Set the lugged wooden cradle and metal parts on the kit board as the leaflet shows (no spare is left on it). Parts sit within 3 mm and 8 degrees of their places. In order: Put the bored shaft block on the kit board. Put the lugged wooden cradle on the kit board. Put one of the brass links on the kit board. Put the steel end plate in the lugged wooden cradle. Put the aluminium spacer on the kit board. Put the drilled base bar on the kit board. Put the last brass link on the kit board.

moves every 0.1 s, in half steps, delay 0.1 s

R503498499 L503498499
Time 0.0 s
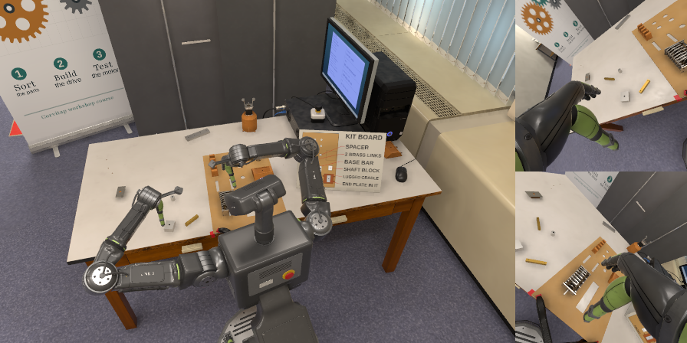C543 R463768529501600500460501592096t515488623i521606624m504606625r487607622l472604602e543738535 L395773484500600500541500409096t515512623i521394624m504394625r487393622l472396602e380736391

R503492499 L503492499
R503478499e498480499 L503478499e500482500
R503462499e500464500 L503462499e500464500
R503454499e500456500 L502454501e500456500
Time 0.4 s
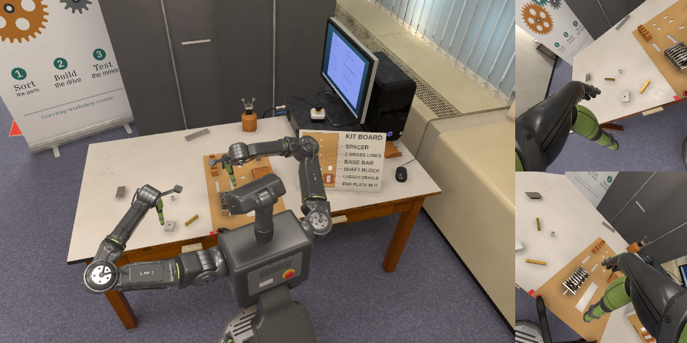C543 R463764529501600500460501592096t515488623i521606624m504606625r487607622l472604602e543736535 L395770484500600500541500409096t515512623i521394624m504394625r487393622l472396602e380735391

R503460499e500460500 L503458499e500460500
R503468499e499466502 L503468499e497468501
L503484499
hold
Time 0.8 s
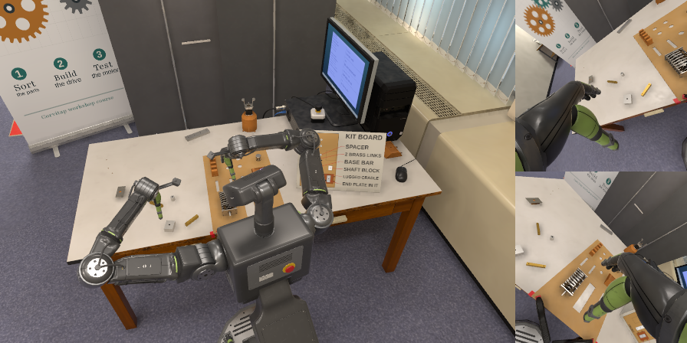C543 R463757529501600500460501592096t515488623i521606624m504606625r487607622l472604602e543727535 L395762484500600500541500409096t515512623i521394624m504394625r487393622l472396602e380726391

R503500499
hold
hold
hold
L499500497
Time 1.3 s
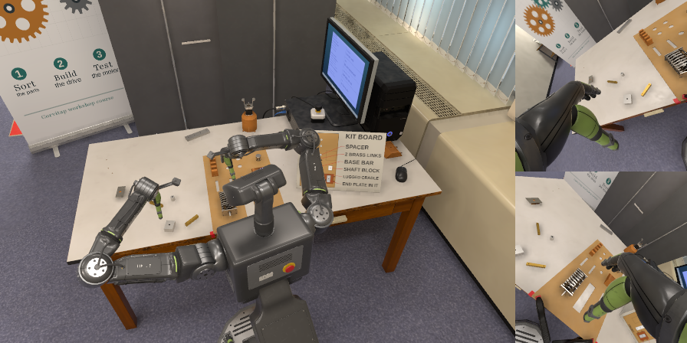C543 R463757530501600500460501592096t515488623i521606624m504606625r487607622l472604602e543727535 L395762484500600500541500409096t515512623i521394624m504394625r487393622l472396602e380725391

L492510493
L481526489500502500500e489540487
L475542487499504497500e485558485
L475556487499506497500e482576488
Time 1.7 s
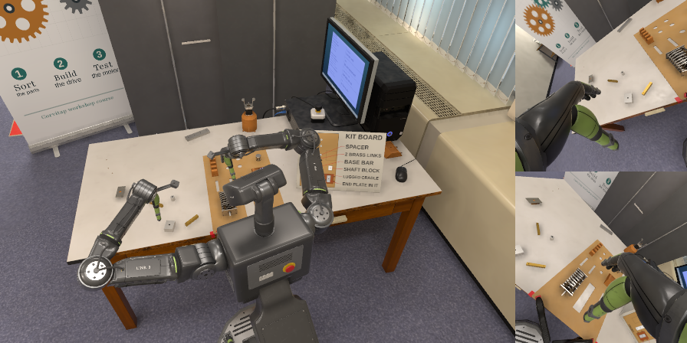C543 R463757530501600500460501592096t515488623i521606624m504606625r487607622l472604602e543727535 L393765483500600500541500409096t515512623i521394624m504394625r487393622l472396602e378730389

L483570493498510499500e479590493
L497580501498516499500e481600506
L513582509498520499500e484604512
L531578519500524500500e487602525
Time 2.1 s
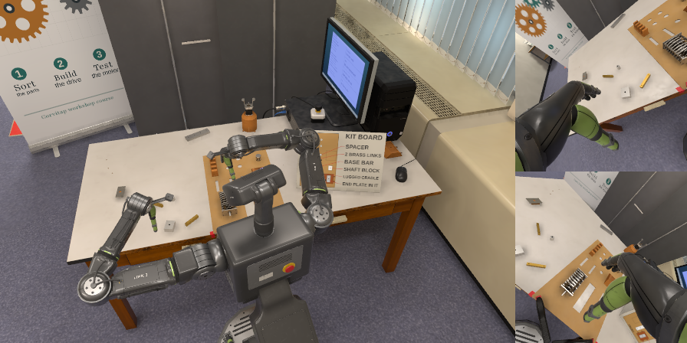C543 R463757529501600500460501592096t515488623i521606624m504606625r487607622l472604602e543727535 L389780482502600499534498406096t515512623i521394624m504394625r487393622l472396602e374749388

L543572526502528501500
L553558532503530504500
L553544529501526503500
L547532523503522504500e500544537
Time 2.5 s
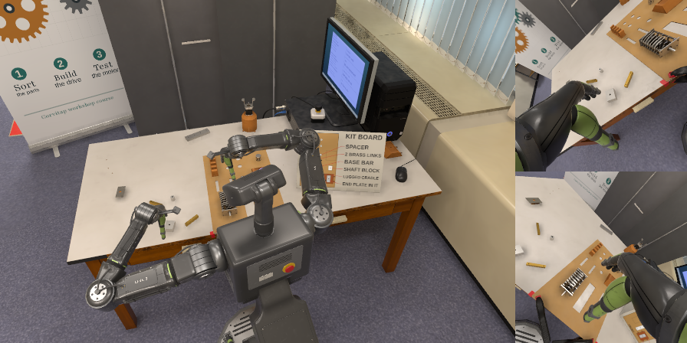C543 R463757530501600500460501592096t515488623i521606624m504606625r487607622l472604602e543727535 L397796487502600499514499401096t515512623i521394624m504394625r487393622l472396602e372770396

L533520514504516502500
L519508506502508501500
hold
hold
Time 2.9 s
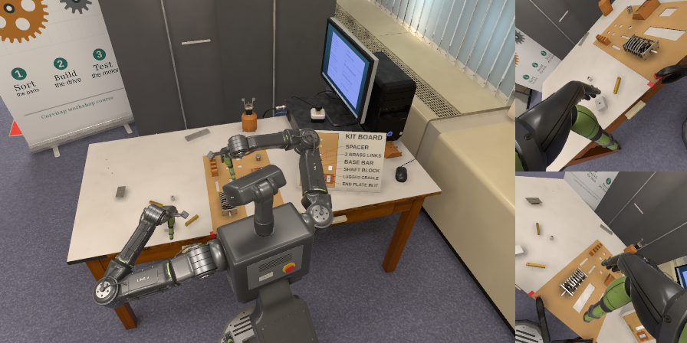C543 R463757530501600500460501592096t515488623i521606624m504606625r487607622l472604602e543727535 L404802491500600500502500400096t515512623i521394624m504394625r487393622l472396602e372777402

hold
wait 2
L505494498
hold
hold
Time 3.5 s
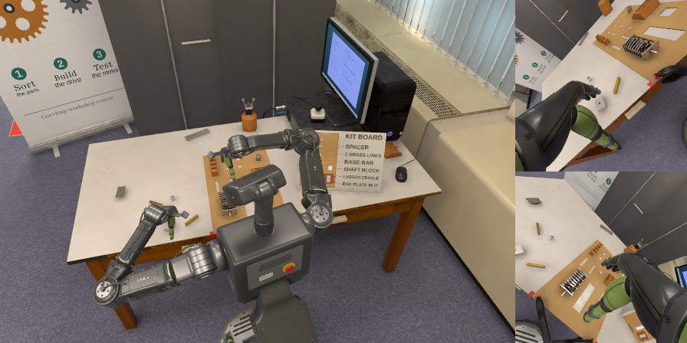C543 R463757530501600500460501592096t515488623i521606624m504606625r487607622l472604602e543727535 L404801491500600500502500400096t515512623i521394624m504394625r487393622l472396602e372777402

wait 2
Li501500500r500507501l500501500
Li502500500m501500500r500533498l502518507
Lm502500500r502561474l505549500
Li502500500r502554453l507562474
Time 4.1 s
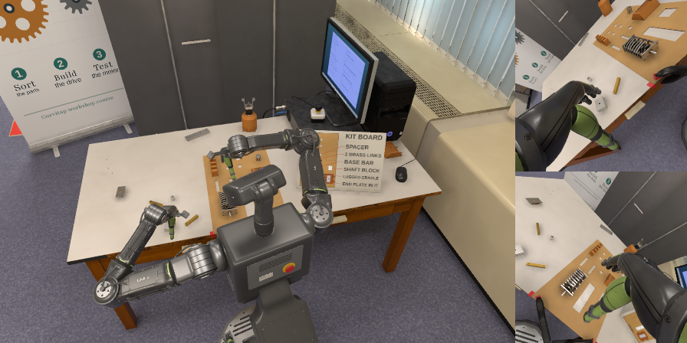C543 R463757530501600500460501592096t515488623i521606624m504606625r487607622l472604602e543727535 L404801491500600500502500400096t515512623i522395624m505394625r487417622l473407607e372777402

Lr504529453l505542454
hold
Ll501500481
Lr500500495l501499493
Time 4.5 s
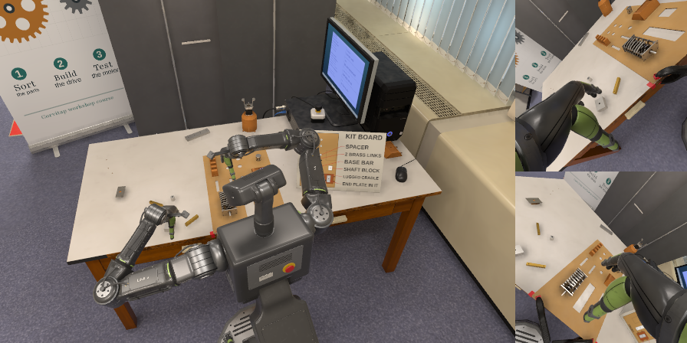C543 R463757530501600500460501592096t515488623i521606624m504606625r487607622l472604602e543727535 L404801491500600500502500400096t515512623i524395624m506394625r490460571l478461564e372777402

Rt500499500i500501500 Lr500499496
Rt500494498i500507497m500504498r500502499 Lr500500498
Rt499486493i500515492m500512493r500508496l500504497 Lr500500499
Rt500481488i500522485m500515490r500516490l499511492 Lr500500499
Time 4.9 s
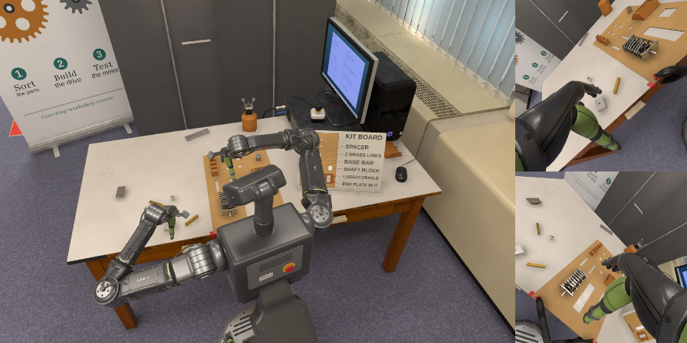C543 R463757530501600500460501592096t515485622i521608623m504609624r487608621l472605602e543727535 L404801491500600500502500400096t515512623i524395624m506394625r490460567l479460560e372777402

Rt500483487m500515488r500517488l499515488
Rt500489490i500511490m500510492l498515486
Rt500495494i500505494m500509493r500507494
Rr500506495
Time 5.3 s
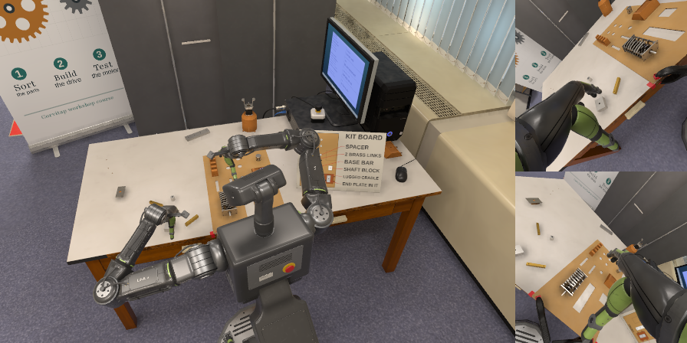C543 R463757530501600500460501592096t515465608i521629609m504626611r487626609l471619590e543727535 L404801491500600500502500400096t515512623i524395624m506394625r490460566l479460559e372777402

Rl499504496
L495504509t500490501i500514501m500511500
Rl499504496 L481518526t500488501i500515501m500512500
Rl499503496 L467532544500502500500t500486501i500512500m500512500
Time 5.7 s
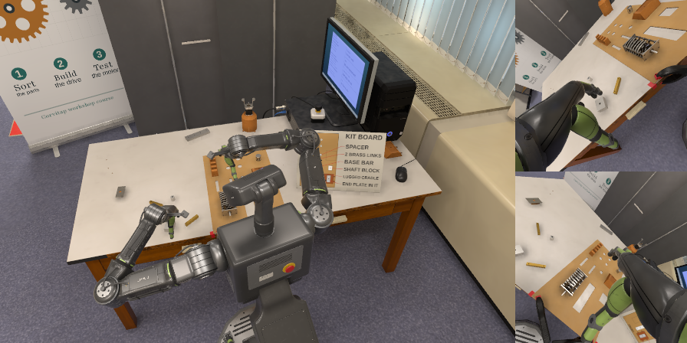C543 R463757529501600500460501592096t515464606i521630607m504630608r487631605l470622587e543727535 L403802492500600500502500400089t515507624i524404626m506400625r490460566l479460559e372778403

L457540554500506500500t500489500m500510500
L453542556502506501500t500494500i500504500m500505500
L455544557502506501500t500497500m500504500
L457544554502506501500t500495500i500504500
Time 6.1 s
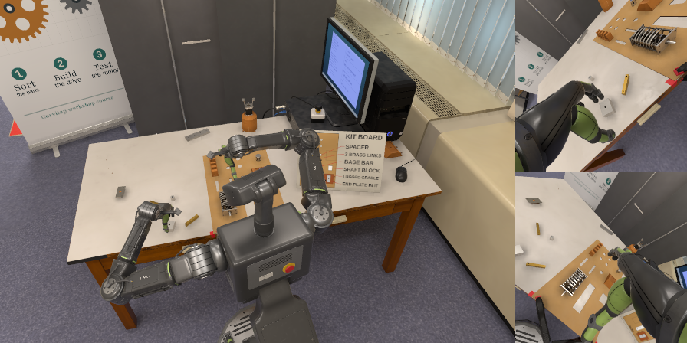C543 R463757530501600500460501592096t515464606i521630607m504630608r487631605l469625583e543727535 L394812504500600500498500400068t515494624i524412625m506411625r490460566l479460559e374785409

L460540551502506501500t500499500i500501500
L465540543502504501500
L476538532502502501500i500499500
L486530517
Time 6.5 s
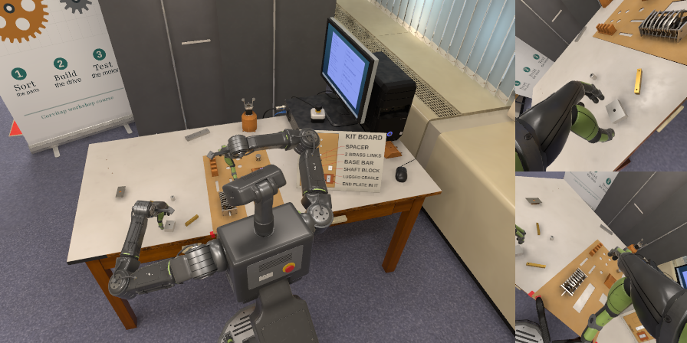C543 R463757530501600500460501592096t515464606i521630607m504630608r487631605l469625583e543727535 L385821514501600500494500400064t515492624i524414625m506412625r490460566l479460559e376791417

L494512506
hold
hold
L522512501500502500500
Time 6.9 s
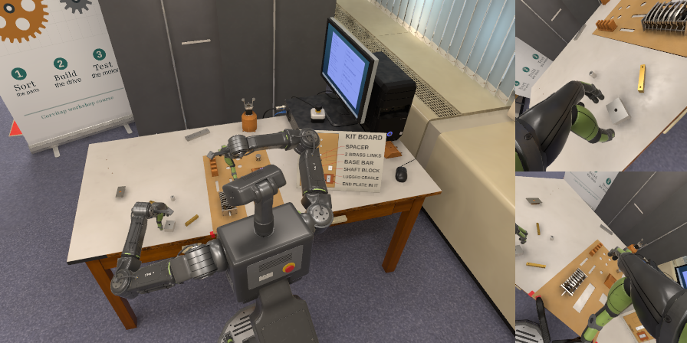C543 R463757529501600500460501592096t515464606i521630607m504630608r487631605l469625583e543727535 L384824516500600500494500400065t515493624i524414625m506412625r490460566l479460559e377793419

L539528503
L531536501
L512532500
L503520499
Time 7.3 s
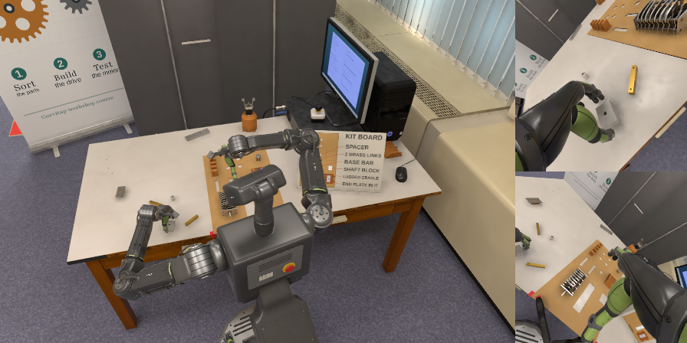C543 R463757530501600500460501592096t515464606i521630607m504630608r487631605l469625583e543727535 L389831516501600500493500400065t515493624i524414625m506412625r490460566l479460559e379796419

hold
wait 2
L503500499
L503504499
L501506498
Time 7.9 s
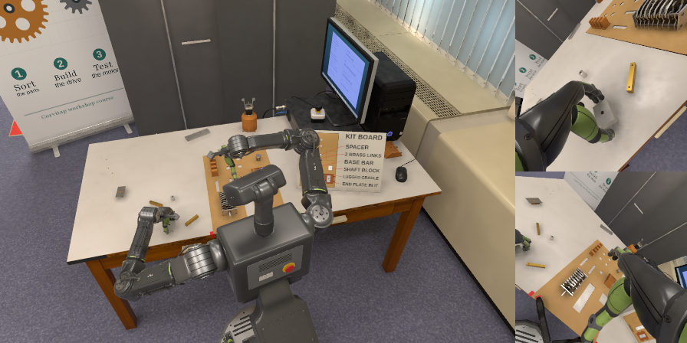C543 R463757530501600500460501592096t515464606i521630607m504630608r487631605l469625583e543727535 L389833516501600500493500400065t515493624i524414625m506412625r490460566l479460559e379797418

L501506498
L503506499
L503508499
L503508499
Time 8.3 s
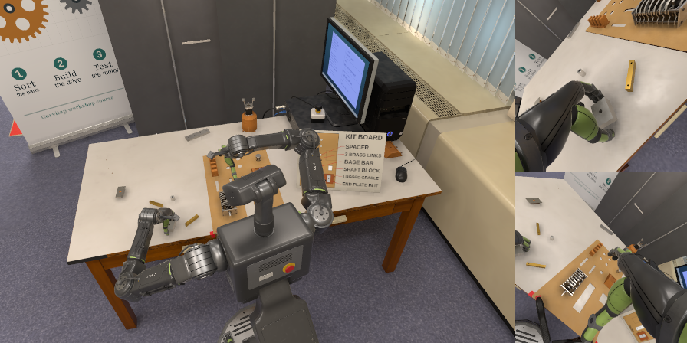C543 R463757530501600500460501592096t515464606i521630607m504630608r487631605l469625583e543727535 L389835516501600500493500400065t515493624i524414625m506413625r490460566l479460559e379798418

L503498499
Lm501500500
hold
hold
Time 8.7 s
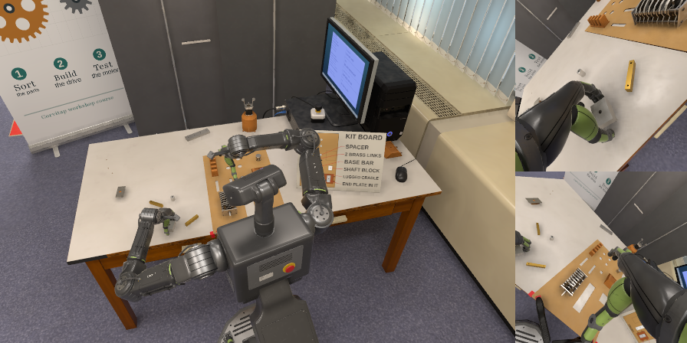C543 R463757530501600500460501592096t515464606i521630607m504630608r487631605l469625583e543727535 L389835517501600500493500400065t515493624i524414625m506413625r490460566l479460559e380798418

hold
hold
L501492498
L501490498
L502490501
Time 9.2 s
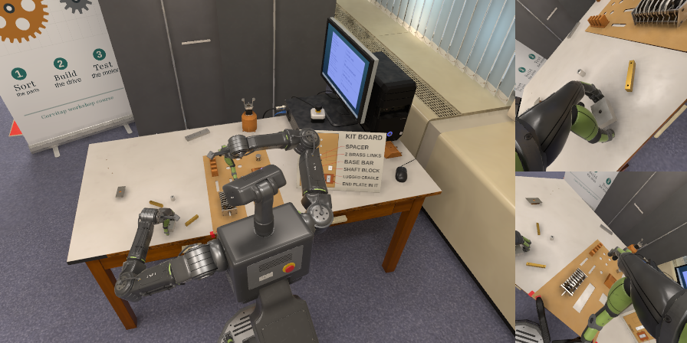C543 R463757530501600500460501592096t515464606i521630607m504630608r487631605l469625583e543727535 L389834516501600500493500400065t515493624i524414625m507413625r490460566l479460559e379798418

hold
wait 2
Lt500495500i500505500m500505500
hold
Lt500495500i500505500m500505500
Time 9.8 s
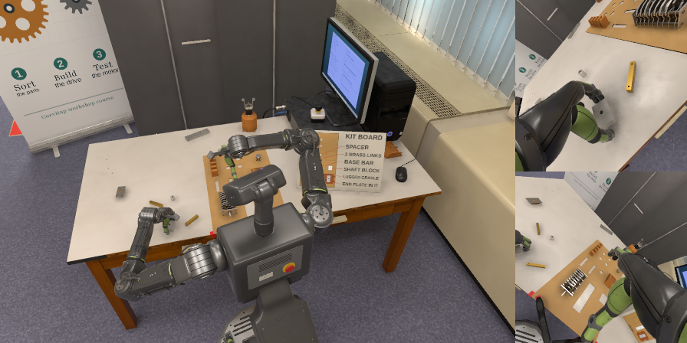C543 R463757530501600500460501592096t515464606i521630607m504630608r487631605l469625583e543727535 L389834517501600500493500400063t515492624i524415625m507414625r490460566l479460559e379797418

Lt500496500i500505500m500505500
Lt500496500i500505500m500505500
Lt500496500i500505500m500505500
Lt500496500i500505500m500505500
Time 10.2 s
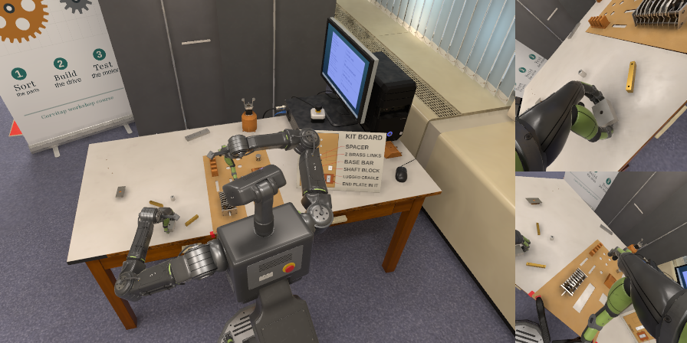C543 R463757530501600500460501592096t515464606i521630607m504630608r487631605l469625583e543727535 L389834517501600500493500400050t515486624i524421625m507421625r490460566l479460559e379797418

Lt499500500i500501500m499500500
Lt500493499i499503499m499502499r500500499l500500499
Lt501486498i499505499m500505498r500500497l500500497
Lt502482497i499508499m500508498
Lr500500497l501500497
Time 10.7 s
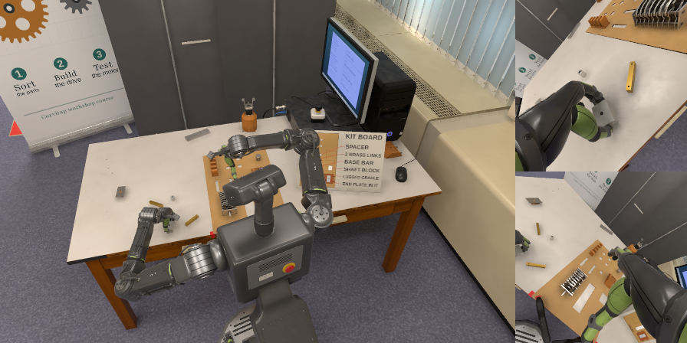C543 R463757530501600500460501592096t515464606i521630607m504630608r487631605l469625583e543727535 L389834517501600500493500400046t515484624i523423625m506423625r490460565l479460558e379797418

L501482498t501482497i499510499m500509498r500500497
L497456496r500500497l501499498
L491440491501492503500r500500497l500500498
L482440483499480502500r500500497l500500498
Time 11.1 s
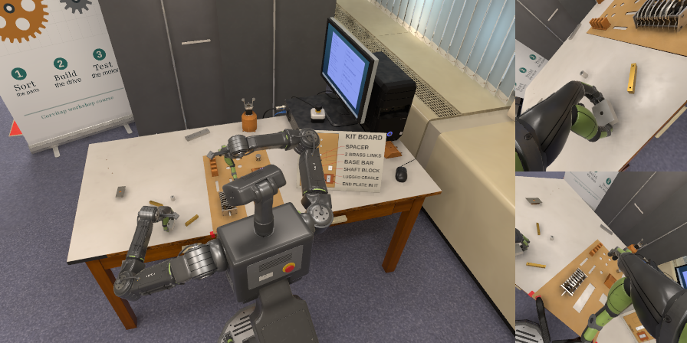C543 R463757530501600500460501592096t515464606i521630607m504630608r487631605l469625583e543727535 L388830516501600500493500400045t515484624i523424625m507424625r490460561l479460555e379796419

L472448476500472500500
L465456472500470500500r500499498l500499498
L464466471500476500500
L465472472500488500500
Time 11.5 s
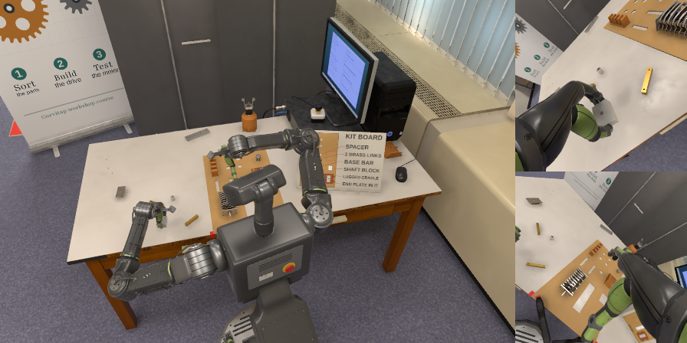C543 R463757529501600500460501592096t515464606i521630607m504630608r487631605l469625583e543727535 L382819512500600500511500401045t515484624i523424625m507424625r490460559l479460553e376791415

L475480479r500499499l500499499
L490488490
hold
Lr499499499
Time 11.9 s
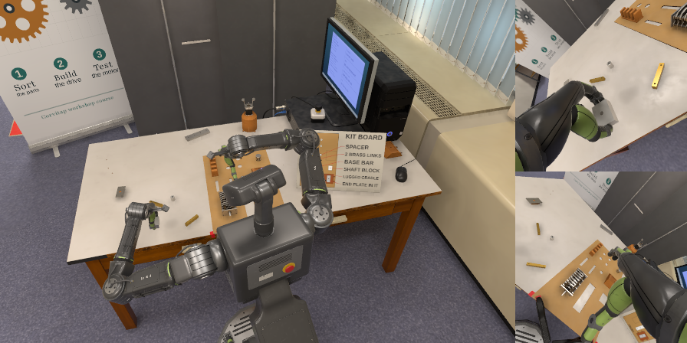C543 R463757529501600500460501592096t515464606i521630607m504630608r487631605l469625583e543727535 L377815507500600500517500401045t515484624i523424626m507424625r490459557l478458551e374787410

hold
B500498500
Lr500498499 B500493498
B501485496
B501476494
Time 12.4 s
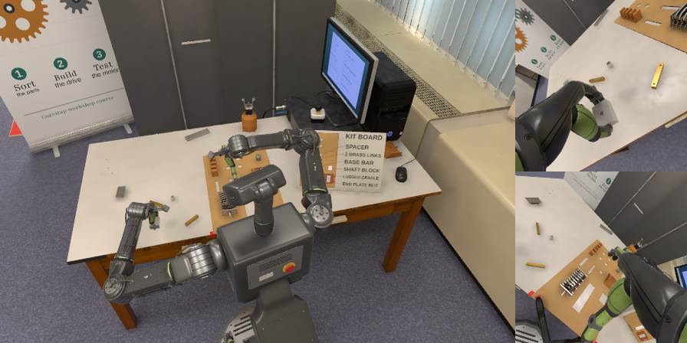C543 R464757530501600500460501592096t515464606i521630607m504630608r487631605l469625583e544727535 L377816508500600500516500401045t515484624i523424626m507424625r490458556l478458551e376787411

B501467492
B501460490
B502454489
B502448487
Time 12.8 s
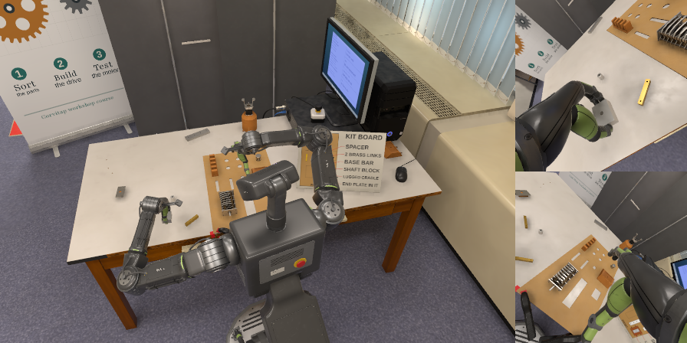C543 R479757537501600500462501593096t515464606i521630607m504630608r487631605l469625583e559727540 L392815517500600500514500401045t515484624i523424626m507424625r490457556l478458551e387787420

B502442486
B502437485
B502434484
B502431483
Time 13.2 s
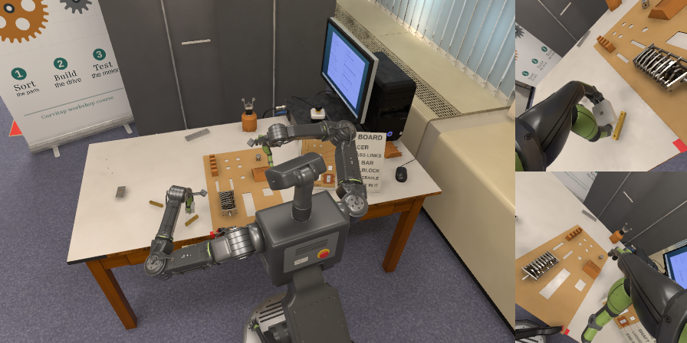C543 R505757548501600500466501594096t515464606i521630607m504630608r487631605l469625583e585727548 L417815532500600500510500400045t515484624i523424626m507424625r490457556l478458551e409787435

B502429482
B502429482
B502429483
B502430483
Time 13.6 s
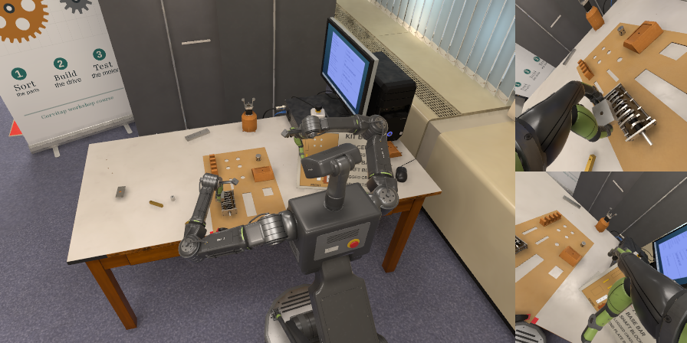C543 R539757561501600499471501596096t515464606i521630607m504630608r487631605l469625583e619727556 L451815549500600500504500400045t515484624i523424626m507424625r490457556l478458551e437787453

B502432483
B502436484
B502440486
B502445487
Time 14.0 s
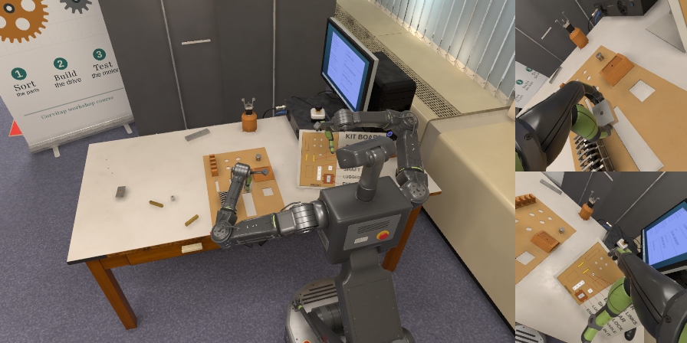C543 R573757571501600499476501597096t515464606i521630607m504630608r487631605l469625583e651727563 L483815564500600500500500400045t515484624i523424626m507424625r490457556l478458551e464787468

B501451488
B501457489
B501464491
B501471493
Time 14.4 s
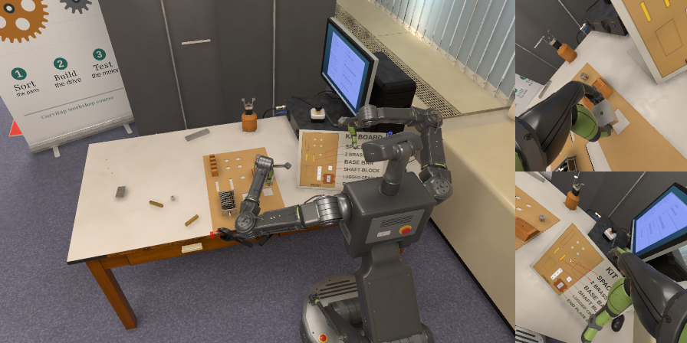C543 R598757578501600499479501598096t515464606i521630607m504630608r487631605l469625583e676727566 L508815574500600500496500400045t515484624i523424626m507424625r490457556l478458551e486787479

B501480495
B501488497
hold
hold
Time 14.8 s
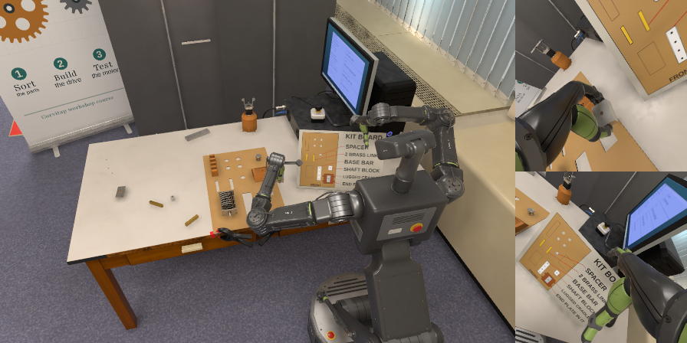C543 R609757580500600499481501598096t515464606i521630607m504630608r487631605l469625583e686727568 L519815578500600500494500400045t515484624i523424626m507424625r490457556l478458551e495787484

hold
hold
hold
hold
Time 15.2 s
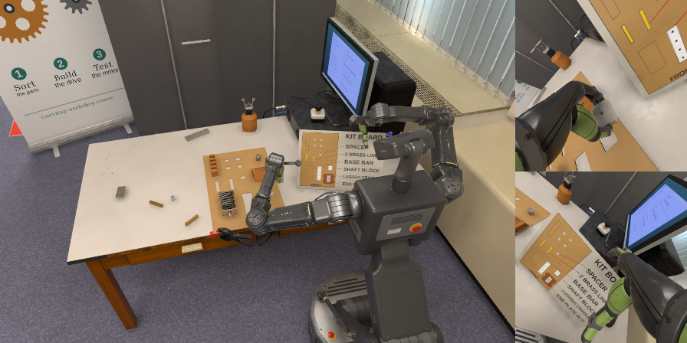C543 R608757580501600499481501598096t515464606i521630607m504630608r487631605l469625583e686727568 L518815578500600500494500400045t515484624i523424625m507424625r490457556l478458551e495787483

hold
hold
hold
L480506491500498500500
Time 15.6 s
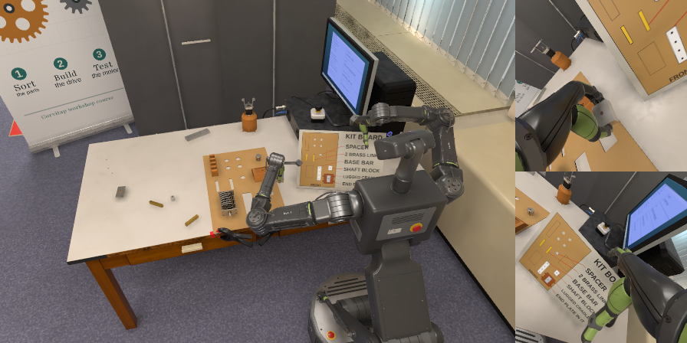C543 R608757580501600499481501598096t515464606i521630607m504630608r487631605l469625583e687727568 L519815578500600500494500400045t515484624i523424625m507424625r490457556l478458551e495787484

L459518484500494500500
L453522481500486500500
L459520482500476500500
L464522487500470500500
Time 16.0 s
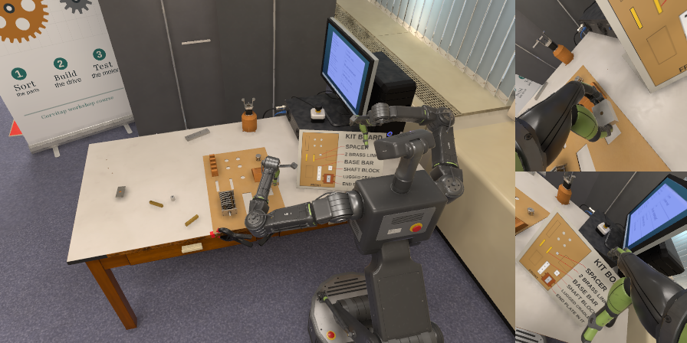C543 R608757580501600499481501598096t515464606i521630607m504630608r487631605l469625583e687727568 L512819575500600500499500400045t515484624i523424626m507424625r490457556l478458551e494785478

L472528489500472500500
L480536491499480502500
L489536494
L497524496
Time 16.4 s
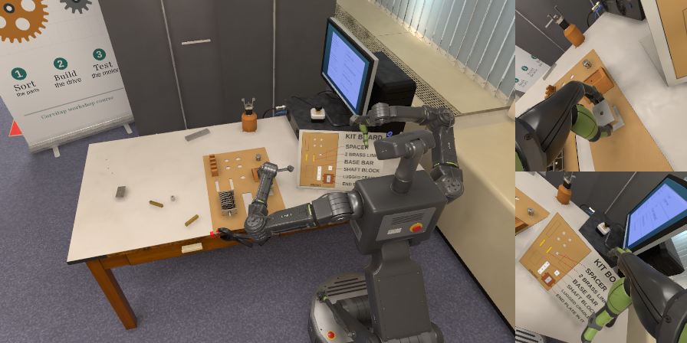C543 R608757580501600499481501598096t515464606i521630607m504630608r487631605l469625583e687727568 L505826573500600500518500402045t515484624i523424626m507424625r490457556l478458551e494785475

L501506498502500501500
hold
hold
L501496498
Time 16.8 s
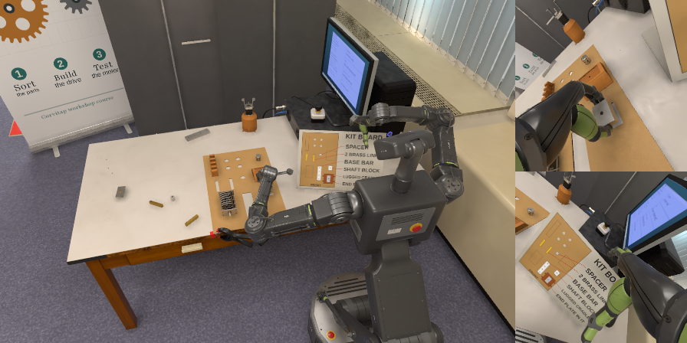C543 R608757580501600499481501598096t515464606i521630607m504630608r487631605l469625583e687727568 L504829573500600500519500402045t515484624i523424626m507424625r490457556l478458551e494786474

L501500498
L501506498
L504508497
L502508496
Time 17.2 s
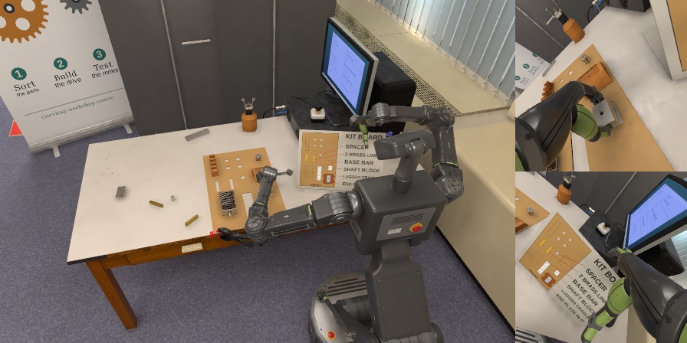C543 R608757580501600499481501598096t515464606i521630607m504630608r487631605l469625583e687727568 L504831573500600500519500402045t515484624i523424626m507424625r490457556l478458551e494786474

L501506498
L501506498
L503506499
L503506499
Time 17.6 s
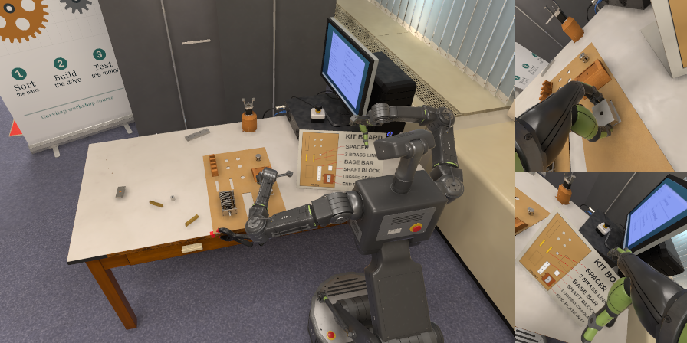C543 R608757580501600499481501598096t515464606i521630607m504630608r487631605l469625583e687727568 L504833573500600500519500402045t515484624i523424626m507424625r490457556l478458551e494787473

L503506499
L503504499
L503496499
hold
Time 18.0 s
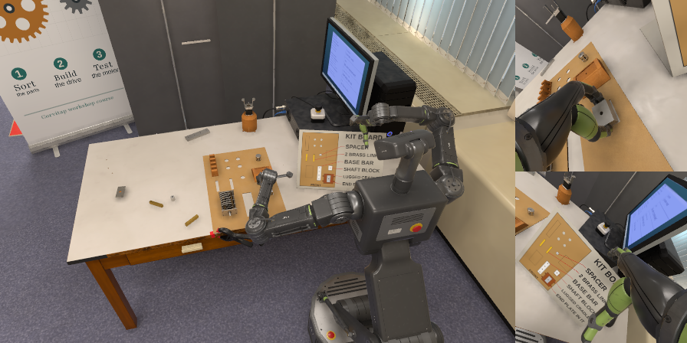C543 R608757580501600500481501598096t515464606i521630607m504630608r487631605l469625583e687727568 L504834573500600500519500402045t515484624i523424625m507424625r490457556l478458551e495787473

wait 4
Lt500487498i500507499m499506499
Lt500495500i500502500m500502500
Lt500501500i500499500m500499500
Lt500503500i500497500m500497500
Lt500505500i500495500m500495500
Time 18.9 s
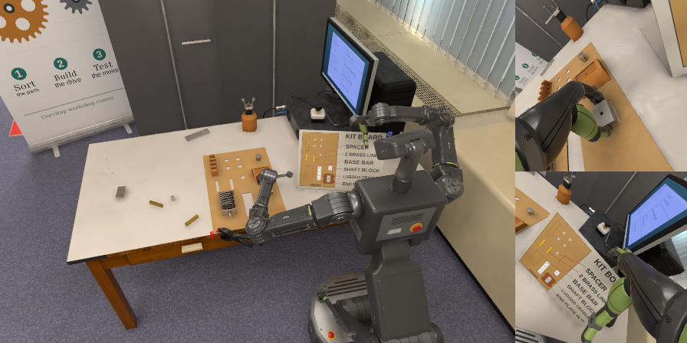C543 R608757580501600499481501598096t515464606i521630607m504630608r487631605l469625583e687727568 L504834573500600500519500402047t515485624i524423626m506423625r490457556l478458551e495787473

Lt500505500i500494500m500494500r500502504l501502502
L501498498t500503500m500496500r500501503l500501503
Lr500502507l500502506
R508498498t500504504i500494505m500494505r500493505l502496505 L502492496t500492500i500506500m500506500r500502508l500501507
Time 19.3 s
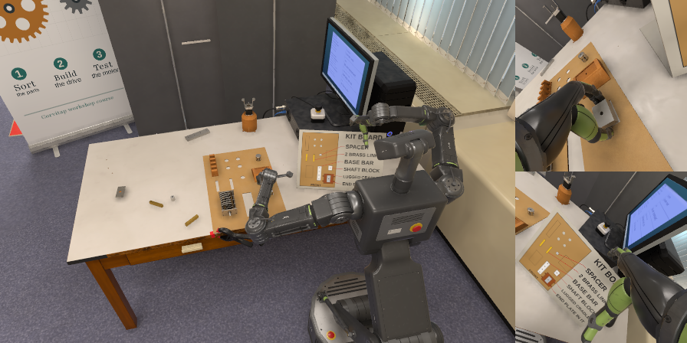C543 R608757580501600499481501598096t515464606i521630607m504630608r487631605l469625583e687727568 L504834573500600500519500402058t515490624i524417626m506417625r490458558l479460553e495787473

R540504497t500512510i500488510m500488510r500487510l503491510e543488487 L504464493500504500500t500487500i500512500m500512500r500501506
R577510497502500501500i500489509m500488509r500488510e580494478 L508434486500510500500t500488500i500512500m500512500
R603512495t500509507i500495504m500495504r500496504l501497503e600514475 L515424469500522500500t501500500i500502500m500500499
R611512497t500503503r500497502l500496503 L521432452500530500500t501494499i500504499m500503499r500500499l501500499
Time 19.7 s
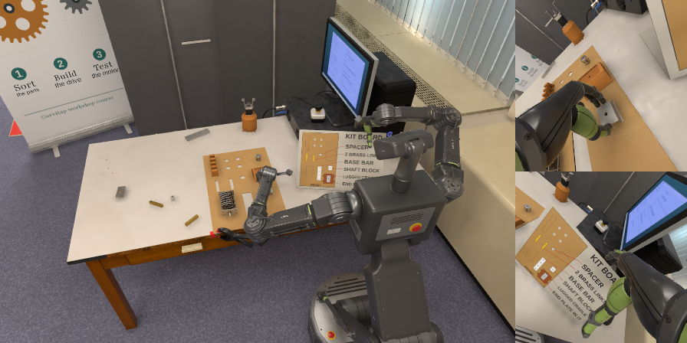C543 R616758580501600500481500598096t515473614i521620615m504620617r487620613l472617592e696726565 L504827571500600500516500401038t515480624i524427626m506427625r490460566l478461560e493783472

R608512507t500500499i500496501m500498500 L523448446500524500500t501487497i499507498m500506498r500500497l501500497
R602514517t500494496i500497503m500497502 L522466451498514499500t500496500i500506500m500504501r500500501l501500500
R600516534t500500499i500498502 L517482468t499499501m500503501r500500501l500500501
R597514551t500506503i500500499m500499500 Lt500500501m500500501
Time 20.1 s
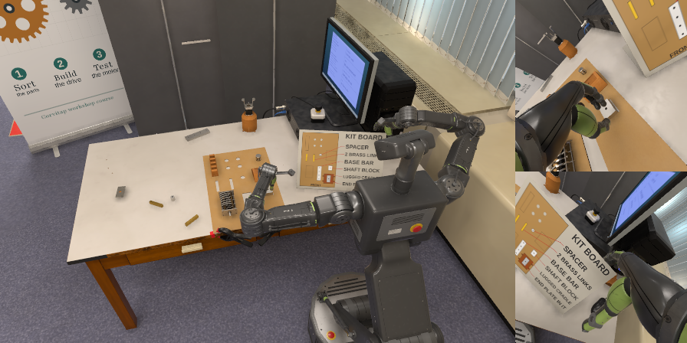C543 R639761581500600500481500598096t515475616i521617617m504617618r487617615l472614595e718734558 L508816561500600500499500400024t516471623i523433625m506431624r490460564l479461558e489760464

R586514568t501519507i500493502m500496501 Lt500500501m500502500
R575512580501498498500t500501501i500500501m500500501
R563512589t500501500i500499501m500500501 L498498499t500501500
R552510597t500491497i500503499m500502500e506512497
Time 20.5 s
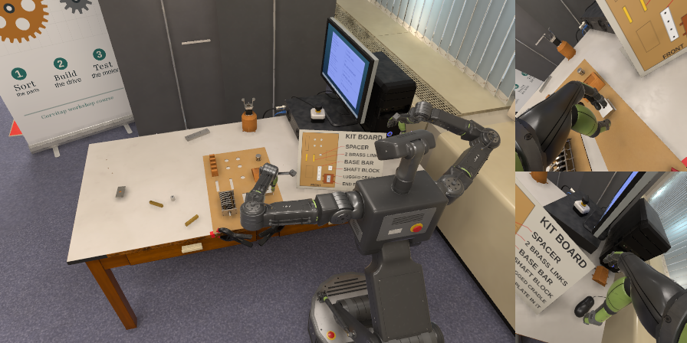C543 R657765595500600500480501598096t515486620i521613619m504615620r487617615l472614595e731743550 L509815560500600500499500400026t515473625i524433626m506432625r490460566l479461559e489754463

R543508601t500496498l500499501e497506505
R539506604
R537510603502500501500
R537514603
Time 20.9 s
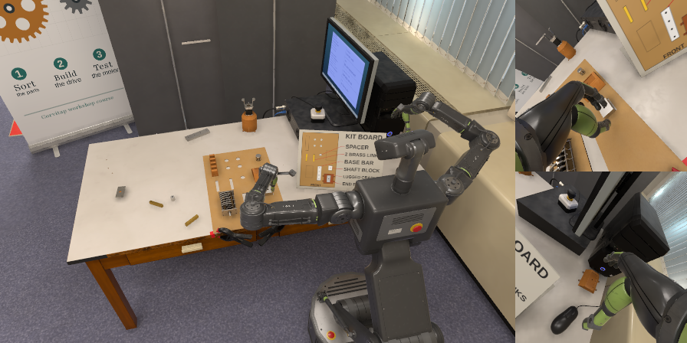C543 R667767617501600499480501598096t515478617i521616618m504616620r487617615l472613596e731745551 L509815560500600500499500400026t515474624i524433626m506433625r490460566l479461559e489753463

R536522600
R534532596
R529550584
R523572570
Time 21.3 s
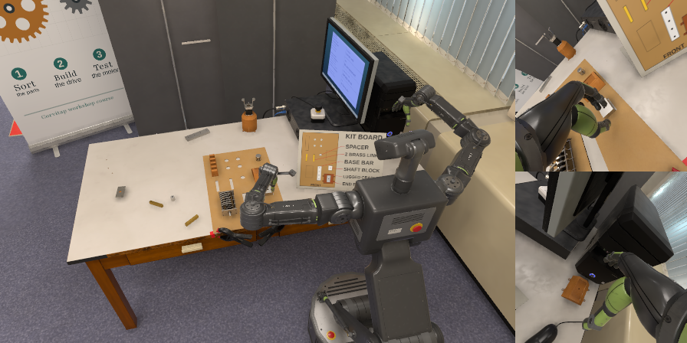C543 R675772639500600499479501598096t515478617i521616618m504616620r487617615l472613596e724747557 L509815560500600500499500400026t515474624i524433626m506433625r490460566l479461559e489753463

R514592542
R503602515
R500608504m500504498
R497610501500498500500m500501499
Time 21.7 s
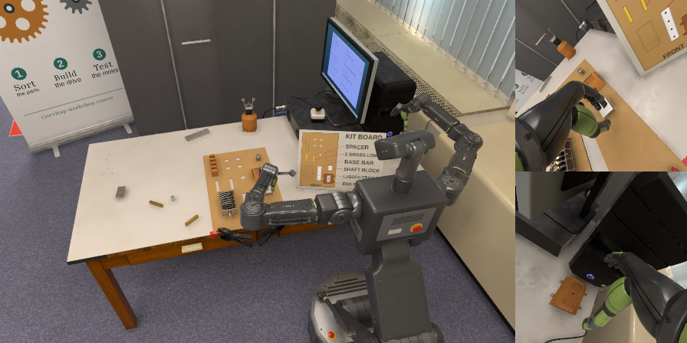C543 R679791649500600500480500598096t515478617i521616618m504615620r487617615l472613596e722755560 L509815560500600500499500400026t515474624i524433626m506433625r490460566l479461559e489753463

R500502500498500499500l500501500
hold
Rm500502500
hold
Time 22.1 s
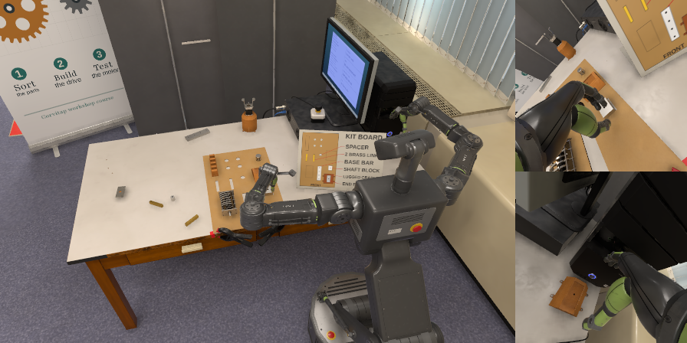C543 R679792649500600501480499598096t515478617i521616618m504615619r487617615l472614595e722755559 L509815560500600500499500400026t515474624i524433626m506433625r490460566l479461559e489753463

Rm500502500
R500500496m500503500
R503498486497500501500
R505498473
R508498461497500501500m500500499
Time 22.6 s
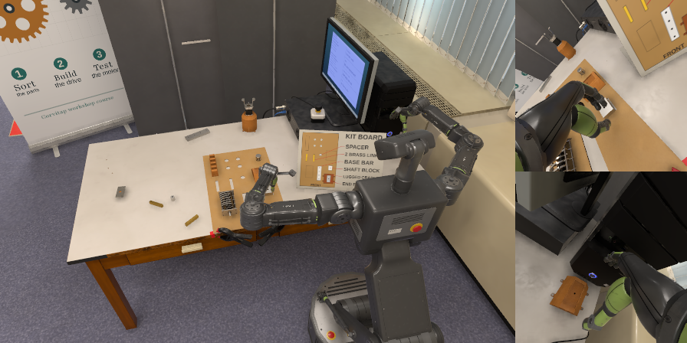C543 R679793648500600501480499598096t515478617i521616618m504618619r487617615l472613596e723755559 L509815560500600500499500400026t515474624i524433626m506433625r490460566l479461559e489753463

R508498456m500499500
R506496472
hold
Rm500499500
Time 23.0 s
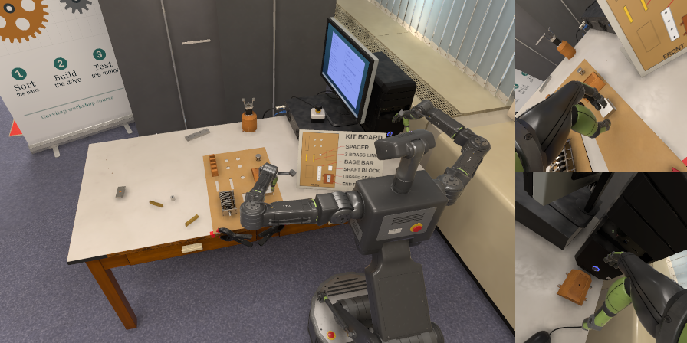C543 R681793641500600500480500598096t515478617i521616618m504617619r487617615l472613596e728756554 L509815560500600500499500400026t515474624i524433626m506433625r490460566l479461559e489753463

hold
hold
hold
R502496496
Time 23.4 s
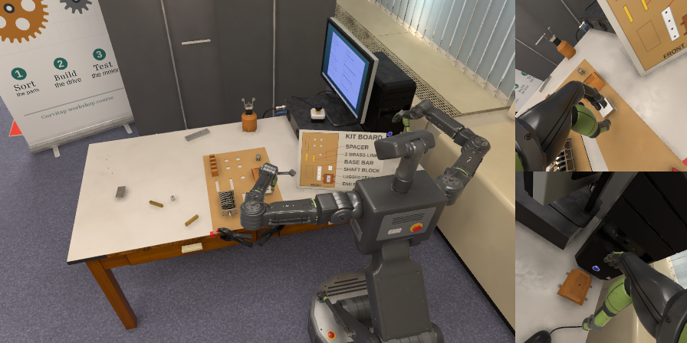C543 R681793641500600499480501598096t515478617i521616618m504616619r487617615l472613596e728756555 L509815560500600500499500400026t515474624i524433626m506433625r490460566l479461559e489753463

R503496495
R502496496
hold
hold
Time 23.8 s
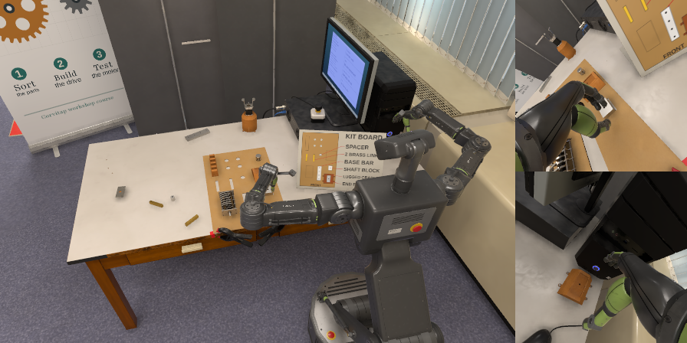C543 R681792641500600499480501598096t515478617i521616618m504616619r487617615l472613596e729755554 L509815560500600500499500400026t515474624i524433626m506433625r490460566l479461559e489753463

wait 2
Rt500502502i501497502m501499501r500491503l500499501
Rt501505504i502493505m501495503r500464502l501479510
Rt500508505i502489506m502492505r502430476l505443504
Rt500509504i502492504m502492505r502437456l507430476
Rt500506502r504467452l506453454
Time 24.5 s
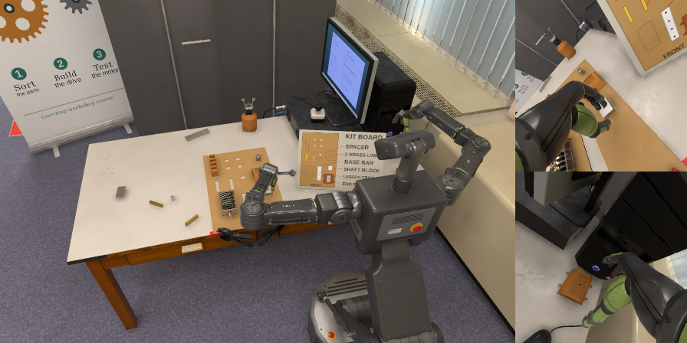C543 R681792641500600499480501598096t515482621i523610622m505612622r486574615l473586607e729755554 L509815560500600500499500400026t515474624i524433626m506433625r490460566l479461559e489753463

Rr501492473l503483463
Rm500499500l501499486
Rr500500498l501500498
Rt500503501i500497501m500497500r500500498l500501497
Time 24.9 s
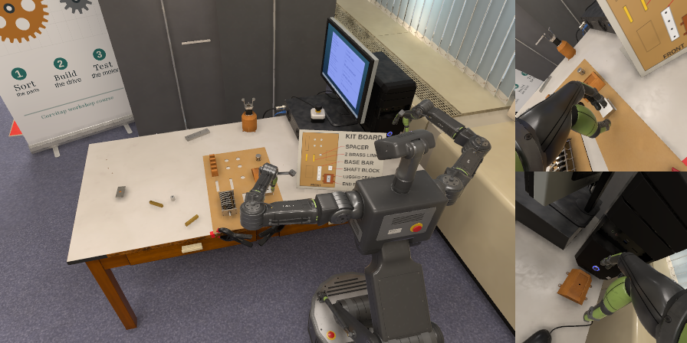C543 R681792641500600499480501598096t515488623i524606624m506607625r490540568l479538563e729755554 L509815560500600500499500400026t515474624i524433626m506433625r490460566l479461559e489753463

R500508500t500518501i500484501m500488500l500501497
R501522503t500517501i500485501m500488500
R501530503t500513500i500489500m500488500
R501532503503500499500t500513500i500489500m500488500
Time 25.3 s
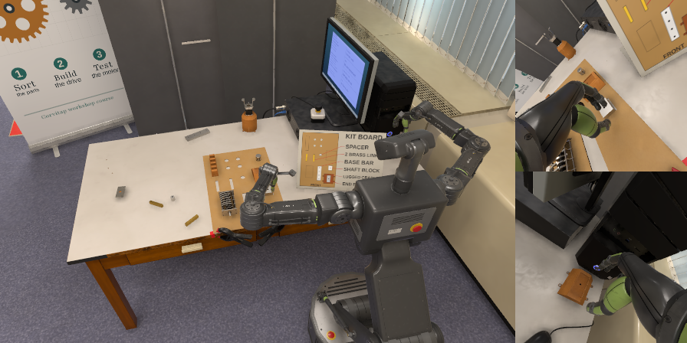C543 R681795641500600499480501598073t515504624i524591626m506595625r490540566l478539560e728756554 L509815560500600500499500400026t515474624i524433626m506433625r490460566l479461559e489753463

R499530502t500515500i500488500m500488500
R499528502500498500500t500515500i500489500m500488500
R498528504t500511500i500488500m500488500
R500526504t500509500i500488500m500488500
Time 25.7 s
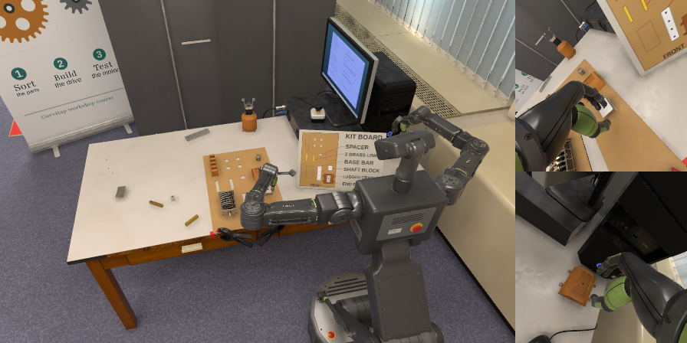C543 R681802642500600500479500598043t515520624i524578626m506580625r490540566l478539560e728759555 L509815560500600500499500400026t515474624i524433626m506433625r490460566l479461559e489753463

R501526503t500508500i500487500m500488500
R499524502t500508500i500494500m500488500
R499524502t500503500i500494500m500495500
R499522502t500503500m500495500
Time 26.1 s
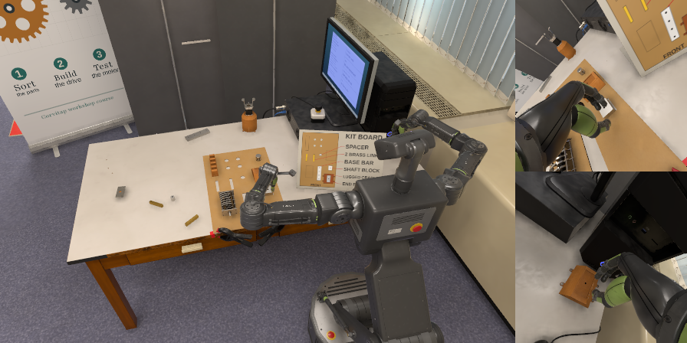C543 R680808643500600500479500598019t515530624i524565626m506565625r490540566l478539560e728761555 L509815560500600500499500400026t515474624i524433626m506433625r490460566l479461559e489753463

R499522502t500503499i500496499m500498499
R499522502t499500500i500499500m500498500
R501520503t500505499i499497499m500497499
R502518501t501512497i499494498m500494498r500501498l501500497
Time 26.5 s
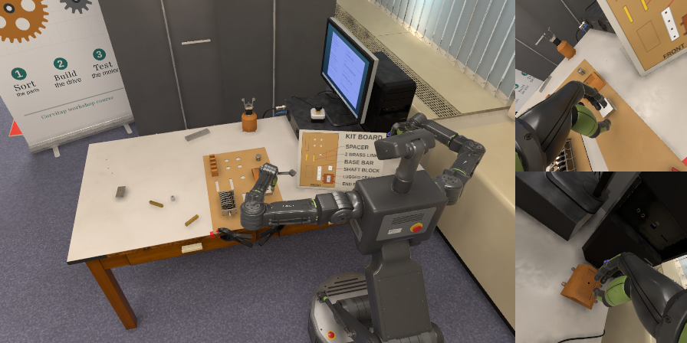C543 R680814644500600500479500598014t515532624i524561625m506562625r490540566l478539560e727763556 L509815560500600500499500400026t515474624i524433626m506433625r490460566l479461559e489753463

R502518501t500501500i500499500m500499500r500501500l501500500
R499516502t500496501i501503501r500500501
R499516502500498500500l500500501
R500516500
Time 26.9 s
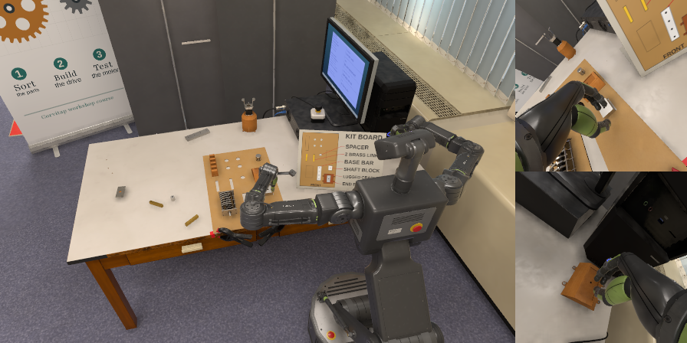C543 R680818644500600500479500598010t515535624i524560625m506560625r490540566l479539560e726765556 L509815560500600500499500400026t515474624i524433626m506433625r490460566l479461559e489753463

R500514500
R500512500
R500512500
R500510500
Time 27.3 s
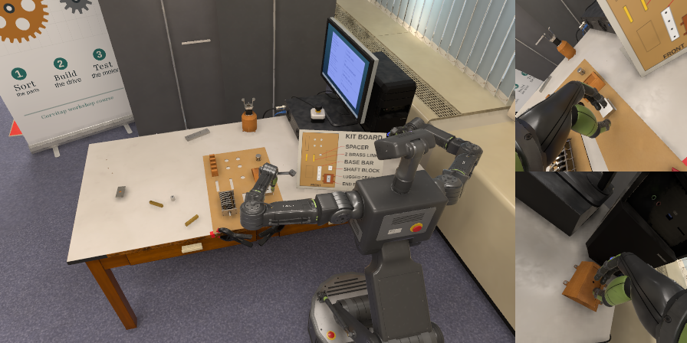C543 R680821645500600500478500598013t515533624i524561625m506560625r490540566l479539559e725766556 L509815560500600500499500400026t515474624i524433626m506433625r490460566l479461559e489753463

R500506500
hold
hold
R502508501
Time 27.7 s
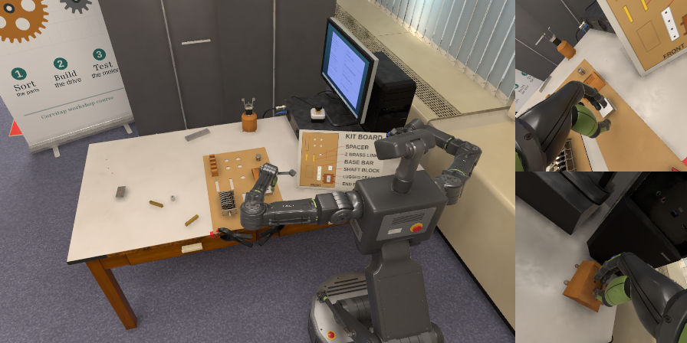C543 R679823645500600500478500598013t515533624i524561625m506560625r490540566l479539559e725767557 L509815560500600500499500400026t515474624i524433626m506433625r490460566l479461559e489753463

R502518501
R502520501
R503514499
R501506498
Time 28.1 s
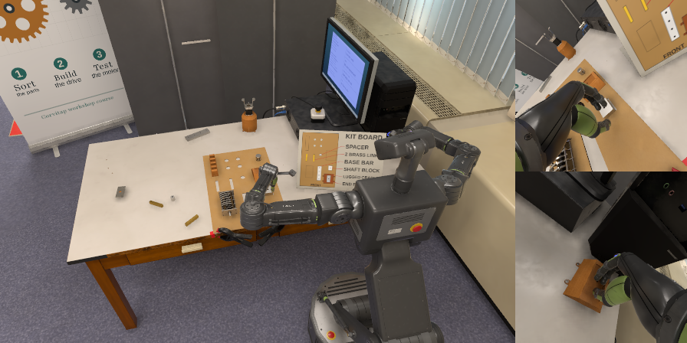C543 R680826646500600500478500598013t515533624i524561625m506560625r490540566l479539559e724768557 L509815560500600500499500400026t515474624i524433626m506433625r490460566l479461559e489753463

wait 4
R500498500
hold
hold
hold
R501500498
R501502498
R501504498
hold
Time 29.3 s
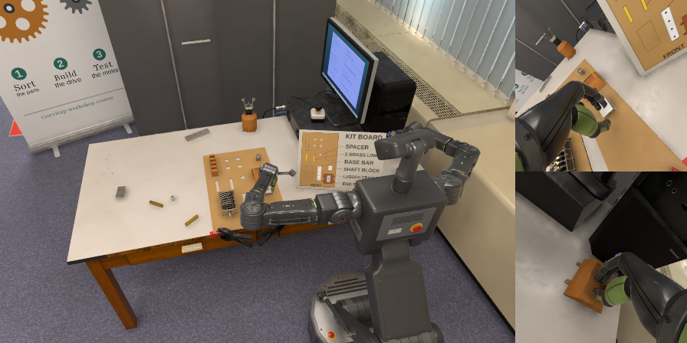C543 R680827646500600500478500598013t515533624i524561625m506560625r490540566l479539559e724769557 L509815560500600500499500400026t515474624i524433626m506433625r490460566l479461559e489753463

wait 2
R501504494t500500501
R502504488
R505504482
R506506481
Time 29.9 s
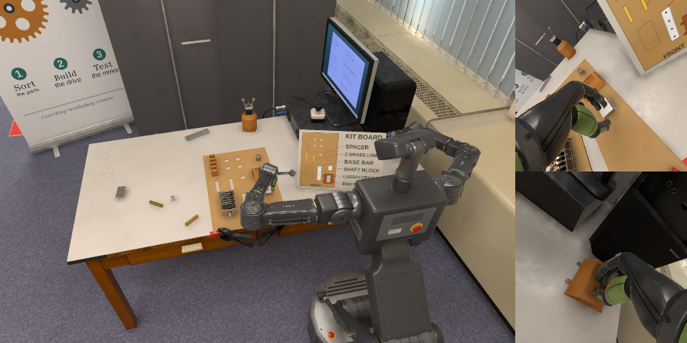C543 R679827645500600500478500598010t514535624i524561625m506560625r490540566l479539559e725769556 L509815560500600500499500400026t515474624i524433626m506433625r490460566l479461559e489753463

R507506479t500496501
R506506476t500494501
R509506475t500493501
R509506475
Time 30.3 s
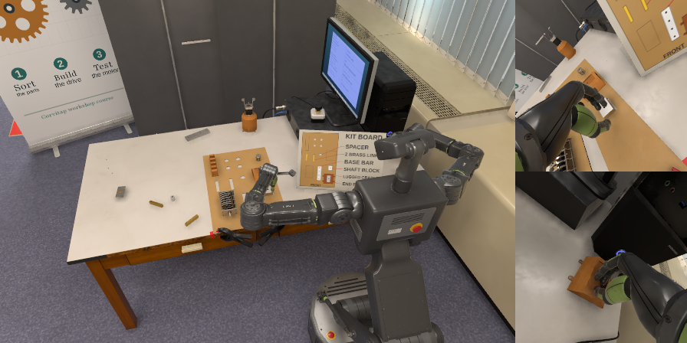C543 R680827641500600500478500598009t515537624i524561625m506560625r490540566l479539559e728768554 L509815560500600500499500400026t515474624i524433626m506433625r490460566l479461559e489753463

R508506477t500492501
R508506477i499500500
R505506482t500492502
hold
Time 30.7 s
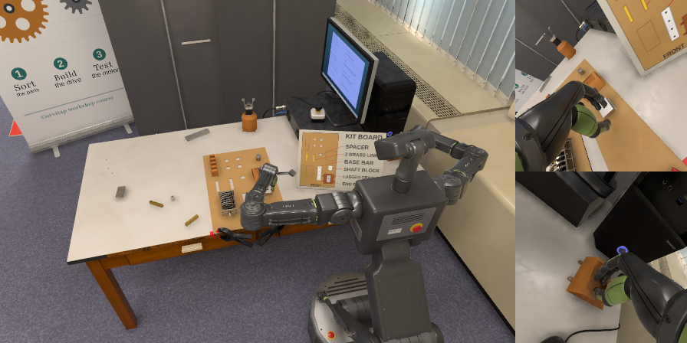C543 R681827637500600500478500598011t515534624i524561625m506560625r490540566l479539559e731768551 L509815560500600500499500400026t515474624i524433626m506433625r490460566l479461559e489753463

R504506493
Rt500494501i501500500
hold
hold
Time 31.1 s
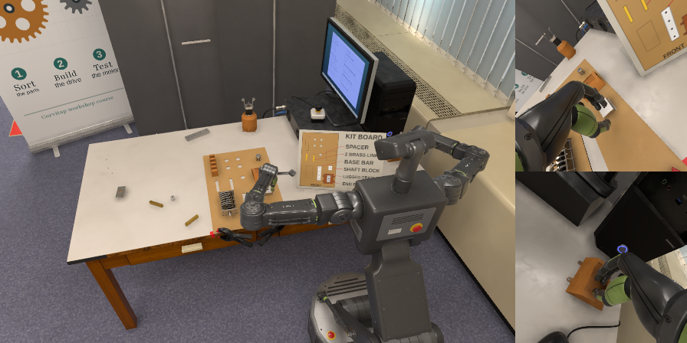C543 R681827636500600500478500598013t515532625i523561625m506560625r490540566l479539559e731768551 L509815560500600500499500400026t515474624i524433626m506433625r490460566l479461559e489753463

hold
hold
R504484497t499497501
R504470497
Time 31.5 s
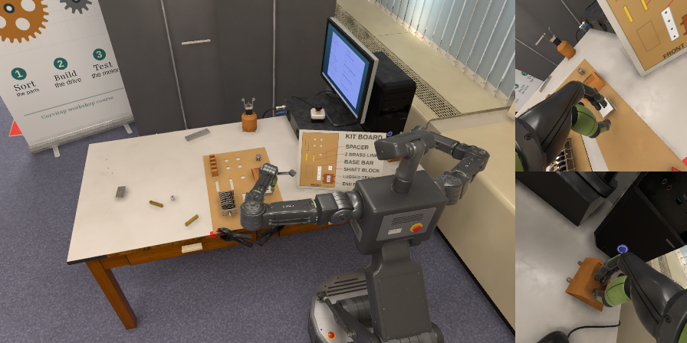C543 R681827636500600500478500598015t515531625i524560625m506560625r490540566l479539559e731768551 L509815560500600500499500400026t515474624i524433626m506433625r490460566l479461559e489753463

R501460498t500501500
R502462496t500504499
R502474496
hold
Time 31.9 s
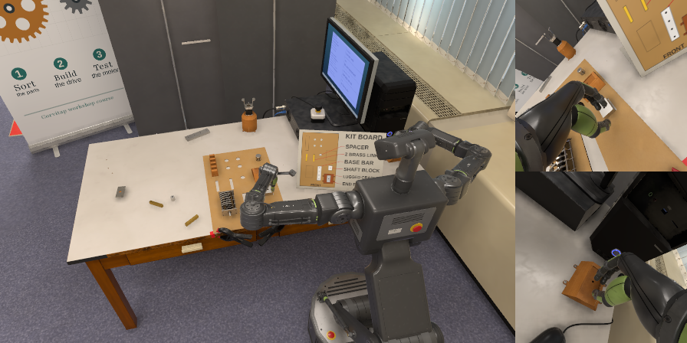C543 R682819636500600500478500598015t515531625i524560625m506560625r490540566l479539559e732766550 L509815560500600500499500400026t515474624i524433626m506433625r490460566l479461559e489753463

hold
Rt500501500
Ri500501500
Rt500493502i501511501m500505501r500500501
Rt498470502i501535499m500523502r499502514l501499506
Rt498451495i499554490m499548496r497525542l499506528
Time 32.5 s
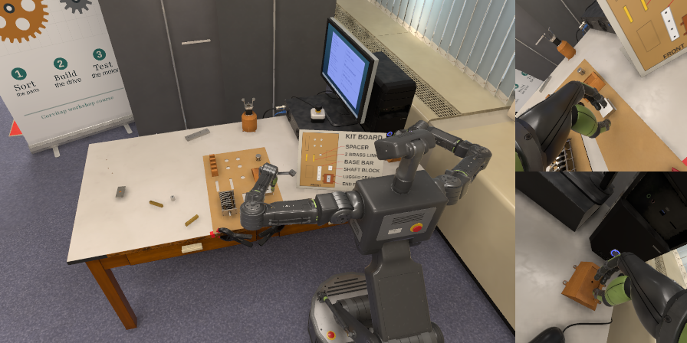C543 R682819636500600500478500598016t515531625i524563626m506561625r490540566l479539559e732765550 L509815560500600500499500400026t515474624i524433626m506433625r490460566l479461559e489753463

Rt500444482i498552483m498558485r496566544l494539544
Rt500460480i496531485r499584521l490579522
Rt501479486i497516489r501561498l490576495
Rt501494494m499509493l496546479
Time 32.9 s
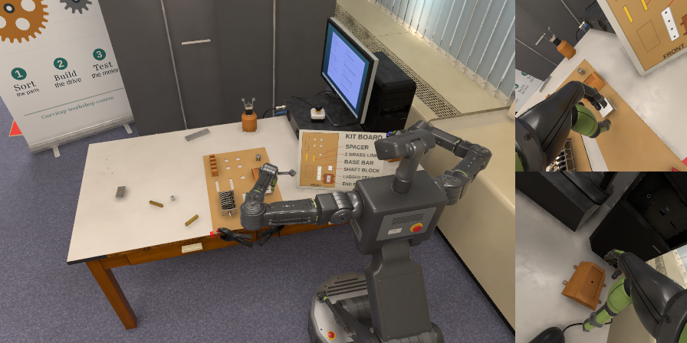C543 R682819636500600500478500598096t514471613i523623612m505621615r486600616l473579606e732765550 L509815560500600500499500400026t515474624i524433626m506433625r490460566l479461559e489753463

Rt501498498r500510494l501513489
R500498500t501503503i500495505m500494505r500497504l504496504
R497504510t500511509i500489510m500489510r500490509l503491509
R492512518t500512509i500488509m500489509l501495505
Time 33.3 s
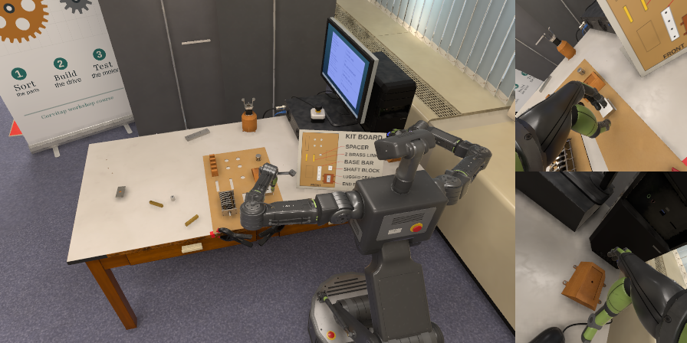C543 R682819636500600500478500598096t515465608i521628608m504628610r488628607l470622587e732765551 L509815560500600500499500400026t515474624i524433626m506433625r490460566l479461559e489753463

R491516520500502500500t500510507i500493505m500495504r500495504l500497503
R494514519t500502502i500498501m500499500r500498501l500498502
R496508511t500505502i500494503m500497501
Rt500497498i500498501m500499501
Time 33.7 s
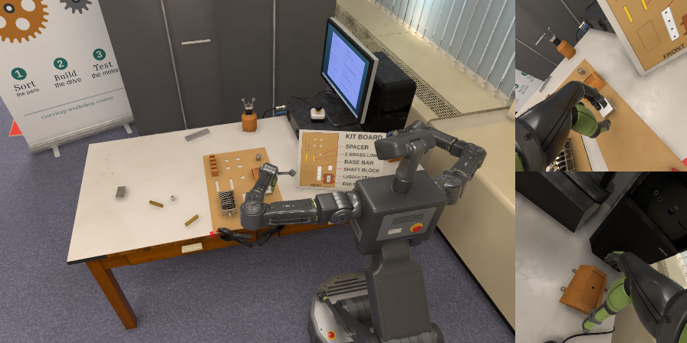C543 R680822641500600500479500598096t515477617i521617617m504618619r488618615l472615594e728767554 L509815560500600500499500400026t515474624i524433626m506433625r490460566l479461559e489753463

Rt500499500m500499501
Rt500504502i500498501m500498501
Rt501500500i500501500m499500500
R502508496t500500499m500501500
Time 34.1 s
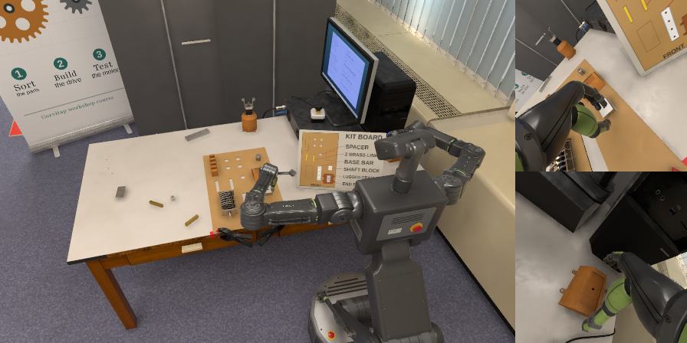C543 R680823641500600500479500598096t515478618i521614618m504616620r488617616l472614595e728767554 L509815560500600500499500400026t515474624i524433626m506433625r490460566l479461559e489753463

R501522494500498500500t500498499m500501500
R501538494
R502546496
R501542498
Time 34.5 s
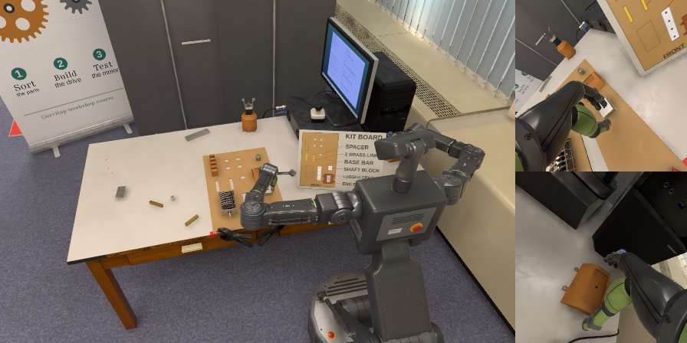C543 R680828640500600500478500598096t515478617i521616618m504617620r488617616l472614595e728769554 L509815560500600500499500400026t515474624i524433626m506433625r490460566l479461559e489753463

R501528498
R501512498
hold
hold
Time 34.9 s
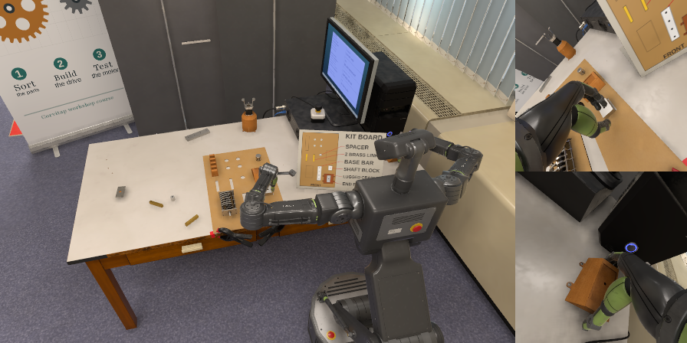C543 R680835640500600500478500598096t515477618i521616618m504616620r488617616l472614595e727771554 L509815560500600500499500400026t515474624i524433626m506433625r490460566l479461559e489753463

Rt500506503i500495503m500494503r499495503l500495504
hold
Ri500495503m500495503r500495503l500495503
Rt500503502i500495503m500495503r500496503l500496503
Rt500499500i501500500m500495503r500496503l500496503
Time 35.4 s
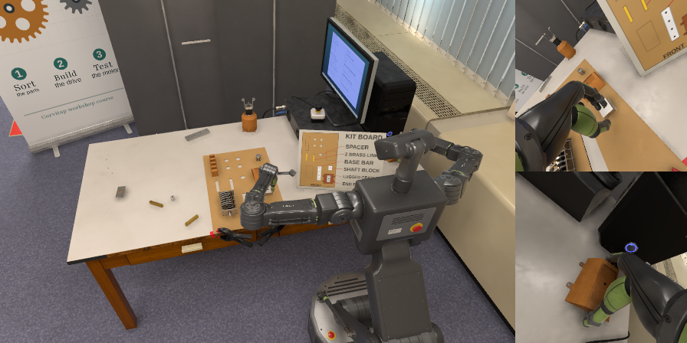C543 R680834640500600500478500598096t515482620i521611621m504611623r487612619l472609599e727771554 L509815560500600500499500400026t515474624i524433626m506433625r490460566l479461559e489753463

Rm500495502r500495502l500496503
Ri500499500m500495501r500494501l500495503
Rm500495500r500494500
Rr500495500
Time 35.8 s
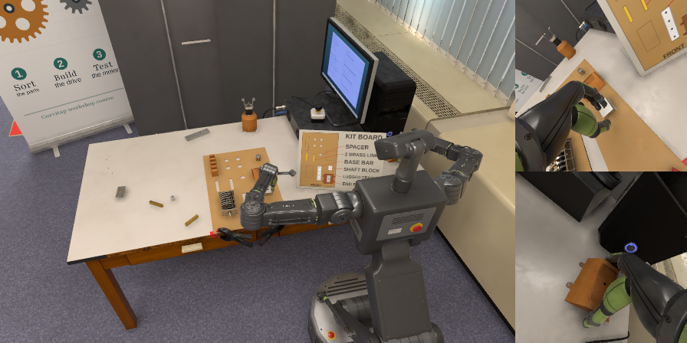C543 R680834640500600500478500598096t515481620i521612621m504605626r487606621l472604603e727771554 L509815560500600500499500400026t515474624i524433626m506433625r490460566l479461559e489753463

Rt500516504i500493502m500498500r500499500
Rt500531506i499486504m500495501r500499501
Rt500541504i499480505m500490501r500497501
Rt500534503m500486501r501491502
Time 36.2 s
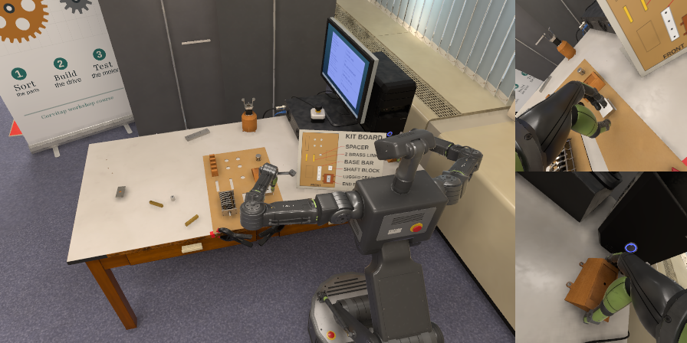C543 R680834640500600500478500598096t515488622i521609622m504605625r487605621l472602604e727771554 L509815560500600500499500400026t515474624i524433626m506433625r490460566l479461559e489753463

R500492500
R500484500
R502478501t499531502i500480505
R503476499
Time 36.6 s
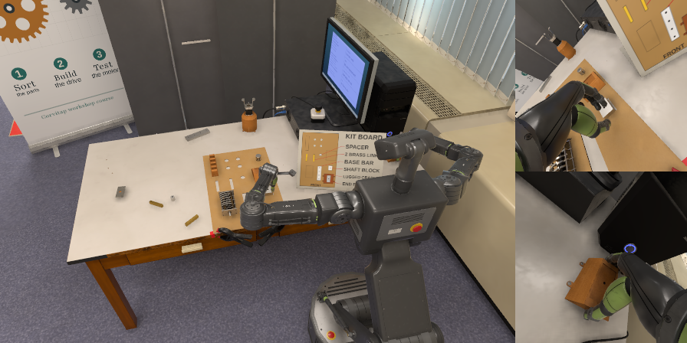C543 R680833640500600499478501598096t517491623i521609622m503605625r487605621l472602604e727771554 L509815560500600500499500400026t515474624i524433626m506433625r490460566l479461559e489753463

R502484496
Rt496530502i500481505m501484501
R501496498
R500496500
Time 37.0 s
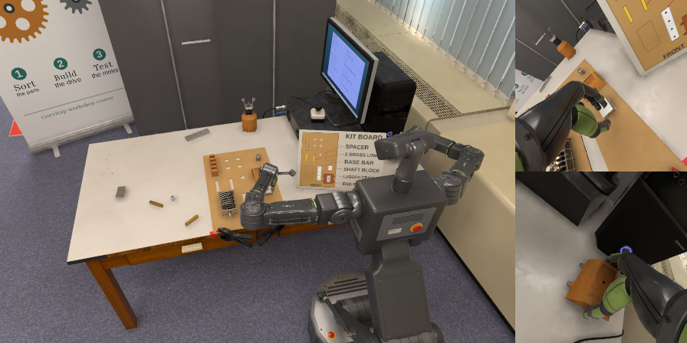C543 R680830640500600500478500598096t517492623i521609622m503606625r487606621l472602604e728770554 L509815560500600500499500400026t515474624i524433626m506433625r490460566l479461559e489753463

Rt495530502m502483501
hold
R501490498t494529502
R501460498
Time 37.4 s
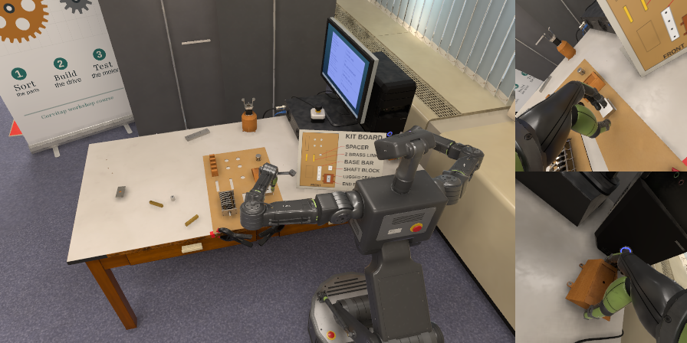C543 R680830640500600500478500598096t516491623i521610622m503606626r487606621l472602604e728770554 L509815560500600500499500400026t515474624i524433626m506433625r490460566l479461559e489753463

R501426498502498501500
R499404497502496501500
R499394497500494500500
R501390498498494499500
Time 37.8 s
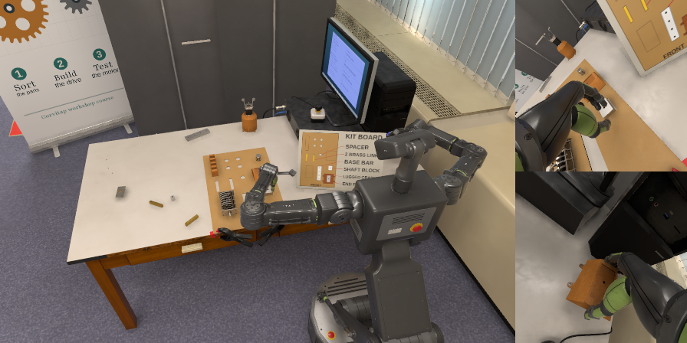C543 R680817640500600501476500597096t515491623i521610622m503607626r488607621l472602604e729765553 L509815560500600500499500400026t515474624i524433626m506433625r490460566l479461559e489753463

R500390496500494500500t496528502r500488503
R492392486500492500500
R485394473500492500500
R477398462500494500500
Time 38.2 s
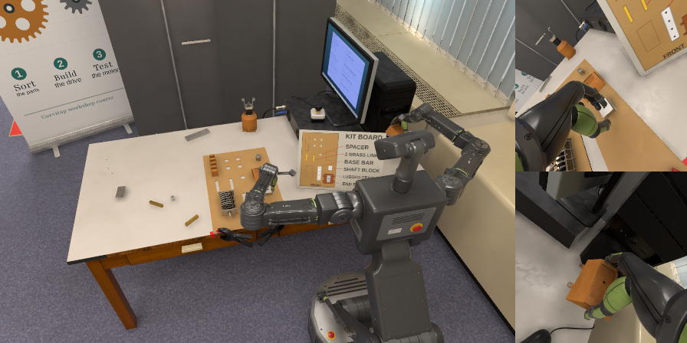C543 R679794639500600500472500596096t515491623i521610622m503607626r487607621l472602604e729758554 L509815560500600500499500400026t515474624i524433626m506433625r490460566l479461559e489753463

R472404455500494500500e498458499
R466410449500494500500
R464414446500494500500t495527502i500479505
R464422446500494500500
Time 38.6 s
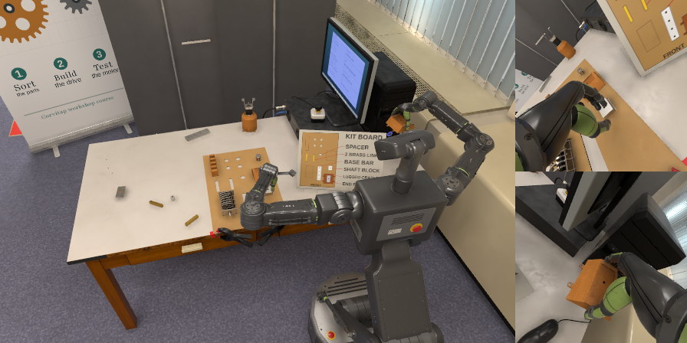C543 R673774631500600501467500594096t515491623i521610622m503607626r487607621l472602604e729750553 L509815560500600500499500400026t515474624i524433626m506433625r490460566l479461559e489753463

R465430447497494501500
R470440454
R476452464500498500500
R488472480
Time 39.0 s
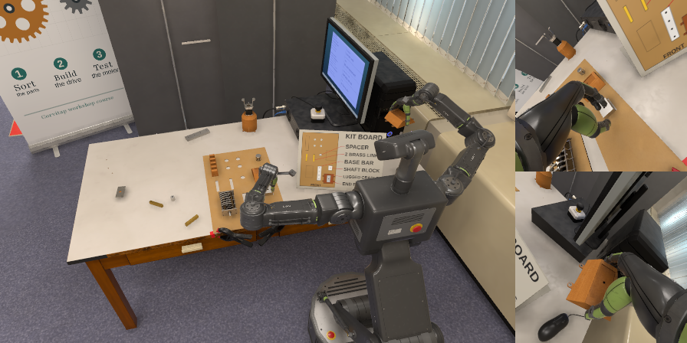C543 R665759620500600500464500593096t514491623i521609622m504607626r487607621l472602604e728744554 L509815560500600500499500400026t515474624i524433626m506433625r490460566l479461559e489753463

R498488492
Rt496526502m502482501r501487503
hold
hold
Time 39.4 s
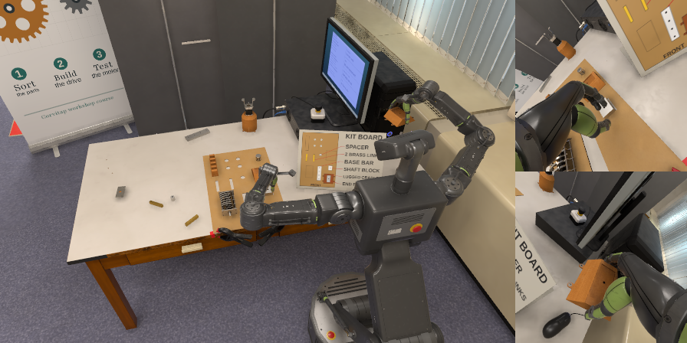C543 R664755617500600500463500593096t514491623i521609622m504607626r487607621l472602604e727742554 L509815560500600500499500400026t515474624i524433626m506433625r490460566l479461559e489753463

B500503499
B499508498
B497513496
Rt497526502i499479505r500487503 B496519495
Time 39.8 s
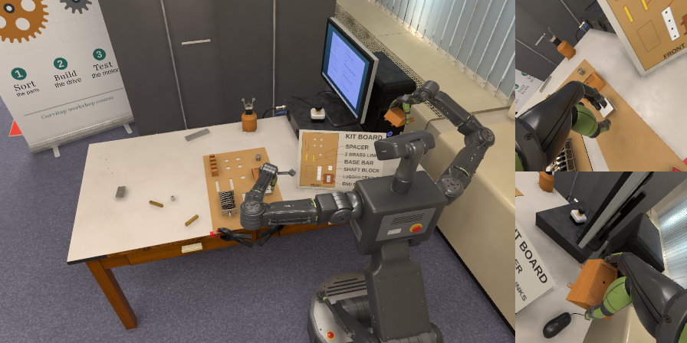C543 R664755617500600500464500593096t514491623i522609622m504606626r488607621l472602604e726742553 L509815560500600500499500400026t515474624i524433626m506433625r490460566l479461559e488753463

B496525493
R496496495 B495530491
B494535490
B494540489
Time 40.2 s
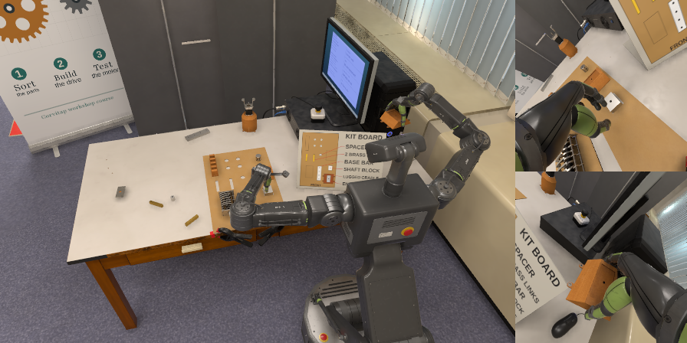C543 R657755612500600500466500594096t514491623i521609622m504606626r488607621l472602604e718742547 L501815558500600500497500400026t515474624i524433626m506433625r490460566l479461559e478753462

Rt498525502 B493544488
B492548486
B492552485
B491556484
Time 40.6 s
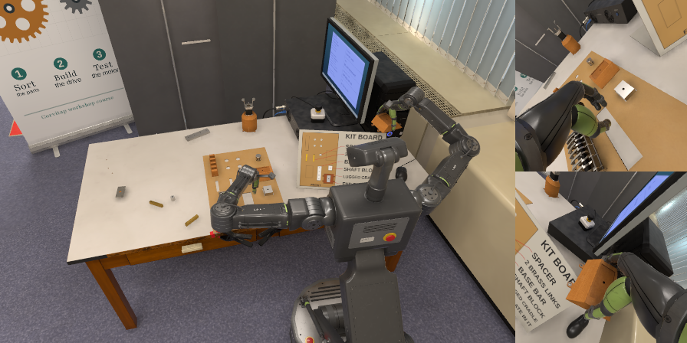C543 R644756605500600500469500595096t515491623i521609622m504606626r488606622l472602604e703742537 L486815557500600500493500400026t515474624i524433626m506433625r490460566l479461559e460753461

B491559484
B490562483
B490564482
B490566481
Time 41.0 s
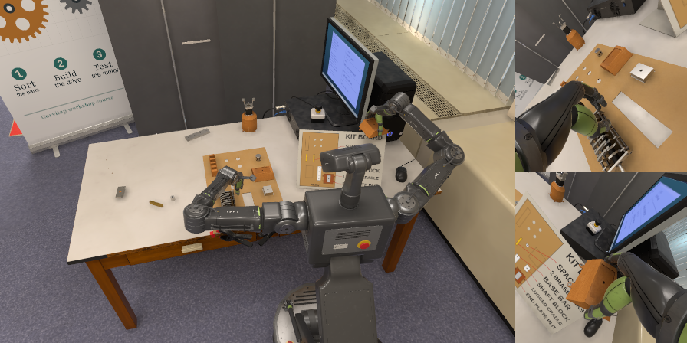C543 R626755595500600500474500596096t515491623i521609622m504606626r487606622l472602604e682742525 L466815555500600500488500401026t515474624i524433626m506433625r490460566l479461559e436753461

B490567481
B489568481
B489569481
B489569480
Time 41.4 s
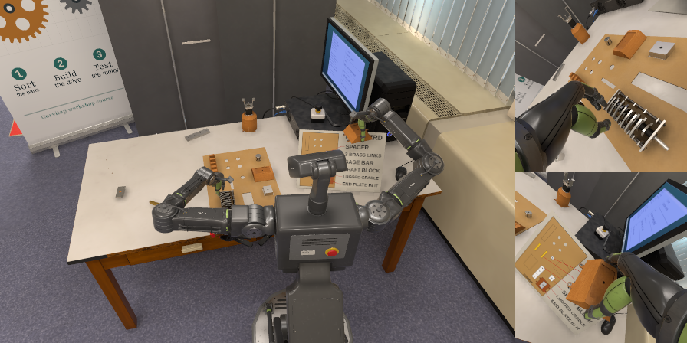C543 R605755585500600500479500598096t515491623i521609622m504606626r487606622l472602604e657742512 L443815554500600500482500402026t515474624i524433626m506433625r490460566l479461559e407753462

B490568480
B490567481
B490566482
B490564482
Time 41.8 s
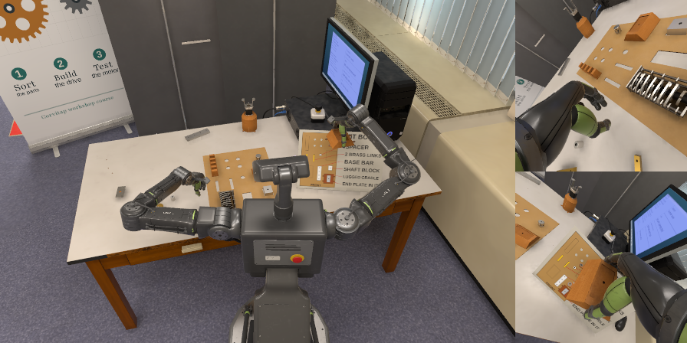C543 R583755576500600500485500599096t515491623i521609622m504606626r487606622l472602604e631742500 L419815554500600500477500403026t515474624i524433626m506433625r490460566l479461559e379753465

B490561483
B490558484
B491555484
B492552485
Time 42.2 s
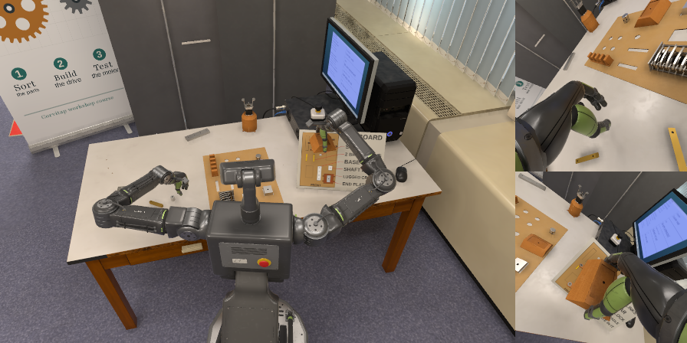C543 R563755569500600500490500600096t515491623i521609622m504606626r487606622l472602604e606742490 L398815556500600500472500404026t515474624i524433626m506433625r490460566l479461559e353753468

B493549486
B493544488
Rt497526502 B493539489
B494534490
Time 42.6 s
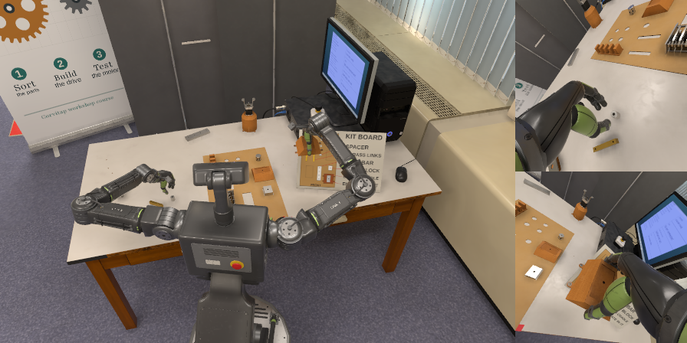C543 R546755564501600500495500600096t515491623i521609622m504606626r487606622l472602604e587742484 L382815558500600500468500405026t515474624i524433626m506433625r490460566l479461559e333753472

B495529492
B496524494
B497519495
B498513496
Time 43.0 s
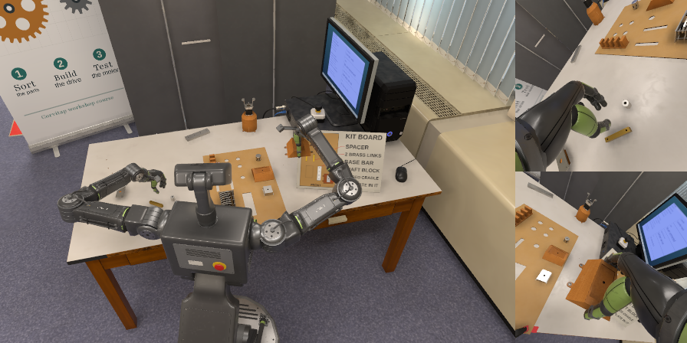C543 R536755561500600500497500600096t515491623i521609622m504606626r487606622l472602604e575742480 L371815559500600500465500406026t515474624i524433626m506433625r490460566l479461559e320753475

B499507497
hold
hold
hold
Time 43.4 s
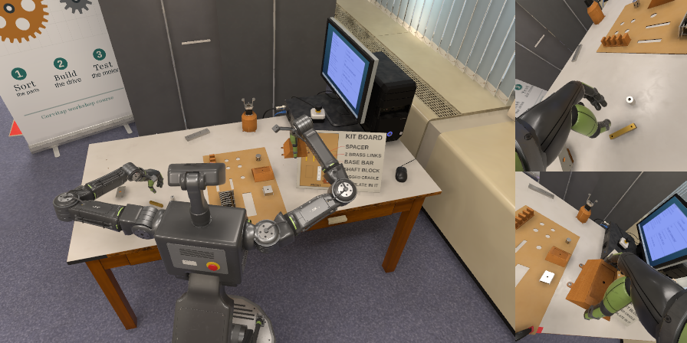C543 R534755561501600500498500600096t515491623i521609622m504606626r487606622l472602604e571742479 L369815560500600500464500407026t515474624i524433626m506433625r490460566l479461559e317753476

hold
hold
R486528488
R474562481500498500500
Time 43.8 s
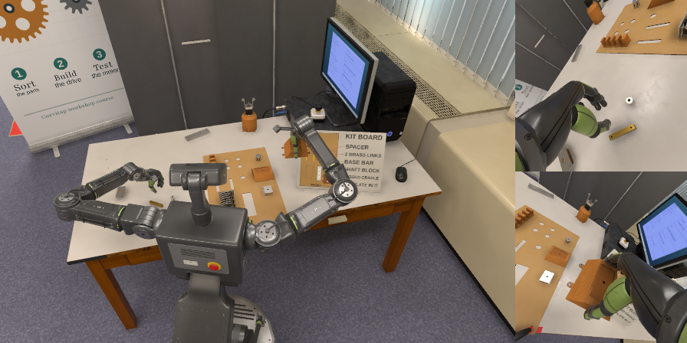C543 R534755561500600500498500600096t515491623i521609622m504606626r487606622l472602604e571742479 L369815560500600500464500407026t515474624i524433626m506433625r490460566l479461559e317753476

R470582476500496500500
R466586475500494500500
R464590474500492500500
R463590473500492500500
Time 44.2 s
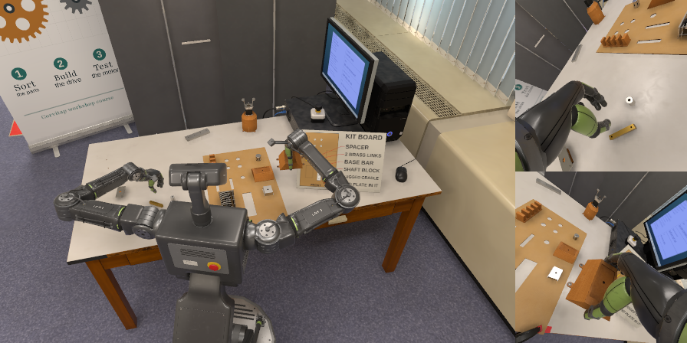C543 R527772556501600500495500600096t515491623i521609622m504606626r487606622l472602604e574749476 L369815560500600500464500407026t515474624i524433626m506433625r490460566l479461559e317753476

R461592472499492502500
R462592474501492503500
R463592475502492501500
R463592473500492500500e502524496
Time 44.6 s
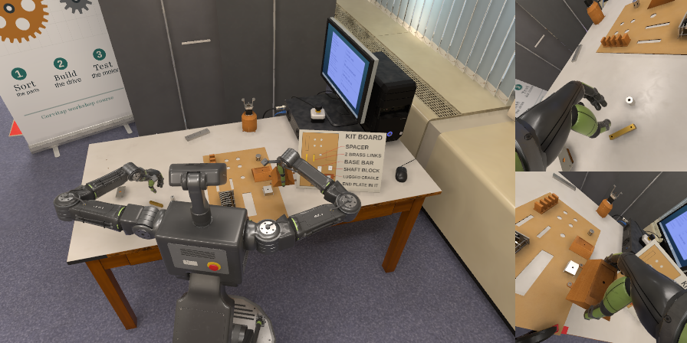C543 R519792551500600500489500599096t515491623i521609622m504606626r487606622l472602604e576757473 L369815560500600500464500407026t515474624i524433626m506433625r490460566l479461559e317753476

R464590474500492500500e496526503
R465588476500492500500
R469588478500492500500
R474582481500494500500
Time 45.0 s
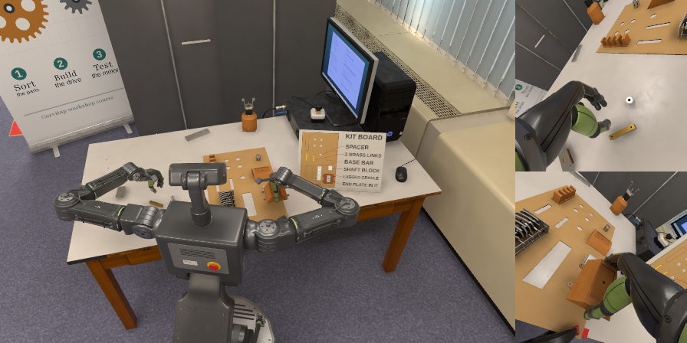C543 R511812546500600500483500599096t515491623i521609622m504606626r487606622l472602604e576763473 L369815560500600500464500407026t515474624i524433626m506433625r490460566l479461559e317753476

R482568488500496500500
R490556492
R497530496
hold
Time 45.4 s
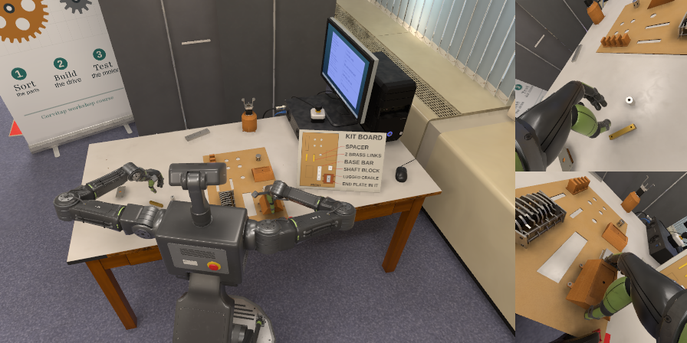C543 R507828543501600500480500598096t515491623i521609622m504606626r487606622l472602604e574770475 L369815560500600500464500407026t515474624i524433626m506433625r490460566l479461559e317753476

R503498499
hold
hold
R504500497501498503500
R507504495501496503500
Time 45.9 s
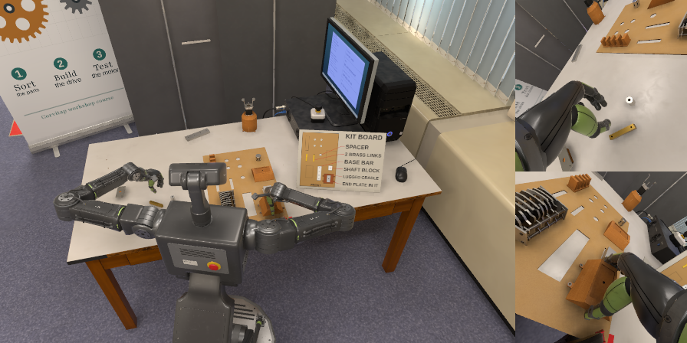C543 R507830543500600500480500598096t515491623i521609622m504606626r487606622l472602604e574771475 L369815560500600500464500407026t515474624i524433626m506433625r490460566l479461559e317753476

R509506496
R505506498
R503506499
R501508498
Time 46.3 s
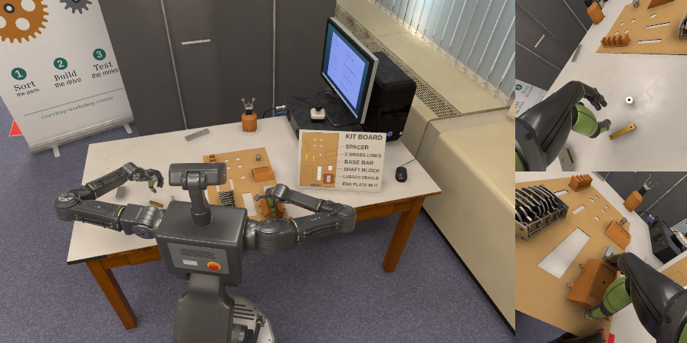C543 R508831543499600500478499598096t515491623i521609622m504606626r487606622l472602604e575771473 L369815560500600500464500407026t515474624i524433626m506433625r490460566l479461559e317753476

R501508498
R501510498
R501498498500500500500
R501498498498500499500
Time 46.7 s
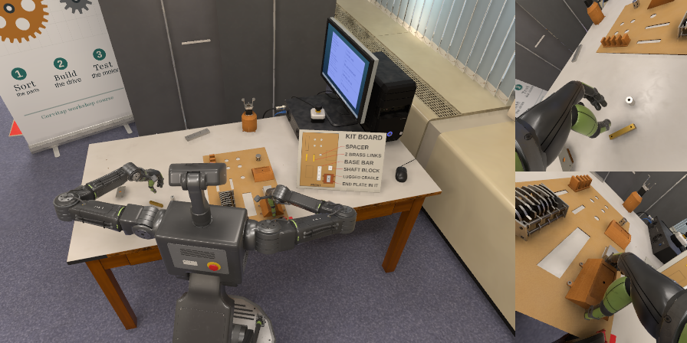C543 R508832543499600502478498598096t515491623i521609622m504606626r487606622l472602604e575772472 L369815560500600500464500407026t515474624i524433626m506433625r490460566l479461559e317753476

hold
hold
Rt496527502m501482502
hold
R501500498498500499500
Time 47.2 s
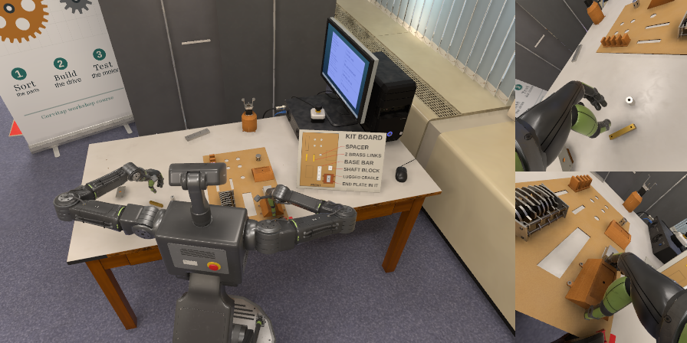C543 R508832543499600501478499598096t516491623i521609622m504606626r487606622l472602604e575772472 L369815560500600500464500407026t515474624i524433626m506433625r490460566l479461559e317753476

R499500497498498499500
hold
R499504497498498499500
R499508497
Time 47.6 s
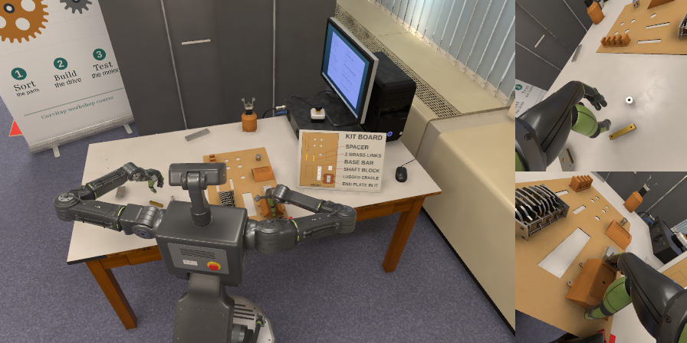C543 R508832543499600501478499597096t516491623i520609622m504606626r487606622l472602604e575771472 L369815560500600500464500407026t515474624i524433626m506433625r490460566l479461559e317753476

R499512497
R501498498500500500500
R501496498498500499500
hold
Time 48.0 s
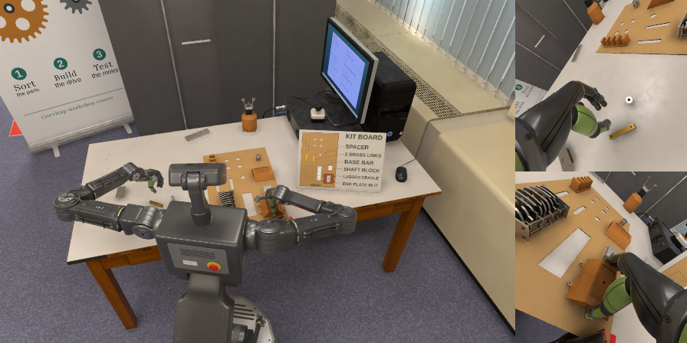C543 R508832543498600502477498597096t515491623i521609622m504606626r487606622l472602604e575772472 L369815560500600500464500407026t515474624i524433626m506433625r490460566l479461559e317753476

hold
hold
hold
R500500500498500499500t497517502i501486504m501488501r501492502
Rt499504501i500497501m500497500r500498501
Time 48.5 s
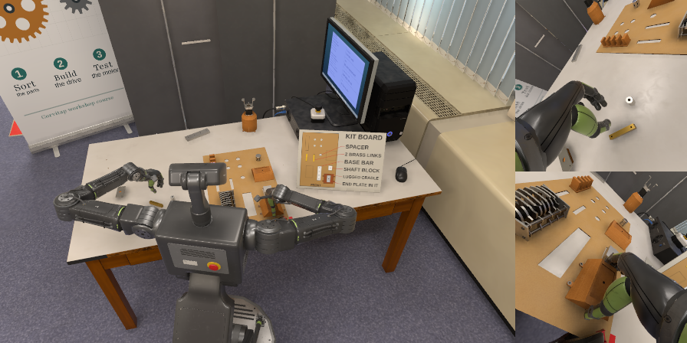C543 R508832543499600501477499597096t515491623i521609622m504606626r487606622l472602604e575772472 L369815560500600500464500407026t515474624i524433626m506433625r490460566l479461559e317753476

R501500498t500498500i500501499m500502499r500501499l500502499
Rt500497499i500503498m500503498r500503498l500504498
Rt500495499i500506496m500506496r500506496l500506496
Rt500489495i500510494m500509494r500509495l501505497
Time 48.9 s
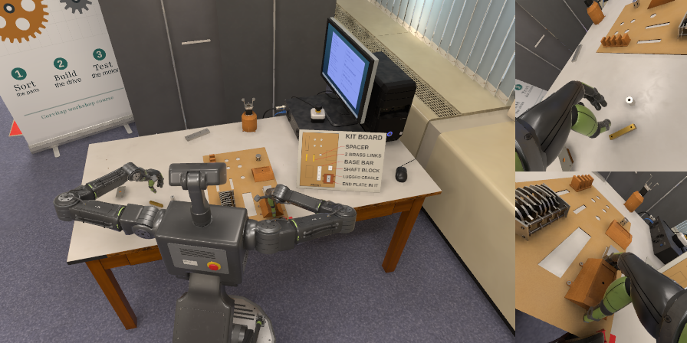C543 R508832543499600500477499597096t516487623i521612620m504609624r487609620l471605602e575772473 L369815560500600500464500407026t515474624i524433626m506433625r490460566l479461559e317753476

Rt500491495i500504497m500504497r500505497
Rt500496497i500498501r500501499l500504497
Rt499501500i500494504l500504497
hold
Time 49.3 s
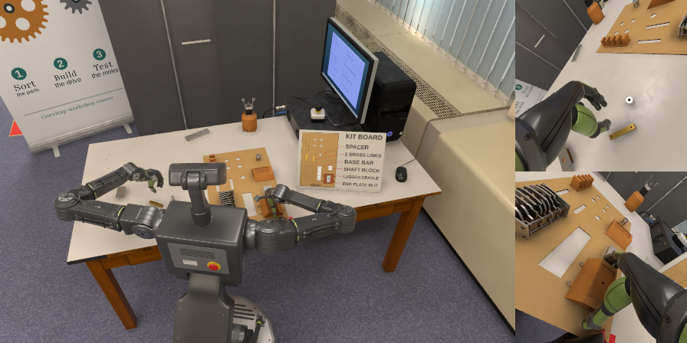C543 R508832543499600500477500597096t516479618i521617617m504615621r487615617l472609599e575772473 L369815560500600500464500407026t515474624i524433626m506433625r490460566l479461559e317753476

Rt500501500
hold
hold
R511468501 L495512484
R525438505498498499500 L490526469
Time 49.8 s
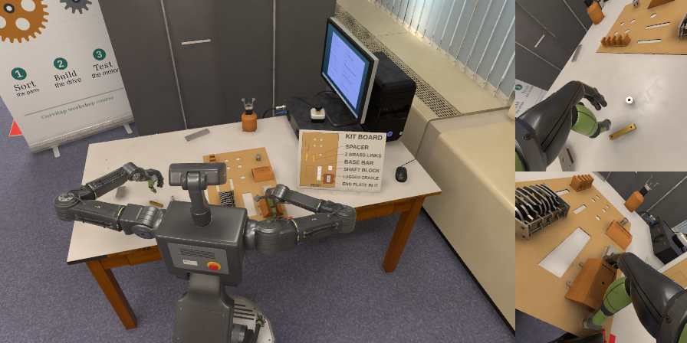C543 R508832543499600500477500597096t515480618i521613620m504615621r487615617l472612597e575772473 L369815560500600500464500407026t515474624i524433626m506433625r490460566l479461559e317753476

R549426511 L487532461
R567430516 L490536465
R578436520 L493538476
R582442522500498500500 L496534486
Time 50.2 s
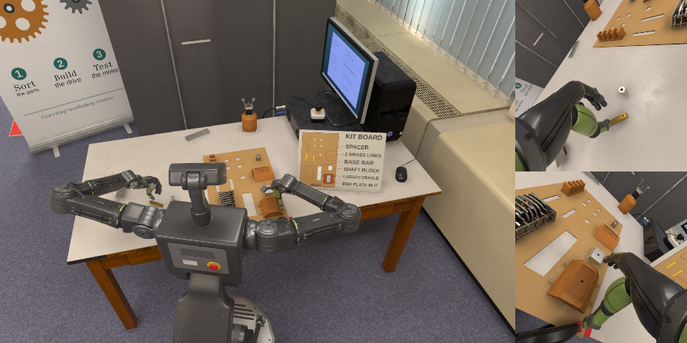C543 R517818545500600499476500597096t515480618i521613620m504615621r487615617l472612597e578765468 L366822553500600500464500407026t515474624i524433626m506433625r490460566l479461559e318741475

R579448523 L498520495
R575452521
R564462517501500498500
R551470512 L501498498
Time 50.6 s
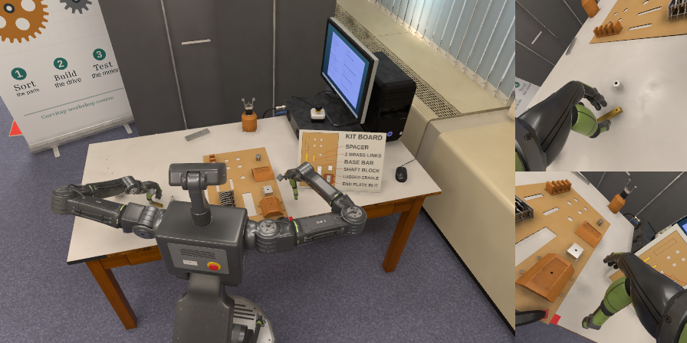C543 R534807550499600499475500597096t515480618i521613620m504615621r487615617l472612597e580760462 L366827552500600500464500407026t515474624i524433626m506433625r490460566l479461559e318743475

R528482506
hold
hold
hold
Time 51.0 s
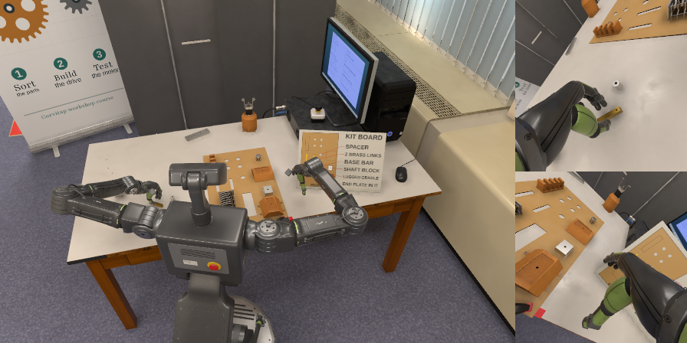C543 R541803552500600500475500597096t515480618i521613620m504615621r487615617l472612597e580759460 L366827552500600500464500407026t515474624i524433626m506433625r490460566l479461559e318743475

R501498498
hold
L497498501
hold
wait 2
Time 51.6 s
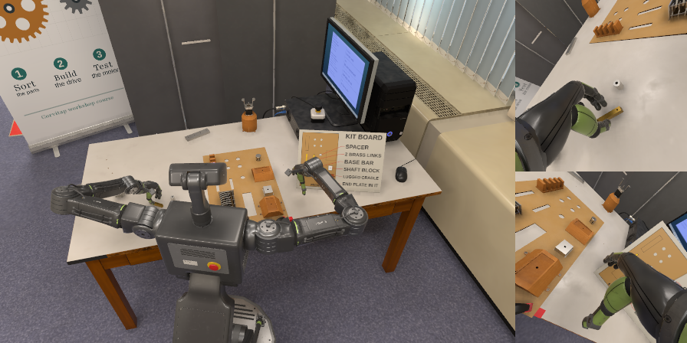C543 R541803552500600500475500597096t515480618i521613620m504615621r487615617l472612597e580759460 L366827552500600500464500407026t515474624i524433626m506433625r490460566l479461559e318743475

L497510501500502500500
L494520503501506498500
L496526503
L497524501
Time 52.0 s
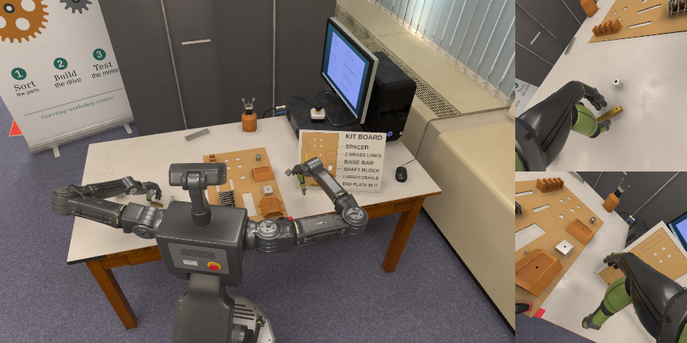C543 R541803552500600500475500597096t515480618i521613620m504615621r487615617l472612597e580759460 L365829553500600500462500407026t515474624i524433626m506433625r490460566l479461559e318745475

L501518498
L501510498
L501504498
hold
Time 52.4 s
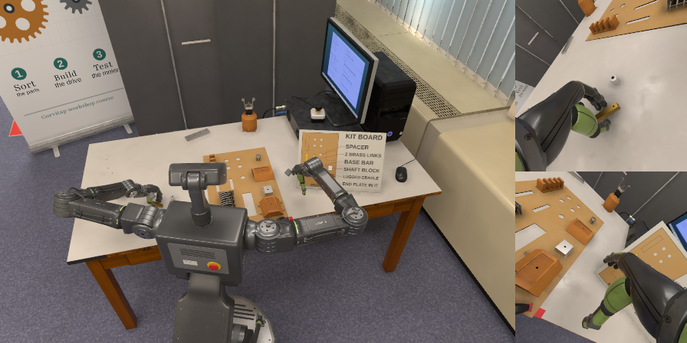C543 R541803552500600500475500597096t515480618i521613620m504615621r487615617l472612597e580759460 L365834553501600500462500408026t515474624i524433626m506433625r490460566l479461559e317749476

hold
L500498500
hold
Lt500495500i500506500m500505500
hold
Li500506500m500505500
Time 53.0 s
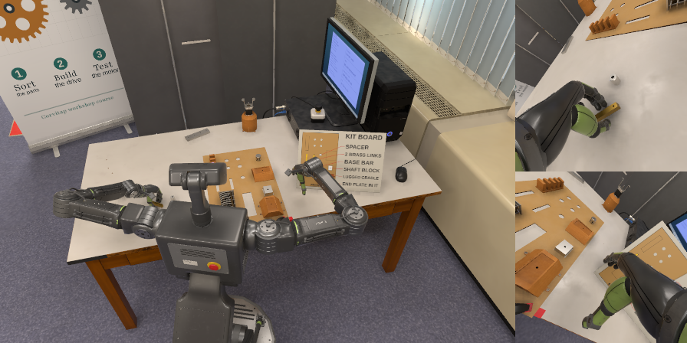C543 R541803552500600500475500597096t515480618i521613620m504615621r487615617l472612597e580759460 L365834553501600500462500408024t515473624i524434626m506434625r490460566l479461559e317749476

Lt500496500i500506500m500505500
Lt500496500i500506500m500505500
Lt500496500i500506500m500505500
Lt500496500i500500499m500505500
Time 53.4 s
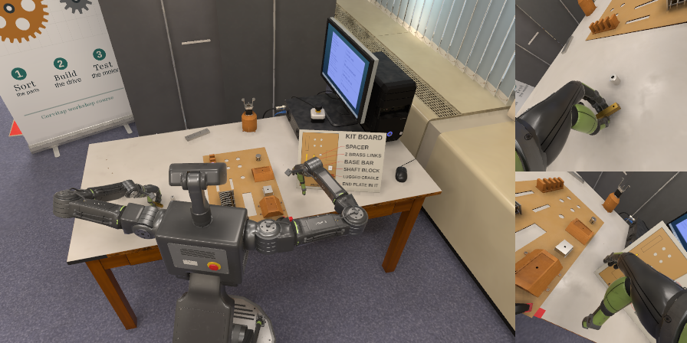C543 R541803552500600500475500597096t515480618i521613620m504615621r487615617l472612597e580759460 L365834553501600500462500408010t515467624i524442626m506441625r490460566l479461559e317749476

Lt500501500m500505500
Lt500496499i499505499m500501499
Lt500491497i499507499m500503498r500500499l500500499
Lt501487496i499508498m499504497r500500497l500500497
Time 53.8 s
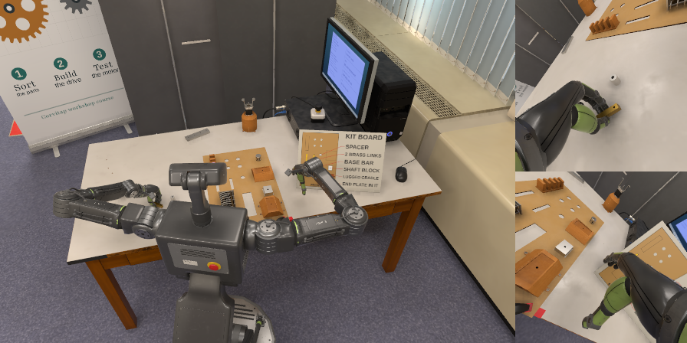C543 R541803552500600500475500597096t515480618i521613620m504615621r487615617l472612597e580759460 L365834553501600500462500408009t515467625i524443625m507444626r490460566l479461559e317749476

Lt501487496l501500497
L501494498r500500497
L511468504499504502500r500500497l501499498
L526444510499510502500l500500498
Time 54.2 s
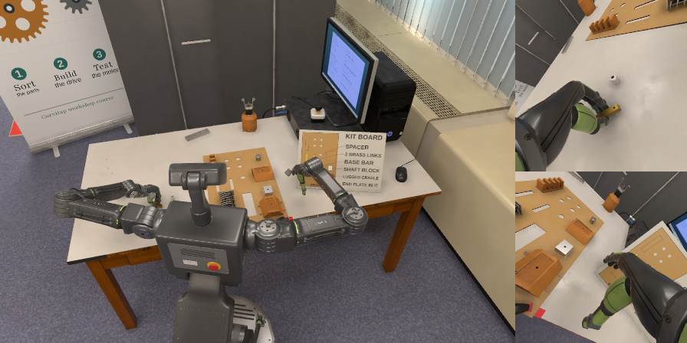C543 R541803552500600500475500597096t515480618i521613620m504615621r487615617l472612597e580759460 L365834553501600500462500408006t515466624i524445626m506444625r490460563l479461557e317749476

L548446520502520501500r500500497l500500498
L568462526502528501500t502488496i498507498l500500498e500630512
L580476533500532500500r500499497l500499498e522678535
L587484536500534500500e546658562
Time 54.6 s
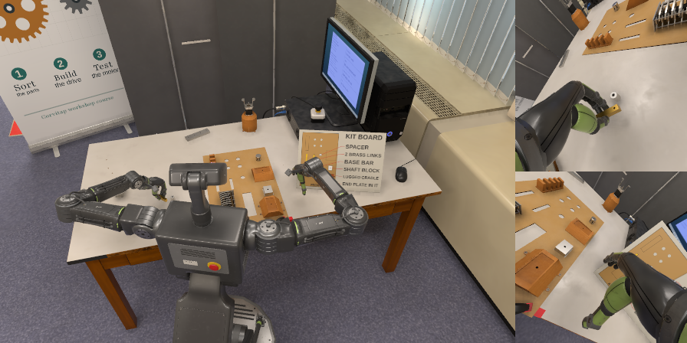C543 R541803552500600500475500597096t515480618i521613620m504615621r487615617l472612597e580759460 L374824557500600500450500413006t515466624i524445626m506443625r490460559l479460554e317761477

L592490539500536500500
L593494538500536500500r499499499l500499498
L594496536502536501500
L593496535502536501500
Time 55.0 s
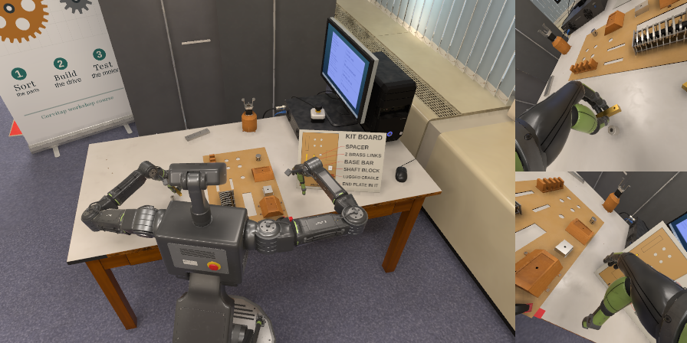C543 R541803552500600500475500597096t515480618i521613620m504615621r487615617l472612597e580759460 L394822565500600499429500430006t515466624i524445626m506443625r490459557l478459552e329788492

L592496537503536499500r500499499
L590498536501534498500
L590500536501534498500
L590502536503534499500
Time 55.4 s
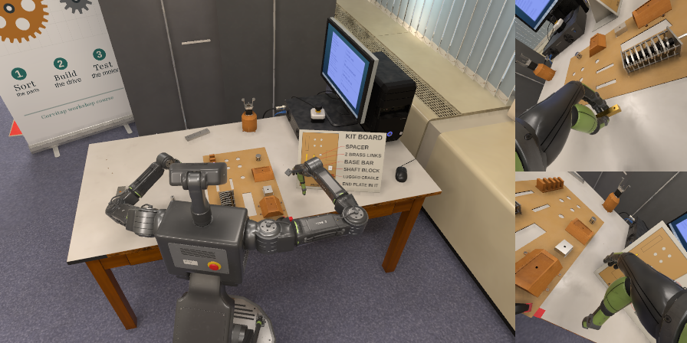C543 R541803552500600500475500597096t515480618i521613620m504615621r487615617l472612597e580759460 L414822573500600500413500451006t515466624i524445626m506443625r490458556l478458551e346796509

L586508534503534499500
L580514533500532500500
L560524524500522500500t503488497i498508497
L536532513503510499500
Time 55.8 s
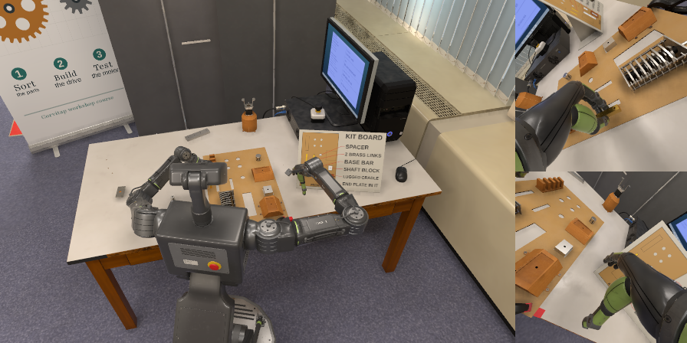C543 R541803552500600500475500597096t515480618i521613620m504615621r487615617l472612597e580759460 L433825581500600500403499475006t515466624i524445626m506443625r490458556l478458551e364796522

L513526505
L502510501
hold
hold
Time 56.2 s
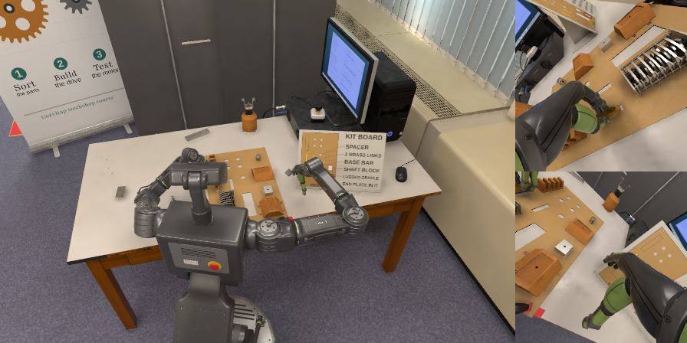C543 R541803552500600500475500597096t515480618i521613620m504615621r487615617l472612597e580759460 L438830583500600501402500480006t515466625i524445626m506443625r490458556l478458551e370797523

hold
hold
L496496498
L495496497
hold
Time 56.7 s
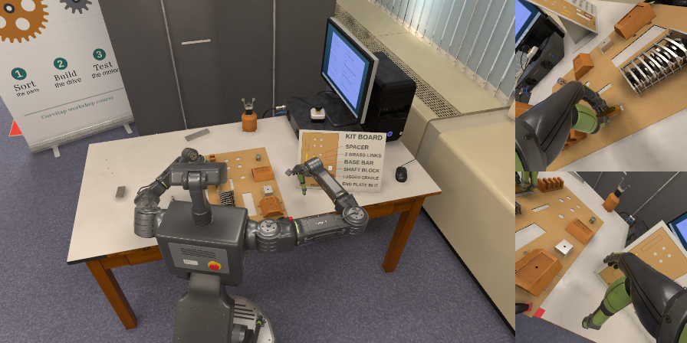C543 R541803552500600500475500597096t515480618i521613620m504615621r487615617l472612597e580759460 L438830583500600501402500479006t515466625i524445626m506443625r490458556l478458551e369797523

hold
hold
L500500500
L502504501498496499500
L502506501498494499500
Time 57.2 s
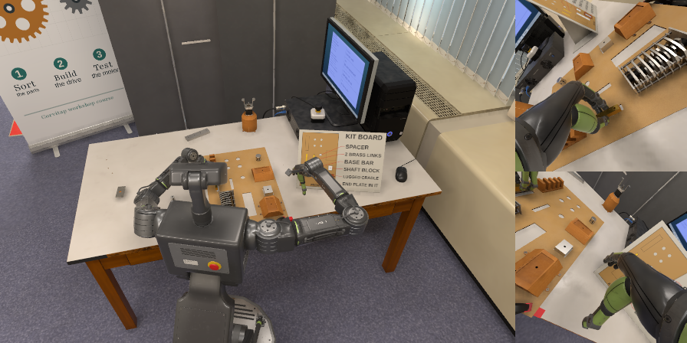C543 R541803552500600500475500597096t515480618i521613620m504615621r487615617l472612597e580759460 L438830583500600501402500479006t515466625i524445626m506443625r490458556l478458551e369797523

L502506501500494500500
L502506501500494500500
L502508501i498509496m500504498
L499508502500498500500
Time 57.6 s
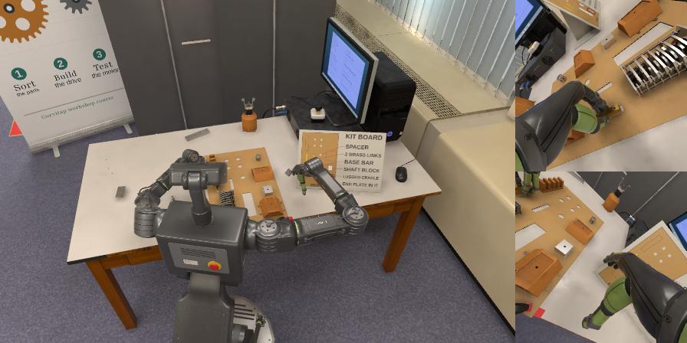C543 R541803552500600500475500597096t515480618i521613620m504615621r487615617l472612597e580759460 L439832584500600500403500475006t515466625i524445626m506443625r490458556l478458551e370798523

L498506499
L498506499
L498506499
L498498499
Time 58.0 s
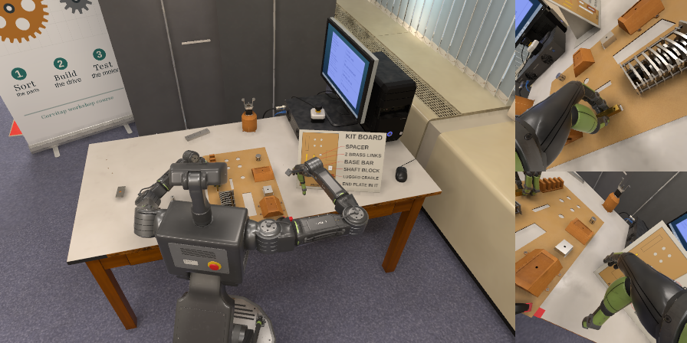C543 R541803552500600500475500597096t515480618i521613620m504615621r487615617l472612597e580759460 L439834584500600500403500474006t515466625i524445625m506444625r490458556l478458551e370799522

hold
L498498499
hold
hold
hold
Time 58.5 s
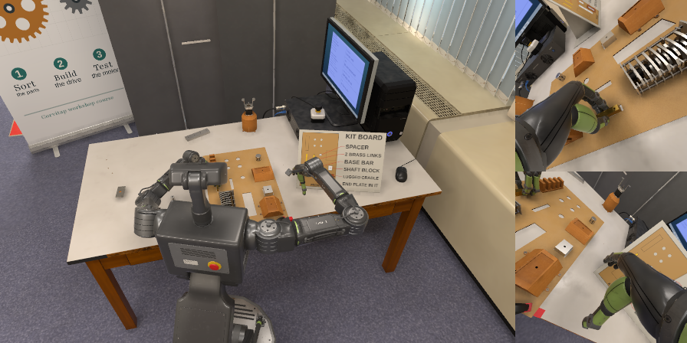C543 R541803552500600500475500597096t515480618i521613620m504615621r487615617l472612597e580759460 L439834584500600500403500474006t515466625i524446625m506443625r490458556l478458551e370799522

Lt502492498i498506498m500502499
Lt501498500i500502500m500501500
Lt500501500i500499500m500499500
Lt500504500i500497500m500497500
Lt500505499i500494499m500495499
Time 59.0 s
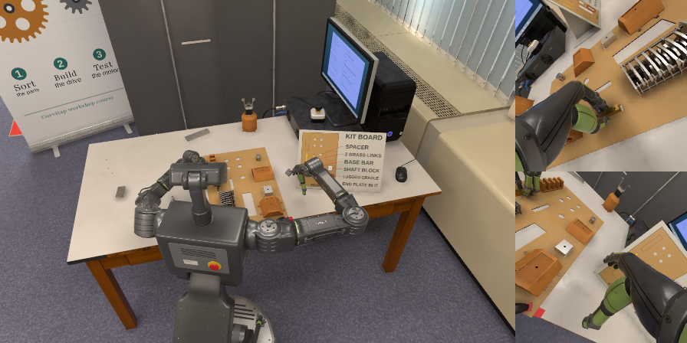C543 R541803552500600500475500597096t515480618i521613620m504615621r487615617l472612597e580759460 L439834584500600500403500474008t515467625i524444626m506443626r490458556l478458551e370799522

Lt500506500i500491500m500494500r500502503l500501501
Lt500503500i500494500r500502506l501502505
Lt501500500r500501505l500501504
Lt500499500l500501503
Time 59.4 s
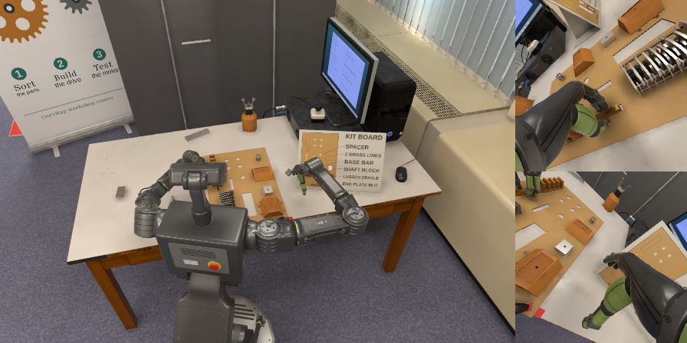C543 R541803552500600500475500597096t515480618i521613620m504615621r487615617l472612597e580759460 L439834584500600500403500474021t515472625i524436626m506436625r490459559l478460553e370799522

Lr500500502l501502503
Lt500499500r500500502
Lr500500502l501501502
Lr500500502l500500501
L498492499r500500502l500499501
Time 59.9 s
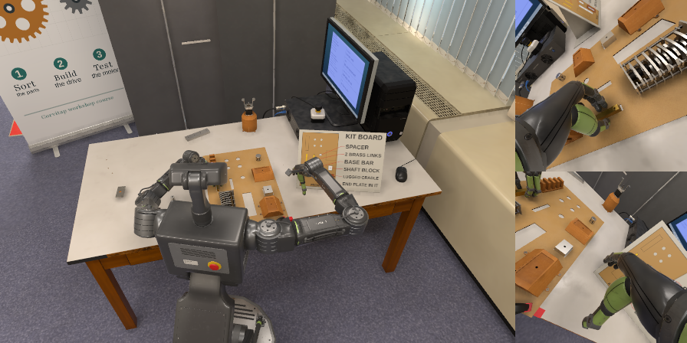C543 R541803552500600500475500597096t515480618i521613620m504615621r487615617l472612597e580759460 L439834584500600500403500474020t515471625i524436626m506436625r490460564l479462558e370799522

L498470499r500500502
L499448497l500499501
L497440496
L496448498l500500501
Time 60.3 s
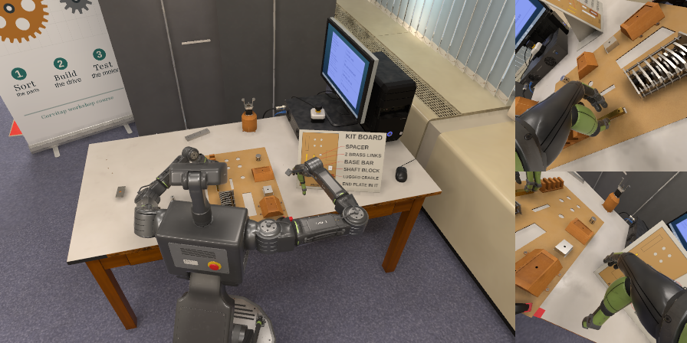C543 R541803552500600500475500597096t515480618i521613620m504615621r487615617l472612597e580759460 L439827584500600500403500474020t515471625i524436626m506436625r490460566l479461559e370797523

L498468499
hold
hold
hold
Li500499500
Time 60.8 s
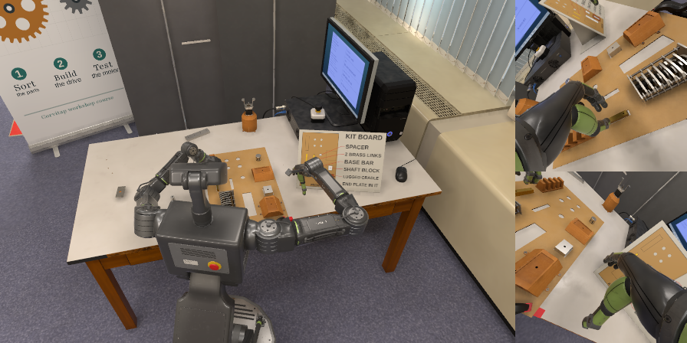C543 R541803552500600500475500597096t515480618i521613620m504615621r487615617l472612597e580759460 L439821584500600500403500474020t515471625i524436626m506436625r490460566l478461560e370794525

Lt500505501i500493502m500504497
Lt500518502i498479502m499516484
Lt500532501i495468500m499522465
Lt500534498i495469497m500514459
Lt500524496i494480496m501505471
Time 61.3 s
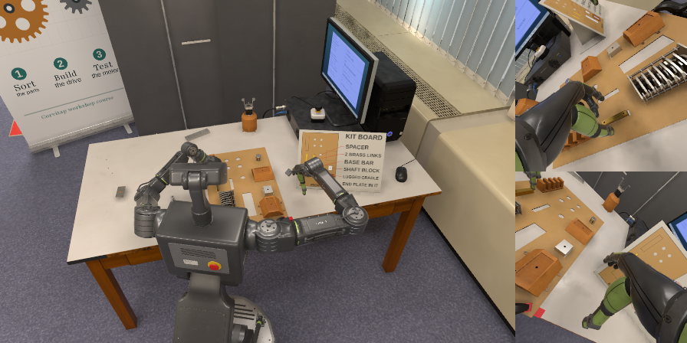C543 R541803552500600500475500597096t515480618i521613620m504615621r487615617l472612597e580759460 L439821584500600500403500474048t515495627i521408627m505457598r490460566l478461560e370794525

Li495491497m501500487
Lm500500495
Lm500499496
L489498499500498500500t500494501i500506501
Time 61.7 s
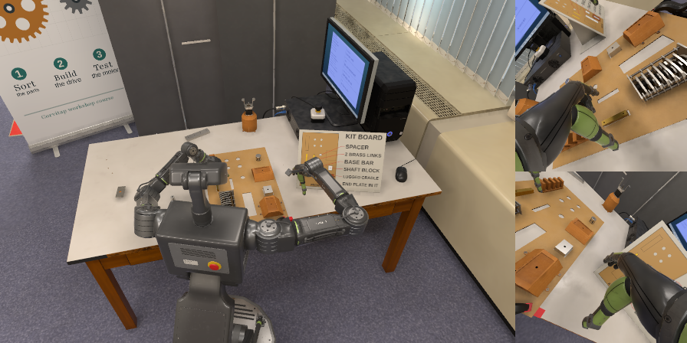C543 R541803552500600500475500597096t515480618i521613620m504615621r487615617l472612597e580759460 L439821584500600500403500474071t515512623i515395624m506458576r490460566l478461560e370794525

L461498497500490500500t500489501i500511501
L433498493500482500500t500486501i500514501
L429498493500474500500t500488497i500514493
L438498493500466500500t500489491i500513486
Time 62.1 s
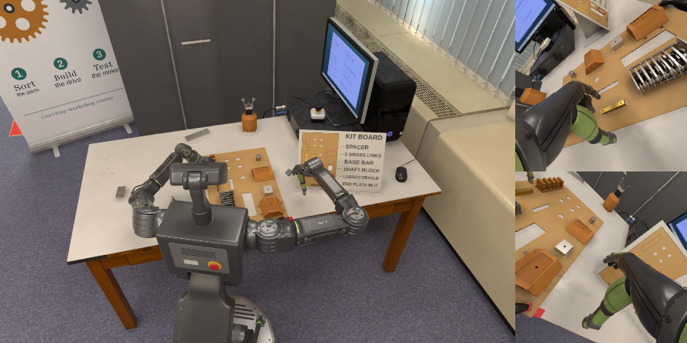C543 R541803552500600500475500597096t515480618i521613620m504615621r487615617l472612597e580759460 L430821583500600500406500465052t515499624i515408625m506457574r490460566l478461560e364795522

L446498495500462500500t501487483i501510484
L447498496500462500500t501491494i500500502m500500499
L448498494500464500500t499499497i500501496m500499500
L448500494498464499500t499501499i500501498m501500500
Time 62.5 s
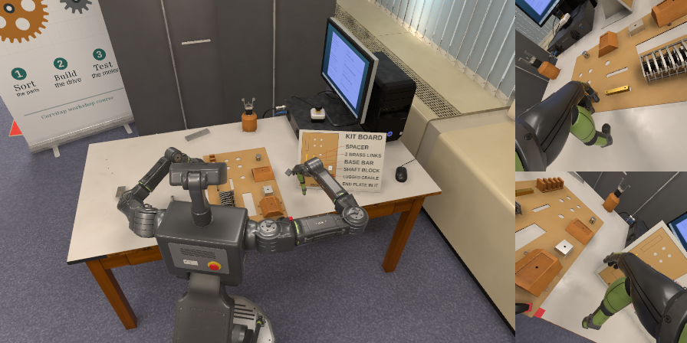C543 R541803552500600500475500597096t515480618i521613620m504615621r487615617l472612597e580759460 L418821583500600500420500441032t516485613i515418616m506457574r490460566l478461560e354796515

L448500494498462499500t499498497i500505495m500500499r500500499l501500499
L448498494500462500500t500498495i500500497m500501500r500501500l501500500
L448498494500464500500t500500501i500501499r500501500
L448498494500464500500t500498501i500503499m500500499r500500498l500499499
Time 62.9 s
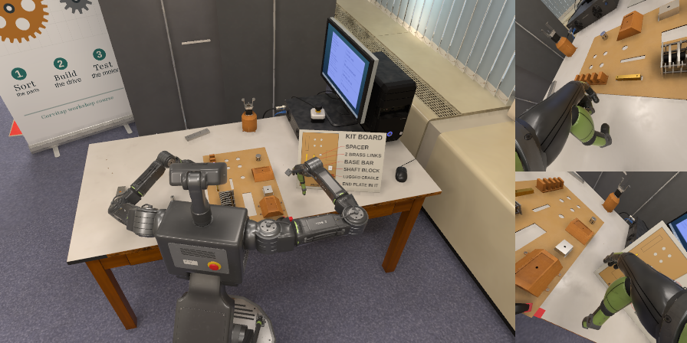C543 R541803552500600500475500597096t515480618i521613620m504615621r487615617l472612597e580759460 L407821582501600500439500421029t515484609i516422609m506457574r490460566l479461559e346796509

L448498494499464502500t500501501i500500499m500499500r500499500l500499500
L448498494499462502500t500498499i500502499m500500499r500499499l500500499
L449498497500462500500t501501497i500497499m500500501r500500501l500500501
L448500494500464500500t501500497
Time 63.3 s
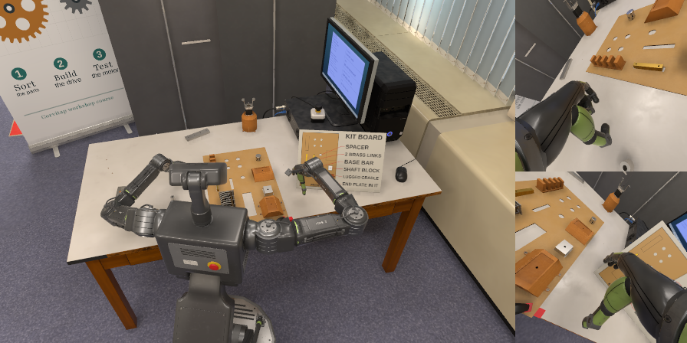C543 R541803552500600500475500597096t515480618i521613620m504615621r487615617l472612597e580759460 L396821581500600500464500407028t515484610i516424608m506457573r490459565l479461559e340795503

L448500494500464500500l500500501
L448500494500462500500
L447498496500462500500
L450498495499464502500
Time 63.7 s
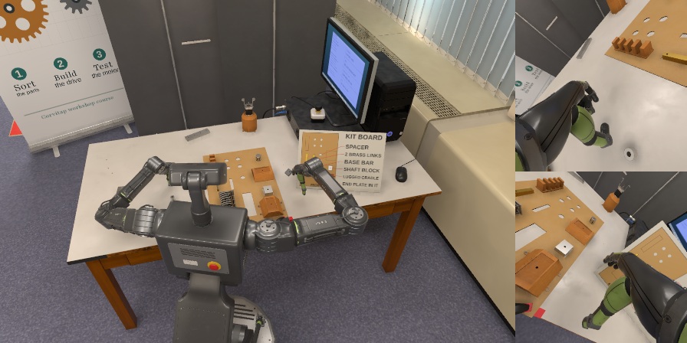C543 R541803552500600500475500597096t515480618i521613620m504615621r487615617l472612597e580759460 L385822580501600500491500400030t516484608i516421608m506457574r490460566l479461560e336794498

L450498495499464502500
L448498494500462500500
L448498494500462500500
L448498494500464500500
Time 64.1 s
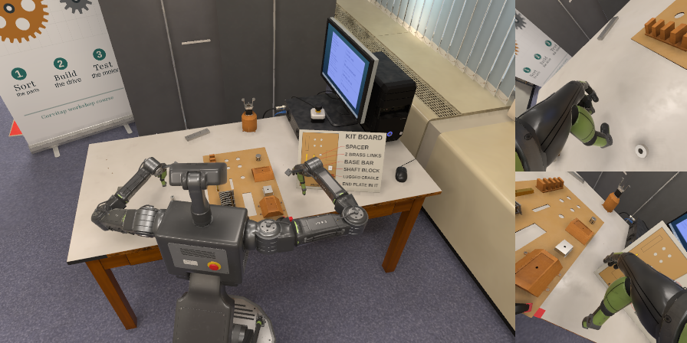C543 R541803552500600500475500597096t515480618i521613620m504615621r487615617l472612597e580759460 L373822580501600500519500402030t516484608i516421608m506457574r490460566l479461560e333793496

L447498496499462502500
L448500494499462502500e495492497
L450498495500464500500
L448498494500464500500
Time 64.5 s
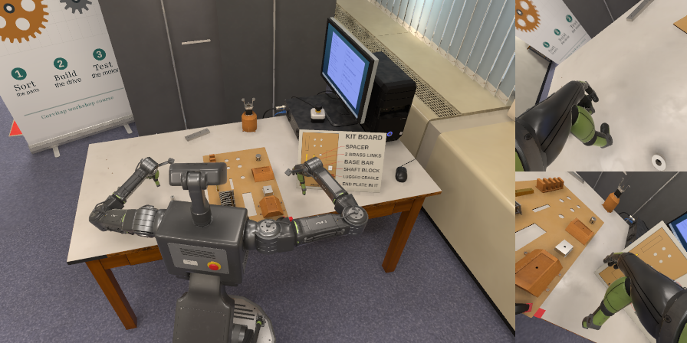C543 R541803552500600500475500597096t515480618i521613620m504615621r487615617l472612597e580759460 L362822579500600500546500411030t516484608i516421608m506457574r490460566l479461560e332791494

L448500494500462500500
L448498494499462502500
L450498495499462502500
L450498495500464500500
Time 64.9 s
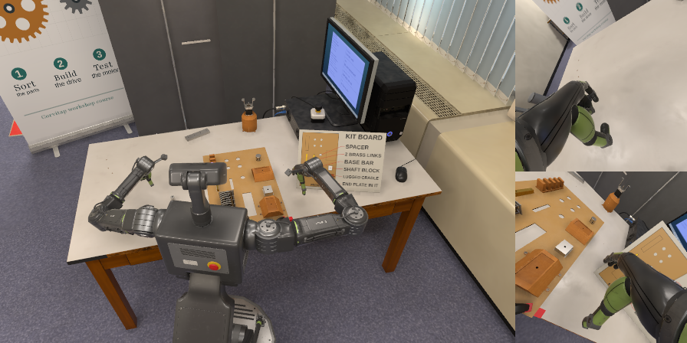C543 R541803552500600500475500597096t515480618i521613620m504615621r487615617l472612597e580759460 L351822578500600500569500427030t516484608i516421608m506457574r490460566l479461560e331791494

L448498494500464500500
L448498494500462500500
L450498495500462500500
L450500495500462500500
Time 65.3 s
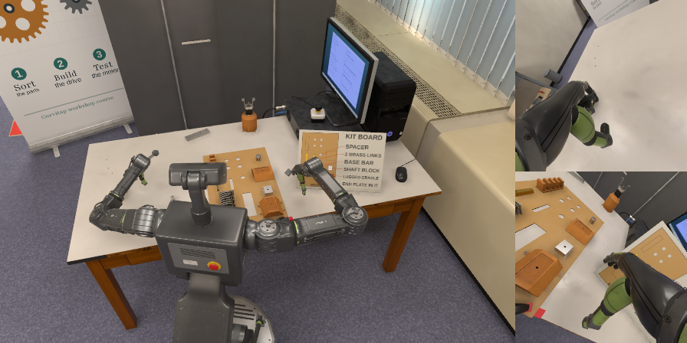C543 R541803552500600500475500597096t515480618i521613620m504615621r487615617l472612597e580759460 L340822577501600500586500449030t516484608i516421608m506457574r490460566l479461560e332791495

L448500494500464500500
L448500494499464502500
L450502495499462502500
L449504497500462500500
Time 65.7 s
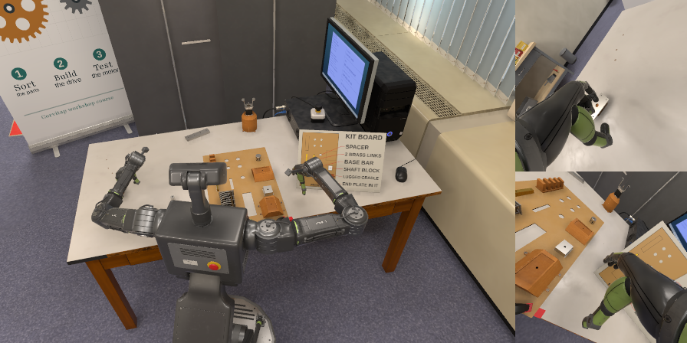C543 R541803552500600500475500597096t515480618i521613620m504615621r487615617l472612597e580759460 L329822576500600500597500475030t516484608i516421608m506457574r490460566l479461560e334791497

L446506495500464500500
L447510493500466500500
L455522494500472500500e504498509
L468528496502482501500
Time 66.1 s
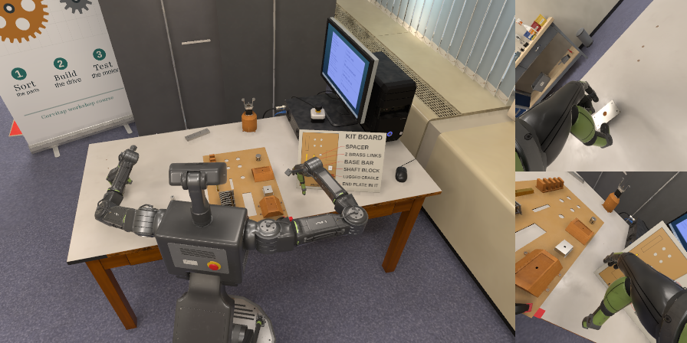C543 R541803552500600500475500597096t515480618i521613620m504615621r487615617l472612597e580759460 L318825576501600500600499501030t516484608i516421608m506457574r490460566l479461560e336791500

L481518497501492503500
hold
L501498498
hold
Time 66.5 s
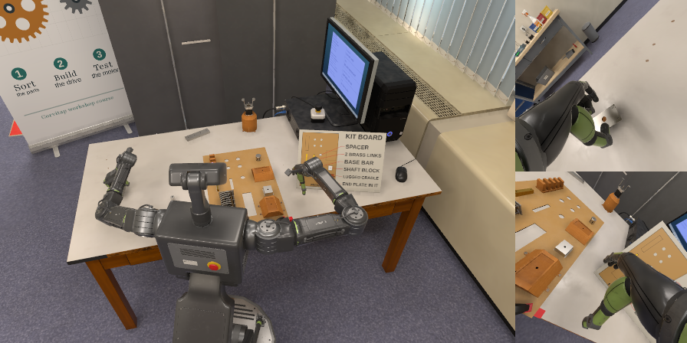C543 R541803552500600500475500597096t515480618i521613620m504615621r487615617l472612597e580759460 L314828575500600500600500507030t516484608i516421608m506457574r490460566l479461560e336792501

hold
hold
L501498498
L503498499
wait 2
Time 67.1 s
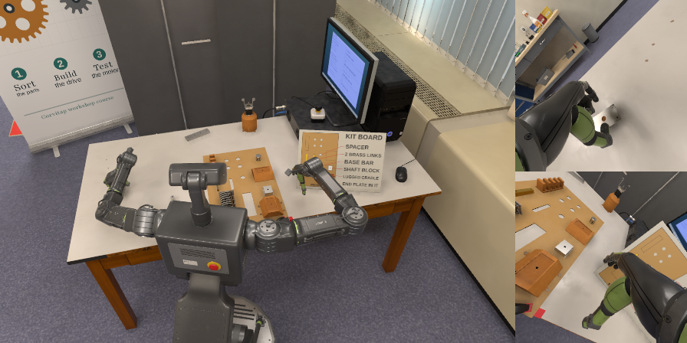C543 R541803552500600500475500597096t515480618i521613620m504615621r487615617l472612597e580759460 L314829575500600500600500507030t516484608i516421608m506457574r490460566l479461560e336792501

L500500496
L504516489500496500500
L507530483499494497500
L505532487
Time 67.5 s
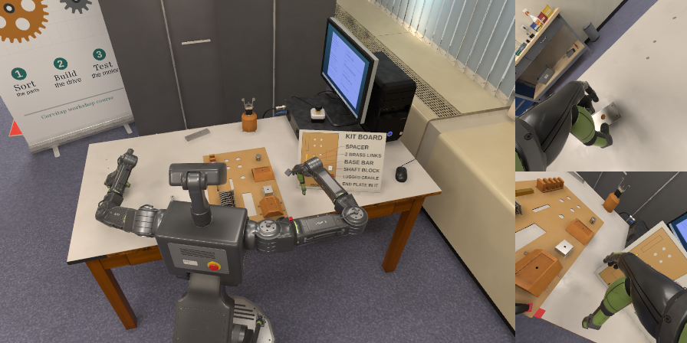C543 R541803552500600500475500597096t515480618i521613620m504615621r487615617l472612597e580759460 L315831574500600500600500509030t516484608i516421608m506457574r490460566l479461560e336792500

L501522494
L501514498
L501508498
L501502498
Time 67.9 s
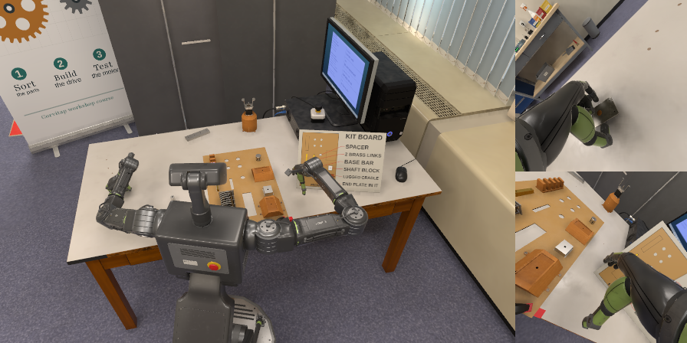C543 R541803552500600500475500597096t515480618i521613620m504615621r487615617l472612597e580759460 L315836573501600500600499509030t516484608i516421608m506457574r490460566l479461560e337795499

hold
hold
L501498503501498503500
L501498507
L500498509499496502500
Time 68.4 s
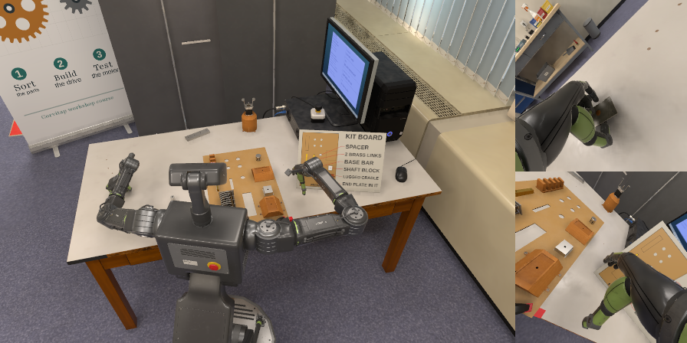C543 R541803552500600500475500597096t515480618i521613620m504615621r487615617l472612597e580759460 L316836574500600500599500510030t516484608i516421608m506457574r490460566l479461560e337795499

L500496509
L500496504
hold
hold
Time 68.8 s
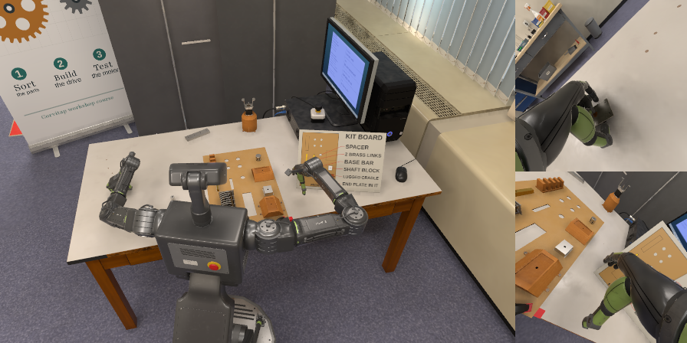C543 R541803552500600500475500597096t515480618i521613620m504615621r487615617l472612597e580759460 L315836575500600499599501512030t516484608i516421608m506457574r490460566l479461560e339795502

Lt500497499i500505500
Lt500496499
Lt500496499i500505500
Lt501495500i501505500
Li501505500
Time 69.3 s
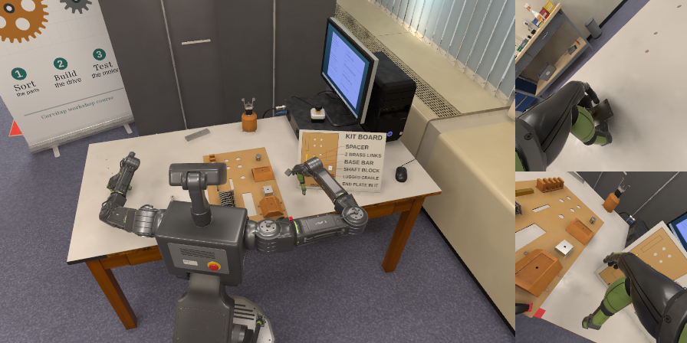C543 R541803552500600500475500597096t515480618i521613620m504615621r487615617l472612597e580759460 L315836575499600500599501512024t516480607i516427608m506457574r490460566l479461560e339795502

Lt500499500i500505500
Lt500501499i500502499
Lt500498499i501503498m500500497r500500497l500500498
L500492500t500496499i501503498l501500497
L500460500502506501500t500494499i500505499m500500497r500500497
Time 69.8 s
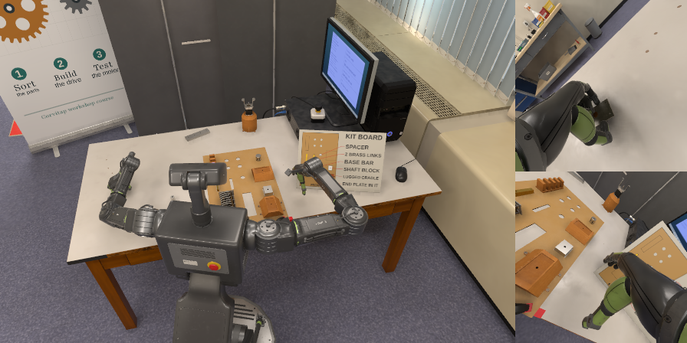C543 R541803552500600500475500597096t515480618i521613620m504615621r487615617l472612597e580759460 L315836575500600500599501512021t517479606i517430607m506456572r490460564l478461558e339795502

L503424499502516501500t500496499i500504499m500500497r500500497l501499497
L516408500500526500500t500495498i500505499m500500497r500500497
L535414503500534500500i501505499m500500497r500500497l500500498
L561444509500536500500m500500497r500500497l500500498e491484500
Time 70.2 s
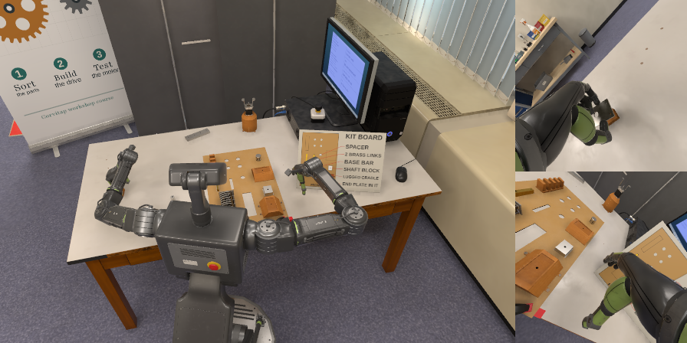C543 R541803552500600500475500597096t515480618i521613620m504615621r487615617l472612597e580759460 L318821576499600500600501498020t516478607i517430608m506456569r490460561l479460555e336791501

L584474514500538500500
L594492515498538499500t501496499m500500497r500499498l500499498
L594496515501538498500
L593498514501538498500
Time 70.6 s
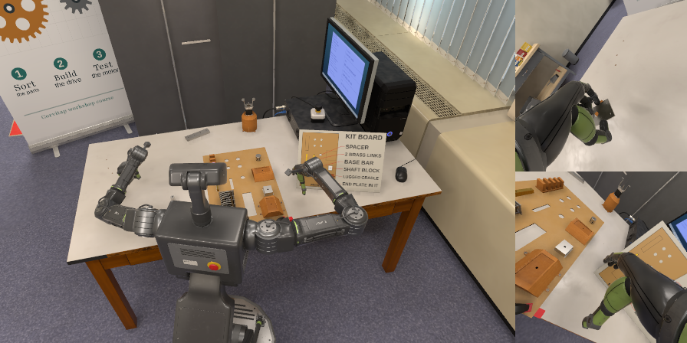C543 R541803552500600500475500597096t515480618i521613620m504615621r487615617l472612597e580759460 L335816579499600500595501470020t517478607i517430608m506456565r490459558l479459553e336790501

L593498514500538500500m500499498r499499499l500499499
L594498515500538500500
L594498515500538500500
L594498515501538498500r500499499l500500499e526506523
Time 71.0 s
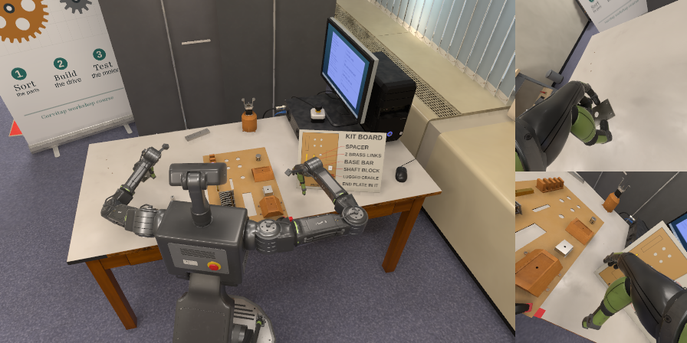C543 R541803552500600500475500597096t515480618i521613620m504615621r487615617l472612597e580759460 L356816583499600500583501444021t517478607i517430608m506455563r490458557l478458552e340793505

L593496517501538498500e528504524
L592498516501538498500e531506526
L593498514500538500500e533508527
L593498514500538500500e536508526
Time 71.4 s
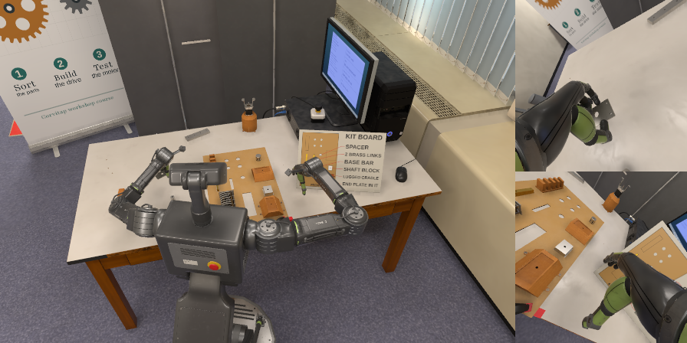C543 R541803552500600500475500597096t515480618i521613620m504615621r487615617l472612597e580759460 L376816587500600500564500423021t517478607i517430608m506455563r490458556l478458551e346795510

L594496515501536498500e539506528
L593498517501536498500
L592498516500538500500
L591496513500538500500
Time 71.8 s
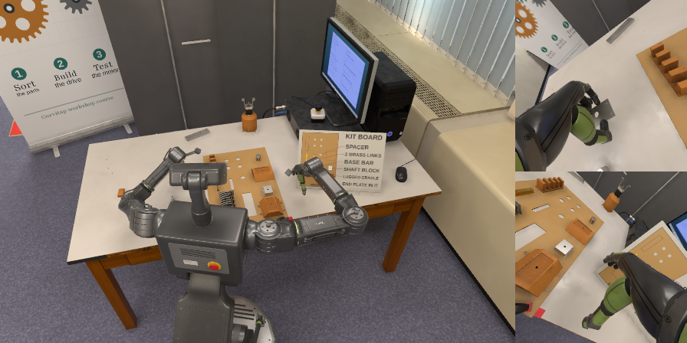C543 R541803552500600500475500597096t515480618i521613620m504615621r487615617l472612597e580759460 L396816591500600500540500408021t517478607i517430608m506455563r490458556l478458551e355796516

L592498512501538498500
L591498504501538498500
L592498494501538498500
L589496476501536498500
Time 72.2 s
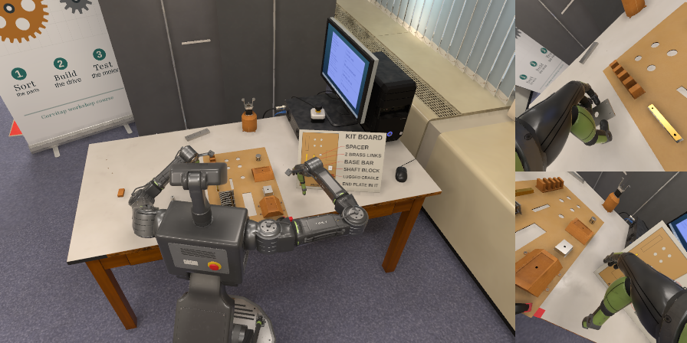C543 R541803552500600500475500597096t515480618i521613620m504615621r487615617l472612597e580759460 L417816593500600500512500401021t517478607i517430608m506455563r490458556l478458551e364797521

L584498459501538498500e522504505
L581498453501538498500e519504503
L580498450500538500500
L579498447500538500500
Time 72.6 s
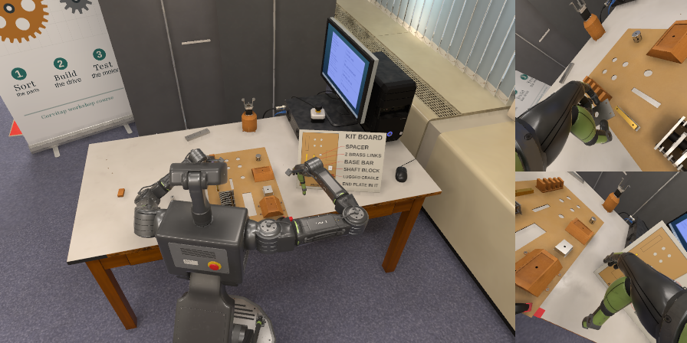C543 R541803552500600500475500597096t515480618i521613620m504615621r487615617l472612597e580759460 L436816585500600500484500401021t517478607i517430608m506455563r490458556l478458551e370798523

L579496447501538498500
L578498449501538498500
L578498449500538500500
L578496449500536500500
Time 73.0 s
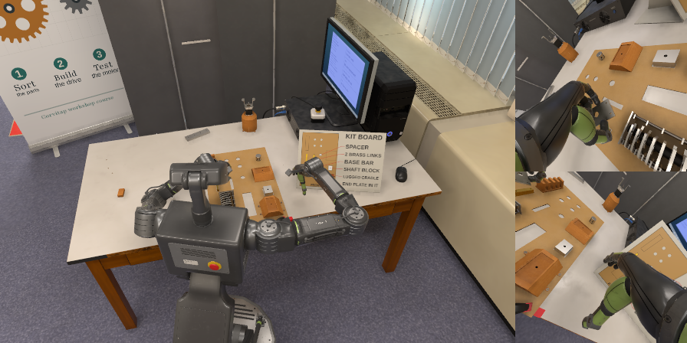C543 R541803552500600500475500597096t515480618i521613620m504615621r487615617l472612597e580759460 L453816574500600501456501410021t517478607i517430608m506455563r490458556l478458551e376799524

L578496449498536499500
L578498449499538497500
L579498447501538498500
L578496449500538500500
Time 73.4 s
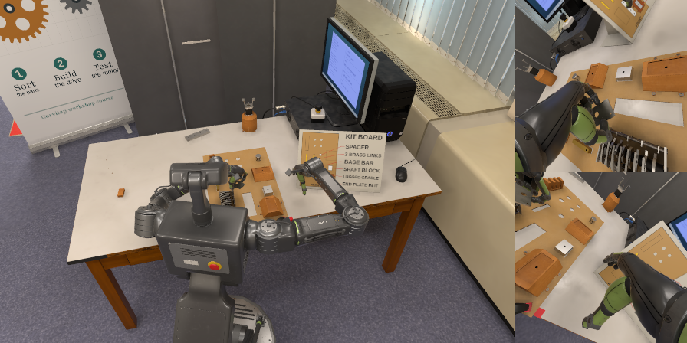C543 R541803552500600500475500597096t515480618i521613620m504615621r487615617l472612597e580759460 L471816563500600500433500426021t517478607i517430608m506455563r490458556l478458551e386800526

L578496449500538500500
L578498449501538498500
L580496450501538498500
L578496449501536498500
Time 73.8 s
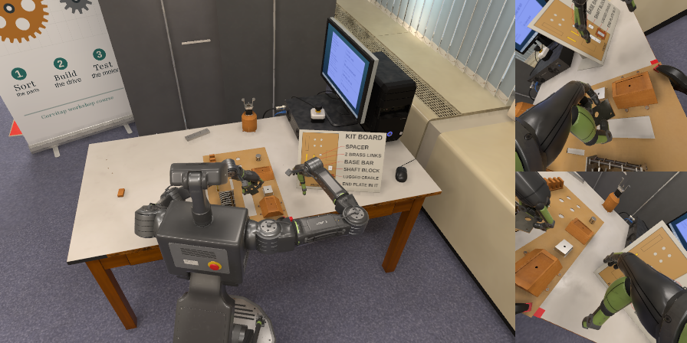C543 R541803552500600500475500597096t515480618i521613620m504615621r487615617l472612597e580759460 L488816552500600500415500448021t517478607i517430608m506455563r490458556l478458551e397799527

L576500448498536499500
L572516453498534499500e552490497
L560532462501530498500e538490498
L534546475501522498500e513494501
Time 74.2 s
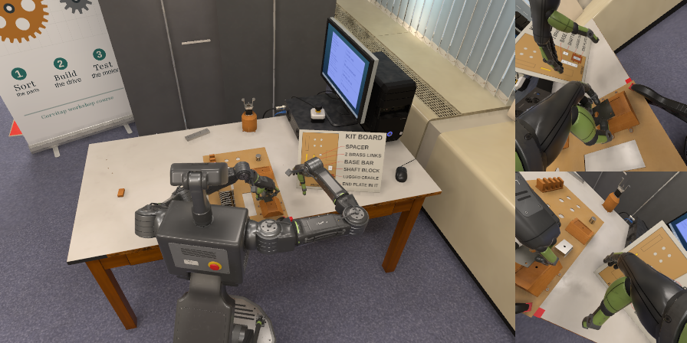C543 R541803552500600500475500597096t515480618i521613620m504615621r487615617l472612597e580759460 L505819542500600499404499472021t517478607i517430608m506455563r490458556l478458551e410797526

L510548490501512498500e499504497
L498530499
hold
hold
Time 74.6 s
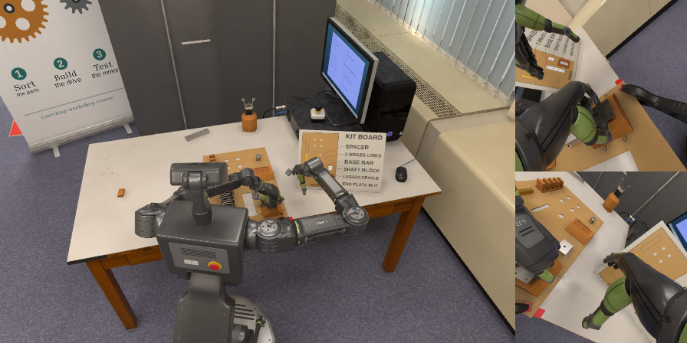C543 R541803552500600500475500597096t515480618i521613620m504615621r487615617l472612597e580759460 L508827540500600500402500480021t517478607i517430608m506455563r490458556l478458551e411797526

hold
L496498498500502500500
L498500499
L499502502
L500504504
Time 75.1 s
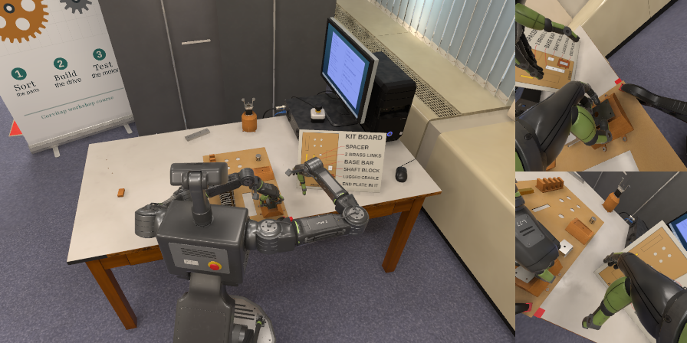C543 R541803552500600500475500597096t515480618i521613620m504615621r487615617l472612597e580759460 L508827541500600500402500481021t517478607i517430608m506455563r490458556l478458551e411797526

L500506504
L501506503
L500508500500502500500
L498508499
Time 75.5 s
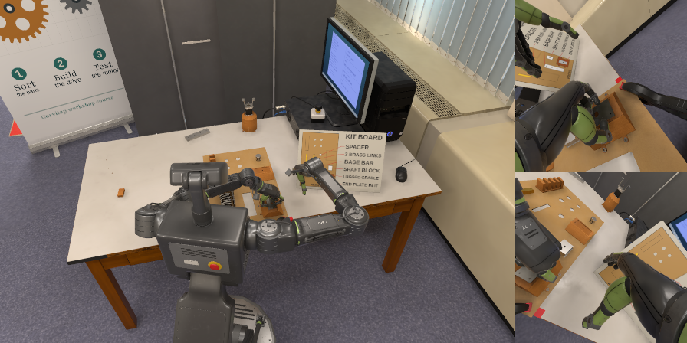C543 R541803552500600500475500597096t515480618i521613620m504615621r487615617l472612597e580759460 L509829542500600500402500481021t517478607i517430608m506455563r490458556l478458551e411797526

L498508499
L498498499
hold
hold
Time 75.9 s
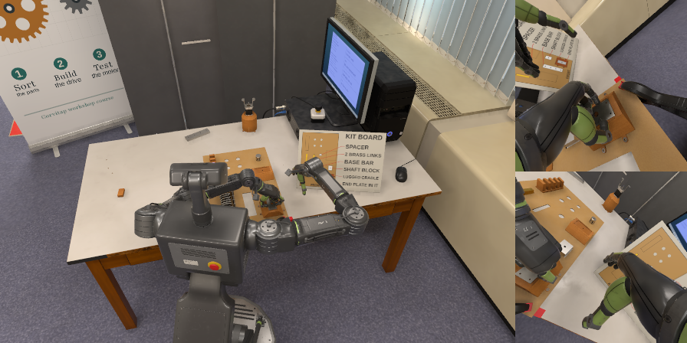C543 R541803552500600500475500597096t515480618i521613620m504615621r487615617l472612597e580759460 L509830542500600500402500482021t517478607i517430608m506455563r490458556l478458551e412798525

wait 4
L496496498
L496496500
L497500501
L498504499
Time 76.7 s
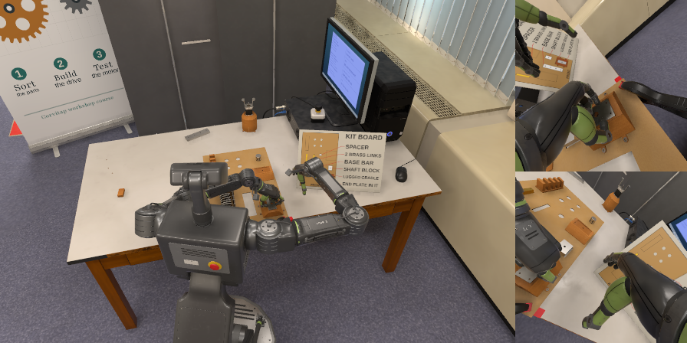C543 R541803552500600500475500597096t515480618i521613620m504615621r487615617l472612597e580759460 L508830542500600500402500482021t517478607i517430608m506455563r490458556l478458551e411798525

L498496499
hold
hold
hold
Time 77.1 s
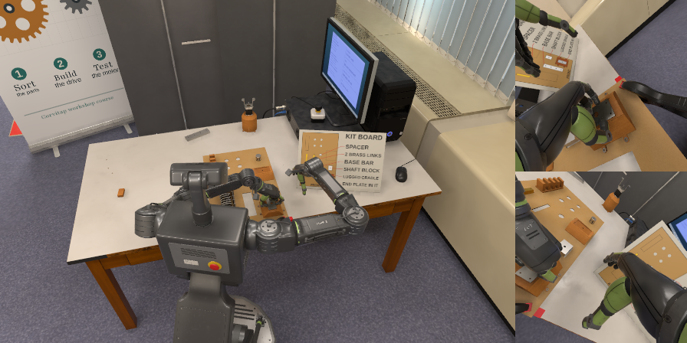C543 R541803552500600500475500597096t515480618i521613620m504615621r487615617l472612597e580759460 L508830542500600500402500482021t517478607i517430608m506455563r490458556l478458551e412797525

L497498496
hold
Lr500499500
L498498499t500498499i500502499
Lt500501500i500499500r500501500
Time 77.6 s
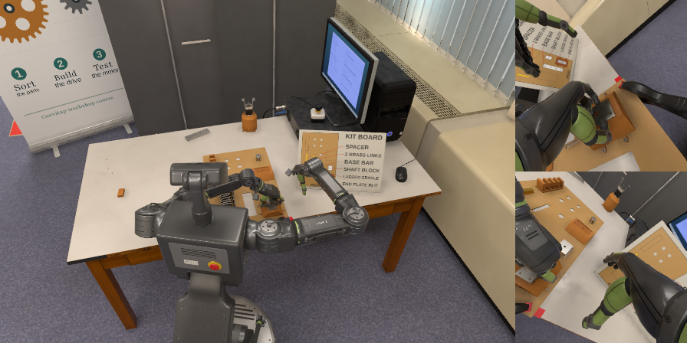C543 R541803552500600500475500597096t515480618i521613620m504615621r487615617l472612597e580759460 L508830542500600500402500482020t517478607i517430608m506455563r490457556l478458551e411798525

Lt500503500i500497500r500501500
Lt499505500i500495500
Lt499505500i499494500m500501504r500501504l500501503
Li499495500m500502507
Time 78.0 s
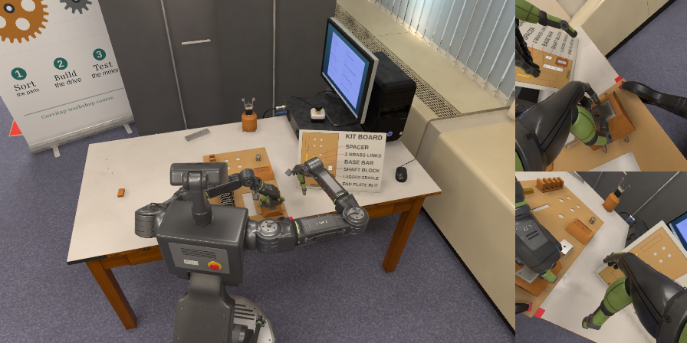C543 R541803552500600500475500597096t515480618i521613620m504615621r487615617l472612597e580759460 L508830542500600500402500482026t517482607i517426608m506455563r490458556l478458551e411798525

Lt499502500m500501508r500502504l501502506
Lt499500500i500499500m500500506r500501505l501500503
Lt500499500i500501500m500499504l500500503
L498496499r500499503l500500502
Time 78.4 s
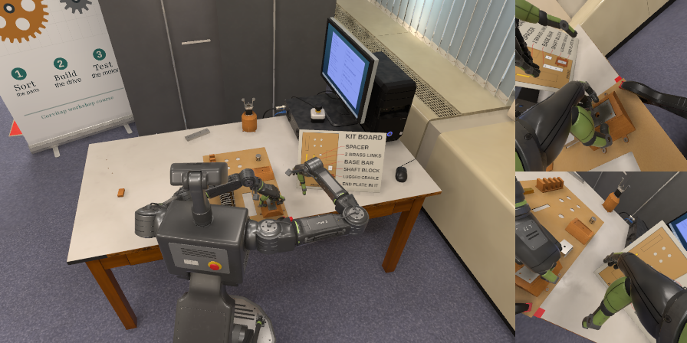C543 R541803552500600500475500597096t515480618i521613620m504615621r487615617l472612597e580759460 L508830542500600500402500482029t515484607i516422608m506457572r490460563l478460556e411798525

Lm500500502r500500502
Lr500500502l500500501
Ll500500501
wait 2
Ll501501501
L496496498
L495496497
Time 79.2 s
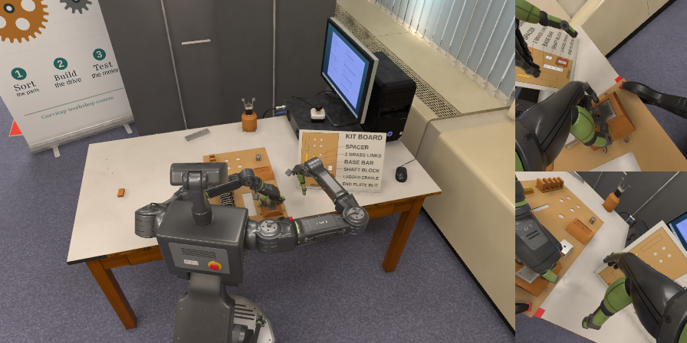C543 R541803552500600500475500597096t515480618i521613620m504615621r487615617l472612597e580759460 L508830542500600500402500482028t516483607i516423608m506457574r490460566l479461559e412798525

hold
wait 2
Lt501494500i501505500
L498498499
Li501505500
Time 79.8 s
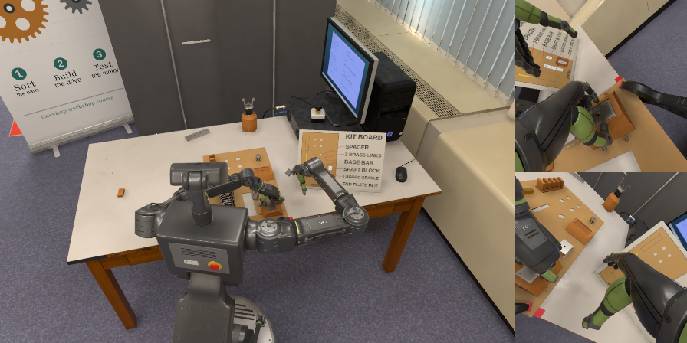C543 R541803552500600500475500597096t515480618i521613620m504615621r487615617l472612597e580759460 L508830542500600500402500482026t516482607i516425608m506457574r490460566l479461560e411798525

Li500503500
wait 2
Lt500501499i500503499
Lt500500499i500501500
L498492499t500499499i500502499
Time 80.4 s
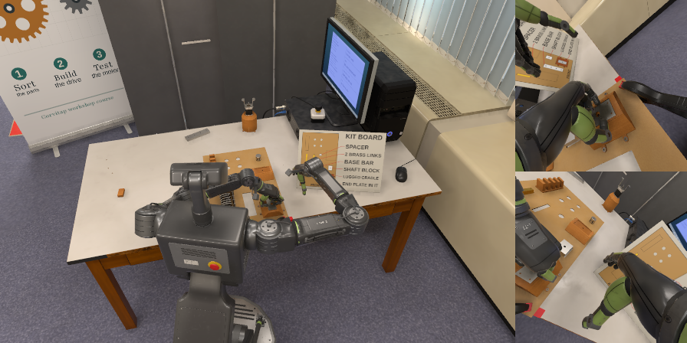C543 R541803552500600500475500597096t515480618i521613620m504615621r487615617l472612597e580759460 L508830542500600500402500482018t517477607i517431608m506457574r490460566l479461560e411798525

L498474499t500498500i500499500
L496460498
L496458498
L498464499
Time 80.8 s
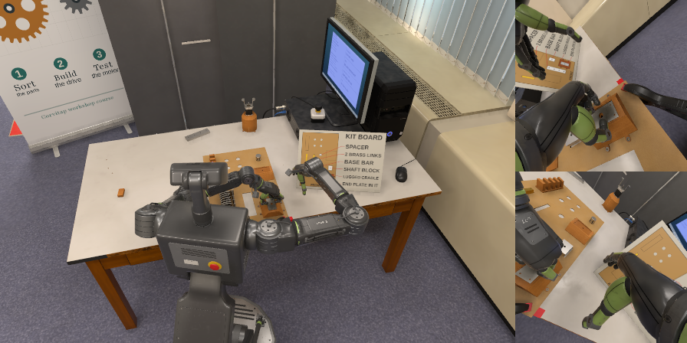C543 R541803552500600500475500597096t515480618i521613620m504615621r487615617l472612597e580759460 L508825542500600500402500482017t517476606i517431607m506457574r490460566l479461560e412796526

L499480497
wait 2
Li500499501
Lt501503506i500494509m500499507
Lt501515516i500481517m499493527
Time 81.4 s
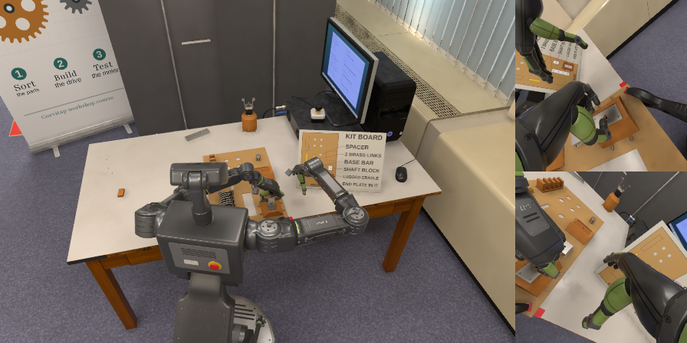C543 R541803552500600500475500597096t515480618i521613620m504615621r487615617l472612597e580759460 L508821542500600500402500482017t517476606i517430608m506457574r490460566l479461560e412794527

Lt499527517i504470515m499468546
Lt497530510i506475507m500447541
Lt499521501i504488500m501452521
Lt499510498i503495498
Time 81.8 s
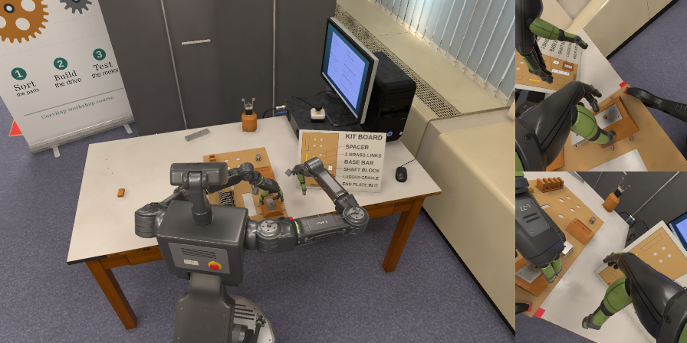C543 R541803552500600500475500597096t515480618i521613620m504615621r487615617l472612597e580759460 L508821542500600500402500482073t516501625i520399626m506428621r490460566l479461560e412794527

Lt500504499m501485499
Lm500491500
Lm500494500
hold
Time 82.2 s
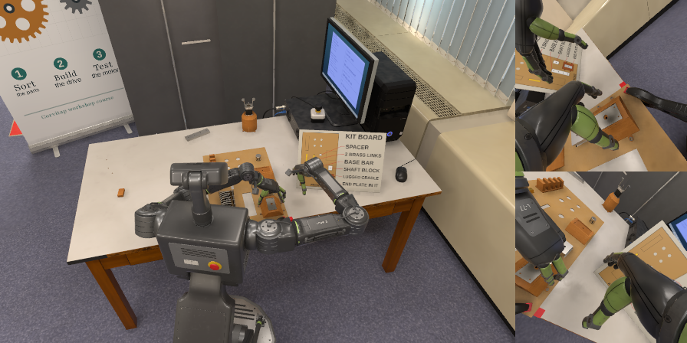C543 R541803552500600500475500597096t515480618i521613620m504615621r487615617l472612597e580759460 L508821542500600500402500482096t515512623i523398626m506396625r490460566l479461560e412794527

hold
L469482503t500496501i501500500m500502500
L436470508t500483502i501509500m500512500
L410474514
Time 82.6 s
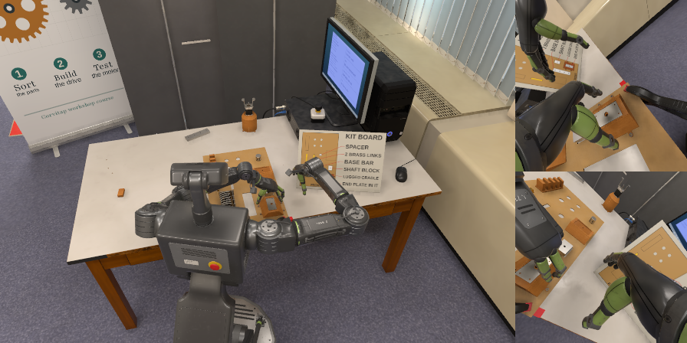C543 R541803552500600500475500597096t515480618i521613620m504615621r487615617l472612597e580759460 L504819542500600500402500482096t516510624i523400626m506395625r490460566l479461560e410794528

L398488515t499487500i500507499m500512500
L391494516t499491499i500508499m500512500
L391496516t500490500i500510500m500512500
L391498516t500487500i500511500m500512500
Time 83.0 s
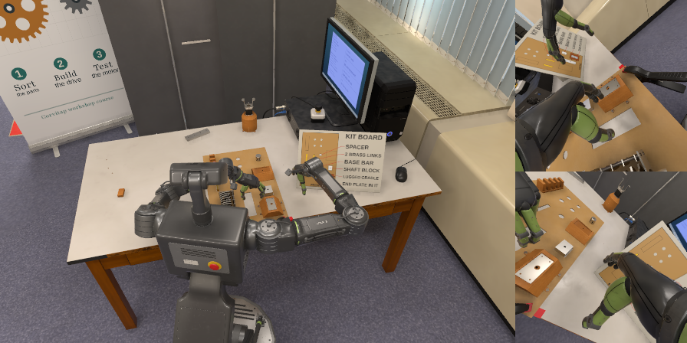C543 R541803552500600500475500597096t515480618i521613620m504615621r487615617l472612597e580759460 L483816546501600500402501481064t515491624i524412626m506413625r490460566l479461560e392795529

L391500516t500489500i500512500m500512500
L390500517t500501500i500500499m500501500
L390498517500498500500t500497499i500503499m500503499r500500499l500500499
L393498517t500498500i500505500m500504500r500499500l500499500
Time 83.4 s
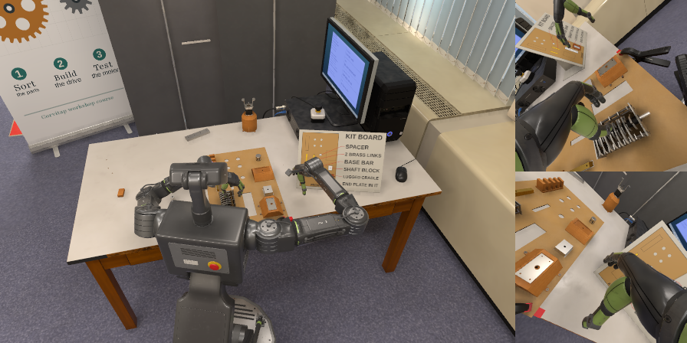C543 R541803552500600500475500597096t515480618i521613620m504615621r487615617l472612597e580759460 L459816550501600500402501481046t515483625i524421625m506422625r490460566l479461560e371796525

L393500517i500505500m500505500r500500501l500500501
L393498517t500498500i500504500m500503500r500500501l500500501
L393498517t500496500i500501500r500500499l500500499
L393498517t500501500i500499500r500500499l500500499
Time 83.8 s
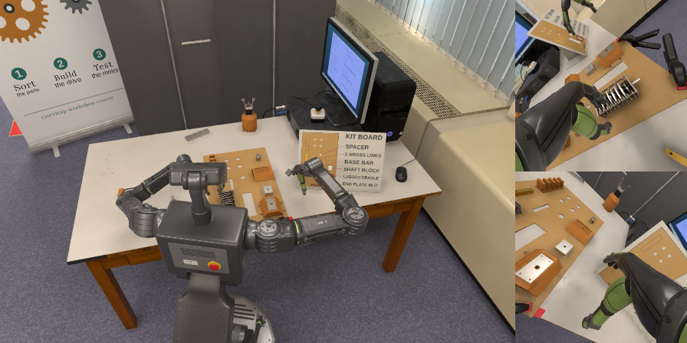C543 R541803552500600500475500597096t515480618i521613620m504615621r487615617l472612597e580759460 L436816554501600500402501481037t515479624i524427625m506427625r490460567l479461560e353793516

L390498517t500496500i500501500m500503500
L390500517501500503500t500501500i500501500m500501500e438466455
L393500517m500499500l500500501
L396502516
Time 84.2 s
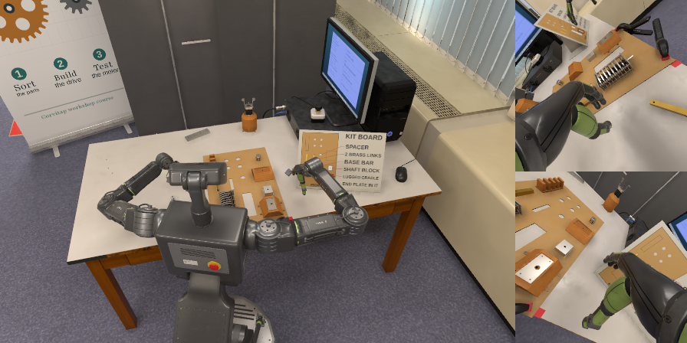C543 R541803552500600500475500597096t515480618i521613620m504615621r487615617l472612597e580759460 L413816557500600500402500481034t515477624i524428625m506429625r490460566l478461559e338787506

L397506517m500499500
L403512515
L413518514
L440530510
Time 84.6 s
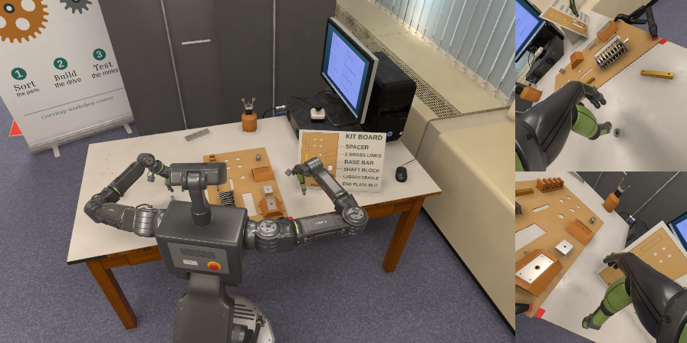C543 R541803552500600500475500597096t515480618i521613620m504615621r487615617l472612597e580759460 L391818561500600500402500481036t515479624i524428625m506427625r490460566l478461560e329782497

L466538504
L487528499
hold
hold
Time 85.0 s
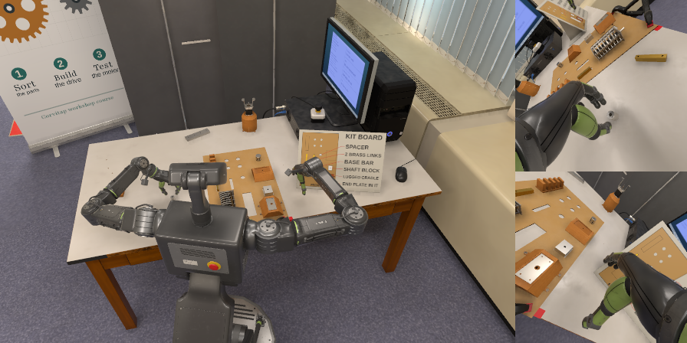C543 R541803552500600500475500597096t515480618i521613620m504615621r487615617l472612597e580759460 L384825562500600500402500481036t515479624i524428625m506427625r490460566l478461560e327782494

hold
hold
hold
L503498499
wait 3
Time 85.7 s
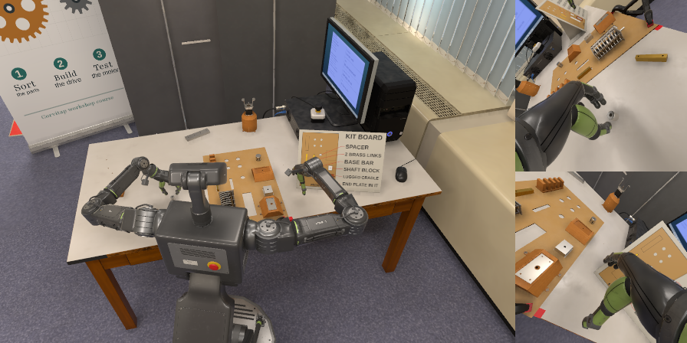C543 R541803552500600500475500597096t515480618i521613620m504615621r487615617l472612597e580759460 L385825562500600500402500481036t515479624i524428625m506427625r490460566l478461560e328782494

L498508495
L499520490
L498528492
L500530496
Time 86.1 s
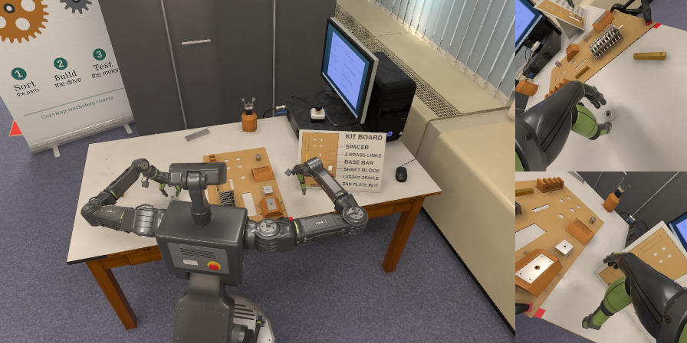C543 R541803552500600500475500597096t515480618i521613620m504615621r487615617l472612597e580759460 L385828561500600500402500481036t515479624i524428625m506427625r490460566l478461560e327782493

L501526498
L501518498
hold
L499500497
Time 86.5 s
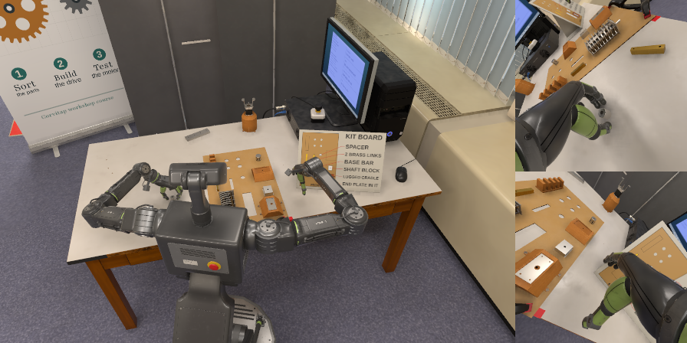C543 R541803552500600500475500597096t515480618i521613620m504615621r487615617l472612597e580759460 L385833561500600500402500481036t515479624i524428625m506427625r490460566l478461560e328784493

hold
hold
Lt500495500i500504500m500505500
hold
Lt500495500i500504500m500505500
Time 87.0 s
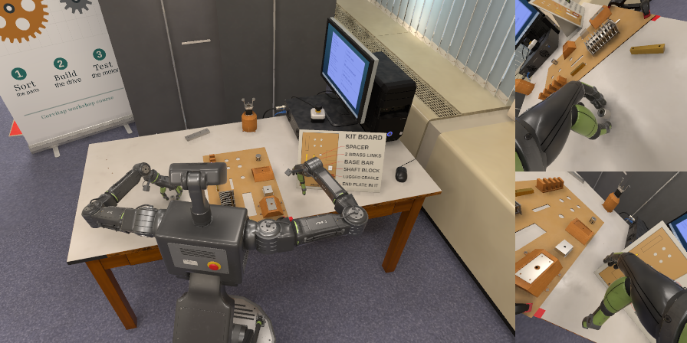C543 R541803552500600500475500597096t515480618i521613620m504615621r487615617l472612597e580759460 L385833561500600500402500481031t515476624i524430625m506430625r490460566l478461560e328784492

Lt500496500i500504500m500505500
Lt500496500i500504500m500505500
Lt500496500i500504500m500505500
Lt500496500i500504500m500505500
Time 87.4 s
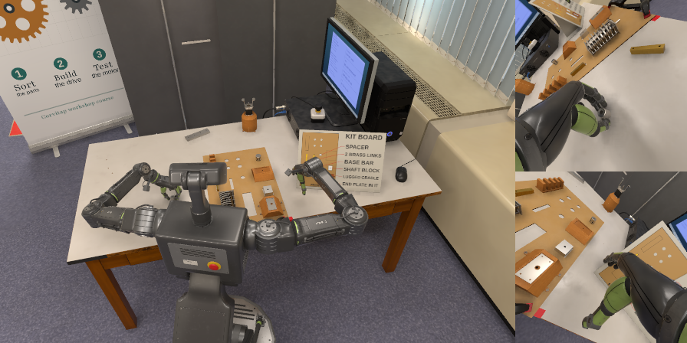C543 R541803552500600500475500597096t515480618i521613620m504615621r487615617l472612597e580759460 L385833561500600500402500481020t515471624i524435625m506436625r490460566l478461560e328784492

Lt500496500i500504500m500505500
Lt500496500i500504500m500505500
Lt500501500i500505500m500499500
Lt500497499i500501500m500502499
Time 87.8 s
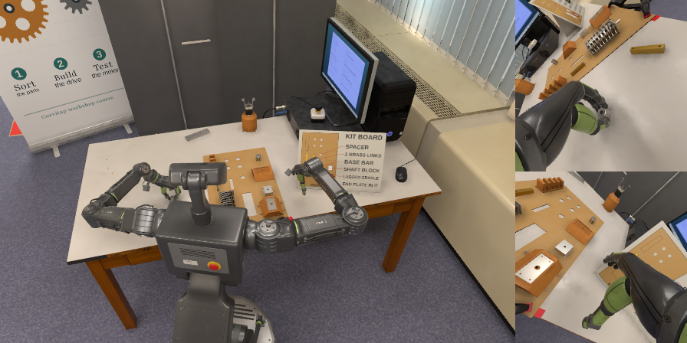C543 R541803552500600500475500597096t515480618i521613620m504615621r487615617l472612597e580759460 L385833561500600500402500481014t515469625i524439625m506440626r490460566l478461560e328784492

Lt501492498i499501499m500504498r500500499l501500499
Lt501489497i499501499r500500497l501500497
Li499503499
L503494499500498500500i499504499r500500497l501500497
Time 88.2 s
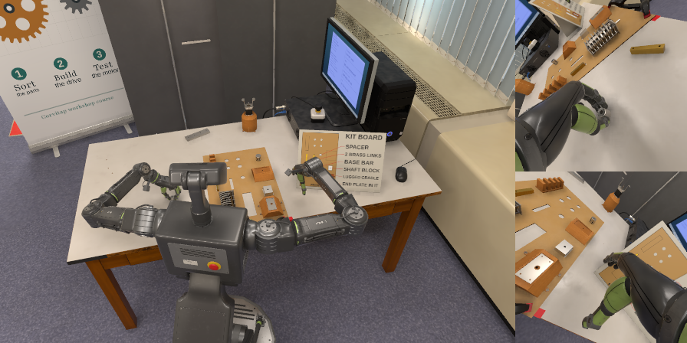C543 R541803552500600500475500597096t515480618i521613620m504615621r487615617l472612597e580759460 L385833561500600500402500481013t516468624i524439625m506440625r490460564l479461558e328784492

L513470505500496500500t500492498m500505498r500500497l501500497
L528446511500492500500i499505499
L556448522500480500500r500500497l500500498
L580464533500472500500t500491497l500500498
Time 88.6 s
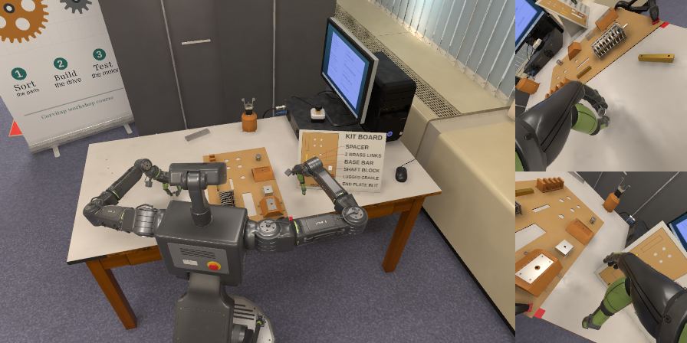C543 R541803552500600500475500597096t515480618i521613620m504615621r487615617l472612597e580759460 L389826563500600500403500476013t515468624i523439626m506440625r491460560l479461555e328783494

L593478538501468498500r500499497l500500498
L595486539501466498500t500490497i500505498l500499498
L595494539500466500500t500489497m500506498
L595496539500466500500r499499499l500499499
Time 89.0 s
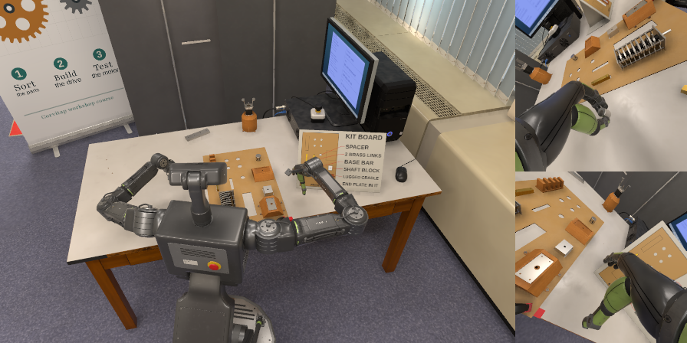C543 R541803552500600500475500597096t515480618i521613620m504615621r487615617l472612597e580759460 L409822572500600499412500453012t515467624i524439625m506440625r491459557l479460552e337788505

L594498540500464500500i499505498l500499499
L594498540501464498500m499506497r499499499
L594498540503466499500
L594500540502466501500
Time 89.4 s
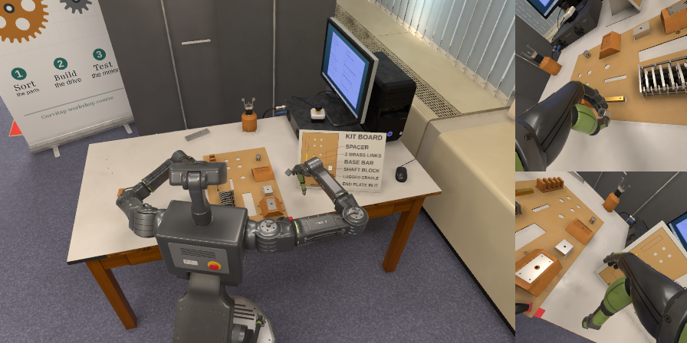C543 R541803552500600500475500597096t515480618i521613620m504615621r487615617l472612597e580759460 L430822581501600499427500432012t515468624i524440625m506441625r490458556l478459551e353793517

L595500539500466500500r500498499l500499500e595500547
L594500540500466500500
L592502539500466500500
L591506538500466500500
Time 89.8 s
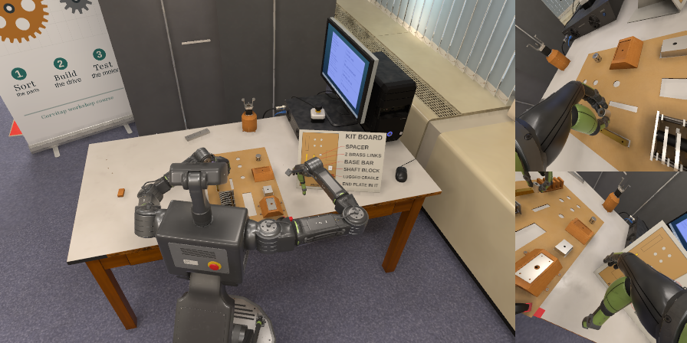C543 R541803552500600500475500597096t515480618i521613620m504615621r487615617l472612597e580759460 L451822590500600499446500416012t515468624i524440625m506441625r490457556l478458551e373793526

L585510537502468501500
L576516532502472501500
L555526524500482500500
L532534513500490500500
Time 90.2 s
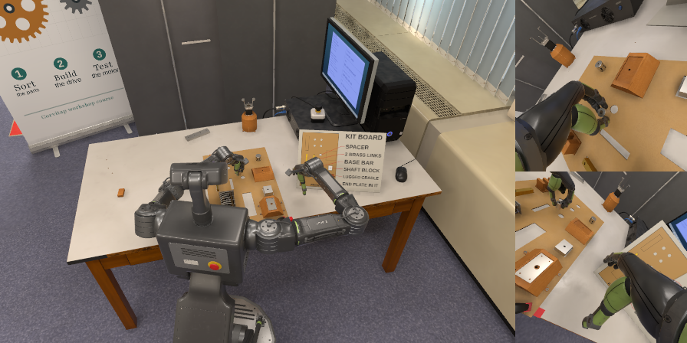C543 R541803552500600500475500597096t515480618i521613620m504615621r487615617l472612597e580759460 L469825597500600500465500406012t515468624i524440625m506441625r490457556l478458551e396791531

L511526506
hold
hold
hold
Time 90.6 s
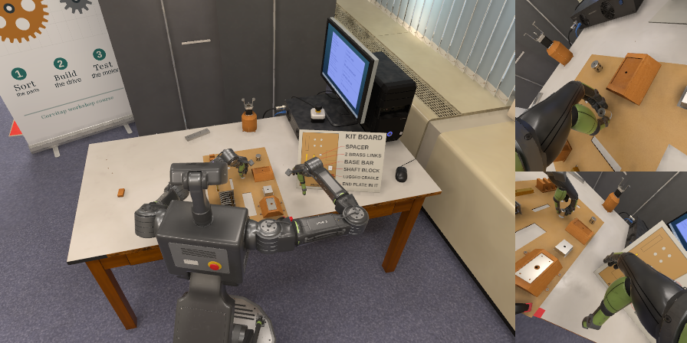C543 R541803552500600500475500597096t515480618i521613620m504615621r487615617l472612597e580759460 L472829599500600500468500405012t515468624i524440625m506441625r490457556l478458551e402792530

hold
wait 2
L496498500
hold
L496498498
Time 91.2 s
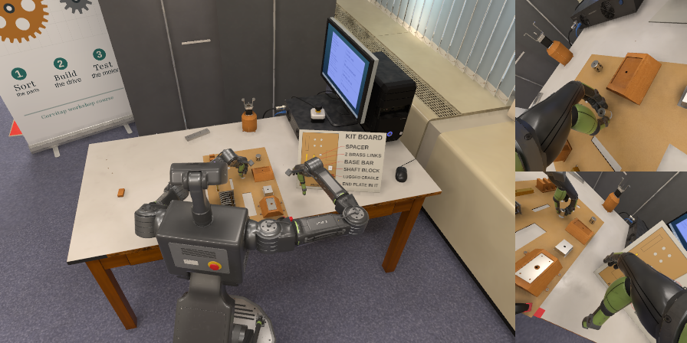C543 R541803552500600500475500597096t515480618i521613620m504615621r487615617l472612597e580759460 L471829599500600500468500405012t515468624i524440625m506441625r490457556l478458551e402792530

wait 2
L497500501
L496504503
L496506503
L496508503
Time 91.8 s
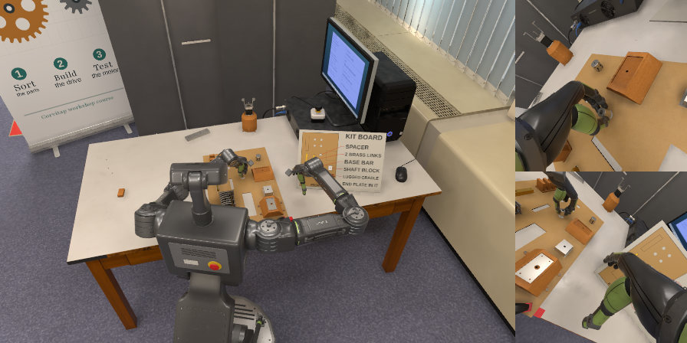C543 R541803552500600500475500597096t515480618i521613620m504615621r487615617l472612597e580759460 L471830599500600500468500405012t515468624i524440625m506441625r490457556l478458551e402792530

L497508501
L498508499
L496508498
L496506498
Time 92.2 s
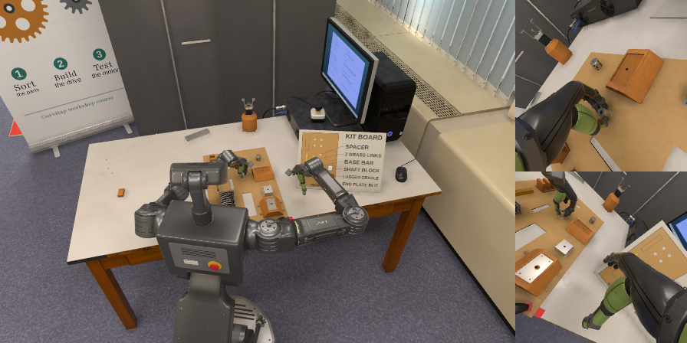C543 R541803552500600500475500597096t515480618i521613620m504615621r487615617l472612597e580759460 L471832600500600500468500405012t515468624i524440625m506441625r490457556l478458551e402793530

L498506499
L498508499
L498496499
hold
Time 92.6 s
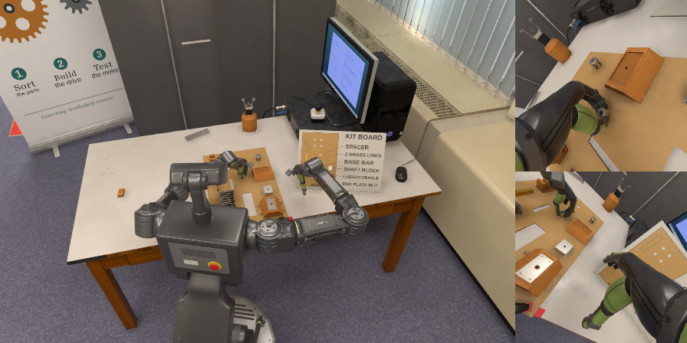C543 R541803552500600500475500597096t515480618i521613620m504615621r487615617l472612597e580759460 L471833600500600500468500405012t515468624i524440625m506441625r490457556l478458551e402793530

L498498499
hold
hold
hold
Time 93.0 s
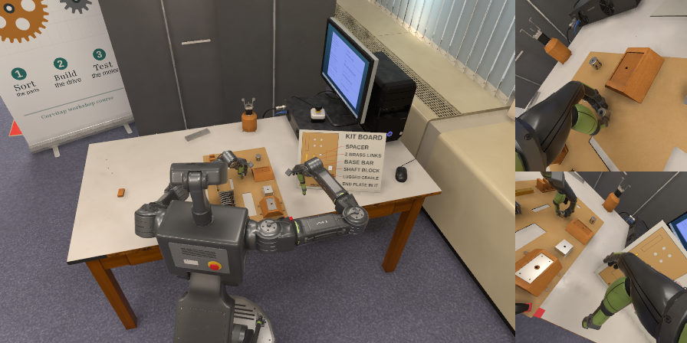C543 R541803552500600500475500597096t515480618i521613620m504615621r487615617l472612597e580759460 L471833600500600500468500405012t515468624i524440625m506441625r490457556l478458551e402793530

Lt500492498i499504499m500503499
Lt500498500i500501500m500501500
Lt500501500i500499500m500499500
Lt500503500i500497500m500497500
Lt500505500i500494500m500493500
Lt500507500i500492500m500491500r500501502l500500503
Lt500504500i500495500r500502506l501502505
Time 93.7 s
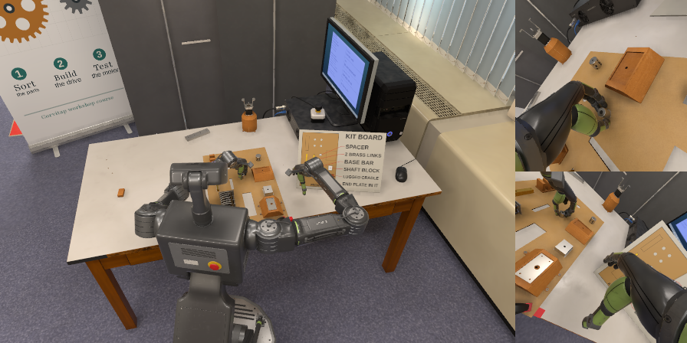C543 R541803552500600500475500597096t515480618i521613620m504615621r487615617l472612597e580759460 L471833600500600500468500405022t515472625i524435625m506436625r490457556l478458551e402793530

Lr500502504l501503506
Lr500502506
Lr500501505l500500502
Ll500500502
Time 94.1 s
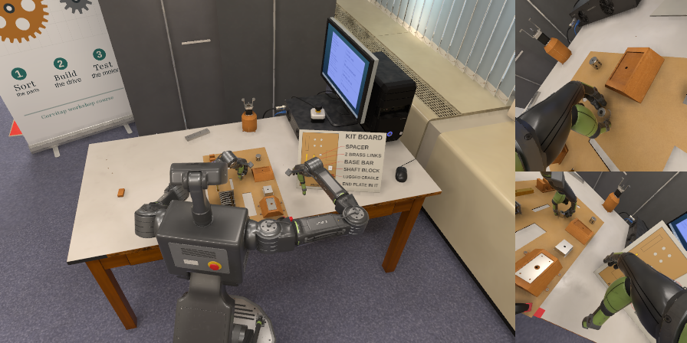C543 R541803552500600500475500597096t515480618i521613620m504615621r487615617l472612597e580759460 L471833600500600500468500405029t515475625i524431625m506431625r490460562l478461557e402793530

Lr500500502
Lr500500501
L496490498r500500501
L494466499
L486444501501502498500t500507500i500493500m500493500
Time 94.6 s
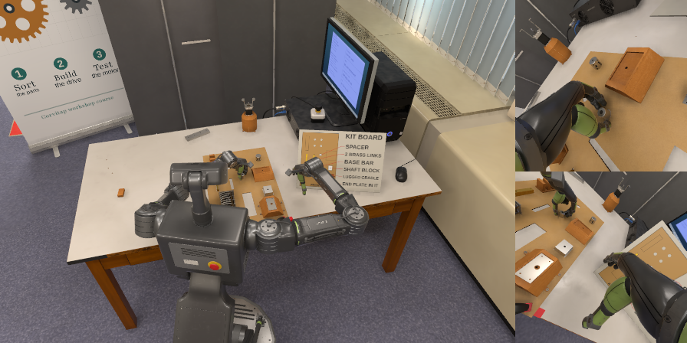C543 R541803552500600500475500597096t515480618i521613620m504615621r487615617l472612597e580759460 L471833600500600500468500405029t515475625i524431625m506431625r490460566l478461559e402793530

L468436505501508498500t500513500i500487500m500487500
L447442510500514500500
L436452513500516500500
L434464512500514500500
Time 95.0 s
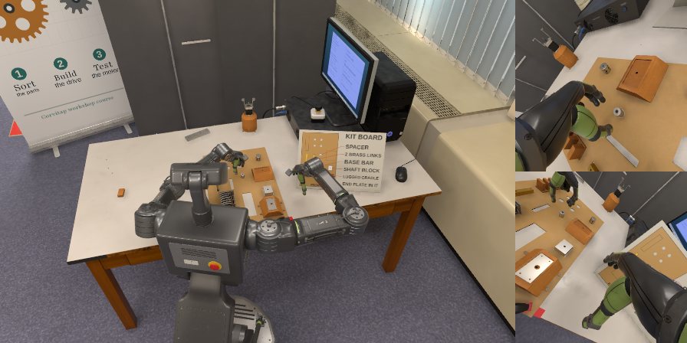C543 R541803552500600500475500597096t515480618i521613620m504615621r487615617l472612597e580759460 L465821601500600500463500407051t515486625i524420625m506420625r490460566l478461559e396789532

L442472509500510500500
L454480509
L475490504
L491496500
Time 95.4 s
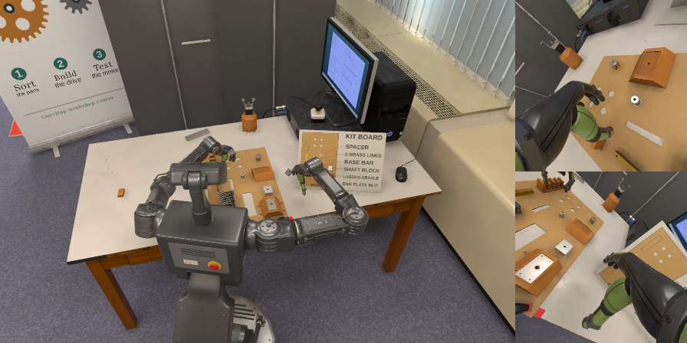C543 R541803552500600500475500597096t515480618i521613620m504615621r487615617l472612597e580759460 L452815604500600500456500410055t515488625i524419625m506418625r490460566l478461559e387787532

hold
hold
hold
B498503498
B494507496
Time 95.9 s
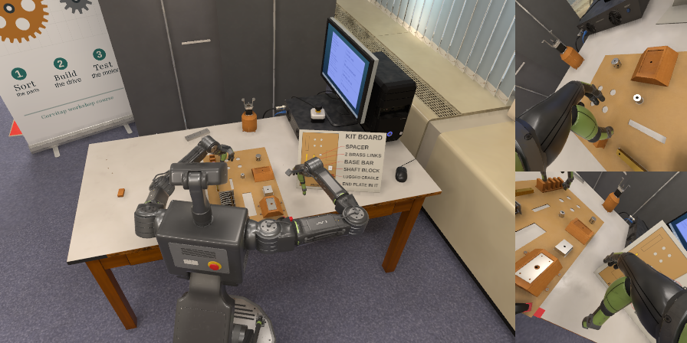C543 R541803552500600500475500597096t515480618i521613620m504615621r487615617l472612597e580759460 L452815604500600500456500410055t515488625i524419625m506418625r490460566l478461559e386787532

B490512493
B487516490
B483521487
B479526485
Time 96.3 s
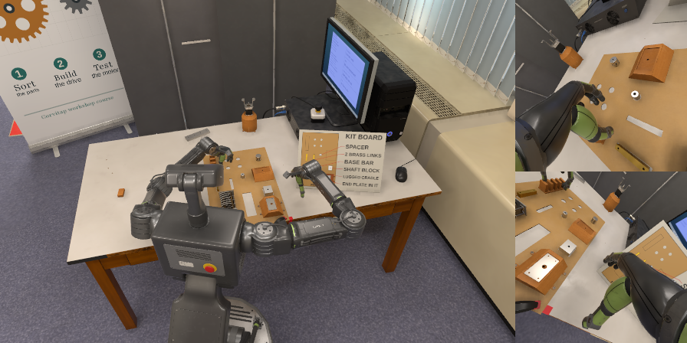C543 R538803547500600500477500597096t515480618i521613620m504615621r487615617l472612597e575759455 L450815601500600500454500411055t515488625i524419625m506418625r490460566l478461559e383787530

B476530483
B473534480
B470538478
B467541475
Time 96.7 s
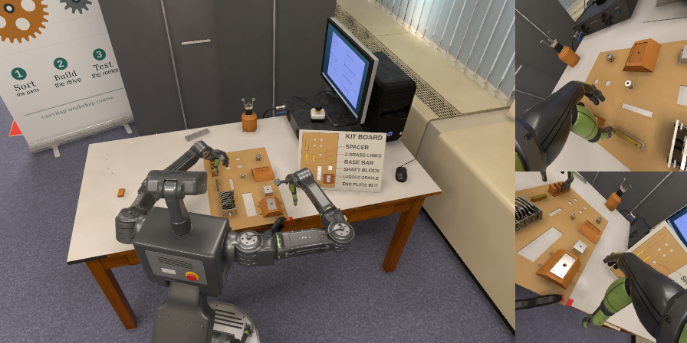C543 R529803535500600500482500598096t515480618i521613620m504615621r487615617l472612597e562759440 L444815593500600500450500414055t515488625i524419625m506418625r490460566l478461559e373787526

B465544473
B463548472
B461551471
B459553469
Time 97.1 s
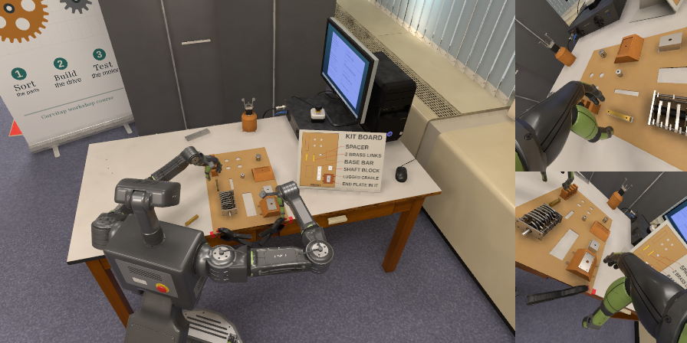C543 R515803516500600500490500600096t515480618i521613620m504615621r487615617l472612597e540759420 L435815581500600500443500418055t515488625i524419625m506418625r490460566l478461559e359787520

B457554468
B456556467
B455557466
B455558466
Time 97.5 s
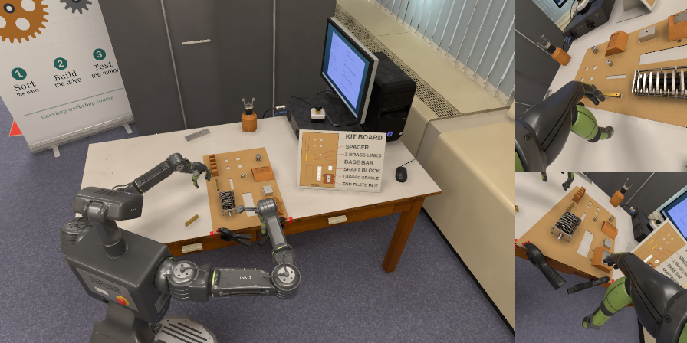C543 R496803496500600500500500600096t515480618i521613620m504615621r487615617l472612597e511759397 L422815568500600500435500424055t515488625i524419625m506418625r490460566l478461559e341787514

B455559466
B455559466
B455558466
B455557466
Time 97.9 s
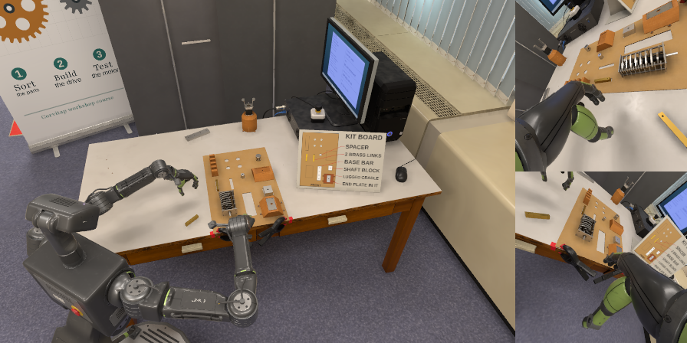C543 R473803476500600500510500599096t515480618i521613620m504615621r487615617l472612597e478759376 L406815555500600500428500431055t515488625i524419625m506418625r490460566l478461559e321787510

B456556467
B457555468
B459552469
B461550470
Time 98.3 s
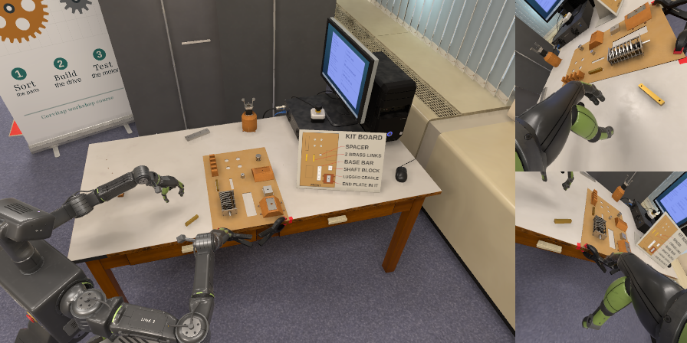C543 R449803458500600500520500598096t515480618i521613620m504615621r487615617l472612597e444759359 L391815544500600500421500438055t515488625i524419625m506418625r490460566l478461559e301787508

B463547472
B465544474
B468541476
B471538478
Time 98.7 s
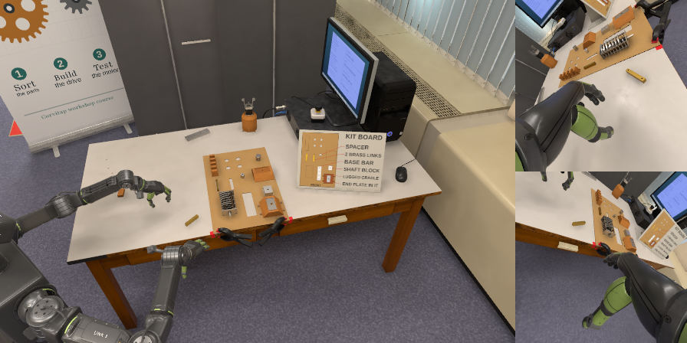C543 R427803446500600500528500596096t515480618i521613620m504615621r487615617l472612597e414759347 L377815536500600500416500445055t515488625i524419625m506418625r490460566l478461559e284787507

B473534480
B476529482
B480525485
B483521488
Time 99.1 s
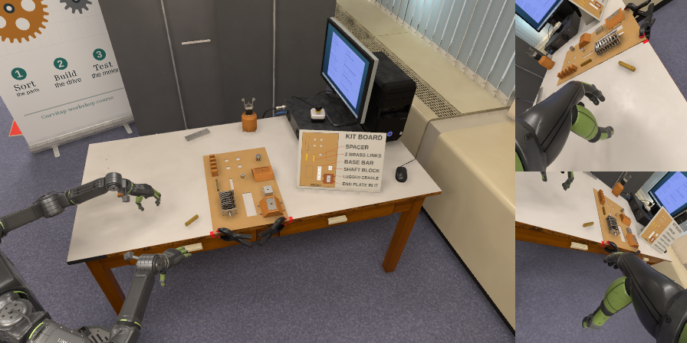C543 R411803438500600500534500594096t515480618i521613620m504615621r487615617l472612597e391759340 L366815531500600500413500450055t515488625i524419625m506418625r490460566l478461559e272787508

B487516491
B491511493
B495507496
hold
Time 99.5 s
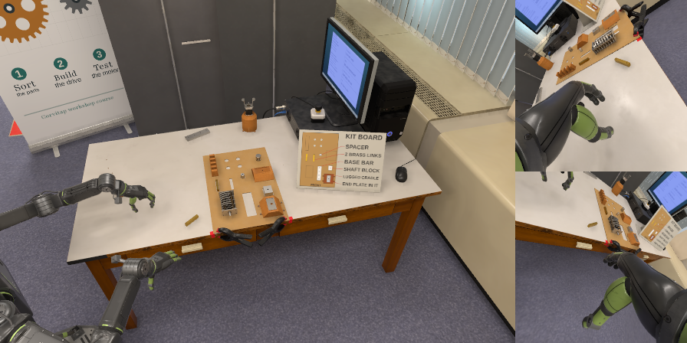C543 R402803435500600500537500593096t515480618i521613620m504615621r487615617l472612597e380759337 L360815529500600500412500453055t515488625i524419625m506418625r490460566l478461559e266787509

B499502499
B499505497
B499509495
B499513493
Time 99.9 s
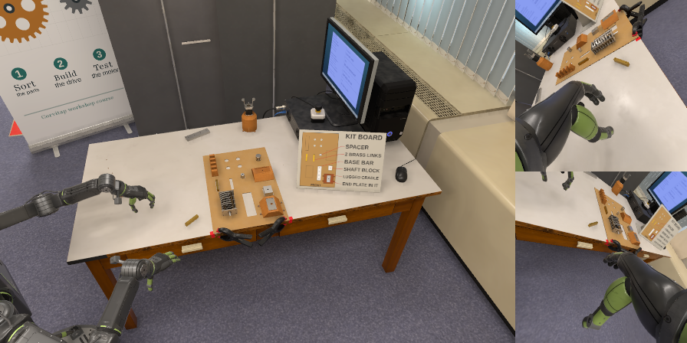C543 R402803434500600500538500593096t515480618i521613620m504615621r487615617l472612597e378759337 L360815529500600500411500454055t515488625i524419625m506418625r490460566l478461559e265787510

B499517492
B498520490
B498523488
B498526487
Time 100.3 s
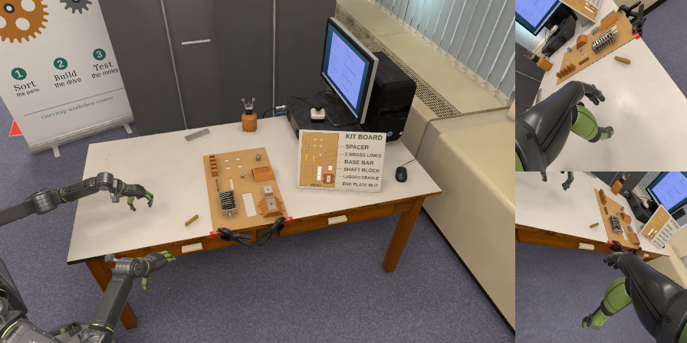C543 R397803435500600500540500592096t515480618i521613620m504615621r487615617l472612597e371759339 L358815531500600500410500456055t515488625i524419625m506418625r490460566l478461559e262787514

B498530485
B497533483
B497537481
B497540480
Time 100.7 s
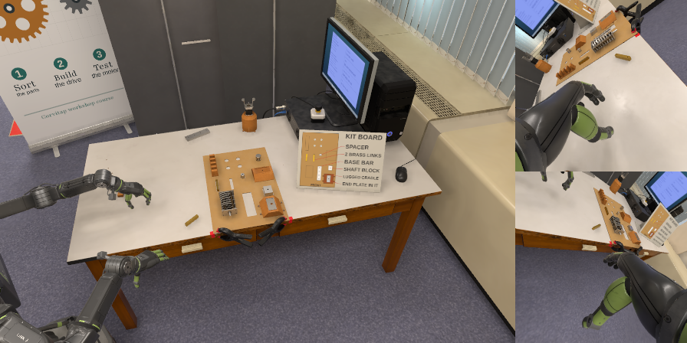C543 R389803437500600500544500590096t515480618i521613620m504615621r487615617l472612597e359759342 L354815535500600500408500460055t515488625i524419625m506418625r490460566l478461559e258787522

B497543479
B496545477
B496548476
B496551474
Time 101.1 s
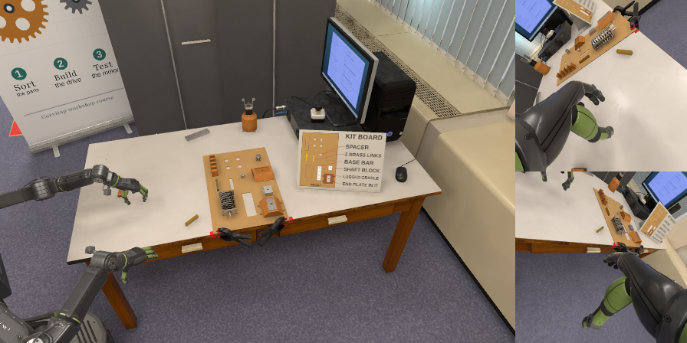C543 R377803441500600500550500587096t515480618i521613620m504615621r487615617l472612597e342759348 L349815541500600500406500466055t515488625i524419625m506418625r490460566l478461559e252787534

B496554473
B496556472
B496559471
B496561469
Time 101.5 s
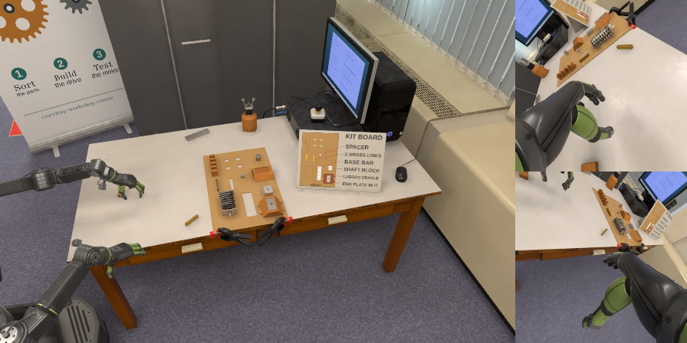C543 R363803447500600500556500583096t515480618i521613620m504615621r487615617l472612597e320759357 L343815548500600500404500473055t515488625i524419625m506418625r490460566l478461559e245787550

B496563468
B496565467
B496567466
B495568465
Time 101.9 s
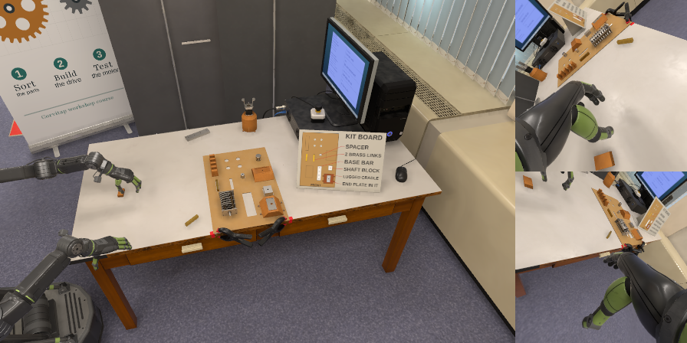C543 R347803455500600500564500577096t515480618i521613620m504615621r487615617l472612597e296759370 L336815558500600500401500483055t515488625i524419625m506418625r490460566l478461559e240787569

B495570465
B495571464
B496573463
B496574462
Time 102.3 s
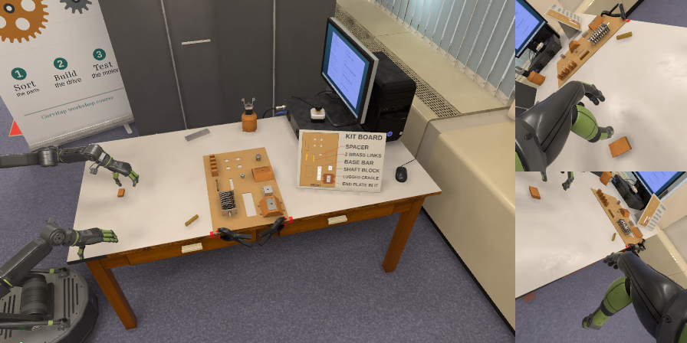C543 R330803466500600500572500570096t515480618i521613620m504615621r487615617l472612597e270759387 L330815569500600500400500493055t515488625i524419625m506418625r490460566l478461559e236787590

B495575463
B495576462
B495576462
B495576461
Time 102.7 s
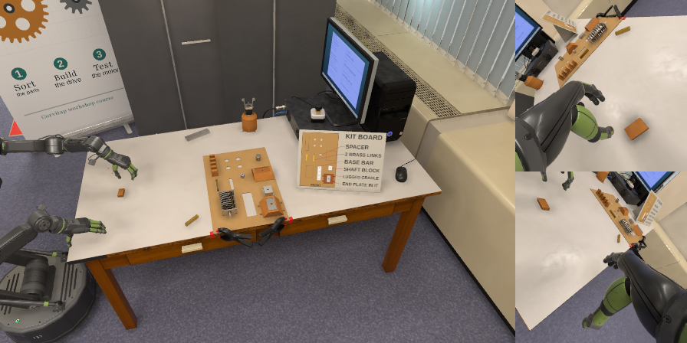C543 R314803480500600500579500561096t515480618i521613620m504615621r487615617l472612597e245759408 L326815583500600500400500505055t515488625i524419625m506418625r490460566l478461559e234787614

B495577461
B496577461
B495577461
B495576461
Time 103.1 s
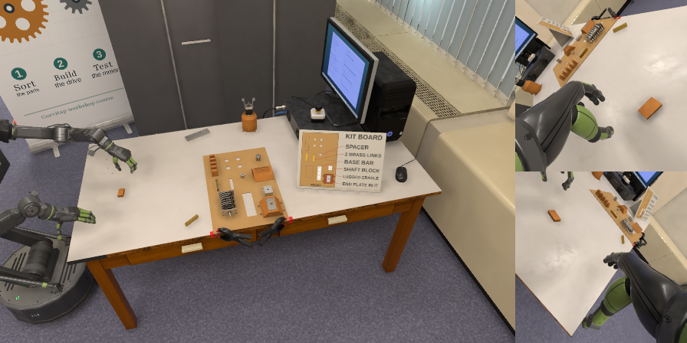C543 R298803496500600500586500551096t515480618i521613620m504615621r487615617l472612597e221759432 L322815596500600500401500516055t515488625i524419625m506418625r490460566l478461559e235787638

B495577461
B496576462
B495575463
B495574463
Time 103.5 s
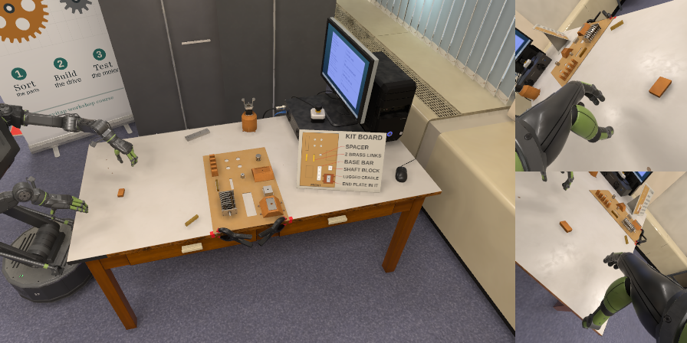C543 R285803513500600500591500541096t515480618i521613620m504615621r487615617l472612597e201759459 L320815610500600500404500528055t515488625i524419625m506418625r490460566l478461559e239787662

B495572463
B496571464
B496571464
B496570465
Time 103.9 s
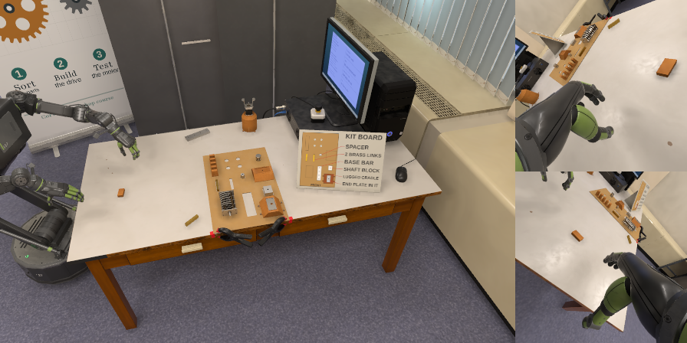C543 R274803531500600500595500530096t515480618i521613620m504615621r487615617l472612597e185759487 L320815624500600500408500538055t515488625i524419625m506418625r490460566l478461559e245787684

B495567466
B495565467
B496563468
B496562469
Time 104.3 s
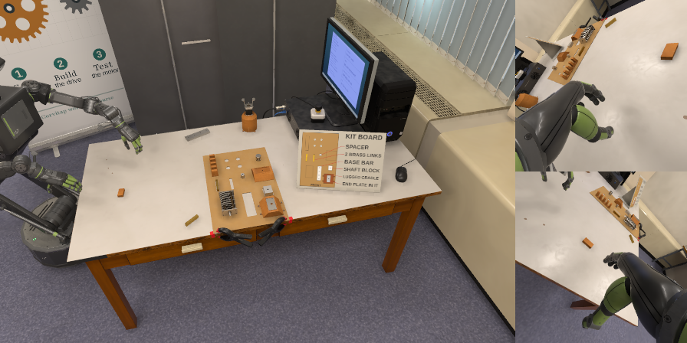C543 R266803549500600500598500520096t515480618i521613620m504615621r487615617l472612597e172759514 L322815636500600500412500548055t515488625i524419625m506418625r490460566l478461559e253787704

B496560470
B496557471
B496554473
B496552474
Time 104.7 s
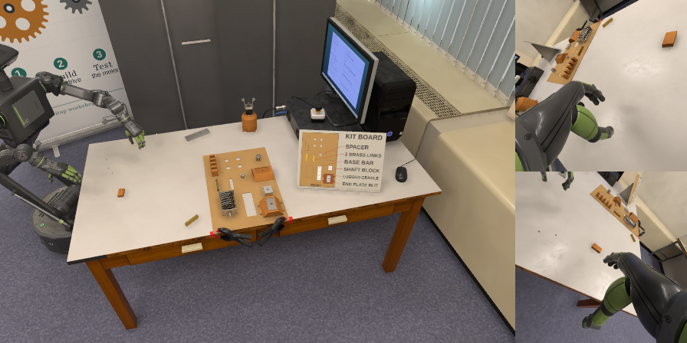C543 R261803566500600500599500511096t515480618i521613620m504615621r487615617l472612597e164759539 L324815647500600500417500556055t515488625i524419625m506418625r490460566l478461559e262787721

B496549475
B496546476
B497543478
B497540480
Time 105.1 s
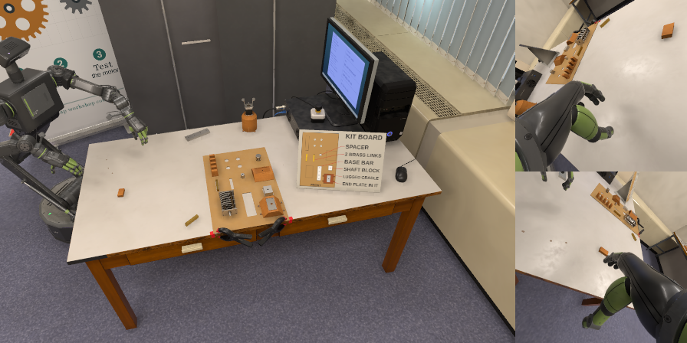C543 R257803579500600500600500504096t515480618i521613620m504615621r487615617l472612597e159759560 L326815656500600500421500562055t515488625i524419625m506418625r490460566l478461559e270787735

B497537481
B497534483
B498531484
B498528486
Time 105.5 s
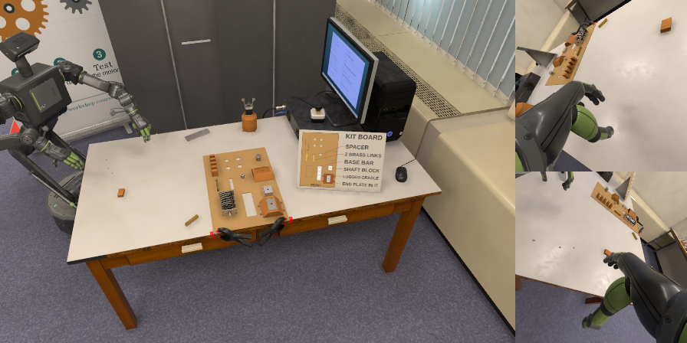C543 R255803590500600500600500498096t515480618i521613620m504615621r487615617l472612597e156759577 L329815663500600500425500566055t515488625i524419625m506418625r490460566l478461559e277787744

B498525488
B498521490
B498517491
B498514493
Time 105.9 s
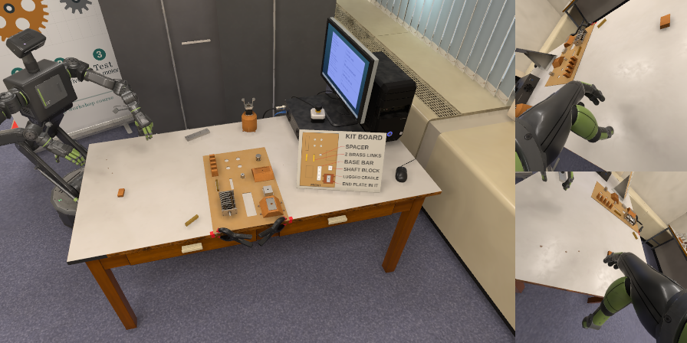C543 R254803597500600500600500494096t515480618i521613620m504615621r487615617l472612597e155759588 L331815667500600500428500569055t515488625i524419625m506418625r490460566l478461559e282787751

B499510495
B500507496
hold
B502504499
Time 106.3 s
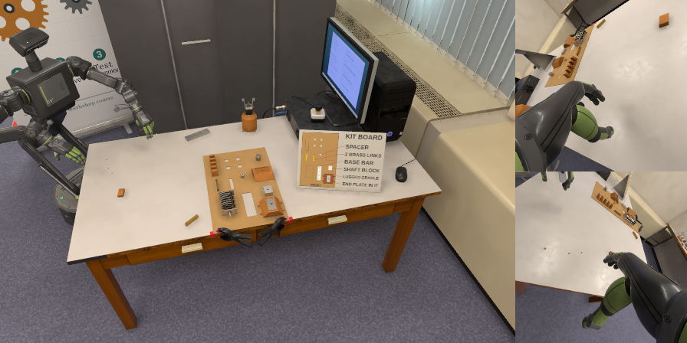C543 R254803601500600500600500492096t515480618i521613620m504615621r487615617l472612597e154759593 L331815669500600500429500570055t515488625i524419625m506418625r490460566l478461559e284787753

B508510497
B516519494
B524528491
B530535490
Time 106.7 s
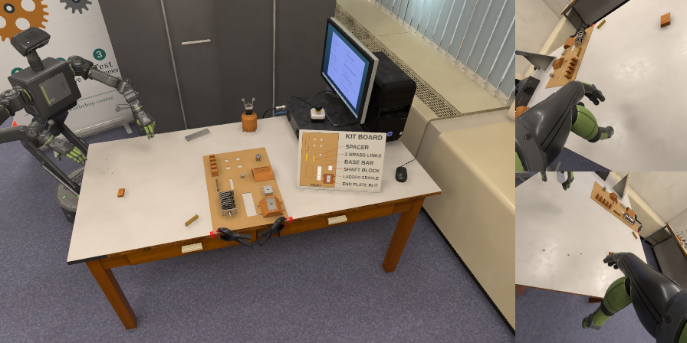C543 R256803601500600500600500491096t515480618i521613620m504615621r487615617l472612597e158759595 L335814669500600500430500571055t515488625i524419625m506418625r490460566l478461559e289787755

B535542487
B539546486
B541549485
B542550485
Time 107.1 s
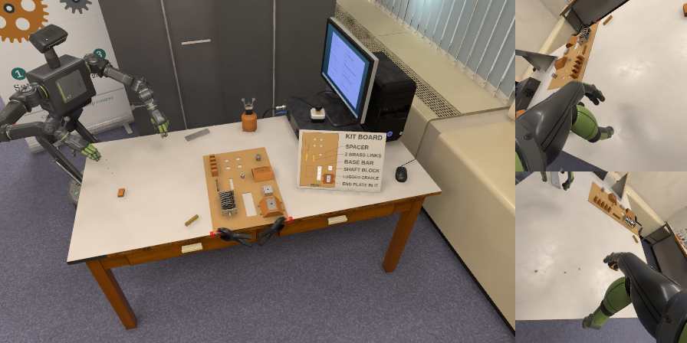C543 R274803608500600500599500488096t515480618i521613620m504615621r487615617l472612597e175759604 L355815672500600500432500573055t515488625i524419625m506418625r490460566l478461559e311787759

L497496501 B542550484
B540547485
B537543487
B532538488
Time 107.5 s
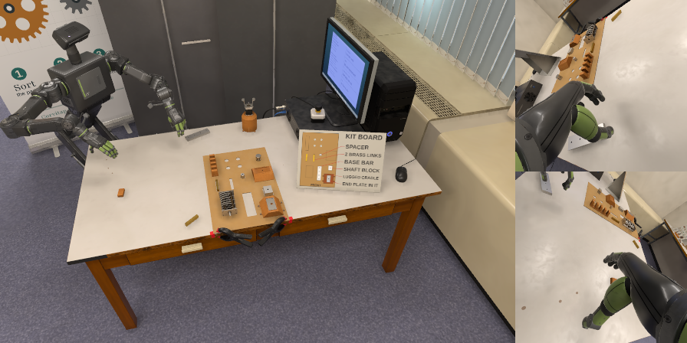C543 R295803614500600500599500483096t515480618i521613620m504615621r487615617l472612597e194759615 L378815674500600500436500576055t515488625i524419625m506418625r490460566l478461559e339787763

B526531490
B519523493
B512514496
hold
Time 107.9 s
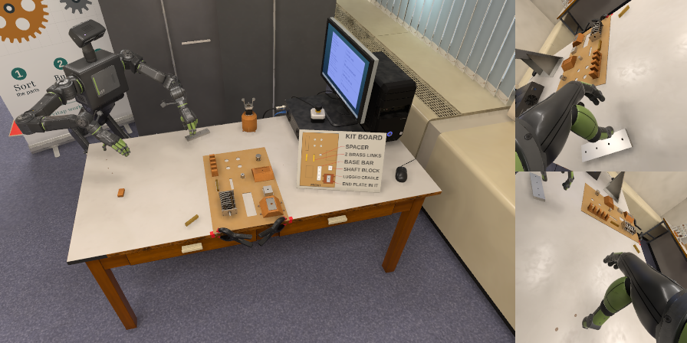C543 R308803617499600500598501480096t515480618i521613620m504615621r487615617l472612597e208759621 L394815675499600500438500578055t515488625i524419625m506418625r490460566l478461559e357787765

hold
hold
hold
hold
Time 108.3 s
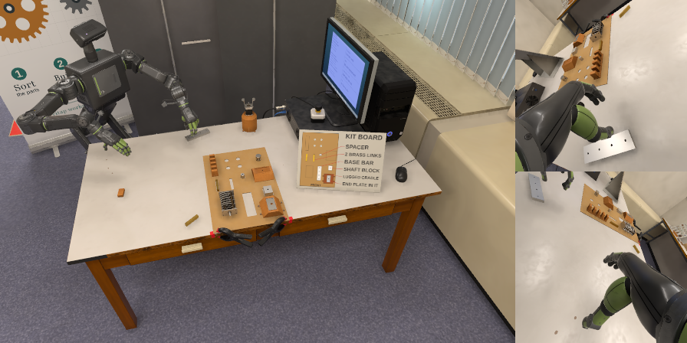C543 R308803617500600500598500480096t515480618i521613620m504615621r487615617l472612597e209759622 L394814675500600500438500579055t515488625i524419625m506418625r490460566l478461559e358787765

hold
hold
hold
L500498509
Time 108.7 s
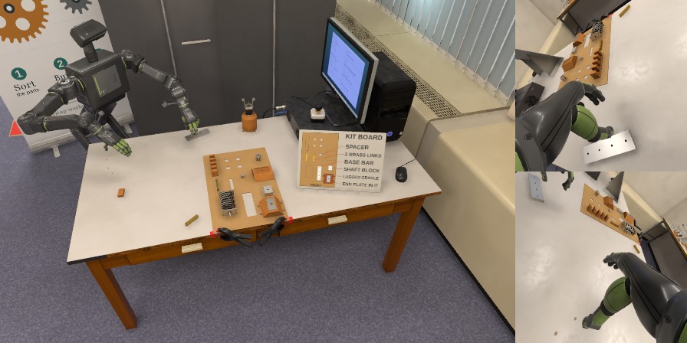C543 R309803617500600500598500480096t515480618i521613620m504615621r487615617l472612597e209759622 L395815675500600500438500579055t515488625i524419625m506418625r490460566l478461559e358787765

L507510533500502500500
L514522562500504500500
L518532580498510499500
L518536580498514499500
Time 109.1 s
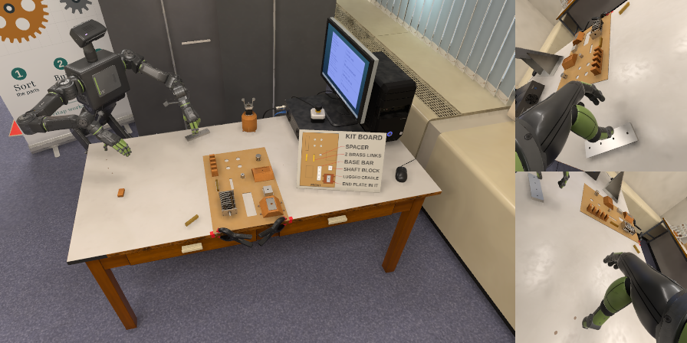C543 R309803617500600500598500480096t515480618i521613620m504615621r487615617l472612597e209759622 L396817681500600500439500579055t515488625i524418625m506418625r490460566l478461559e359790771

L513544560500512500500
L508544536
L502528517
hold
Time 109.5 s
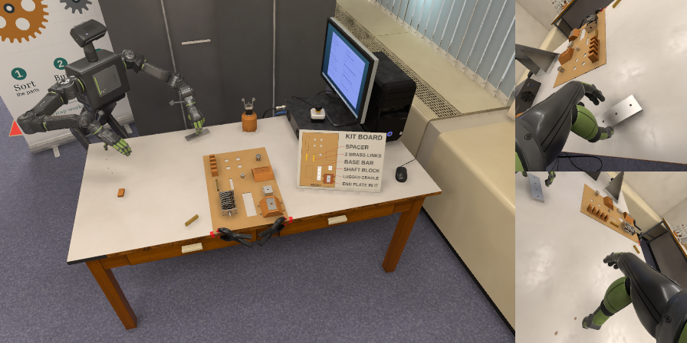C543 R309803617500600500598500480096t515480618i521613620m504615621r487615617l472612597e209759622 L399827694500600500446500584055t515488625i524418625m506418625r490460566l478461559e359795784

L499498502500502500500
hold
hold
L502510501500498500500
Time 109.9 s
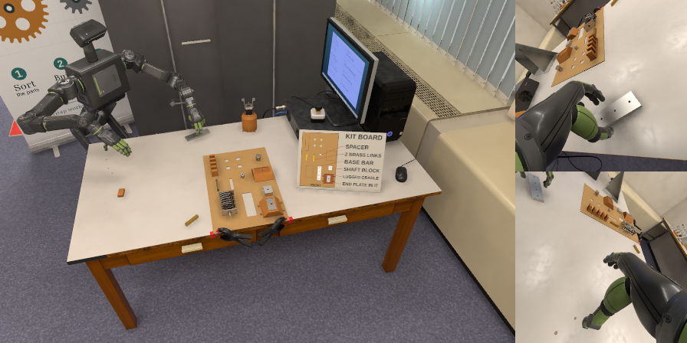C543 R309803617500600500598500480096t515480618i521613620m504615621r487615617l472612597e209759622 L399828695500600500446500584055t515488625i524418625m506418625r490460566l478461559e358795785

L503522499
L501524498
L500516500
hold
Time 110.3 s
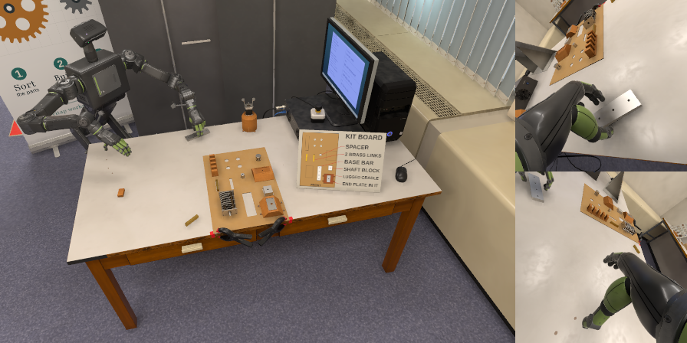C543 R309803617500600500598500480096t515480618i521613620m504615621r487615617l472612597e209759622 L400832694500600500446500584055t515488625i524418625m506418625r490460566l478461559e358796784

hold
L499498502
hold
hold
L499502502
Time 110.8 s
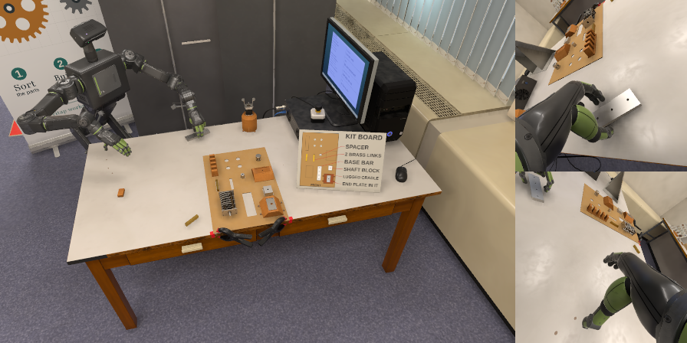C543 R309803617500600500598500480096t515480618i521613620m504615621r487615617l472612597e209759622 L400833694500600500446500584055t515488625i524418625m506418625r490460566l478461559e357797784

L499508502
L498510504
L499510502
L501510503
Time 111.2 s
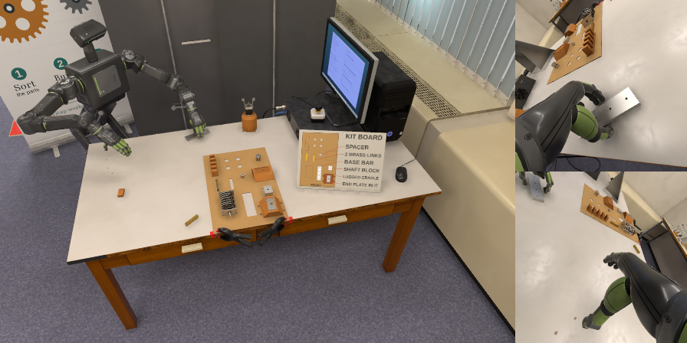C543 R309803617500600500598500480096t515480618i521613620m504615621r487615617l472612597e209759622 L400835694500600500446500584055t515488625i524418625m506418625r490460566l478461559e357798784

L498498504
hold
L501498503
hold
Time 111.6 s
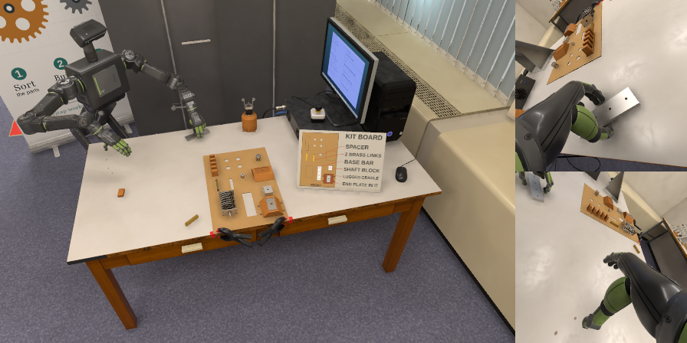C543 R309803617500600500598500480096t515480618i521613620m504615621r487615617l472612597e209759622 L400835694500600500446500584055t515489624i524418625m506418625r490460566l478461559e357798784

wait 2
Lt500493500i500505500m500505500
hold
Li500505500m500505500
Lt500495500i500505500m500505500
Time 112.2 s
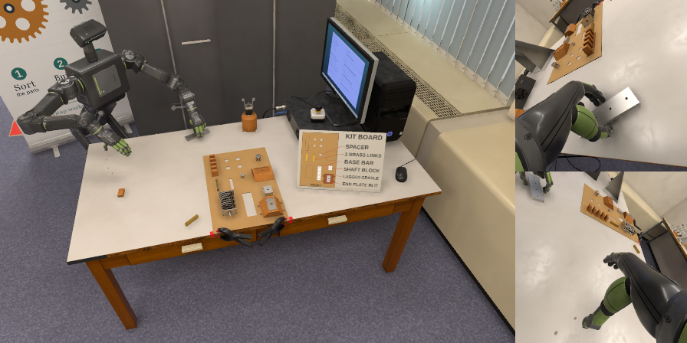C543 R309803617500600500598500480096t515480618i521613620m504615621r487615617l472612597e209759622 L400834694500600500446500584047t515484625i524422625m506422625r490460566l478461559e357798784

Lt500496500m500505500
Lt500496500i500504500m500505500
Lt500496500i500499500m500505500
Lt500498500m501500500
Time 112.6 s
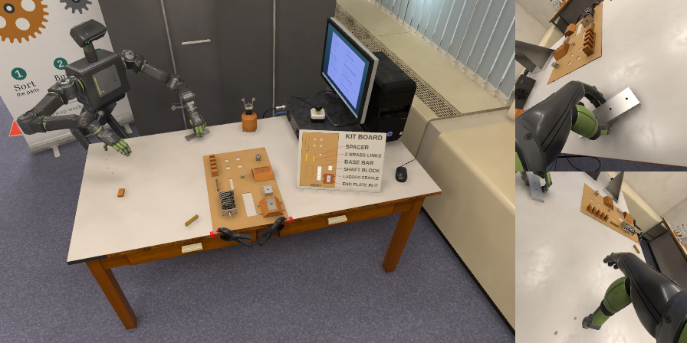C543 R309803617500600500598500480096t515480618i521613620m504615621r487615617l472612597e209759622 L400834694500600500446500584038t515480625i524427625m506427625r490460566l478461559e357798784

Lt500493499i499502500m500502499r500500499
Lt501487497i499507499m500505498r500500497l501500498
Lt501482496i499509499m500508498
Lm500508498r500500497l501499497
L499484502t501483496i499508499m500509498r500500497
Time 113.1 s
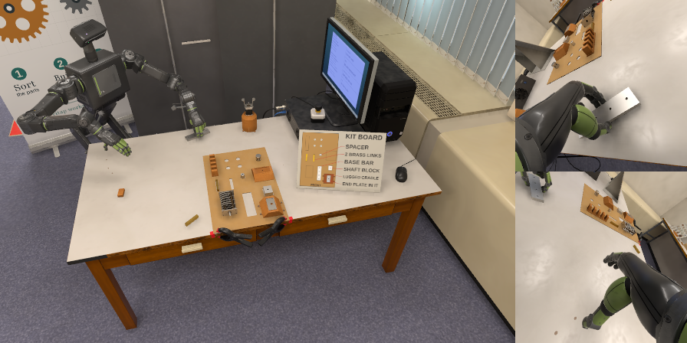C543 R309803617500600500598500480096t515480618i521613620m504615621r487615617l472612597e209759622 L400834694500600500446500584035t515478624i524428625m506428625r490460564l479461558e357798784

L499460502r500500497l501500498
L502436501r500500497l500500498
L499426502m499509497l500500498
L499430502r500499497l500500498
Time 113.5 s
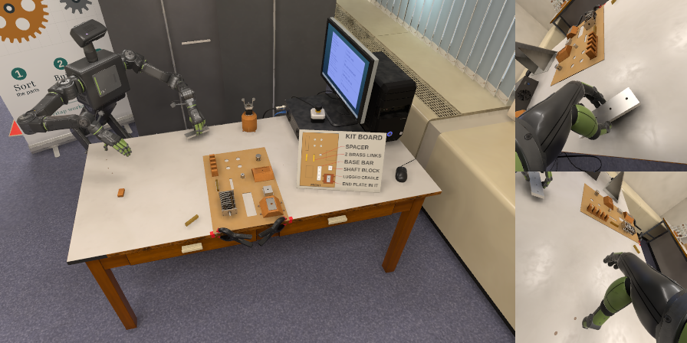C543 R309803617500600500598500480096t515480618i521613620m504615621r487615617l472612597e209759622 L400828694500600500446500584035t515478624i524428625m507428625r490460560l479460555e358795784

L499440502
L499458502r500499498l500499498
L499478502
hold
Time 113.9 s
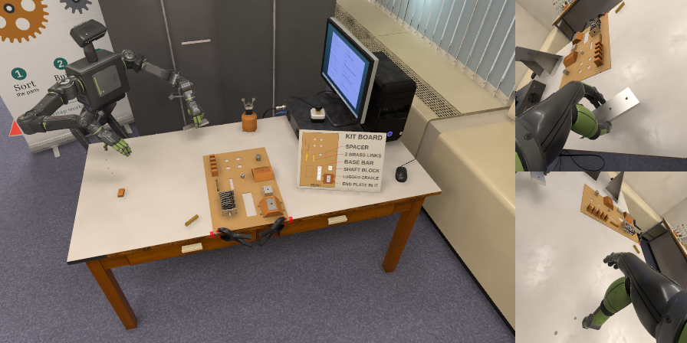C543 R309803617500600500598500480096t515480618i521613620m504615621r487615617l472612597e209759622 L400816694500600500446500584035t515478624i523428625m506428625r490459558l479460552e361790783

Lr499499499l500499499
hold
B498498500
Lr500498499 B492492499
B484483499
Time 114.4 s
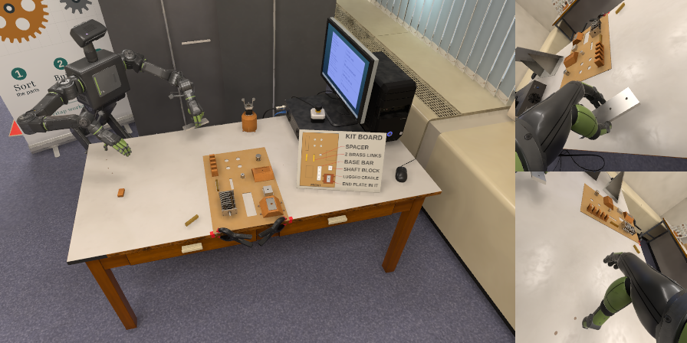C543 R309803617500600500598500480096t515480618i521613620m504615621r487615617l472612597e209759622 L400815694500600500446500584035t515478624i523428625m506428625r490458556l478458551e360790783

B475475498
B467467497
B461462497
B457457497
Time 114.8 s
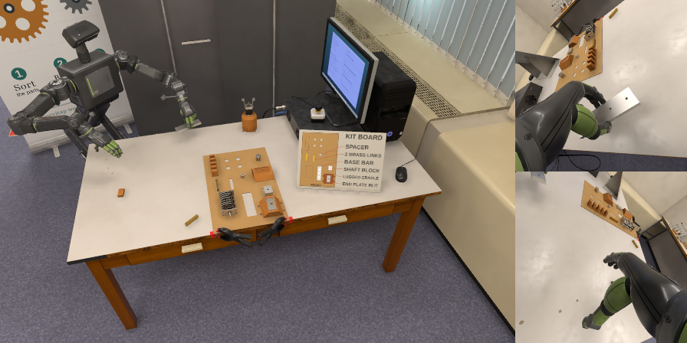C543 R294803614499600500598501479096t515480618i521613620m504615621r487615617l472612597e194759620 L386815691500600500446500584035t515478624i523428625m506428625r490457556l478458551e347790780

B455455496
B454454496
B455455496
B458458497
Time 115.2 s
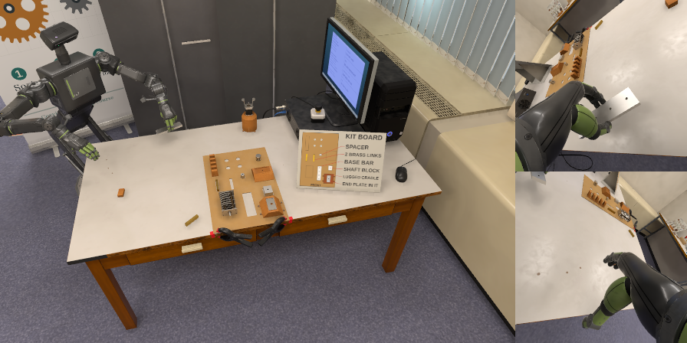C543 R266803609500600500598500478096t515480618i521613620m504615621r487615617l472612597e166759615 L358815685500600500447500585035t515478624i523428625m506428625r490457556l478458551e321790774

B462463497
B468468497
B476475498
B484484499
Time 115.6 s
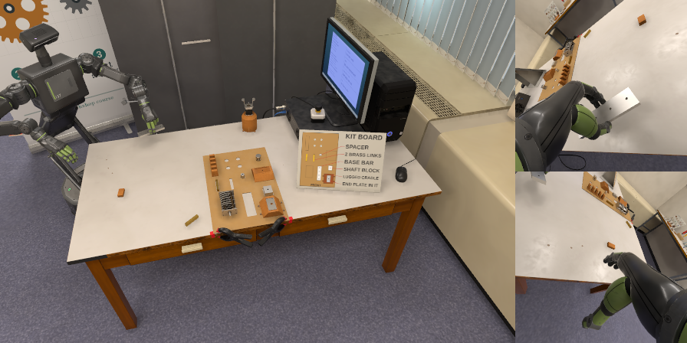C543 R241803605500600500597500478096t515480618i521613620m504615621r487615617l472612597e142759612 L334815679500600500448500585035t515478624i523428625m506428625r490457556l478458551e298790769

B492493500
L504500505 B499497500
B502496501
B503493503
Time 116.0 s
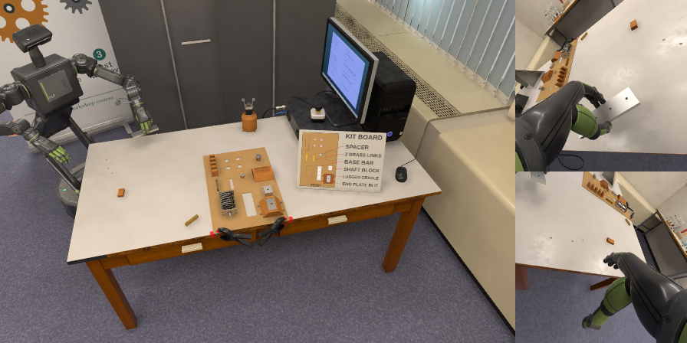C543 R235803604500600500597500477096t515480618i521613620m504615621r487615617l472612597e136759611 L328815679500600500448500585035t515478624i523428625m506428625r490457556l478458551e291790768

B504489505
L494492499501500498500 B504485506
B505481508
L497496501 B507478509
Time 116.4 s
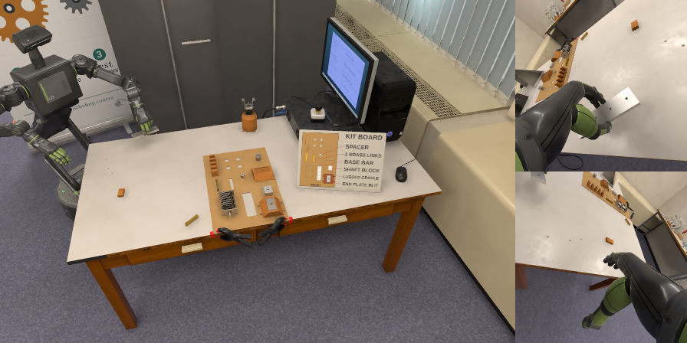C543 R236803600500600500598500479096t515480618i521613620m504615621r487615617l472612597e136759606 L328815676500600500447500585035t515478624i523428625m506428625r490457556l478458551e290790765

B508475511
B509472512
B510469513
B511466514
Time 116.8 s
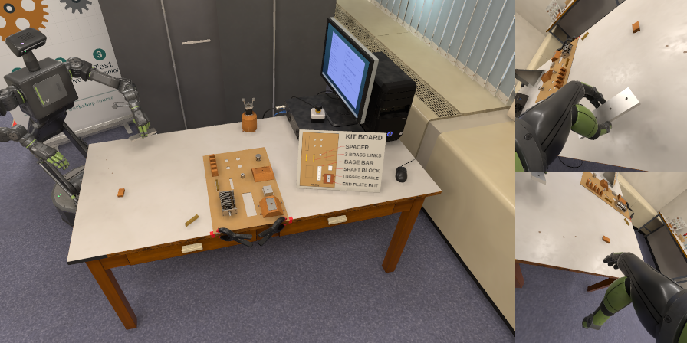C543 R237803591500600500598500482096t515480618i521613620m504615621r487615617l472612597e137759594 L326815670500600500444500583035t515478624i523428625m506428625r490457556l478458551e285790757

B512463515
B513460517
B514457518
B515454519
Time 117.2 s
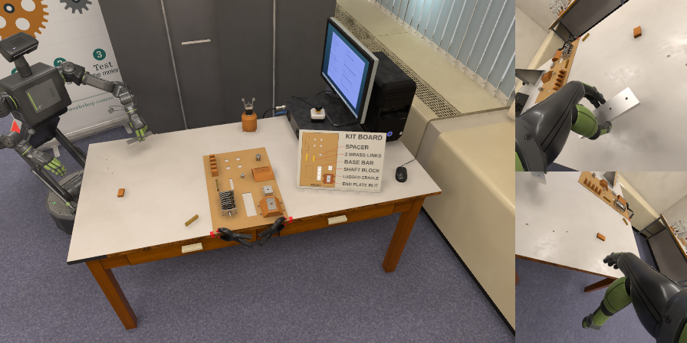C543 R238803578500600500599500486096t515480618i521613620m504615621r487615617l472612597e138759577 L324815661500600500440500580035t515478624i523428625m506428625r490457556l478458551e279790747

B516452520
B516449521
B517447522
B518445523
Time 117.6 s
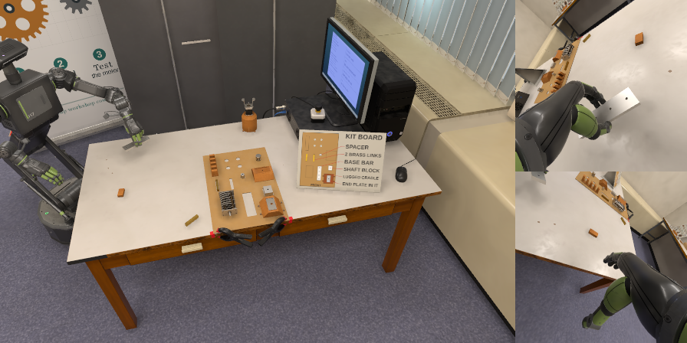C543 R241803561500600500600500492096t515480618i521613620m504615621r487615617l472612597e141759554 L321815649500600500436500577035t515478624i523428625m506428625r490457556l478458551e272790732

B519443524
B520441525
B521439526
Lt500484496i500509498 B521437527
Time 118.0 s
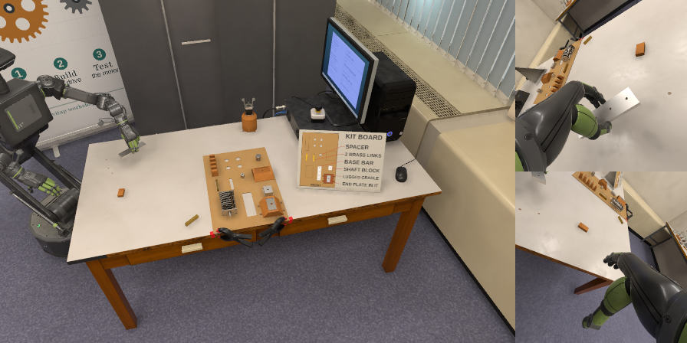C543 R246803541500600500600500499096t515480618i521613620m504615621r487615617l472612597e147759527 L320815635500600500430500572035t515478624i523428625m506428625r490457556l478458551e264790714

B521436527
B521435527
B522434528
B523433528
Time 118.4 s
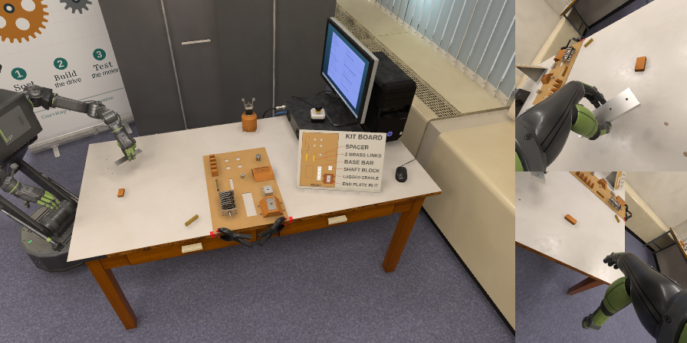C543 R253803520500600500600500508096t515480618i521613620m504615621r487615617l472612597e156759497 L319815619500600500425500566035t514478624i524428625m506428625r490457556l478458551e257790693

B523432528
B523431529
B523431529
B523431529
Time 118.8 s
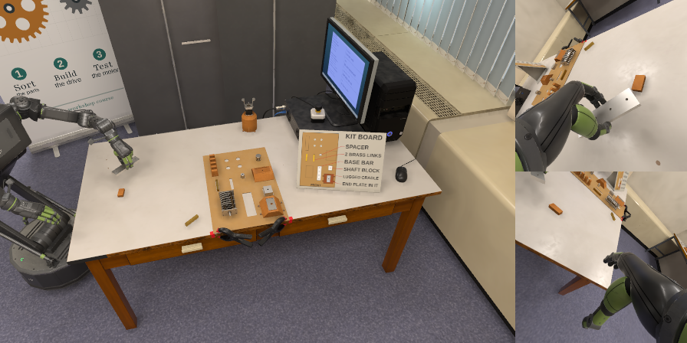C543 R262803497500600500599500516096t515480618i521613620m504615621r487615617l472612597e167759466 L320815601500600500419500559035t514478624i524428625m506428625r490457556l478458551e252790670

B523431529
B523431529
B523431529
Lt502483496i499508498 B523432529
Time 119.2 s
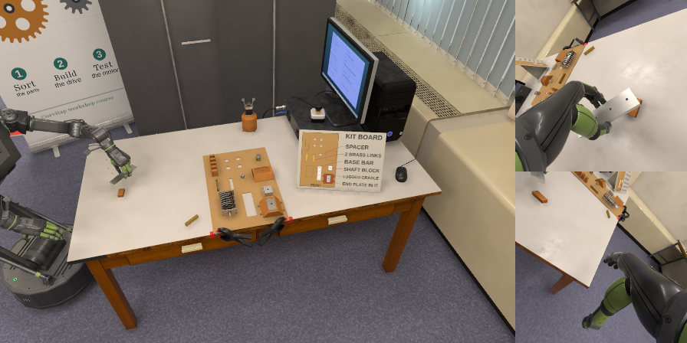C543 R274803475500600500597500525096t515480618i521613620m504615621r487615617l472612597e182759436 L322815584500600500414500552035t514478624i524428625m506428625r490457556l478458551e249790647

B523432529
B522433528
B522434527
B522435527
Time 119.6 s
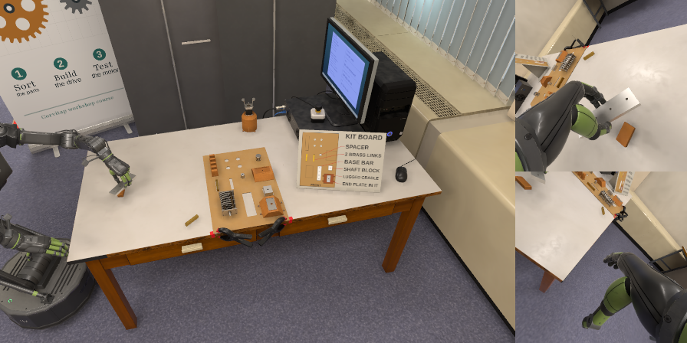C543 R287803454500600500594500533096t515480618i521613620m504615621r487615617l472612597e199759408 L326815567500600500410500544035t515478624i524428625m506428625r490457556l478458551e247790623

B521437527
B520438526
B520440525
B520441525
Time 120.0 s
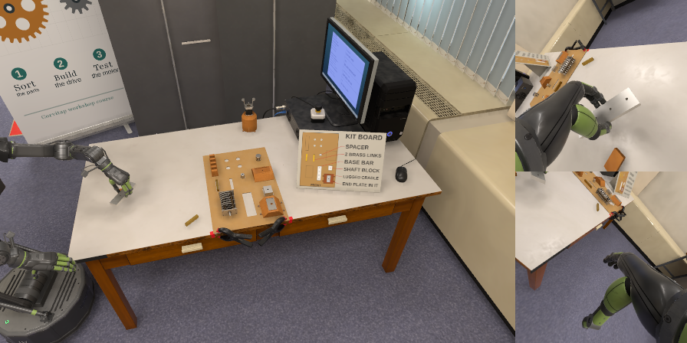C543 R301803436500600500591500540096t515480618i521613620m504615621r487615617l472612597e217759382 L331815552500600500407500537035t515478624i524428625m506428625r490457556l478458551e248790601

B519444524
B518446523
B517448522
B516450521
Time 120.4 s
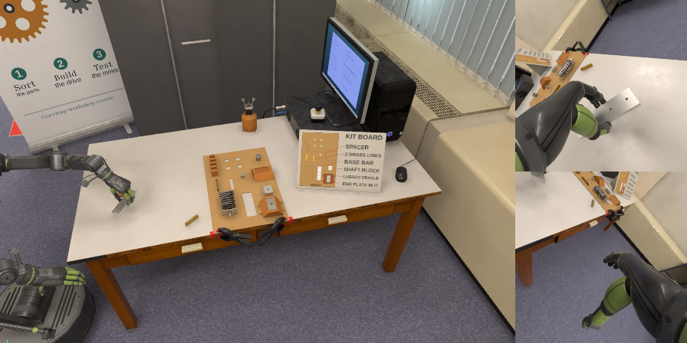C543 R315803421500600500588500547096t515480618i521613620m504615621r487615617l472612597e235759361 L336815538500600500405500530035t515478624i524428625m506428625r490457556l478458551e250790582

B515452520
B514455518
B514458517
B513460517
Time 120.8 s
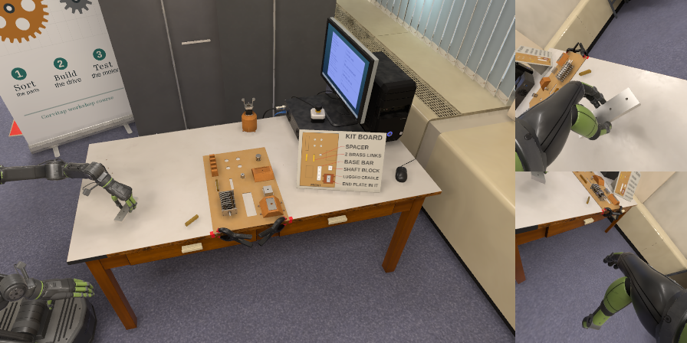C543 R328803409500600500585500552096t515480618i521613620m504615621r487615617l472612597e251759345 L341815527500600500403500524035t515478624i524428625m506428625r490457556l478458551e252790566

B512463516
B511467514
B510470512
B508473511
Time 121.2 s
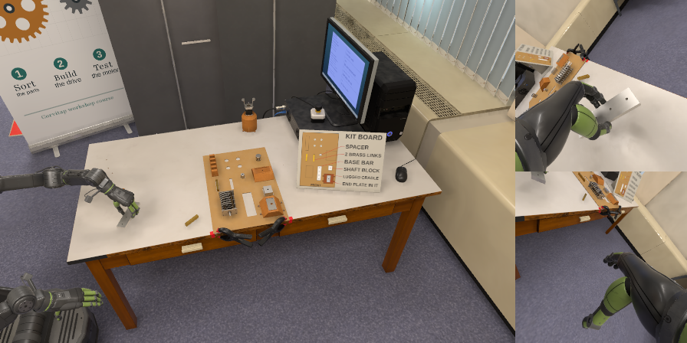C543 R338803400500600500583500556096t515480618i521613620m504615621r487615617l472612597e265759332 L346815519500600500402500520035t515478624i524428625m506428625r490457556l478458551e255790553

Lt503483496m500509497 B507476510
B506480509
B505483507
B504486506
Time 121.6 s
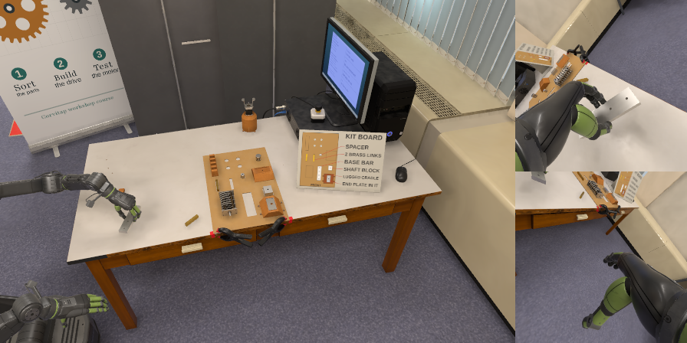C543 R344803395500600500581500559096t515480618i521613620m504615621r487615617l472612597e273759325 L349815514500600500401500517035t516478624i524428625m506429625r490457556l478458551e257790545

B504489504
B503493503
hold
Lt500483496 B502497500
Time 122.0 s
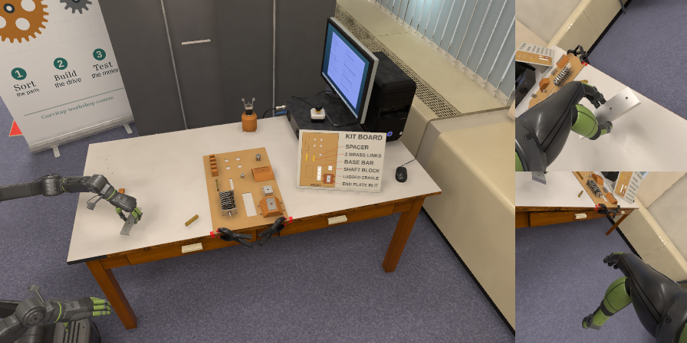C543 R348803392500600500580500560096t515480618i521613620m504615621r487615617l472612597e278759321 L350815511500600500401500515035t516478624i524428625m506429625r490457556l478458551e258790541

B506492499
B512484499
B519475499
B525467498
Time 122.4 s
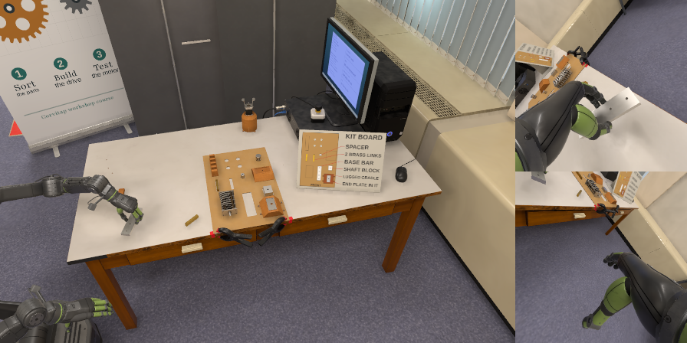C543 R350802390500600499580500560096t515480618i521613620m504615621r487615617l472612597e281759318 L353815510500600500401500515035t516478624i524428625m506429625r490457556l478458551e262790538

B530461498
B533456497
B536452497
B539448497
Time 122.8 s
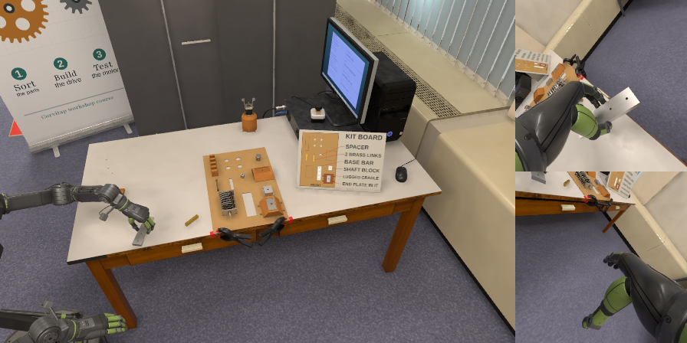C543 R367803376500600500581500559096t515480618i521613620m504615621r487615617l472612597e296759305 L370815495500600500401500516035t516478624i524428625m506429625r490457556l478458551e279790525

B541446497
B542445496
B541446496
B540448497
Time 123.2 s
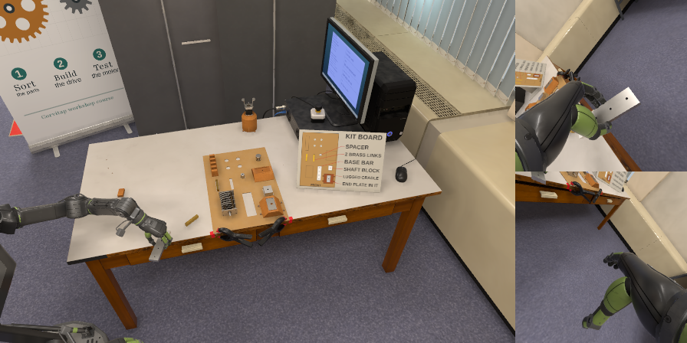C543 R388803356500600500581500558096t515480618i521613620m504615621r487615617l472612597e317759286 L393815475500600500401500517035t516478624i524428625m506429625r490457556l478458551e302790506

B538450497
B535454497
B531459498
B526465498
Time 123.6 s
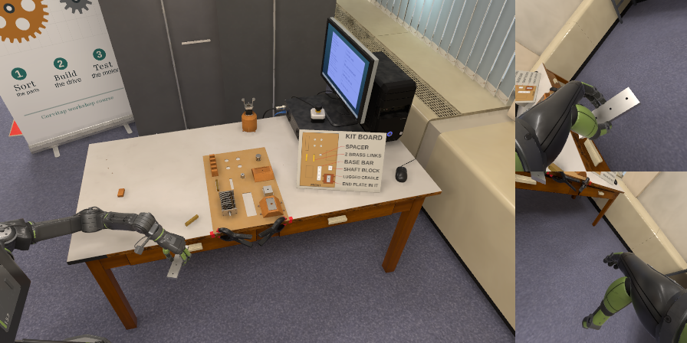C543 R409803336500600500582500558096t515480618i521613620m504615621r487615617l472612597e336759267 L414815455500600500402500518035t516478624i524428625m506429625r490457556l478458551e323790488

B521472498
B516480499
B510488500
hold
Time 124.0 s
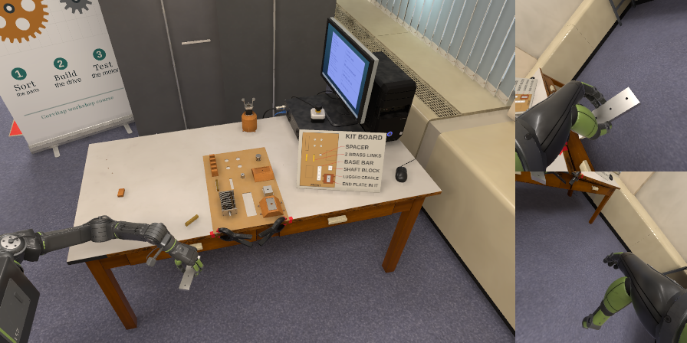C543 R420803325500600500582500557096t515480618i521613620m504615621r487615617l472612597e348759257 L427815444500600501402500518035t516478624i524428625m506429625r490457556l478458551e335790478

B505501501
B512504503
B521506505
B529509506
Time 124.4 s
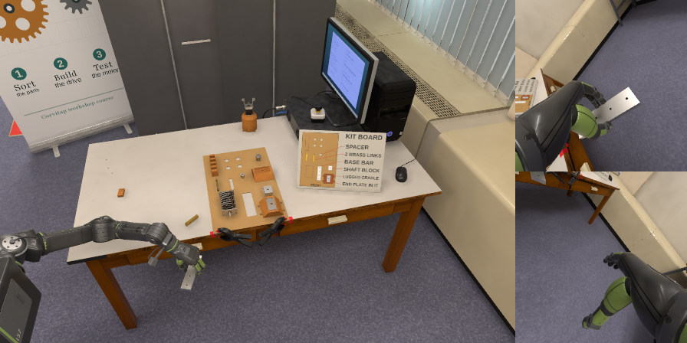C543 R422802326501600500582500558096t515480618i521613620m504615621r487615617l472612597e352759257 L428814445500600500402500518035t516478624i524428625m506429625r490457556l478458551e338790478

B537511508
B543513510
B549514512
B553516512
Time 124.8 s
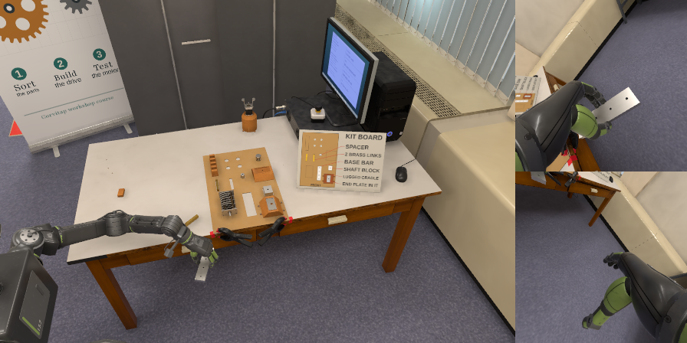C543 R438803337500600500580500559096t515480618i521613620m504615621r487615617l472612597e368759266 L442815456500600500401500516035t516478624i524428625m506429625r490457556l478458551e350790486

B556517513
B558517513
B559517514
B559518514
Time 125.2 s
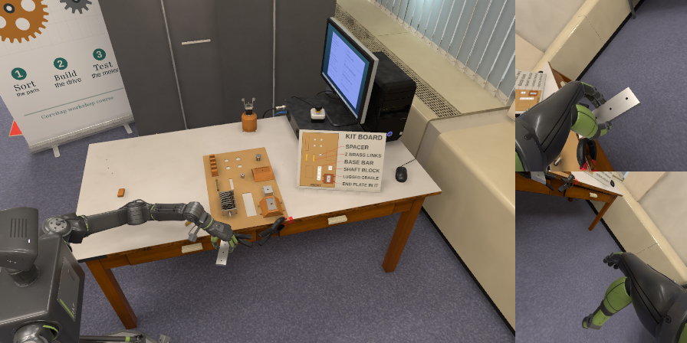C543 R462803355500600500578500563096t515480618i521613620m504615621r487615617l472612597e394759282 L460815474500600500401500512035t516478624i524428625m506429625r490457556l478458551e367790501

B557517513
B554516512
B550515512
B545514511
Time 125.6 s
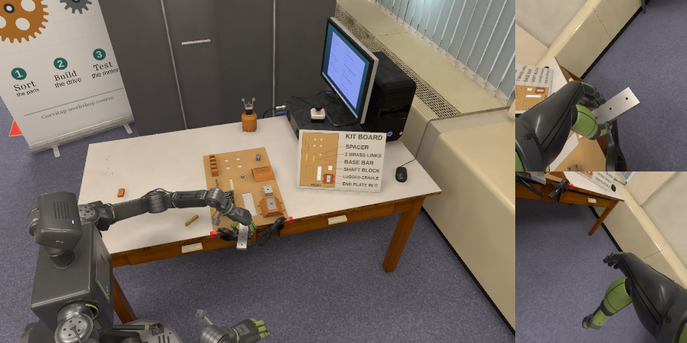C543 R485803375500600500575500566096t515480618i521613620m504615621r487615617l472612597e420759298 L479815494500600500400500508035t516478624i524428625m506429625r490457556l478458551e385790516

B539512509
B532509507
B524507506
B516505504
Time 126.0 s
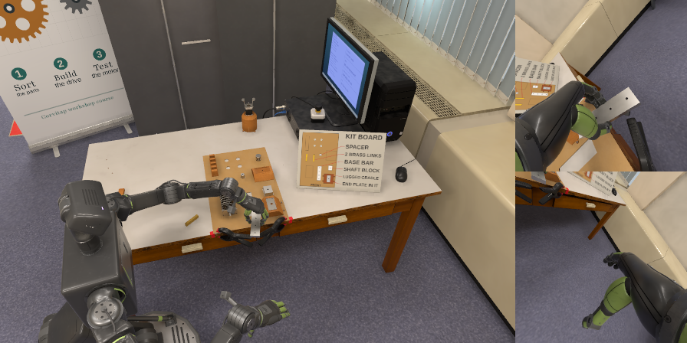C543 R501803389500600500574501568096t515480618i521613620m504615621r487615617l472612597e438759311 L491815508500600500400500505035t516478624i524428625m506429625r490457556l478458551e397790528

B508502502
hold
hold
hold
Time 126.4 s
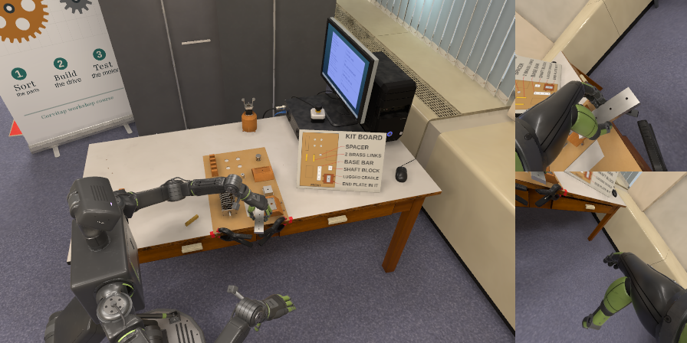C543 R504803393500600500573500568096t515480618i521613620m504615621r487615617l472612597e442759314 L494815512500600500400500504035t516478624i524428625m506429625r490457556l478458551e399790531

hold
hold
hold
hold
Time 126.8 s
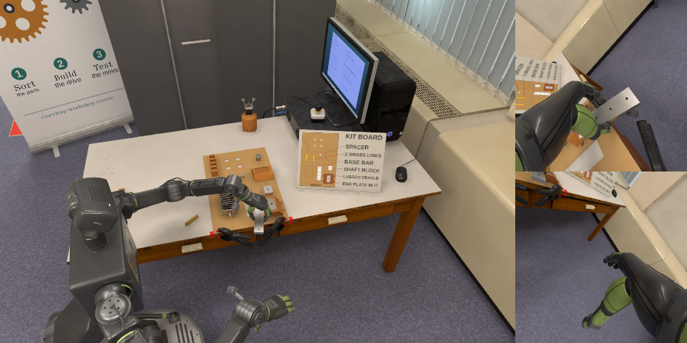C543 R505803393500600500573500568096t515480618i521613620m504615621r487615617l472612597e443759314 L494815511500600500400500504035t516478624i524428625m506429625r490457556l478458551e400790531

L486502533500498500500
L476508569500494500500
L468512592500488500500
L466514595498484499500
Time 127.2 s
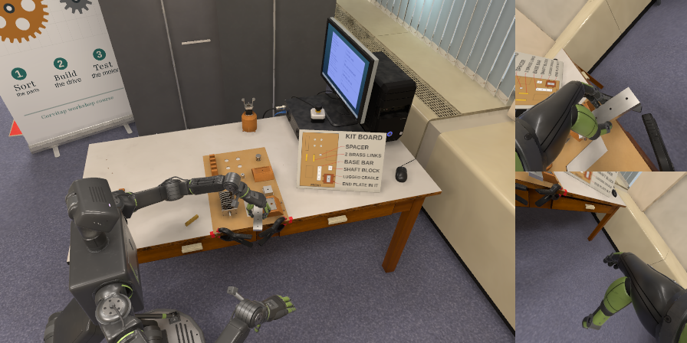C543 R505803392500600500573500568096t515480618i521613620m504615621r487615617l472612597e443759314 L492816518500600501400500502035t516478624i524428625m506429625r490457556l478458551e396790533

L467516598500482500500
L468518596500480500500
L469524590500480500500
L472530580500484500500
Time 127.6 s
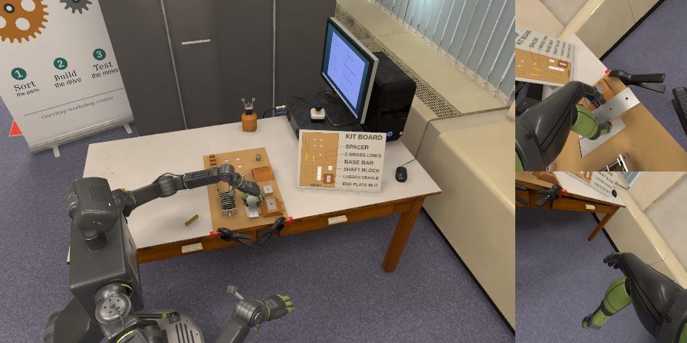C543 R504803393500600500573500568096t515480618i521613620m504615621r487615617l472612597e443759314 L485821539500600500401500489035t516478624i524428625m506429625r490457556l478458551e387791539

L479538555501490498500
L487542532501494498500
L493528512
hold
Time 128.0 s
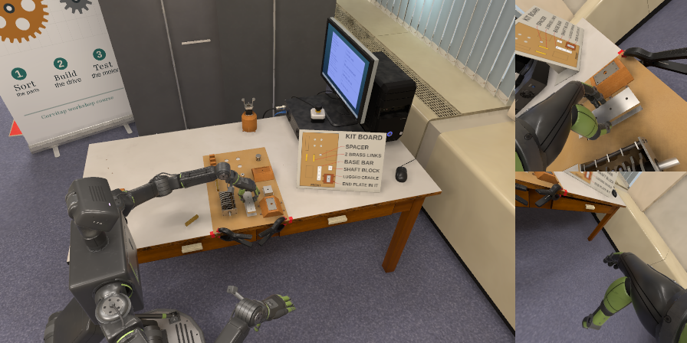C543 R504803393500600500573500568096t515480618i521613620m504615621r487615617l472612597e443759314 L481829552500600500402500481035t515478624i524428625m506429625r490457556l478458551e382793541

hold
hold
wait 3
L499494497
hold
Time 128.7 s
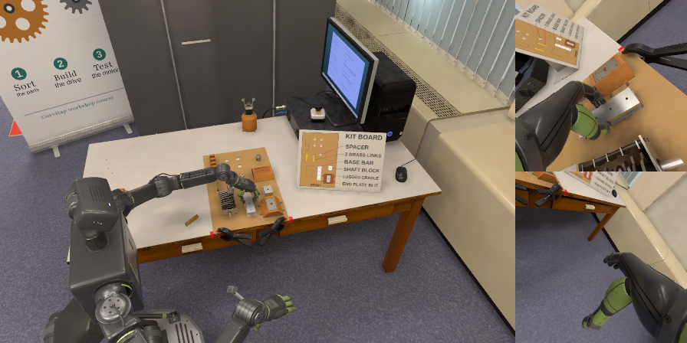C543 R504803393500600500573500568096t515480618i521613620m504615621r487615617l472612597e443759314 L481830552500600500402500481035t515478624i524428625m506429625r490457556l478458551e382793540

hold
hold
L498500499
L500504500
L499508502500498500500
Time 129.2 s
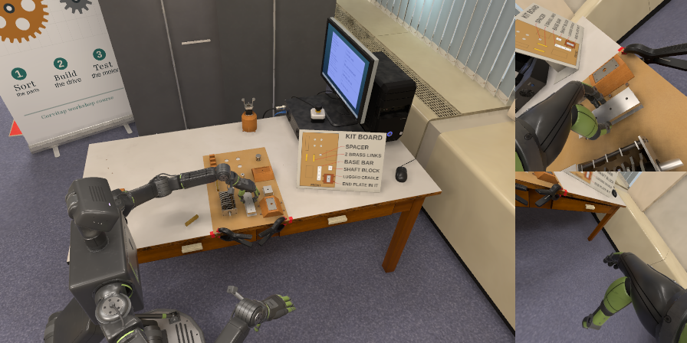C543 R504803393500600500573500568096t515480618i521613620m504615621r487615617l472612597e443759314 L481831552500600500402500481035t515478624i524428625m506429625r490457556l478458551e382793540

L499508502
L498508499
L498506499
L498506499
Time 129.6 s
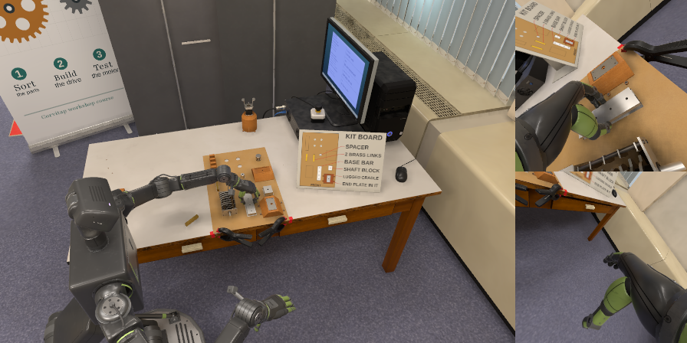C543 R504803393500600500573500568096t515480618i521613620m504615621r487615617l472612597e443759314 L481833552500600500402500480035t515478624i524428625m506429625r490457556l478458551e382794540

L498506499
L498506499
L498496499
hold
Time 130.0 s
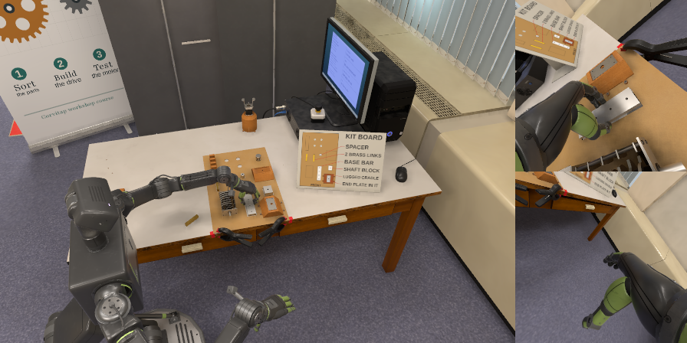C543 R504803393500600500573500568096t515480618i521613620m504615621r487615617l472612597e443759314 L481834552500600500402500480035t515478624i524428625m506428625r490457556l478458551e382794540

hold
L497496501
hold
hold
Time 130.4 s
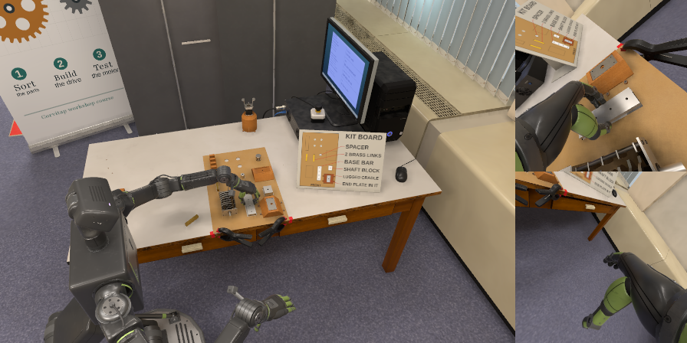C543 R504803393500600500573500568096t515480618i521613620m504615621r487615617l472612597e443759314 L481834552500600500402500480035t515478624i524428625m506429625r490457556l478458551e382794540

L498498499t501489498i499506499m500506498
Lt500497500i500501500m500501500
Lt500502500i500498500m500498500
Lt500504500i500496500m500497500
Lt500506500i500495500m500495500r500501501l500500501
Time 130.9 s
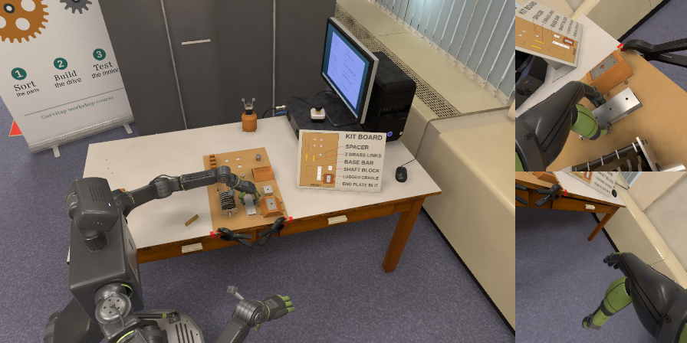C543 R504803393500600500573500568096t515480618i521613620m504615621r487615617l472612597e443759314 L481834552500600500402500480038t515480624i524426625m506427625r490457556l478458551e382794540

Lm500495500r500502504l500502504
Lm500497500r500501503l500501503
Lt500501500r500502506l501502505
Lr500501504l500500503
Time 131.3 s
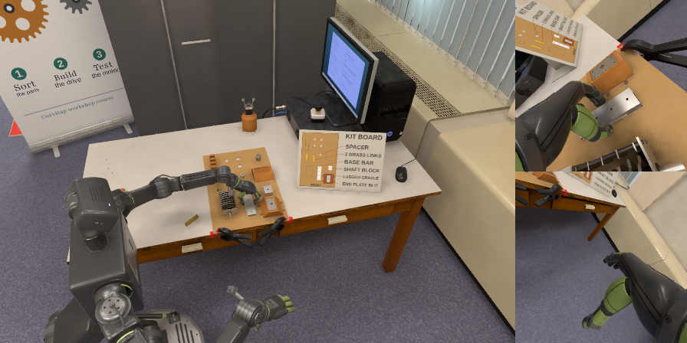C543 R504803393500600500573500568096t515480618i521613620m504615621r487615617l472612597e443759314 L481834552500600500402500480048t515485624i524422625m506422625r490458559l478460554e382794540

Lr500500504l500500503
Lr500500502l500500502
Lr500500502
Lr500500502l501500501
L497488501t500491500i500508500m500508500r500501502l501501502
L494458499502504501500t500497500i499501500m500501500l501501501
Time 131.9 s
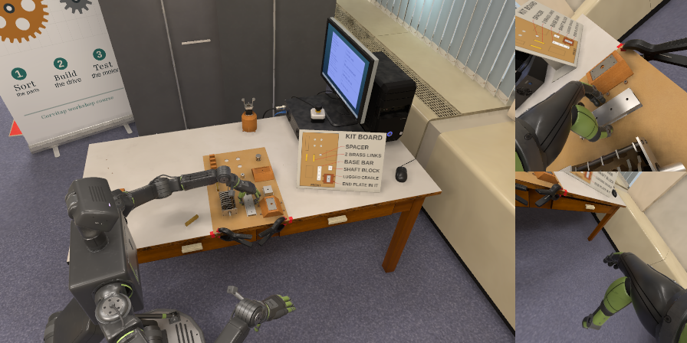C543 R504803393500600500573500568096t515480618i521613620m504615621r487615617l472612597e443759314 L481834552500600500402500480048t515485624i524422625m506422625r490459565l478460558e382794540

L483432493500508500500t500491499i499504500m500504499r500500499l500500499
L457430483500518500500t500499500i500501500m500501500r500500499l500500499
L429442475500526500500t500496500i500505500m500505500r500500501l500500501
L413462471500528500500t500497500i500505500r500500501
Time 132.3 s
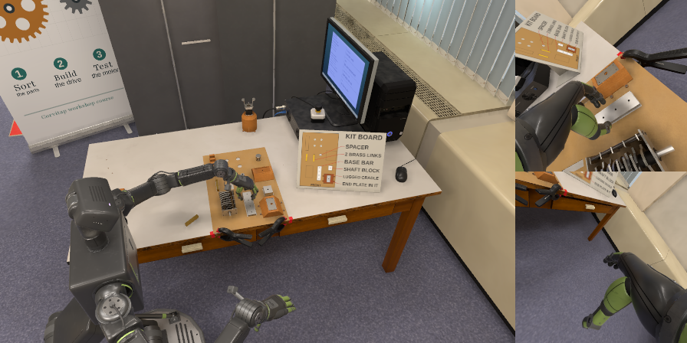C543 R505803393500600500573500568096t515480618i521613620m504615621r487615617l472612597e443759314 L477823550500600500401500486035t515477624i523427625m506427625r490460565l478461558e379791543

L406476467500530500500t500496500i500505500m500505500
L404488463499530502500t500496499i500502499m500502499l500500499
L404494463499530502500t500501500i500501500m500501500l501500500
L404498463499530502500t500497500i500502500m500501500
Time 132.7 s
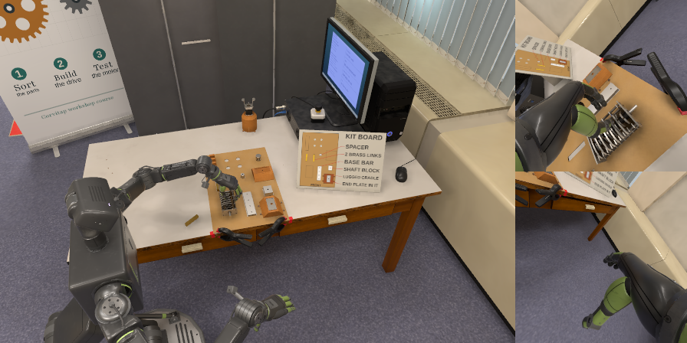C543 R504803393500600500573500568096t515480618i521613620m504615621r487615617l472612597e443759314 L458817544500600501400500508027t515474624i524433625m506432625r490460566l478461560e361788549

L404498463499530502500t500492498i500505499m500504499r500500498l500500498
L401500464497532501500t500500501i500500501m500500501r500500499l500500499
L401502464497532501500t500503501i500498501m500500501r500500501l500500501
L406506464499530502500l500500501
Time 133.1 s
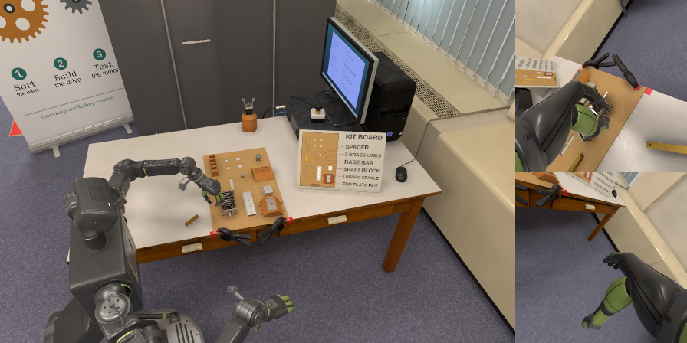C543 R504803393500600500573500568096t515480618i521613620m504615621r487615617l472612597e443759314 L437817536500600501405500530019t515469623i524435625m506434624r490460565l479461558e340777552

L411512463499528502500r500500501e444342494
L418522466497526501500
L431530476498520499500
L458542486500512500500
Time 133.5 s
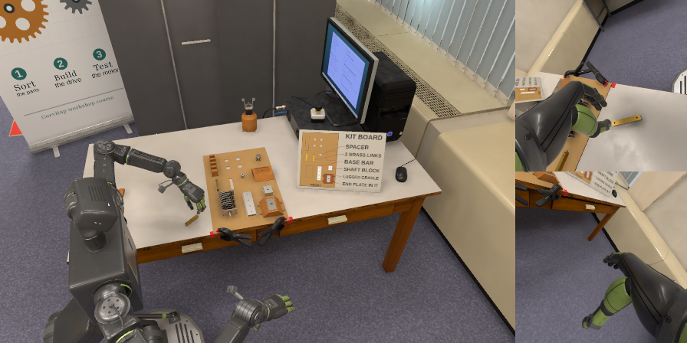C543 R504803393500600500573500568096t515480618i521613620m504615621r487615617l472612597e443759314 L418820528500600501413500550026t515474625i524433626m506433626r490460566l478461559e328747551

L481542494500506500500
L494526499
L497508501
hold
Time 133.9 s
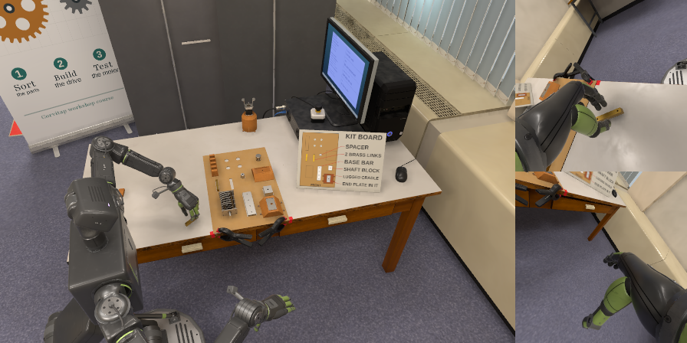C543 R504803393500600500573500568096t515480618i521613620m504615621r487615617l472612597e443759314 L412827526500600500416500555026t515474625i524433626m506433626r490460566l478461559e327745550

hold
L502502501500508500500
L504508502500518500500
L504510500500522500500
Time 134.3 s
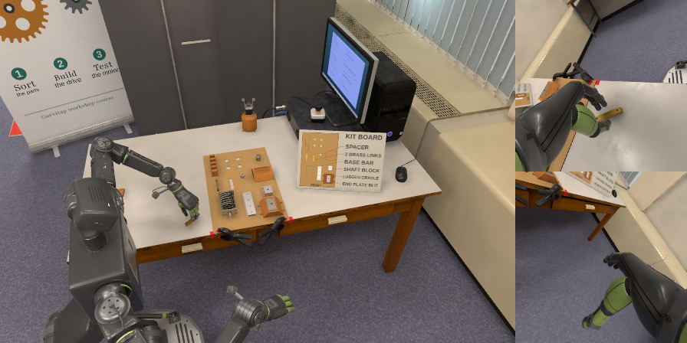C543 R504803393500600500573500568096t515480618i521613620m504615621r487615617l472612597e443759314 L412828527500600501418500557026t515474625i524433626m506433626r490460566l478461559e327746551

L504512500500520500500
L503516499500512500500
L500520500
L498518499
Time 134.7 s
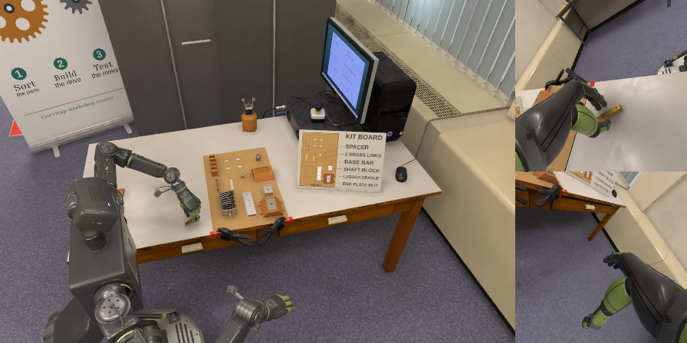C543 R504803393500600500573500568096t515480618i521613620m504615621r487615617l472612597e443759314 L413831527500600500426500567026t515474625i524433626m506433626r490460566l478461559e329754552

L498512499
L500504500
hold
hold
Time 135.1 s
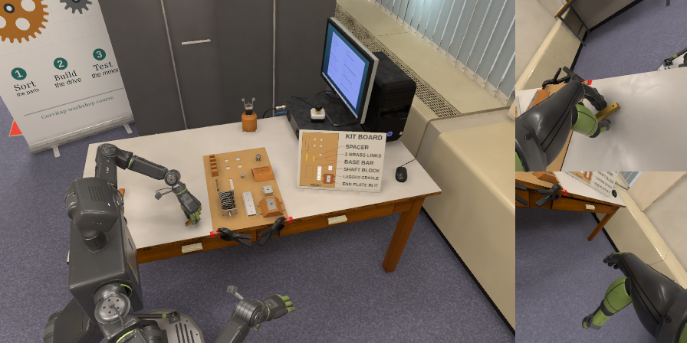C543 R504803393500600500573500568096t515480618i521613620m504615621r487615617l472612597e443759314 L413834527500600500426500567026t515474625i524433626m506433626r490460566l478461559e329756552

hold
Lt500494500i500507500m500506500
hold
Lt500494500i500507500m500506500
Lt500495500i500507500m500506500
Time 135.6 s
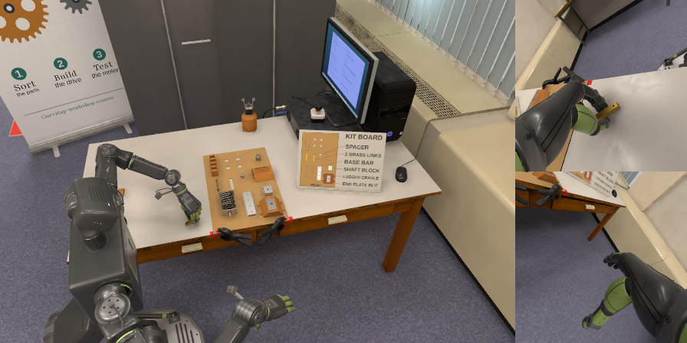C543 R504803393500600500573500568096t515480618i521613620m504615621r487615617l472612597e443759314 L413834527500600500426500567015t515469625i524439626m506438626r490460566l478461559e329756552

Lt500495500i500507500m500506500
Lt500495499i500502499m500506499
Lt500498499i500504499m500502499
Lt500493498i499505498m500503498r500500499
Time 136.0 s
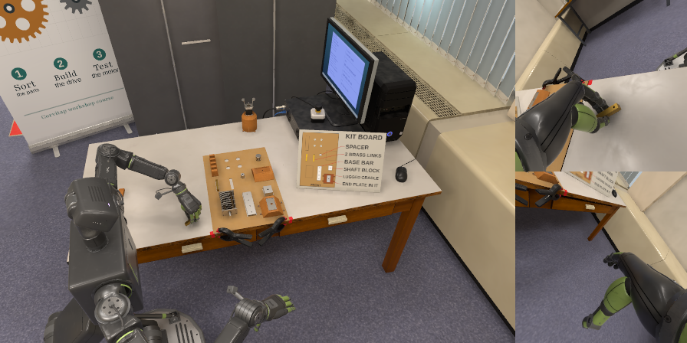C543 R504803393500600500573500568096t515480618i521613620m504615621r487615617l472612597e443759314 L413834527500600500426500567008t515466625i524443626m507443626r490460566l478461559e329756552

Lt501489497i499507498m499504498r500500497l501500497
Lt501486496i498507498m499505498
L500480500500498500500r500500497
L503448504500494500500m500506498r500500497l501499497
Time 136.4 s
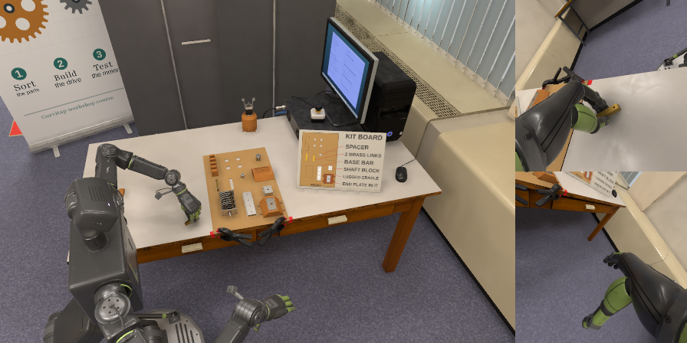C543 R504803393500600500573500568096t515480618i521613620m504615621r487615617l472612597e443759314 L413834527500600500426500567007t515465625i524444626m506443626r490460563l479461557e329756552

L514428521500486500500i499508497m500506497r500500497
L532428545500476500500
L549446565500468500500r500500497l500500498
L555466578500466500500
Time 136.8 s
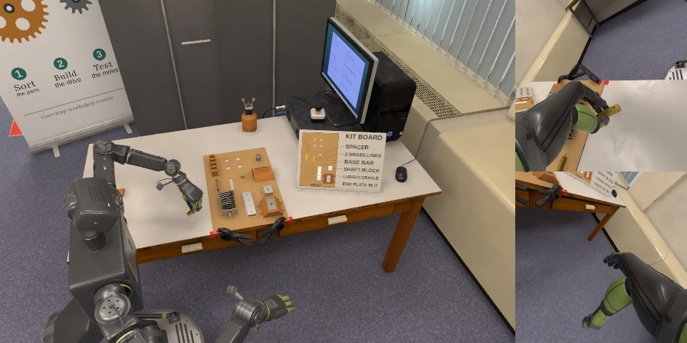C543 R504803393500600500573500568096t515480618i521613620m504615621r487615617l472612597e443759314 L418820534500600500418500557006t515465625i524445626m506443626r490460560l479460554e328750551

L560480583500466500500
L562488586500464500500t502487496r500499498l500499498
L562494586501464498500
L562496586503464499500
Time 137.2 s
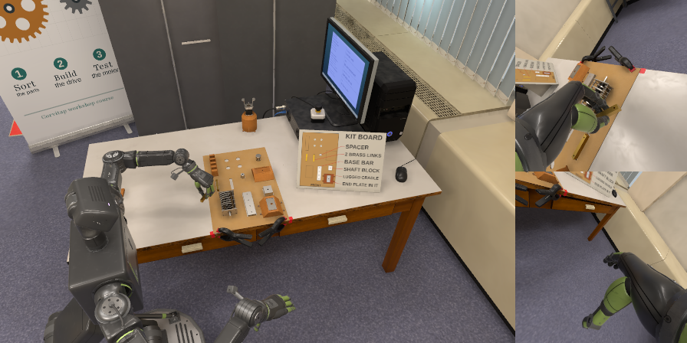C543 R504803393500600500573500568096t515480618i521613620m504615621r487615617l472612597e443759314 L431817552500600499406500533006t515465625i525445626m506443625r490460558l479460552e334766553

L561498584502466501500r499499499l500499499
L561500584502466501500
L561504584503466499500
L560508583503466499500r500498499
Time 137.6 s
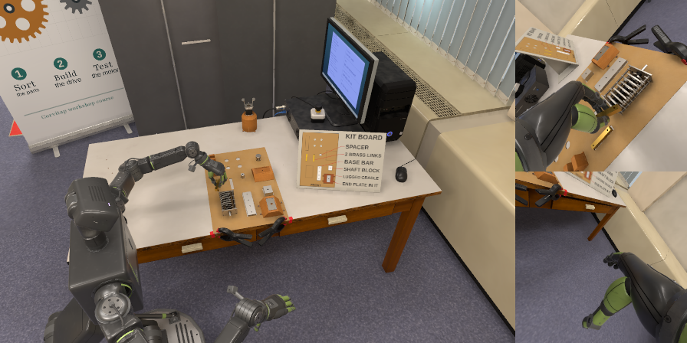C543 R504803393500600500573500568096t515480618i521613620m504615621r487615617l472612597e443759314 L445817570499600499400499508006t515465625i525445626m506443625r490459556l478458551e349780552

L556518576503466499500
L549532568503468499500
L535544549503476499500
L518550526503486499500
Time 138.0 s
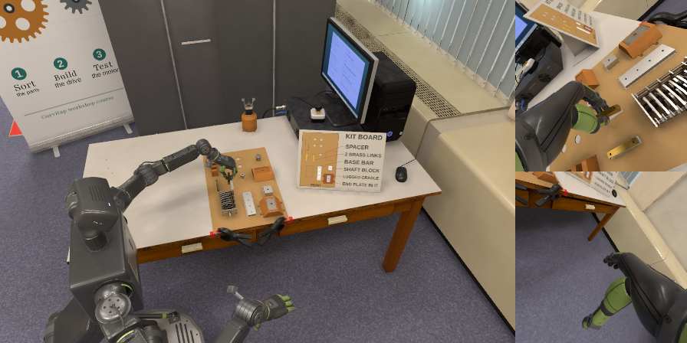C543 R504803393500600500573500568096t515480618i521613620m504615621r487615617l472612597e443759314 L456823586499600499401499484006t515465625i525445626m506443625r490457556l478458551e365784550

L506540510
L499520502503498499500
hold
L498496499503500499500
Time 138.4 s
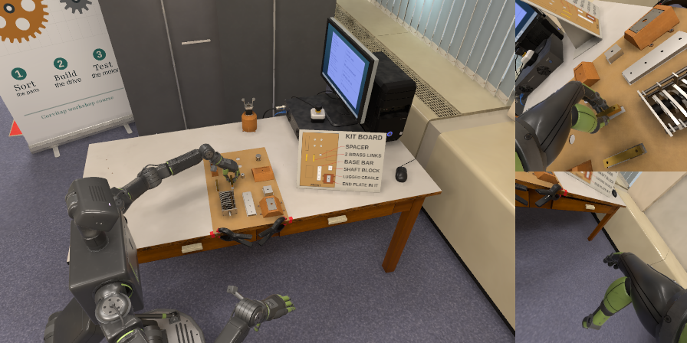C543 R504803393500600500573500568096t515480618i521613620m504615621r487615617l472612597e443759314 L458830588499600499402499480006t515465625i525445626m506443625r490457556l478458551e369787548

hold
hold
L498500499500498500500
L496504498500496500500t503487496
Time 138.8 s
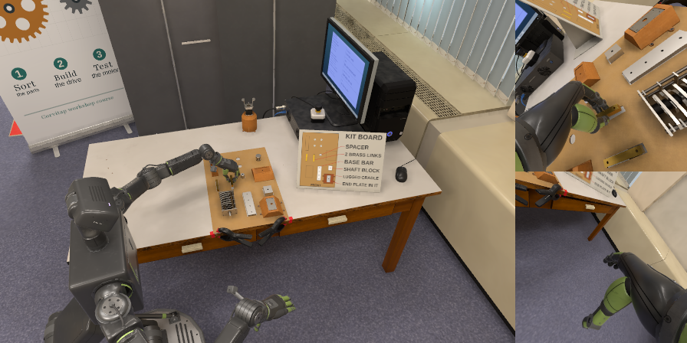C543 R504803393500600500573500568096t515480618i521613620m504615621r487615617l472612597e443759314 L458830588500600500402500480006t515465625i525445626m506443625r490457556l478458551e369787548

L496506495500494500500
L496506495500492500500
L496508498
L498508499
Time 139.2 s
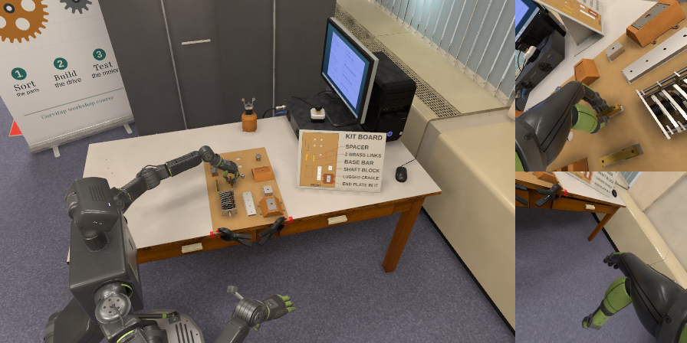C543 R504803393500600500573500568096t515480618i521613620m504615621r487615617l472612597e443759314 L457832588499600500403499475006t516466625i525445626m506444625r490457556l478458551e367788548

L500506500
L498506499
L498506499
L498496499
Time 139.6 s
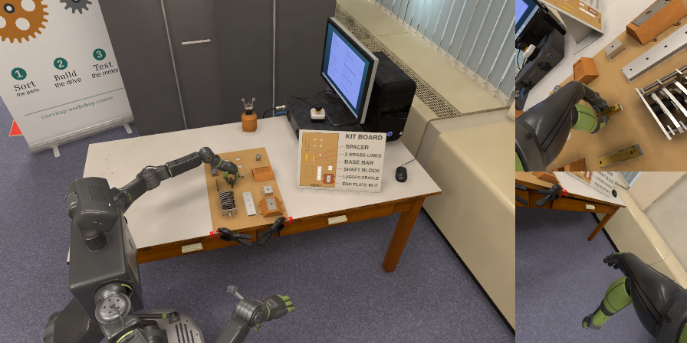C543 R504803393500600500573500568096t515480618i521613620m504615621r487615617l472612597e443759314 L457834588500600500403500475006t516465625i525445626m506444625r490457556l478458551e368788548

hold
hold
hold
hold
hold
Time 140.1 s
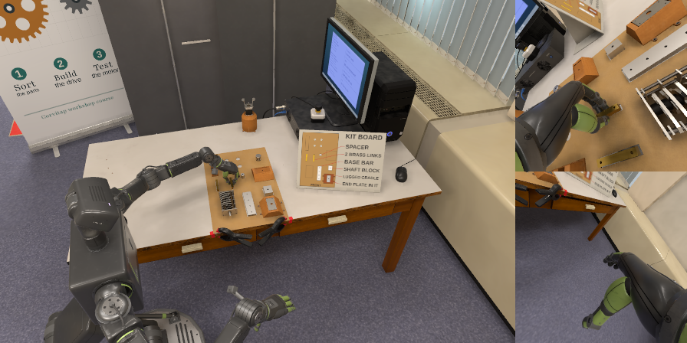C543 R504803393500600500573500568096t515480618i521613620m504615621r487615617l472612597e443759314 L457834588499600500403499475006t516465625i525445626m506444625r490457556l478458551e368788548

Lt502491497i498505498m500503498
Lt500498500i500501500m500501500
Lt500502500i500499500m500499500
Lt500504500i500497500m500496500
Lt500506499i501491499m500493499r500501501l500500501
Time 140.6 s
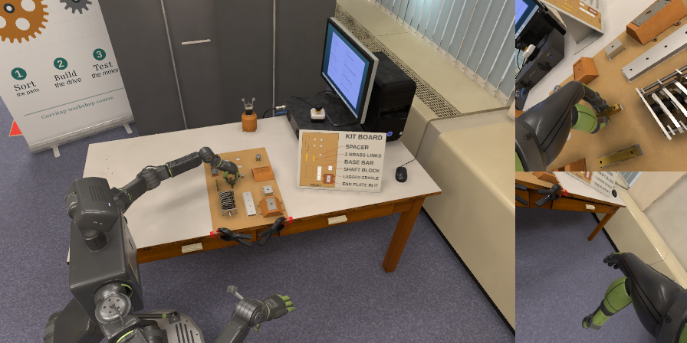C543 R504803393500600500573500568096t515480618i521613620m504615621r487615617l472612597e443759314 L457834588499600500403499475009t515467625i525444626m507443626r490457556l478458551e368788548

Li500491500r500502504l500501504
Lt500502500i499494500m500496500l501503504
Lt500499500i499499500r500501506l500501504
Lr500501505
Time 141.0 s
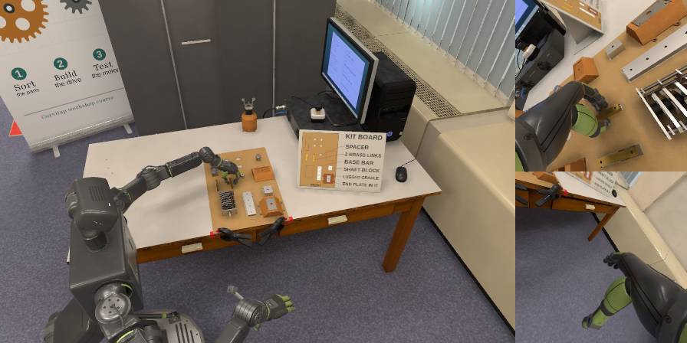C543 R504803393500600500573500568096t515480618i521613620m504615621r487615617l472612597e443759314 L457834588499600500403499475022t515472624i524435626m507436625r490459559l478460554e368788548

Lr500501504l500500502
Lr500500502
Lr500500502l500500502
Lr500500502l500500502
L497490496
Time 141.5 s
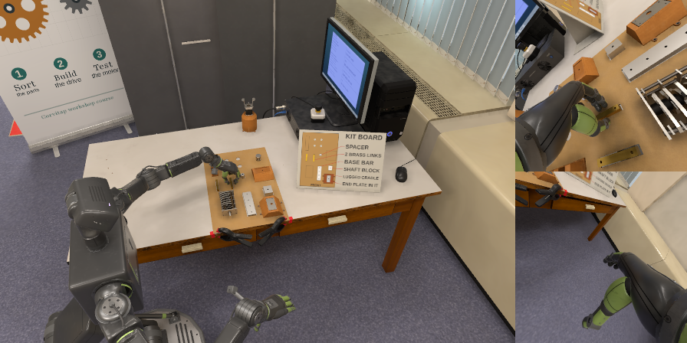C543 R504803393500600500573500568096t515480618i521613620m504615621r487615617l472612597e443759314 L457834588499600500403499475020t515471624i524435626m507435625r490460565l478460557e368788548

L496462491l501500501
L493434480l501500501
L490422460
L484424441l500501501
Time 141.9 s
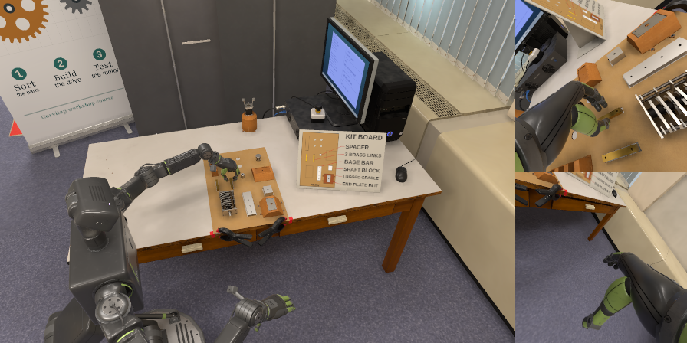C543 R504803393500600500573500568096t515480618i521613620m504615621r487615617l472612597e443759314 L456824585500600500403500475020t515471624i524435626m507435625r490460566l479460559e366786549

L481430430
L479438427
L480446428
L482452433
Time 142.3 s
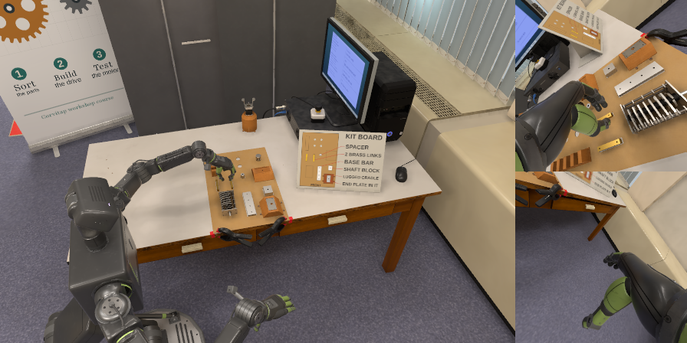C543 R504803393500600500573500568096t515480618i521613620m504615621r487615617l472612597e443759314 L453810570500600501403500474020t515471624i524435626m507435625r490460566l478461560e358782551

L483458443
L487468457
L493482476
hold
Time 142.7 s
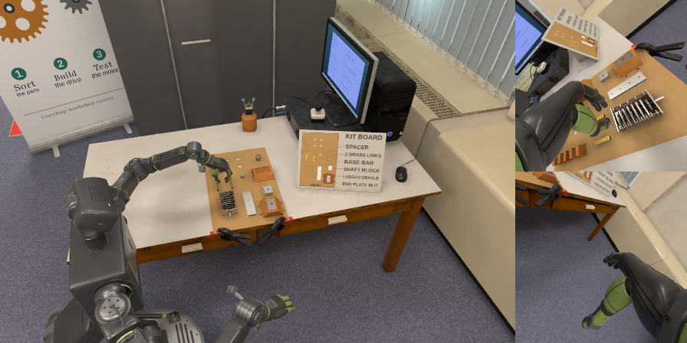C543 R504803393500600500573500568096t515480618i521613620m504615621r487615617l472612597e443759314 L450803560500600501403500474020t515471624i524435626m507435625r490460566l478461560e355779552

hold
hold
hold
hold
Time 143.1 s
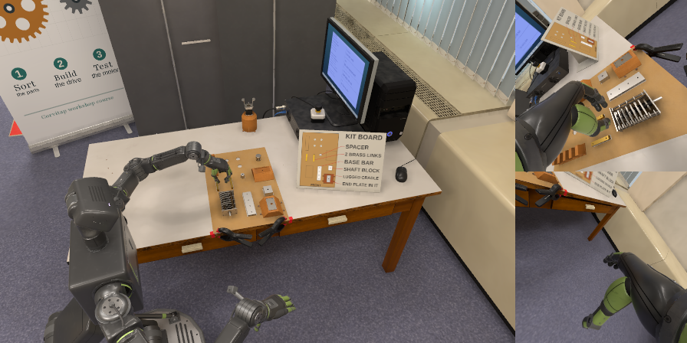C543 R504803393500600500573500568096t515480618i521613620m504615621r487615617l472612597e443759314 L450803560500600500403500474020t515471624i524435626m507435625r490460566l478461560e355779552

hold
hold
hold
hold
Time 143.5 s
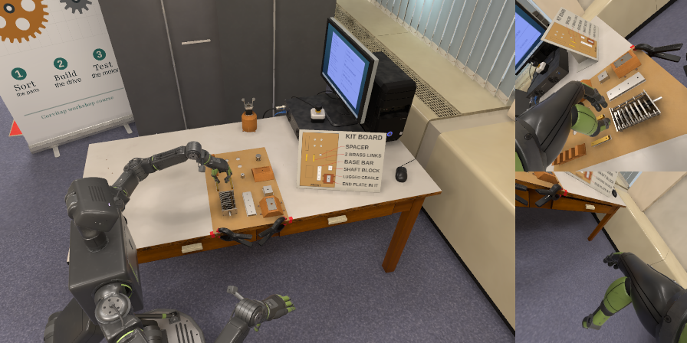C543 R504803393500600500573500568096t515480618i521613620m504615621r487615617l472612597e443759314 L450803559500600500403500474020t515471624i524435626m507435625r490460566l478461560e355779552

hold
hold
hold
hold
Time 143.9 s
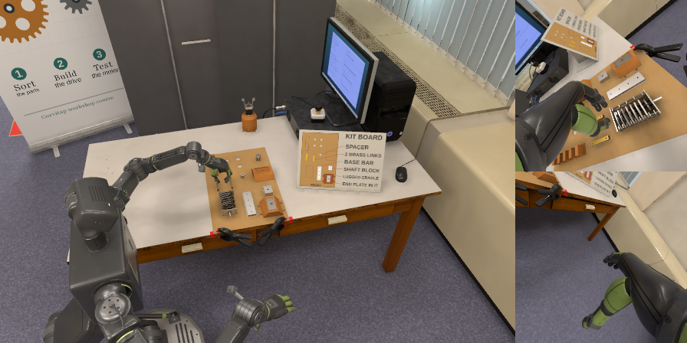C543 R504803393500600500573500568096t515480618i521613620m504615621r487615617l472612597e443759314 L450803559500600500403500474020t515471624i524435626m507435625r490460566l478461560e355779552

done
